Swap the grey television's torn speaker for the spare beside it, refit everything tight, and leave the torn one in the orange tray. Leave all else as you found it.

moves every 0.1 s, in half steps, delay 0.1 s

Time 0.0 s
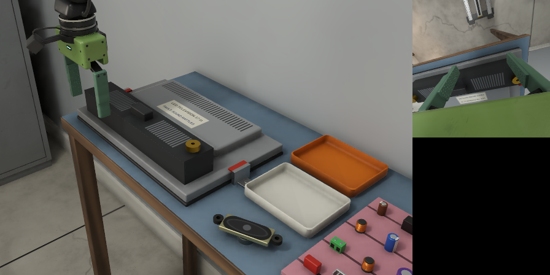C532 R441600450500600500435500576104e368470391

hold
R500494500
R500484500
R500466500
R500450500
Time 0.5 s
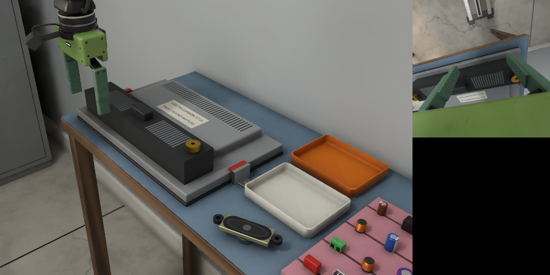C532 R441597450500600500435500576104e367468390

R500450500
R500464500
R500482500
hold
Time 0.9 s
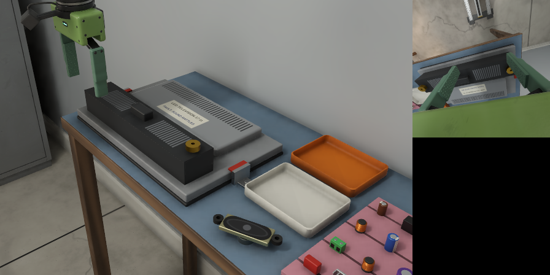C532 R441588450500600500435500576104e364465388

hold
hold
B504500498
B513500494
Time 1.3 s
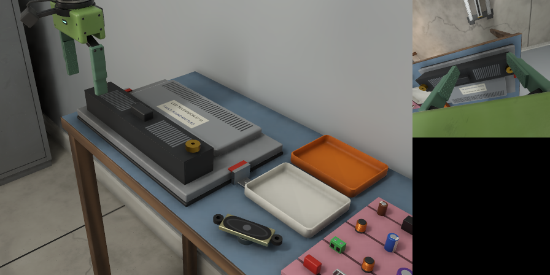C532 R441588450500600500435500576104e365465388

B525500487
B537501481
B547502476
B554502473
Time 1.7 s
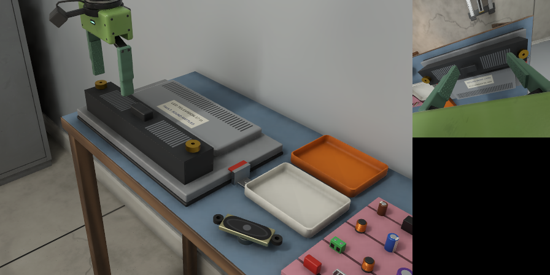C532 R460588450500600500439500579104e381464391

B558503470
B559505469
B557506471
B553507473
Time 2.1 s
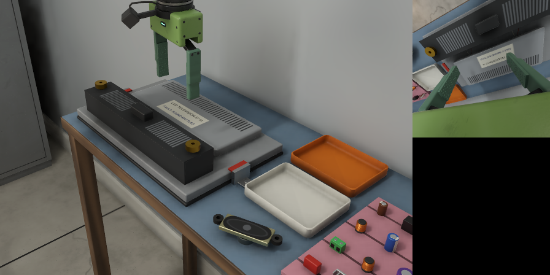C532 R492588448500600500447500585104e407465397

B545507476
B536506480
B525505486
B513503493
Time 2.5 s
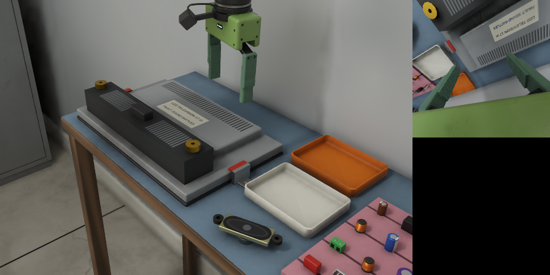C532 R511588445500600500452500587104e422465400

hold
hold
hold
hold
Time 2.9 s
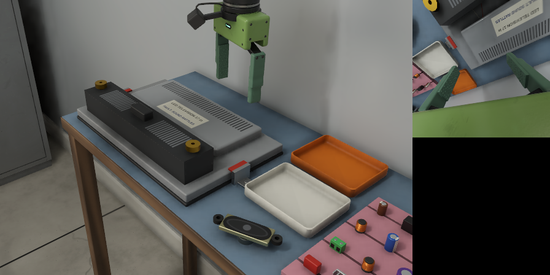C532 R513588445500600500452500588104e425465400

hold
hold
R495502492500520500460
R488504481500542500460
R481506473500562500460
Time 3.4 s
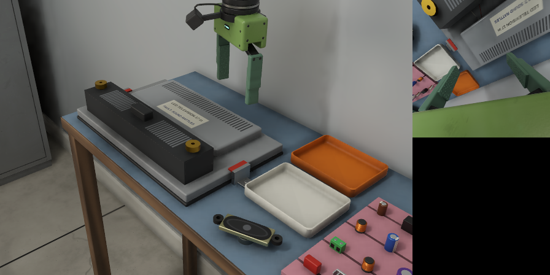C532 R512589444500600500466500594096e425463399

R477510468500574500460
R478512466500580500460
R476510465500582500466
R476508465500584500500
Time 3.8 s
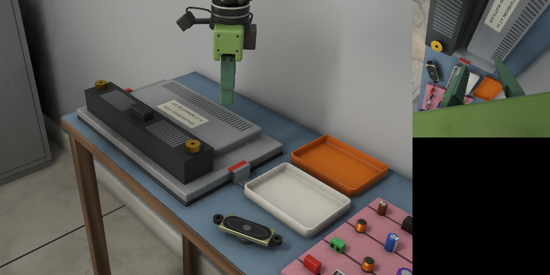C532 R507591436500600500524500597040e423459395

R476508465500584500500
R477510463500582500500
R476510465499582502500
R478508466500582500500
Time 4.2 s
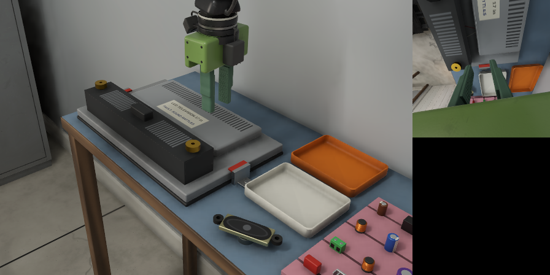C532 R502593429500600500576500565034e421456392

R478510466500582500500
R476510465500582500500
R476512465500582500500
R476510465500582500500
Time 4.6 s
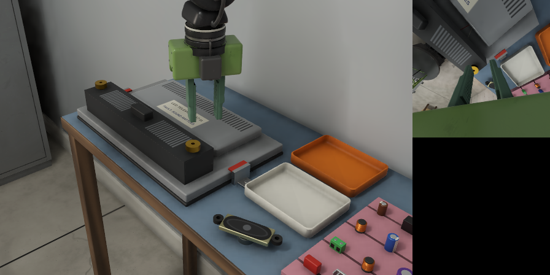C532 R497595421500600500600500508034e419453388

R478508466500580500500
R484512476500568500500
R489516487499550502500
R496512495499526502500
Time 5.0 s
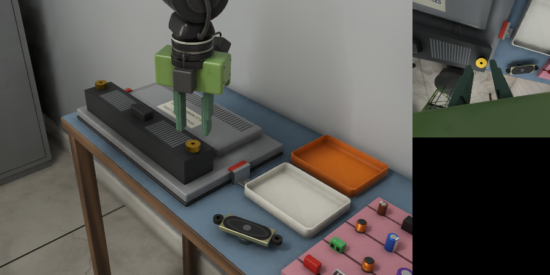C532 R493598416500600500591500459034e419451385

R499504497500508500500
hold
hold
R500516500500500500500
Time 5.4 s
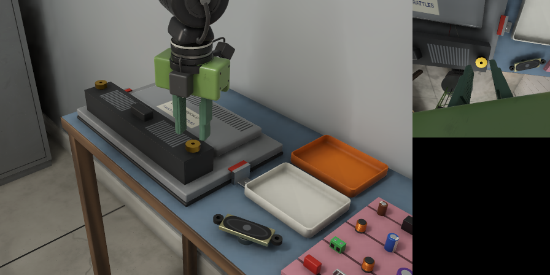C532 R493598416500600500590500456034e419451385

R501532498
R501538498
R500528500
R500516500
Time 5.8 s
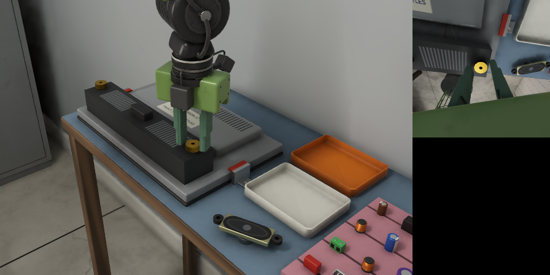C532 R493605415500600500590500456034e422455386

hold
hold
R500498500500500500466
hold
hold
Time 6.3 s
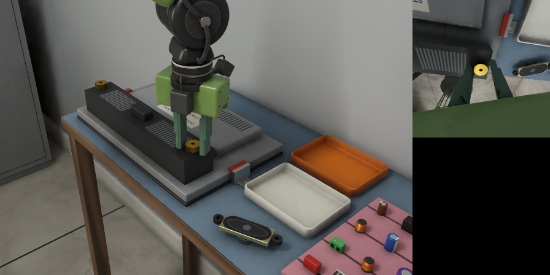C532 R493606415500600500590500456031e423455387

hold
R502500501
hold
hold
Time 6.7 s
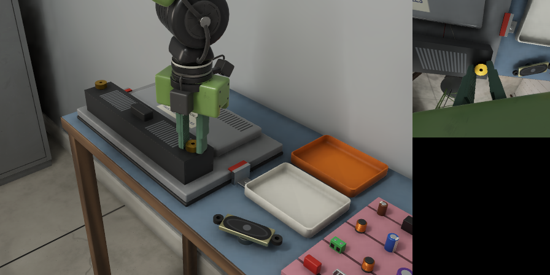C532 R493606415500600500590500456023e423455387

hold
R502500501500466500500
R502500501500432500500
R502500501500418500500
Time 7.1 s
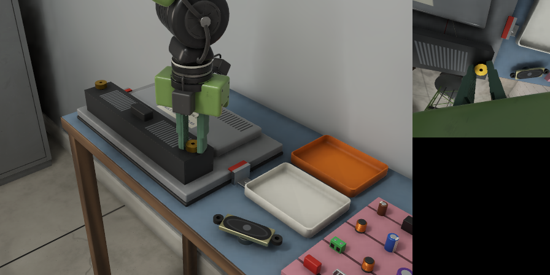C532 R493606415500600500598500479023e423455387

R502500501500418500500
R502500501500418500500
R502500501500418500500
R502500501500418500500
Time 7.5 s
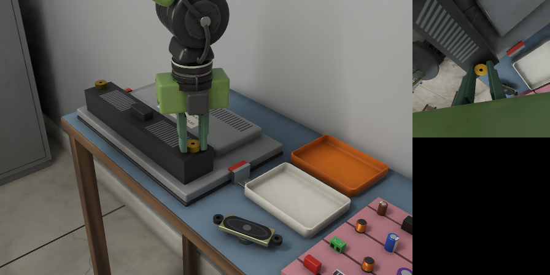C532 R493606415500600500595500531023e423455387

R502500501500418500500
R500500500500418500500
R500500500500416500500
R500500500500416500500
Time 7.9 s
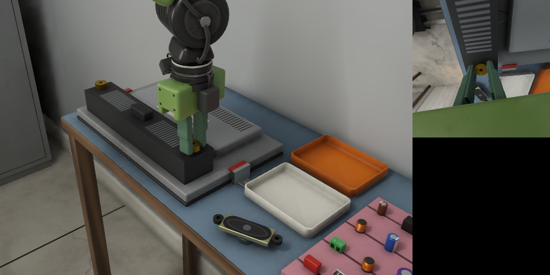C532 R493606415500600500553500585023e423455387

R500500500500418500500
R500500500500420500500
R500500500500420500500
R500500500500418500500
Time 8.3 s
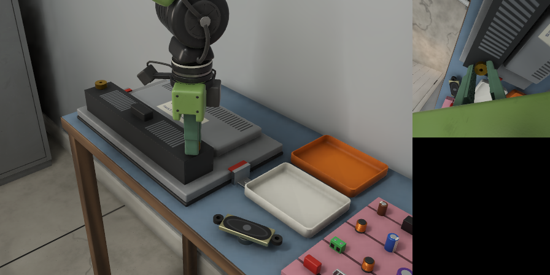C532 R493606416500600500495500600023e423455387

R500500500500418500500
R500500500500420500500
R500500500500420500500
R501500498500418500500
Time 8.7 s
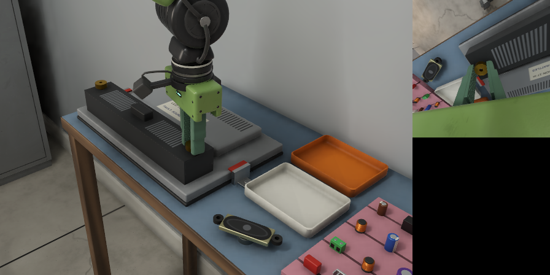C532 R493606416500600500438500579023e423455387

R501500498500418500500
R501498498500418500500
R501498498500418500500
R501498498500420500500
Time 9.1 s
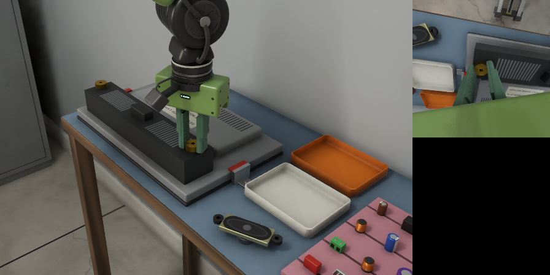C532 R493606416500600500404500528023e423455387

R501498498500420500500
R501498498500418500500
R501498498500418500500
R501498498500420500500
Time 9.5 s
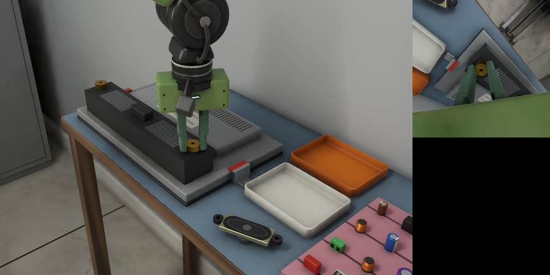C532 R493606416500600500405500468023e423455387

R501498498500420500500
R501498498500418500500
R503498499500418500500
R503498499500418500500
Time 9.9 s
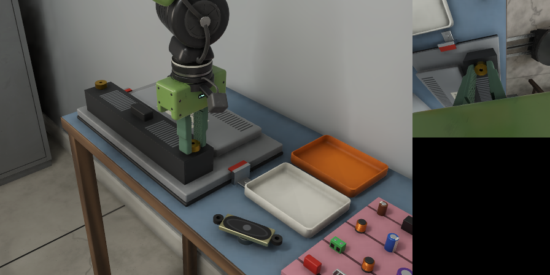C532 R493606416500600500441500420023e423455387

R503498499500418500500
R503498499500420500500
R503498499500420500500
R503498499500424500511
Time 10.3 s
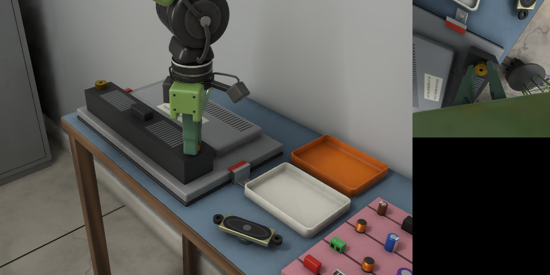C532 R493606416500600500497500400023e423455387

R503498499500452500500
hold
R500500500500498500500
R500500500500506500500
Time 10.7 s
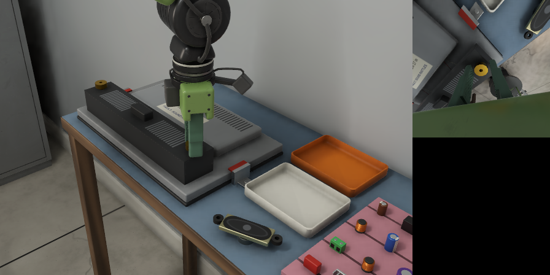C532 R493605415500600500519500402034e423455387

R500500500500534500500
R500500500500564500500
R500500500500578500500
R498500499500582500500
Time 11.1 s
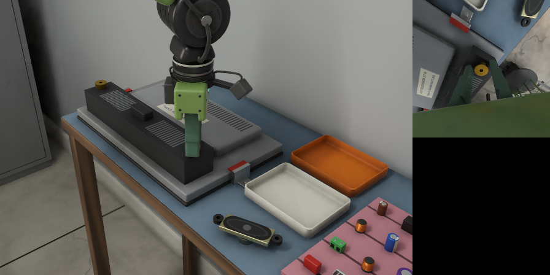C532 R493605415500600500479500402034e423455386

R500500500500582500500
R500500500500580500500
R500502500500580500500
R500500500500580500500
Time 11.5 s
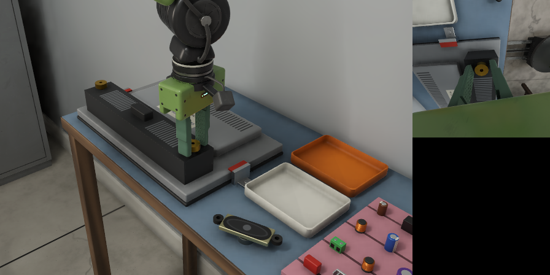C532 R493606415500600500427500432034e423455386

R500500500500580500500
R500500500500582500500
R500500500500582500500
R500500500500580500500
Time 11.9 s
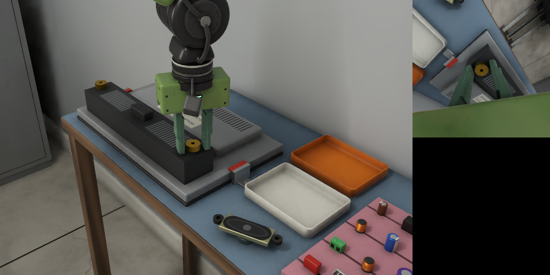C532 R493606415500600500401500486034e423455386

R500500500500580500500
R500500500500580500500
R500500500500582500500
R500500500500582500500
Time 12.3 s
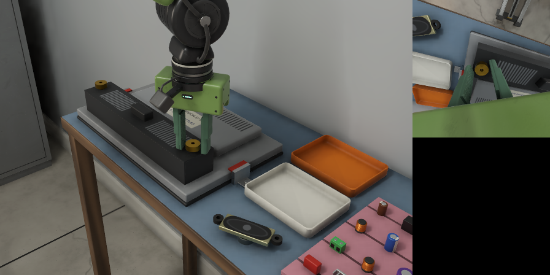C532 R493606415500600500411500546034e422455386

R500500500500580500500
R500500500500580500500
R500500500500580500500
R500500500500580500500
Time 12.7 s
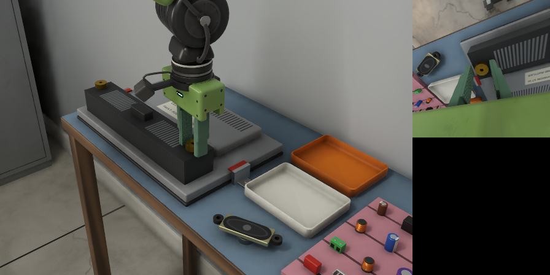C532 R493606415500600500453500588034e422455387

R500500500500582500500
R500500500500582500500
R500500500500580500500
R500500500500580500500
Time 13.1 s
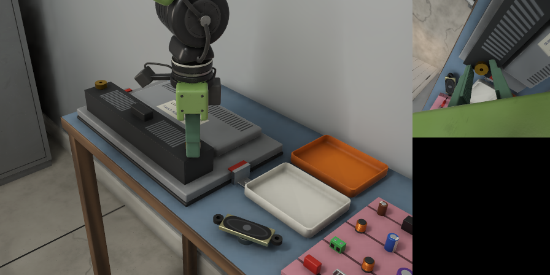C532 R493606415500600500512500599034e422455387

R500500500500580500500
R500500500500580500500
R500500500500582500500
R500500500500582500500
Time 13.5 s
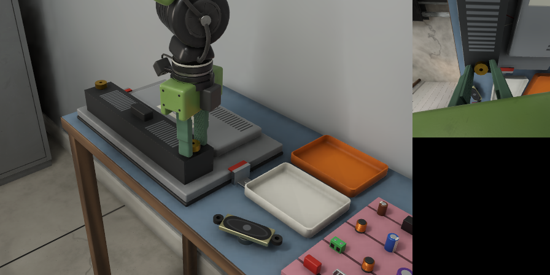C532 R493606415500600500561500579034e423455387

R500500500500580500500
R500500500500580500500
R500500500500582500500
R500500500500582500500
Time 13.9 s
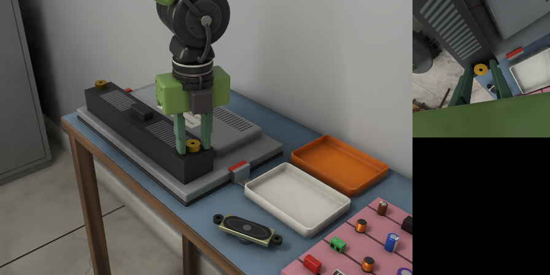C532 R493606415500600500597500522034e423455387

R500500500500580500500
R500500500500580500500
R500500500500580500500
R500500500500580500500
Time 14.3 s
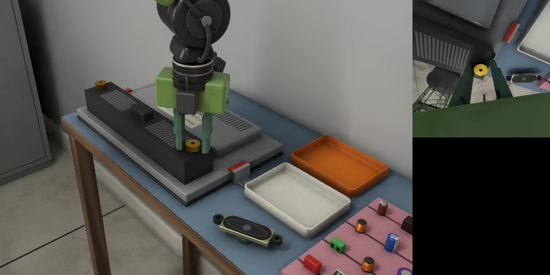C532 R493606415500600500593500463034e423455387

R500500500500560500500
R500500500500528500500
hold
hold
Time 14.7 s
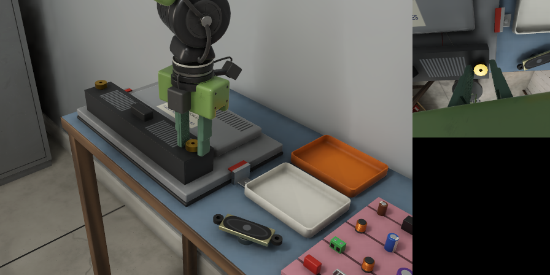C532 R493606415500600500579500439034e423455386

R500500500500498500466
R500500500500494500500
R500500500500466500500
R500500500501436498500
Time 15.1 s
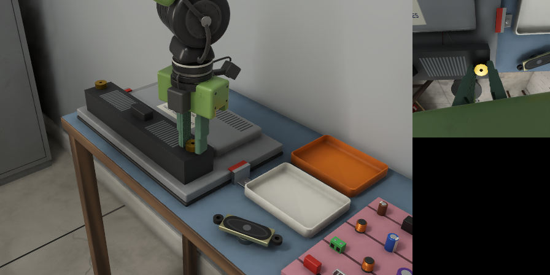C532 R493606416499600500585500448024e423455387

R500500500501422498500
R500500500500418500500
R501500498500418500500
R501500498500418500500
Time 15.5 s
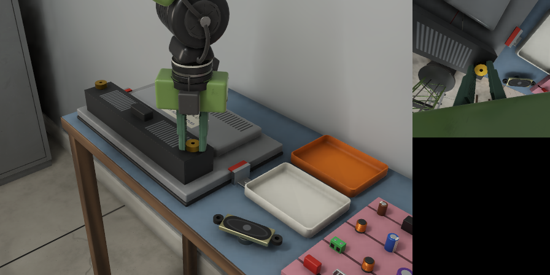C532 R493606416500600500600500505023e423455386

R501500498500418500500
R500500500500420500500
R500500500500420500500
R501500498500418500500
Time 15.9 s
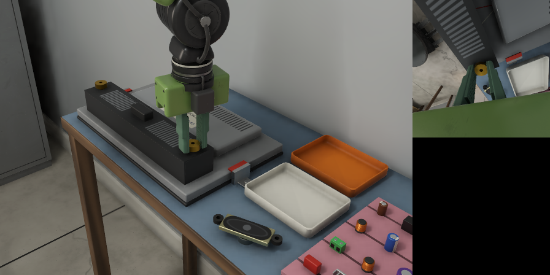C532 R493606416500600500579500561023e423455387

R501500498500418500500
R501500498500420500500
R500498500500420500500
R500498500500420500500
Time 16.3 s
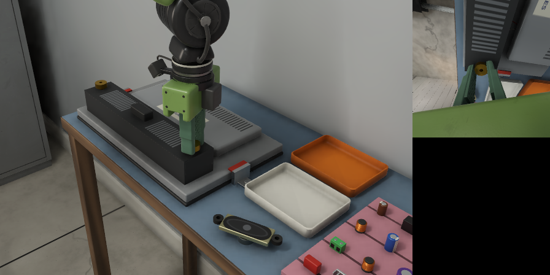C532 R493606416500600500530500596023e423455387

R501498498500418500500
R501498498500418500500
R501498498500420500500
R502498501500420500500
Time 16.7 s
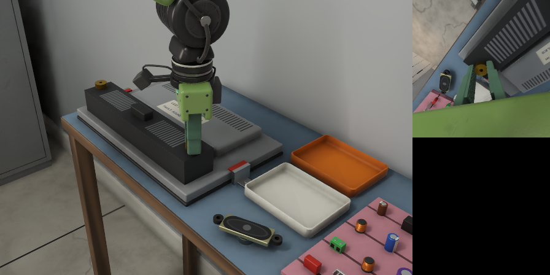C532 R493606415500600500469500595023e423455387

R502498501500418500500
R500498500500418500500
R501498498500420500500
R501498498500420500500
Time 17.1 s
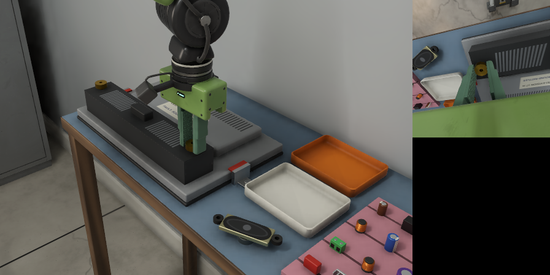C532 R493606415500600500420500560023e423455387

R500498500500420500500
R500498500500418500500
R500498500500418500500
R500498500500420500500
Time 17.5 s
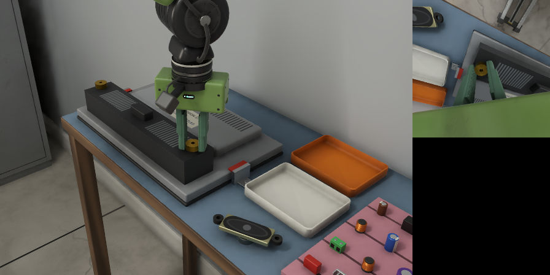C532 R493606415500600500400500504023e422455387

R500498500500420500500
R500498500500418500500
R500498500500418500500
R500498500500420500500
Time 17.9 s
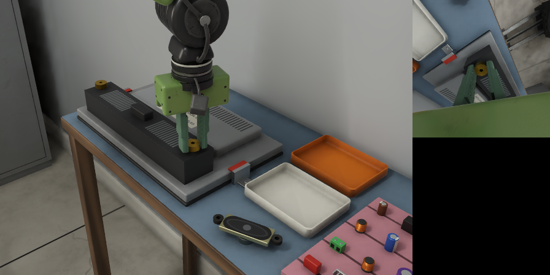C532 R493606415500600500416500446023e422455387

R500498500500420500500
R500498500500418500500
R500498500500418500500
R500498500500420500500
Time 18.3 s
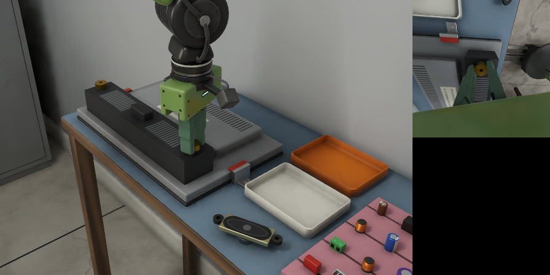C532 R493605416500600500462500407023e422455387

R500498500500420500500
R500498500500420500511
R500498500500440500500
R500498500500472500500
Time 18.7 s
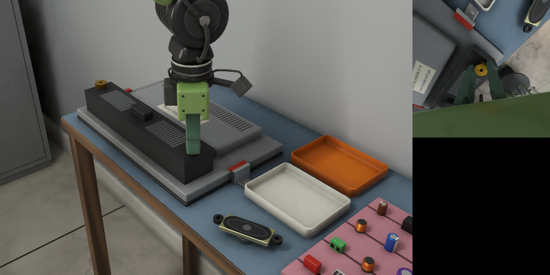C532 R493605416500600500516500401031e422455386

hold
hold
R500500500500522500500
R500500500500556500500
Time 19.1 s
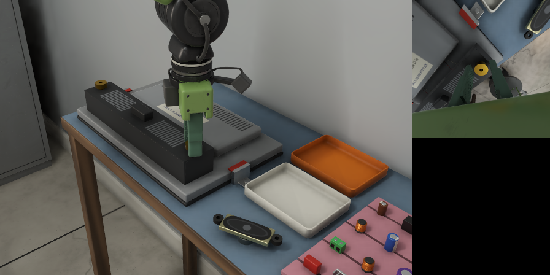C532 R493605416500600500513500401034e422455386

R500500500500576500500
R500500500500582500500
R500500500500582500500
R500500500500582500500
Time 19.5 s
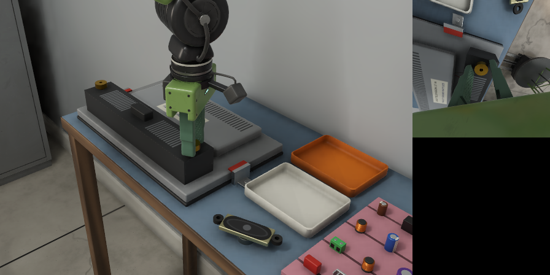C532 R493605416500600500462500407034e422455386

R500500500500582500500
R500500500500582500500
R500500500500582500500
R500500500500582500500
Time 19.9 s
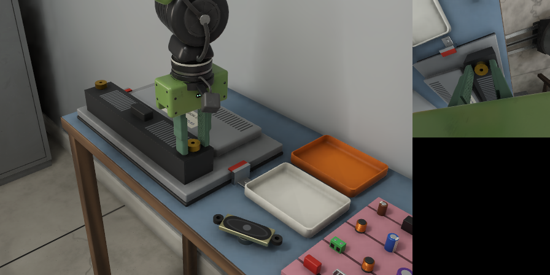C532 R493605416500600500415500447034e422455387

R500500500500582500500
R500500500500582500500
R500500500500582500500
R500500500500584500500
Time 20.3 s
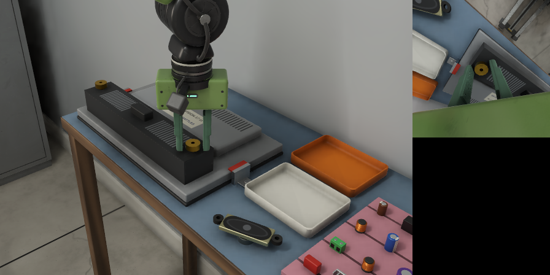C532 R493605416500600500401500513034e422455387

R500500500500584500500
R500500500500582500500
R500500500500582500500
R500500500500582500500
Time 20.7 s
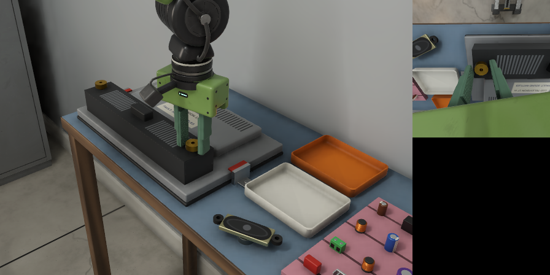C532 R493605416500600500428500569034e422455387

R500500500500582500500
R500500500500582500500
R500500500500582500500
R500500500501582498500
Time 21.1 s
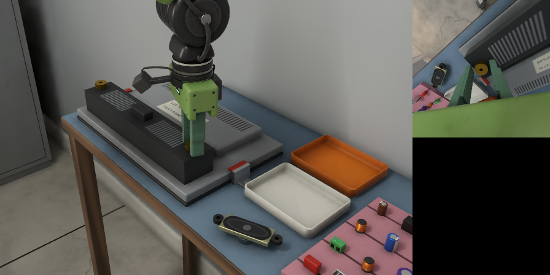C532 R493605416500600499481500598034e422455387

R500500500501582498500
R500500500500582500500
R500500500500582500500
R500500500500582500500
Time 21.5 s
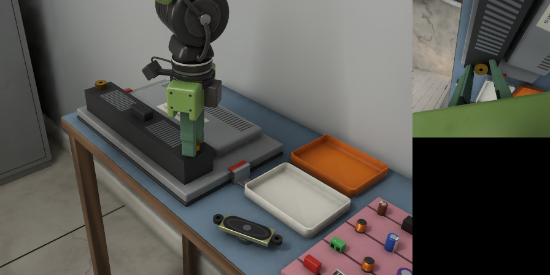C532 R493605416500600500542500591034e422455387

R500500500500582500500
R500502500500582500500
R500500500500582500500
R500498500500582500500
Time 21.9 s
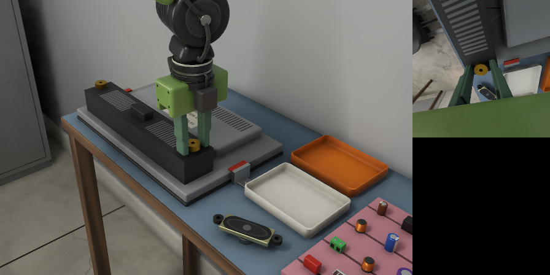C532 R493605416500600500587500550034e422455387

R500500500500582500500
R500500500501582498500
R500500500501582498500
R500500500500582500500
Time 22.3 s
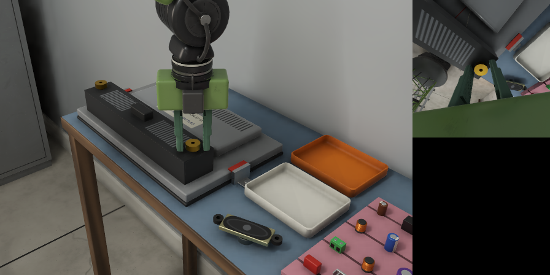C532 R493605416500600500600500490034e422455387

R500500500500582500500
R500500500500582500500
R500500500500572500500
R500502500500542500500
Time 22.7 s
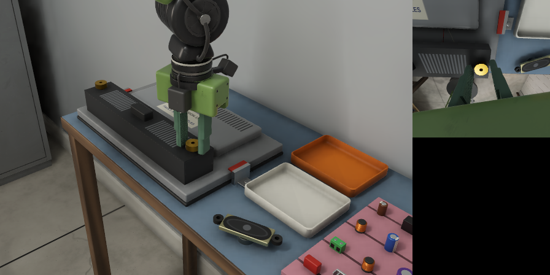C532 R493605416500600500577500436034e422455387

R500500500
hold
hold
R500500500500500500466
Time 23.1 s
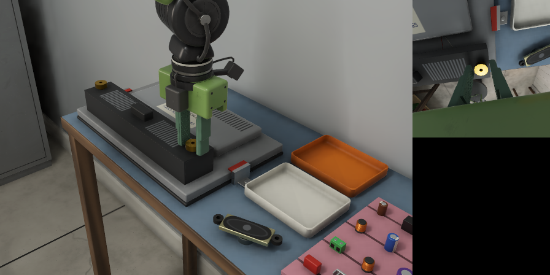C532 R493605416500600500573500432034e422455387

hold
hold
hold
hold
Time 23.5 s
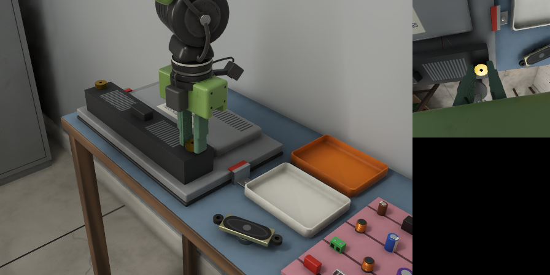C532 R493605416500600500573500432023e422455387

hold
R501500498500490500500
R501500498500458500500
R500500500500430500500
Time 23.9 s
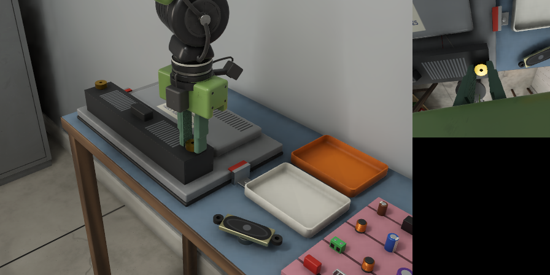C532 R493605416500600500582500442023e422455387

R500500500500418500500
R501500498500418500500
R501500498500418500500
R501500498500418500500
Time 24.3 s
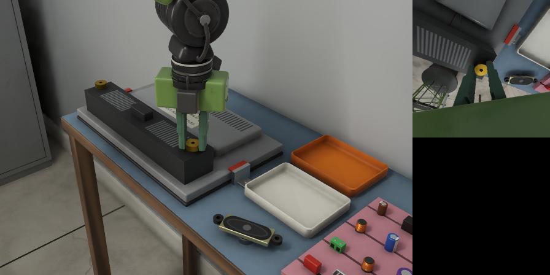C532 R493605416500600500600500500023e422455387

R501500498500418500500
R501500498500418500500
R501500498500416500500
R501500498500416500500
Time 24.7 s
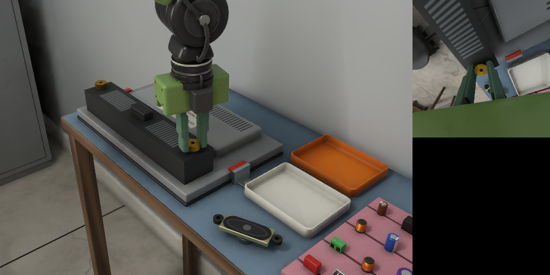C532 R493605416500600500581500558023e422455386

R501500498500418500500
R501500498500418500500
R501500498500418500500
R501500498500418500500
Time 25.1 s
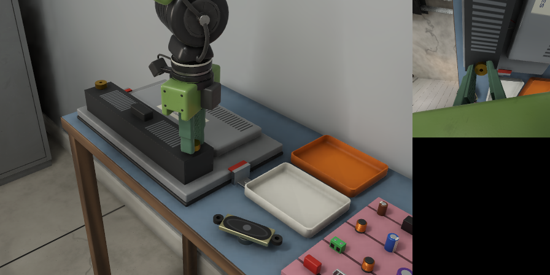C532 R493605416500600500532500595023e422455386

R501500498500418500500
R501500498500418500500
R501500498500418500500
R503500499498418499500
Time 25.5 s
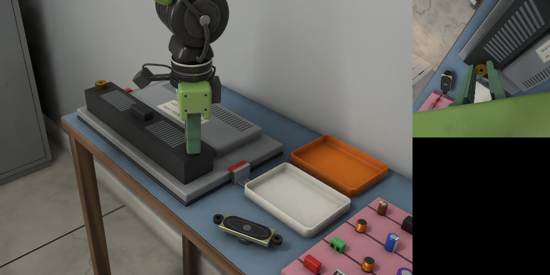C532 R493605416500600500479500598023e422455386

R503500499498418499500
R503500499500418500500
R503500499500418500500
R503500499500416500500
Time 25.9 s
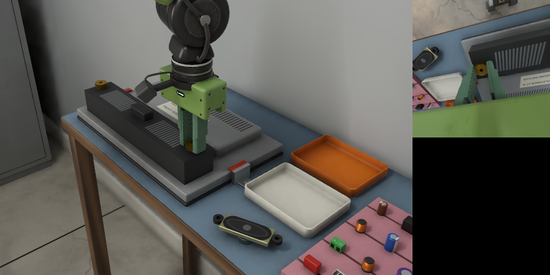C532 R493605415500600500426500567023e422455386

R502500501500416500500
R502500501500418500500
R500500500500418500500
R501500498500418500500
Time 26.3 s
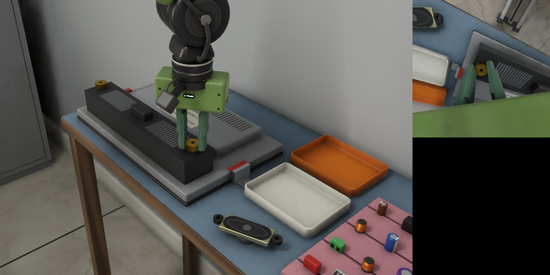C532 R493605415500600500400500504023e422455386

R500500500500418500500
R500500500500418500500
R500500500500418500500
R500500500500418500500
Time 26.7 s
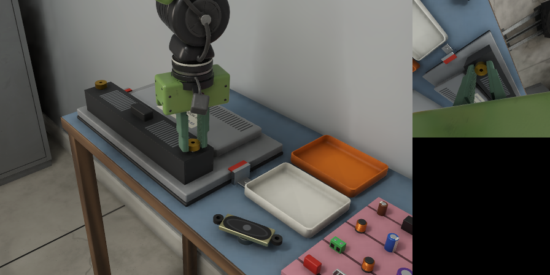C532 R493605415500600500416500445023e422455387

R500500500500418500500
R500500500500418500500
R500500500500418500500
R500500500500416500500
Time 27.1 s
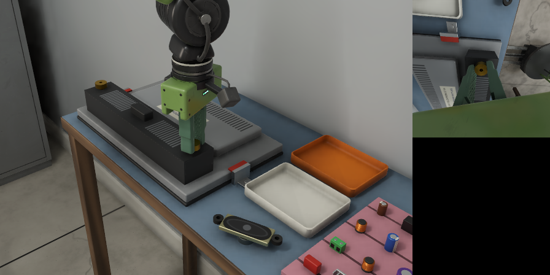C532 R493605415500600500464500407023e422455387

R500500500500416500500
R500500500500420500511
R500500500500446500500
hold
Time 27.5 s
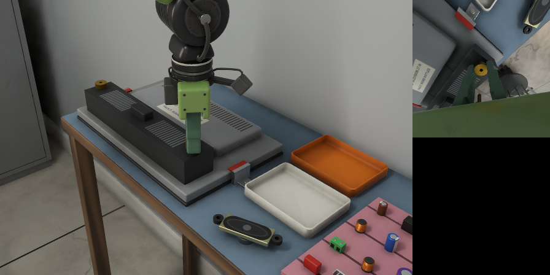C532 R493605415500600500517500401031e422455387

R500500500500496500500
R500500500500502500500
R500500500500528500500
R500500500500560500500
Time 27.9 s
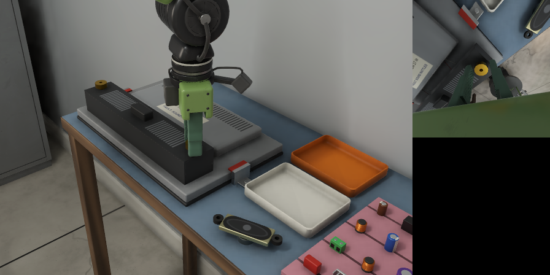C532 R493605415500600500511500401034e422455387

R500500500500576500500
R500500500500580500500
R500500500500580500500
R500500500500580500500
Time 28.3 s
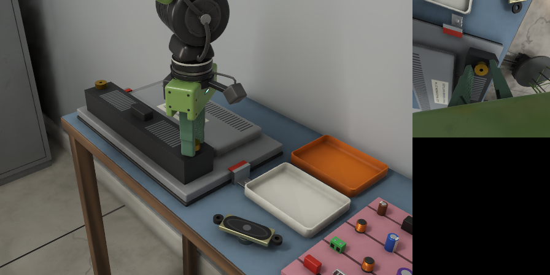C532 R493605415500600500454500411034e422455387

R500500500500580500500
R500500500500580500500
R500500500500580500500
R500500500500580500500
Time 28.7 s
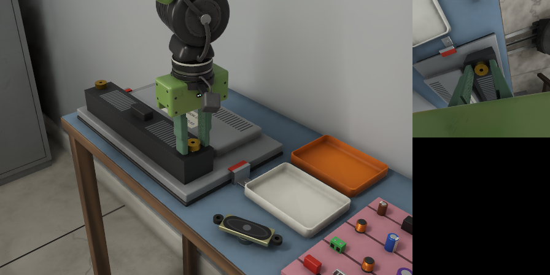C532 R493605416500600500412500453034e422455387

R500500500500580500500
R500500500500580500500
R500500500500580500500
R500500500500582500500
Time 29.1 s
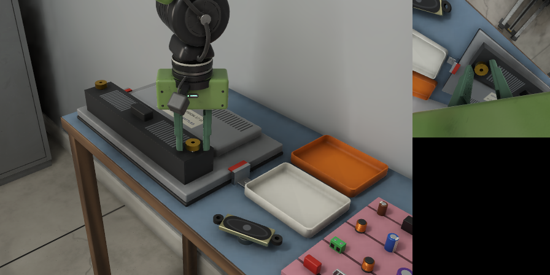C532 R493605416500600500401500512034e422455386

R500500500500582500500
R500500500500580500500
R500500500500580500500
R500500500500580500500
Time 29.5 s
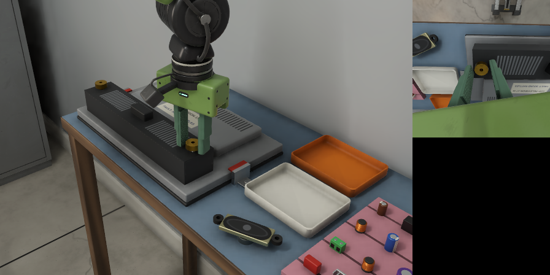C532 R493605415500600500426500567034e422455386

R500500500500580500500
R500500500500580500500
R500500500500580500500
R500500500500580500500
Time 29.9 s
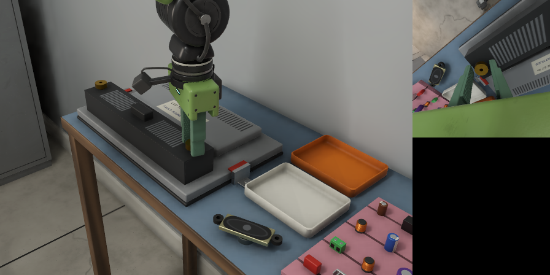C532 R493605415500600500477500597034e422455386

R500500500500580500500
R500500500500580500500
R500500500500580500500
R500500500500580500500
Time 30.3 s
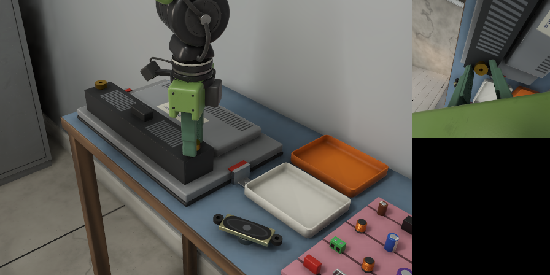C532 R493605415500600500536500593034e422455386

R500500500500580500500
R500500500500580500500
R500500500500580500500
R500500500500580500500
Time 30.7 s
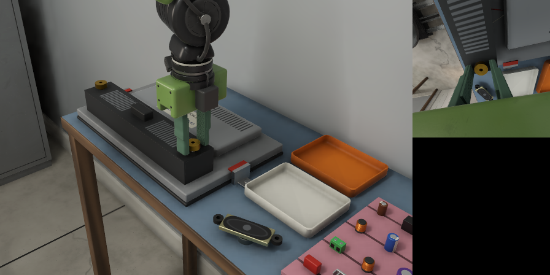C532 R493605415500600500583500556034e422455386

R500500500500580500500
R500500500500580500500
R500500500500580500500
R500500500500580500500
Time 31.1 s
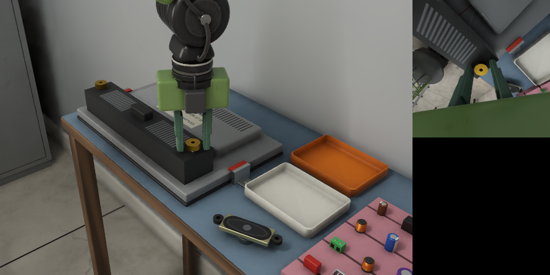C532 R493605416500600500600500499034e422455386

R500500500500580500500
R500500500500580500500
R500500500500566500500
R500500500500534500500
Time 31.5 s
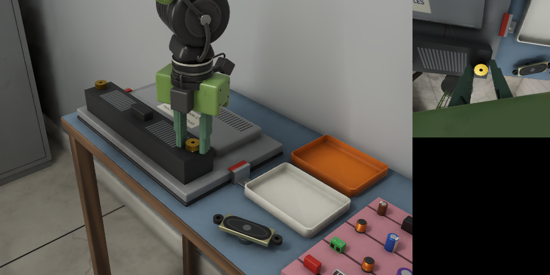C532 R493605416500600500584500446034e422455386

hold
hold
R500500500500500500466
hold
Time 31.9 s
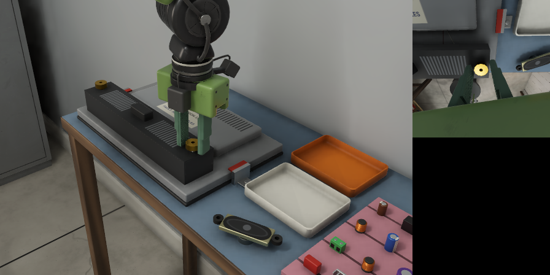C532 R493605416500600500582500442033e422455386

hold
hold
hold
hold
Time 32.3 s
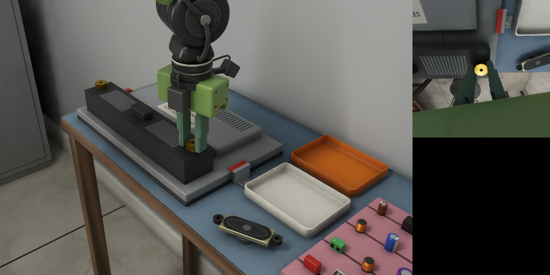C532 R493605416500600500582500442023e422455386

R501500498500496500500
R501500498500468500500
R501500498498438499500
R500500500500422500500
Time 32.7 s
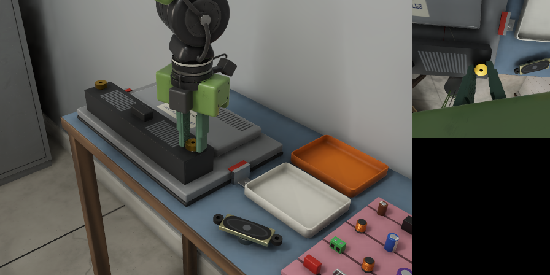C532 R493605416500600500593500462023e422455387

R500500500500420500500
R501500498500420500500
R501500498500420500500
R501500498500420500500
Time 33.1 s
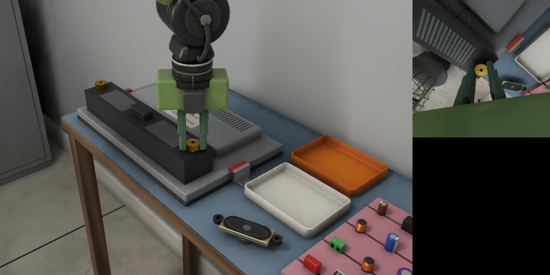C532 R493605416500600500598500522023e422455386

R501500498500418500500
R501500498500418500500
R501500498500420500500
R501500498500420500500
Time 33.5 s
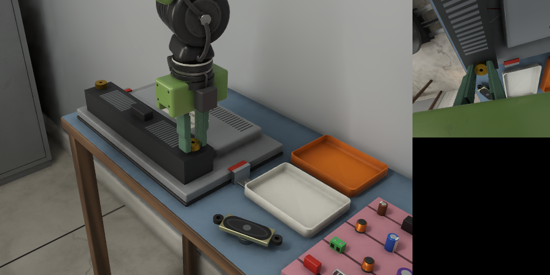C532 R493605416500600500568500574023e422455386

R501500498500420500500
R501500498500420500500
R501500498500420500500
R501500498500420500500
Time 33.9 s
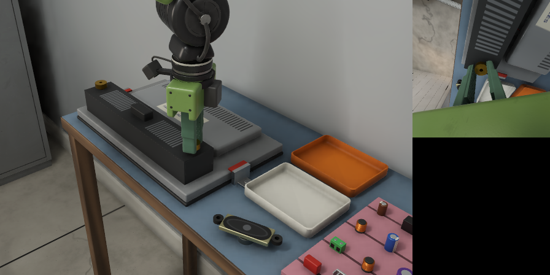C532 R493605416500600500514500599023e422455386

R501500498500420500500
R501500498500420500500
R501500498500420500500
R501500498500418500500
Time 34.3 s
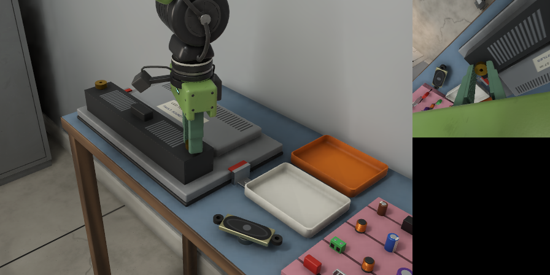C532 R493605415500600500455500589023e422455386

R501500498500418500500
R501500498500420500500
R501500498500420500500
R500500500500420500500
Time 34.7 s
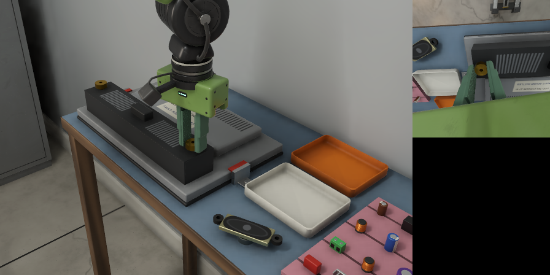C532 R493605415500600500412500547023e422455386

R500500500500420500500
R501500498500420500500
R501500498500420500500
R501500498500420500500
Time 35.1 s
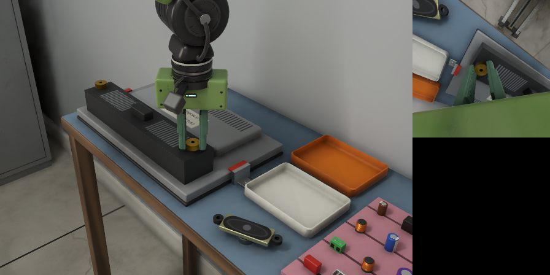C532 R493605415500600500401500489023e422455386

R500500500500420500500
R500500500500418500500
R500500500500418500500
R501500498500420500500
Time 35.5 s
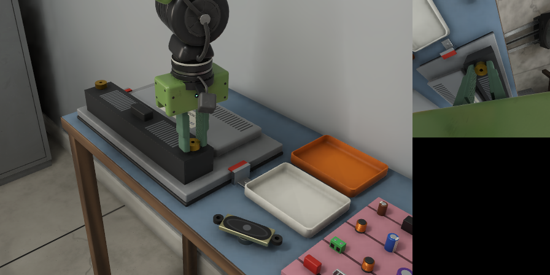C532 R493605416500600500425500434023e422455386

R501500498500420500500
R501500498500420500500
R500500500500420500500
R500500500500420500500
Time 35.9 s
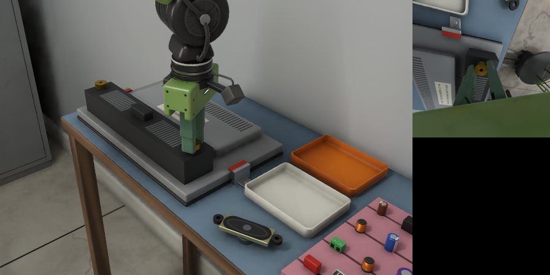C532 R493605416500600500475500403023e422455386

R500498500500420500500
R501498498500438500511
R501500498500470500500
R500500500
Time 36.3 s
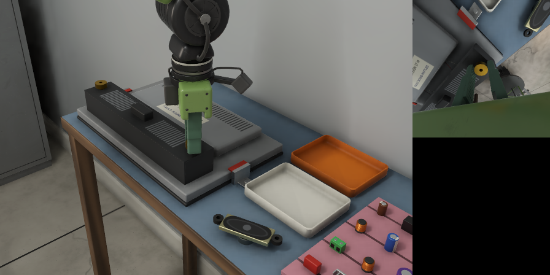C532 R493605415500600500518500402034e422455386

hold
R500500500500518500500
R500500500500552500500
R500500500500576500500
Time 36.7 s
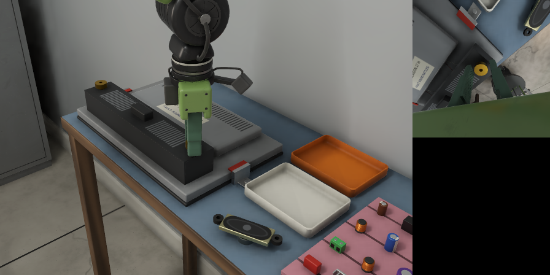C532 R493605415500600500501500400034e422455386

R500500500500582500500
R500500500500582500500
R500500500500582500500
R500500500500582500500
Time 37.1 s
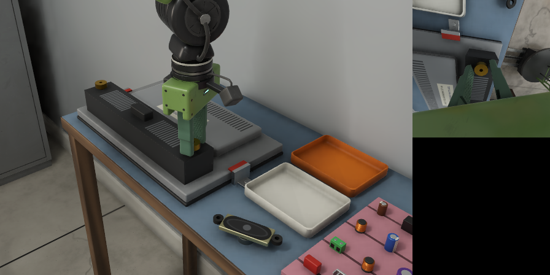C532 R493605415500600500443500418034e422455386

R500500500500582500500
R500500500500584500500
R500500500500584500500
R500500500500582500500
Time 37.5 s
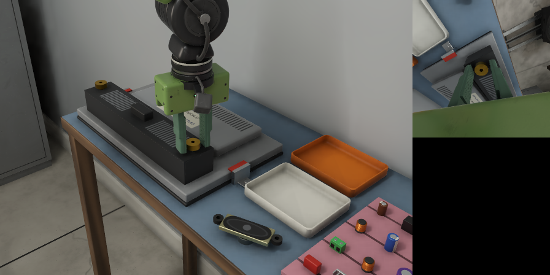C532 R493605415500600500405500467034e422455386

R500500500500582500500
R500500500500582500500
R500500500500582500500
R500500500500582500500
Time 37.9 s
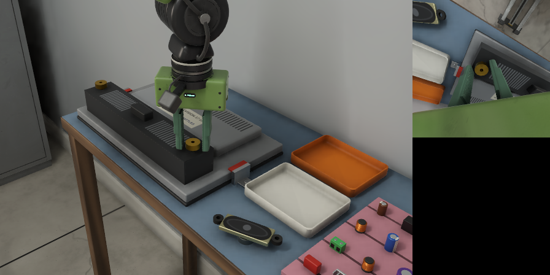C532 R493605415500600500404500528034e422455386

R500500500500584500500
R500500500500584500500
R500500500500582500500
R500500500500582500500
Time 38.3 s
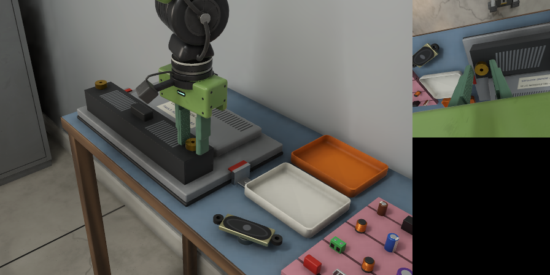C532 R493605415500600500439500579034e422455386

R500500500500582500500
R500500500500582500500
R500500500500582500500
R500500500500584500500
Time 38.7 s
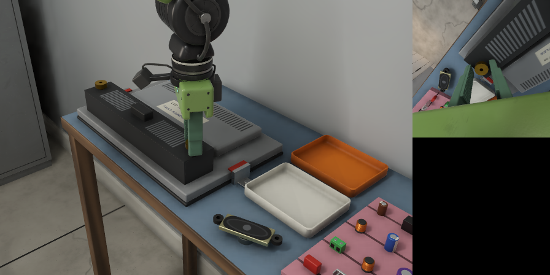C532 R493605415500600500496500600034e422455387

R500500500500584500500
R500500500500582500500
R500500500501582498500
R500500500501564498500
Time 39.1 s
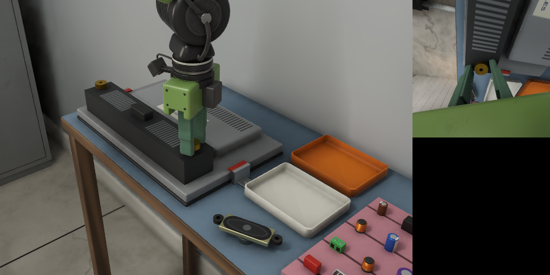C532 R493605415500600500556500583034e422455386

R500500500500530500500
hold
R500500500
R500500500500500500500
R500500500
hold
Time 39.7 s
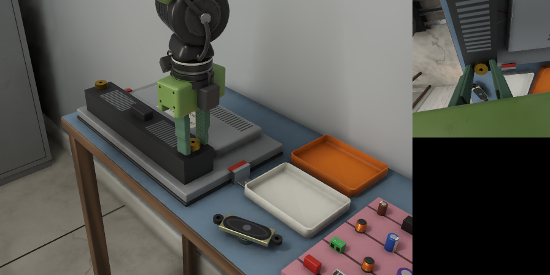C532 R493605415500600500566500575034e422455387

R500500500500500500466
hold
hold
hold
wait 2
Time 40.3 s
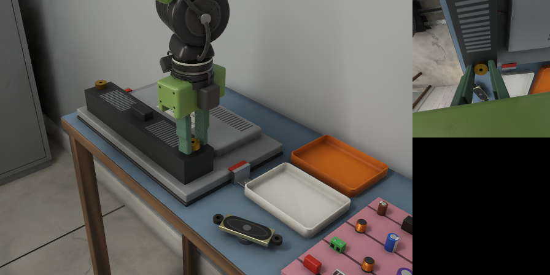C532 R493605415500600500566500575024e422455387

hold
hold
R500500500500482500500
R500500500500450500500
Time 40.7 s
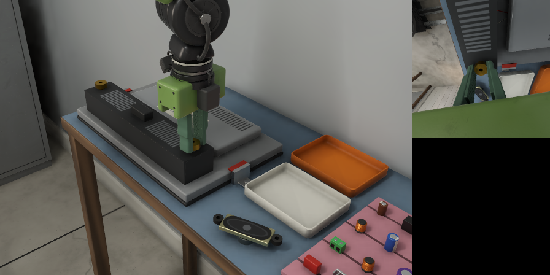C532 R493605415500600500562500578023e422455387

R500500500500426500500
R500500500500418500500
R500500500500418500500
R500500500500418500500
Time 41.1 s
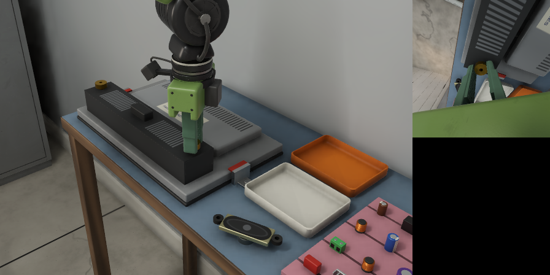C532 R493605415500600500509500600023e422455387

R500500500500418500500
R498500499500420500500
R498500499500420500500
R498500499499418502500
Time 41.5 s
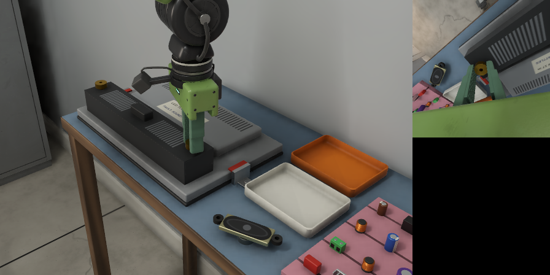C532 R493605416500600500450500587023e422455386

R498500499499418502500
R498500499500418500500
R499500497500418500500
R499500497500418500500
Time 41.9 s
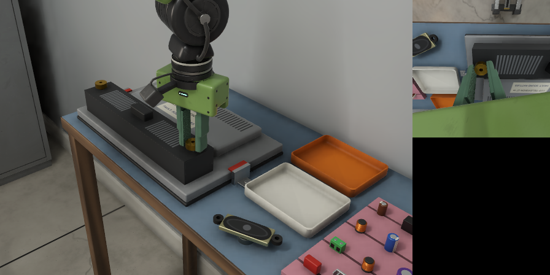C532 R493605416500600500409500542023e422455386

R501500498500420500500
R501500498500420500500
R501500498500418500500
R501500498500418500500
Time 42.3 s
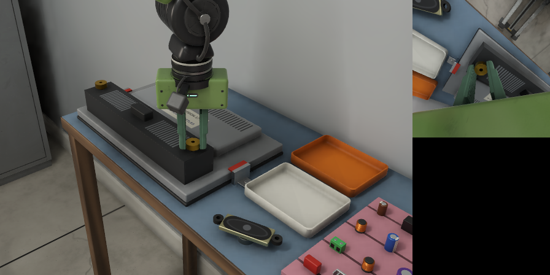C532 R493605416500600500402500482023e422455386

R501498498500418500500
R501498498500418500500
R501498498500418500500
R501498498500418500500
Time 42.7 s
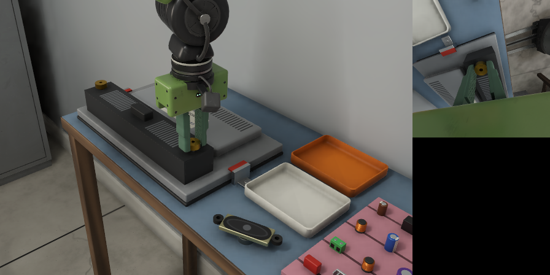C532 R493605416500600500430500428023e422455386

R501498498500420500500
R501498498500420500500
R501498498500418500500
R503498499500436500500
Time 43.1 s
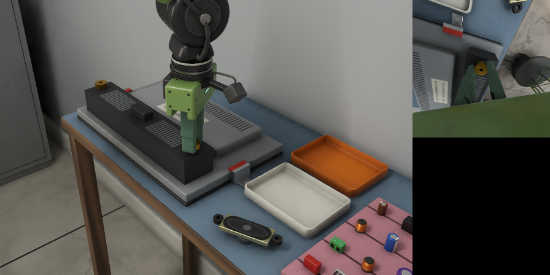C532 R493605415500600500484500401023e422455386

R503494499500470500500
R501494498
hold
hold
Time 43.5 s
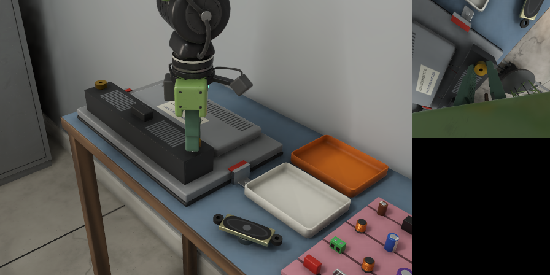C532 R493604415500600500497500400023e422454386

hold
R500484500
R502470501
R505464499500512500500
R513470494500526500500
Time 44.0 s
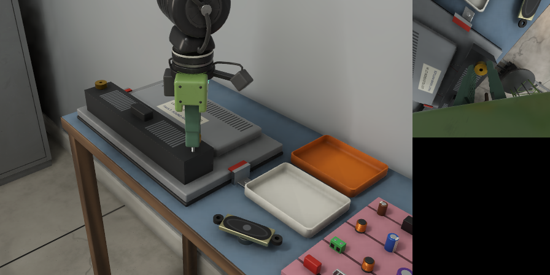C532 R493601415500600500497500400023e420453385

R535482484500540500500
R559494474500554500500
R578502467500564500500
R584500464498570499500
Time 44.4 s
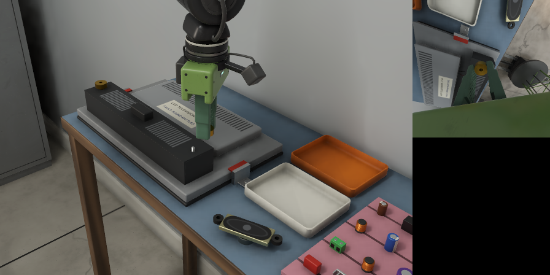C532 R500597412499600500468500405023e422453382

R588500461498574499500
R590502462500576500500
R588502461501576498500
R587506463499574497500
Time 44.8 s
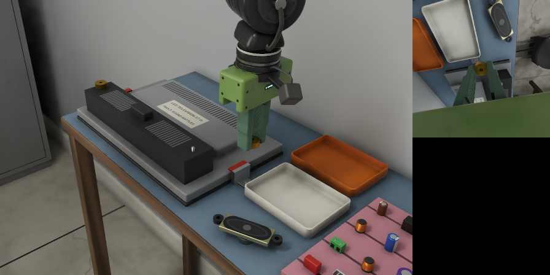C532 R522596403499600500419499441023e435465376

R578522467498570499500
R566542471500568500500
R544564480501568498500
R525574489501566498500
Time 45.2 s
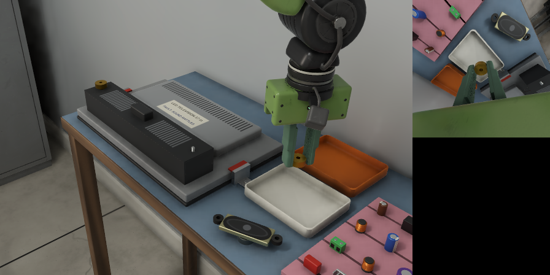C532 R537603396499600500400499491023e445477373

R509564496500552500500
R503544499500534500500
R499520502498516499500
hold
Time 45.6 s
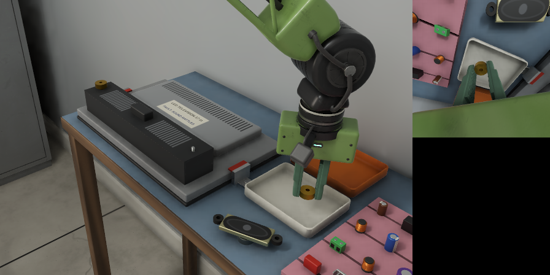C532 R539615395500600500403500525023e449483373

R500498500500500500500
hold
R500502500
R500520500
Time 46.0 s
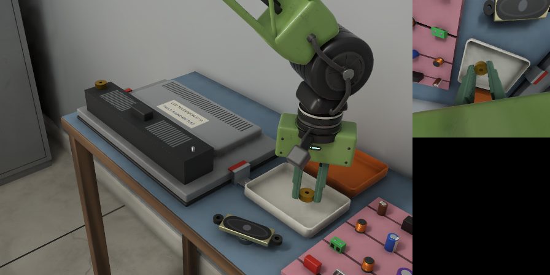C532 R539615395500600500403500525023e449483373

R500536500
R502540501
R500532500
R500518500
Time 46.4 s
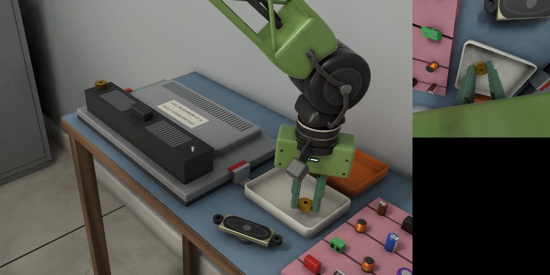C532 R540622395500600500403500525023e452487374

hold
hold
R500500500500500500511
hold
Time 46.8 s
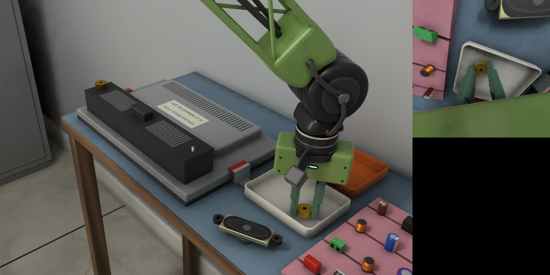C532 R539624395500600500403500525025e452488374

hold
hold
R500496500
R500484500
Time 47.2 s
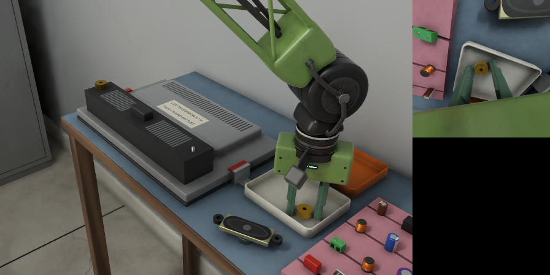C532 R539624395500600500403500525034e452488374

R500464500500506500500
R500436500500528500500
R499412502500552500500
R491408507500562500500
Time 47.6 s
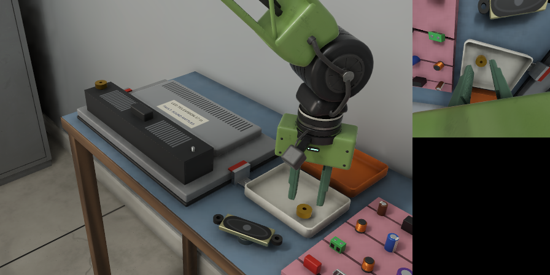C532 R540613395500600500408500539034e450483373

R479416516500562500500
R457442533500560500500
R439464548500560500500
R428484560500564500500
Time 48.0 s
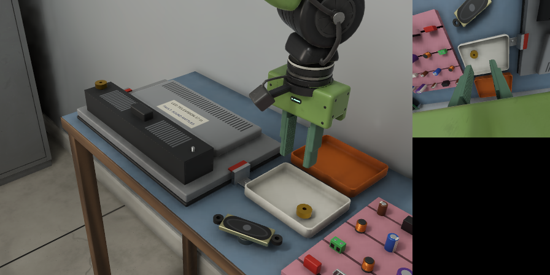C532 R531597402500600500439500580034e439469376

R421496563500568500500
R418500568500568500500
R418500568501570503500
R418500565501570503500
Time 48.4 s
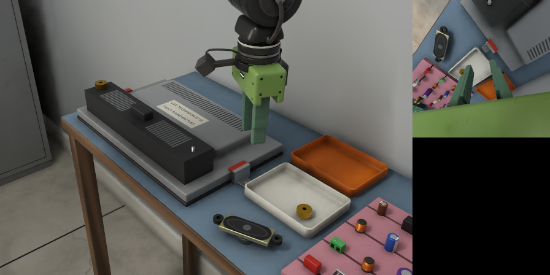C532 R514597416500600500487500599034e429461385

R418500565500570500500
R417498567500570500500
R417500567502570501500
R420502564502568501500
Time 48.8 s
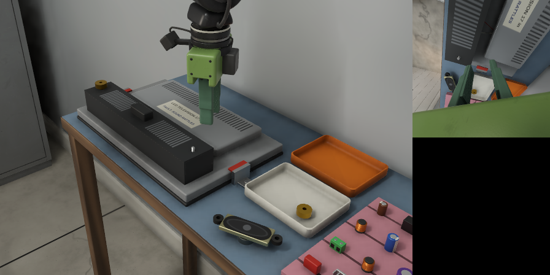C532 R498597429500600500532500595034e421456391

R420498564500566500500
R421500563499566502500
R421500563501566503500
R421500563502566501500
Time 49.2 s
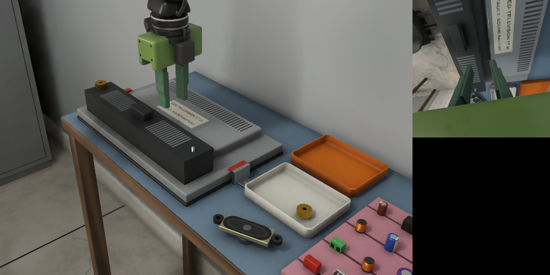C532 R478597444500600500578500563034e410451402

R421500563500568500500
R421500563500568500500
R421500563500566500500
R423498564500566500500
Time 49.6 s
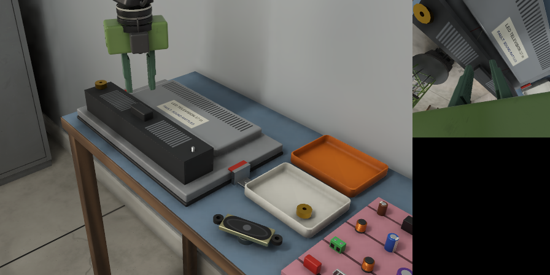C532 R461597458501600500599499517034e400448411

R423500564502566501500
R425500560502564501500
R430500556500560500500
R444504544499548502500
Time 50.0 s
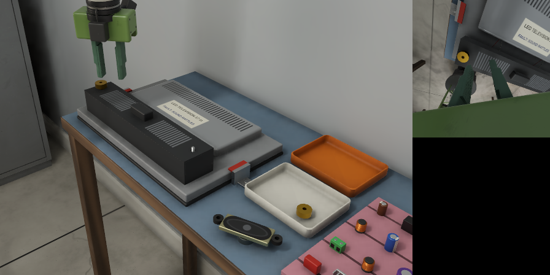C532 R445597472501600500595499470034e390446419

R469510526499530502500
R488510509502516501500
R496506502
hold
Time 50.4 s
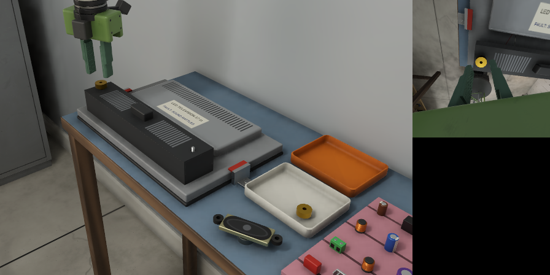C532 R441598475500600500590500456034e388446422

hold
R502518501
R502534501
R502538501
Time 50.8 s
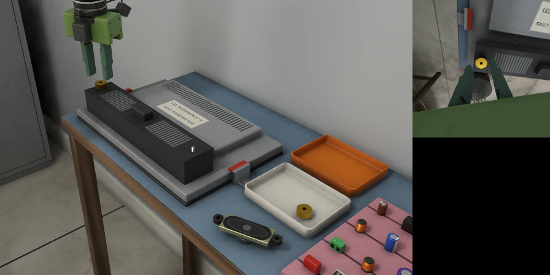C532 R441602475500600500590500456034e390449423

R500528500
R500516500
hold
hold
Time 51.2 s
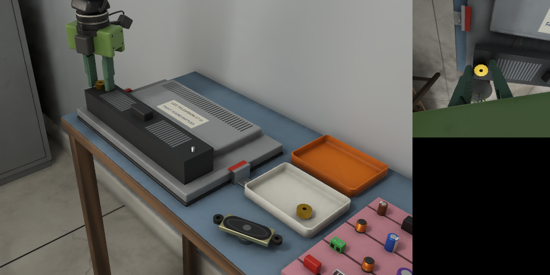C532 R441606475500600500590500456034e392451425

R500500500498500499466
hold
R500500500
hold
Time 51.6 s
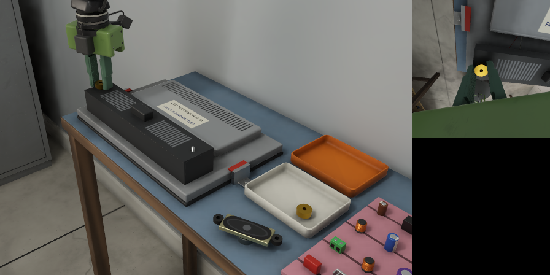C532 R441606475500600500590500456024e392451425

hold
hold
hold
hold
R501498498500466500500
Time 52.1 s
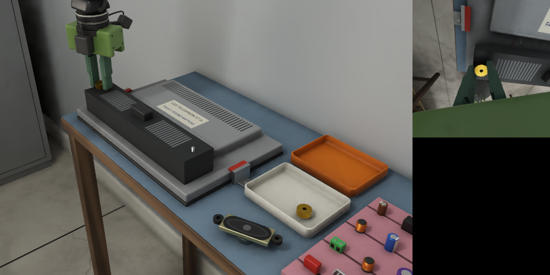C532 R441606475500600500590500456023e392451425

R501498498500432500500
R501498498500420500500
R501498498500418500500
R501498498500416500500
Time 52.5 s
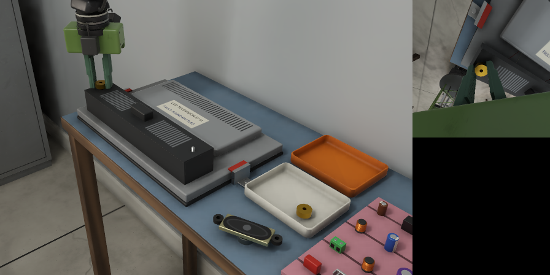C532 R441606475500600500600500509023e391451425

R501498498500416500500
R501498498500418500500
R501498498500418500500
R503498499500418500500
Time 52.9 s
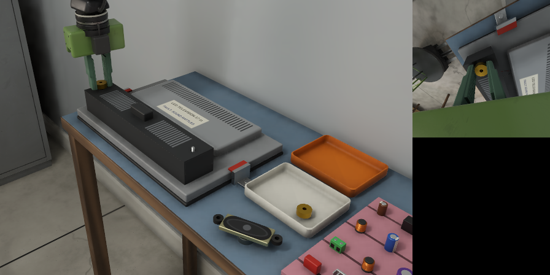C532 R441606475500600500576500565023e391451425

R503498499500418500500
R503498499500418500500
R503498499500416500500
R503498499500416500500
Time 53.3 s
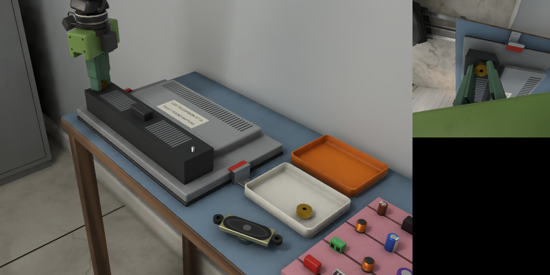C532 R441606475500600500525500597023e391451425

R503498499500418500500
R503498499500418500500
R503498499500418500500
R503498499500418500500
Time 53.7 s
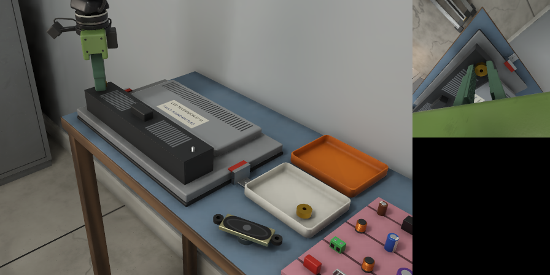C532 R441606475500600500465500593023e392451425

R503498499500418500500
R502498501500416500500
R502498501500416500500
R502498501500418500500
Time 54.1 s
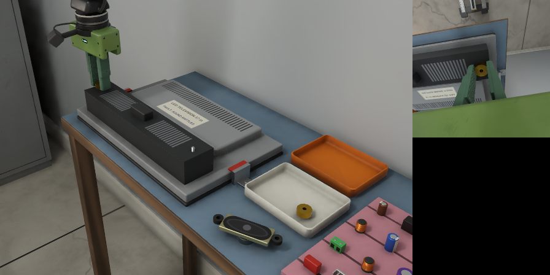C532 R441606475500600500417500556023e392451425

R502498501500418500500
R502498501500418500500
R502498501500418500500
R502498501500416500500
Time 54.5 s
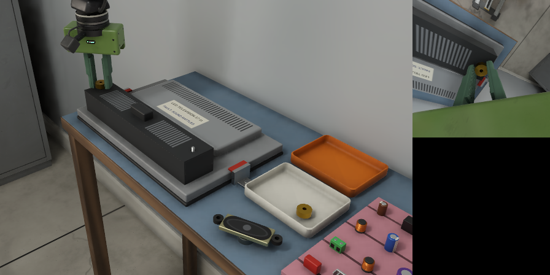C532 R441606475500600500400500498023e392451425

R502498501500416500500
R502498501500418500500
R502498501500418500500
R502498501500418500500
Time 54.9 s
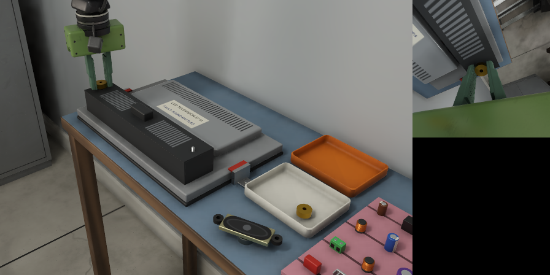C532 R441606475500600500420500441023e392451425

R502498501500418500500
R502498501500416500500
R500498500500416500500
R500498500500418500500
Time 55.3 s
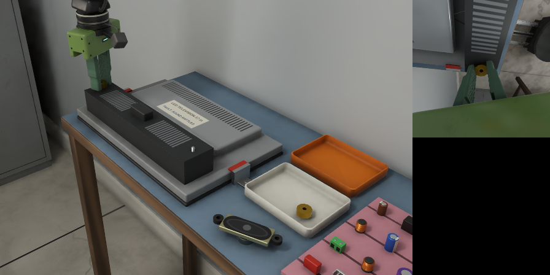C532 R441606475500600500469500405023e392451425

R500498500500418500500
R500498500500418500500
R500498500500418500500
R500498500500418500500
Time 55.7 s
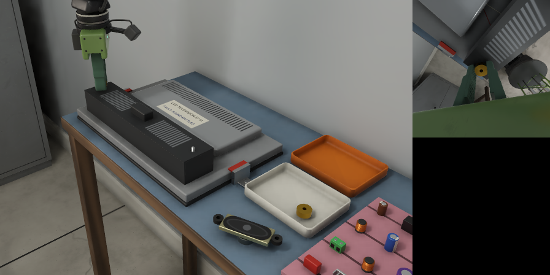C532 R441606475500600500530500405023e392451425

R500498500500438500511
R500498500500470500500
hold
hold
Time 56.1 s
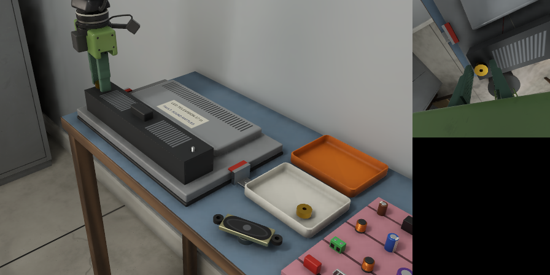C532 R441606475500600500556500417034e392451425

R500500500500518500500
R500500500500550500500
R500500500500574500500
R500500500500582500500
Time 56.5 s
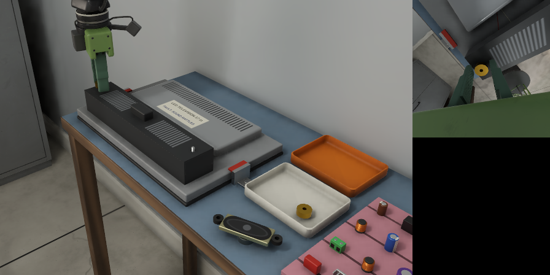C532 R441606475500600500526500404034e392451425

R500500500500582500500
R500500500500580500500
R500500500500580500500
R500500500500580500500
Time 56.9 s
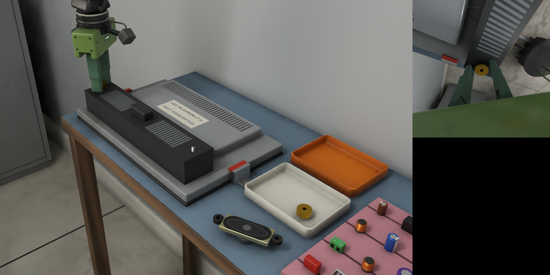C532 R441606475500600500466500406034e392451425

R500500500500580500500
R500500500500580500500
R500500500500582500500
R500500500500582500500
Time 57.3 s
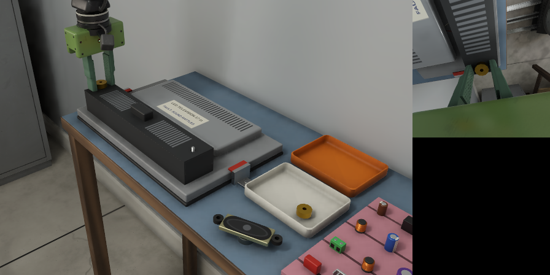C532 R441606475500600500418500442034e392451425

R500500500500580500500
R500500500500580500500
R500500500500580500500
R500500500500580500500
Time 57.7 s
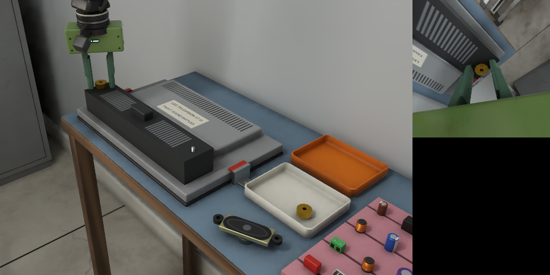C532 R441606475500600500400500499034e392451425

R500500500500582500500
R500500500500582500500
R500500500500580500500
R500500500500580500500
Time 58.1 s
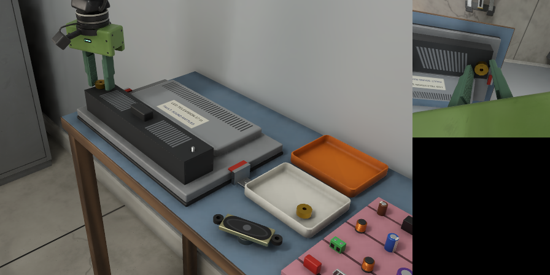C532 R441606475500600500418500557034e392451425

R500500500500580500500
R500500500500580500500
R500500500500582500500
R500500500500582500500
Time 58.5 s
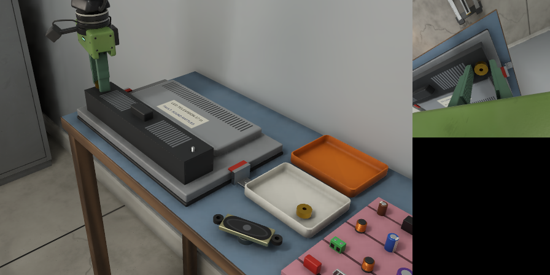C532 R441606475500600500465500594034e391451425

R500500500500580500500
R500500500500580500500
R500500500500580500500
R500500500500580500500
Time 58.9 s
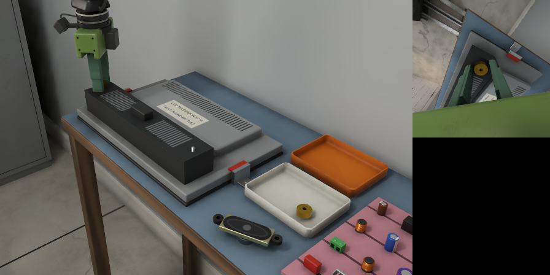C532 R441606475500600500525500597034e391451425

R500500500500582500500
R500500500500582500500
R500500500500580500500
R500500500500580500500
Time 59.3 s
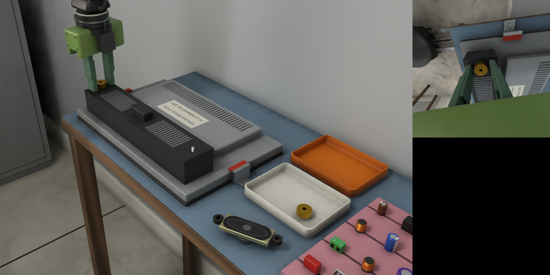C532 R441606475500600500576500565034e392451425

R500500500500580500500
R500500500500580500500
R500500500500580500500
R500500500500582500500
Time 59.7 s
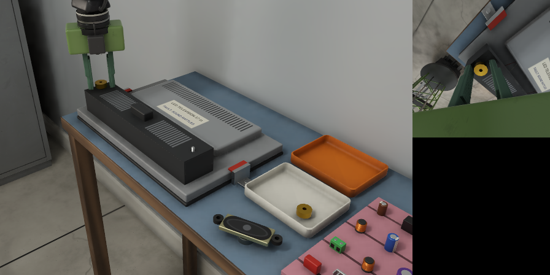C532 R441606475500600500599500510034e392451425

R500500500500574500500
R500500500500544500500
hold
hold
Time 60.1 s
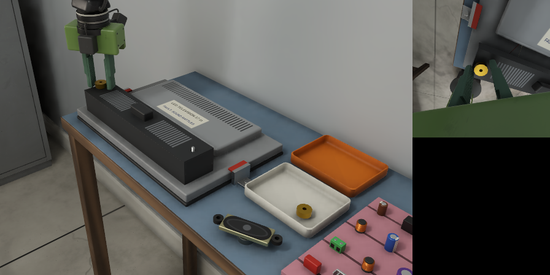C532 R441606475500600500597500475034e392451425

R500500500500500500466
hold
hold
hold
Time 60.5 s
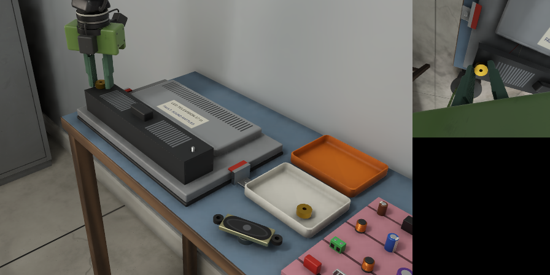C532 R441606475500600500597500475024e392451425

R501500498
hold
hold
R501500498500478500500
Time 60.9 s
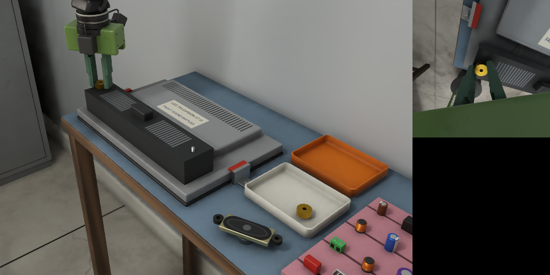C532 R441606475500600500597500475023e392451425

R501500498500444500500
R501500498500424500500
R501500498500420500500
R501500498500418500500
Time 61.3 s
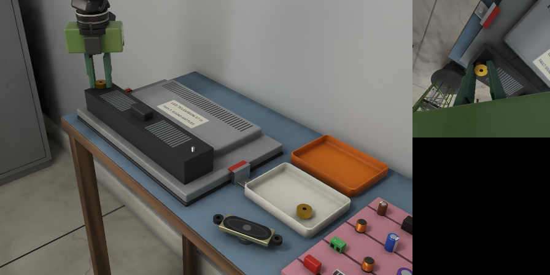C532 R441606475500600500597500523023e392451425

R501500498500418500500
R501500498500418500500
R501500498500418500500
R501500498500418500500
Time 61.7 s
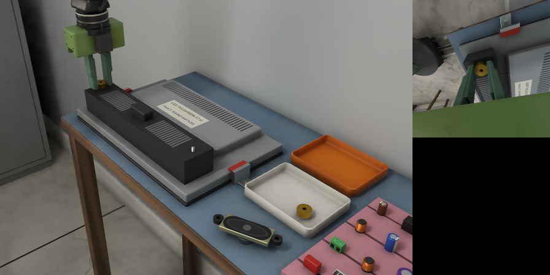C532 R441606475500600500566500575023e391451425

R501500498500418500500
R501500498500418500500
R503500499500418500500
R503500499500416500500
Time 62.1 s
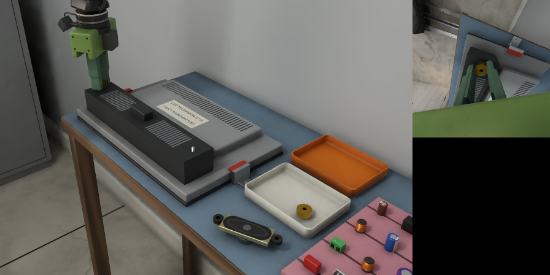C532 R441606475500600500512500599023e391451425

R503500499500416500500
R503500499500418500500
R503500499500418500500
R502500501500418500500
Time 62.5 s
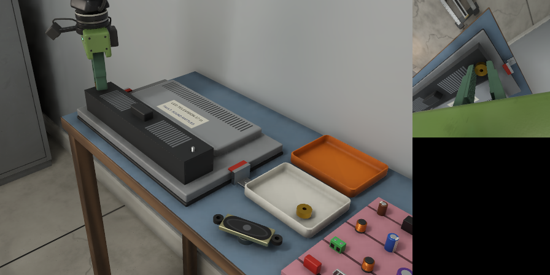C532 R441606475500600500459500591023e391451425

R502500501500418500500
R502500501500418500500
R503500499500418500500
R502500501500418500500
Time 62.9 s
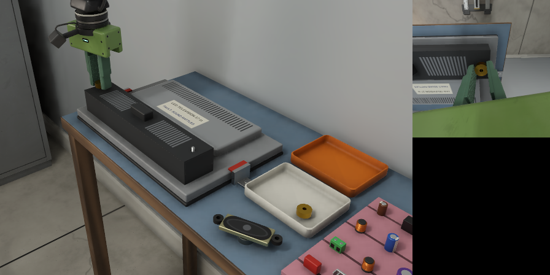C532 R441606475500600500411500545023e391451425

R502500501500418500500
R502500501500418500500
R500500500500418500500
R500500500500418500500
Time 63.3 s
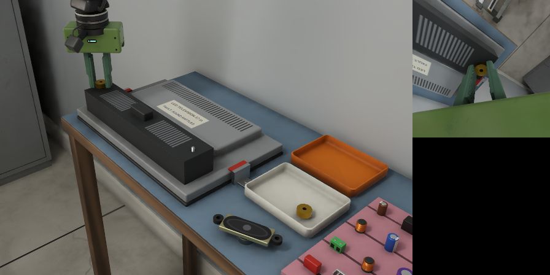C532 R441606475500600500401500486023e391450425

R500500500500418500500
R500500500500418500500
R500500500500418500500
R500500500500418500500
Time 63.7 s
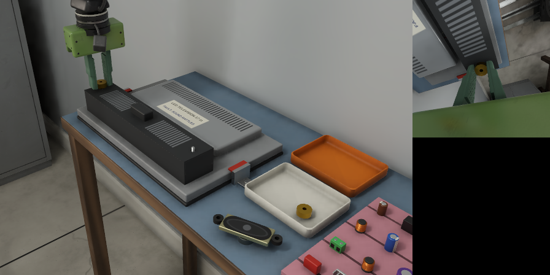C532 R441606475500600500423500437023e391450425

R500500500500420500500
R500500500500420500500
R500500500500420500500
R500500500498418499500
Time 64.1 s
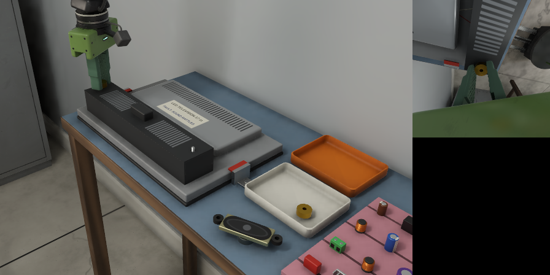C532 R441606475500600500480500402023e391451425

R500500500498418499500
R500500500500420500500
R500498500500420500500
R500498500500428500511
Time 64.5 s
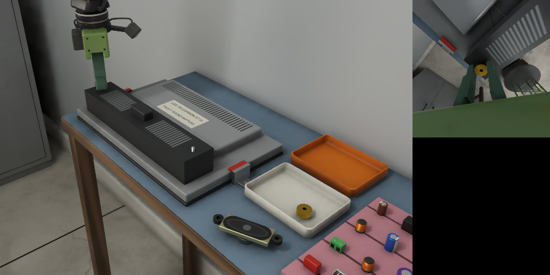C532 R441605475500600500540500408023e391451425

R500500500500460500500
R500500500500488500500
hold
hold
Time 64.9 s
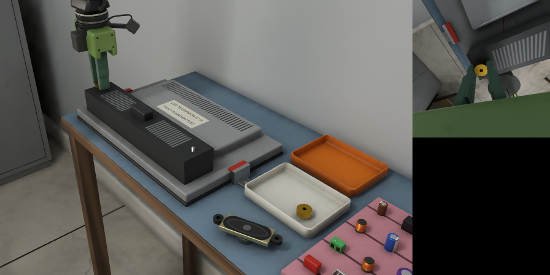C532 R441605475500600500556500417025e391451425

hold
hold
hold
R500500500500510500500
R500500500500540500500
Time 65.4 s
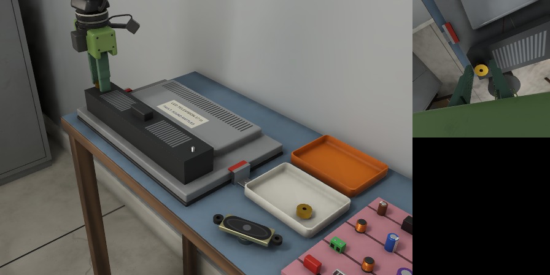C532 R441605475500600500555500416034e391451425

R500500500500568500500
R500500500500580500500
R500500500500582500500
R500500500500582500500
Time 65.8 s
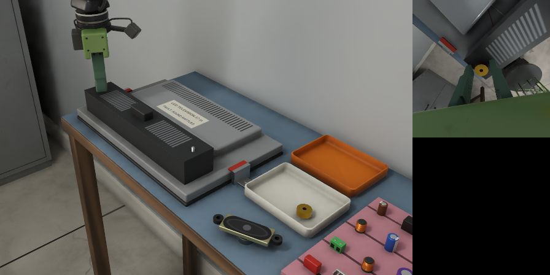C532 R441605475500600500508500400034e391451425

R500500500500580500500
R500500500500580500500
R500500500500582500500
R500500500500582500500
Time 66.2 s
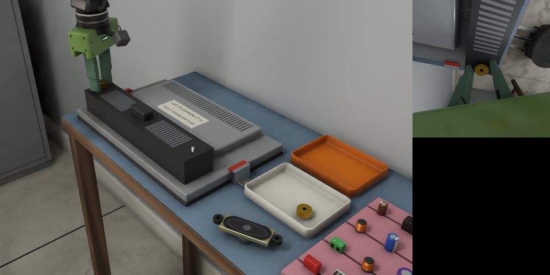C532 R441605475500600500456500410034e391451425

R500500500500580500500
R500500500500580500500
R500500500500582500500
R500500500500582500500
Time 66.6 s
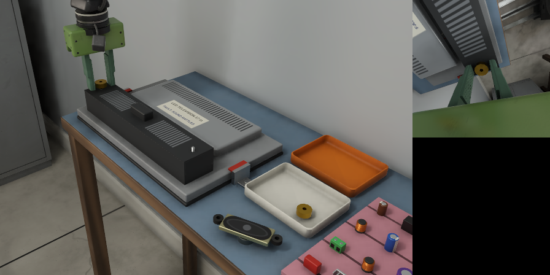C532 R441605475500600500409500459034e391451425

R500500500500580500500
R501500498500580500500
R501500498500582500500
R500500500500582500500
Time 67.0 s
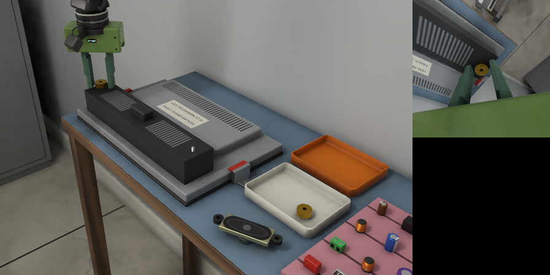C532 R441605475500600500402500518034e391451425

R499500502500580500500
R500500500500580500500
R500500500500582500500
R500500500500582500500
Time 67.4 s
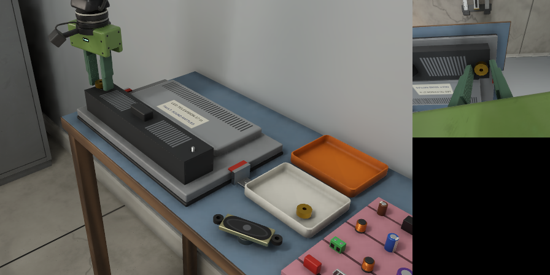C532 R441605475500600500425500566034e391451425

R500500500500580500500
R500500500500580500500
R500500500500582500500
R500500500500582500500
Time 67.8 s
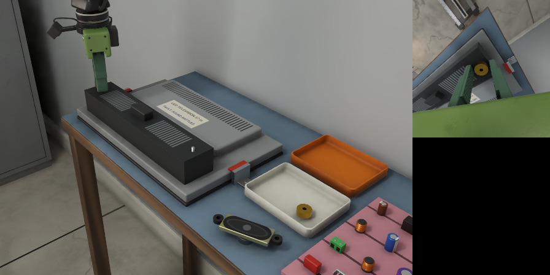C532 R441605475500600499484501599034e391451425

R500500500501580498500
R500500500501580498500
R500498500500582500500
R500500500500582500500
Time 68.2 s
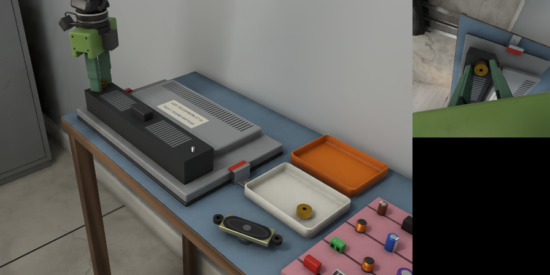C532 R441605475500600500544500590034e391451425

R500500500500580500500
R500500500500580500500
R500500500500582500500
R500500500500582500500
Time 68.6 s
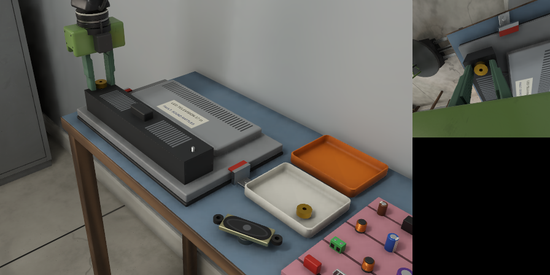C532 R441605475500600500587500549034e391451425

R500500500500580500500
R500500500500580500500
R500500500501580498500
R500500500501554498500
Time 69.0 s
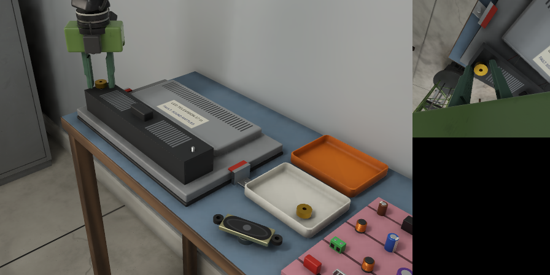C532 R441605475500600500599500490034e391451425

R500500500500520500500
hold
R500500500500500500500
hold
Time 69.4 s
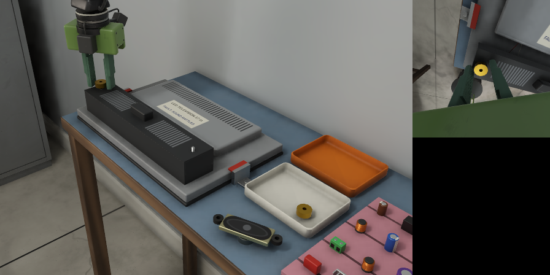C532 R441605475500600500596500473034e391451425

R500500500500500500466
hold
hold
R498500499
hold
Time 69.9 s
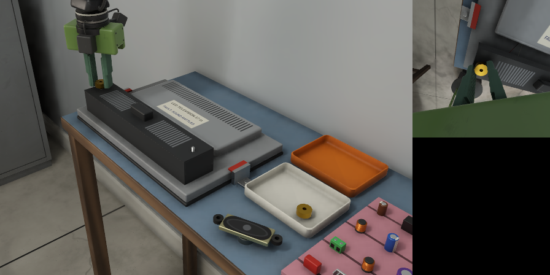C532 R441605475500600500596500473023e391451425

hold
R501500498500498500500
R501500498500472500500
R501500498500440500500
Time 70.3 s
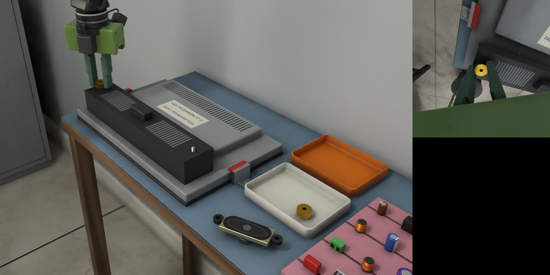C532 R441605475500600500598500481023e391451425

R500500500500422500500
R500500500500418500500
R501500498500418500500
R501500498500418500500
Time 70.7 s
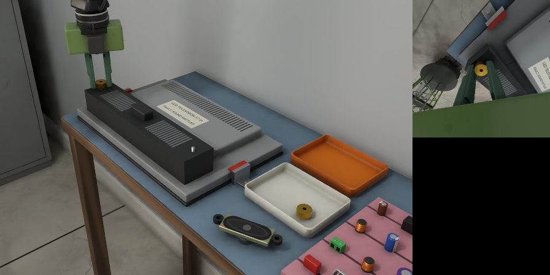C532 R441605475500600500592500540023e391450425

R501500498500420500500
R501500498500420500500
R501500498500418500500
R501500498500418500500
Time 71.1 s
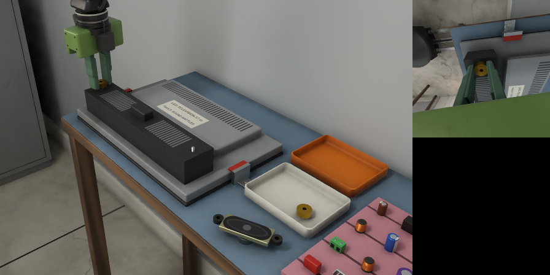C532 R441605475500600500552500585023e391450425

R501500498500418500500
R501500498500418500500
R501500498500420500500
R501500498500420500500
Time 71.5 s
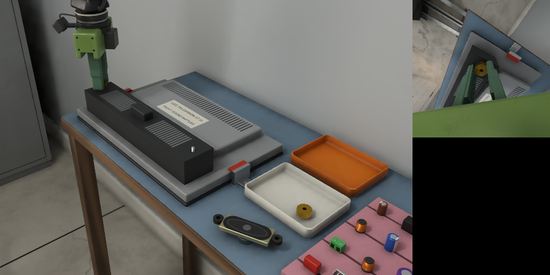C532 R441605475500600500494500600023e391450425

R501500498500418500500
R501500498500418500500
R501500498500420500500
R501500498500420500500
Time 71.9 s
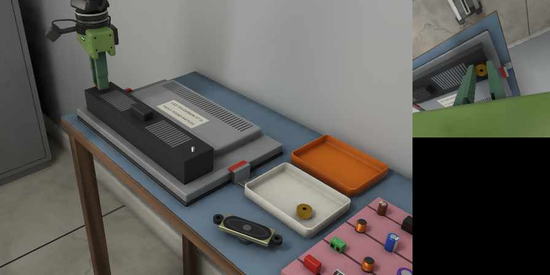C532 R441605475500600500438500578023e391450425

R500500500500418500500
R500500500500418500500
R500500500500418500500
R501500498500418500500
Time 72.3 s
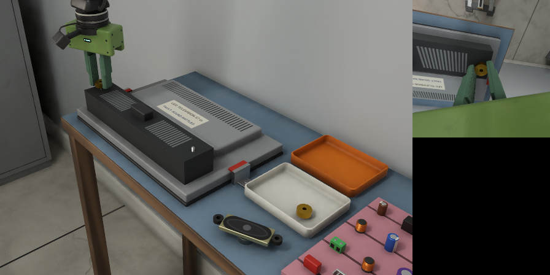C532 R441605475500600500404500528023e391450425

R501500498500420500500
R500500500500420500500
R500500500500418500500
R500500500500418500500
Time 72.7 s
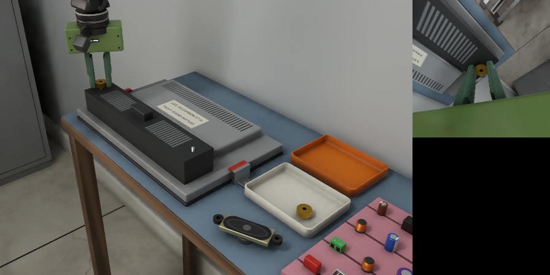C532 R441605475500600500405500468023e391450425

R500500500500418500500
R500500500500418500500
R500500500500420500500
R500500500500420500500
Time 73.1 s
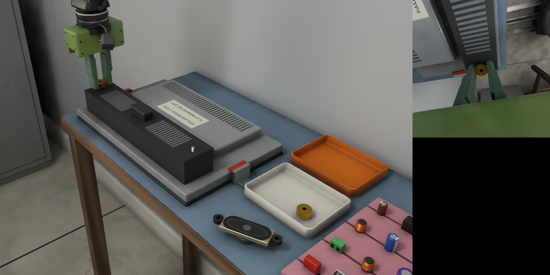C532 R441605475500600500441500419023e391450425

R500500500500418500500
R500500500500418500500
R500500500500420500500
R500498500500420500500
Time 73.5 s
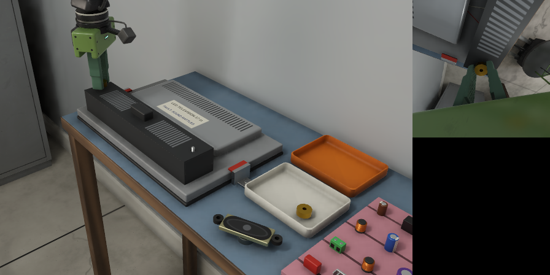C532 R441605475500600500498500400023e391450425

R500498500500418500500
R500498500500418500500
R500498500500434500511
R500498500500466500500
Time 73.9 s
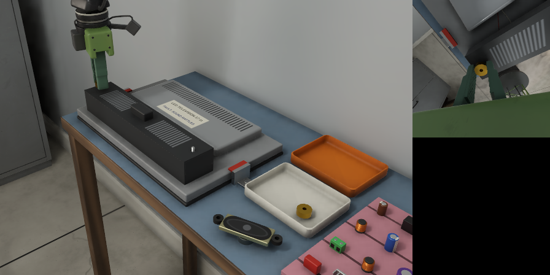C532 R441605475500600500552500415026e391450425

hold
hold
R500502500500516500500
R500502500500548500500
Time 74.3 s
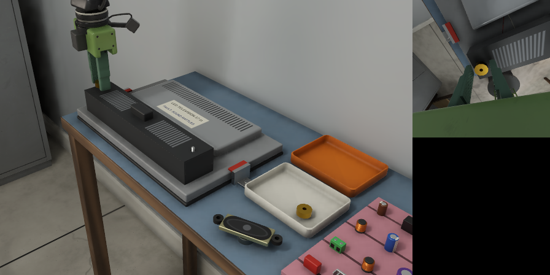C532 R441605475500600500552500415034e391450425

R500500500500574500500
R501500498500584500500
R500500500500584500500
R500500500500582500500
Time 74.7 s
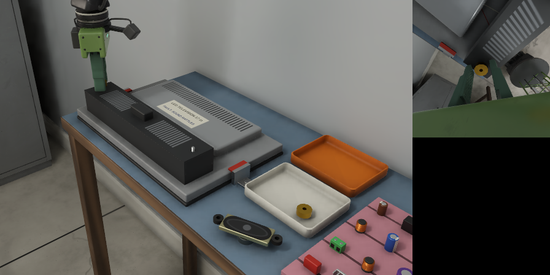C532 R441605475500600500496500400034e391450425

R500500500500582500500
R500500500500584500500
R500500500500584500500
R500500500500582500500
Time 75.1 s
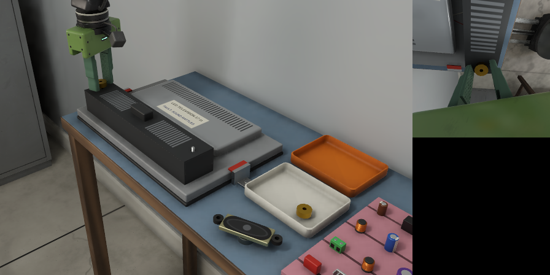C532 R441605475500600500438500422034e391450425

R500500500500582500500
R500500500500582500500
R498500499500582500500
R500500500500584500500
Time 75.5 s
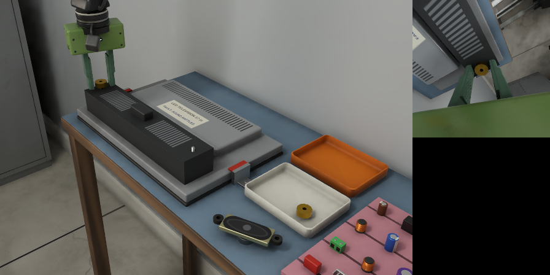C532 R441605475500600500404500472034e391450425

R500500500500584500500
R500500500500582500500
R500500500500582500500
R500500500500584500500
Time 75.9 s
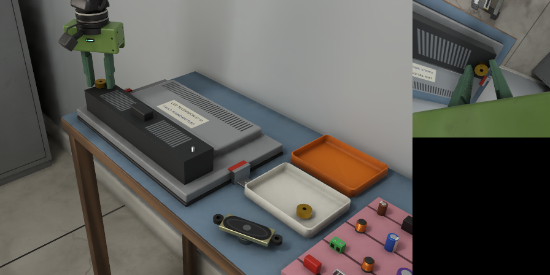C532 R441605475500600500406500534034e391450425

R500500500500584500500
R500500500500582500500
R500500500500582500500
R500500500500584500500
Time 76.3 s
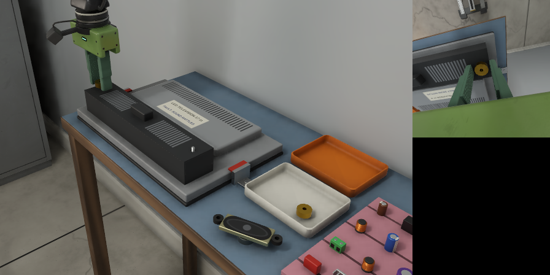C532 R441605475500600500437500578034e391450425

R500500500500584500500
R500500500500582500500
R500500500500582500500
R500500500500582500500
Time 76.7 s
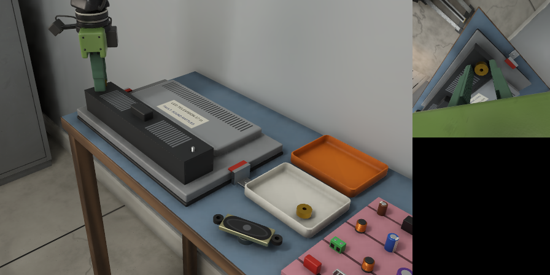C532 R441605475500600500503500600034e391450425

R500500500500582500500
R500500500500584500500
R500500500500584500500
R500500500500582500500
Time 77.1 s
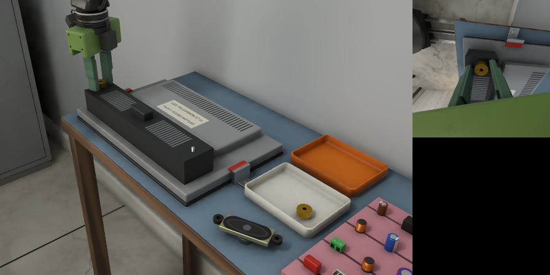C532 R441605475500600500561500579034e391450425

R500500500500582500500
R500500500500584500500
R500500500500584500500
R500500500500582500500
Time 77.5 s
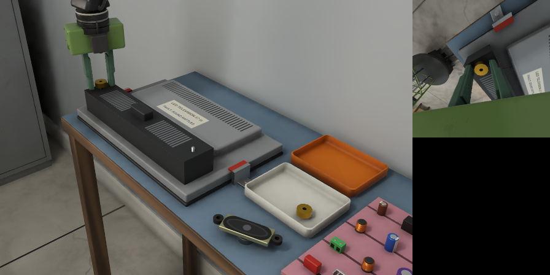C532 R441605475500600500596500528034e391450425

R500500500500582500500
R500500500500568500500
R500500500500534500500
hold
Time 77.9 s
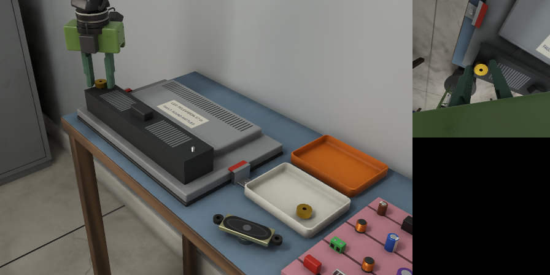C532 R441605475500600500599500483034e391450425

hold
R500500500500500500466
hold
hold
hold
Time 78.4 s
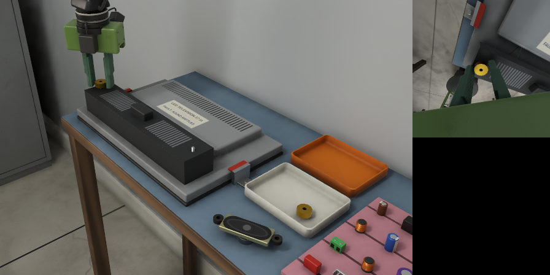C532 R441605475500600500598500483024e391450425

hold
hold
R500500500500496500500
R500500500500468500500
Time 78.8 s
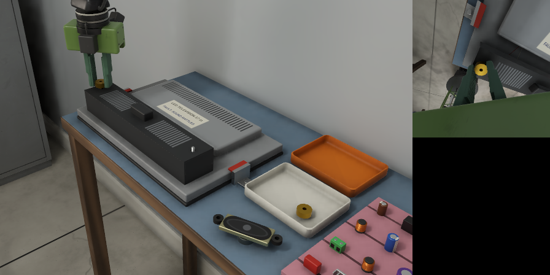C532 R441605475500600500598500483023e391450425

R500500500500436500500
R500500500500422500500
R500500500500418500500
R500500500500416500500
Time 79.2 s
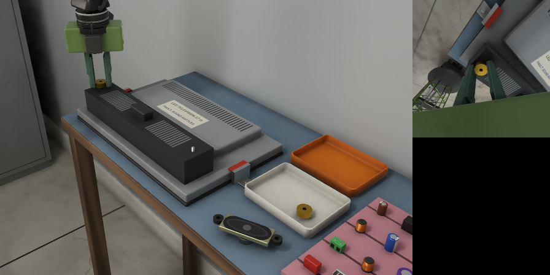C532 R441605475500600500596500529023e391450425

R500500500500416500500
R500500500500418500500
R500500500500418500500
R500500500500416500500
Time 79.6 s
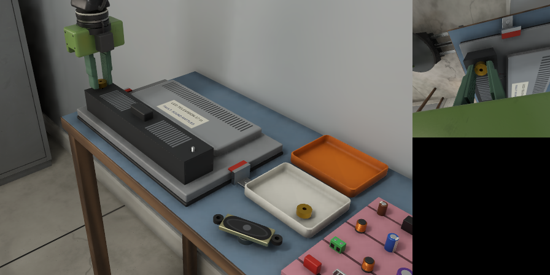C532 R441605475500600500561500580023e391450425

R500500500500416500500
R500500500500418500500
R500500500500418500500
R500500500500416500500
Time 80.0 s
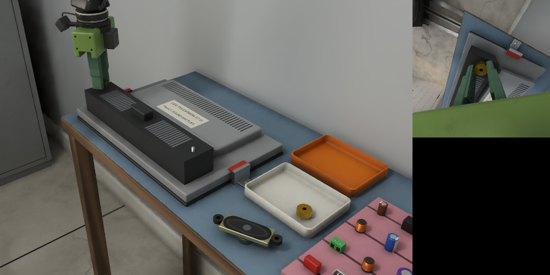C532 R441605475500600500502500600023e391450425

R500500500500416500500
R500500500500418500500
R500500500500418500500
R500500500500416500500
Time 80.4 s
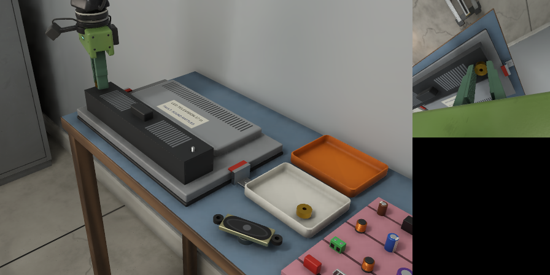C532 R441605475500600500443500582023e391450425

R500500500500416500500
R500500500500418500500
R501500498500418500500
R501500498500416500500
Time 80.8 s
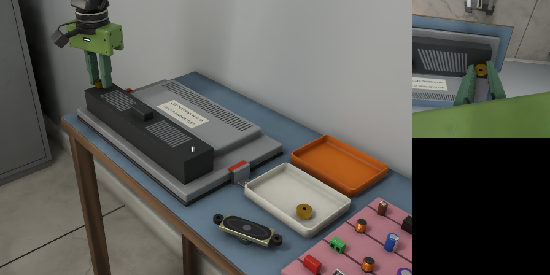C532 R441605475500600500406500534023e391450425

R501500498500416500500
R500500500500418500500
R501500498500418500500
R501500498500416500500
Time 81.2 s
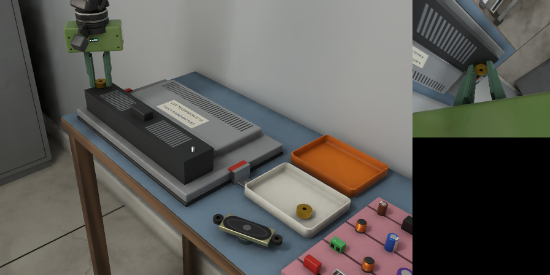C532 R441605475500600500404500472023e391450425

R501500498500416500500
R501500498500418500500
R501500498498418499500
R501500498498416499500
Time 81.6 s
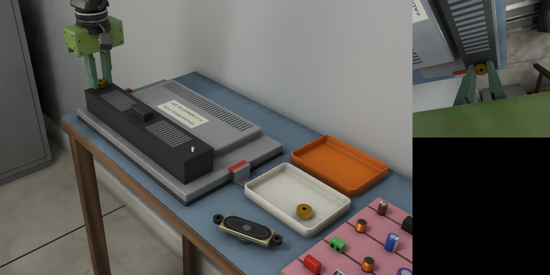C532 R441605475500600500433500426023e391450425

R501500498500416500500
R501500498500418500500
R501500498498418499500
R501500498500416500500
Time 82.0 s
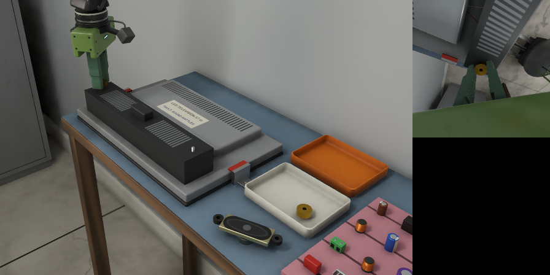C532 R441605475500600500496500400023e391450425

R501500498500416500500
R501500498498420499511
R500500500500448500500
hold
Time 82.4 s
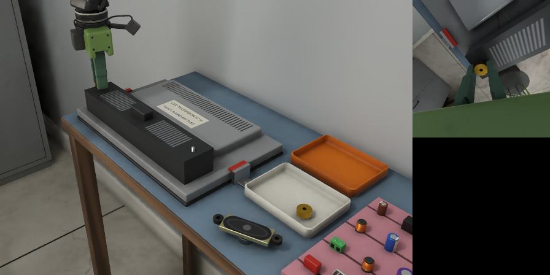C532 R441605475500600500549500413027e391450425

R500500500500498500500
R500500500498504499500
R500500500500530500500
R500500500500562500500
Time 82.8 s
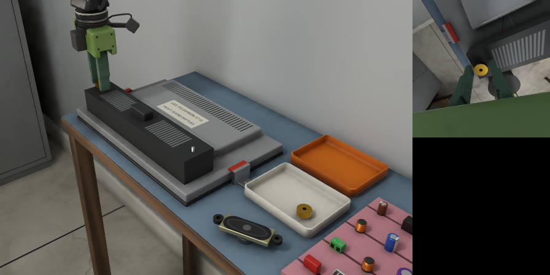C532 R441605475500600500552500415034e391450425

R501498498500578500500
R500500500500580500500
R500500500500580500500
R500500500500580500500
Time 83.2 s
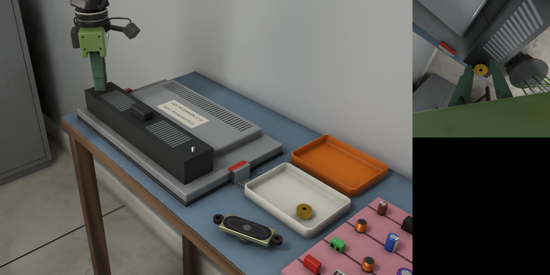C532 R441605475500600500498500400034e391450425

R500500500500580500500
R500500500500580500500
R500500500500580500500
R500500500500580500500
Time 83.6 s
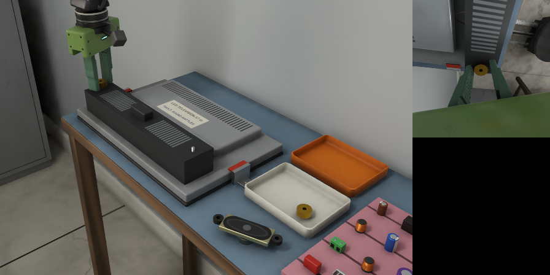C532 R441605475500600500448500415034e391450425

R500500500500582500500
R500500500500582500500
R500500500500580500500
R500500500500580500500
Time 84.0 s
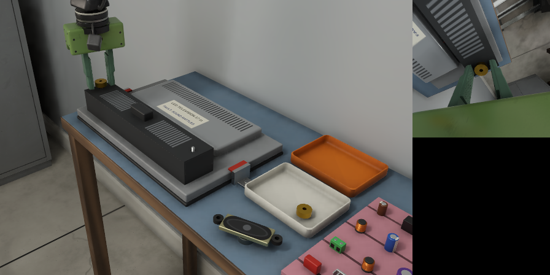C532 R441605475500600500406500467034e391450425

R500500500500580500500
R500500500500580500500
R500500500500580500500
R500500500500580500500
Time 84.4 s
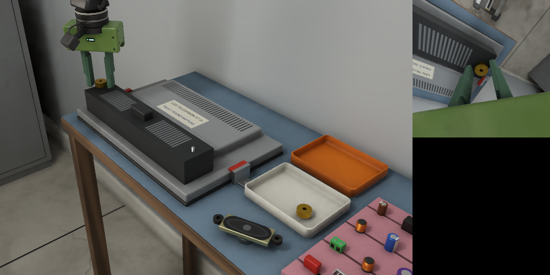C532 R441605475500600500404500527034e391450425

R500500500500580500500
R500500500500580500500
R500500500500580500500
R500500500500580500500
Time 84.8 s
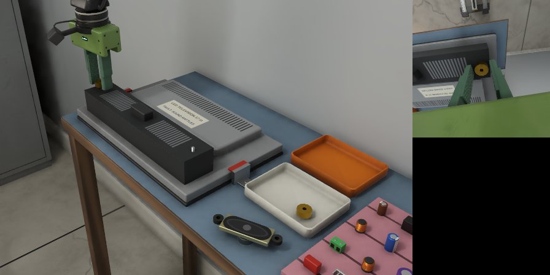C532 R441605475500600500436500577034e391450425

R500500500500580500500
R500500500500580500500
R500500500500580500500
R500500500500580500500
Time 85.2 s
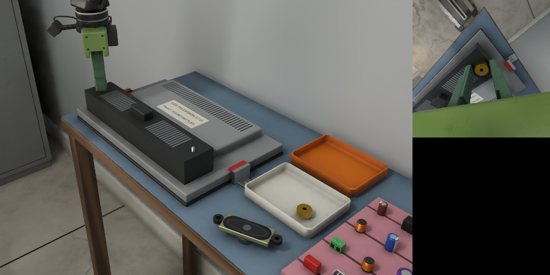C532 R441605475500600500491500600034e391450425

R500500500500578500500
R500500500500550500500
R500500500500518500500
hold
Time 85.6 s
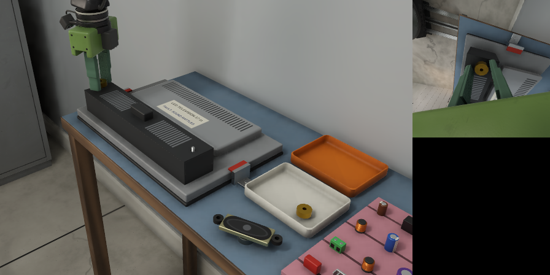C532 R441605475500600500535500594034e391450425

hold
R500500500500500500466
hold
R502502501
hold
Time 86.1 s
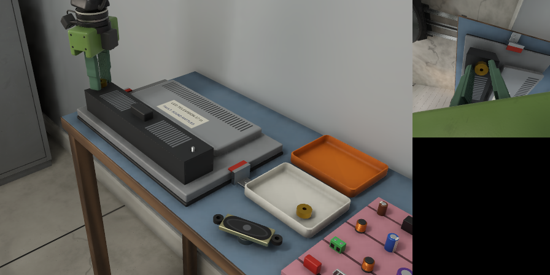C532 R441605475500600500536500593024e391450425

R500502500
hold
R500502500500484500500
R500502500500452500500
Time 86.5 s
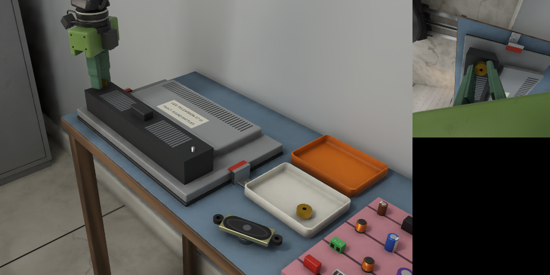C532 R441605475500600500534500594023e391450425

R500502500500430500500
R500500500500420500500
R500500500500418500500
R500500500500420500500
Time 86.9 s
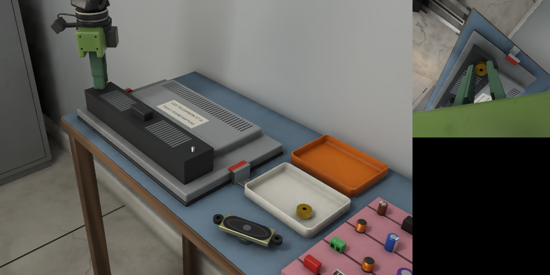C532 R441605475500600500483500599023e391450425

R500500500500420500500
R500500500500420500500
R500500500500420500500
R500500500500420500500
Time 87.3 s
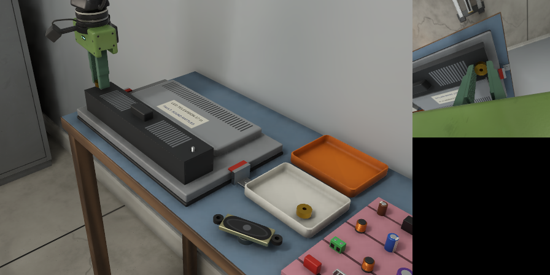C532 R441605475500600500430500572023e391450425

R500500500500420500500
R500500500500420500500
R500500500500420500500
R500500500500420500500
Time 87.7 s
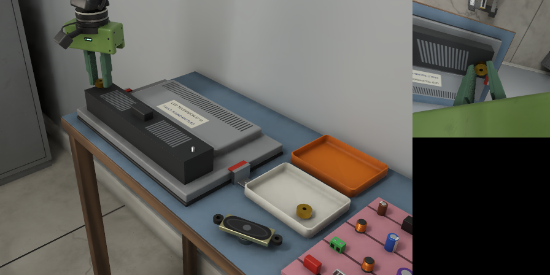C532 R441605475500600500402500519023e391450425

R500500500500420500500
R500500500500418500500
R500500500500418500500
R501500498500420500500
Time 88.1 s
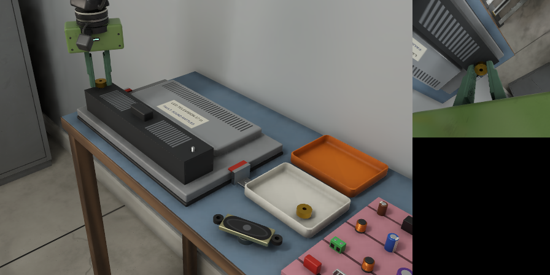C532 R441605475500600500409500460023e391450425

R501500498500420500500
R500500500500420500500
R500500500500420500500
R500500500500420500500
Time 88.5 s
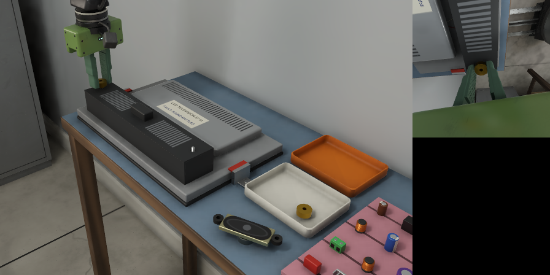C532 R441605475500600500448500415023e391450425

R501500498500420500500
R500500500500426500500
R500496500500454500500
R500494500
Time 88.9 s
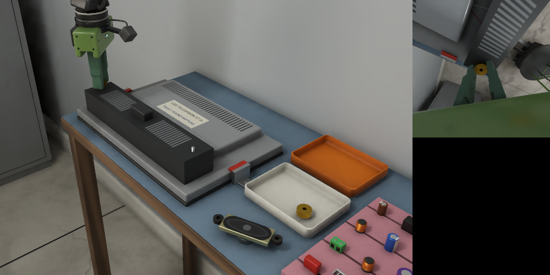C532 R441605475500600500500500400023e391450424

R500494500500498500500
hold
hold
R500484500
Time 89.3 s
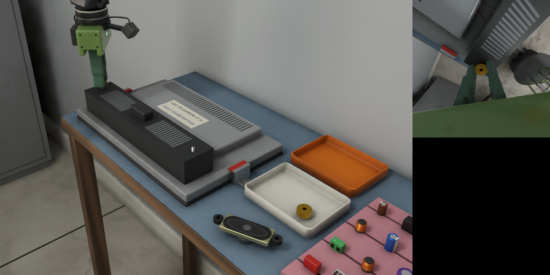C532 R441604475500600500503500400023e391450424

R501470498
R505464496500506500500
R515470490500512500500
R534484474500518500500
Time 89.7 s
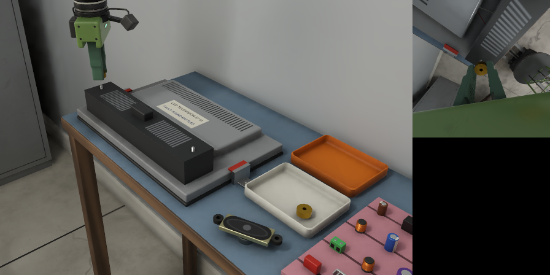C532 R441599475500600500501500400023e389447422

R555494458500524500500
R571500447500528500500
R579500440498532499500
R581500437498534499500
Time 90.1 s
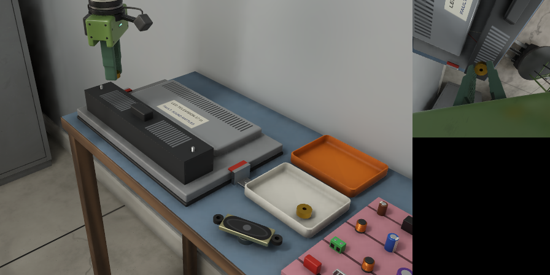C532 R454596465500600500482500402023e397447414

R581502437500534500500
R583500438500532500500
R583498438500532500500
R581500437500534500500
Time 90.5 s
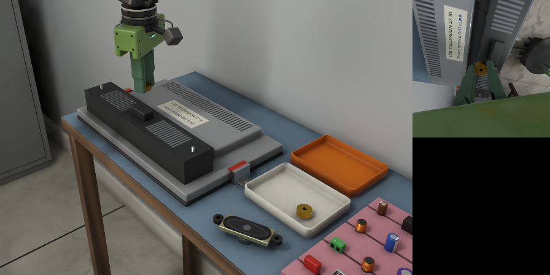C532 R472597451499600500458500409023e407450405

R581500437499534497500
R583500438498532499500
R581500437500532500500
R582500435500534500500
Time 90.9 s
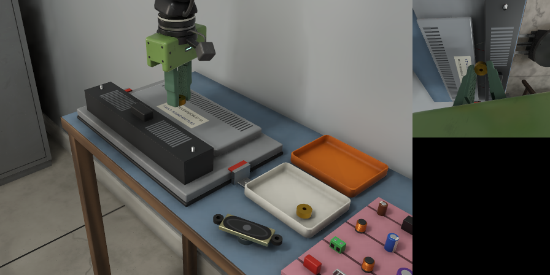C532 R488596439500600500439500421023e415453399

R581500437501534498500
R582500439499532497500
R581500437498532499500
R581502437500534500500
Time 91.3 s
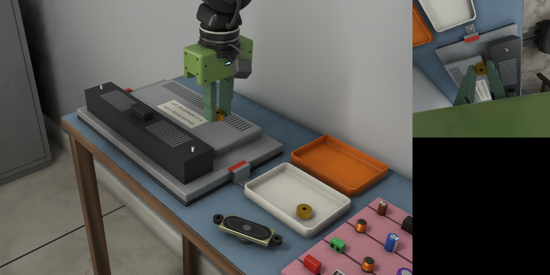C532 R508596423500600500419500441023e427460388

R580506438500534500500
R572520445500532500500
R561540455498530499500
R542562469499528497500
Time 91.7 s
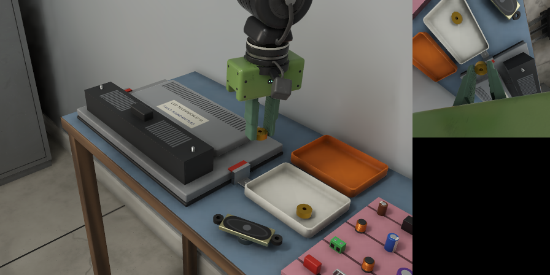C532 R524600410499600500407499463023e437469381

R524576484501528498500
R509566493500522500500
R502544497500514500500
R500520500
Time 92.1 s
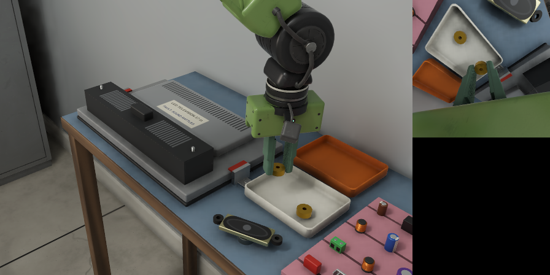C532 R529614407500600500402500481023e444478381

R500506500500502500500
hold
hold
hold
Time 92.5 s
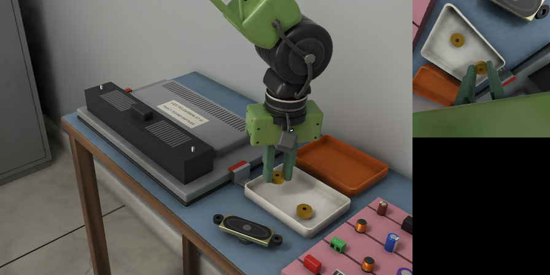C532 R529615407500600500402500483023e444478381

hold
R500518500
R499536502
R501540503
R500530500
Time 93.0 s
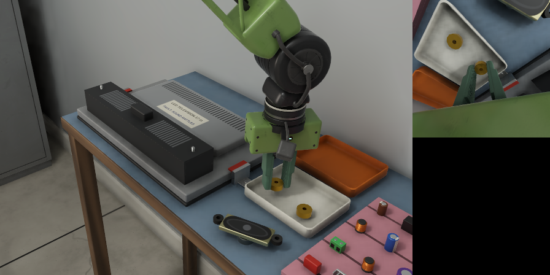C532 R529620407500600500402500482023e445480381

R500516500
R500506500
hold
hold
R500500500500500500511
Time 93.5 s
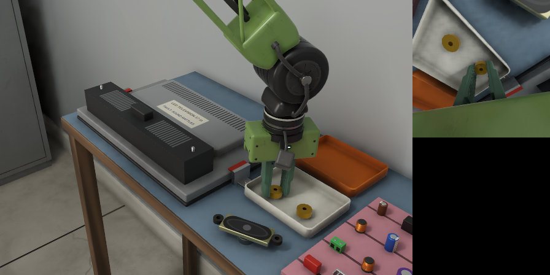C532 R529623407500600500402500482023e447483382

hold
hold
hold
R500496500
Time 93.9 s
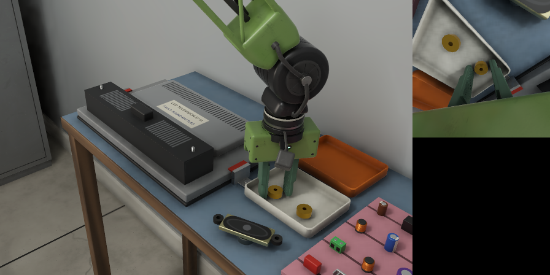C532 R529623407500600500402500482034e447483382

R500482500
R500462500500504500500
R500432500500516500500
R497410501500526500500
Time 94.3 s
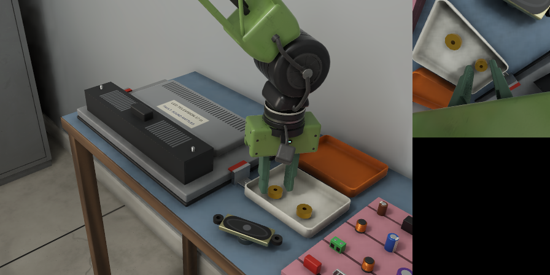C532 R529617407500600500401500485034e444478381

R487404506500530500500
R475416515500530500530
R451442532500530500500
R430468545500532500500
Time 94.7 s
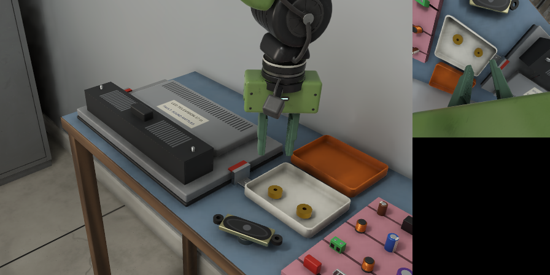C532 R525598409500600500400500508042e434466381

R416486553500532500500
R409496556500534500500
R407500556499534502500
R405500558499534502500
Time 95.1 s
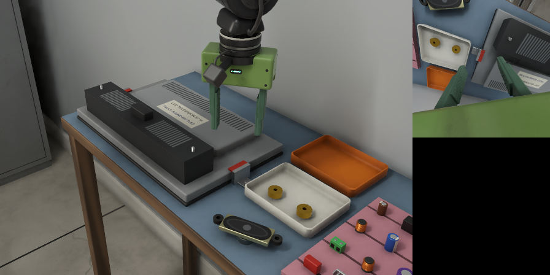C532 R506596421501600500405501532064e423457389

R407500556502534501500
R405498558502534501500
R407500556499536502500
R408500557499534502500
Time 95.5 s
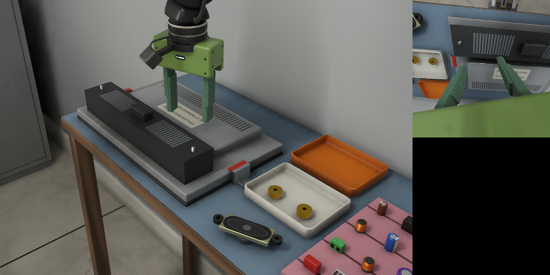C532 R486596434500600500417500556064e412450397

R414500552500532500500
R425500544502528501500
R451506532502520501500
R476514516500512500500
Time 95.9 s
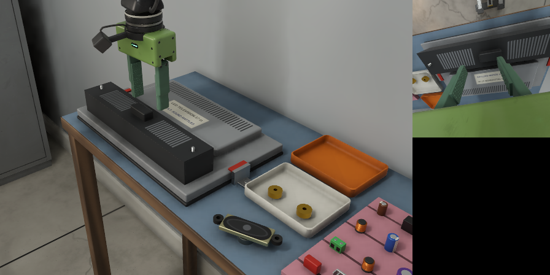C532 R468596444500600500432500573064e404446403

R492512505
R497504501
hold
hold
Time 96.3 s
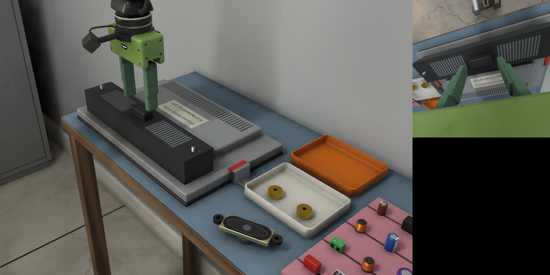C532 R467598445501600500434501575064e404447404

R500516500
R500530500
R500534500
R500526500
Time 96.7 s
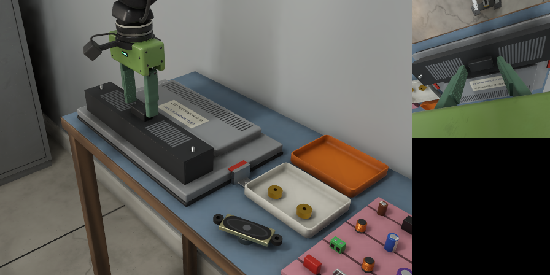C532 R467602445500600500434500575064e405448405

R500514500
R500506500
R500500500
R500500500500500500460
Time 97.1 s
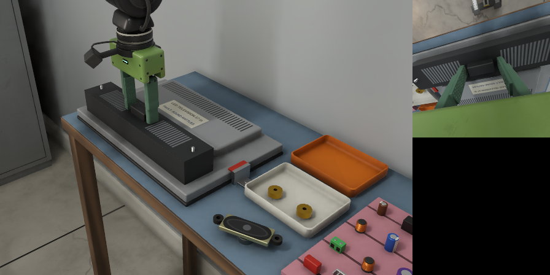C532 R467605445501600500434500575064e407450406

R500500500500500500460
R500500500500500500460
R500500500500500500460
R500500500500500500490
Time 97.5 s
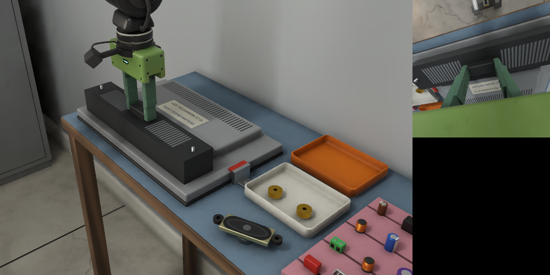C532 R467605445501600500434500575049e407450406

R500500500499500502490
R500500500500500500490
hold
hold
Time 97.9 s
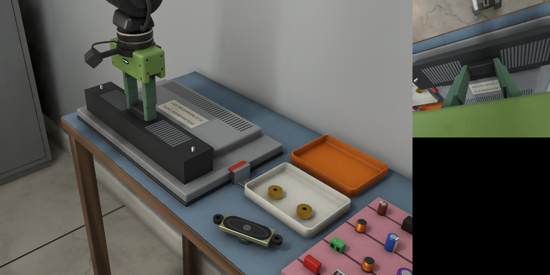C532 R467605445501600500434500575049e407450406

hold
hold
hold
R502488501
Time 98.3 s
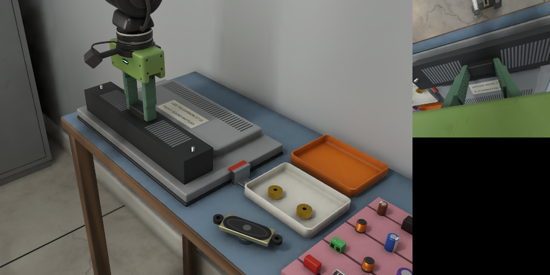C532 R467605445501600500434500575049e407450406

R502472501
R500450500
R500432500
R502428501
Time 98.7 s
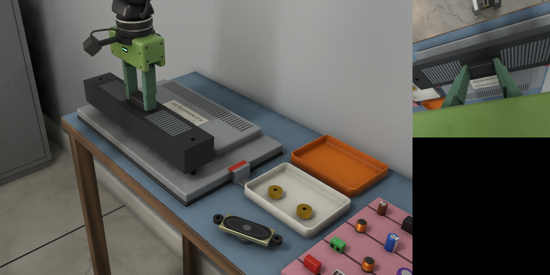C532 R467595445501600500434500575049e402445403

R506438506
R523460520
R541482536
R562496553
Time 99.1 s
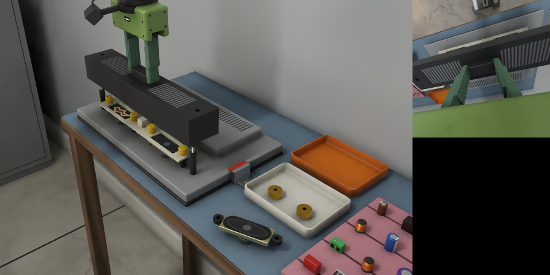C532 R472586450500600500434500575049e401444402

R572500563
R576500568500500500500
R574502564
R560512552
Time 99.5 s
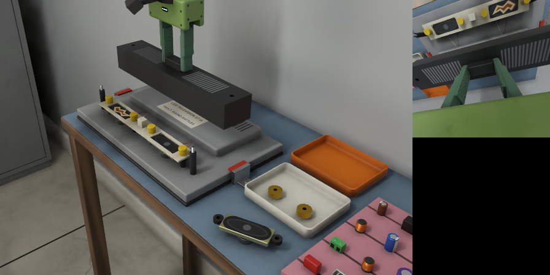C532 R488586464500600499434500575049e410456410

R541528536
R523550520
R509562508
R502550501
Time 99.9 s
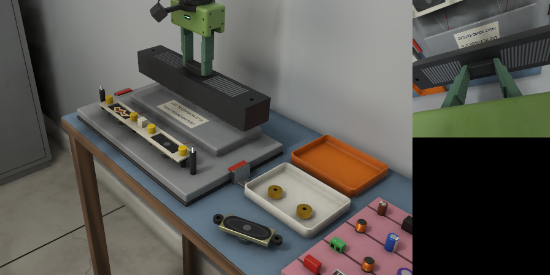C532 R494595469500600500434500575049e416465415

R501530498
R499512497
hold
hold
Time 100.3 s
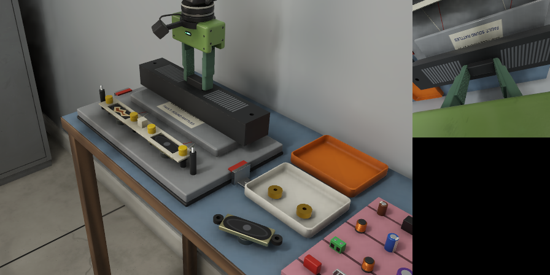C532 R494599469500600500434500575049e418467416

hold
R500500500500500500515
hold
hold
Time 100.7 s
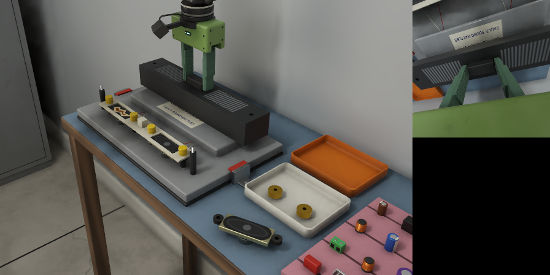C532 R494599469500600500434500575059e418467416

hold
R500498500
R500484500
R497468501500496500500
R493460500500484500500
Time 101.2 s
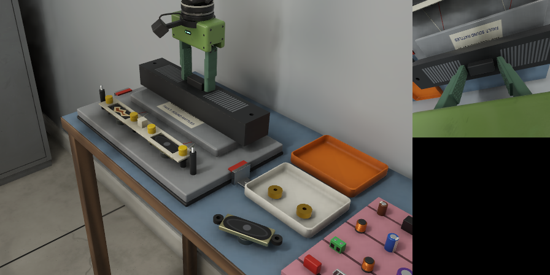C532 R494598469500600500434500575064e417466416

R481464501500470500462
R453478500500454500500
R425492502500440500500
R406498503500430500500
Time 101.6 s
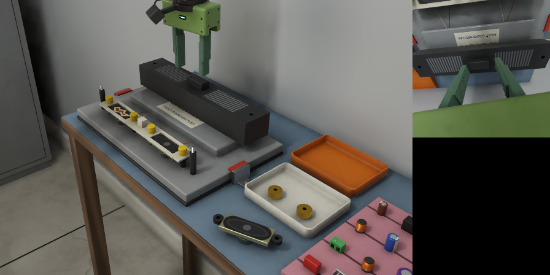C532 R489591469500600500420500559048e412460414

R397500502499424502500
R392498502499422502500
R392500502500422500500
R400504501500426500500
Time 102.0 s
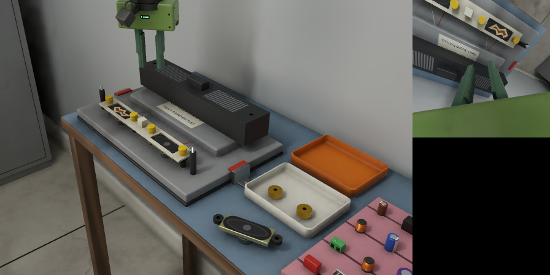C532 R464591469500600500400500500026e397448415

R410514503499430502500
R433538503499436502500
R461556500499442502500
R484558500499454502500
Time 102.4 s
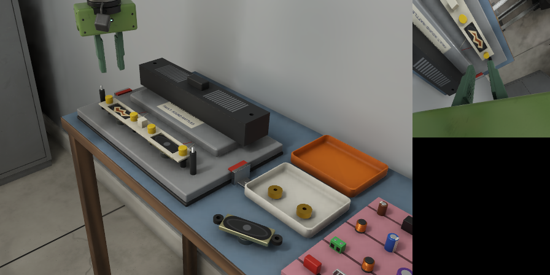C532 R447597470501600500413500451026e392447419

R496544500500468500500
R500522500500482500500
hold
hold
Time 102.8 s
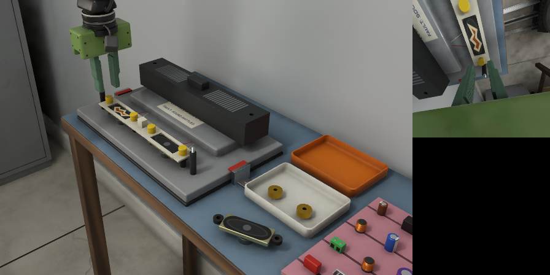C532 R446604470500600500425500434026e394450421

hold
R500516500
R501532498
R502538501
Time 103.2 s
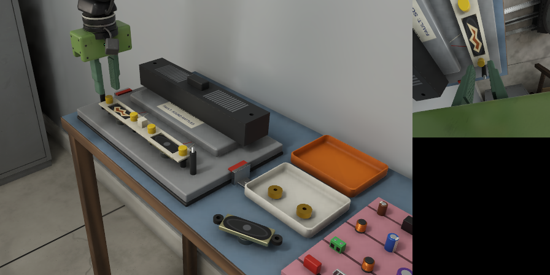C532 R446608470500600499425500434026e395452423

R500530500
R498516499
R500506500
hold
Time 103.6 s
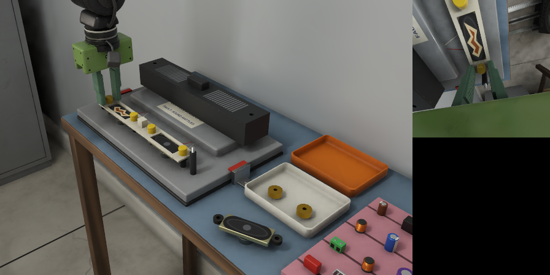C532 R446612470500600500425500434026e397454424

R500500500500500500474
hold
hold
hold
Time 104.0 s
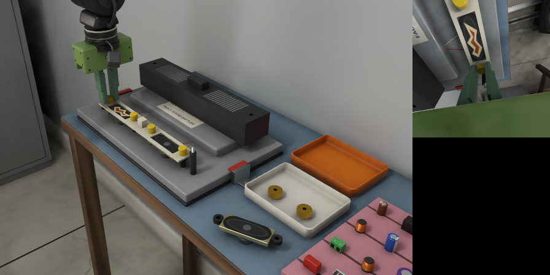C532 R446612470500600500425500434015e397454424

hold
hold
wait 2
R500492500
R500480500
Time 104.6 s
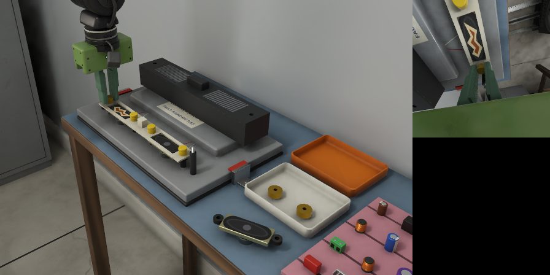C532 R446612470500600500425500434015e397454424

R500464500
R500452500
R504448498
R510442494
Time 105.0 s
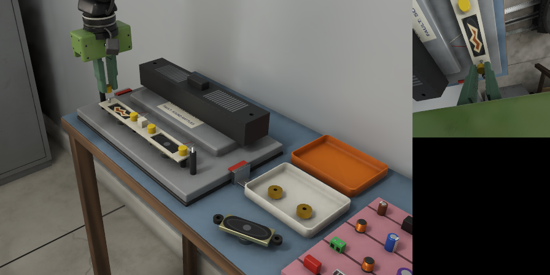C532 R446603469500600500425500434015e393449420

R531458483
R552482470
R575498456
R587498447
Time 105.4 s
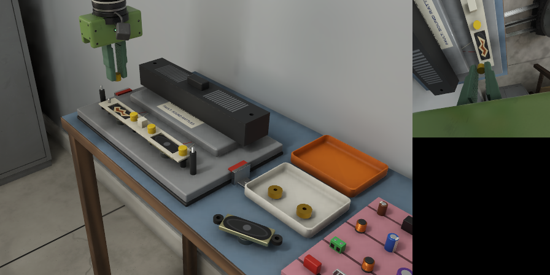C532 R456597463500600500425500434015e397448414

R593500444
R594500446
R592500445
R592500445
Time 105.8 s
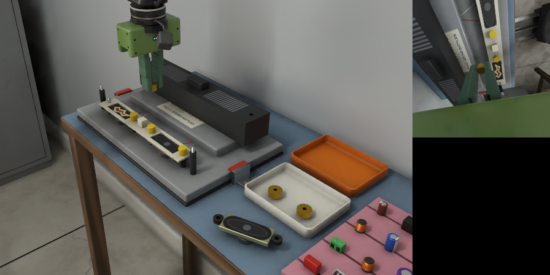C532 R477597451500600500425499434015e408452406

R592502445
R592500445
R593500444
R593500444
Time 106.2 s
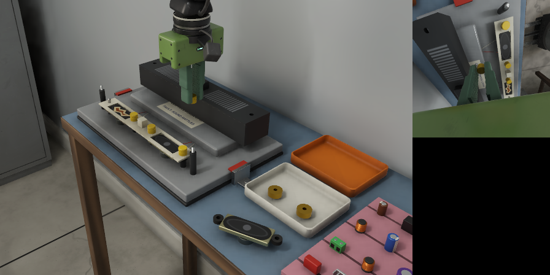C532 R497597439500600500425499434015e420458398

R592500445
R592502445
R594500446
R591506447
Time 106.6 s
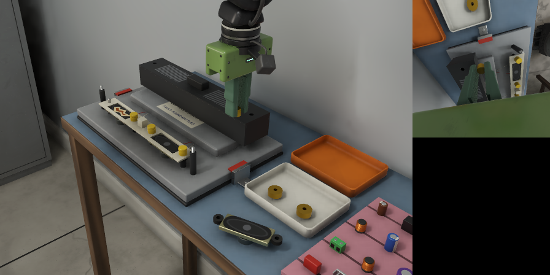C532 R517597427500600500425499434015e431466391

R582520451
R572538457
R552562470
R532578482
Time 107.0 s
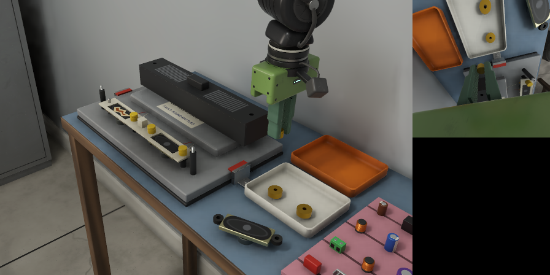C532 R531602418500600500425499434015e439474387

R513572494
R503548499
R500522500
hold
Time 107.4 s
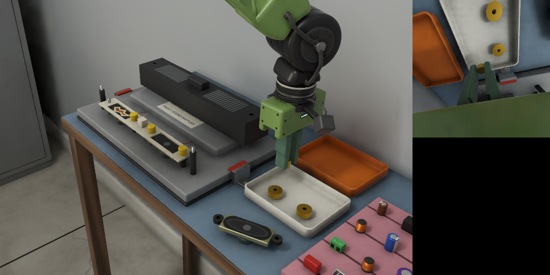C532 R534616417500600500425500434015e446484387

hold
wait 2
R499508502
R499520502
R499532502
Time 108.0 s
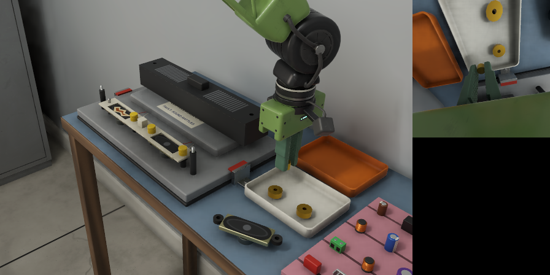C532 R534617417500600500425500434015e447485387

R499536502
R499530502
R500520500
hold
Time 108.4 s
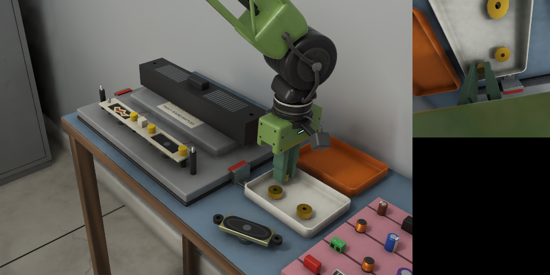C532 R534624417500600499425500434015e449489388

hold
hold
R500500500502500501511
hold
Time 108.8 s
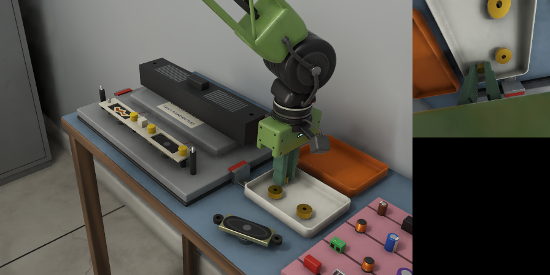C532 R534624417500600500425500434015e449489388

hold
hold
R500492500
R500478500
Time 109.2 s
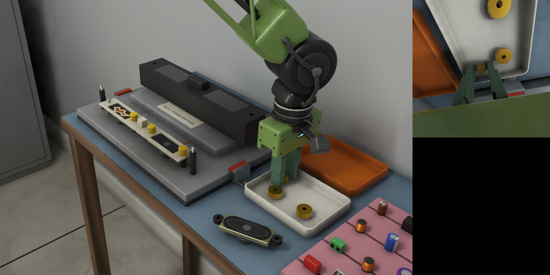C532 R534624417500600500425500434026e449489388

R500452500
R500424500
R495408501
R485408505
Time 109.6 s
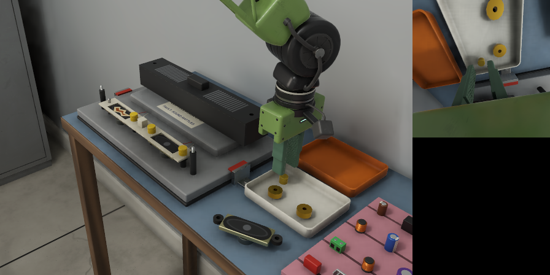C532 R534612417500600500425500434026e444480386

R470424515
R448446525
R429472535
R414488540
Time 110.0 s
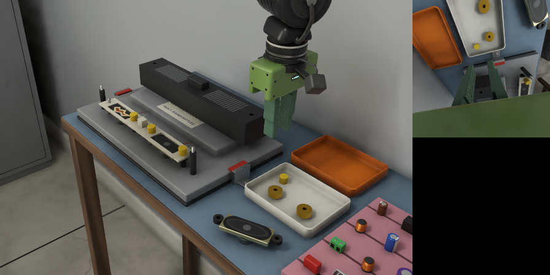C532 R525597421500600500425500434026e434468388

R407498543
R406500545
R407500543
R406500542
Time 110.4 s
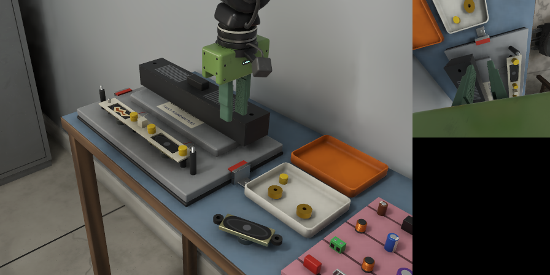C532 R508597429500600500425500434026e426461392

R406498545500500500500
R406500545
R406500545
R406500545
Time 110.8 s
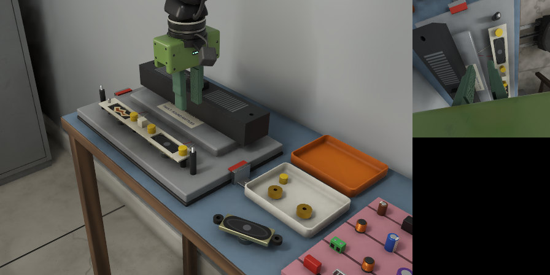C532 R485597440501600500425501434026e412452400

R408498541
R415500538
R432508532
R456522520
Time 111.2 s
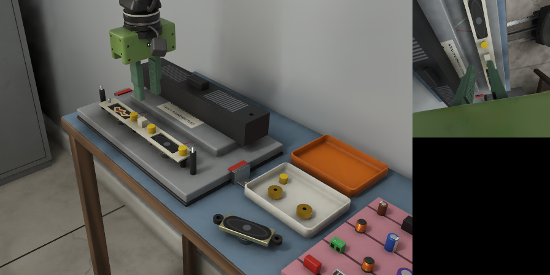C532 R466597449501600500425501434026e402447406

R480534511
R492538505
R497528501
R501512498
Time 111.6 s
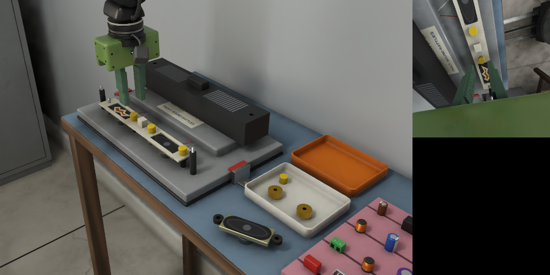C532 R462604451500600500425500434026e404450409

hold
hold
R500516500
R500532500
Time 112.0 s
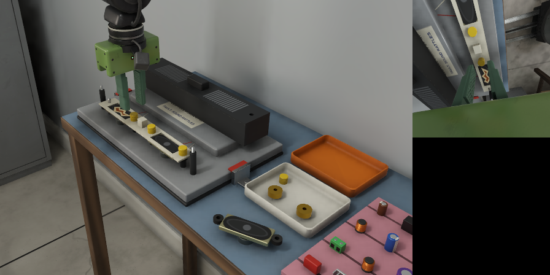C532 R462605451500600500425500434026e405451410

R502538501
R500530500
R498516499
hold
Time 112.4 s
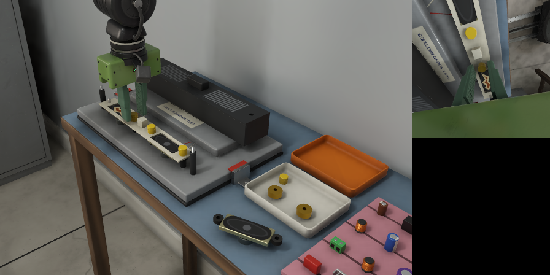C532 R462612451500600500425500434026e408454412

R500500500
R500500500500500500474
hold
R500500500
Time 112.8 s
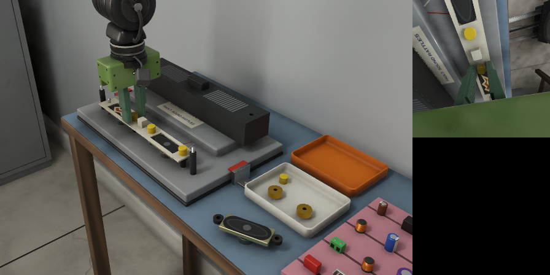C532 R462612451500600500425500434016e408454412

hold
hold
hold
hold
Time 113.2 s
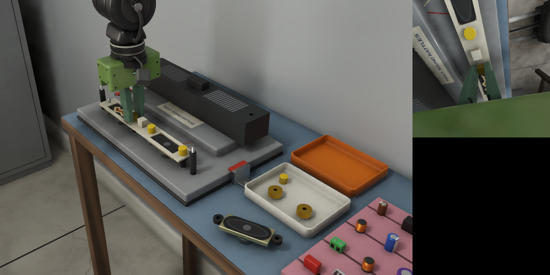C532 R462612451500600500425500434015e408454412

hold
R500490500
R500480500
R500464500
R500458500
R503450499
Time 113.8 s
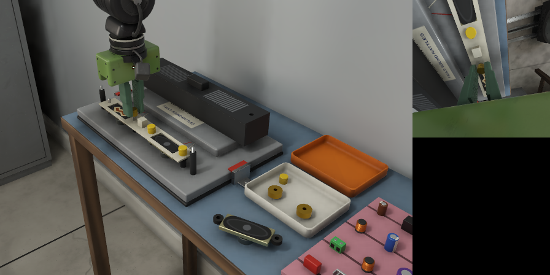C532 R462607451500600500425500434015e405451410

R509442496
R527456486
R547480475
R571496465
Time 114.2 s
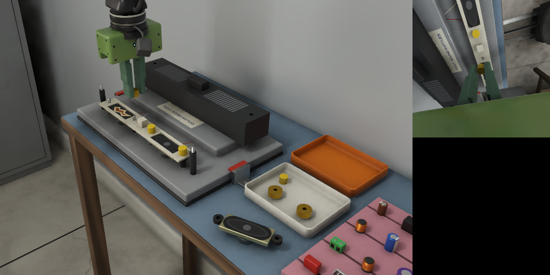C532 R466597449500600500425500434015e404447405

R586498456
R594500451
R594500451
R595502454
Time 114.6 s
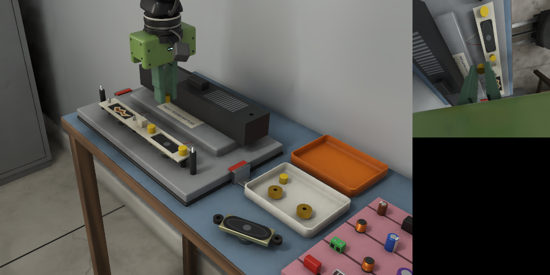C532 R484597439500600500425500434015e414453398

R596500452
R594502451
R593500453
R593500453
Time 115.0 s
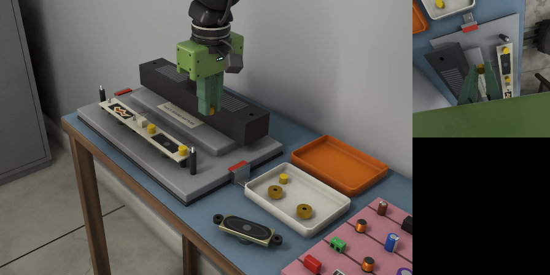C532 R505597429500600500425500434015e426460391

R593500453
R593502453
R593506453
R584522456
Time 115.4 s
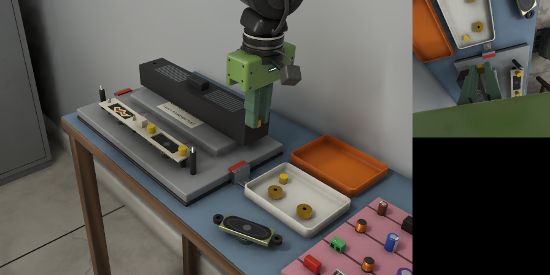C532 R525597418500600500425500434015e437470385

R571540463
R547564475
R527580486
R511568497
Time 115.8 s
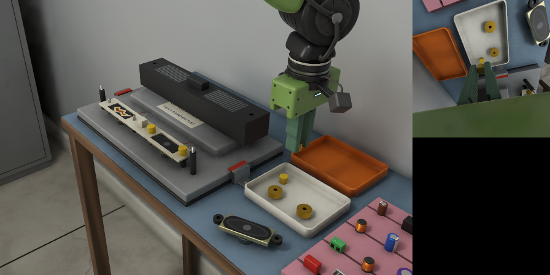C532 R538607411500600500425500434015e447483382

R504546500
R500520500
R500508500
hold
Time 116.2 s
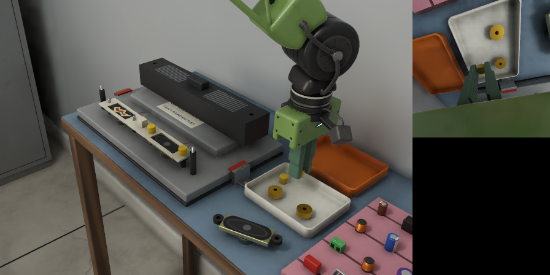C532 R539616411500600500425500434015e449486383

hold
R500508500
R500518500
R500532500
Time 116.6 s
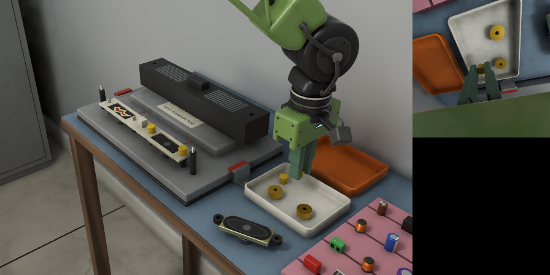C532 R539617411500600500425500434015e449487383

R500536500
R500532500
R500520500
R500508500
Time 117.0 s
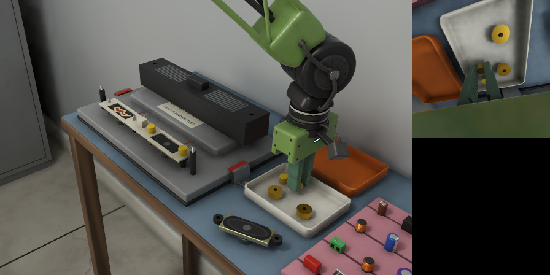C532 R539624411500600500425500434015e451491384

hold
hold
R500500500500500500511
hold
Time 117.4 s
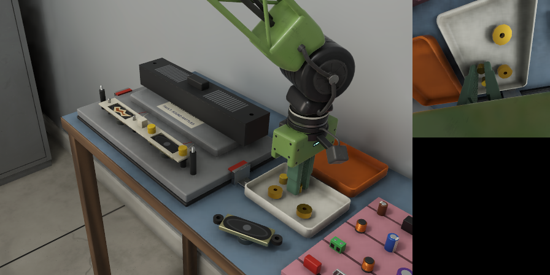C532 R539624411500600500425500434017e451491384

hold
hold
R500492500
R500476500
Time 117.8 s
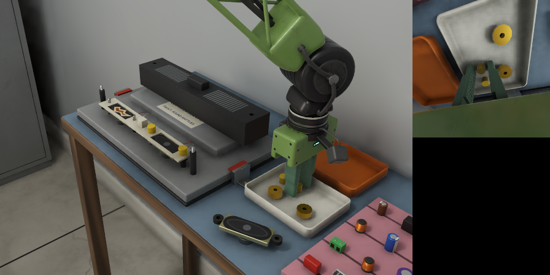C532 R539624411500600500425500434026e451491384

R500448500
R500420500
R494406503
R484406507
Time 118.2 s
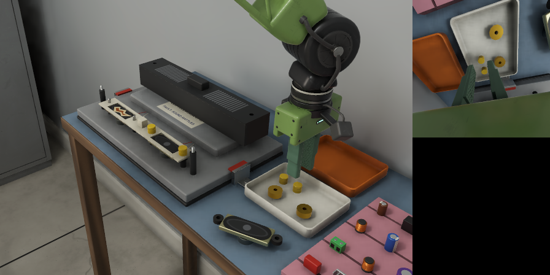C532 R539608411500600500425500434026e446482382

R463426515
R438452526
R419476536
R408490539
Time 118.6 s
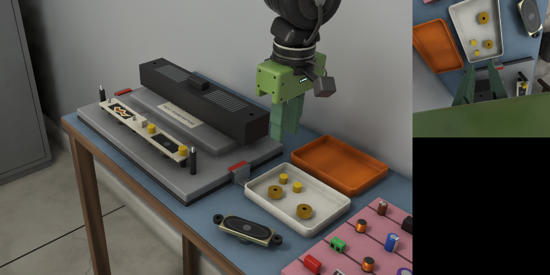C532 R527597416501600500425501434026e436469384

R402498540
R401500542
R401500542
R401500542
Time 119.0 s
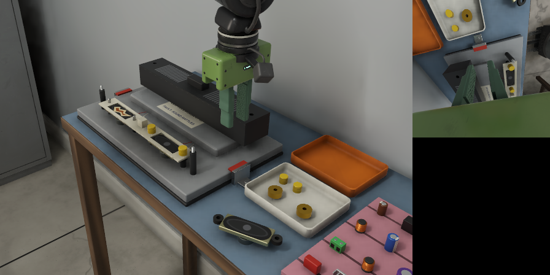C532 R505597425501600500425501434026e424459390

R401498542
R401500542
R402500540
R408500539
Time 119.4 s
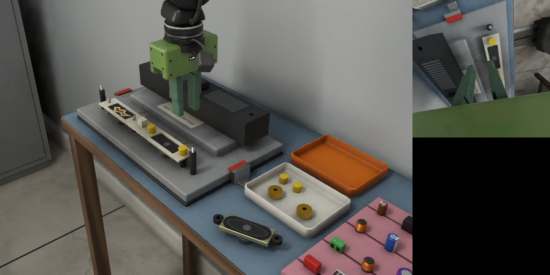C532 R487597433501600500425501434026e416452395

R425506533
R450520522
R475532511
R492538502
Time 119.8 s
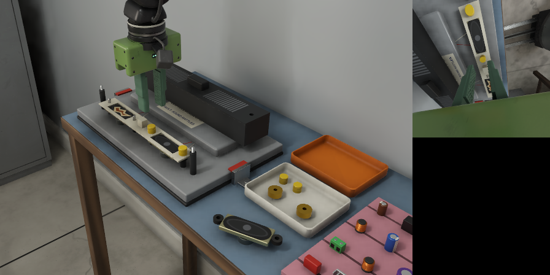C532 R472601440500600500425500434026e408449401

R500530500
R500514500
hold
hold
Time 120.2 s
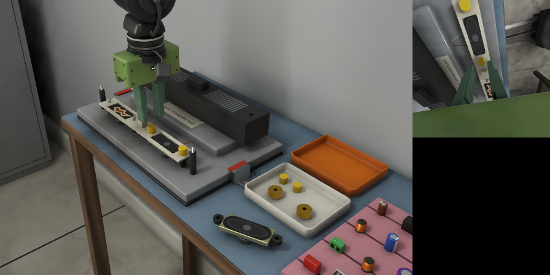C532 R472604440500600500425500434026e410451402

hold
R500518500
R500534500
R500538500
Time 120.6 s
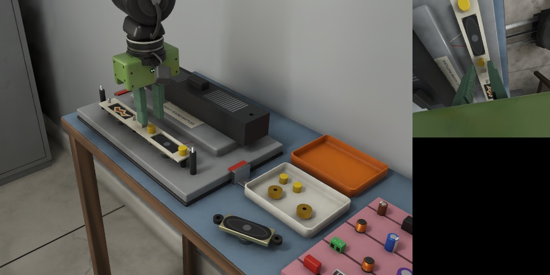C532 R472608440500600500425500434026e412453403

R500528500
R500516500
hold
hold
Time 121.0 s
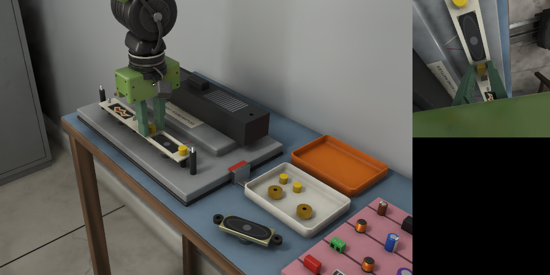C532 R472612440500600500425500434026e414455404

R500500500500500500474
hold
hold
hold
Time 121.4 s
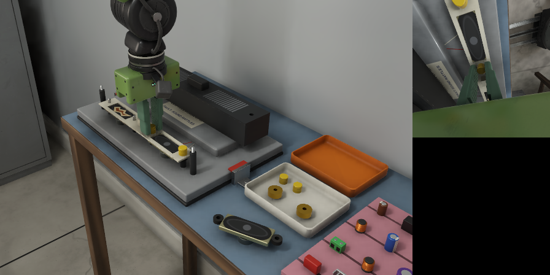C532 R472612440500600500425500434015e414455404

hold
hold
hold
hold
R500490500
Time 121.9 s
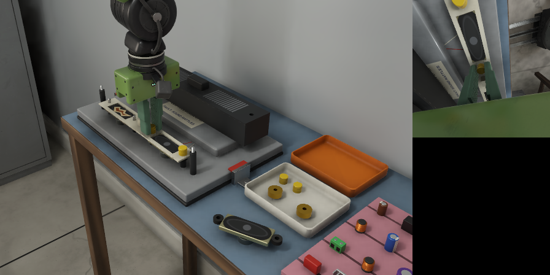C532 R472612440500600500425500434015e414455404

R500478500
R500460500
R500456500
R505450499
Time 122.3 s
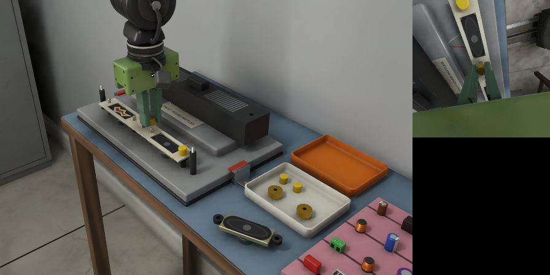C532 R472606440500600500425500434015e411452402

R510442494
R532458484
R557482473
R581498462
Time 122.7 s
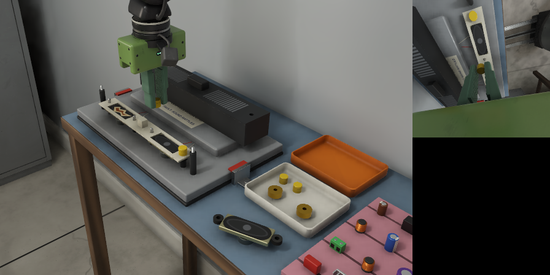C532 R477597437500600500425500434015e408448399

R593500457
R599502454
R600502452
R597500453
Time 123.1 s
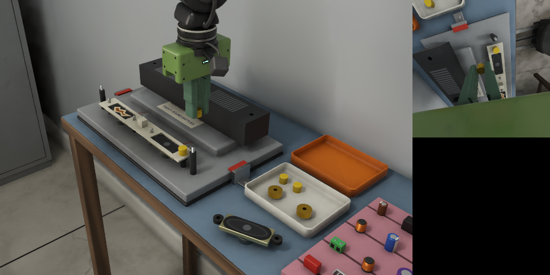C532 R500597426499600500425500434015e422456391

R597500453
R599500454
R599500454
R597502453
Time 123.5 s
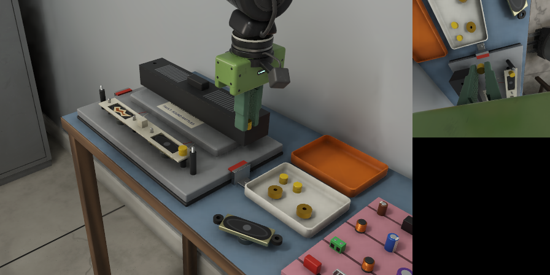C532 R521597416499600500425500434015e433466384

R597504453
R590520458
R577538464
R554564476
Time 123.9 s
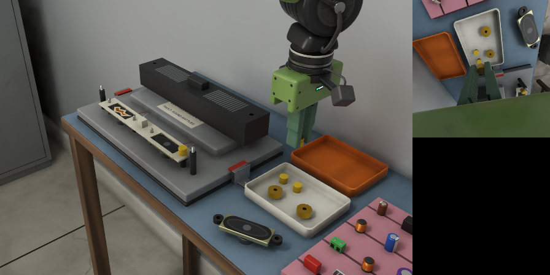C532 R540601407499600500425500434015e445479379

R531580486
R514572496
R504548498
R498522499
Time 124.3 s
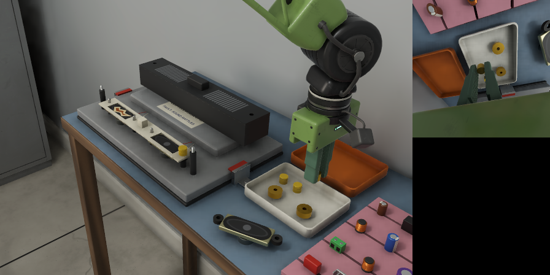C532 R545615405500600500425500434015e451489379

hold
hold
hold
R499508502
R499520502
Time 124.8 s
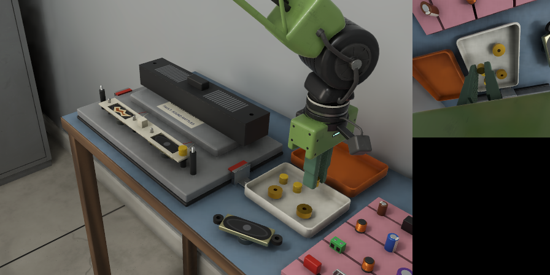C532 R544616405500600500425500434015e452489379

R501532503
R502538501
R500530500
R500518500
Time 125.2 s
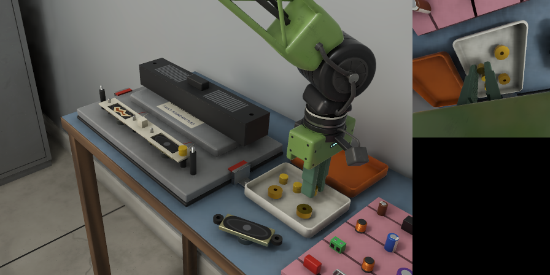C532 R544623405500600500425500434015e454493380

R500508500
hold
hold
R500500500500500500511
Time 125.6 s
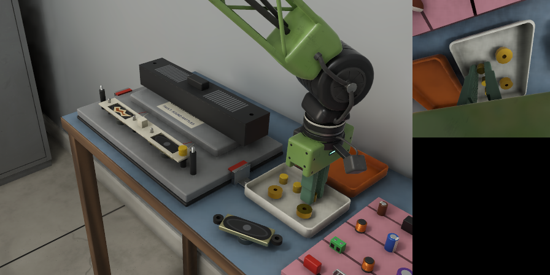C532 R544625405500600500425500434015e454494380

hold
hold
hold
R500498500
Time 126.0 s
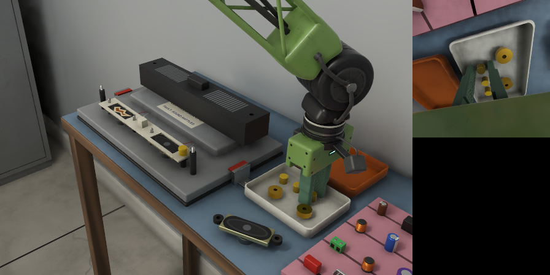C532 R544625405500600500425500434026e454494380

R500484500
R500466500
R500436500
R499414502
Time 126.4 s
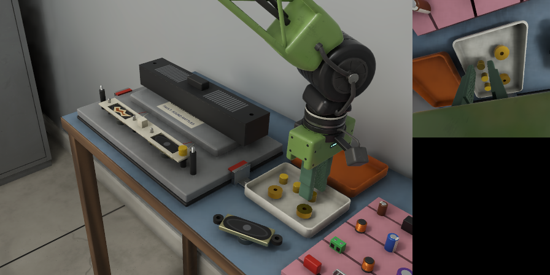C532 R545617405500600500425500434026e452490379

R489404503
R478414506
R453436512
R431458519
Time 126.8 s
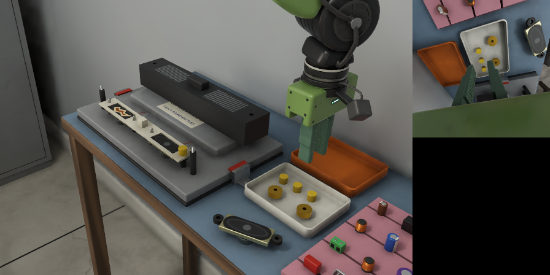C532 R539599406500600500425500434026e444477379

R413480525
R403494527
R399500529
R399500529
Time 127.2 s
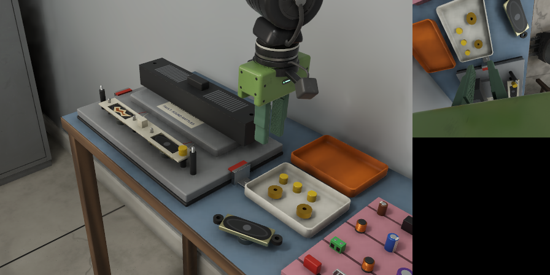C532 R519597413501600500425501434026e432463382

R400500527
R400500527
R403498527
R414502524
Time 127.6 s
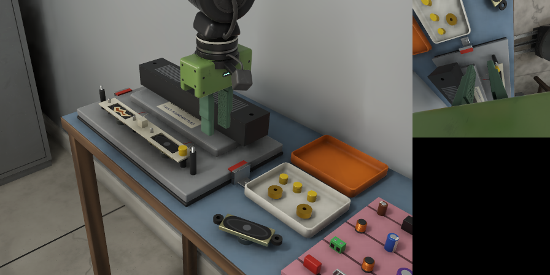C532 R497597419501600500425501434026e420453386

R437514516
R464528509
R486536504
R497534501
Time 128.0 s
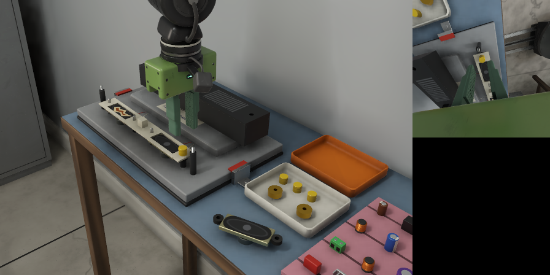C532 R488602421500600500425500434026e418452389

R500522500
R500508500
hold
hold
R500516500
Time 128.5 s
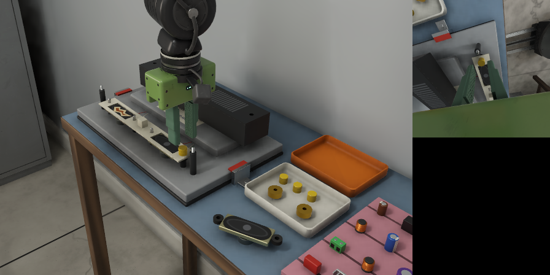C532 R488605421500600500425500434026e419454390

R500532500
R500538500
R500528500
R500514500
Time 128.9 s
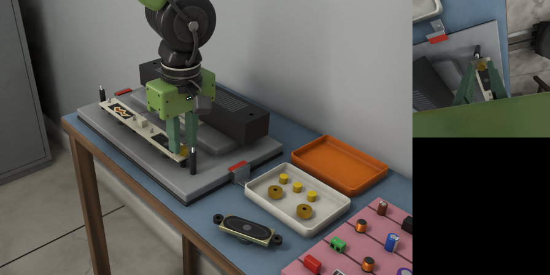C532 R488611421500600500425500434026e423457391

hold
hold
R500500500500500500474
hold
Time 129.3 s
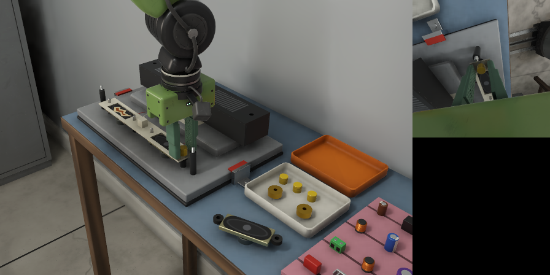C532 R488612421500600500425500434026e423458391

hold
hold
hold
hold
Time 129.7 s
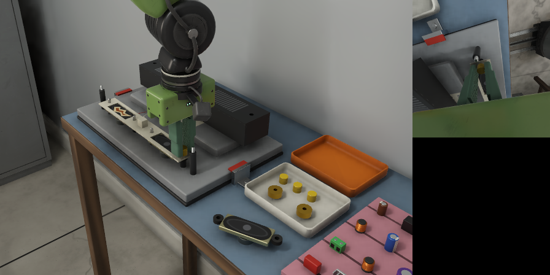C532 R488612421500600500425500434015e423458391

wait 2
R500490500
R500480500
R500464500
R500454500
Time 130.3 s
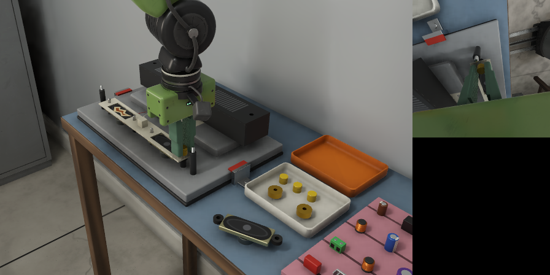C532 R488609421500600500425500434015e421455391

R503450499
R509444496
R529458489
R553480480
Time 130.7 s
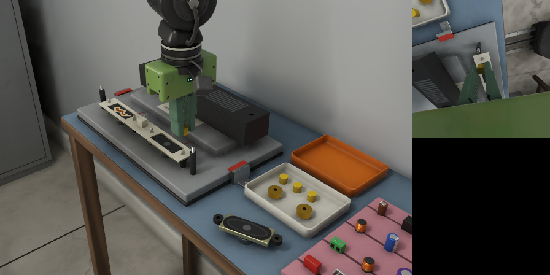C532 R489599421500600500425500434015e417451389

R579496472
R594498467
R599500466
R602502465
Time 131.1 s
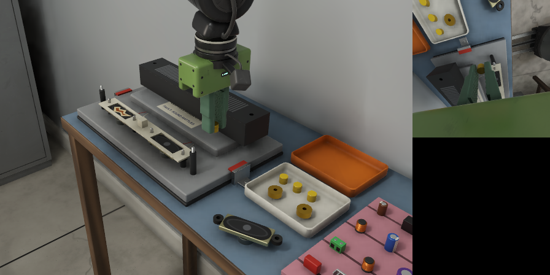C532 R507597414500600500425500434015e427459383

R602500465
R600502464
R600502464
R599506466
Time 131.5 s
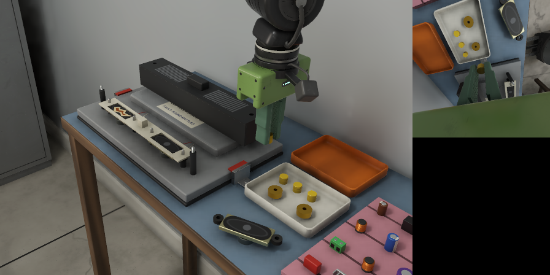C532 R529597406500600500425500434015e439470378

R590520469
R576540473
R553566480
R530580488
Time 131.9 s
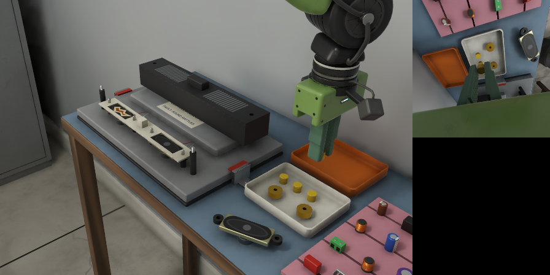C532 R547603400500600500425500434015e450485375

R513568498
R504544500
R499522502
hold
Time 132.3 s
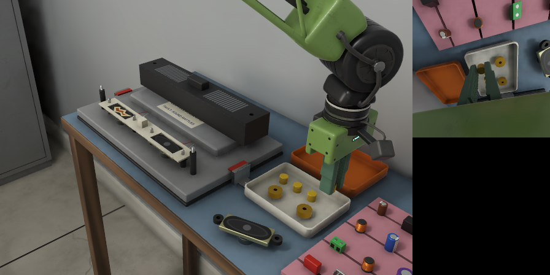C532 R550615399500600500425500434015e454492375

R500500500
hold
R500502500
R498508499
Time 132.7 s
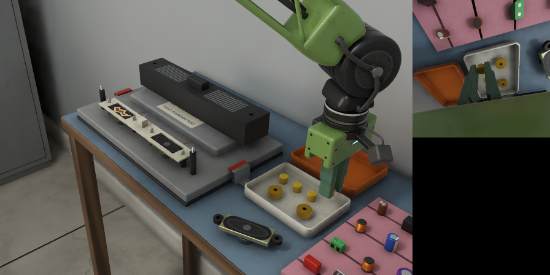C532 R550616399500600500425500434015e454492375

R500518500
R500530500
R499538502
R500532500
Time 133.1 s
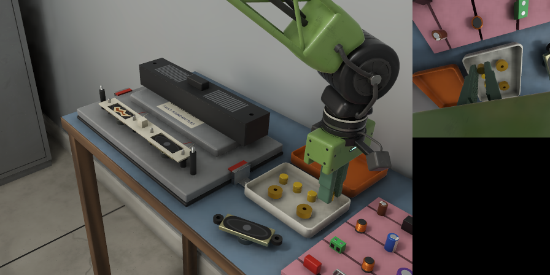C532 R550620399500600500425500434015e455494375

R500520500
R500508500
hold
hold
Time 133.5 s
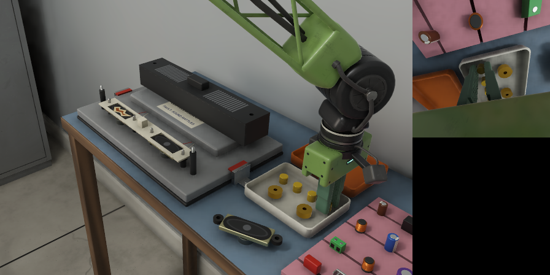C532 R550624399500600500425500434015e457497376

R500502500500500500511
hold
hold
hold
R500490500
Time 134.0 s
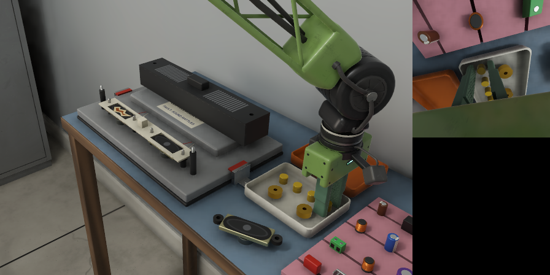C532 R550625399500600500425500434026e457497376

R500476500
R500450500500510500500
R500422500500524500500
R494406503500534500500
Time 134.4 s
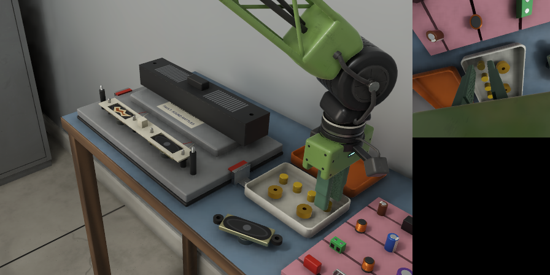C532 R550617399500600500421500439026e454491375

R486406508500536500500
R468426518499534502500
R448450530500534500500
R427474541500536500500
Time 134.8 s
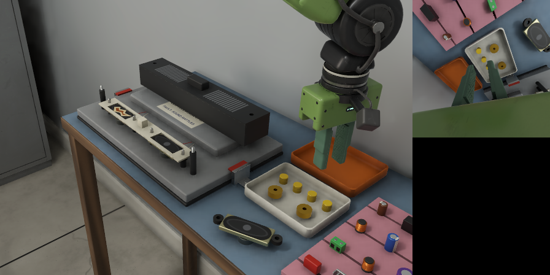C532 R545599402500600500408500461026e445478376

R414488547500538500500
R408498550499538502500
R408500550499540502500
R408500550500540500500
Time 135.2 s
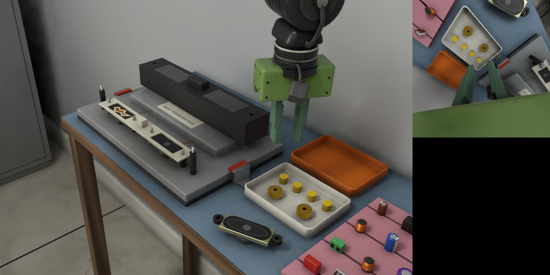C532 R526597412500600500401500489026e434467383

R407500552500538500500
R407498552502538501500
R409500553501540503500
R408500550499540502500
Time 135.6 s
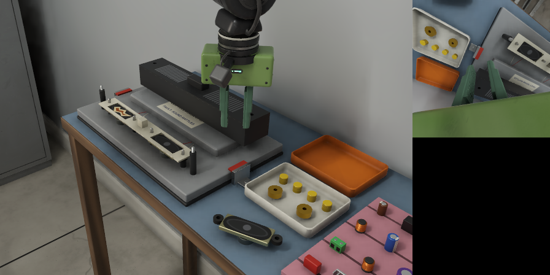C532 R506597423501600500402501519026e424458390

R407500552499540502500
R408498550500540500500
R408500550502540501500
R410500551502538501500
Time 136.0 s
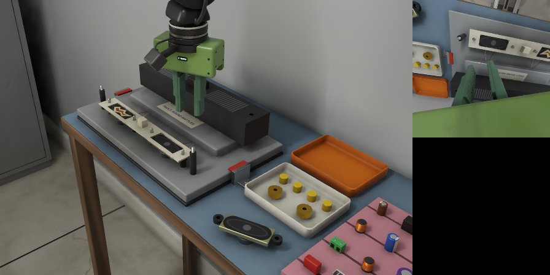C532 R486597435501600500412501547026e413451397

R413500549500536500500
R427506541499532502500
R452514527499526502500
R476526514502520501500
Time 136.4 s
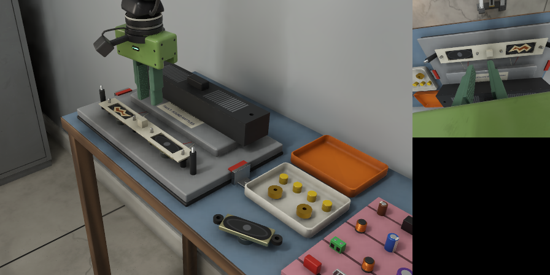C532 R469598444500600500427501568026e405448403

R491534507502514501500
R497528501500510500500
R500514500
hold
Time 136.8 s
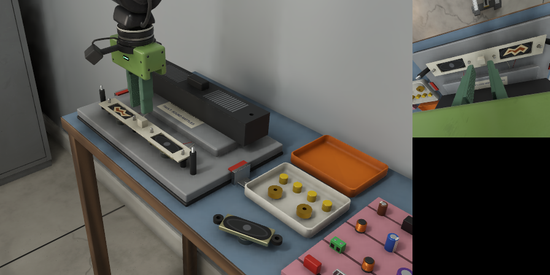C532 R467604445500600500434500575026e407450406

hold
hold
R500518500
R500538500
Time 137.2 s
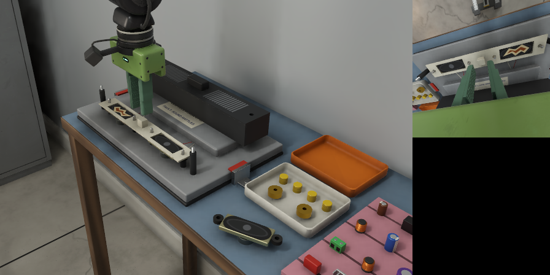C532 R467604445500600500434500575026e407451406

R500544500
R500532500
R500516500
hold
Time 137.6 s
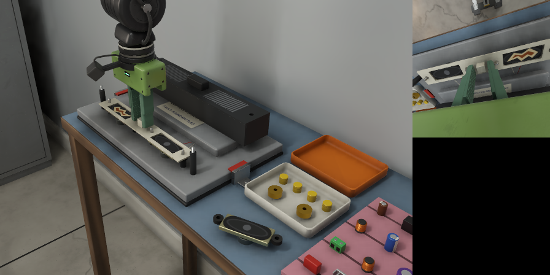C532 R467612445500600500434500575026e411455408

R500500500
R500500500500500500474
hold
hold
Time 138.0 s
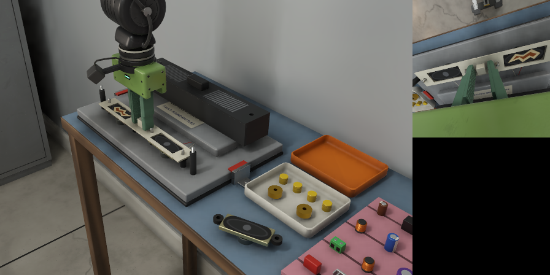C532 R467612445500600500434500575022e411455408

hold
hold
hold
hold
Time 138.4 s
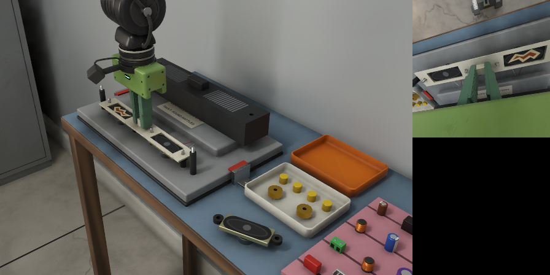C532 R467612445500600500434500575015e411455408

hold
R500488500
R502476501
R506466506
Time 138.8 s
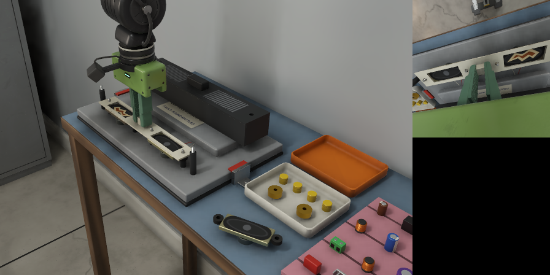C532 R467610445500600500434500575014e410453407

R515466514
R535476532
R552492547
R558504551
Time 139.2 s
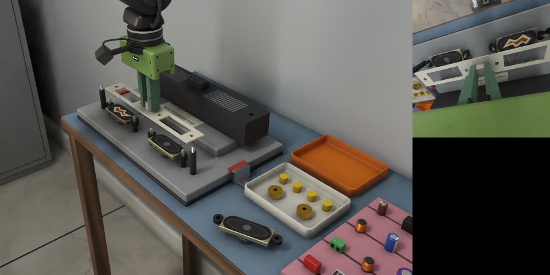C532 R474605452500600500434500575014e410455409

R553508545
R534524529
R517540515
R506538506
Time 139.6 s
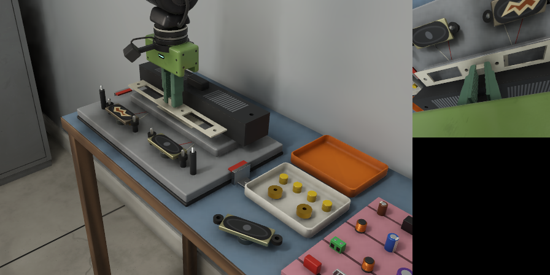C532 R482610458500600500434500575014e416463413

R500528500
R498514499
hold
R500502500
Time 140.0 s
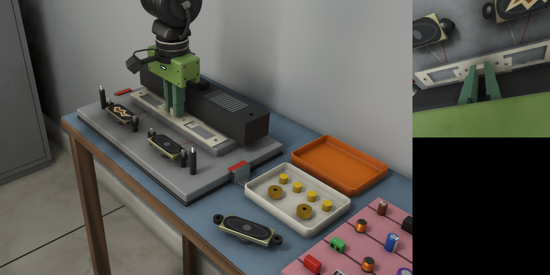C532 R482613459500600500434500575014e417465414

hold
R500502500500500500511
hold
hold
hold
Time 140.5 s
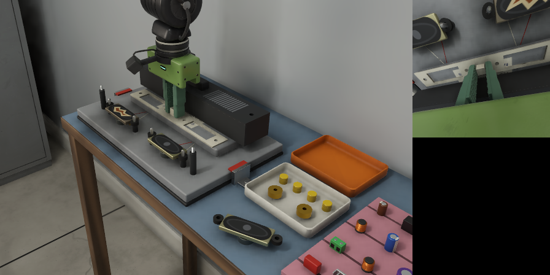C532 R482613459500600500434500575024e417465415

R500496500
R500482500500498500500
R500464500500492500500
R495454501500472500500
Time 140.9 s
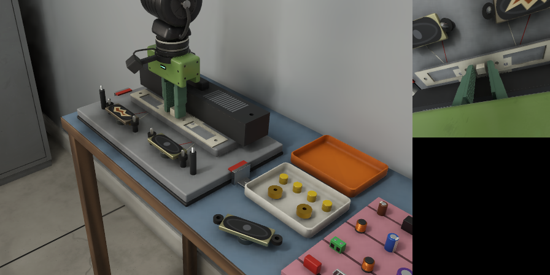C532 R482611459500600500433500574026e416463414

R485456503500450500520
R461474507500434500500
R441490514499426502500
R430500517499422502500
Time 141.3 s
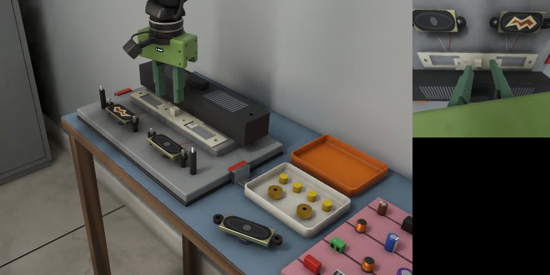C532 R476603460500600500410500543046e409457413

R427500517500418500500
R426498515500418500500
R427500517500418500500
R431502515499422502500
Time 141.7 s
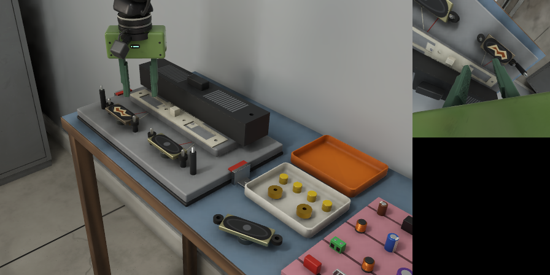C532 R460604463500600500401500483046e401452417

R437504512499430502500
R460516509500444500500
R481524505502458501500
R495518501499478502500
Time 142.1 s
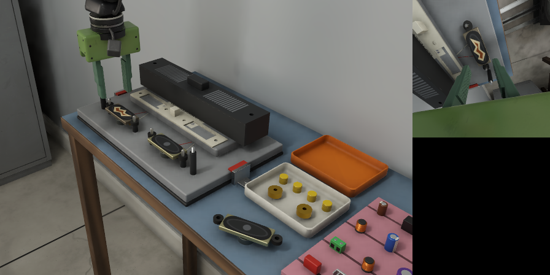C532 R449606466501600500421500439046e397451419

R500508500500494500500
R500500500
hold
hold
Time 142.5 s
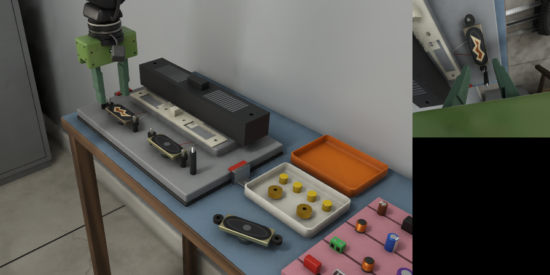C532 R449607466500600500425500434046e397451420

hold
R500510500
R500520500
R500532500
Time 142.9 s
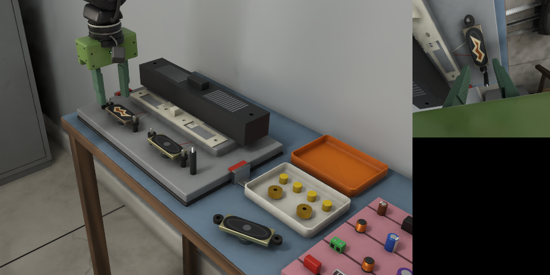C532 R449609466500600500425500434046e398453421

R501536498
R500532500
R500522500
R500510500
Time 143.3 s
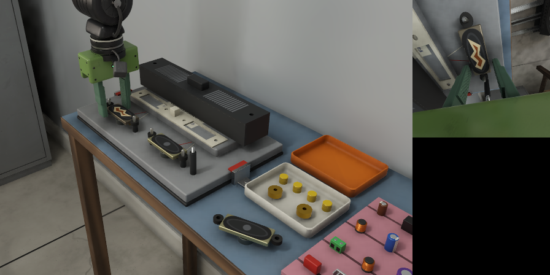C532 R449616466500600500425500434046e401456423

hold
hold
R500498500500500500460
R500500500500500500460
R500500500500500500460
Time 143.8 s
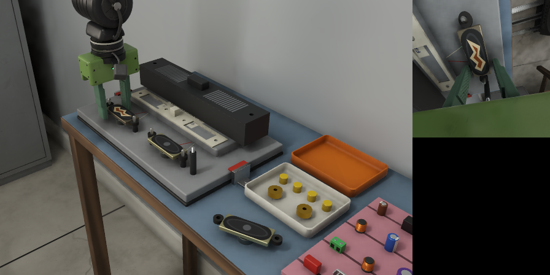C532 R449616466500600500425500434046e401457423

R500500500500500500463
hold
hold
hold
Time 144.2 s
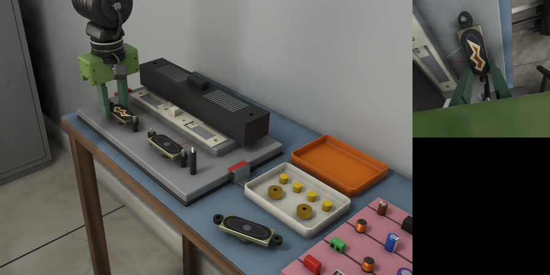C532 R449616466500600500425500434033e401457423

hold
R500496500498500499500
R500492500497500498500
R500488500497500498500
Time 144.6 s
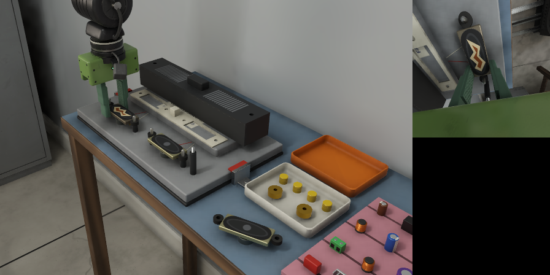C532 R449616466501600498425500434033e401457424

R500482500497500498500
R500478500
R500476500
R500468500
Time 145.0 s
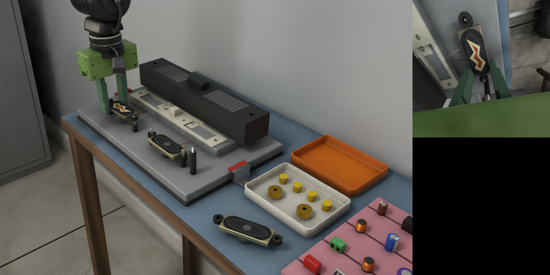C532 R449613466502600496425499434033e399455423

R499464502
R499464502503500502500
R500466500503500502500
R500454500503500502500
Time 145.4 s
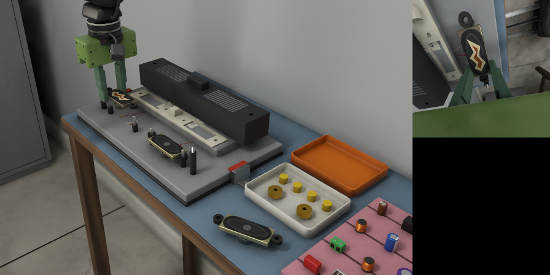C532 R449606466501600498425500434033e396450420

R500444500502500504500
R508442498
R525450494
R549468487
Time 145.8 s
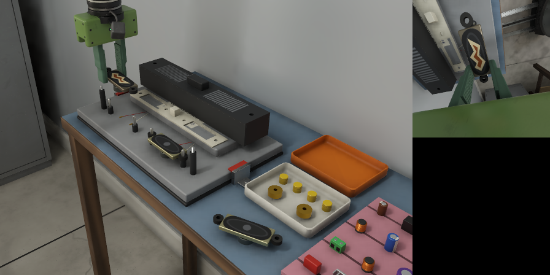C532 R451594465500600499425499434033e393445414

R576488482
R595500477
R603500475501502498500
R604500473501502498500
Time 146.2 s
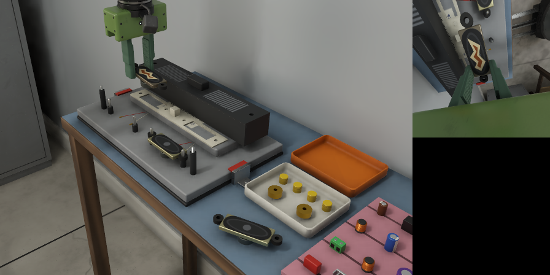C532 R470592461500600500424500435033e403450410

R603500475
R605502476
R606500474
R604500473
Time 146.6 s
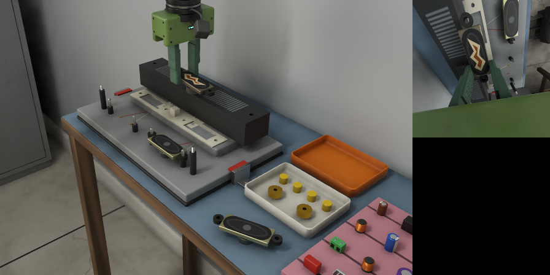C532 R493592455500600500424500435033e416458407

R603500475
R603500475
R603500475
R604500473500502500500
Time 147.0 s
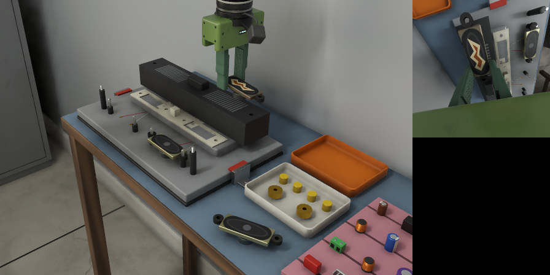C532 R516592449500600500424499435033e428469403

R603502475
R603502475
R603502475
R600504475
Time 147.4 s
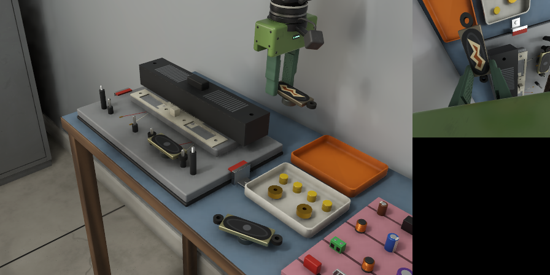C532 R535592444499600500424499436033e438480400

R589510478
R563528484
R537546492
R515548497
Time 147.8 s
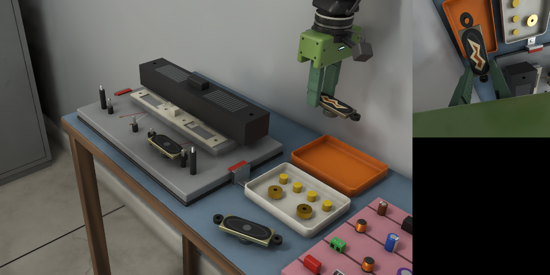C532 R553598440499600500424499436033e451500398

R504540498
R500520500501502498500
hold
hold
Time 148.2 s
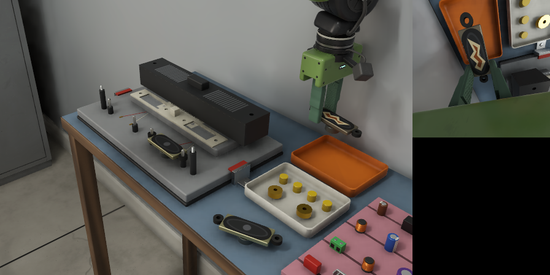C532 R553603440500600500423500436033e452502398

hold
R506508494
R512520488
R518542481
R519556479
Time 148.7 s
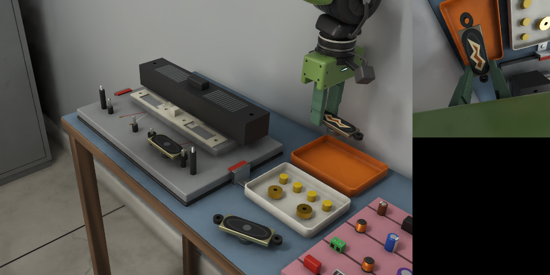C532 R555606438500600500423500436033e454506397

R514564485
R504558493
R501544498
R500526500
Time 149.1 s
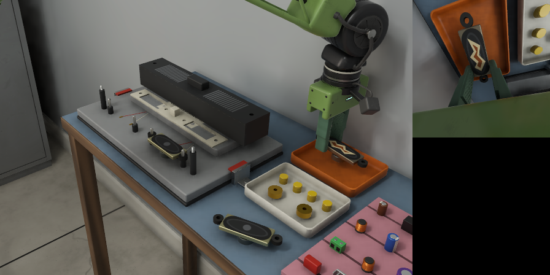C532 R557619435500600500423500436033e457513397

hold
hold
hold
R500504500500498500513
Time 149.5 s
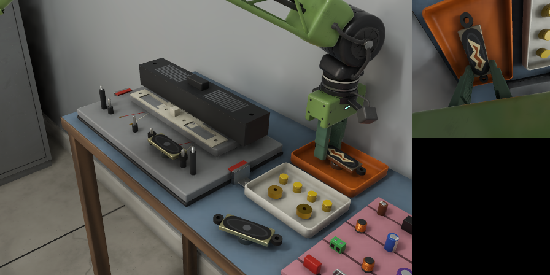C532 R557621435500600500423500436033e458513397

hold
hold
hold
R500490500
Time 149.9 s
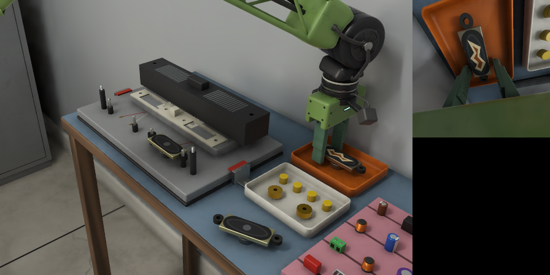C532 R557621435500600500424500436046e458513397

R500476500
R500452500500498500500
R500426500500494500500
R496412495500490500500
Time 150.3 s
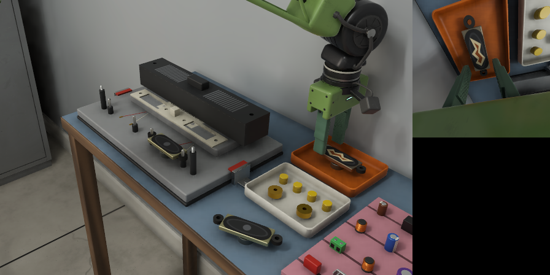C532 R557612435500600500425500434046e456508396

R488416486500490500500
R476438470500490500500
R459462451500488500500
R448480435499488502500
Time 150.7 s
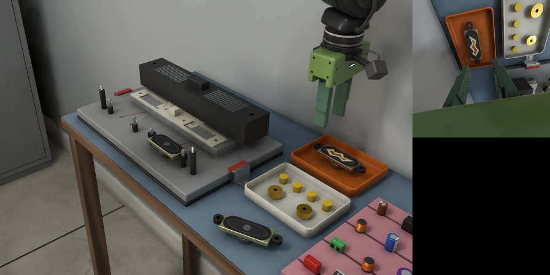C532 R553598431501600500430500429046e452498393

R441490423499488502500
R437498421500488500500
R436498420500488500500
R437498419499488502500
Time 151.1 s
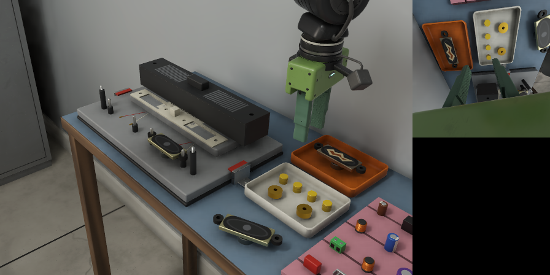C532 R538597412501600500438500422046e442476382

R437500419499488502500
R436500420500488500500
R436498420500486500500
R440504425499488502500
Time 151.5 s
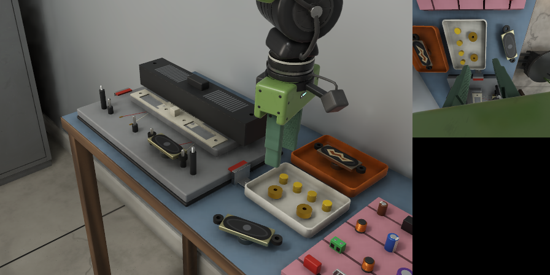C532 R524597395501600500446501416046e435463372

R447514432499490502500
R459536448499490502500
R474556466499490502500
R488564486499490502500
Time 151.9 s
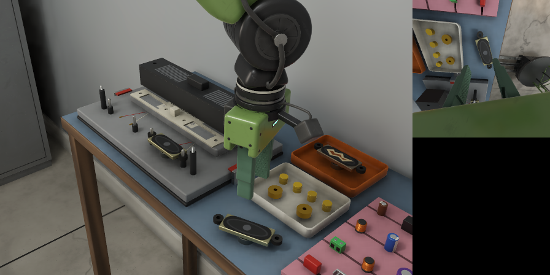C532 R515604383500600500452500412046e434460366

R496550495500494500500
R498528499500496500500
hold
hold
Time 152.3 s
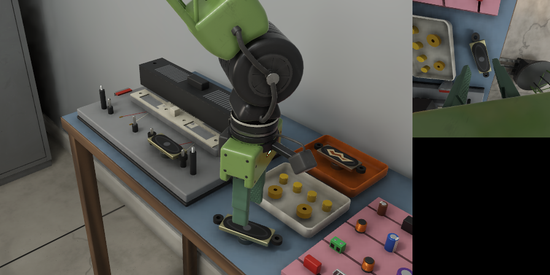C532 R515612382500600500455500410046e437464366

R500498500
hold
R500508500
R499516497
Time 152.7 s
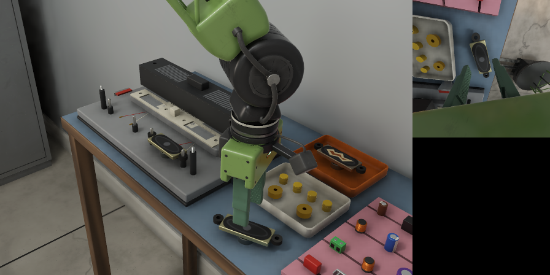C532 R515612382500600500455500410046e437464366

R500532496
R500544496
R501546498
R500534500
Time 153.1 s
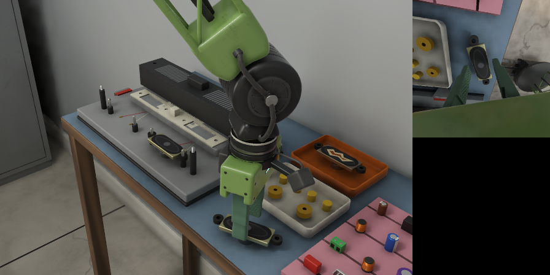C532 R515620382500600500455500410046e441469367

R500516500
R500506500
hold
R500500500500500500460
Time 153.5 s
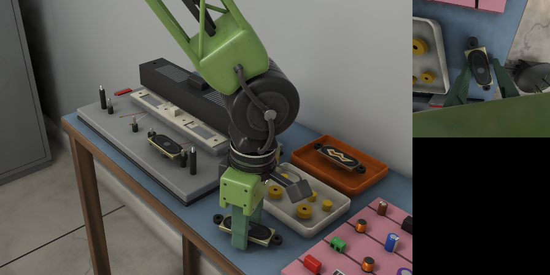C532 R515622382500600500455500410046e442471367

R500500500500500500460
R500500500500500500460
R500500500500500500490
R500500500500500500490
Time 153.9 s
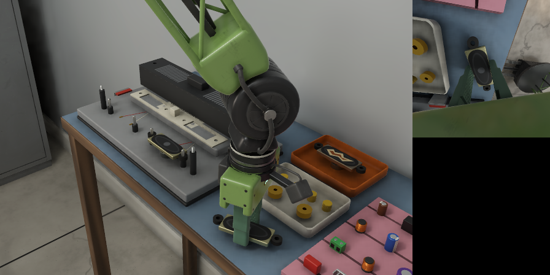C532 R515622382500600500455500410033e442471367

R500500500500500500490
hold
hold
R500482500
R500460500500502500500
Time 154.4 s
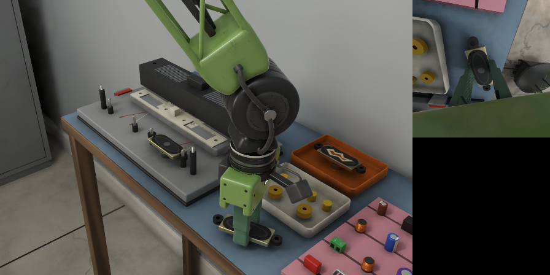C532 R515621382500600500455500410033e441470367

R500430500500504500500
R499408502500508500500
R491406511500510500500
R480418526500508500500
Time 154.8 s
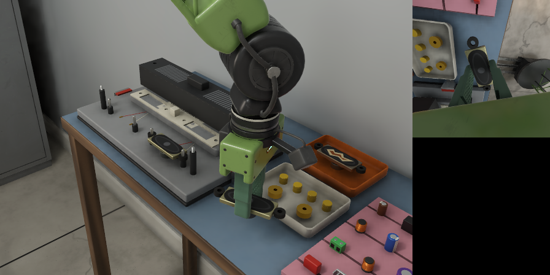C532 R514604382500600500451500413033e433460366

R464448549500508500500
R446470568500508500500
R439488580500508500500
R434496584500510500500
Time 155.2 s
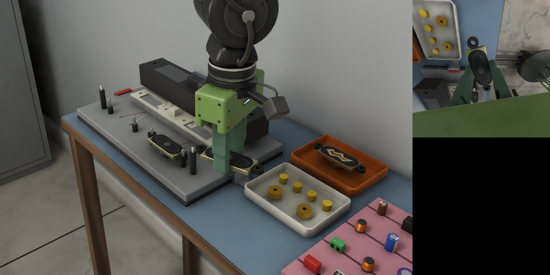C532 R504596396501600500446500416033e424452373

R433500586502510501500
R430500587501510503500
R433502586499510502500
R434500589500508500500
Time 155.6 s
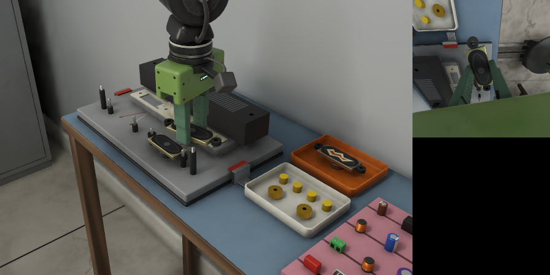C532 R489596415500600499439500421033e416448385

R433500586502508501500
R431498585502510501500
R433500586500510500500
R432500588500510500500
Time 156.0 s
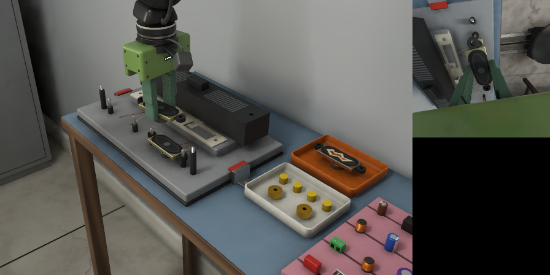C532 R474596434500600500434500425033e408446396

R433500586500510500500
R434500584500510500500
R436504581502508501500
R443514573502508501500
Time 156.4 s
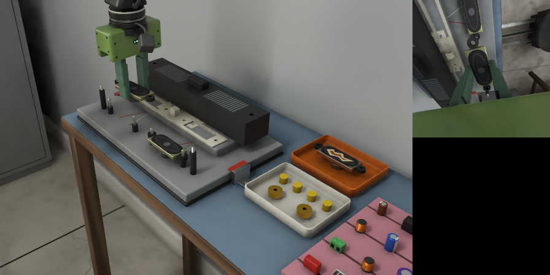C532 R462596450501600499429500430033e401445405

R460536553500508500500
R475556534500506500500
R489558514502504501500
R495544504502504501500
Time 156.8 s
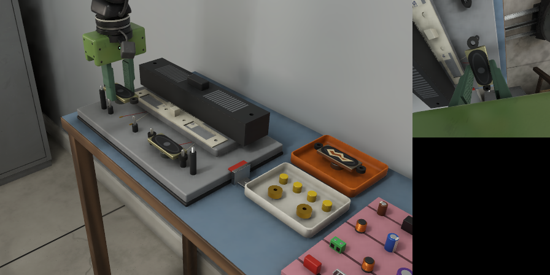C532 R454606461500600500425500433033e400451416

R499524497
hold
hold
R500498500
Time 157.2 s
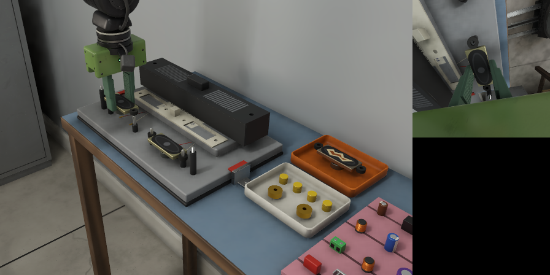C532 R454609460500600500425500434033e401453417

hold
R499506502
R499516502
R499520502
R500516500
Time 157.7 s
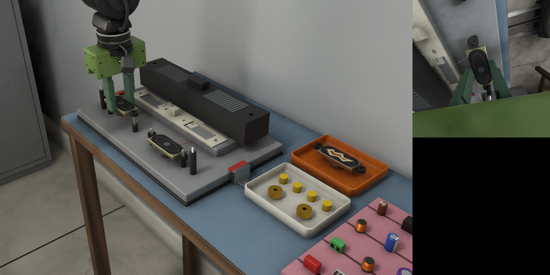C532 R454611461500600500425500434033e402454418

R502518501
R502522501
R500522500
R500520500
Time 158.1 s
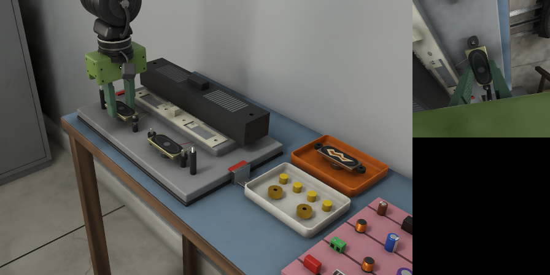C532 R454614461499600501425500434033e404456419

R502520501
R502518501
R502522501
R502526501
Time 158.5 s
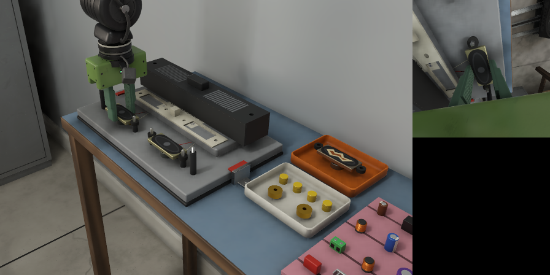C532 R454616460499600500425500434033e404457419

hold
hold
R500518500
R500510500
hold
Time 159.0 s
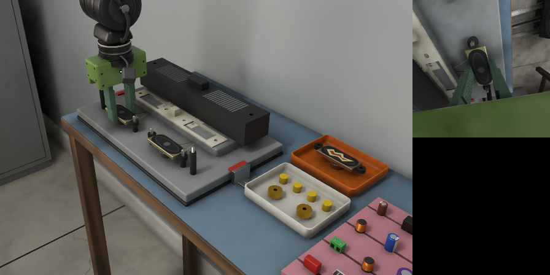C532 R454616460500600500425500434033e404456419

hold
R502504501
R502500501498500499513
hold
R500500500500500500500
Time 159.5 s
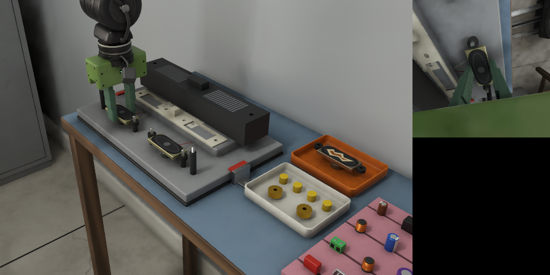C532 R454616461500600500425500434035e404456419

hold
R500496500
R499484502
R500470500500506500500
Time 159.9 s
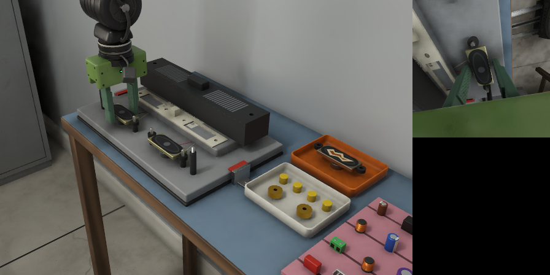C532 R454615461500600500425500434046e403456419

R503458499500530500500
R509454501500558500480
R524466498500570500500
R541482497500570500500
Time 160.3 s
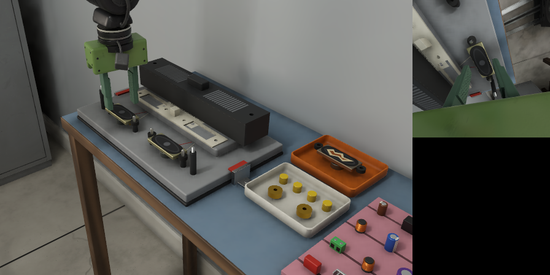C532 R455606461500600500409500459036e401451415

R553496496500572500500
R555498497500576500500
R558500497500578500500
R558502497500578500500
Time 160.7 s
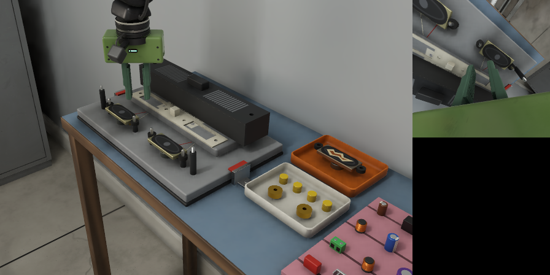C532 R466604460500600500401500513026e407455414

R558502497500578500500
R556500496501574498500
R546500497498562499500
R534500497500546500500
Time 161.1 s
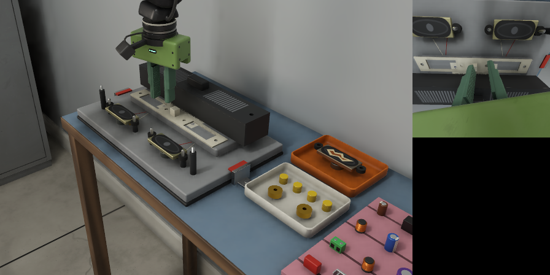C532 R477605459500600500420500559026e412458413

R519502499500524500500
R505500499501508498500
hold
hold
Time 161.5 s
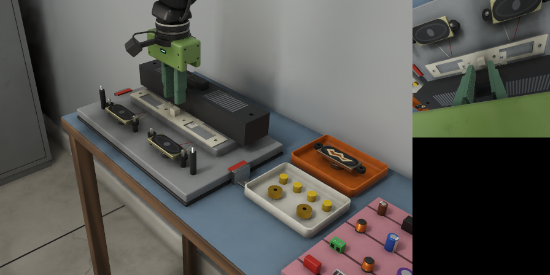C532 R482605459500600500435500576026e414460412

hold
R500500500
R500510500
R500528500
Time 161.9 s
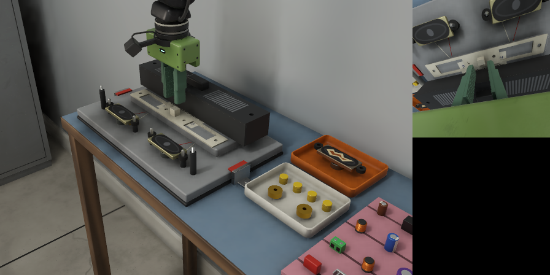C532 R482605459500600500434500575026e414460412

R501540498
R501538498
R500526500
R499512502
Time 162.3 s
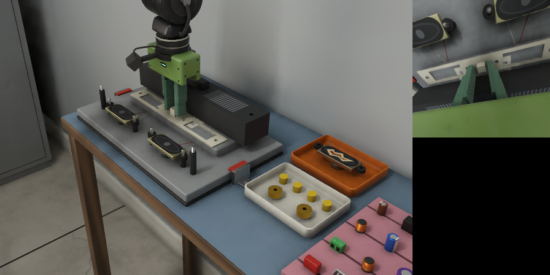C532 R482613459500600500434500575026e417465414

hold
R500500500500500500474
hold
hold
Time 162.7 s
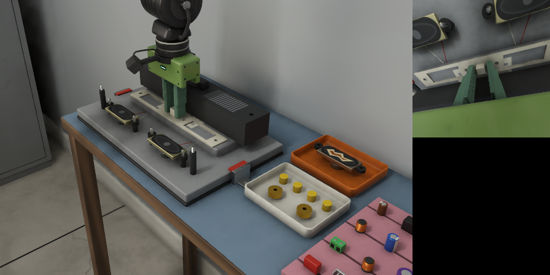C532 R482613459500600500434500575015e417465414

hold
hold
hold
hold
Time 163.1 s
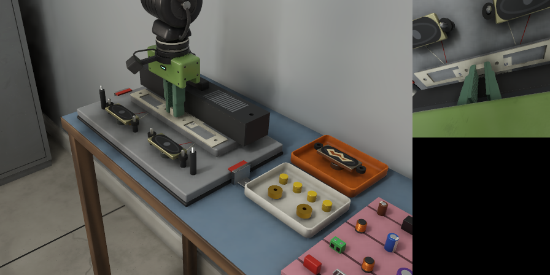C532 R482613459500600500434500575014e417465414

hold
R500484500
R498470496
R485468486
R471478474
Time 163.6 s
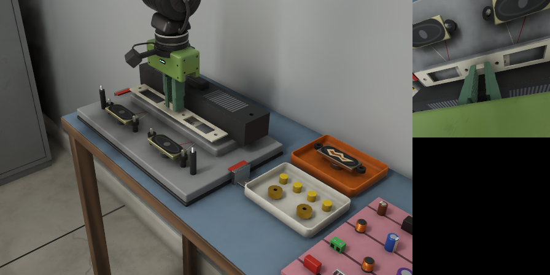C532 R481608457500600500434500575014e415461412

R451488457
R436496444
R443500450499500502500
R464500467
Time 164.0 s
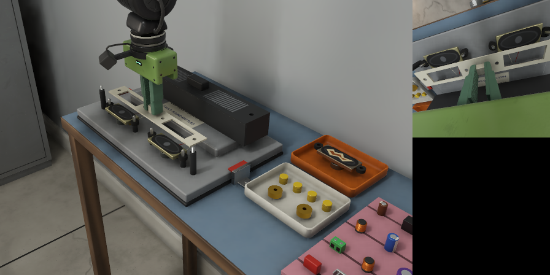C532 R470607448501600500434500575014e410455408

R483500485
R493500496
hold
hold
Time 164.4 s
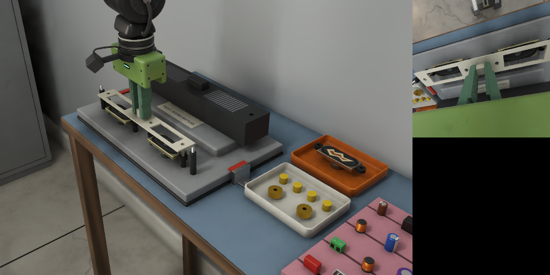C532 R467607445500600500434500575014e408452407

R501506498
R501514498
R503520499
R502518501
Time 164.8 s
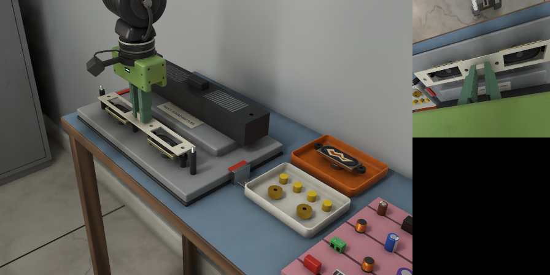C532 R467609445500600500434500575014e409453407

R500518500
R500516500
R500510500
hold
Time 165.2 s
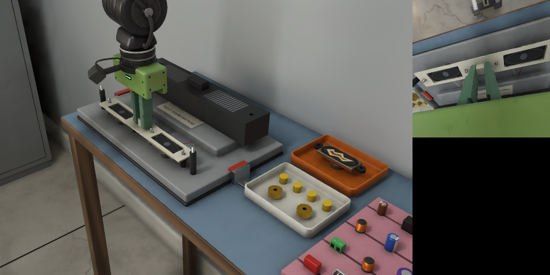C532 R467612445500600500434500575014e411455408

hold
R500502500500500500511
R500498500
R500484500
R500466500500498500500
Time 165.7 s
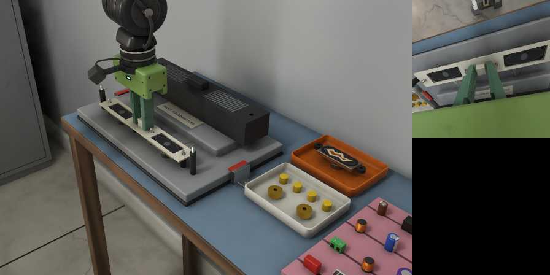C532 R467612445500600500434500575026e410454408

R501444498500488500500
R506432497500476500500
R521442487500472500500
R541466478500474500500
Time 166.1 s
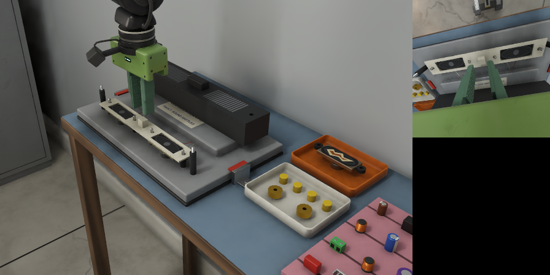C532 R468600445500600500426500567026e406448403

R565486464500470500500
R580496454500464500500
R589502451500462500500
R589502451500460500500
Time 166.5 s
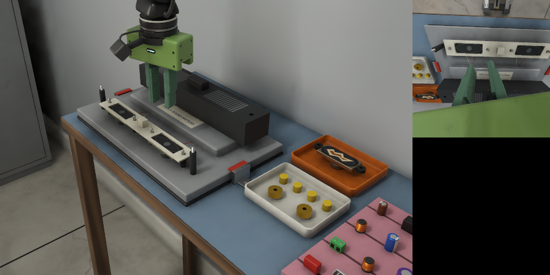C532 R483597436500600500412500547026e414451396

R589500451500460500500
R592500450498462499500
R590500449499462497500
R589500451501460498500
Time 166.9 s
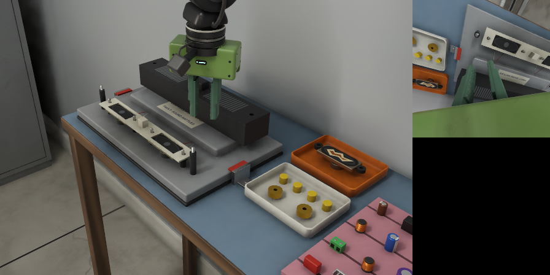C532 R503597425499600500402500519026e424458389

R589500451500460500500
R589502451500460500500
R589502451500460500500
R590500449501462498500
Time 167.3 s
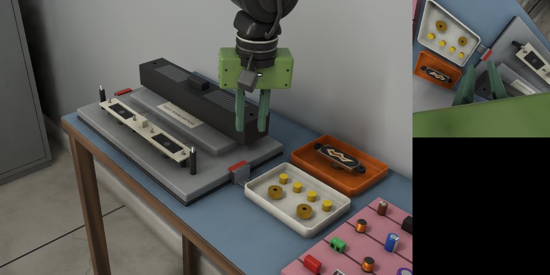C532 R522597414499600500401499489026e435467383

R589504451501462498500
R588506450499460497500
R579524456498462499500
R565542464500466500500
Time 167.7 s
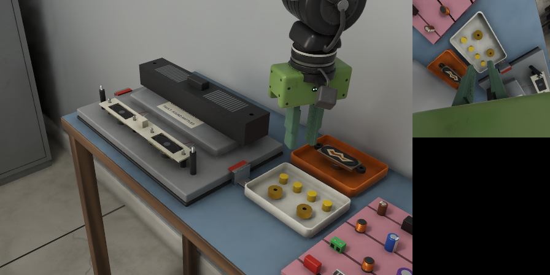C532 R541598403500600500408500460026e446479376

R546564476501466498500
R525576485501466498500
R509566496498474499500
R503546499498484499500
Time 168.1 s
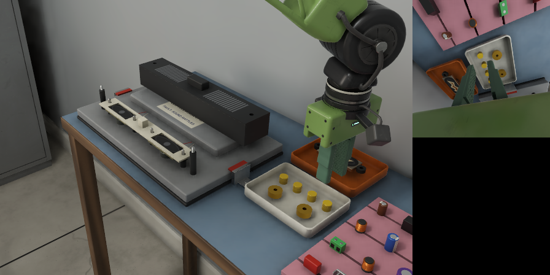C532 R550612399499600500421500439026e454491375

R499520502501492498500
R500506500
R500498500500500500500
hold
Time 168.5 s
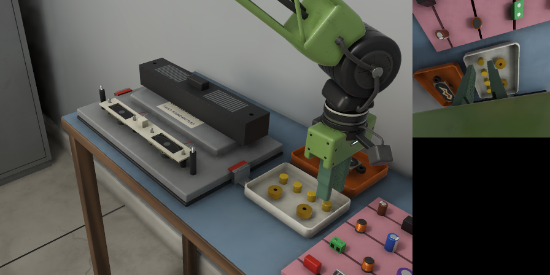C532 R550616399500600500424500434026e454492375

hold
R499520502
R501538503
R502544501
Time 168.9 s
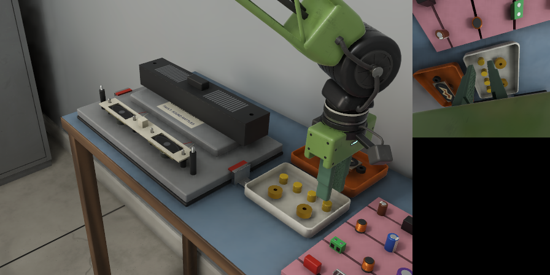C532 R550619399500600500424500435026e455494376

R500534500
R500518500
R500506500
hold
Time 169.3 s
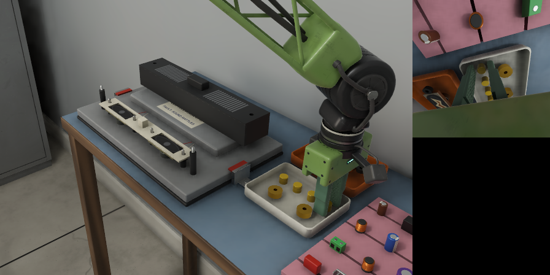C532 R550625399500600500424500435026e457497376

R500500500500500500474
hold
hold
hold
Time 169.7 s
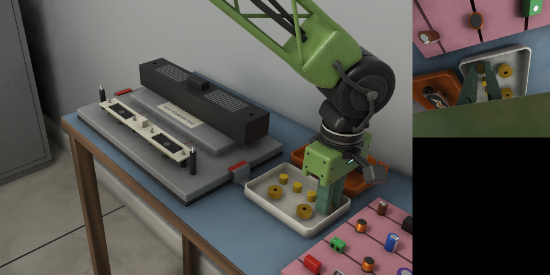C532 R550625399500600500424500435015e457497376

hold
hold
hold
hold
R500482500
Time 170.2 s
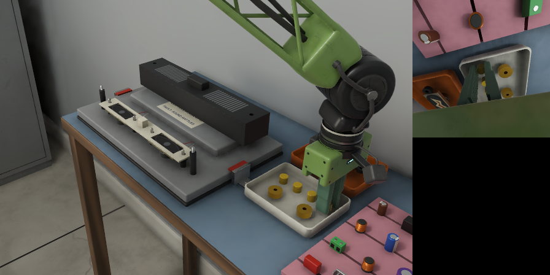C532 R550625399500600500424500435015e457497376

R500460500
R500428500
R497408501
R485402505
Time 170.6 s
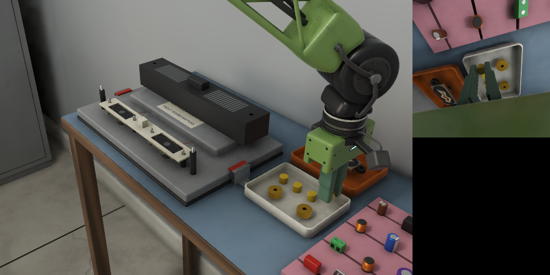C532 R550616399500600500424500435015e454492375

R468414511
R443442522
R418468528
R404488534
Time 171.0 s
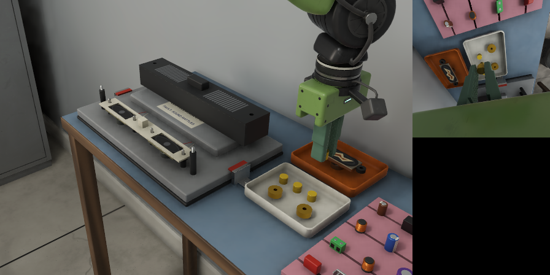C532 R541598403500600500424500434015e442474377

R396496534
R394500538
R394500538
R394500538
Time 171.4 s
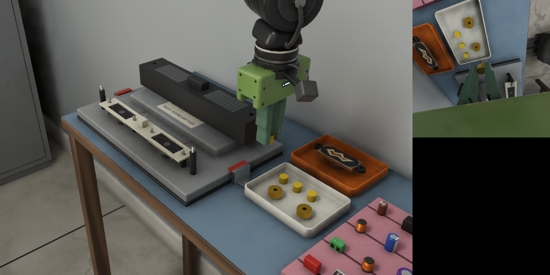C532 R518597410500600500424500435015e430461382

R395500536
R400500536
R408506534
R433526523
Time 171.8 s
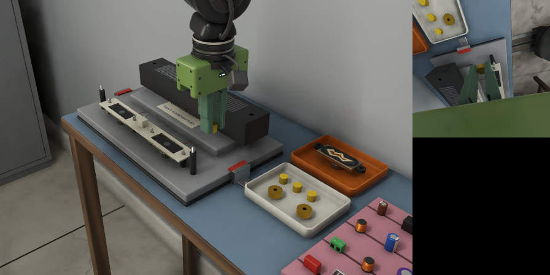C532 R496597418500600500424500435015e419452387

R460546513
R483552506
R494542503
R500524500
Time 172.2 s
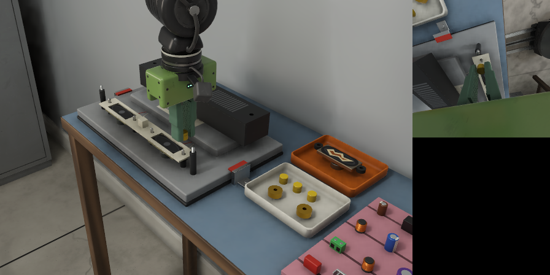C532 R488606421500600500424500435015e421455391

hold
R500500500
hold
R500500500
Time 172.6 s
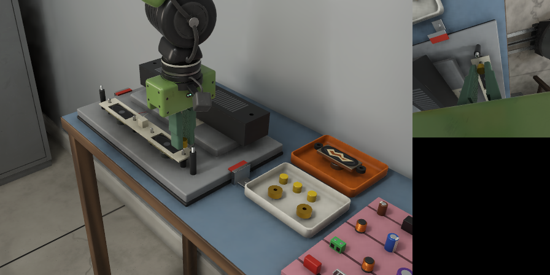C532 R488608421500600500424500435015e421456391

hold
hold
R500498500
hold
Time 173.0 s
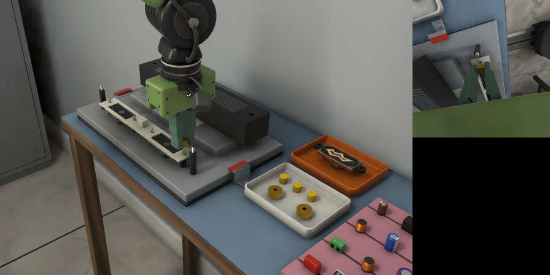C532 R488608421500600500424500435015e421456391

hold
hold
R499510497
R499518497
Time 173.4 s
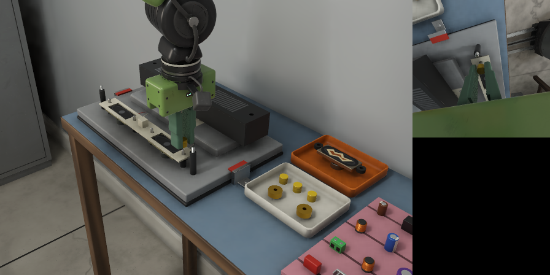C532 R488608421500600500424500435015e421456391

R501520498
R502516501500500500511
R500512500
hold
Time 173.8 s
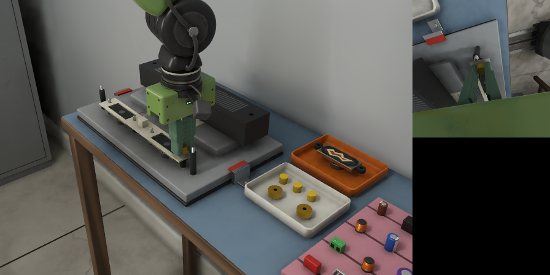C532 R488612421500600500424500435022e423458391

hold
R500498500
R500488500
R500476500
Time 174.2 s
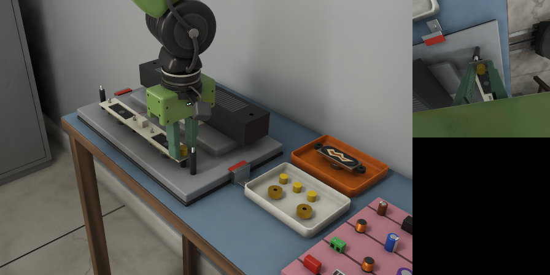C532 R488611421500600500424500435026e423457391

R500480500
R500492500
R500498500
R500498500500500500474
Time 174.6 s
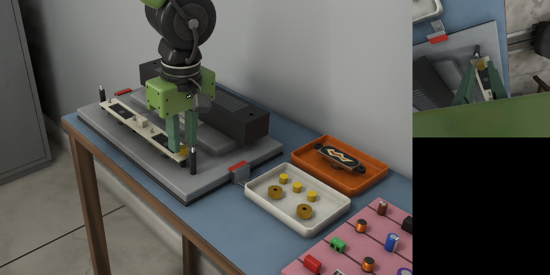C532 R488608421500600500424500435026e421456391

hold
hold
hold
hold
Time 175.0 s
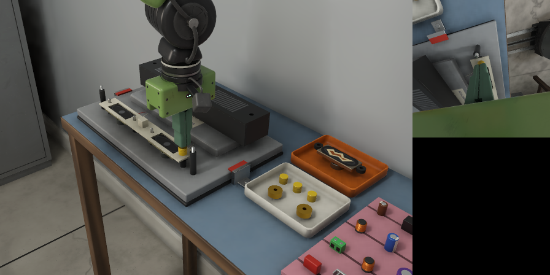C532 R488608421500600500424500435000e421456391

hold
R500502500
R500510500
R500520500
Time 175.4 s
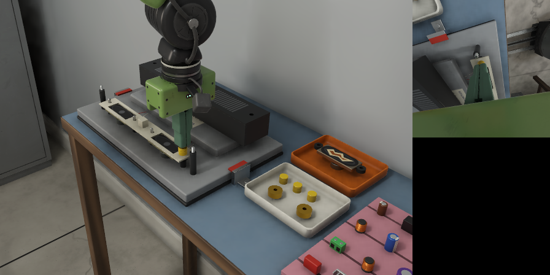C532 R488609421500600500424500435000e422456391

R500522500
R500522500
R500528500
R500534500
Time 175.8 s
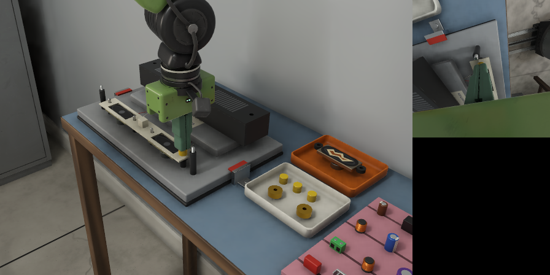C532 R488610421500600500424500435000e422457391

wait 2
R500520500
R500508500
R500506500
hold
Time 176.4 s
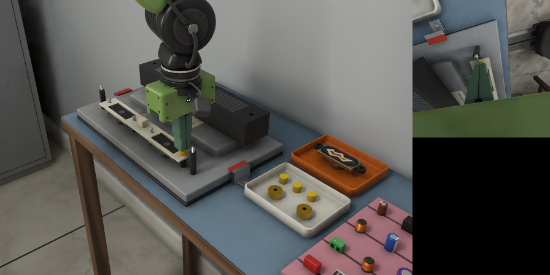C532 R488610421500600500424500435000e422457391

hold
R500488500
R500468500
R504442500
R514434496500500500526
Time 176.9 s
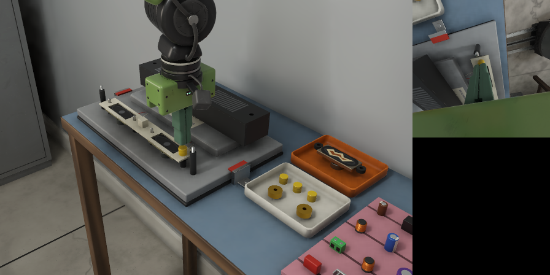C532 R488603421500600500424500435000e419453390

R537452489
R562476481
R587496475
R600500473
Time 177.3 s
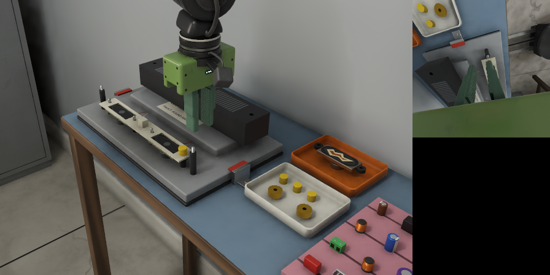C532 R501596417500600500424500434026e422455386

R608502471
R608502471
R607502468
R606504470
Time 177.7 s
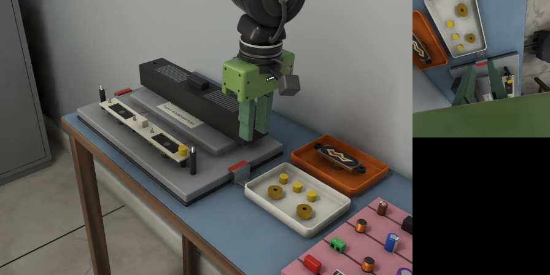C532 R524597411499600500424499434026e435466381

R600518473
R588536477
R563564484
R537582489
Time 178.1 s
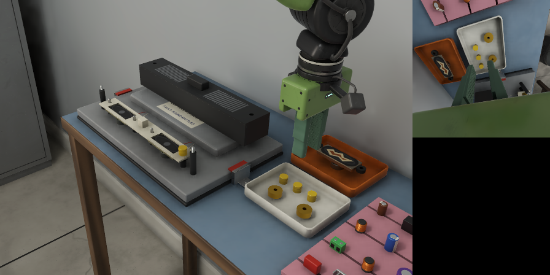C532 R541602406499600500424499435026e445478379

R515572497
R503550499
R500524500
hold
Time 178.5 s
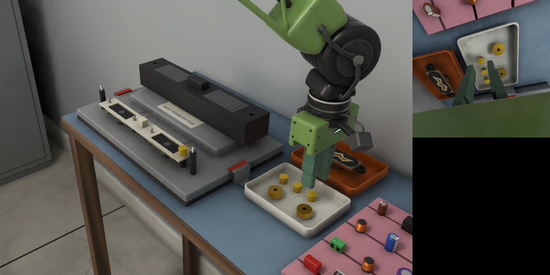C532 R544615405500600500424500435026e451489379

hold
hold
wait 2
R499502502
hold
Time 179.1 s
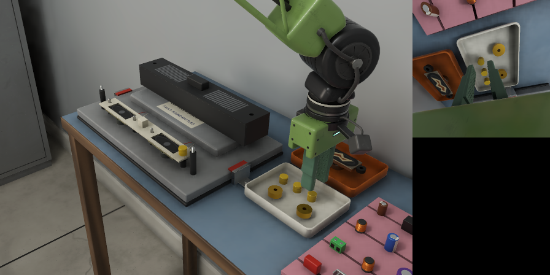C532 R544616405500600500424500435026e452489379

hold
hold
R500520500
R500538500
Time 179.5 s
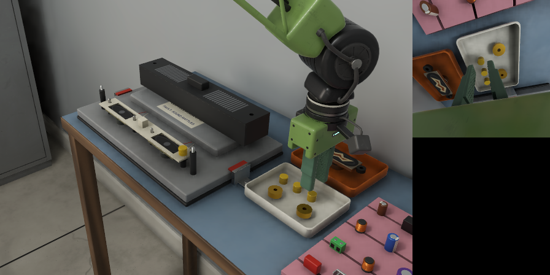C532 R544616405500600500424500435026e452489379

R500542500
R500530500
R500518500
hold
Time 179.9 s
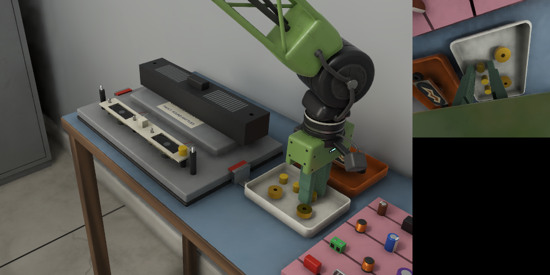C532 R544624405500600500424500435026e454493380

hold
R500498500500500500474
hold
hold
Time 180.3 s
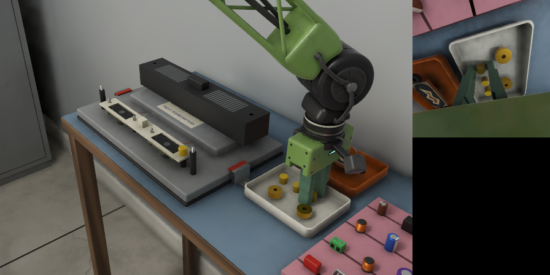C532 R544625405500600500424500435016e454494380

hold
hold
hold
hold
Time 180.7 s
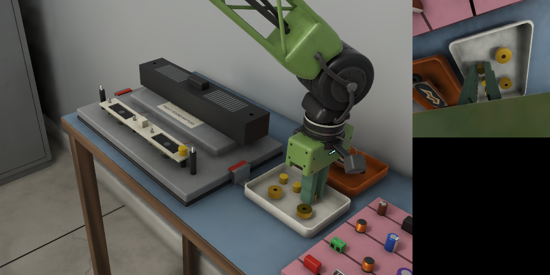C532 R544624405500600500424500435015e454494380

hold
R500486500
R500466500
R500434500
R500412500
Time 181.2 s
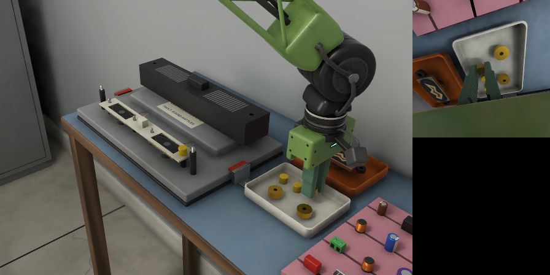C532 R544620405500600500424500435015e453492380

R491404504
R478416510
R457438521
R436460530
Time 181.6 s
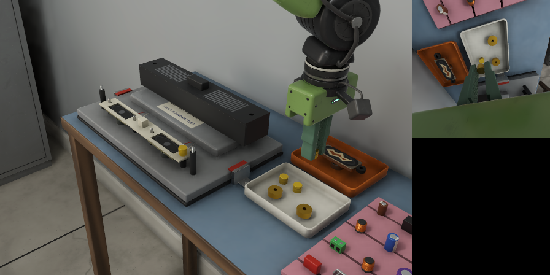C532 R540599407500600500424500435015e444477379

R419480538
R410494542
R406500545
R405500544
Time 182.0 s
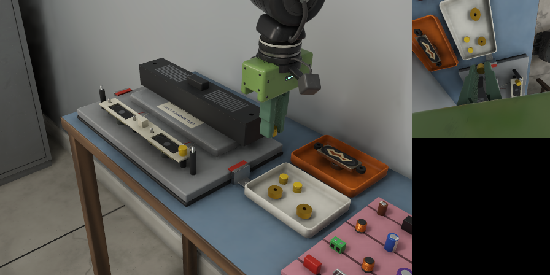C532 R521597416500600500424500435015e433465385

R405498544
R406500545
R406500545
R406500545
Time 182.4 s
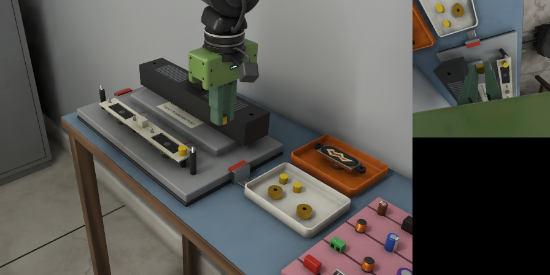C532 R500597426500600500424500434015e422456391

R405500544
R406500545
R413502542
R423510536
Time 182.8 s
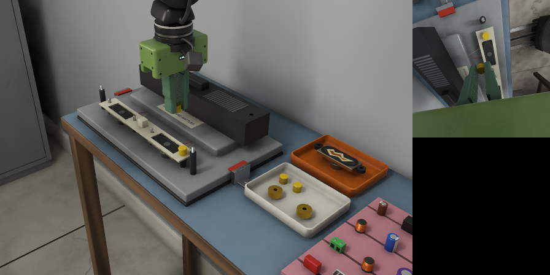C532 R480597436500600500424500435015e411449397

R445530526
R468546516
R487550506
R497540501
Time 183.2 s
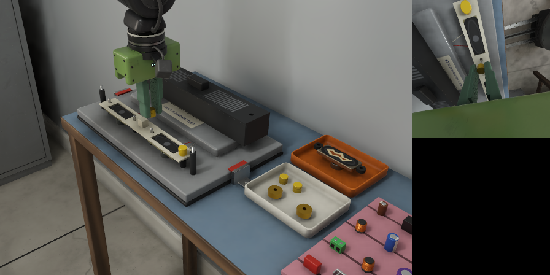C532 R472605440500600500424500435015e411452402

R500522500
hold
hold
hold
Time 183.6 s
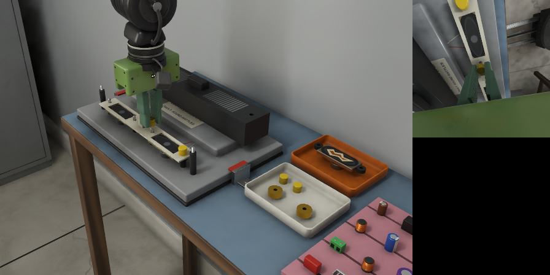C532 R472608440500600500424500435015e412453403

R501508498
R501516498
R500518500
R500516500500500500511
hold
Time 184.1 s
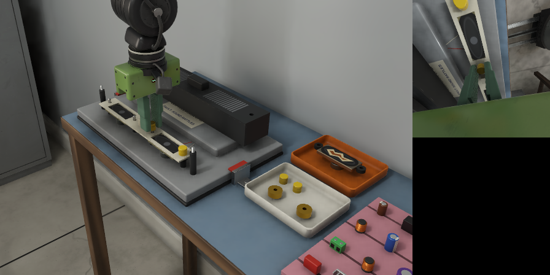C532 R472611440500600500424500435015e413455404

hold
hold
R500498500
R500488500
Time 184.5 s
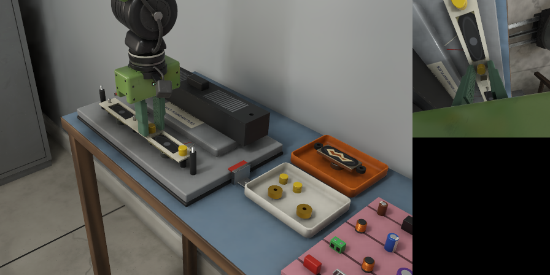C532 R472612439500600500424500435026e414455404

R500478500
R500480500
hold
hold
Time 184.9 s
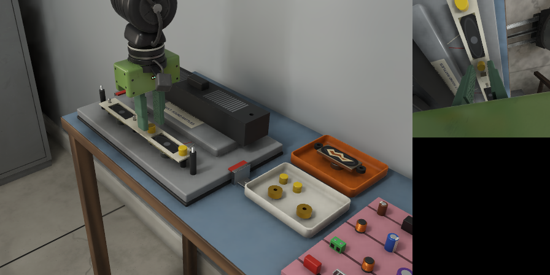C532 R472608439500600500424500435026e412453403

R500500500500500500474
hold
hold
hold
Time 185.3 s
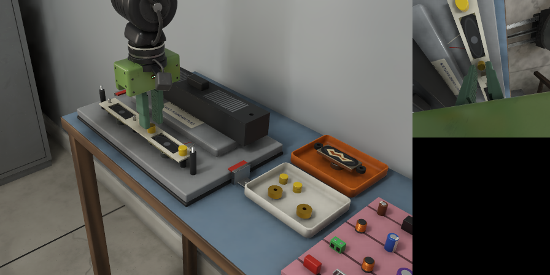C532 R472608439500600500424500435006e412453403

hold
hold
hold
R500510500
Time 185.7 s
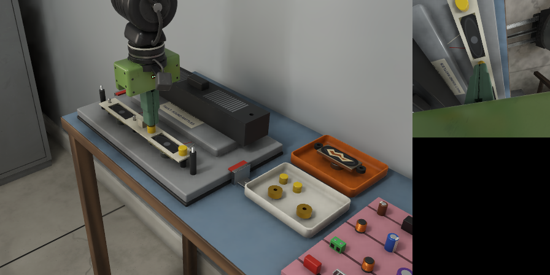C532 R472608439500600500424500435000e412453403

R500520500
R500524500
R500524500
R500530500
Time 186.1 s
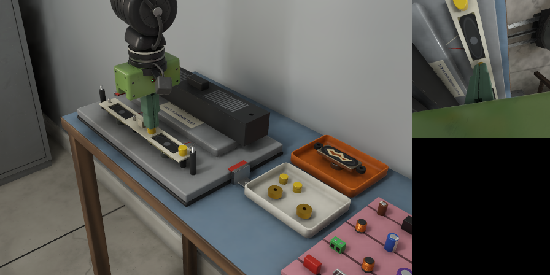C532 R472610439500600500424500435000e413454404

R500534500
R500536500
R500534500
R500522500
R500510500
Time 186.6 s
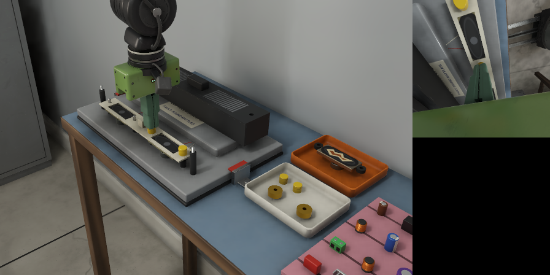C532 R472610439500600500424500435000e413454404

R500506500
hold
hold
R500490500
R500472500
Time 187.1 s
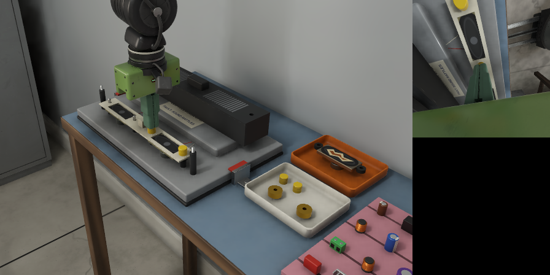C532 R472610439500600500424500435000e413454404

R503448499
R508436498500500500526
R525450489
R546472481
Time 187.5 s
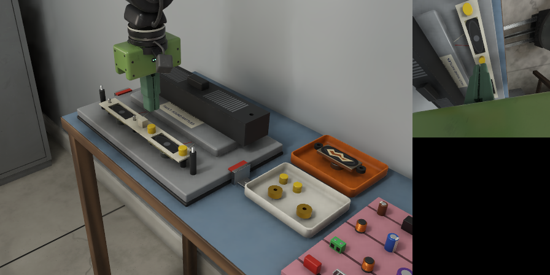C532 R474598438500600500424500435010e409448399

R570490472
R586496465
R595502461
R596502459
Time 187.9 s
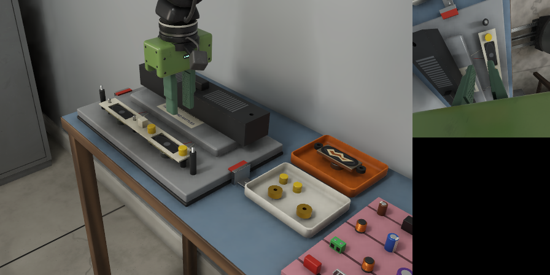C532 R492597431499600500424499435026e417453394

R595500461
R596502459
R595502461
R593502460
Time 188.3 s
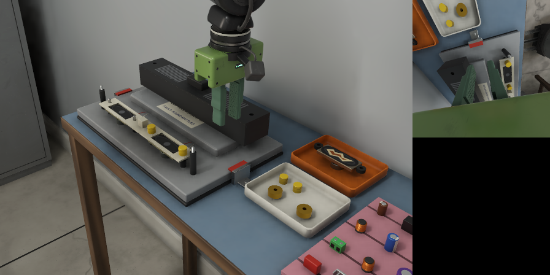C532 R513597422499600500424499434026e429462388

R593502460
R595506461
R586522465
R570542472
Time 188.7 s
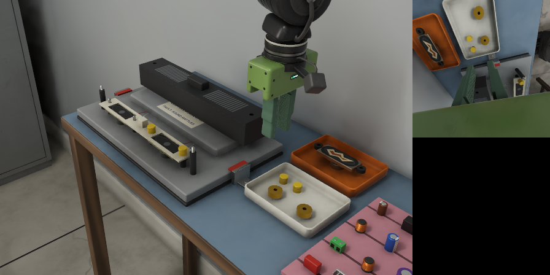C532 R532599414499600500424499434026e440474383

R546566481
R525578489
R511568497
R503544499
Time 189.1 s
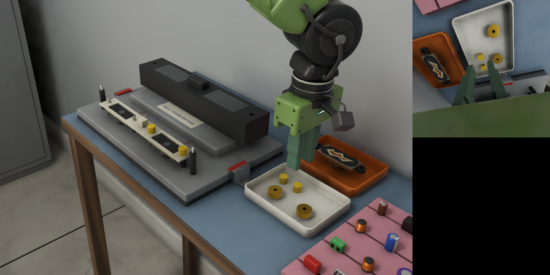C532 R539613411499600500424499434026e448485383

R500520500
R500506500
hold
hold
R500518500
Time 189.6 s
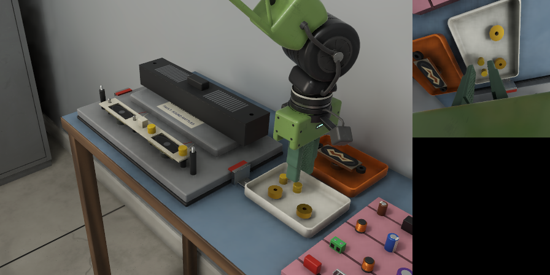C532 R539616411500600500424500435026e449486383

R499536502
R499544502
R500534500
R500520500
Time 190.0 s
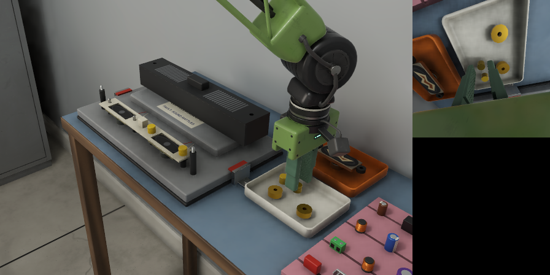C532 R539623411500600500424500435026e451491384

hold
hold
R500500500500500500474
hold
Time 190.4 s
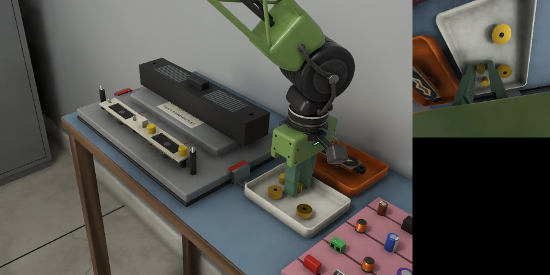C532 R539624411500600500424500435025e451491384

hold
hold
hold
hold
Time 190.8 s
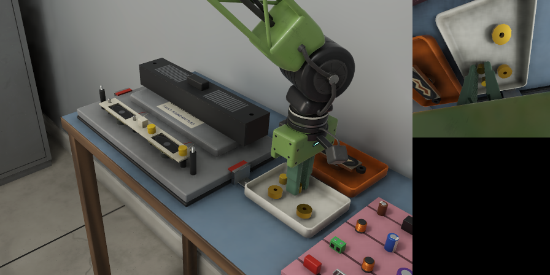C532 R539625411500600500424500435015e451491384

hold
hold
R500482500
R500460500
R500430500
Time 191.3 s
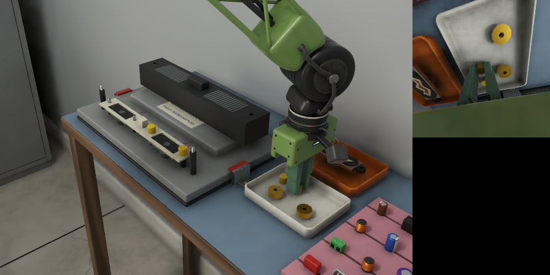C532 R539622411500600500424500435015e450489383

R497410501
R488404505
R474414513
R452442527
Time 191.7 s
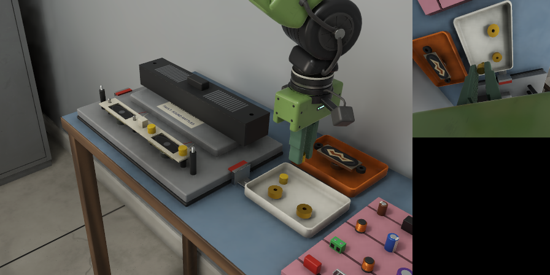C532 R537603412500600500424500435015e443477382

R427466538
R410486547
R404496548
R403500550
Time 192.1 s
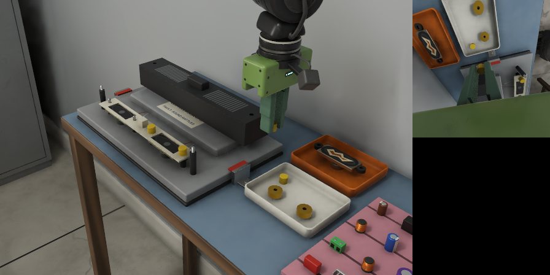C532 R521597420500600500424500434015e431465388

R403500550
R402498552
R402500552
R403500550
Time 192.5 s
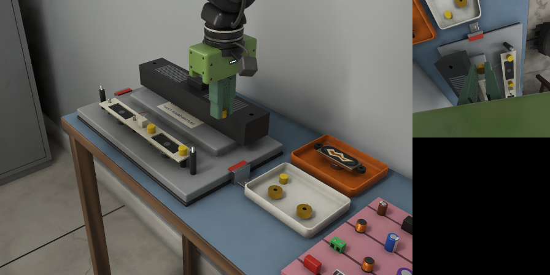C532 R500597431500600500424500435015e420456395

R402500549
R402500549
R403500550
R409502548
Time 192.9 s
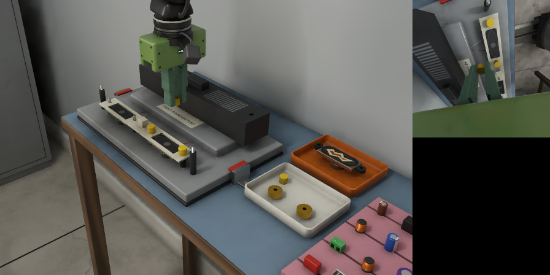C532 R479597442500600500424500435015e408450402

R416508544
R440526532
R463544520
R483552509
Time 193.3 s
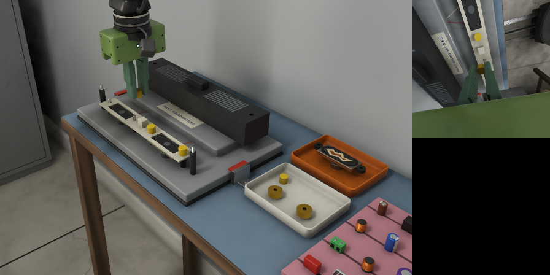C532 R463601451500600500424500435015e403449409

R495542501
R500524500
hold
R500498500
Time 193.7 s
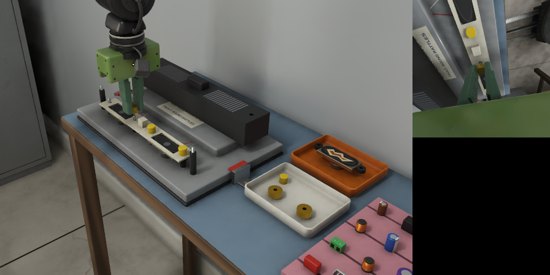C532 R462608451500600500424499435015e406452411

hold
hold
hold
R500508500
R503516499
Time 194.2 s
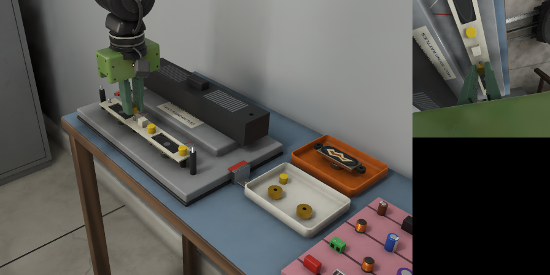C532 R462608451500600500424500435015e406452411

R503520499
R500516500500500500511
R500512500
hold
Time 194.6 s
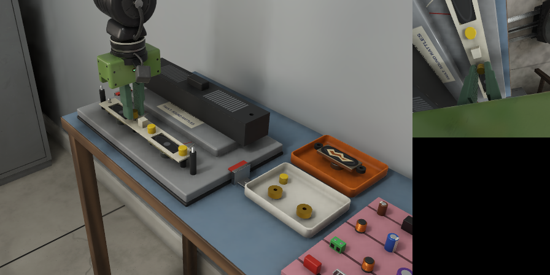C532 R462612451500600500424500435023e408455412

hold
R500498500
R500488500
R499478502
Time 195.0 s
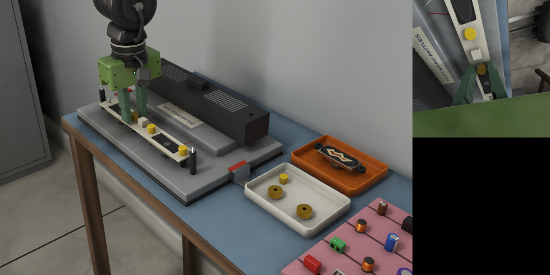C532 R462612451500600500424500435026e407454412

R497480501
R500492500
hold
R500500500500500500474
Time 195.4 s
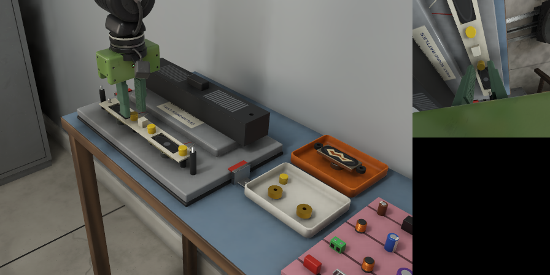C532 R462608451500600500424500435026e406452411

hold
hold
hold
hold
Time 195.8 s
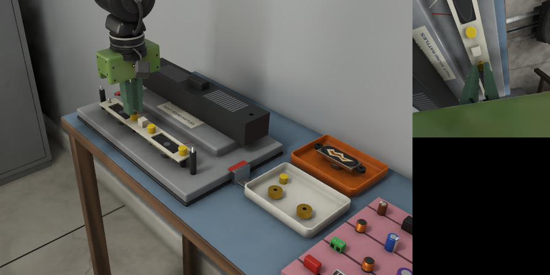C532 R462608451500600500424500434004e406452411

hold
hold
R502510501
R500520500
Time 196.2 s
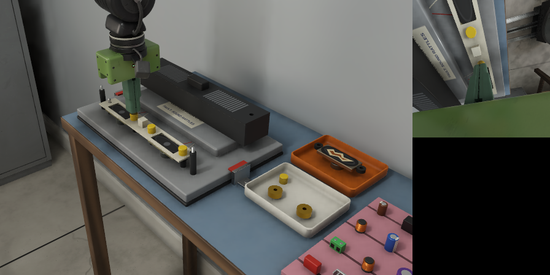C532 R462609451500600500424500435000e406453411

R500524500
R500524500
R500530500
R500534500
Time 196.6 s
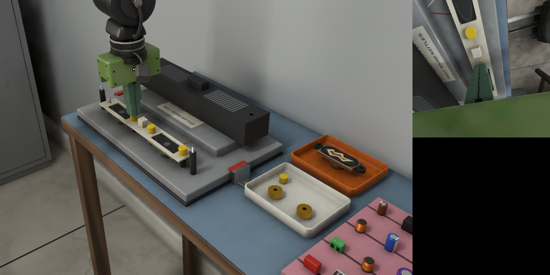C532 R462610451500600500424500435000e407454412

R500536500
R500534500
R500522500
R500510500
R500506500
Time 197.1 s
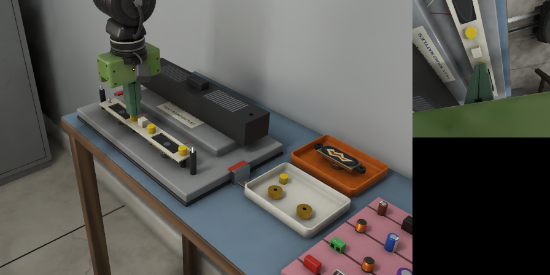C532 R462610451500600500424500435000e407454411

hold
hold
R500490500
R500470500
R504444498
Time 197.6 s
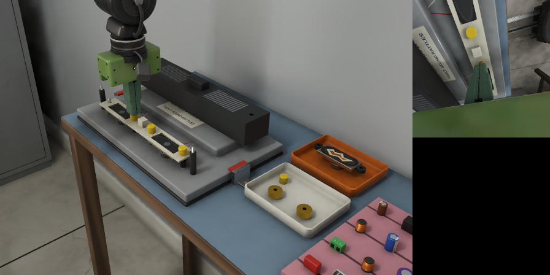C532 R462607451500600500424500435000e405452410

R510434494500500500526
R530452485
R554476476
R580494463500500500500
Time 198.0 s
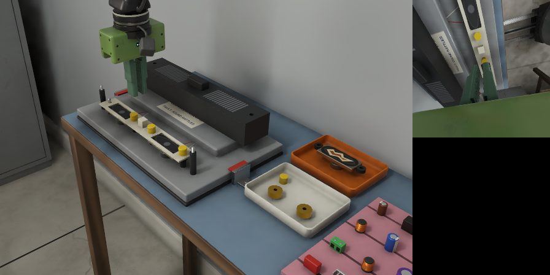C532 R468597448500600500424500434023e404448405

R593498457
R597500453
R599502454
R599502454
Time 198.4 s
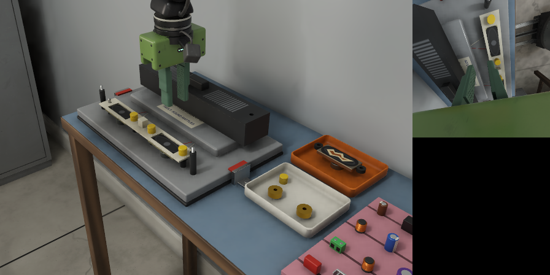C532 R489597438500600500425500434026e416454398

R599500454
R599500454
R597500453
R597502453
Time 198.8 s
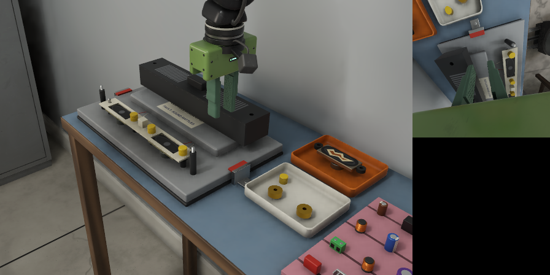C532 R510597428499600500425500434026e427462392

R596506455
R589520459
R577538464
R555564474
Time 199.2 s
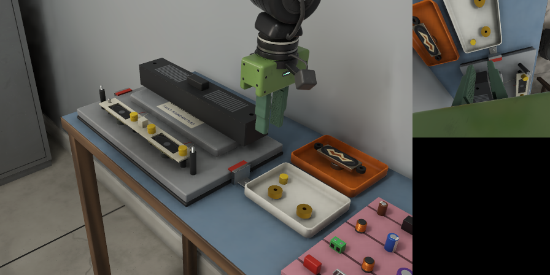C532 R530601419499600500425499434026e439474386

R534580485
R515572495
R503548499
R500522500
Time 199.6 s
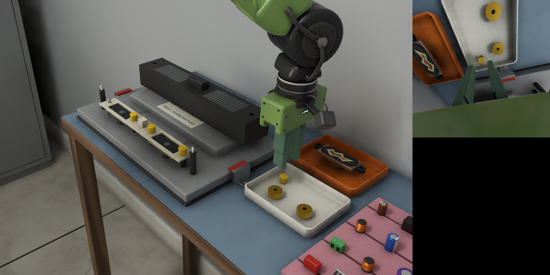C532 R534615417500600500425500434026e446484387

hold
hold
hold
R497520501
R497538501
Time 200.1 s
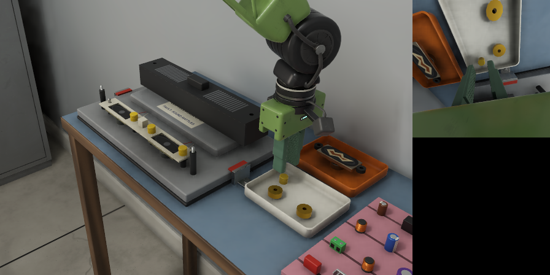C532 R534616417500600500425500434026e447485387

R499544502
R500532500
R500518500
hold
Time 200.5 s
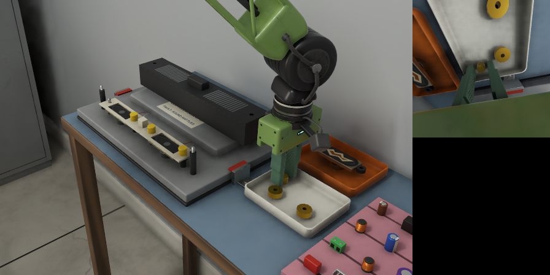C532 R534624417500600500425500434026e448488388

hold
R500500500500500500474
R500500500
hold
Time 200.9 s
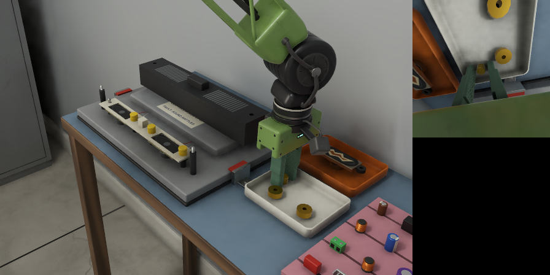C532 R534625417500600500425500434018e449489388

hold
hold
hold
hold
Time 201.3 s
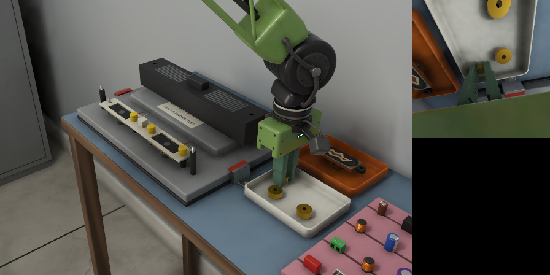C532 R534625417500600500425500434015e449489388

hold
R500484500
R500464500
R500434500
R497414501
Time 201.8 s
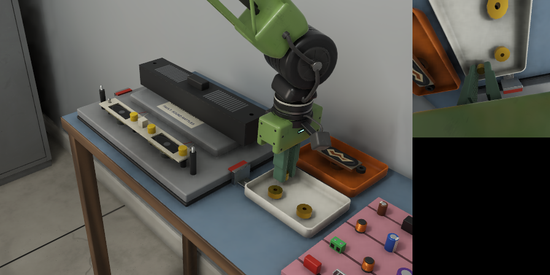C532 R534619417500600500425500434015e446485387

R491406504
R481414512
R460438525
R439460536
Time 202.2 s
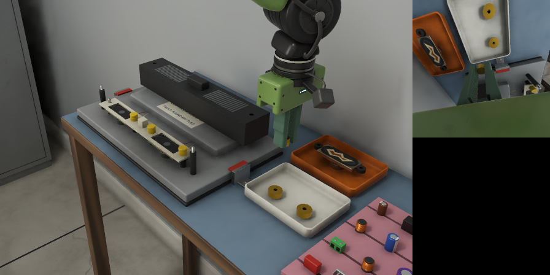C532 R531600419500600500424500435015e438473387

R424480546
R415494550
R410500554
R410500554
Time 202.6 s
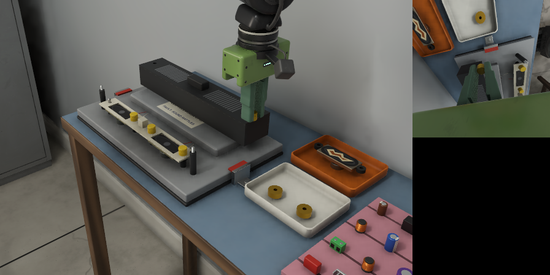C532 R514597429500600500424500434015e428463393

R411498552
R411500552
R409500553
R409500553
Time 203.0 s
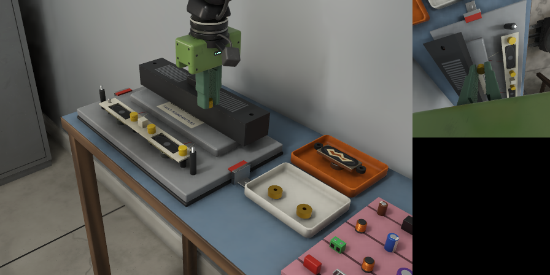C532 R494597441500600500424500434015e417456400

R410500554
R411500552
R411500552
R411498552
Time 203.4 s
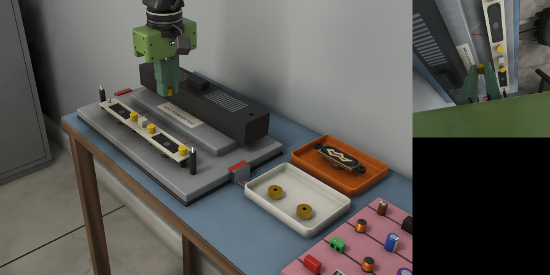C532 R475597452500600500424500434015e406451408

R410500554
R411502552
R416504548
R427508545
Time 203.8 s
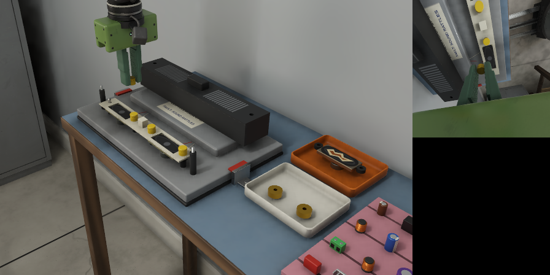C532 R456597464500600500425500434015e395447415

R448530532
R471548518
R487550506
R496538502
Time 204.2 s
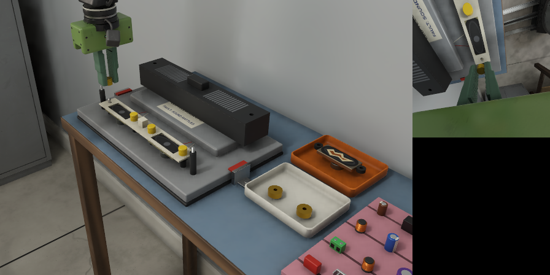C532 R446604470500600500424500434015e394450422

R500520500
hold
R500498500
R500500500
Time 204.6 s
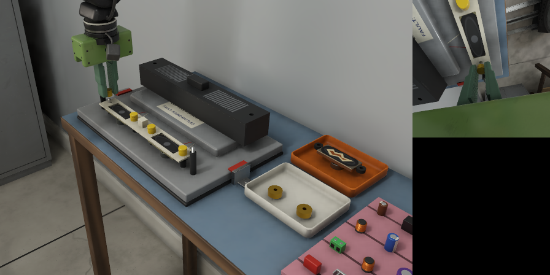C532 R446608470500600500425500434015e395452423

R500502500
R501508498
R502516497
R501518498
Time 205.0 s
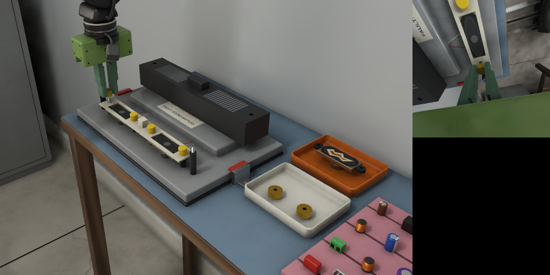C532 R446609470500600500425500434015e396453423

R500516500500500500511
R500512500
hold
hold
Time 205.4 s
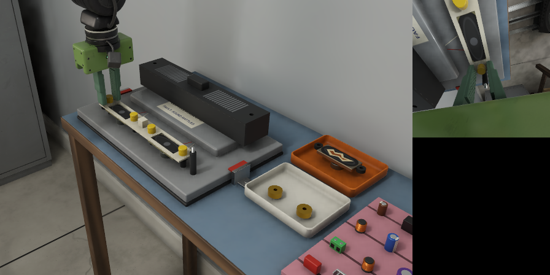C532 R446612470500600500424500434026e397454424

R500498500
R500488500
R499478502
R499482502
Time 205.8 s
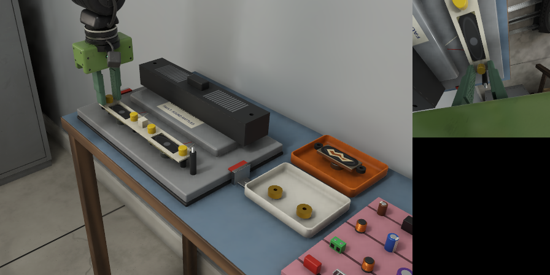C532 R446610470500600500425500434026e396453423

R500492500
hold
R500498500500500500474
hold
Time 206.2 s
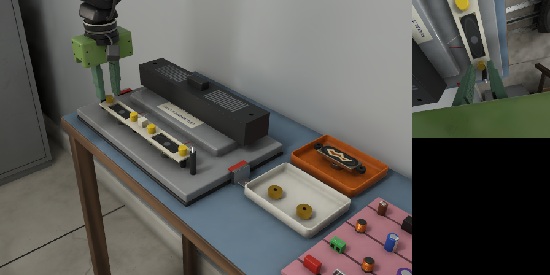C532 R446609470500600500425500434026e396452423

hold
hold
hold
hold
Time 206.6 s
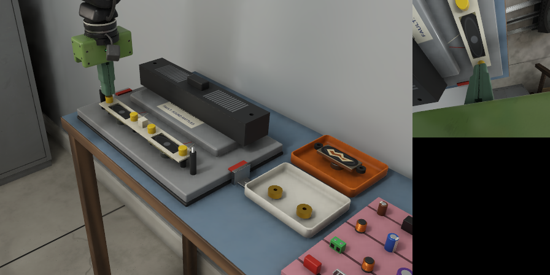C532 R446608470500600500425500434000e396452423

R500502500
R500510500
R500518500
R500522500
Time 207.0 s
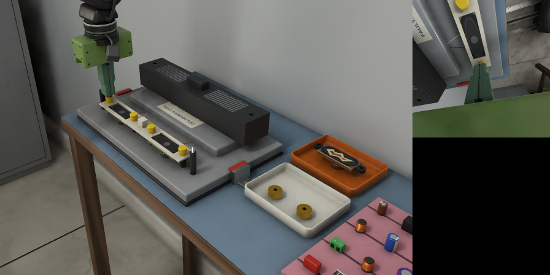C532 R446610470500600500425500434000e396453423

R500524500
R500530500
R500536500
hold
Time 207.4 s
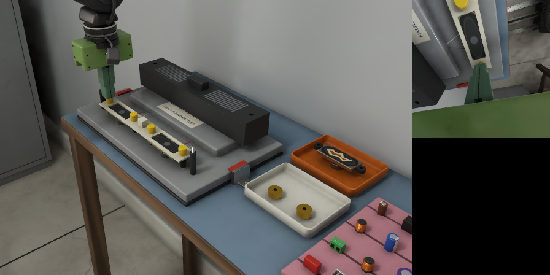C532 R446610470500600500425500434000e397453424

R500534500
R500522500
R500510500
R500506500
hold
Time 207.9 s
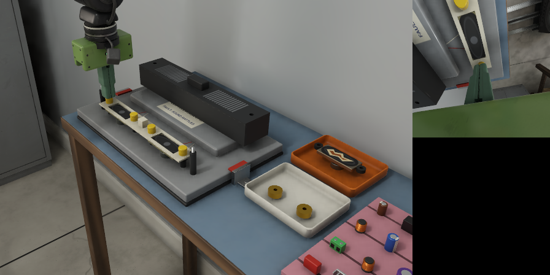C532 R446610470500600500425500434000e396453423

hold
R500492500
R500476500500504500500
R500446500500526500500
R503426499500550500500
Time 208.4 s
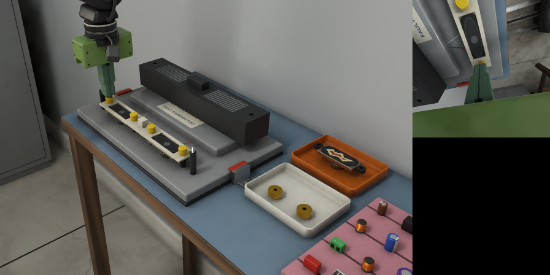C532 R446607470500600500422500437000e394450421

R515430497500554500500
R535450500500550500540
R558474499500556500540
R579490500500564500540
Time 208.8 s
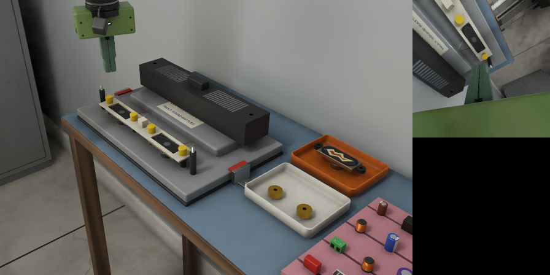C532 R451593470500600500404500472004e393446416

R592498498500568500540
R595502500500570500540
R596500498500572500527
R596502498500574500500
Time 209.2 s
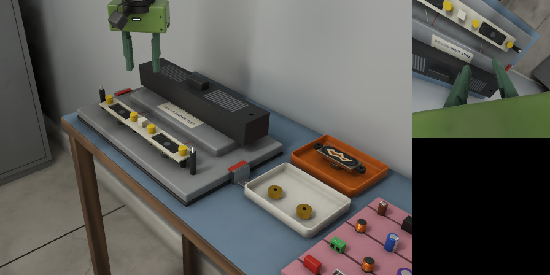C532 R470592469500600500403500524058e404454415

R593502499501572498500
R586502500499566497500
R567502497498550499500
R544500500501530498500
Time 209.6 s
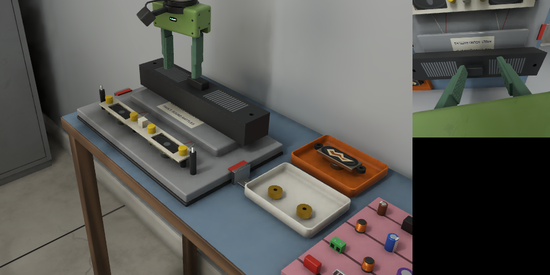C532 R490593469500600499427500569064e414462415

R521498501501514498500
hold
R500502500
hold
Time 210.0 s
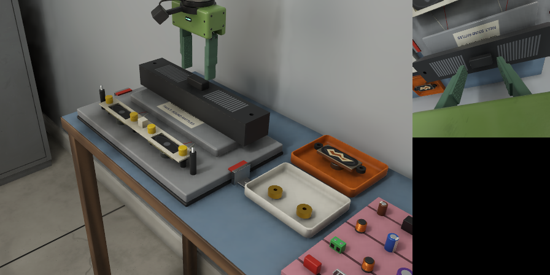C532 R494593469500600500434500575064e416464415

R500502500
R500516500
R500530500
R500534500
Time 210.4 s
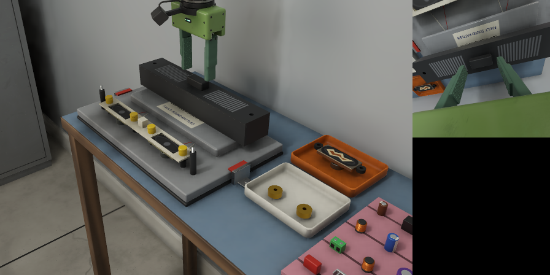C532 R494595469500600500434500575064e417465415

R498528499
R498516499
hold
hold
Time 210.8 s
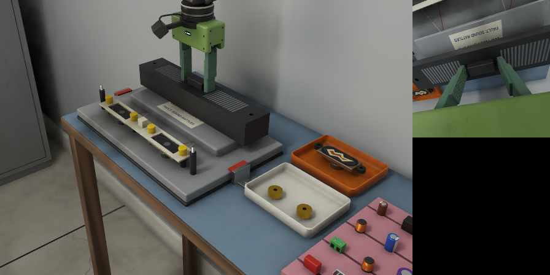C532 R494600469500600500434500575064e418467416

R500500500500500500460
R500500500500500500460
R500500500500500500460
R500500500500500500460
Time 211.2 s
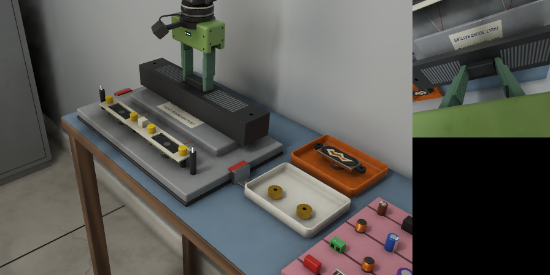C532 R494600469500600500434500575050e418467416

R500500500500500500490
R500500500500500500490
R500500500500500500490
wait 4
R500484500
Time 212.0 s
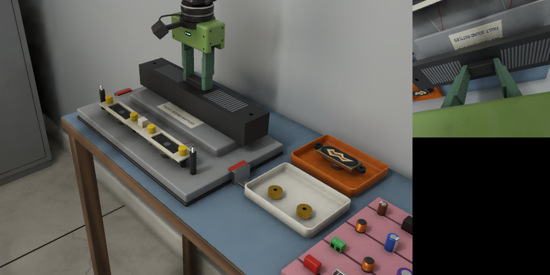C532 R494600469500600500434500575049e418467416

R500466500
R497448498
R491442492
R475456476
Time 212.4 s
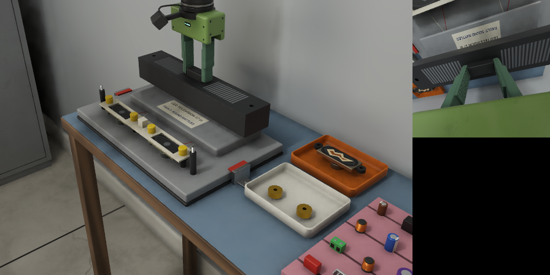C532 R493592468500600500434500575049e414462414

R454478459
R437492445
R425496435
R421498430
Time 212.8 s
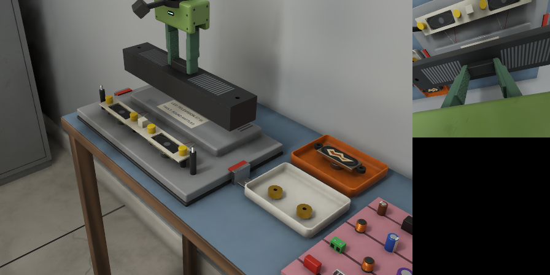C532 R482588459501600500434500575049e406450407

R425500435
R443498450
R464498470
R483500485
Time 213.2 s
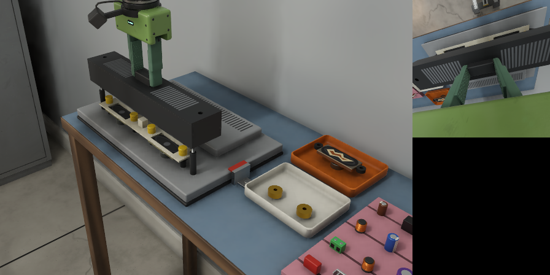C532 R468587446501600500434500575049e399442401

hold
hold
hold
R500514500
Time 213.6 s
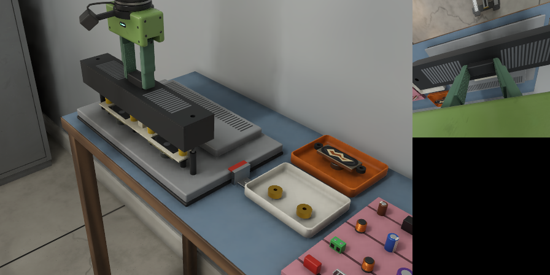C532 R467588445500600500434500575049e399442401

R498532499
R500552500
R500560500
R502554501
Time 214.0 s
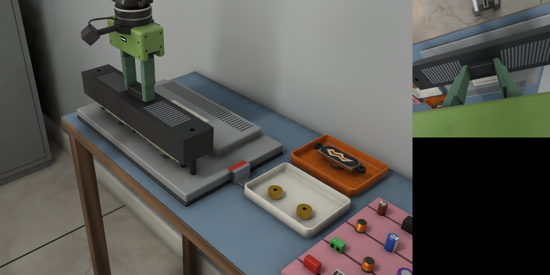C532 R467598445500600500434500575049e404447404

R500538500
R498524499
R498518499
R500510500
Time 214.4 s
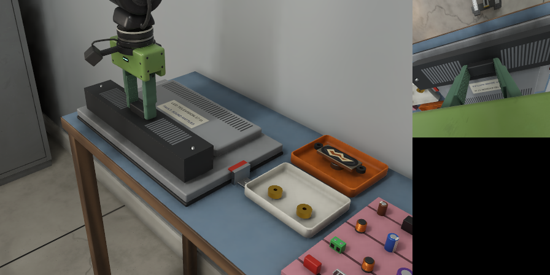C532 R467604445500600500434500575049e407450406

hold
hold
R500500500500500500515
R500498500
R500484500
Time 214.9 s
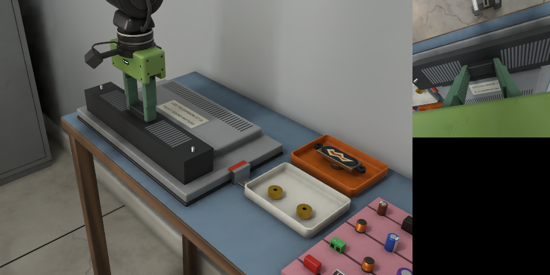C532 R467605445500600500434500575053e407451406

R501470498
R505460496500494500500
R512462491500486500470
R532476477500478500500
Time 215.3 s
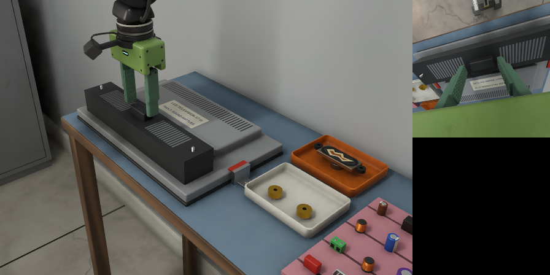C532 R468598445500600500432500573064e404447403

R555492462500472500500
R575502451500466500500
R582500444500462500500
R586500441500462500500
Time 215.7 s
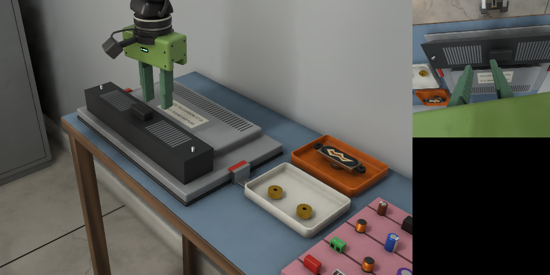C532 R478596438500600500419500559034e409449398

R586500441500462500500
R586502441500460500500
R587500440500460500500
R586500441500460500500
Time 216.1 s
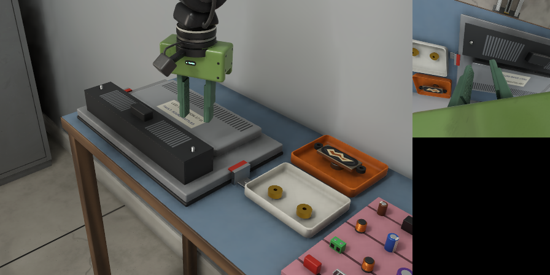C532 R499596423499600500404499529034e422456388

R585500443499460497500
R586500441499462497500
R586500441500462500500
R587504442500460500500
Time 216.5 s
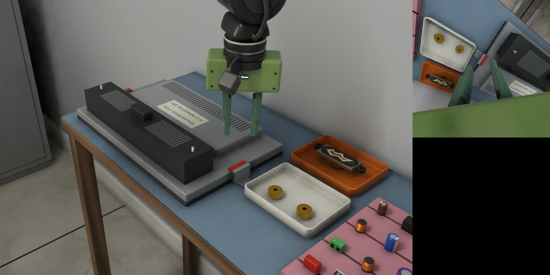C532 R515596412500600500400500503034e430461382

R585506443501460498500
R574522449501464498500
R563542456498466499500
R544566473498464499500
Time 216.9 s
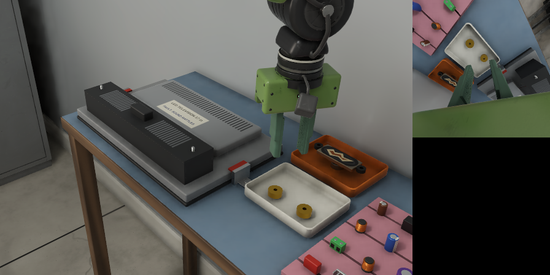C532 R533598399500600501403500474034e440471374

R525578485501466498500
R509568493501474498500
R502544497500484500500
R500520500500492500500
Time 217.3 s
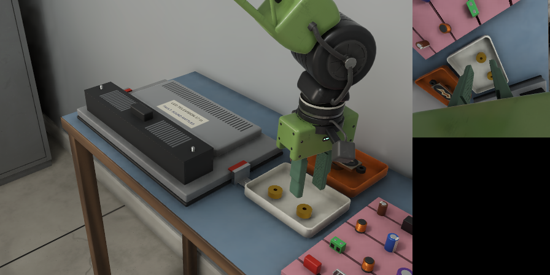C532 R539614395500600500413500451034e449483373

hold
hold
hold
R500520500
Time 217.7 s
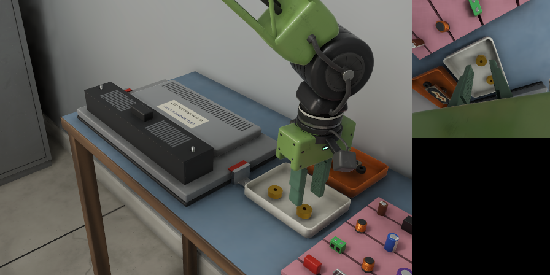C532 R539615395500600500414500449034e449483373

R498538499
R500544500
R500532500
R500518500
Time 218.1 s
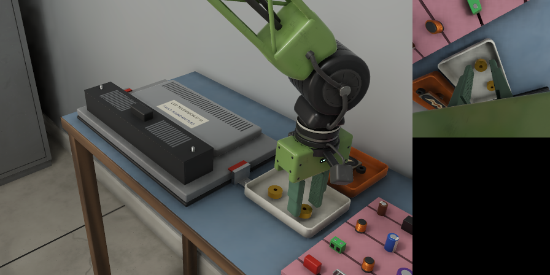C532 R539623395500600500414500449034e452487374

hold
hold
R500500500498500499466
hold
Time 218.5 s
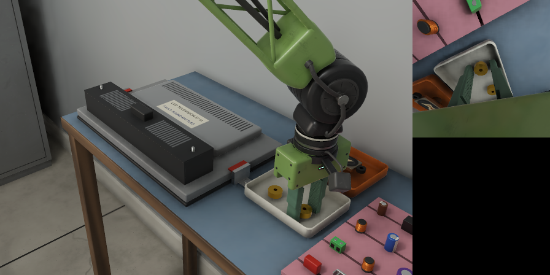C532 R539624395500600500414500449034e452488374

hold
hold
hold
hold
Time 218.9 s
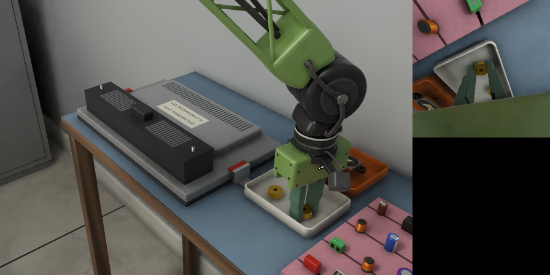C532 R539624395500600500414500449023e452488374

hold
hold
R500484500
R500466500500498500500
R500436500500482500500
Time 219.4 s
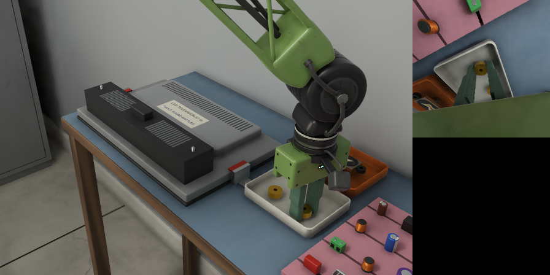C532 R539622395500600499414500449023e451486374

R499418502502464501500
R491408504502456501500
R482414508500456500500
R459436518500458500500
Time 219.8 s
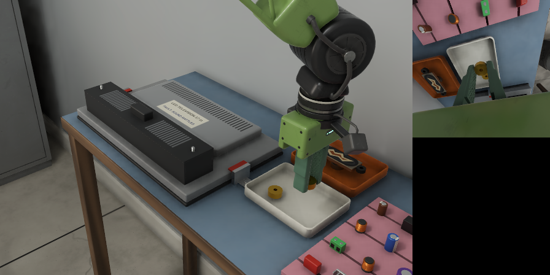C532 R538604395500600500430500428023e444475373

R440460527500458500500
R424480534499456502500
R412492539499452502500
R407500540500450500500
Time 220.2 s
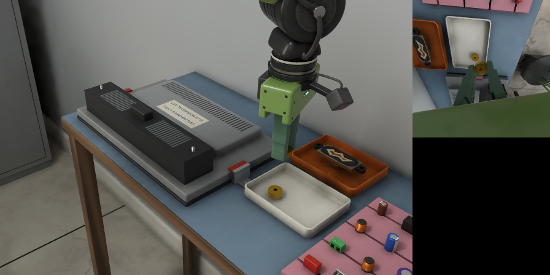C532 R524597402500600500458500409023e434463377

R407500540500450500500
R407500540499452502500
R409500540499454502500
R424502534502460501500
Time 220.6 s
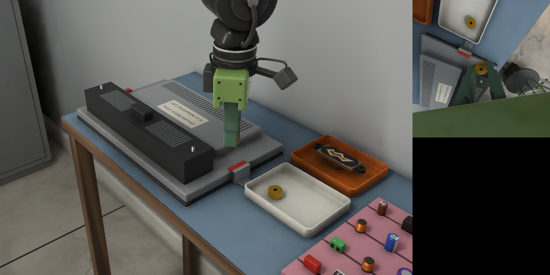C532 R504597411500600500494500400023e423454383

R442506524502466501500
R466516515499476502500
R484520507500484500500
R496516502
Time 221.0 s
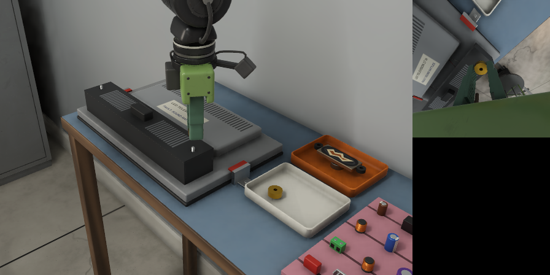C532 R493599416500600500517500401023e420452386

R500504500500498500500
hold
hold
R498510499
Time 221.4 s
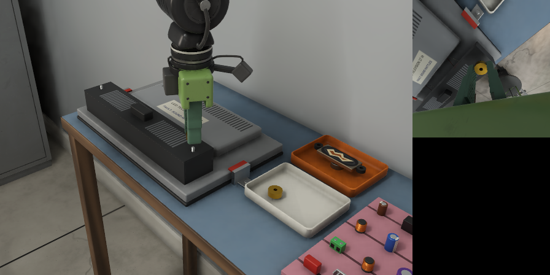C532 R493601416500600500519500402023e420452386

R498518499
R500522500
R500518500500506500500
R500510500500534500500
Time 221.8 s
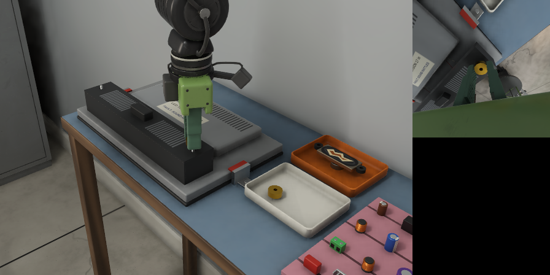C532 R493604416500600500518500402023e422454386

R502504501500562500500
R502504501500576500500
R502504501500580500500
R502504501500582500500
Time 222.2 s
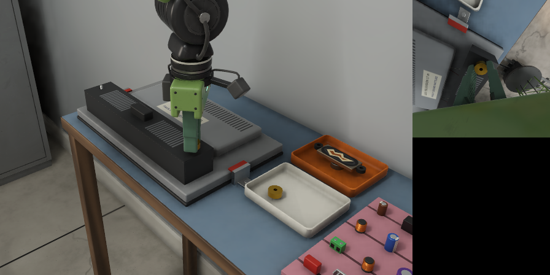C532 R493605416500600500473500404023e422455387

R502504501500582500500
R502504501500580500500
R502504501500580500500
R502504501500580500500
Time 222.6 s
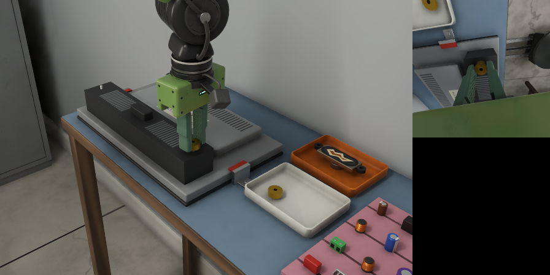C532 R493605416500600500423500436023e422455387

R502504501500582500500
R502504501500582500500
R503504499500580500500
R503504499500580500500
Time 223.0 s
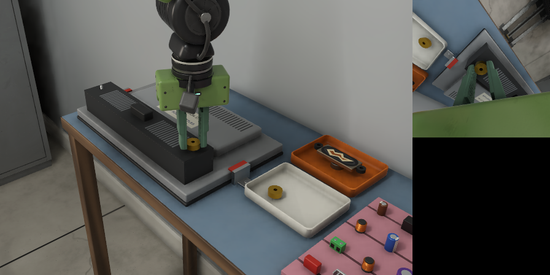C532 R493605416500600500400500492023e422455387

R503504499500582500500
R502504501500582500500
R503504499500580500500
R503504499500580500500
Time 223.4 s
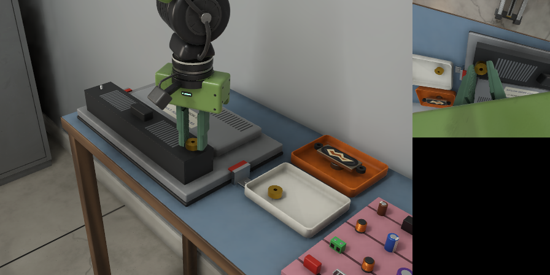C532 R493605416500600500413500550023e422455386

R503504499500580500500
R503504499500582500500
R503504499498584499500
R503504499498584499500
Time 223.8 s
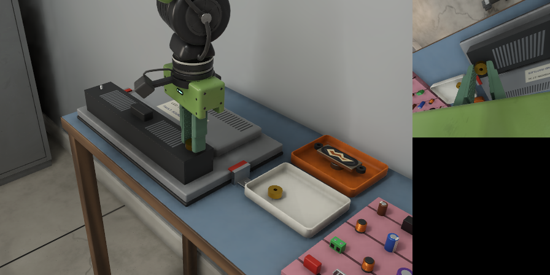C532 R493605416500600500457500590023e422455386

R501504498500582500500
R501504498500580500500
R501504498500580500500
R501504498500582500500
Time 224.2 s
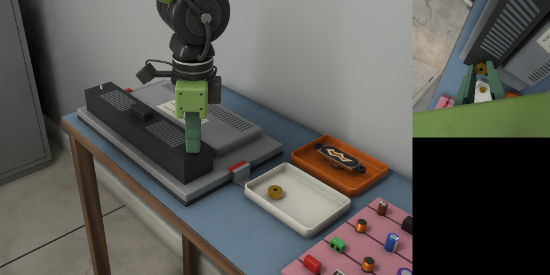C532 R493605415500600500516500599023e422455386

R501504498500582500500
R501504498500580500500
R501504498500580500500
R500504500500582500500
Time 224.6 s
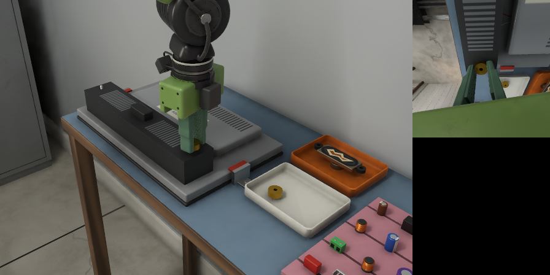C532 R493605415500600500570500572023e422455386

R500504500500582500500
R500504500500580500500
R501504498500580500500
R500504500500580500500
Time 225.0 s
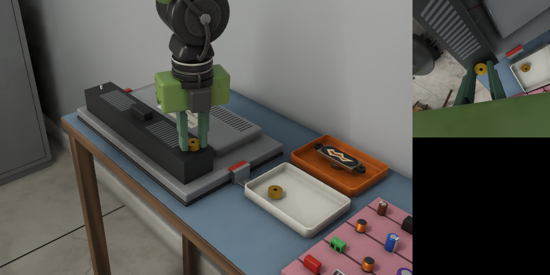C532 R493605415500600500598500520023e422455386

R500504500500582500500
R500504500500582500500
R500504500500580500500
R500504500500580500500
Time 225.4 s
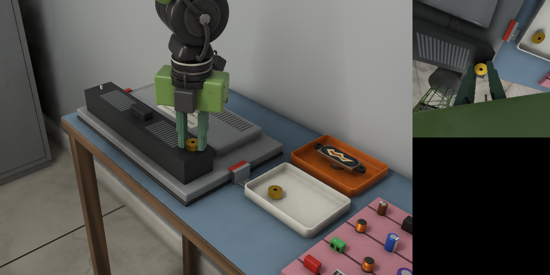C532 R493605415500600500592500460023e422455386

R500504500500580500500
R500504500500574500511
R500502500500544500500
R500502500500508500500
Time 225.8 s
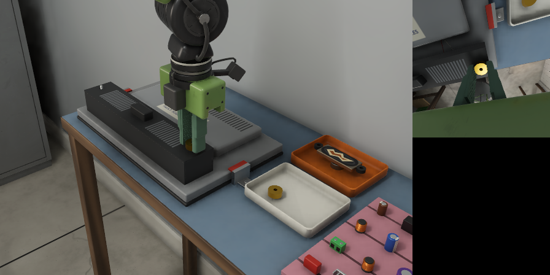C532 R493605415500600500558500418027e422455386

R500498500500466500500
R500498500500434500500
R502500501500420500500
R502502501500418500500
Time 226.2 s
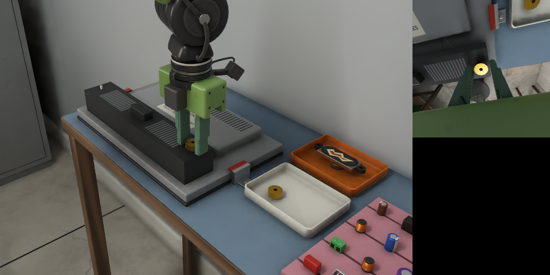C532 R493605415500600500580500440034e422455386

R500502500500420500500
R500500500500420500500
R500500500500420500500
R500500500500418500500
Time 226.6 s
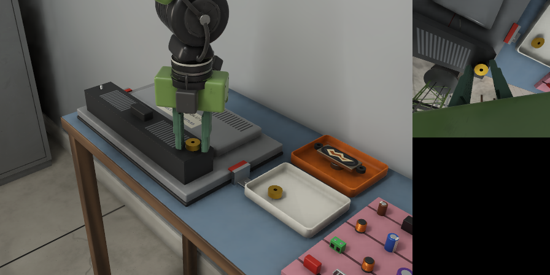C532 R493605415500600500600500497034e422455386

R500500500500418500500
R500500500500420500500
R500502500500420500500
R500502500500420500500
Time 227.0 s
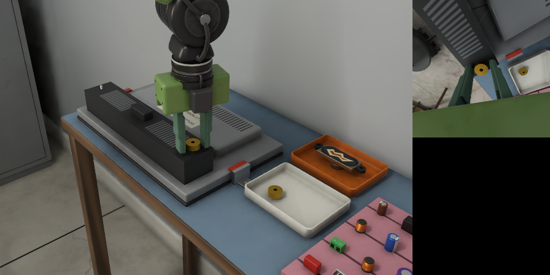C532 R493605415500600500588500548034e422455386

R500500500500420500500
R500500500500418500500
R500500500500418500500
R500502500500420500500
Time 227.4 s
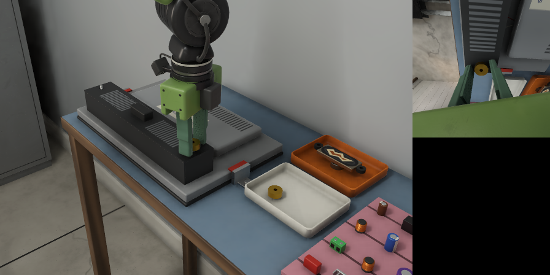C532 R493605415500600500537500593034e422455386

R500500500500420500500
R500500500500420500500
R500500500500420500500
R500500500500418500500
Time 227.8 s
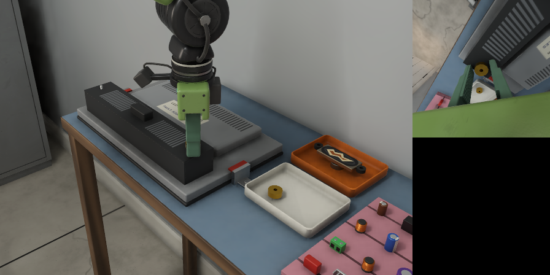C532 R493605415500600500478500598034e422455386

R500500500500418500500
R500500500500420500500
R500500500500420500500
R500500500500420500500
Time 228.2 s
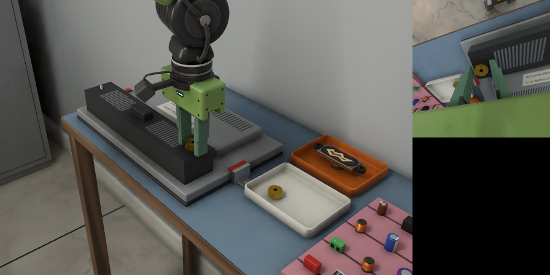C532 R493605415500600500426500567034e422455386

R500500500500420500500
R500500500500418500500
R500500500500418500500
R500500500500420500500
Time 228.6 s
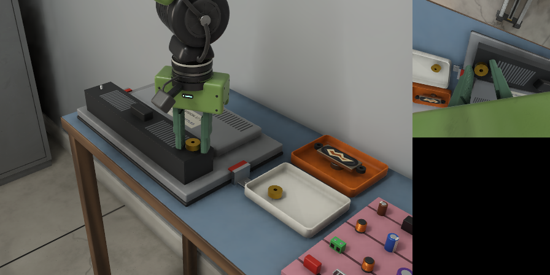C532 R493605415500600500401500512034e422455386

R500500500500420500500
R500500500500420500500
R500500500500420500500
R500500500500418500500
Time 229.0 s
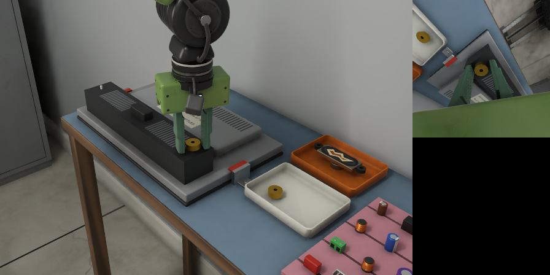C532 R493605415500600500411500454034e422455387

R500500500500418500500
R500500500500420500500
R500500500500420500500
R500500500500420500500
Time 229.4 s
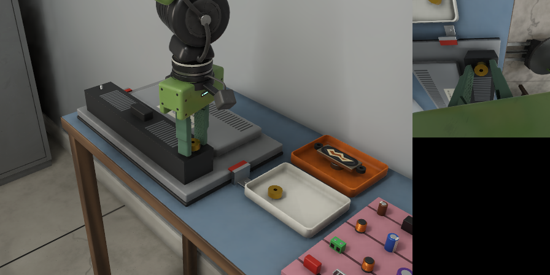C532 R493605415500600500454500411034e422455387

R500500500500444500500
R500500500500476500500
hold
hold
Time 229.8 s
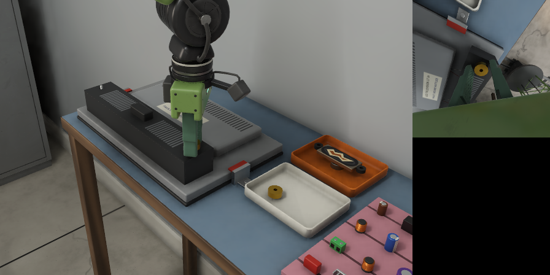C532 R493605415500600500486500401034e422455387

R500500500500500500466
hold
hold
hold
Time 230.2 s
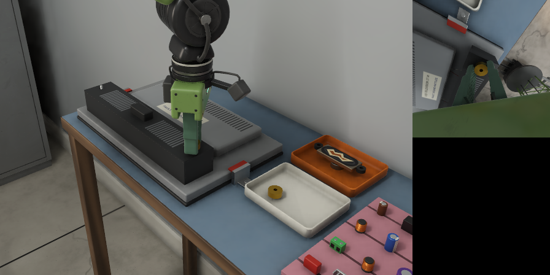C532 R493605416500600500486500401024e422455387

hold
hold
R500500500501510498500
R501500498501542498500
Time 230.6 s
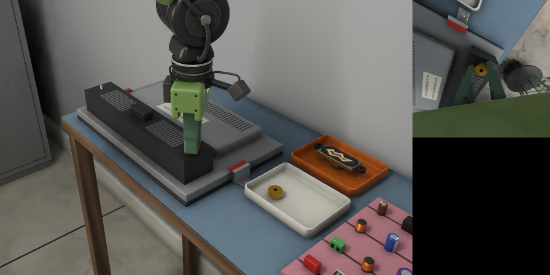C532 R493605416500600500483500401023e422455387

R501500498500570500500
R500500500500580500500
R500500500500580500500
R500500500500580500500
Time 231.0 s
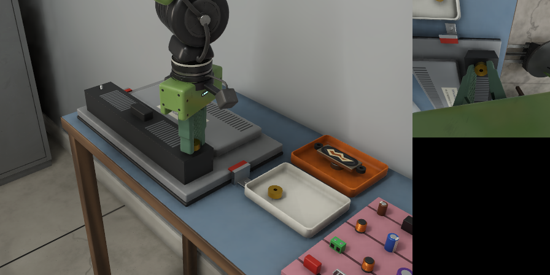C532 R493605416500600500434500425023e422455387

R501500498500582500500
R501500498500582500500
R500500500500580500500
R500500500500580500500
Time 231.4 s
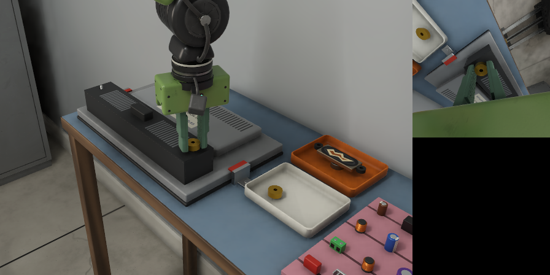C532 R493605416500600500403500476023e422455387

R500500500500582500500
R501500498500582500500
R501500498500580500500
R501500498500580500500
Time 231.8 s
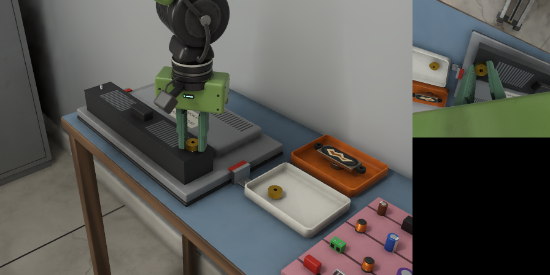C532 R493605416500600500404500529023e422455387

R500500500500582500500
R500500500500582500500
R500500500500580500500
R501500498500580500500
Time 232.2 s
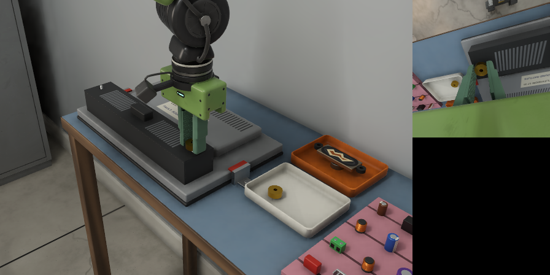C532 R493605416500600500445500583023e423455386

R501500498500580500500
R501500498500582500500
R500500500500582500500
R500500500500580500500
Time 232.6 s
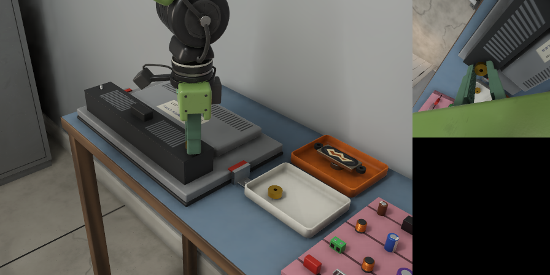C532 R493605416500600500503500600023e423455386

R501500498500580500500
R501500498500582500500
R501500498500582500500
R500500500500580500500
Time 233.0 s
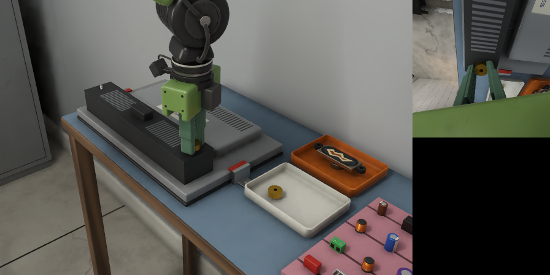C532 R493605416500600500559500580023e422455386

R500500500500580500500
R501500498500580500500
R501500498500582500500
R501500498500582500500
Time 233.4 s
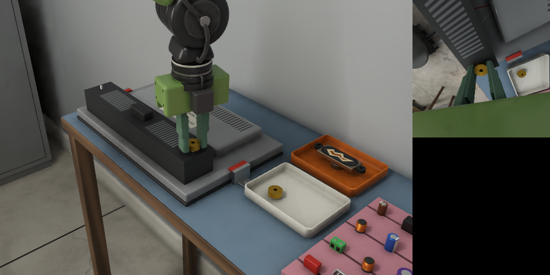C532 R493606416500600500595500532023e422455386

R500500500500580500500
R500502500500580500500
R500502500500582500500
R501502498500582500500
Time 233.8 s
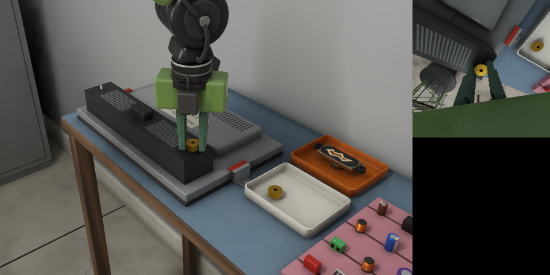C532 R493606416500600500596500472023e422455387

R501502498500580500500
R501502498500580500500
R500502500500578500511
R500502500500554500500
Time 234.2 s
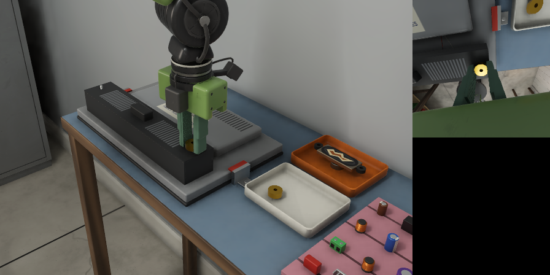C532 R493606415500600500563500423025e422455387

R500500500500522500500
hold
R500500500500498500500
R502500501500472500500
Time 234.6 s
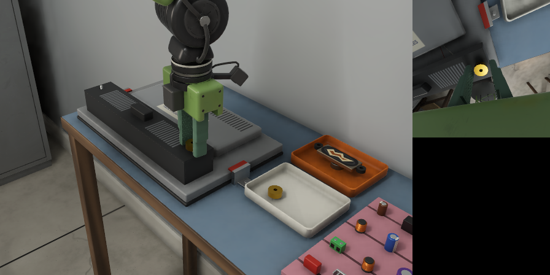C532 R493606415500600500556500417034e422455387

R502500501500440500500
R500500500500422500500
R500500500500418500500
R500500500500418500500
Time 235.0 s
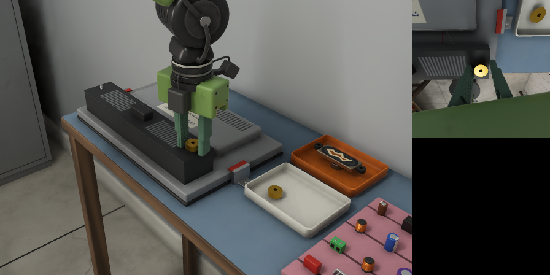C532 R493606416500600500590500456034e423455387

R500500500500418500500
R500500500500420500500
R500500500500420500500
R500500500500418500500
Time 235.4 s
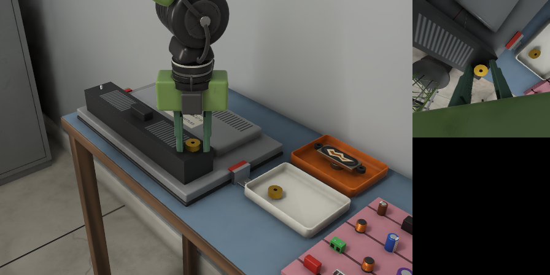C532 R493606416500600500599500515034e423455387

R500500500500418500500
R500500500500418500500
R500500500500418500500
R500500500500420500500
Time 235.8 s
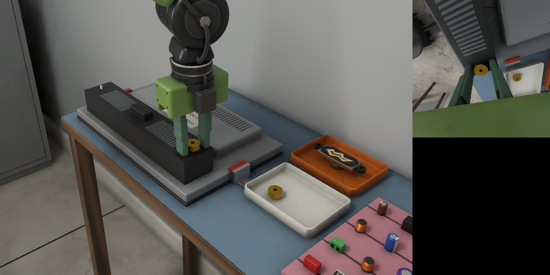C532 R493606416500600500571500570034e423455387

R500500500500420500500
R500500500500418500500
R500500500500418500500
R500500500500418500500
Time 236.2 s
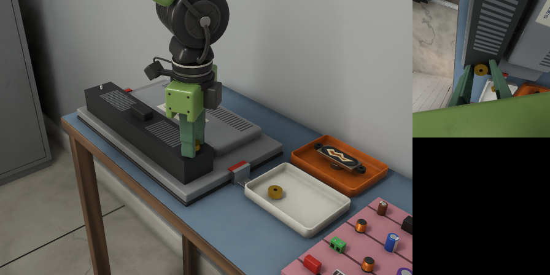C532 R493606416500600500518500598034e423455386

R500500500498420499500
R500500500498420499500
R500500500500418500500
R501500498500418500500
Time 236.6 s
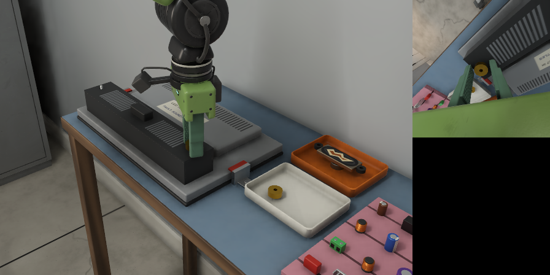C532 R493606416500600500458500591034e423455387

R500500500500418500500
R500500500500418500500
R500500500500420500500
R500500500500420500500
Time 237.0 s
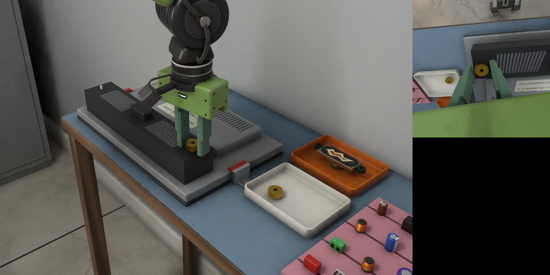C532 R493606415500600500414500550034e423455386

R500500500500418500500
R500500500500418500500
R500500500500420500500
R500500500500420500500
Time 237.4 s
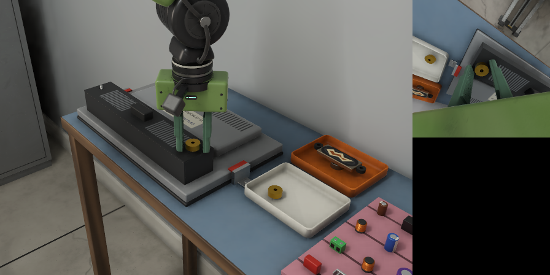C532 R493606416500600500400500491034e423455386

R500500500498418499500
R500500500498418499500
R500500500500418500500
R500500500500418500500
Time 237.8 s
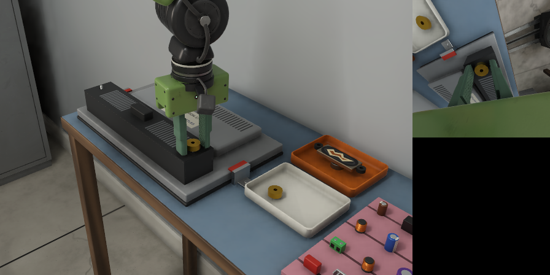C532 R493606415500600500424500435034e423455387

R500500500500420500500
R500500500500420500500
R500500500500418500500
R500500500500434500500
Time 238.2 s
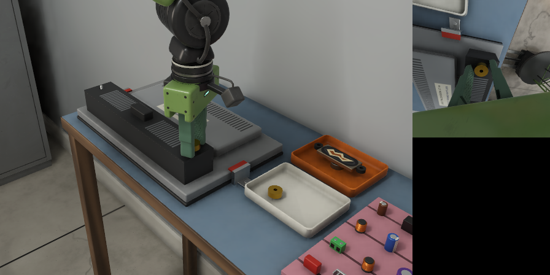C532 R493606415500600500475500403034e423455387

R500500500500466500500
hold
hold
R500500500500502500466
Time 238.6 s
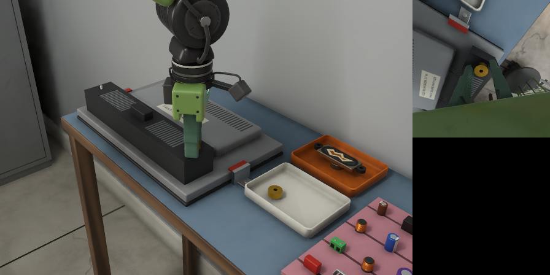C532 R493606415500600500490500401034e423455387

hold
R500498500500500500500
hold
hold
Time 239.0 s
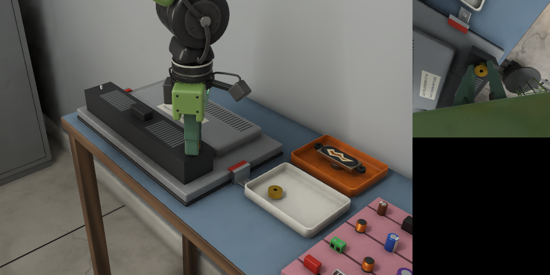C532 R493606415500600500490500401023e423455387

hold
R500498500500504500500
R500498500500530500500
R500498500500562500500
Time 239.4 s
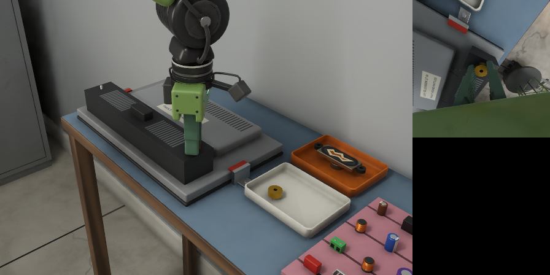C532 R493606415500600500480500402023e423455387

R500498500500578500500
R500498500500582500500
R500498500500582500500
R500498500500582500500
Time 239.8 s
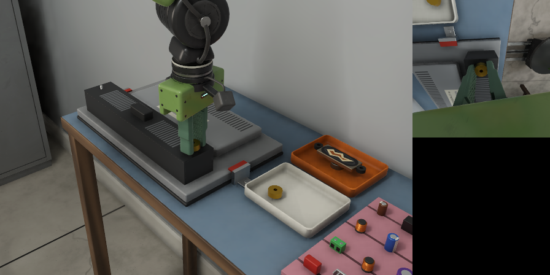C532 R493606415500600500428500430023e423455387

R500498500500582500500
R500498500500580500500
R500498500500580500500
R500498500500582500500
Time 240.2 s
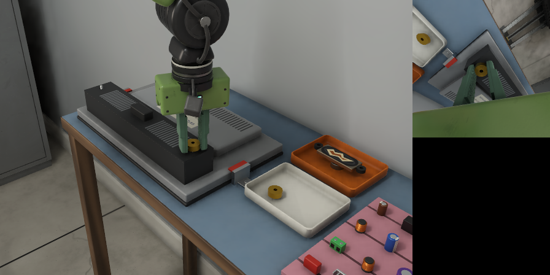C532 R493606415500600500401500484023e423455387

R502498501500582500500
R502498501500582500500
R502498501500582500500
R502498501500582500500
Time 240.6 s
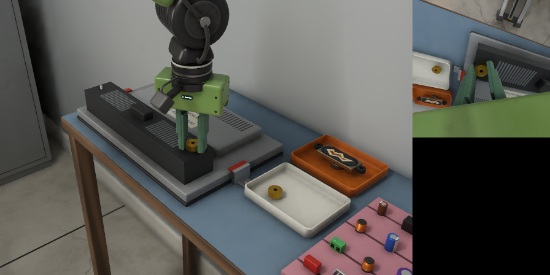C532 R493606415500600500407500537023e423455387

R502498501500582500500
R502498501500580500500
R502498501500580500500
R502498501500582500500
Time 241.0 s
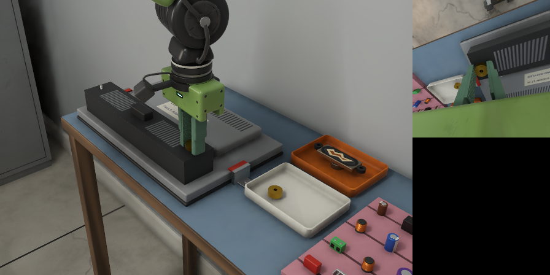C532 R493606415500600500452500588023e423455387

R502498501500582500500
R502498501500582500500
R503498499500582500500
R503498499500582500500
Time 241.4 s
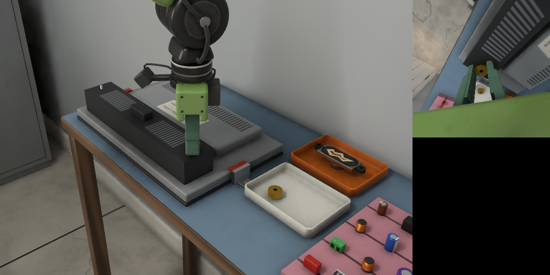C532 R493606416500600500512500599023e423455387

R503498499500582500500
R503498499500580500500
R503498499500580500500
R503498499500582500500
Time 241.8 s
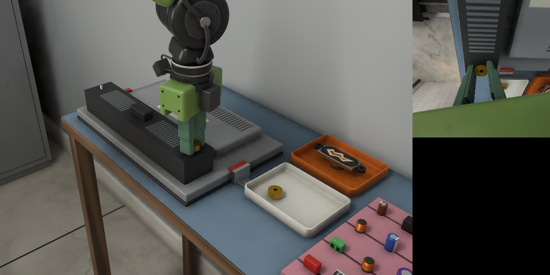C532 R493606416500600500566500575023e423455387

R503498499500582500500
R501498498500582500500
R501498498500582500500
R501498498500582500500
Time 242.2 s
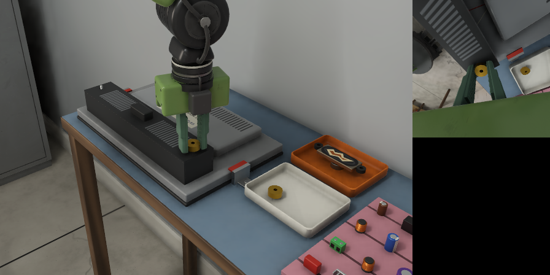C532 R493606416500600500597500522023e423455387

R501500498500582500500
R501500498500580500500
R501500498500580500500
R501500498500582500500
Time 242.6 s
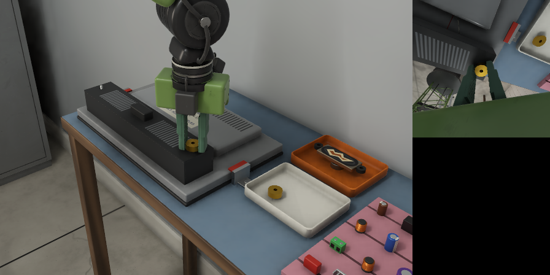C532 R493606416500600500595500470023e423455387

R501500498500582500500
R501500498500582500500
R501500498500564500511
R499500497500530500500
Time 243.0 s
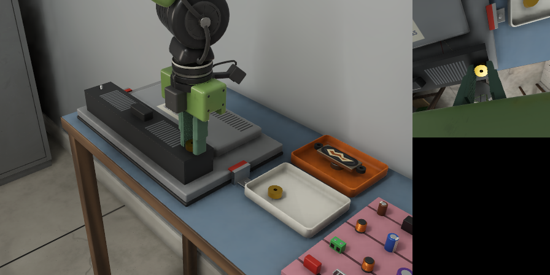C532 R493606416500600500558500419024e423455387

hold
R500500500
R499500502500482500500
R500500500500448500500
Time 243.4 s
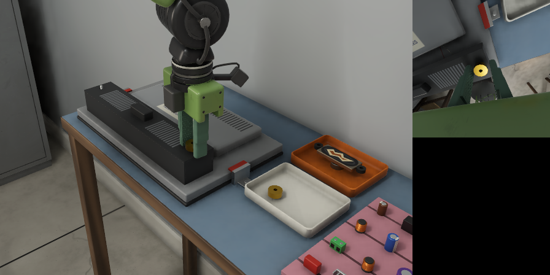C532 R493606415500600500557500418034e423455386

R500500500500426500500
R500500500500418500500
R500500500498418499500
R500500500498418499500
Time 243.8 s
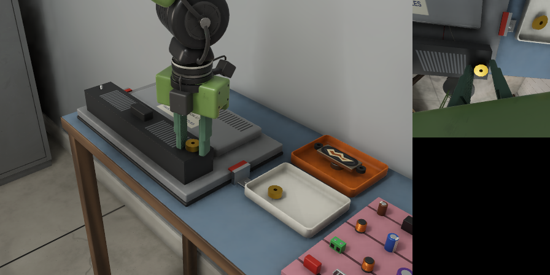C532 R493606415500600500594500466034e423455387

R500500500500418500500
R500500500500418500500
R500500500500418500500
R500500500500418500500
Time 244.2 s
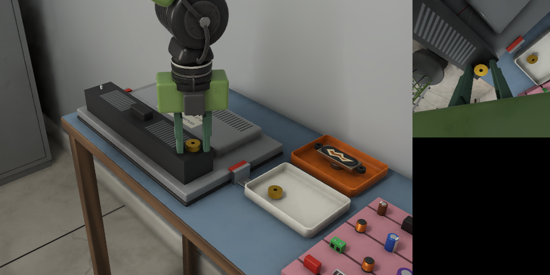C532 R493606415500600500596500527034e423455387

R500500500500418500500
R500500500499418502500
R500500500499418502500
R500500500500418500500
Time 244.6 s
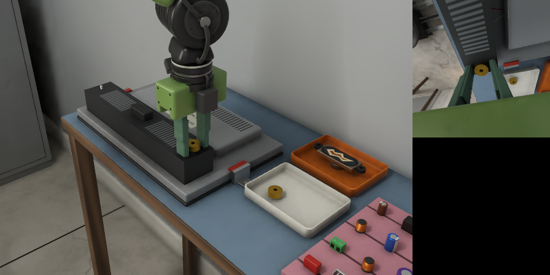C532 R493606415500600500562500578034e423456387

R500498500500418500500
R500500500500418500500
R500500500500418500500
R500500500500418500500
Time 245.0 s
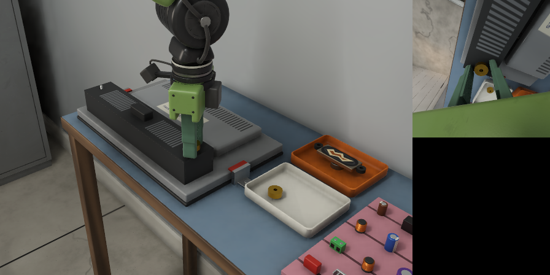C532 R493606415500600500513500599034e423455387

R500500500500418500500
R500500500500418500500
R500500500500418500500
R500500500500418500500
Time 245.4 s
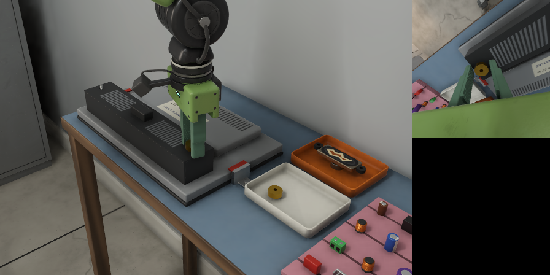C532 R493606415500600500446500584034e423455387

R500500500500418500500
R500500500500418500500
R500500500500418500500
R500500500500418500500
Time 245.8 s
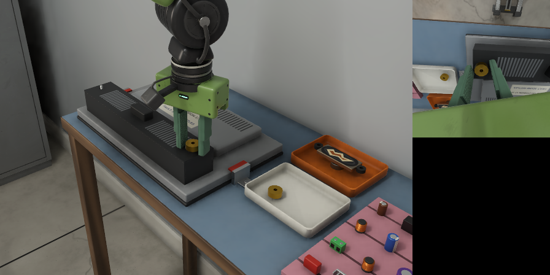C532 R493606415500600500407500538034e423455387

R500500500500418500500
R500500500500418500500
R500500500500418500500
R500500500500418500500
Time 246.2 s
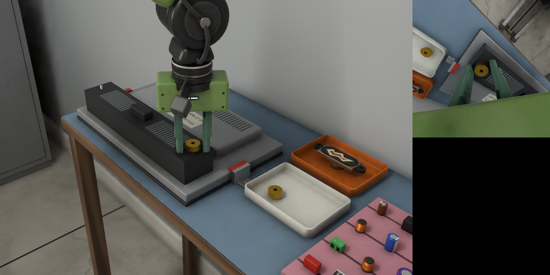C532 R493606415500600500401500484034e423455387

R500500500500418500500
R500500500500418500500
R500500500500418500500
R500500500498418499500
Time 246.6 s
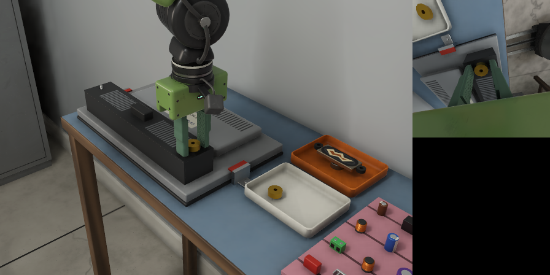C532 R493606415500600500434500425034e423455387

R500500500500418500500
R500500500500418500500
R501500498500426500500
R499500502500456500500
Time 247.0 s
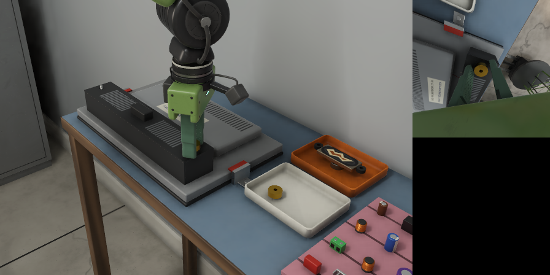C532 R493606415500600500488500401034e423455387

hold
hold
hold
R500500500500500500466
hold
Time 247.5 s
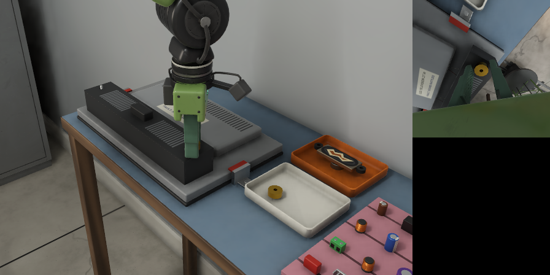C532 R493606416500600500494500400034e423455387

R501498498
hold
hold
R500498500
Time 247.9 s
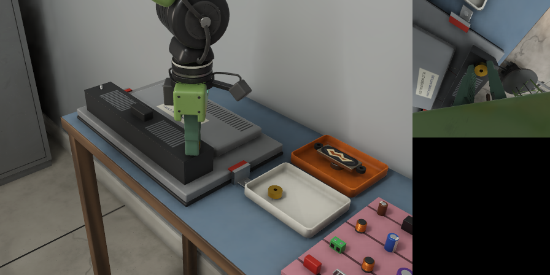C532 R493606416500600500494500400023e423455387

R500498500500508500500
R500498500500538500500
R500498500500568500500
R500498500500580500500
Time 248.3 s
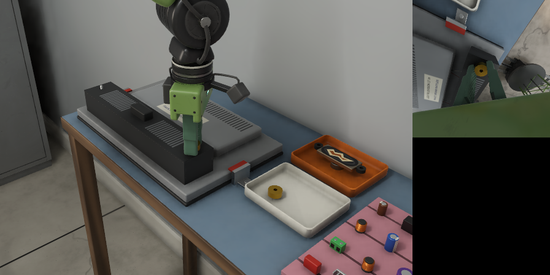C532 R493606415500600500468500405023e423455387

R500498500500582500500
R500498500500582500500
R500498500500582500500
R500498500500582500500
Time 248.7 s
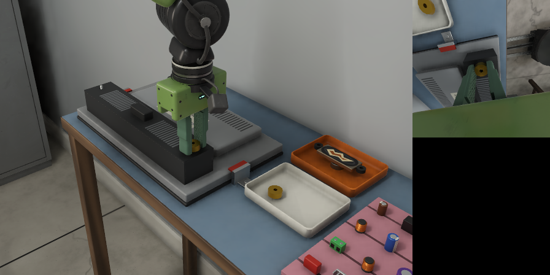C532 R493606415500600500419500441023e423455387

R500498500500582500500
R500498500500582500500
R500498500500582500500
R500498500500582500500
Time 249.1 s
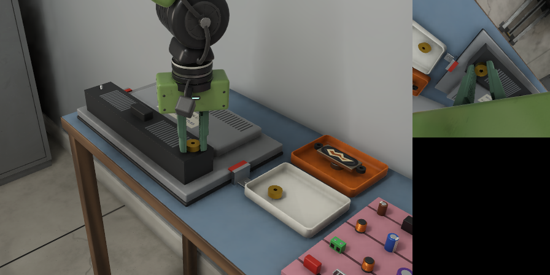C532 R493606415500600500400500499023e423455387

R500498500500582500500
R500498500500582500500
R500498500500582500500
R500498500500582500500
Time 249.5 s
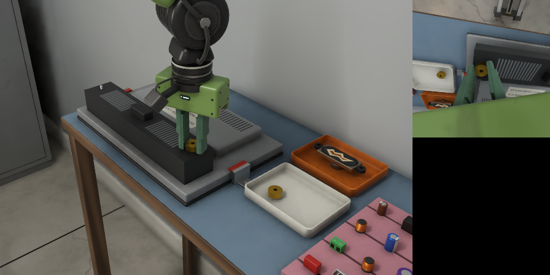C532 R493606415500600500414500551023e423455387

R500498500500582500500
R500498500500582500500
R500498500500582500500
R500498500500582500500
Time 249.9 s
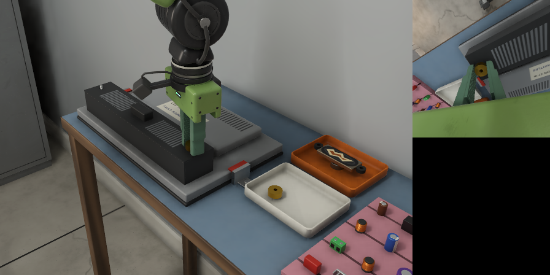C532 R493606416500600500466500594023e423455387

R501498498500582500500
R501498498500582500500
R500498500500582500500
R500498500500582500500
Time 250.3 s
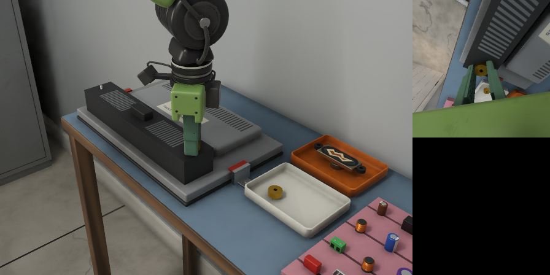C532 R493606416500600500527500596023e423455387

R500498500500584500500
R501498498500584500500
R501498498500582500500
R501498498500582500500
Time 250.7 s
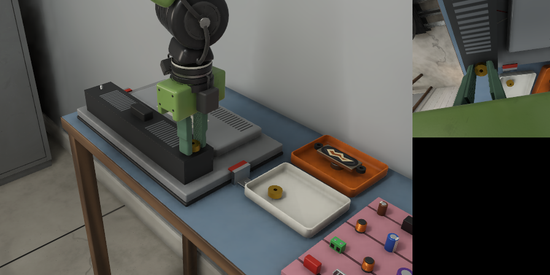C532 R493606416500600500578500562023e423455387

R500498500500582500500
R500498500500582500500
R501498498500582500500
R501498498500582500500
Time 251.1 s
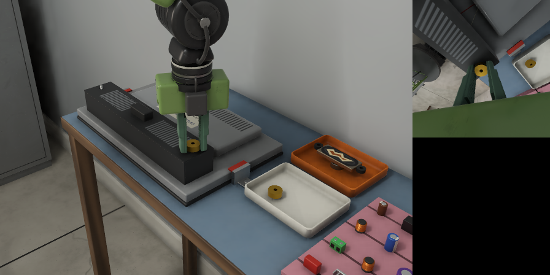C532 R493606416500600500600500505023e423455387

R501498498500582500500
R500498500500582500500
R500500500500582500500
R501500498500582500500
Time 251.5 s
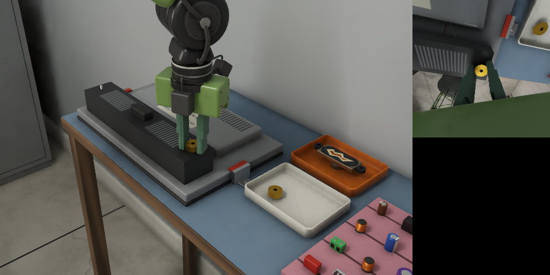C532 R493606416500600500584500446023e423456387

R501500498500582500511
R501500498500558500500
R500500500500524500500
hold
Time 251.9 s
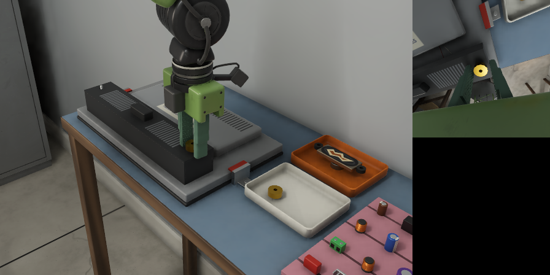C532 R493606415500600500555500417034e423456387

hold
R500500500500474500500
R500500500500442500500
R500500500500422500500
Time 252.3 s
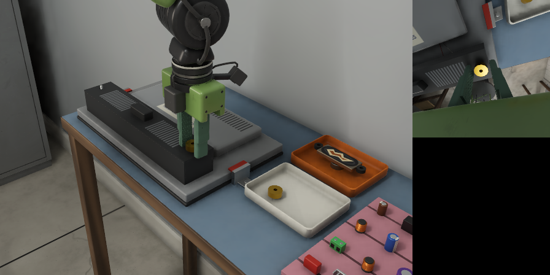C532 R493606415500600500571500430034e423456387

R500500500500418500500
R500498500500418500500
R500498500500418500500
R500500500500418500500
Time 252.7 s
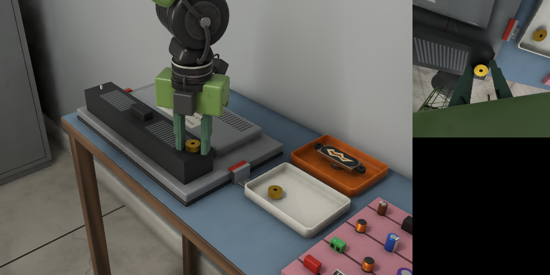C532 R493606415500600500599500484034e423455387

R500502500500418500500
R500500500500418500500
R500500500500416500500
R500500500500416500500
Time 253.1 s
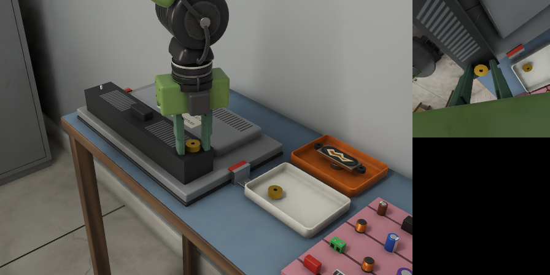C532 R493606415500600500589500545034e423455387

R500500500500418500500
R500500500500418500500
R500500500500418500500
R500500500500418500500
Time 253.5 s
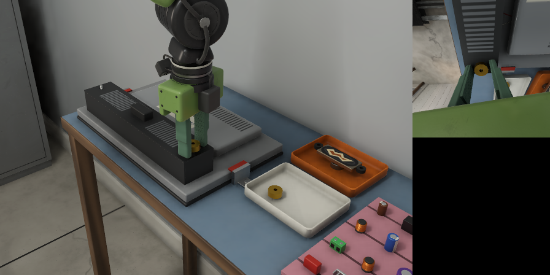C532 R493606415500600500553500585034e423455387

R500500500500418500500
R500500500500418500500
R500500500500418500500
R500500500500418500500
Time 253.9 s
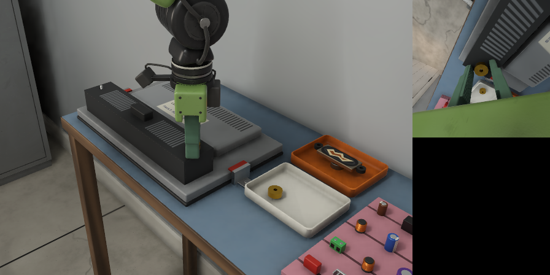C532 R493606416500600500486500599034e423455387

R500500500500418500500
R500500500500418500500
R500500500500418500500
R500500500498416499500
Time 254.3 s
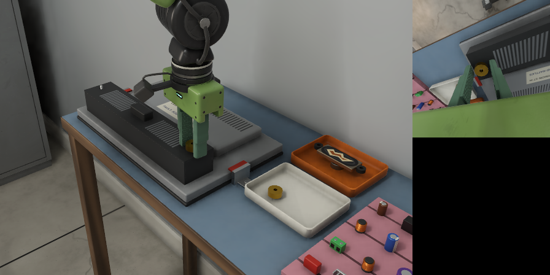C532 R493606416500600500431500572034e423455387

R500500500498416499500
R500500500500420500500
R501500498500444500500
R500500500500476500500
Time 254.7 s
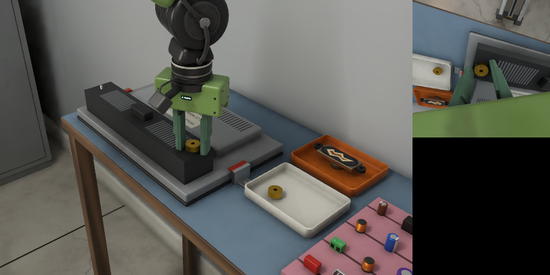C532 R493606415500600500403500526034e423455387

R500498500500494500500
R500500500
R500500500500500500466
hold
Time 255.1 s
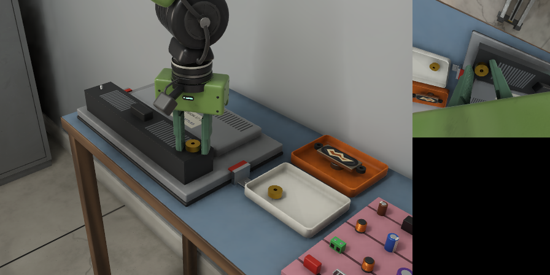C532 R493606415500600500403500523033e423455387

hold
hold
hold
hold
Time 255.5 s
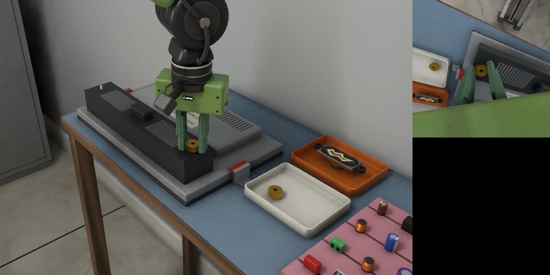C532 R493606415500600500403500523024e423455387

R502498501500502500500
R502498501500526500500
R502498501500558500500
R502500501500578500500
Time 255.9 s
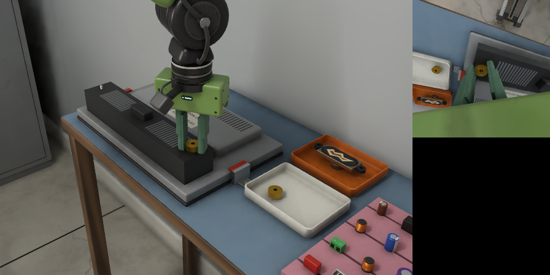C532 R493606415500600500409500542024e423455387

R502500501500584500500
R502500501500584500500
R502500501500584500500
R503500499500584500500
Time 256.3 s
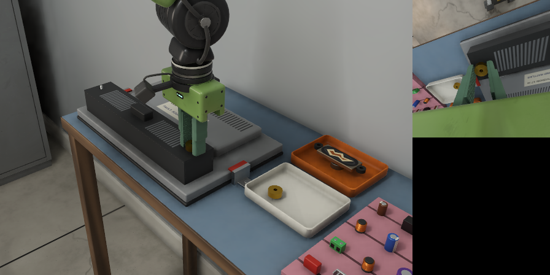C532 R493606415500600500451500587024e423456387

R503500499500584500500
R502500501500584500500
R500500500500584500500
R500498500500584500500
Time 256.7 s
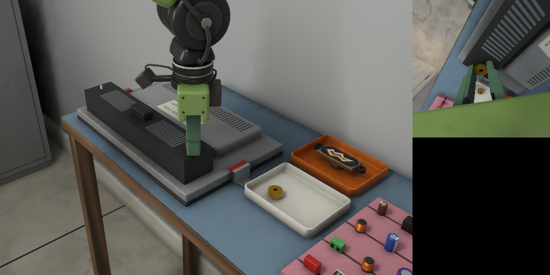C532 R493606416500600500504500600023e423456387

R500498500500584500500
R500498500500584500500
R500498500500582500500
R500500500500582500500
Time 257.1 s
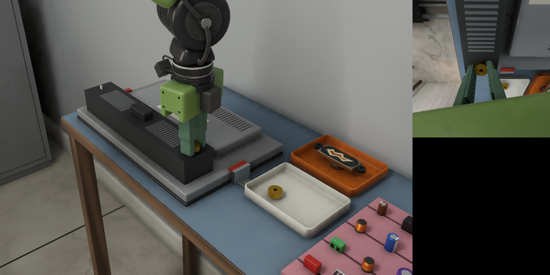C532 R493606415500600500568500573023e423456387

R500498500498576499500
R500498500498566499500
R502498501500560500500
R502498501500558500500
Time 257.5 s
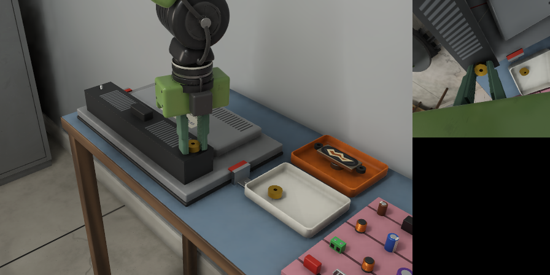C532 R493606415500600500595500530023e423456387

R502498501500558500500
R502498501500558500500
R502498501500560500500
R502498501501560498500
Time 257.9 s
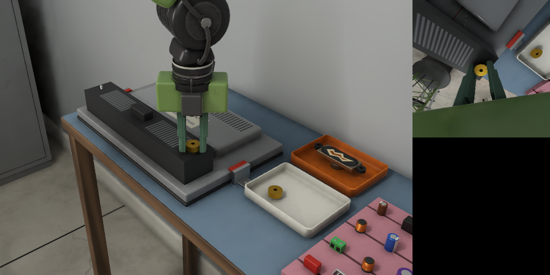C532 R493606415499600500600500494023e423456387

R502500501501562498500
R502500501500562500500
R500500500500560500500
R501500498500560500500
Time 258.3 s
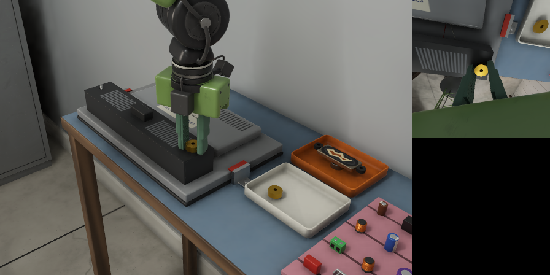C532 R493606416500600500585500447025e423456387

R501500498500542500500
R502500501500518500500
hold
hold
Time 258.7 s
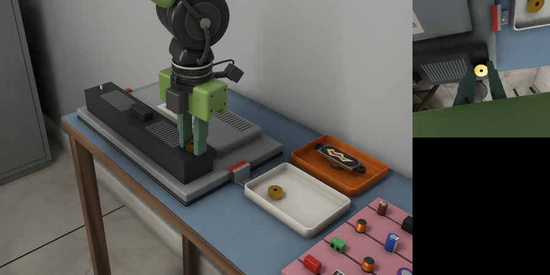C532 R493606416500600500573500431023e423456387

R501500498500512500500
R501500498500526500500
R501500498498530499500
R502500501498530499500
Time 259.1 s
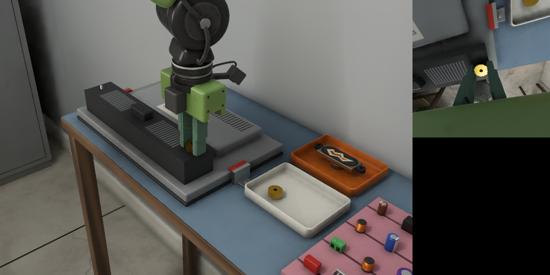C532 R493606416500600500562500422023e423456387

R502500501500522500500
hold
hold
R501500498500502500510
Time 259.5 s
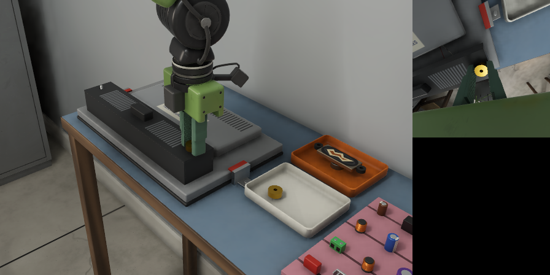C532 R493606416500600500556500417023e423456387

hold
hold
hold
R499496502
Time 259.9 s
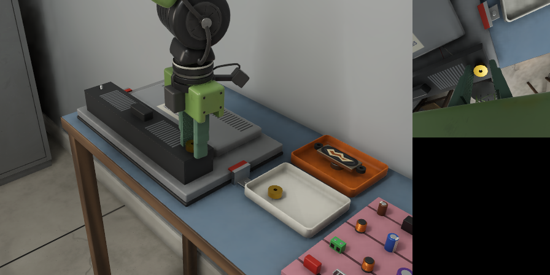C532 R493606415500600500555500416034e423456387

R500484500
R500472500500498500500
R503462499500480500500
R511460497500460500500
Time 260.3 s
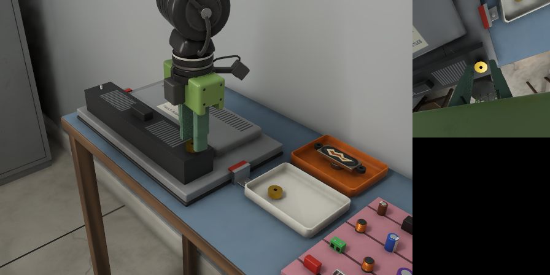C532 R493601416500600500560500420034e420453386

R530472492500446500500
R549488487500438500500
R564500486500432500500
R569500485500428500500
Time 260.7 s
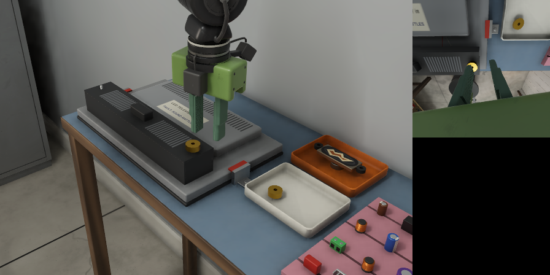C532 R503597413500600500589500454034e424455383

R569500485500428500500
R570502483500426500500
R569506485500426500500
R566516486500426500500
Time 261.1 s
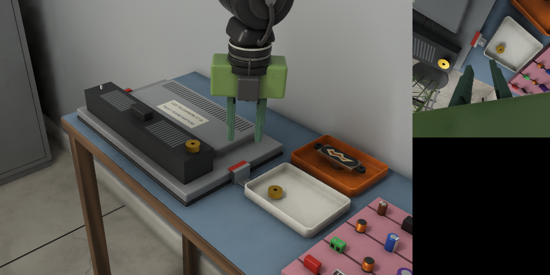C532 R518597410500600500600501508034e432463381

R556532487501426498500
R548546489501426498500
R532560493500426500500
R515564497500428500500
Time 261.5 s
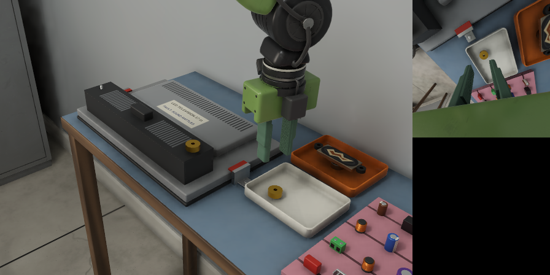C532 R528607407499600500580501560034e441473380

R505554499501442498500
R501538498501460498500
R500520500500478500500
hold
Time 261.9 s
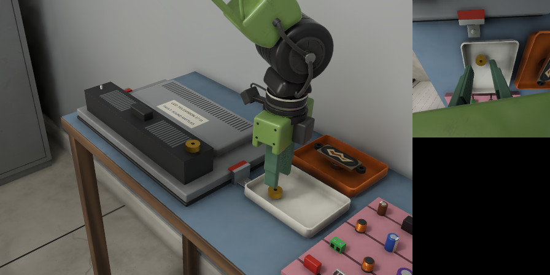C532 R529616407500600500557500582034e444478381

hold
hold
hold
R500520500
R499538497
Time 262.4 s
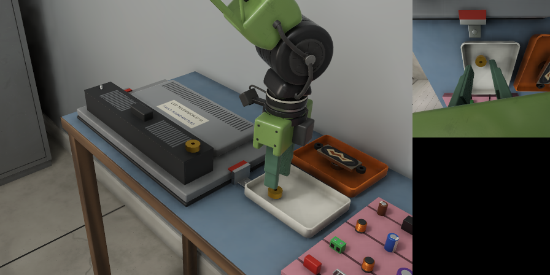C532 R529617407500600500557500582034e445479381

R501544498500502500500
R500532500
R500518500
hold
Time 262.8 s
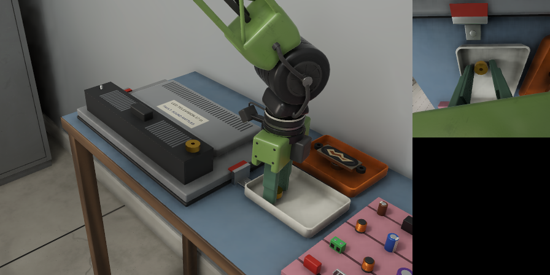C532 R529624407500600500557500582034e447483382

hold
R500500500500500500466
hold
hold
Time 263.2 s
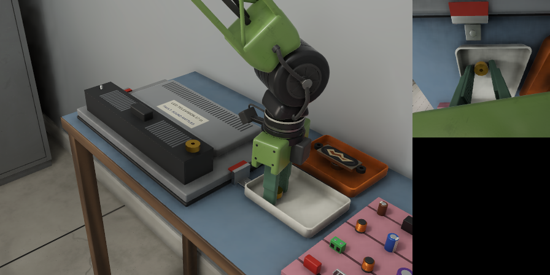C532 R529624407500600500557500582026e447483382

hold
hold
hold
hold
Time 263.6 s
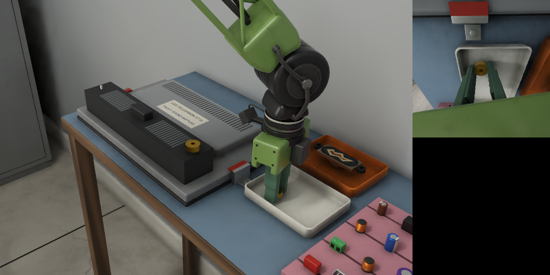C532 R529624407500600500557500582023e447483382

hold
R500482500500498500500
R500462500500490500500
R500436500500464500500
R499422502500436500500
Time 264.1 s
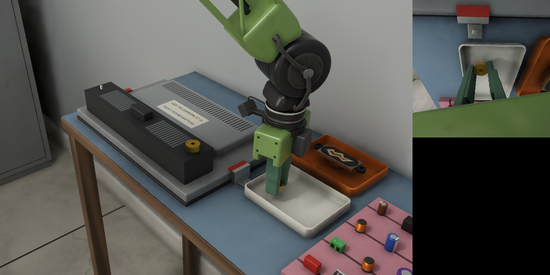C532 R529617407500600500547500588023e445479381

R492416505500422500500
R487418511500420500500
R470436524500420500500
R453454537500420500500
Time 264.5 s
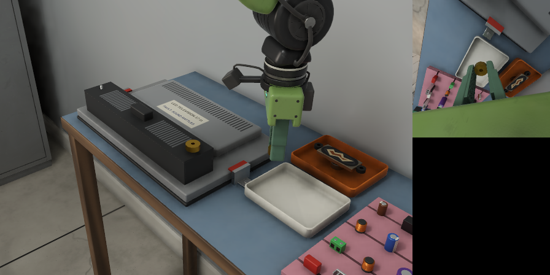C532 R526600409500600500489500599023e437468381

R440476546500420500500
R436492550500420500500
R432500553500420500500
R432500553499420502500
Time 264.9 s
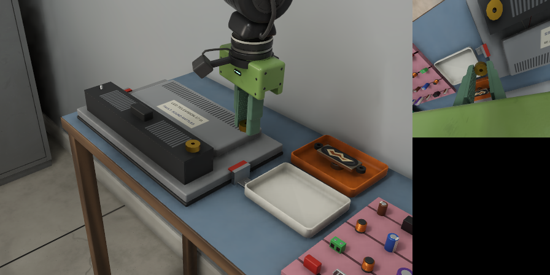C532 R512597420501600500435500576023e428461387

R432500553499420502500
R432500553500420500500
R432498553500418500500
R433500551500418500500
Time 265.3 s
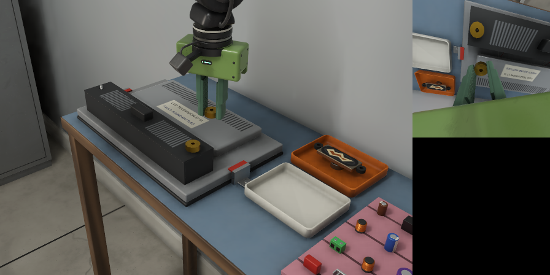C532 R499597430501600500405501532023e422457392

R433500551500420500500
R430498552499420502500
R432500553499420502500
R434500554500420500500
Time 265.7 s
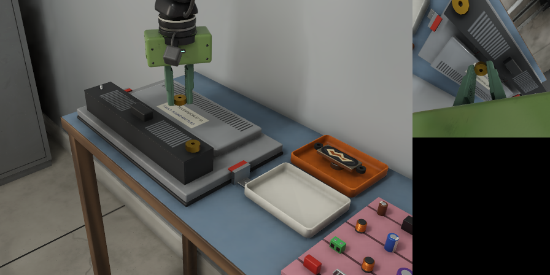C532 R482597443500600499407500464023e412452402

R432498553502418501500
R432500553502418501500
R433502551499420502500
R432500553499420502500
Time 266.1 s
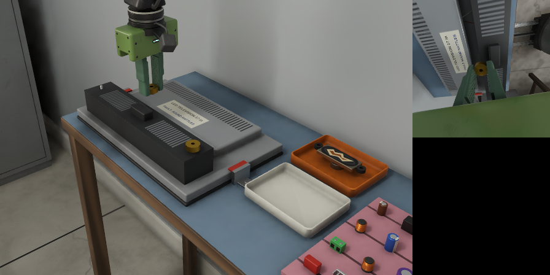C532 R468597455500600500444500417023e404449409

R432498553500420500500
R433500551500420500500
R432500553500420500500
R433500551502420501500
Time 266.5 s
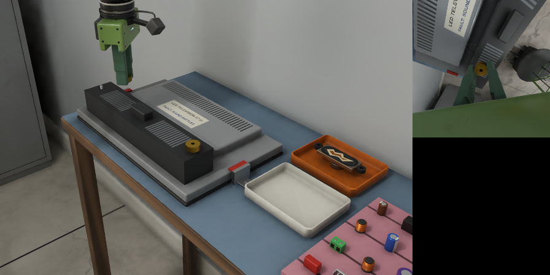C532 R453597466500600499502499400023e395447416

R438500547502426501500
R448506541500434500500
R465518528499448502500
R484522511499464502500
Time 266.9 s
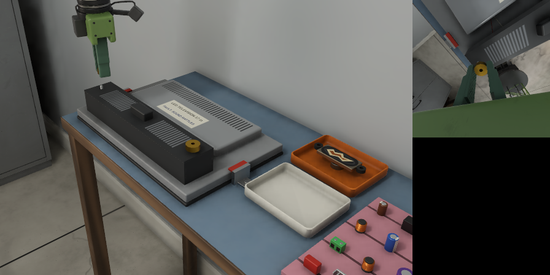C532 R442598475501600500545500411023e389446421

R496516502500482500500
hold
hold
hold
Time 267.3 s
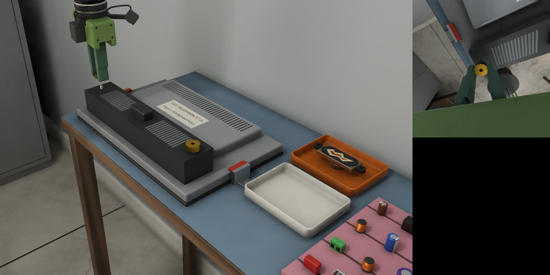C532 R441601475500600500556500417023e389448423

hold
hold
hold
R501500498
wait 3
R500510500
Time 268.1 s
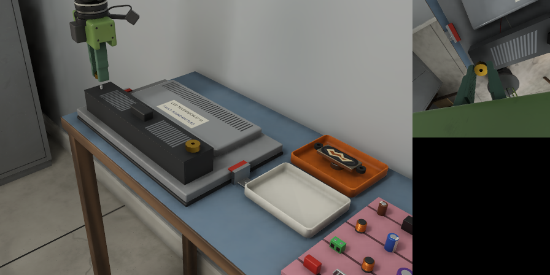C532 R441601475500600500556500417023e390448423

R497520501
R497524501
R500520500500506500500
R500512500502534501500
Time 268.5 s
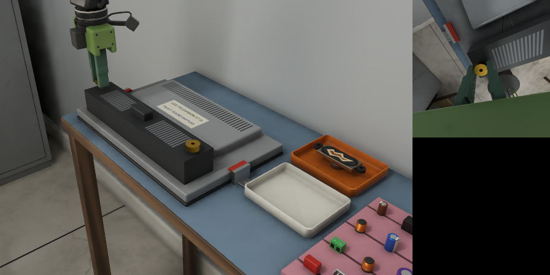C532 R441605475500600500555499417023e391450424

R502506501502562501500
R502502501500578500500
R502502501500582500500
R501502503500580500500
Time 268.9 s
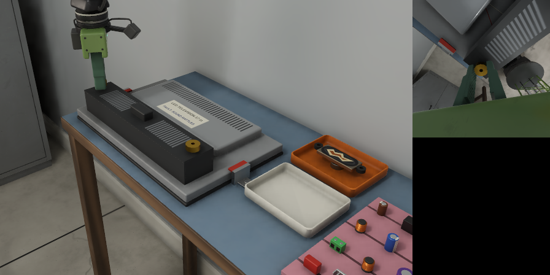C532 R441605475500600500504500400023e391451425

R502502501500580500500
R502504501500582500500
R502504501500582500500
R502504501500580500500
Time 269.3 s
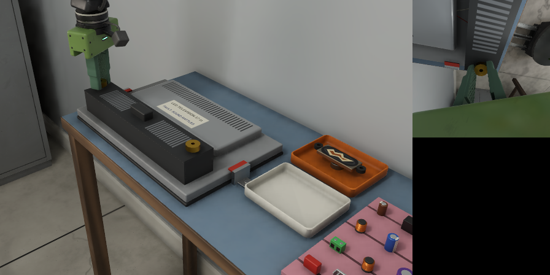C532 R441605475500600500447500415023e391451425

R503504502500580500500
R503504502500582500500
R503504502500582500500
R503504502500580500500
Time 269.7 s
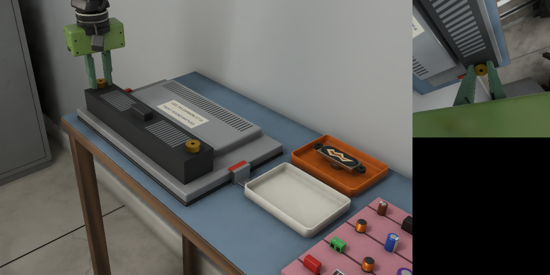C532 R441605475500600500408500460023e391451425

R503504502500582500500
R503504502500584500500
R504504500500584500500
R504504500500584500500
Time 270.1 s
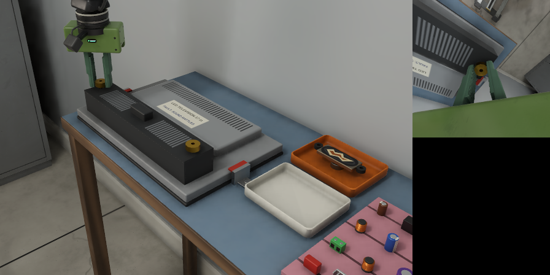C532 R441605475500600500402500521023e392451425

R503504499500584500500
R503504499500584500500
R503504499500584500500
R503504499500584500500
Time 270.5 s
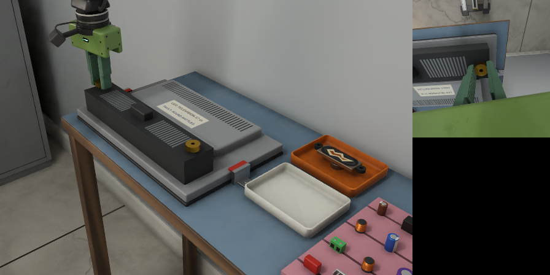C532 R441605475500600500433500574023e392451425

R503504499500582500500
R503504499500582500500
R503504499500582500500
R503504499500582500500
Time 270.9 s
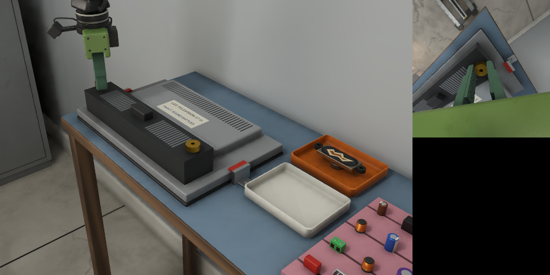C532 R441606475500600500487500599023e392451425

R503504499500580500500
R503504499500580500500
R503504499500582500500
R501504498500582500500
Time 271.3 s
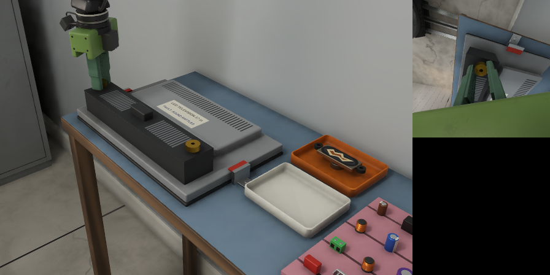C532 R441606475500600500546500589023e392451425

R501504498500580500500
R501504498500580500500
R501504498500582500500
R500504500500582500500
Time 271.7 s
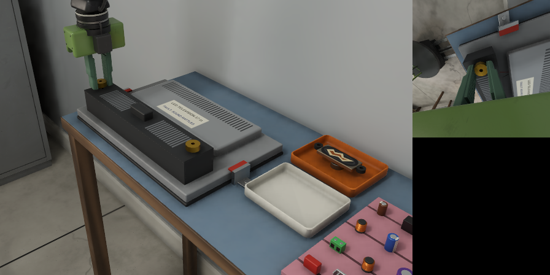C532 R441606475500600500588500547023e391451425

R500504500500580500500
R500504500500580500500
R500504500500582500500
R500504500500582500500
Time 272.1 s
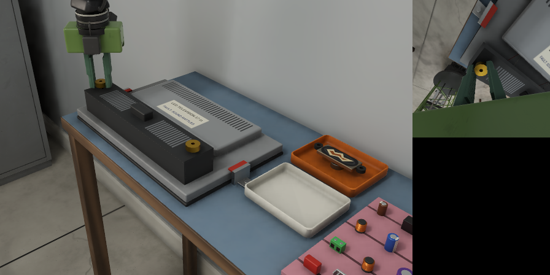C532 R441606475500600500599500489023e391451425

R500504500500582500500
R500504500500568500511
R502502501500538500500
R502500501500500500500
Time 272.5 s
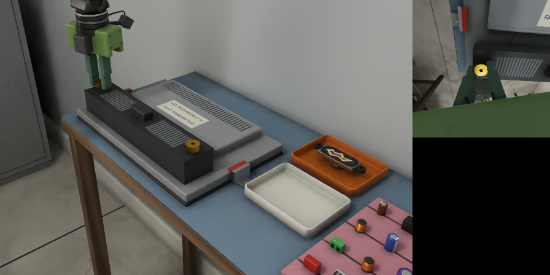C532 R441606475500600500585500447026e391451425

R500498500500458500500
R500498500500430500500
R500500500500420500500
R500500500500418500500
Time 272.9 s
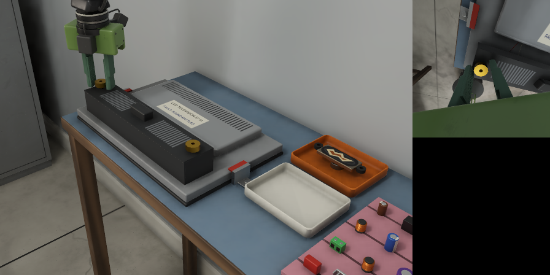C532 R441606475500600500598500479034e391451425

R500500500500418500500
R500500500500420500500
R500500500500420500500
R500500500500420500500
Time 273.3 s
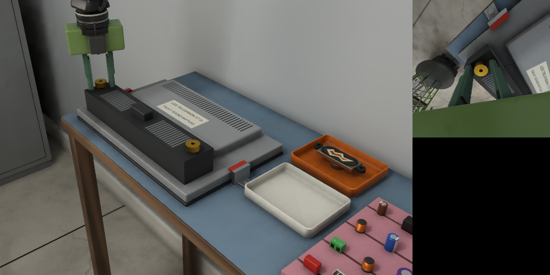C532 R441606475500600500592500539034e391451425

R500500500500418500500
R500500500500418500500
R500500500500420500500
R500500500500420500500
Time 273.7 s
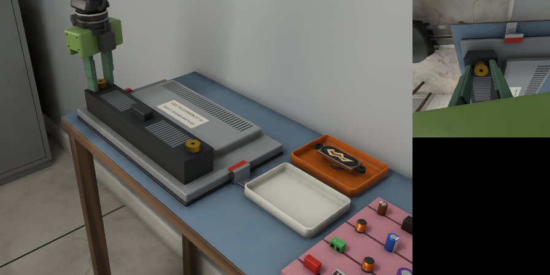C532 R441605475500600500547500588034e391451425

R500500500500420500500
R500500500500420500500
R502500501500418500500
R502500501500418500500
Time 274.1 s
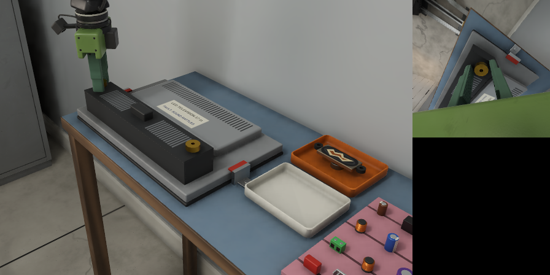C532 R441605475500600500487500599034e391450425

R500500500499420502500
R500500500500420500500
R500500500500420500500
R500500500500420500500
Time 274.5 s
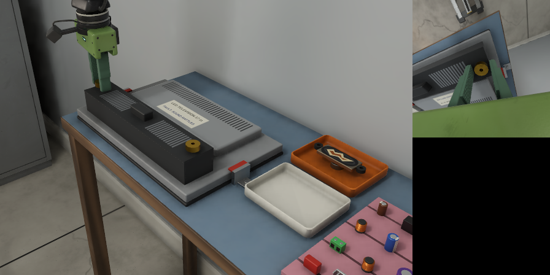C532 R441605475500600500439500579034e392451425

R500500500500418500500
R500500500500418500500
R500500500500420500500
R500500500500420500500
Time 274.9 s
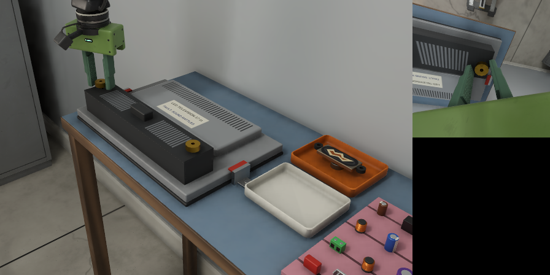C532 R441605475500600500403500522034e392451425

R500500500500420500500
R500500500500420500500
R500500500500418500500
R500500500500418500500
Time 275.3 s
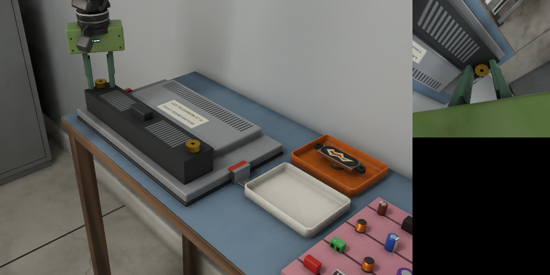C532 R441605475500600500407500462034e392451425

R500500500500420500500
R500500500500420500500
R500500500500420500500
R500500500500420500500
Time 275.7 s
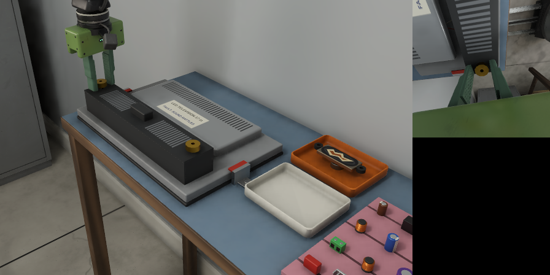C532 R441605475500600500445500416034e392451425

R500500500500418500500
R500500500500418500500
R500500500500420500500
R500500500500424500500
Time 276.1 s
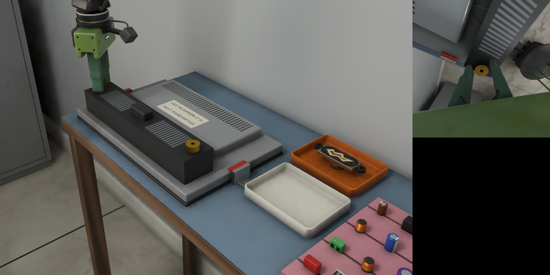C532 R441605475500600500503500400034e392451425

R500500500500450500500
hold
hold
R500500500500500500500
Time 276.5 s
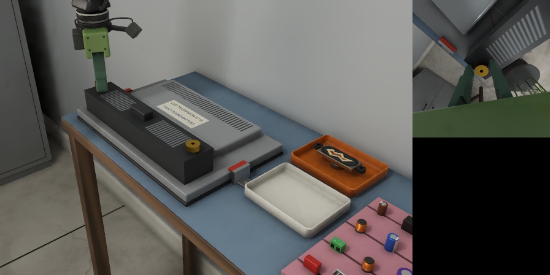C532 R441605475500600500525500403034e392451425

hold
R500500500500500500466
hold
hold
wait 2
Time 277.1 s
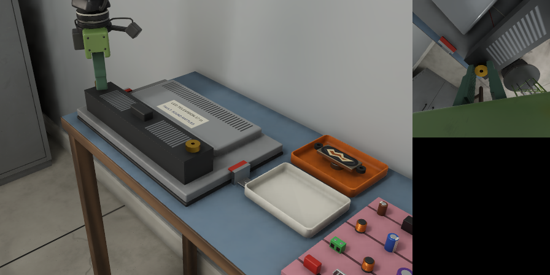C532 R441605475500600500525500403023e392451425

hold
R498500499500504500500
R498500499501530498500
R498500499500562500500
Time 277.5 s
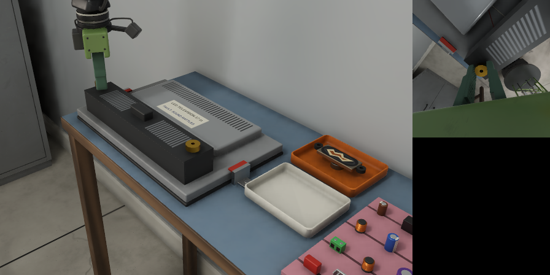C532 R441605475500600500517500401023e391451425

R500500500500578500500
R500500500500582500500
R500500500500582500500
R500500500500580500500
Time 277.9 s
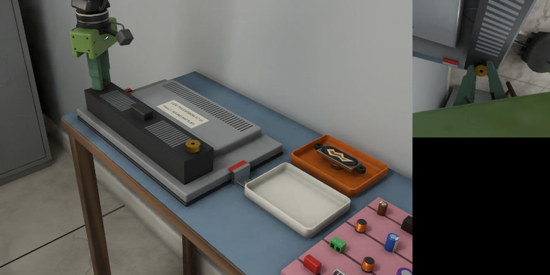C532 R441606475500600500458500409023e391451425

R500500500500580500500
R499500502500580500500
R499500502500582500500
R499500502500582500500
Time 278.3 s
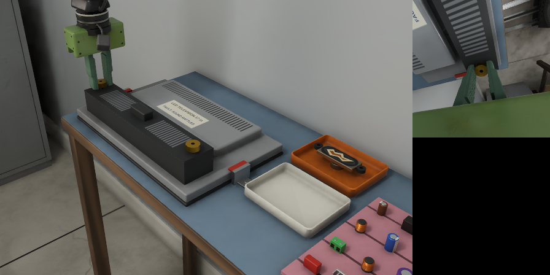C532 R441606475500600500414500450023e391451425

R502500501500580500500
R502500501500580500500
R501500503500582500500
R501500503500582500500
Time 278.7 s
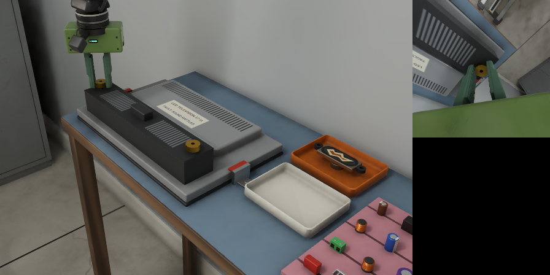C532 R441606475500600500400500508023e392451425

R501500503500580500500
R502500501500580500500
R502500501500582500500
R502500501500582500500
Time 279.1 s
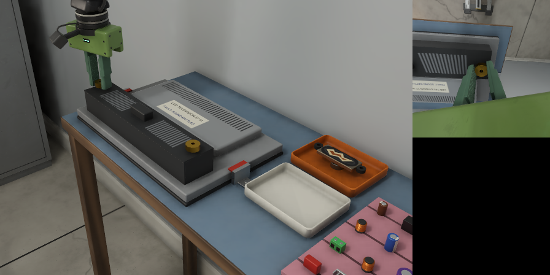C532 R441606475500600500423500564023e391451425

R503500502500580500500
R503500502500580500500
R503500502500580500500
R503500502500582500500
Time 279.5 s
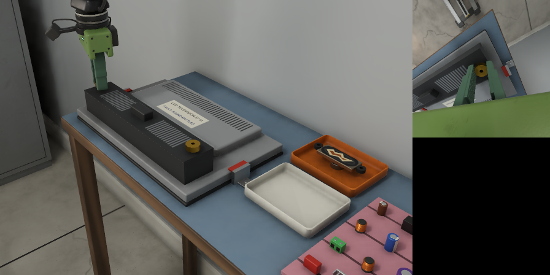C532 R441606475500600500473500596023e391451425

R504500500500582500500
R503500499500580500500
R503500499498580499500
R503500499498582499500
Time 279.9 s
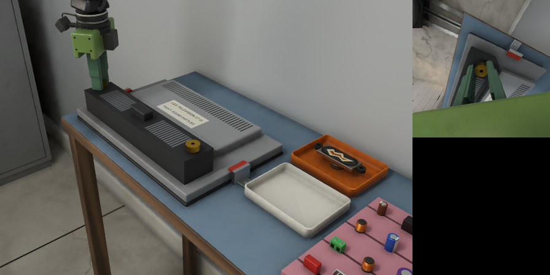C532 R441606475500600500533500594023e391451425

R503500499500582500500
R503500499500580500500
R504500498498580499500
R504500498500580500500
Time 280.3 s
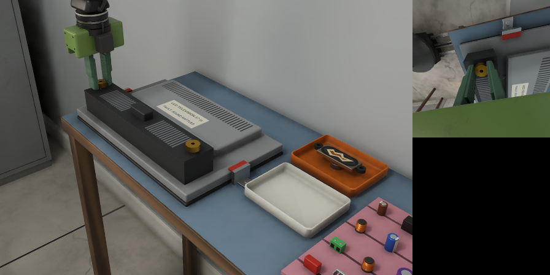C532 R441606475500600500581500558023e391451425

R503500499500582500500
R502500497498582499500
R502500497498580499500
R502500497500580500500
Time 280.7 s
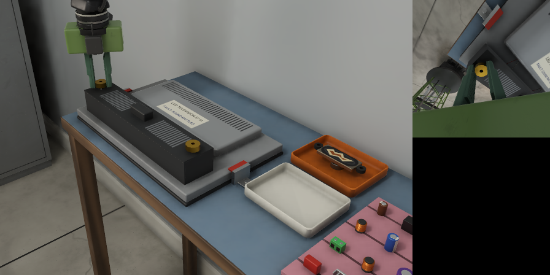C532 R441606475500600500600500501023e391451425

R502500497500582500500
R501500498498582499500
R501500498498562499511
R501500498500530500500
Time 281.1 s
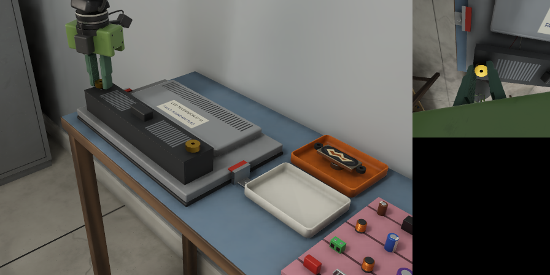C532 R441606475500600500585500448025e391451425

hold
hold
R500500500498480499500
R500500500500448500500
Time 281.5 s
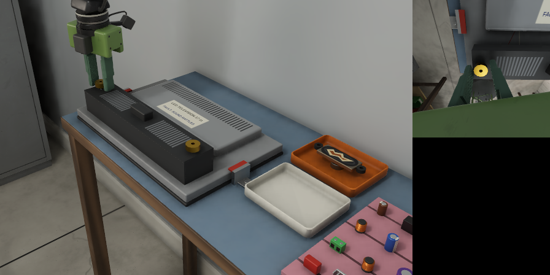C532 R441606475500600500584500446034e392451425

R500500500499428502500
R501500498500420500500
R500500500500418500500
R498500499500420500500
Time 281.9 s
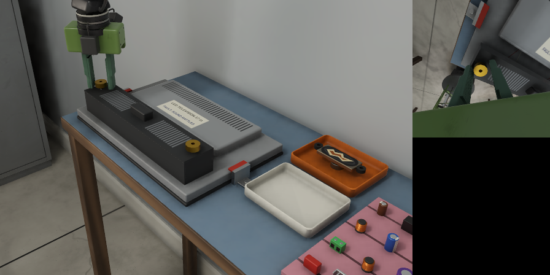C532 R441606475500600500600500505034e392451425

R500500500500420500500
R500500500500420500500
R500500500500418500500
R500500500500418500500
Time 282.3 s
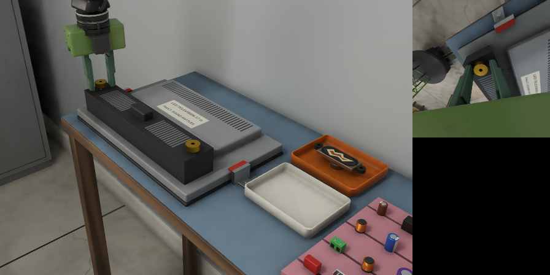C532 R441606475500600500584500555034e392451425

R500500500500420500500
R500500500500420500500
R500500500500420500500
R500500500500420500500
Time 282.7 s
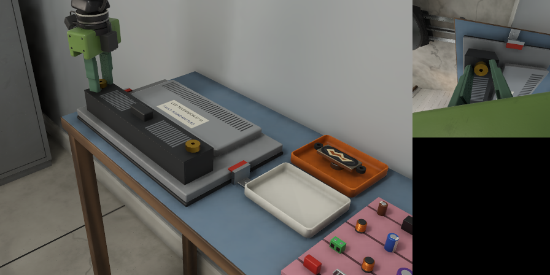C532 R441606475500600500530500595034e392451425

R500500500500418500500
R500500500500418500500
R500500500500420500500
R500500500500420500500
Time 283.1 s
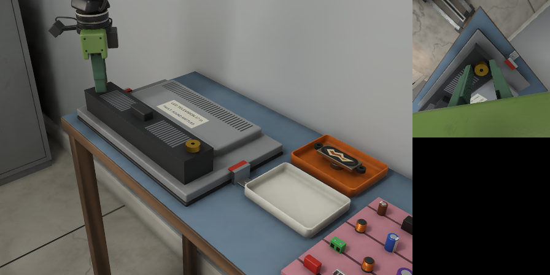C532 R441606475500600500470500595034e392451425

R500500500500420500500
R500500500500420500500
R500500500500418500500
R500500500500418500500
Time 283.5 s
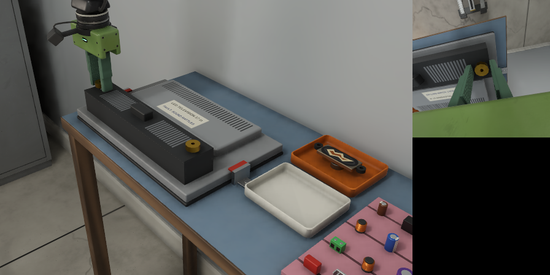C532 R441606475500600500426500567034e392451425

R500500500500420500500
R500500500500420500500
R500500500500420500500
R500500500500420500500
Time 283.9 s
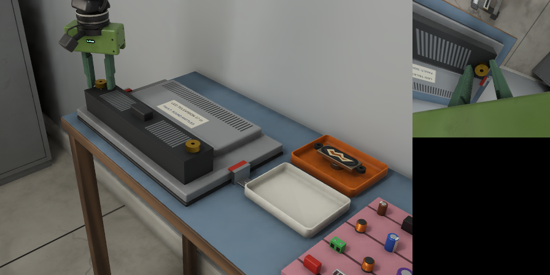C532 R441606475500600500400500505034e392451425

R500500500500418500500
R500500500500418500500
R500500500500420500500
R500500500500420500500
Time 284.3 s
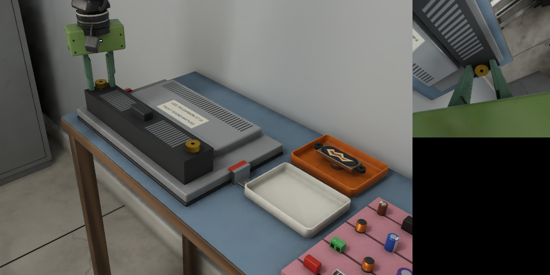C532 R441606475500600500416500446034e392451425

R500500500500420500500
R500500500500420500500
R500500500500418500500
R500500500501418498500
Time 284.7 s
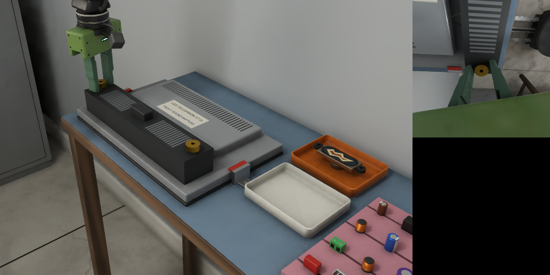C532 R441606475500600500462500408034e392451425

R500500500501420498500
R500500500500420500500
R500500500500426500500
R500500500500456500500
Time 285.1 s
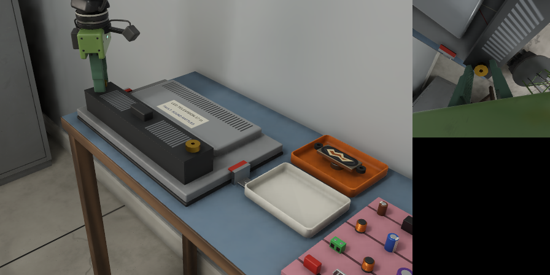C532 R441606475500600500520500402034e391451425

hold
hold
hold
R500500500500500500466
hold
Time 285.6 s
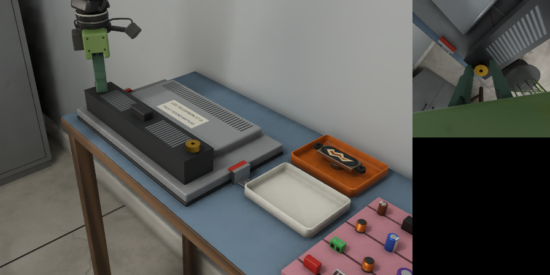C532 R441606475500600500525500403034e391451425

hold
hold
hold
hold
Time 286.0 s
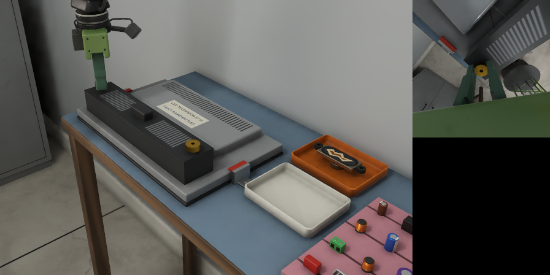C532 R441606475500600500526500403023e391451425

R500500500500508500500
R500500500500538500500
R500500500500566500500
R500500500500578500500
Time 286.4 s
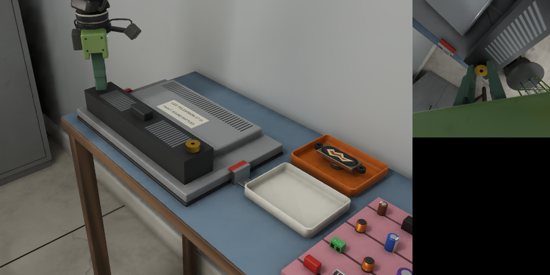C532 R441606475500600500514500401023e391451425

R500500500500580500500
R500500500500582500500
R500500500500582500500
R500500500500580500500
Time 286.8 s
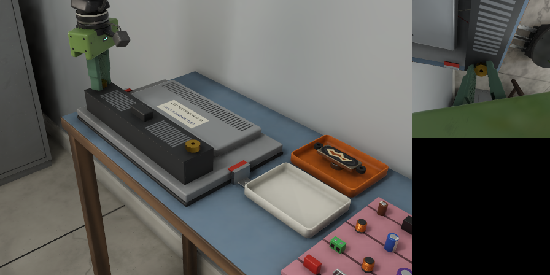C532 R441606475500600500449500414023e391451425

R500500500500580500500
R500500500500582500500
R500500500500582500500
R500500500500580500500
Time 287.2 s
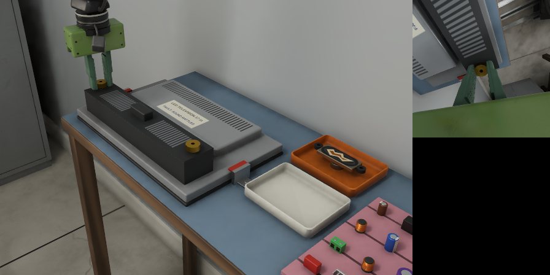C532 R441606475500600500409500459023e391451425

R500500500500580500500
R502500501500582500500
R502500501500582500500
R502500501500580500500
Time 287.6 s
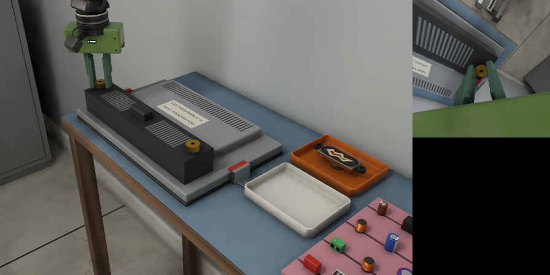C532 R441606475500600500402500519023e392451425

R502500501500580500500
R502500501500580500500
R502500501500582500500
R502500501500582500500
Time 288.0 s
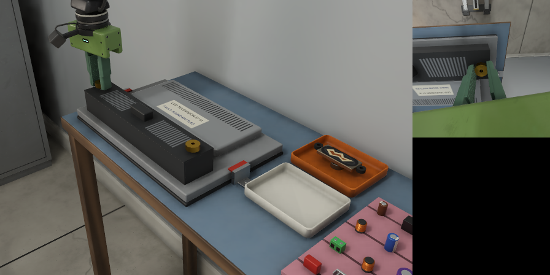C532 R441606475500600500430500571023e392451425

R502500501500580500500
R502500501500580500500
R502500501500582500500
R502500501500582500500
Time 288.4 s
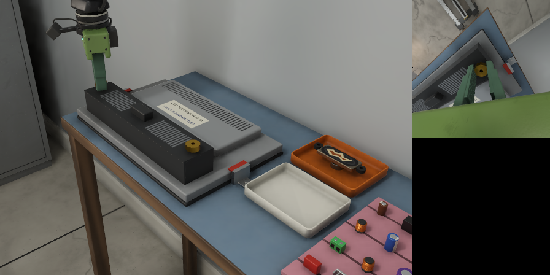C532 R441606475500600500484500599023e392451425

R503500499500580500500
R503500499500580500500
R503500499500580500500
R503500499500582500500
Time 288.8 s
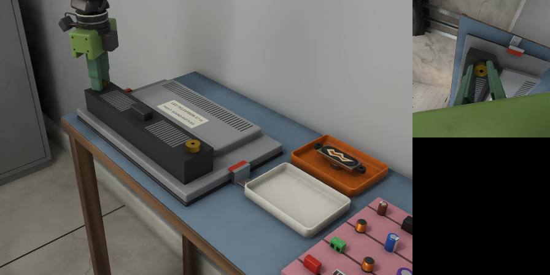C532 R441606475500600500543500590023e392451425

R503500499500582500500
R503500499500580500500
R501500498500580500500
R501500498500582500500
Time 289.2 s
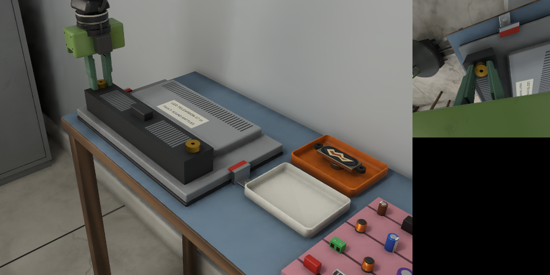C532 R441606475500600500587500549023e392451425

R501500498500582500500
R501500498500580500500
R501500498500580500500
R501500498500580500500
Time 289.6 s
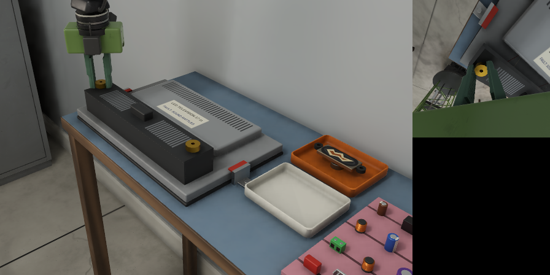C532 R441606475500600500600500491023e392451425

R501500498500580500511
R501500498500558500500
hold
R500500500500504500500
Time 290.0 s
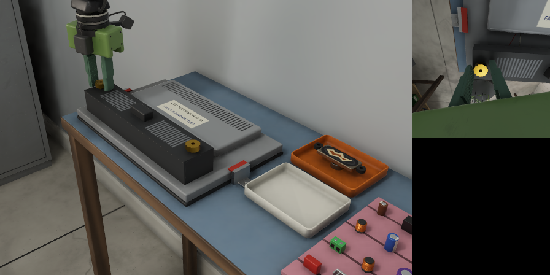C532 R441606475500600500584500445034e392451425

hold
R500500500500476500500
R500500500500442500500
R500500500500424500500
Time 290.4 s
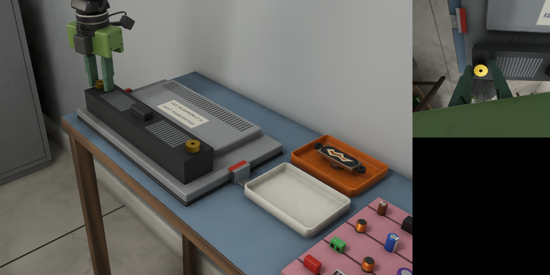C532 R441606475500600500590500456034e392451425

R500500500500420500500
R500500500500418500500
R500500500500418500500
R500500500500420500500
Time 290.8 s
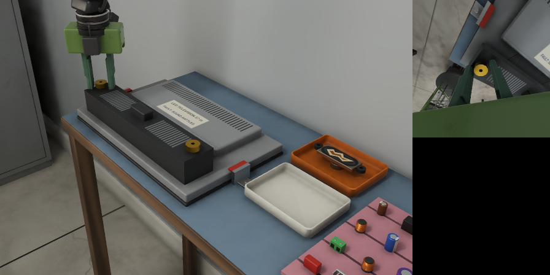C532 R441606475500600500599500516034e392451425

R500500500500420500500
R500500500500418500500
R500500500500418500500
R500500500500420500500
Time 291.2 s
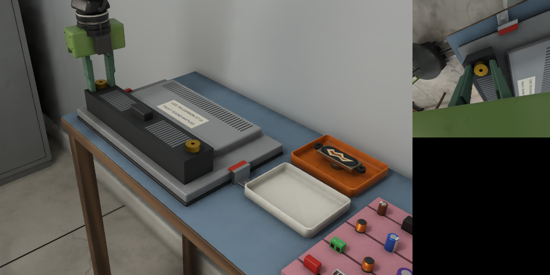C532 R441606475500600500572500570034e392451425

R500500500500420500500
R500500500500420500500
R500500500500418500500
R500500500500418500500
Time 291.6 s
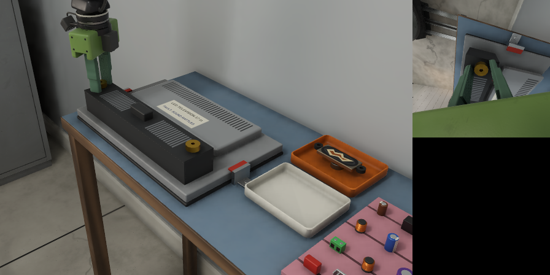C532 R441606475500600500527500596034e392451425

R500500500500420500500
R500500500500420500500
R500500500500420500500
R500500500500418500500
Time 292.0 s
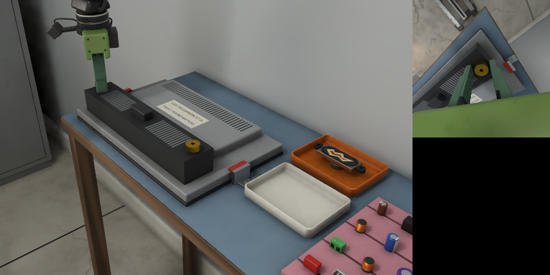C532 R441606475500600500459500591034e392451425

R500500500500418500500
R500500500500420500500
R500500500500420500500
R500500500500418500500
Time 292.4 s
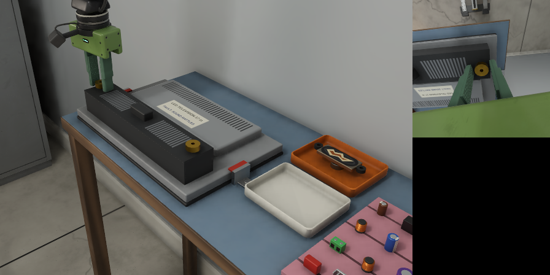C532 R441606475500600500414500552034e392451425

R500500500500418500500
R500500500500420500500
R500500500500420500500
R500500500500420500500
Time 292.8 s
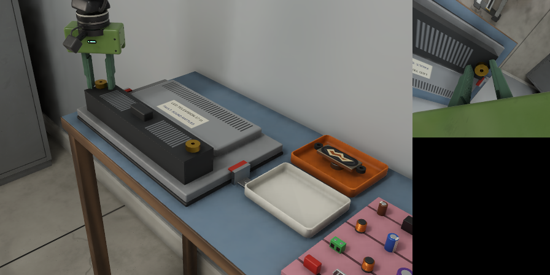C532 R441606475500600500400500493034e392451425

R500500500500418500500
R500500500500418500500
R500500500500420500500
R500500500500420500500
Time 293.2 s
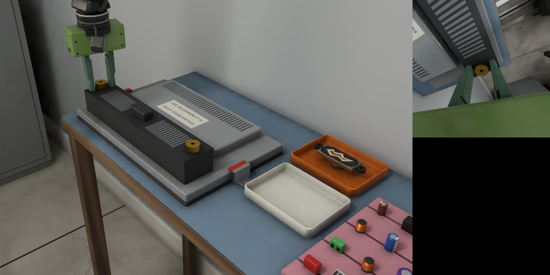C532 R441606475500600500418500443034e392451425

R500500500500420500500
R500500500500418500500
R500500500500418500500
R500500500500420500500
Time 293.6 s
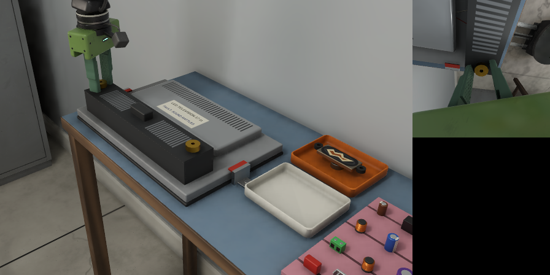C532 R441606475500600500466500406034e392451425

R500500500500420500500
R500500500500432500500
R500500500500462500500
hold
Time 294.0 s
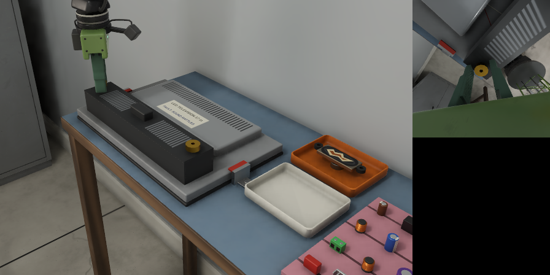C532 R441606475500600500525500403034e392451425

hold
R500500500500502500466
hold
hold
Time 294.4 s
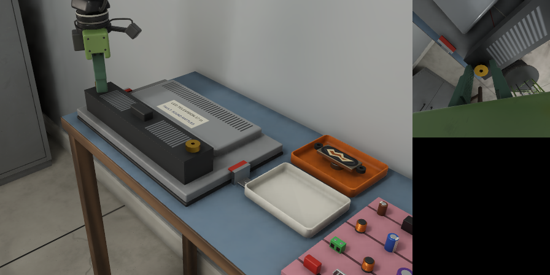C532 R441606475500600500527500404026e392451425

hold
hold
hold
R500500500500502500500
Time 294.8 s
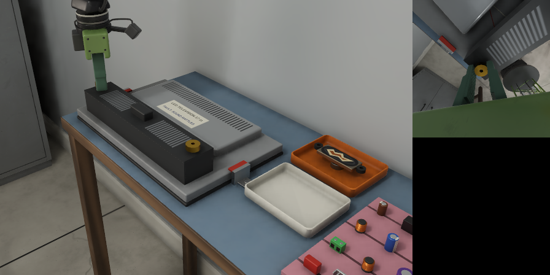C532 R441606475500600500527500404024e392451425

R500500500500526500500
R500500500500560500500
R500500500500578500500
R500500500500580500500
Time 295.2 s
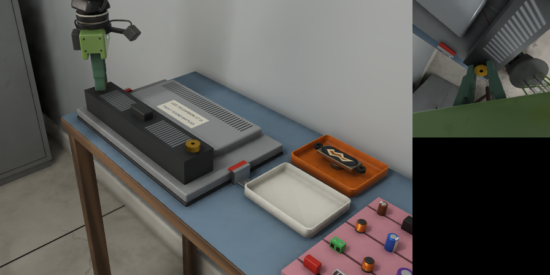C532 R441606475500600500497500400023e392451425

R500500500500580500500
R500500500500582500500
R500500500501582498500
R500500500501580498500
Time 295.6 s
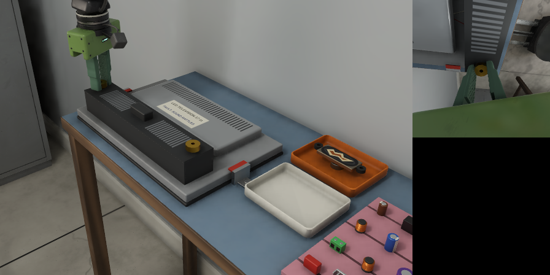C532 R441606475500600500440500420023e392451425

R500500500500580500500
R500500500500582500500
R500500500500582500500
R500500500500580500500
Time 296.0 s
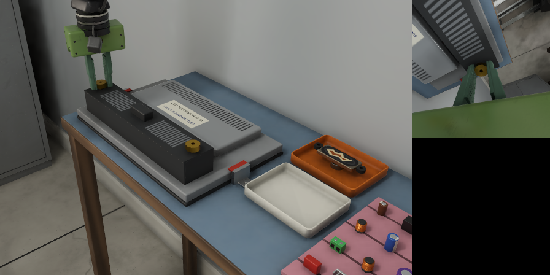C532 R441606475500600500405500468023e392451425

R500500500500580500500
R500500500500582500500
R502500501500582500500
R502500501500580500500
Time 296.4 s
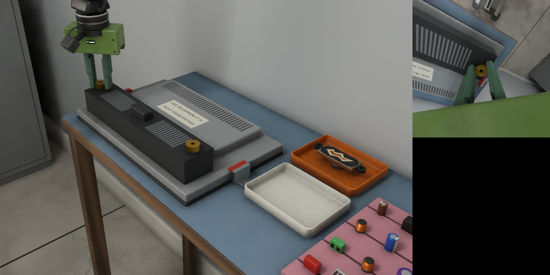C532 R441606475500600500404500528023e392451425

R502500501500580500500
R502500501500582500500
R502500501500582500500
R502500501500582500500
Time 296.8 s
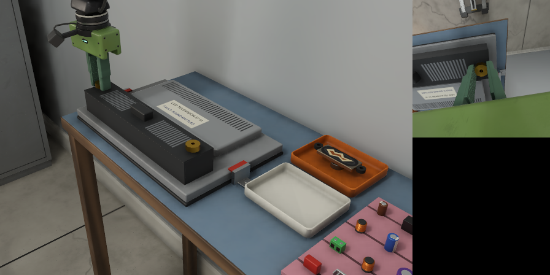C532 R441606475500600500438500578023e392451425

R502500501500580500500
R502500501500580500500
R502500501500582500500
R502500501500582500500
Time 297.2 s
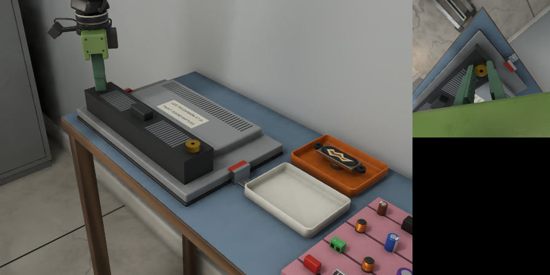C532 R441606475500600500494500600023e392451425

R503500499500580500500
R503500499500580500500
R503500499500582500500
R500500500500582500500
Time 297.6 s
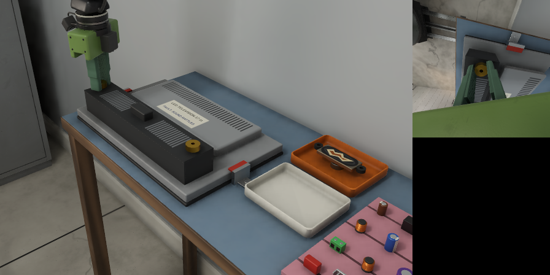C532 R441606475500600500552500585023e392451425

R500500500500580500500
R501500498500580500500
R501500498500582500500
R501500498500582500500
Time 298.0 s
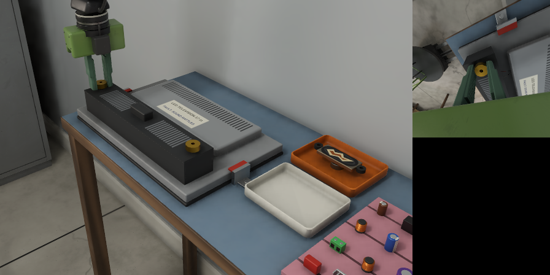C532 R441606475500600500592500540023e392451425

R501500498500580500500
R501500498500580500500
R501500498500582500500
R501500498500582500500
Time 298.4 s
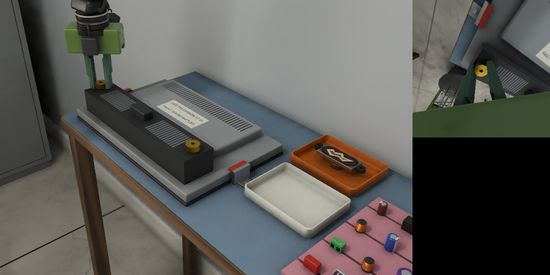C532 R441606475500600500598500480023e392451425

R501500498500566500511
R500500500500534500500
hold
hold
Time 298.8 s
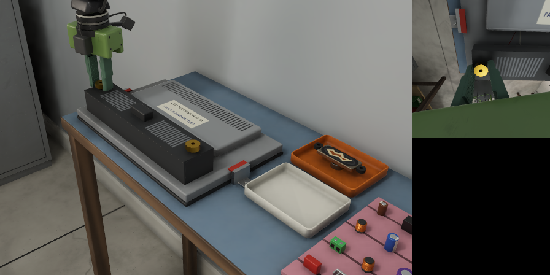C532 R441606475500600500583500445034e392451425

R500500500500484500500
R500500500500452500500
R500500500500426500500
R500500500500416500500
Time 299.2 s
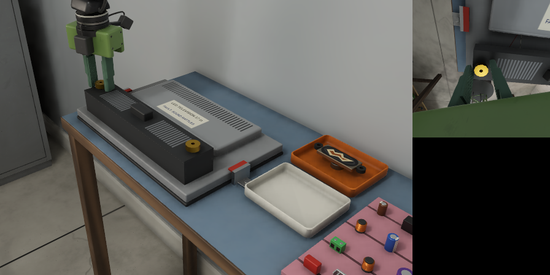C532 R441606475500600500591500459034e392451425

R500500500500416500500
R500500500500418500500
R500500500500418500500
R500500500500416500500
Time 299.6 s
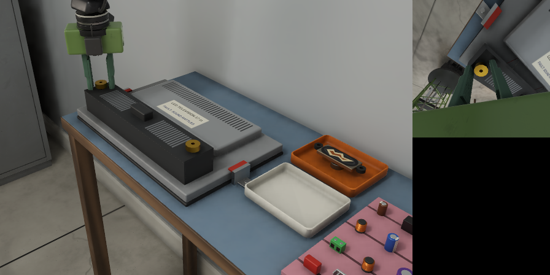C532 R441606475500600500596500528034e392451425

R500500500500416500500
R500500500500418500500
R500500500500418500500
R500500500500418500500
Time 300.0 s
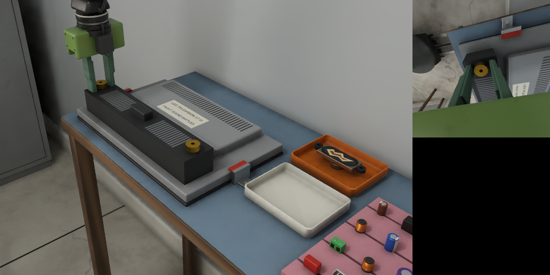C532 R441606475500600500561500579034e392451425

R500500500500418500500
R500500500500416500500
R500500500500416500500
R500500500500418500500
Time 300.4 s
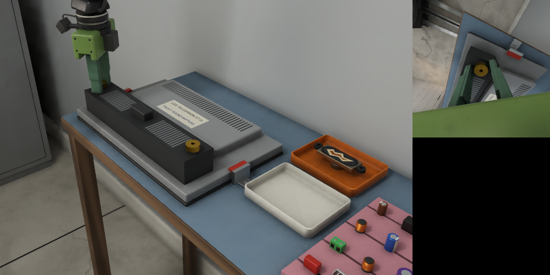C532 R441606475500600500503500600034e392451425

R501500498500418500500
R501500498500416500500
R500500500500416500500
R499500502500418500500
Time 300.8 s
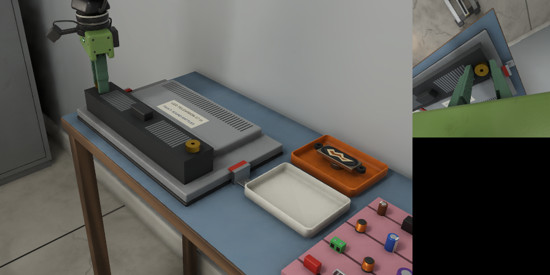C532 R441606475500600500444500583034e392451425

R500500500500418500500
R500500500500418500500
R500500500500416500500
R500500500500416500500
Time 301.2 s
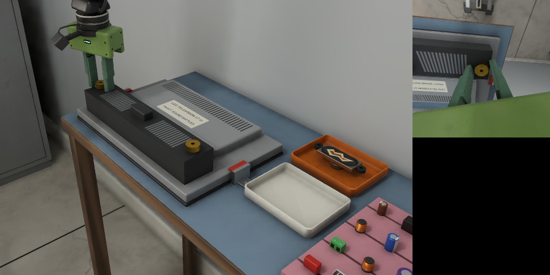C532 R441606475500600500406500535034e392451425

R500500500500418500500
R500500500500418500500
R500500500500422500500
R500500500500452500500
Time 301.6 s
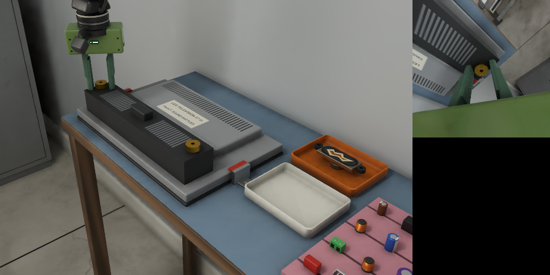C532 R441606475500600500404500474034e392451425

R500500500500484500500
hold
hold
R500500500501500498466
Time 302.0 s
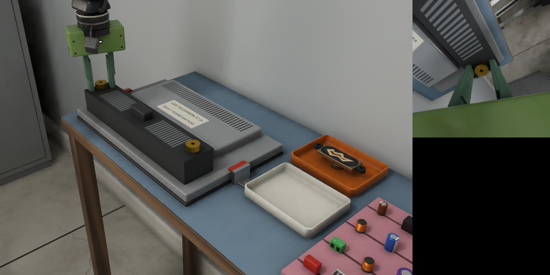C532 R441606475499600500408500460034e392451425

hold
hold
hold
hold
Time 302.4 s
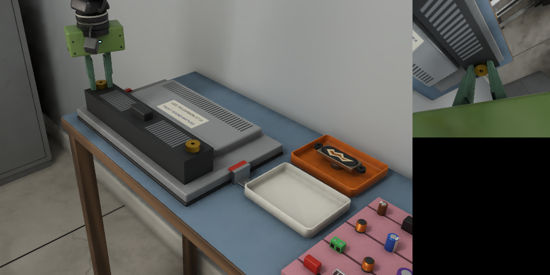C532 R441606475500600500408500460024e392451425

hold
R500500500500518500500
R500500500500552500500
R500500500500576500500
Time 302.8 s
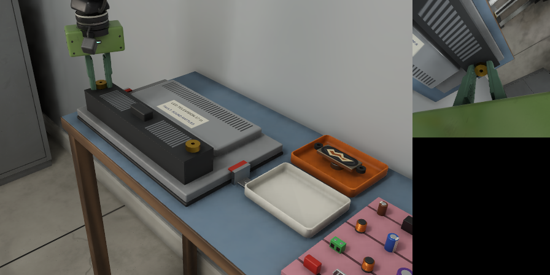C532 R441606475500600500403500477023e392451425

R500500500500582500500
R500500500500582500500
R500500500500582500500
R500500500500582500500
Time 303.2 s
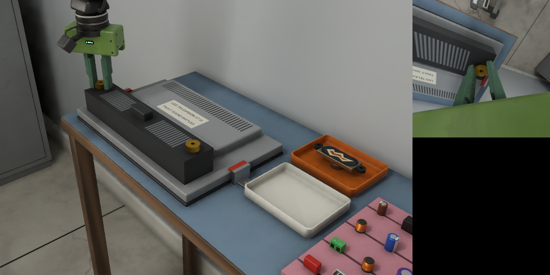C532 R441606475500600500407500538023e392451425

R500500500500582500500
R500500500500584500500
R500500500500584500500
R500500500500582500500
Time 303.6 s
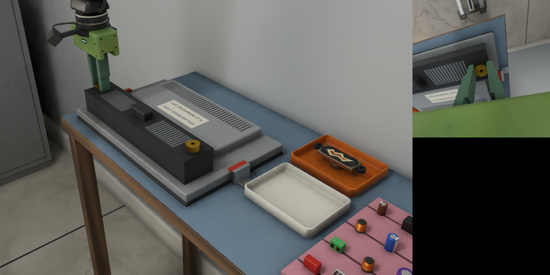C532 R441606475500600500447500585023e392451425

R500500500500582500500
R500500500500582500500
R500500500500582500500
R500500500500580500500
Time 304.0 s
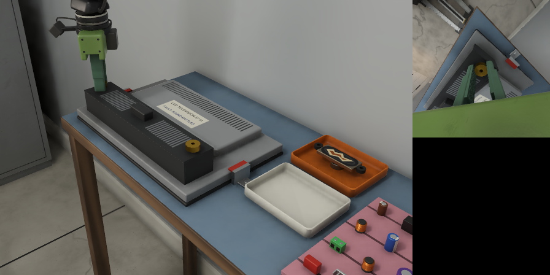C532 R441606475500600500506500600023e392451425

R500500500500572500500
R500500500500564500500
R500500500500558500500
R500500500500558500500
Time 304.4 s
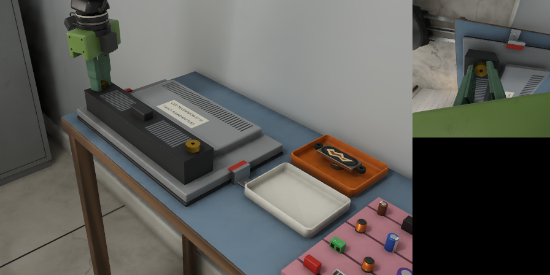C532 R441606475500600500553500585023e392451425

R500500500500558500500
R500500500500558500500
R500500500500558500500
R500500500500558500500
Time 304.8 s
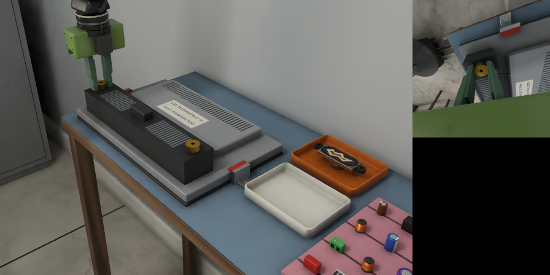C532 R441606475500600500581500558023e392451425

R500500500500558500500
R500500500500558500500
R500500500500558500500
R500500500500554500500
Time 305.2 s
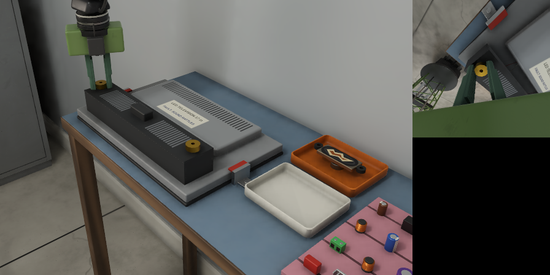C532 R441606475500600500599500515023e392451425

R500500500500534500500
hold
hold
R500500500500518500500
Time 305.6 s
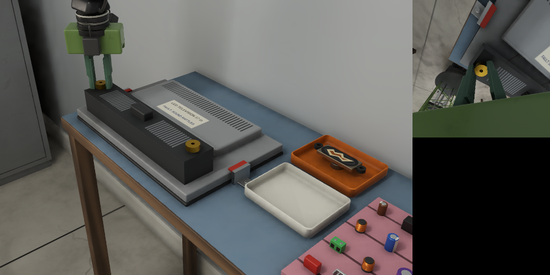C532 R441606475500600500600500501023e392451425

R500500500500532500500
R500500500500536500500
R500500500500534500500
R500500500500522500500
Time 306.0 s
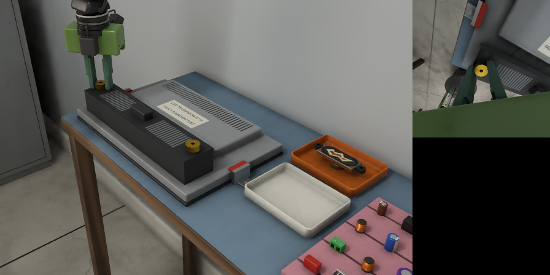C532 R441606475500600500598500479025e392451425

hold
hold
R500500500500502500510
hold
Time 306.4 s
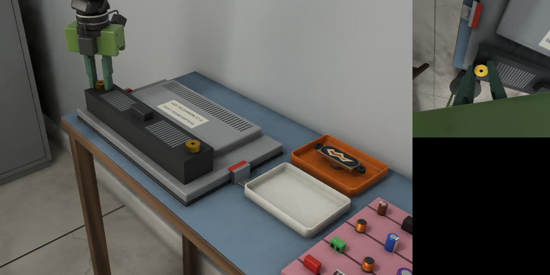C532 R441606475500600500597500476026e392451425

hold
hold
R500498500
R500484500
R501464498
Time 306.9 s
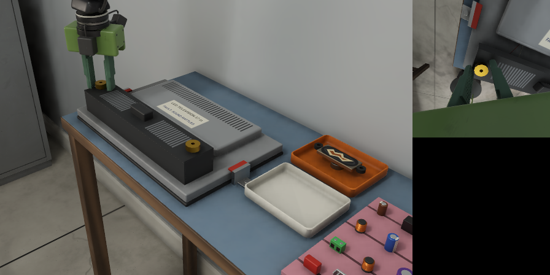C532 R441606475500600500597500475035e391450425

R507436492
R515416483500500500540
R526410467500500500540
R537414457500500500540
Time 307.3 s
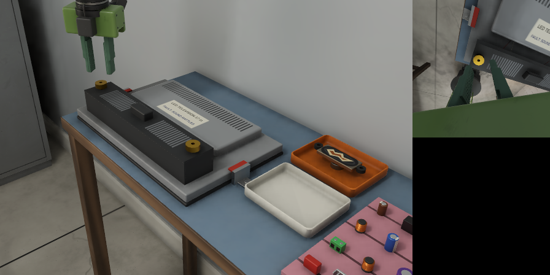C532 R443594473500600500597500475035e388444419

R543420451500500500540
R542426453500500500540
R533446464500500500534
R521466475
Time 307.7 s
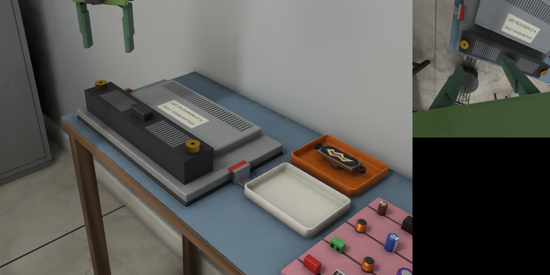C532 R452574462500600500597500475092e385435405

R511484490
R502494497
R500500500
hold
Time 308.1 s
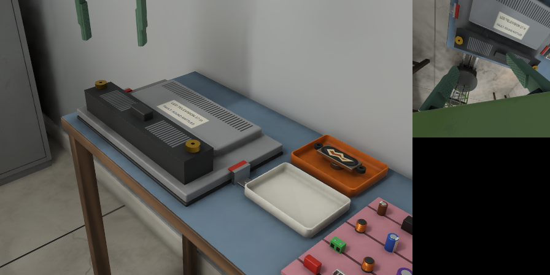C532 R454571460500600500597500475104e385434403

R500500500
hold
hold
hold
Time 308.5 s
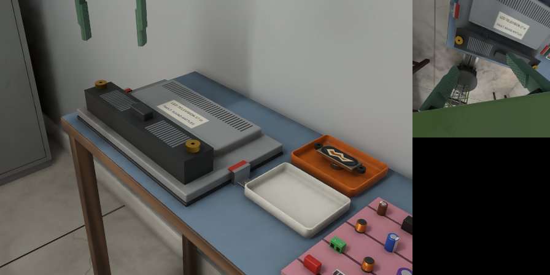C532 R454571460500600500597500475104e385434403

hold
hold
hold
hold
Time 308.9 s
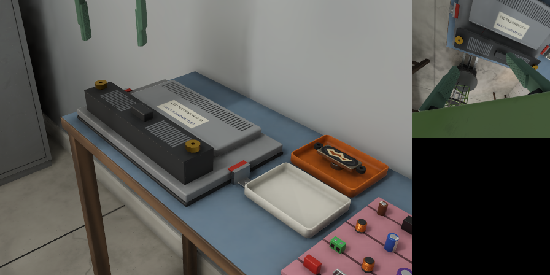C532 R454571460500600500597500475104e385434403

hold
hold
hold
hold
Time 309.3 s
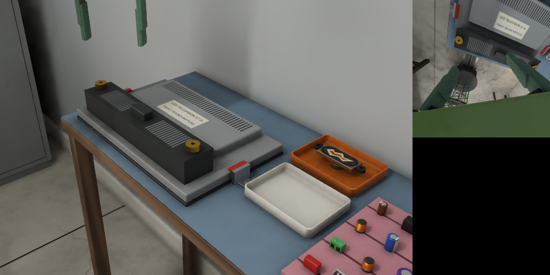C532 R454571460500600500597500475104e385434403

done
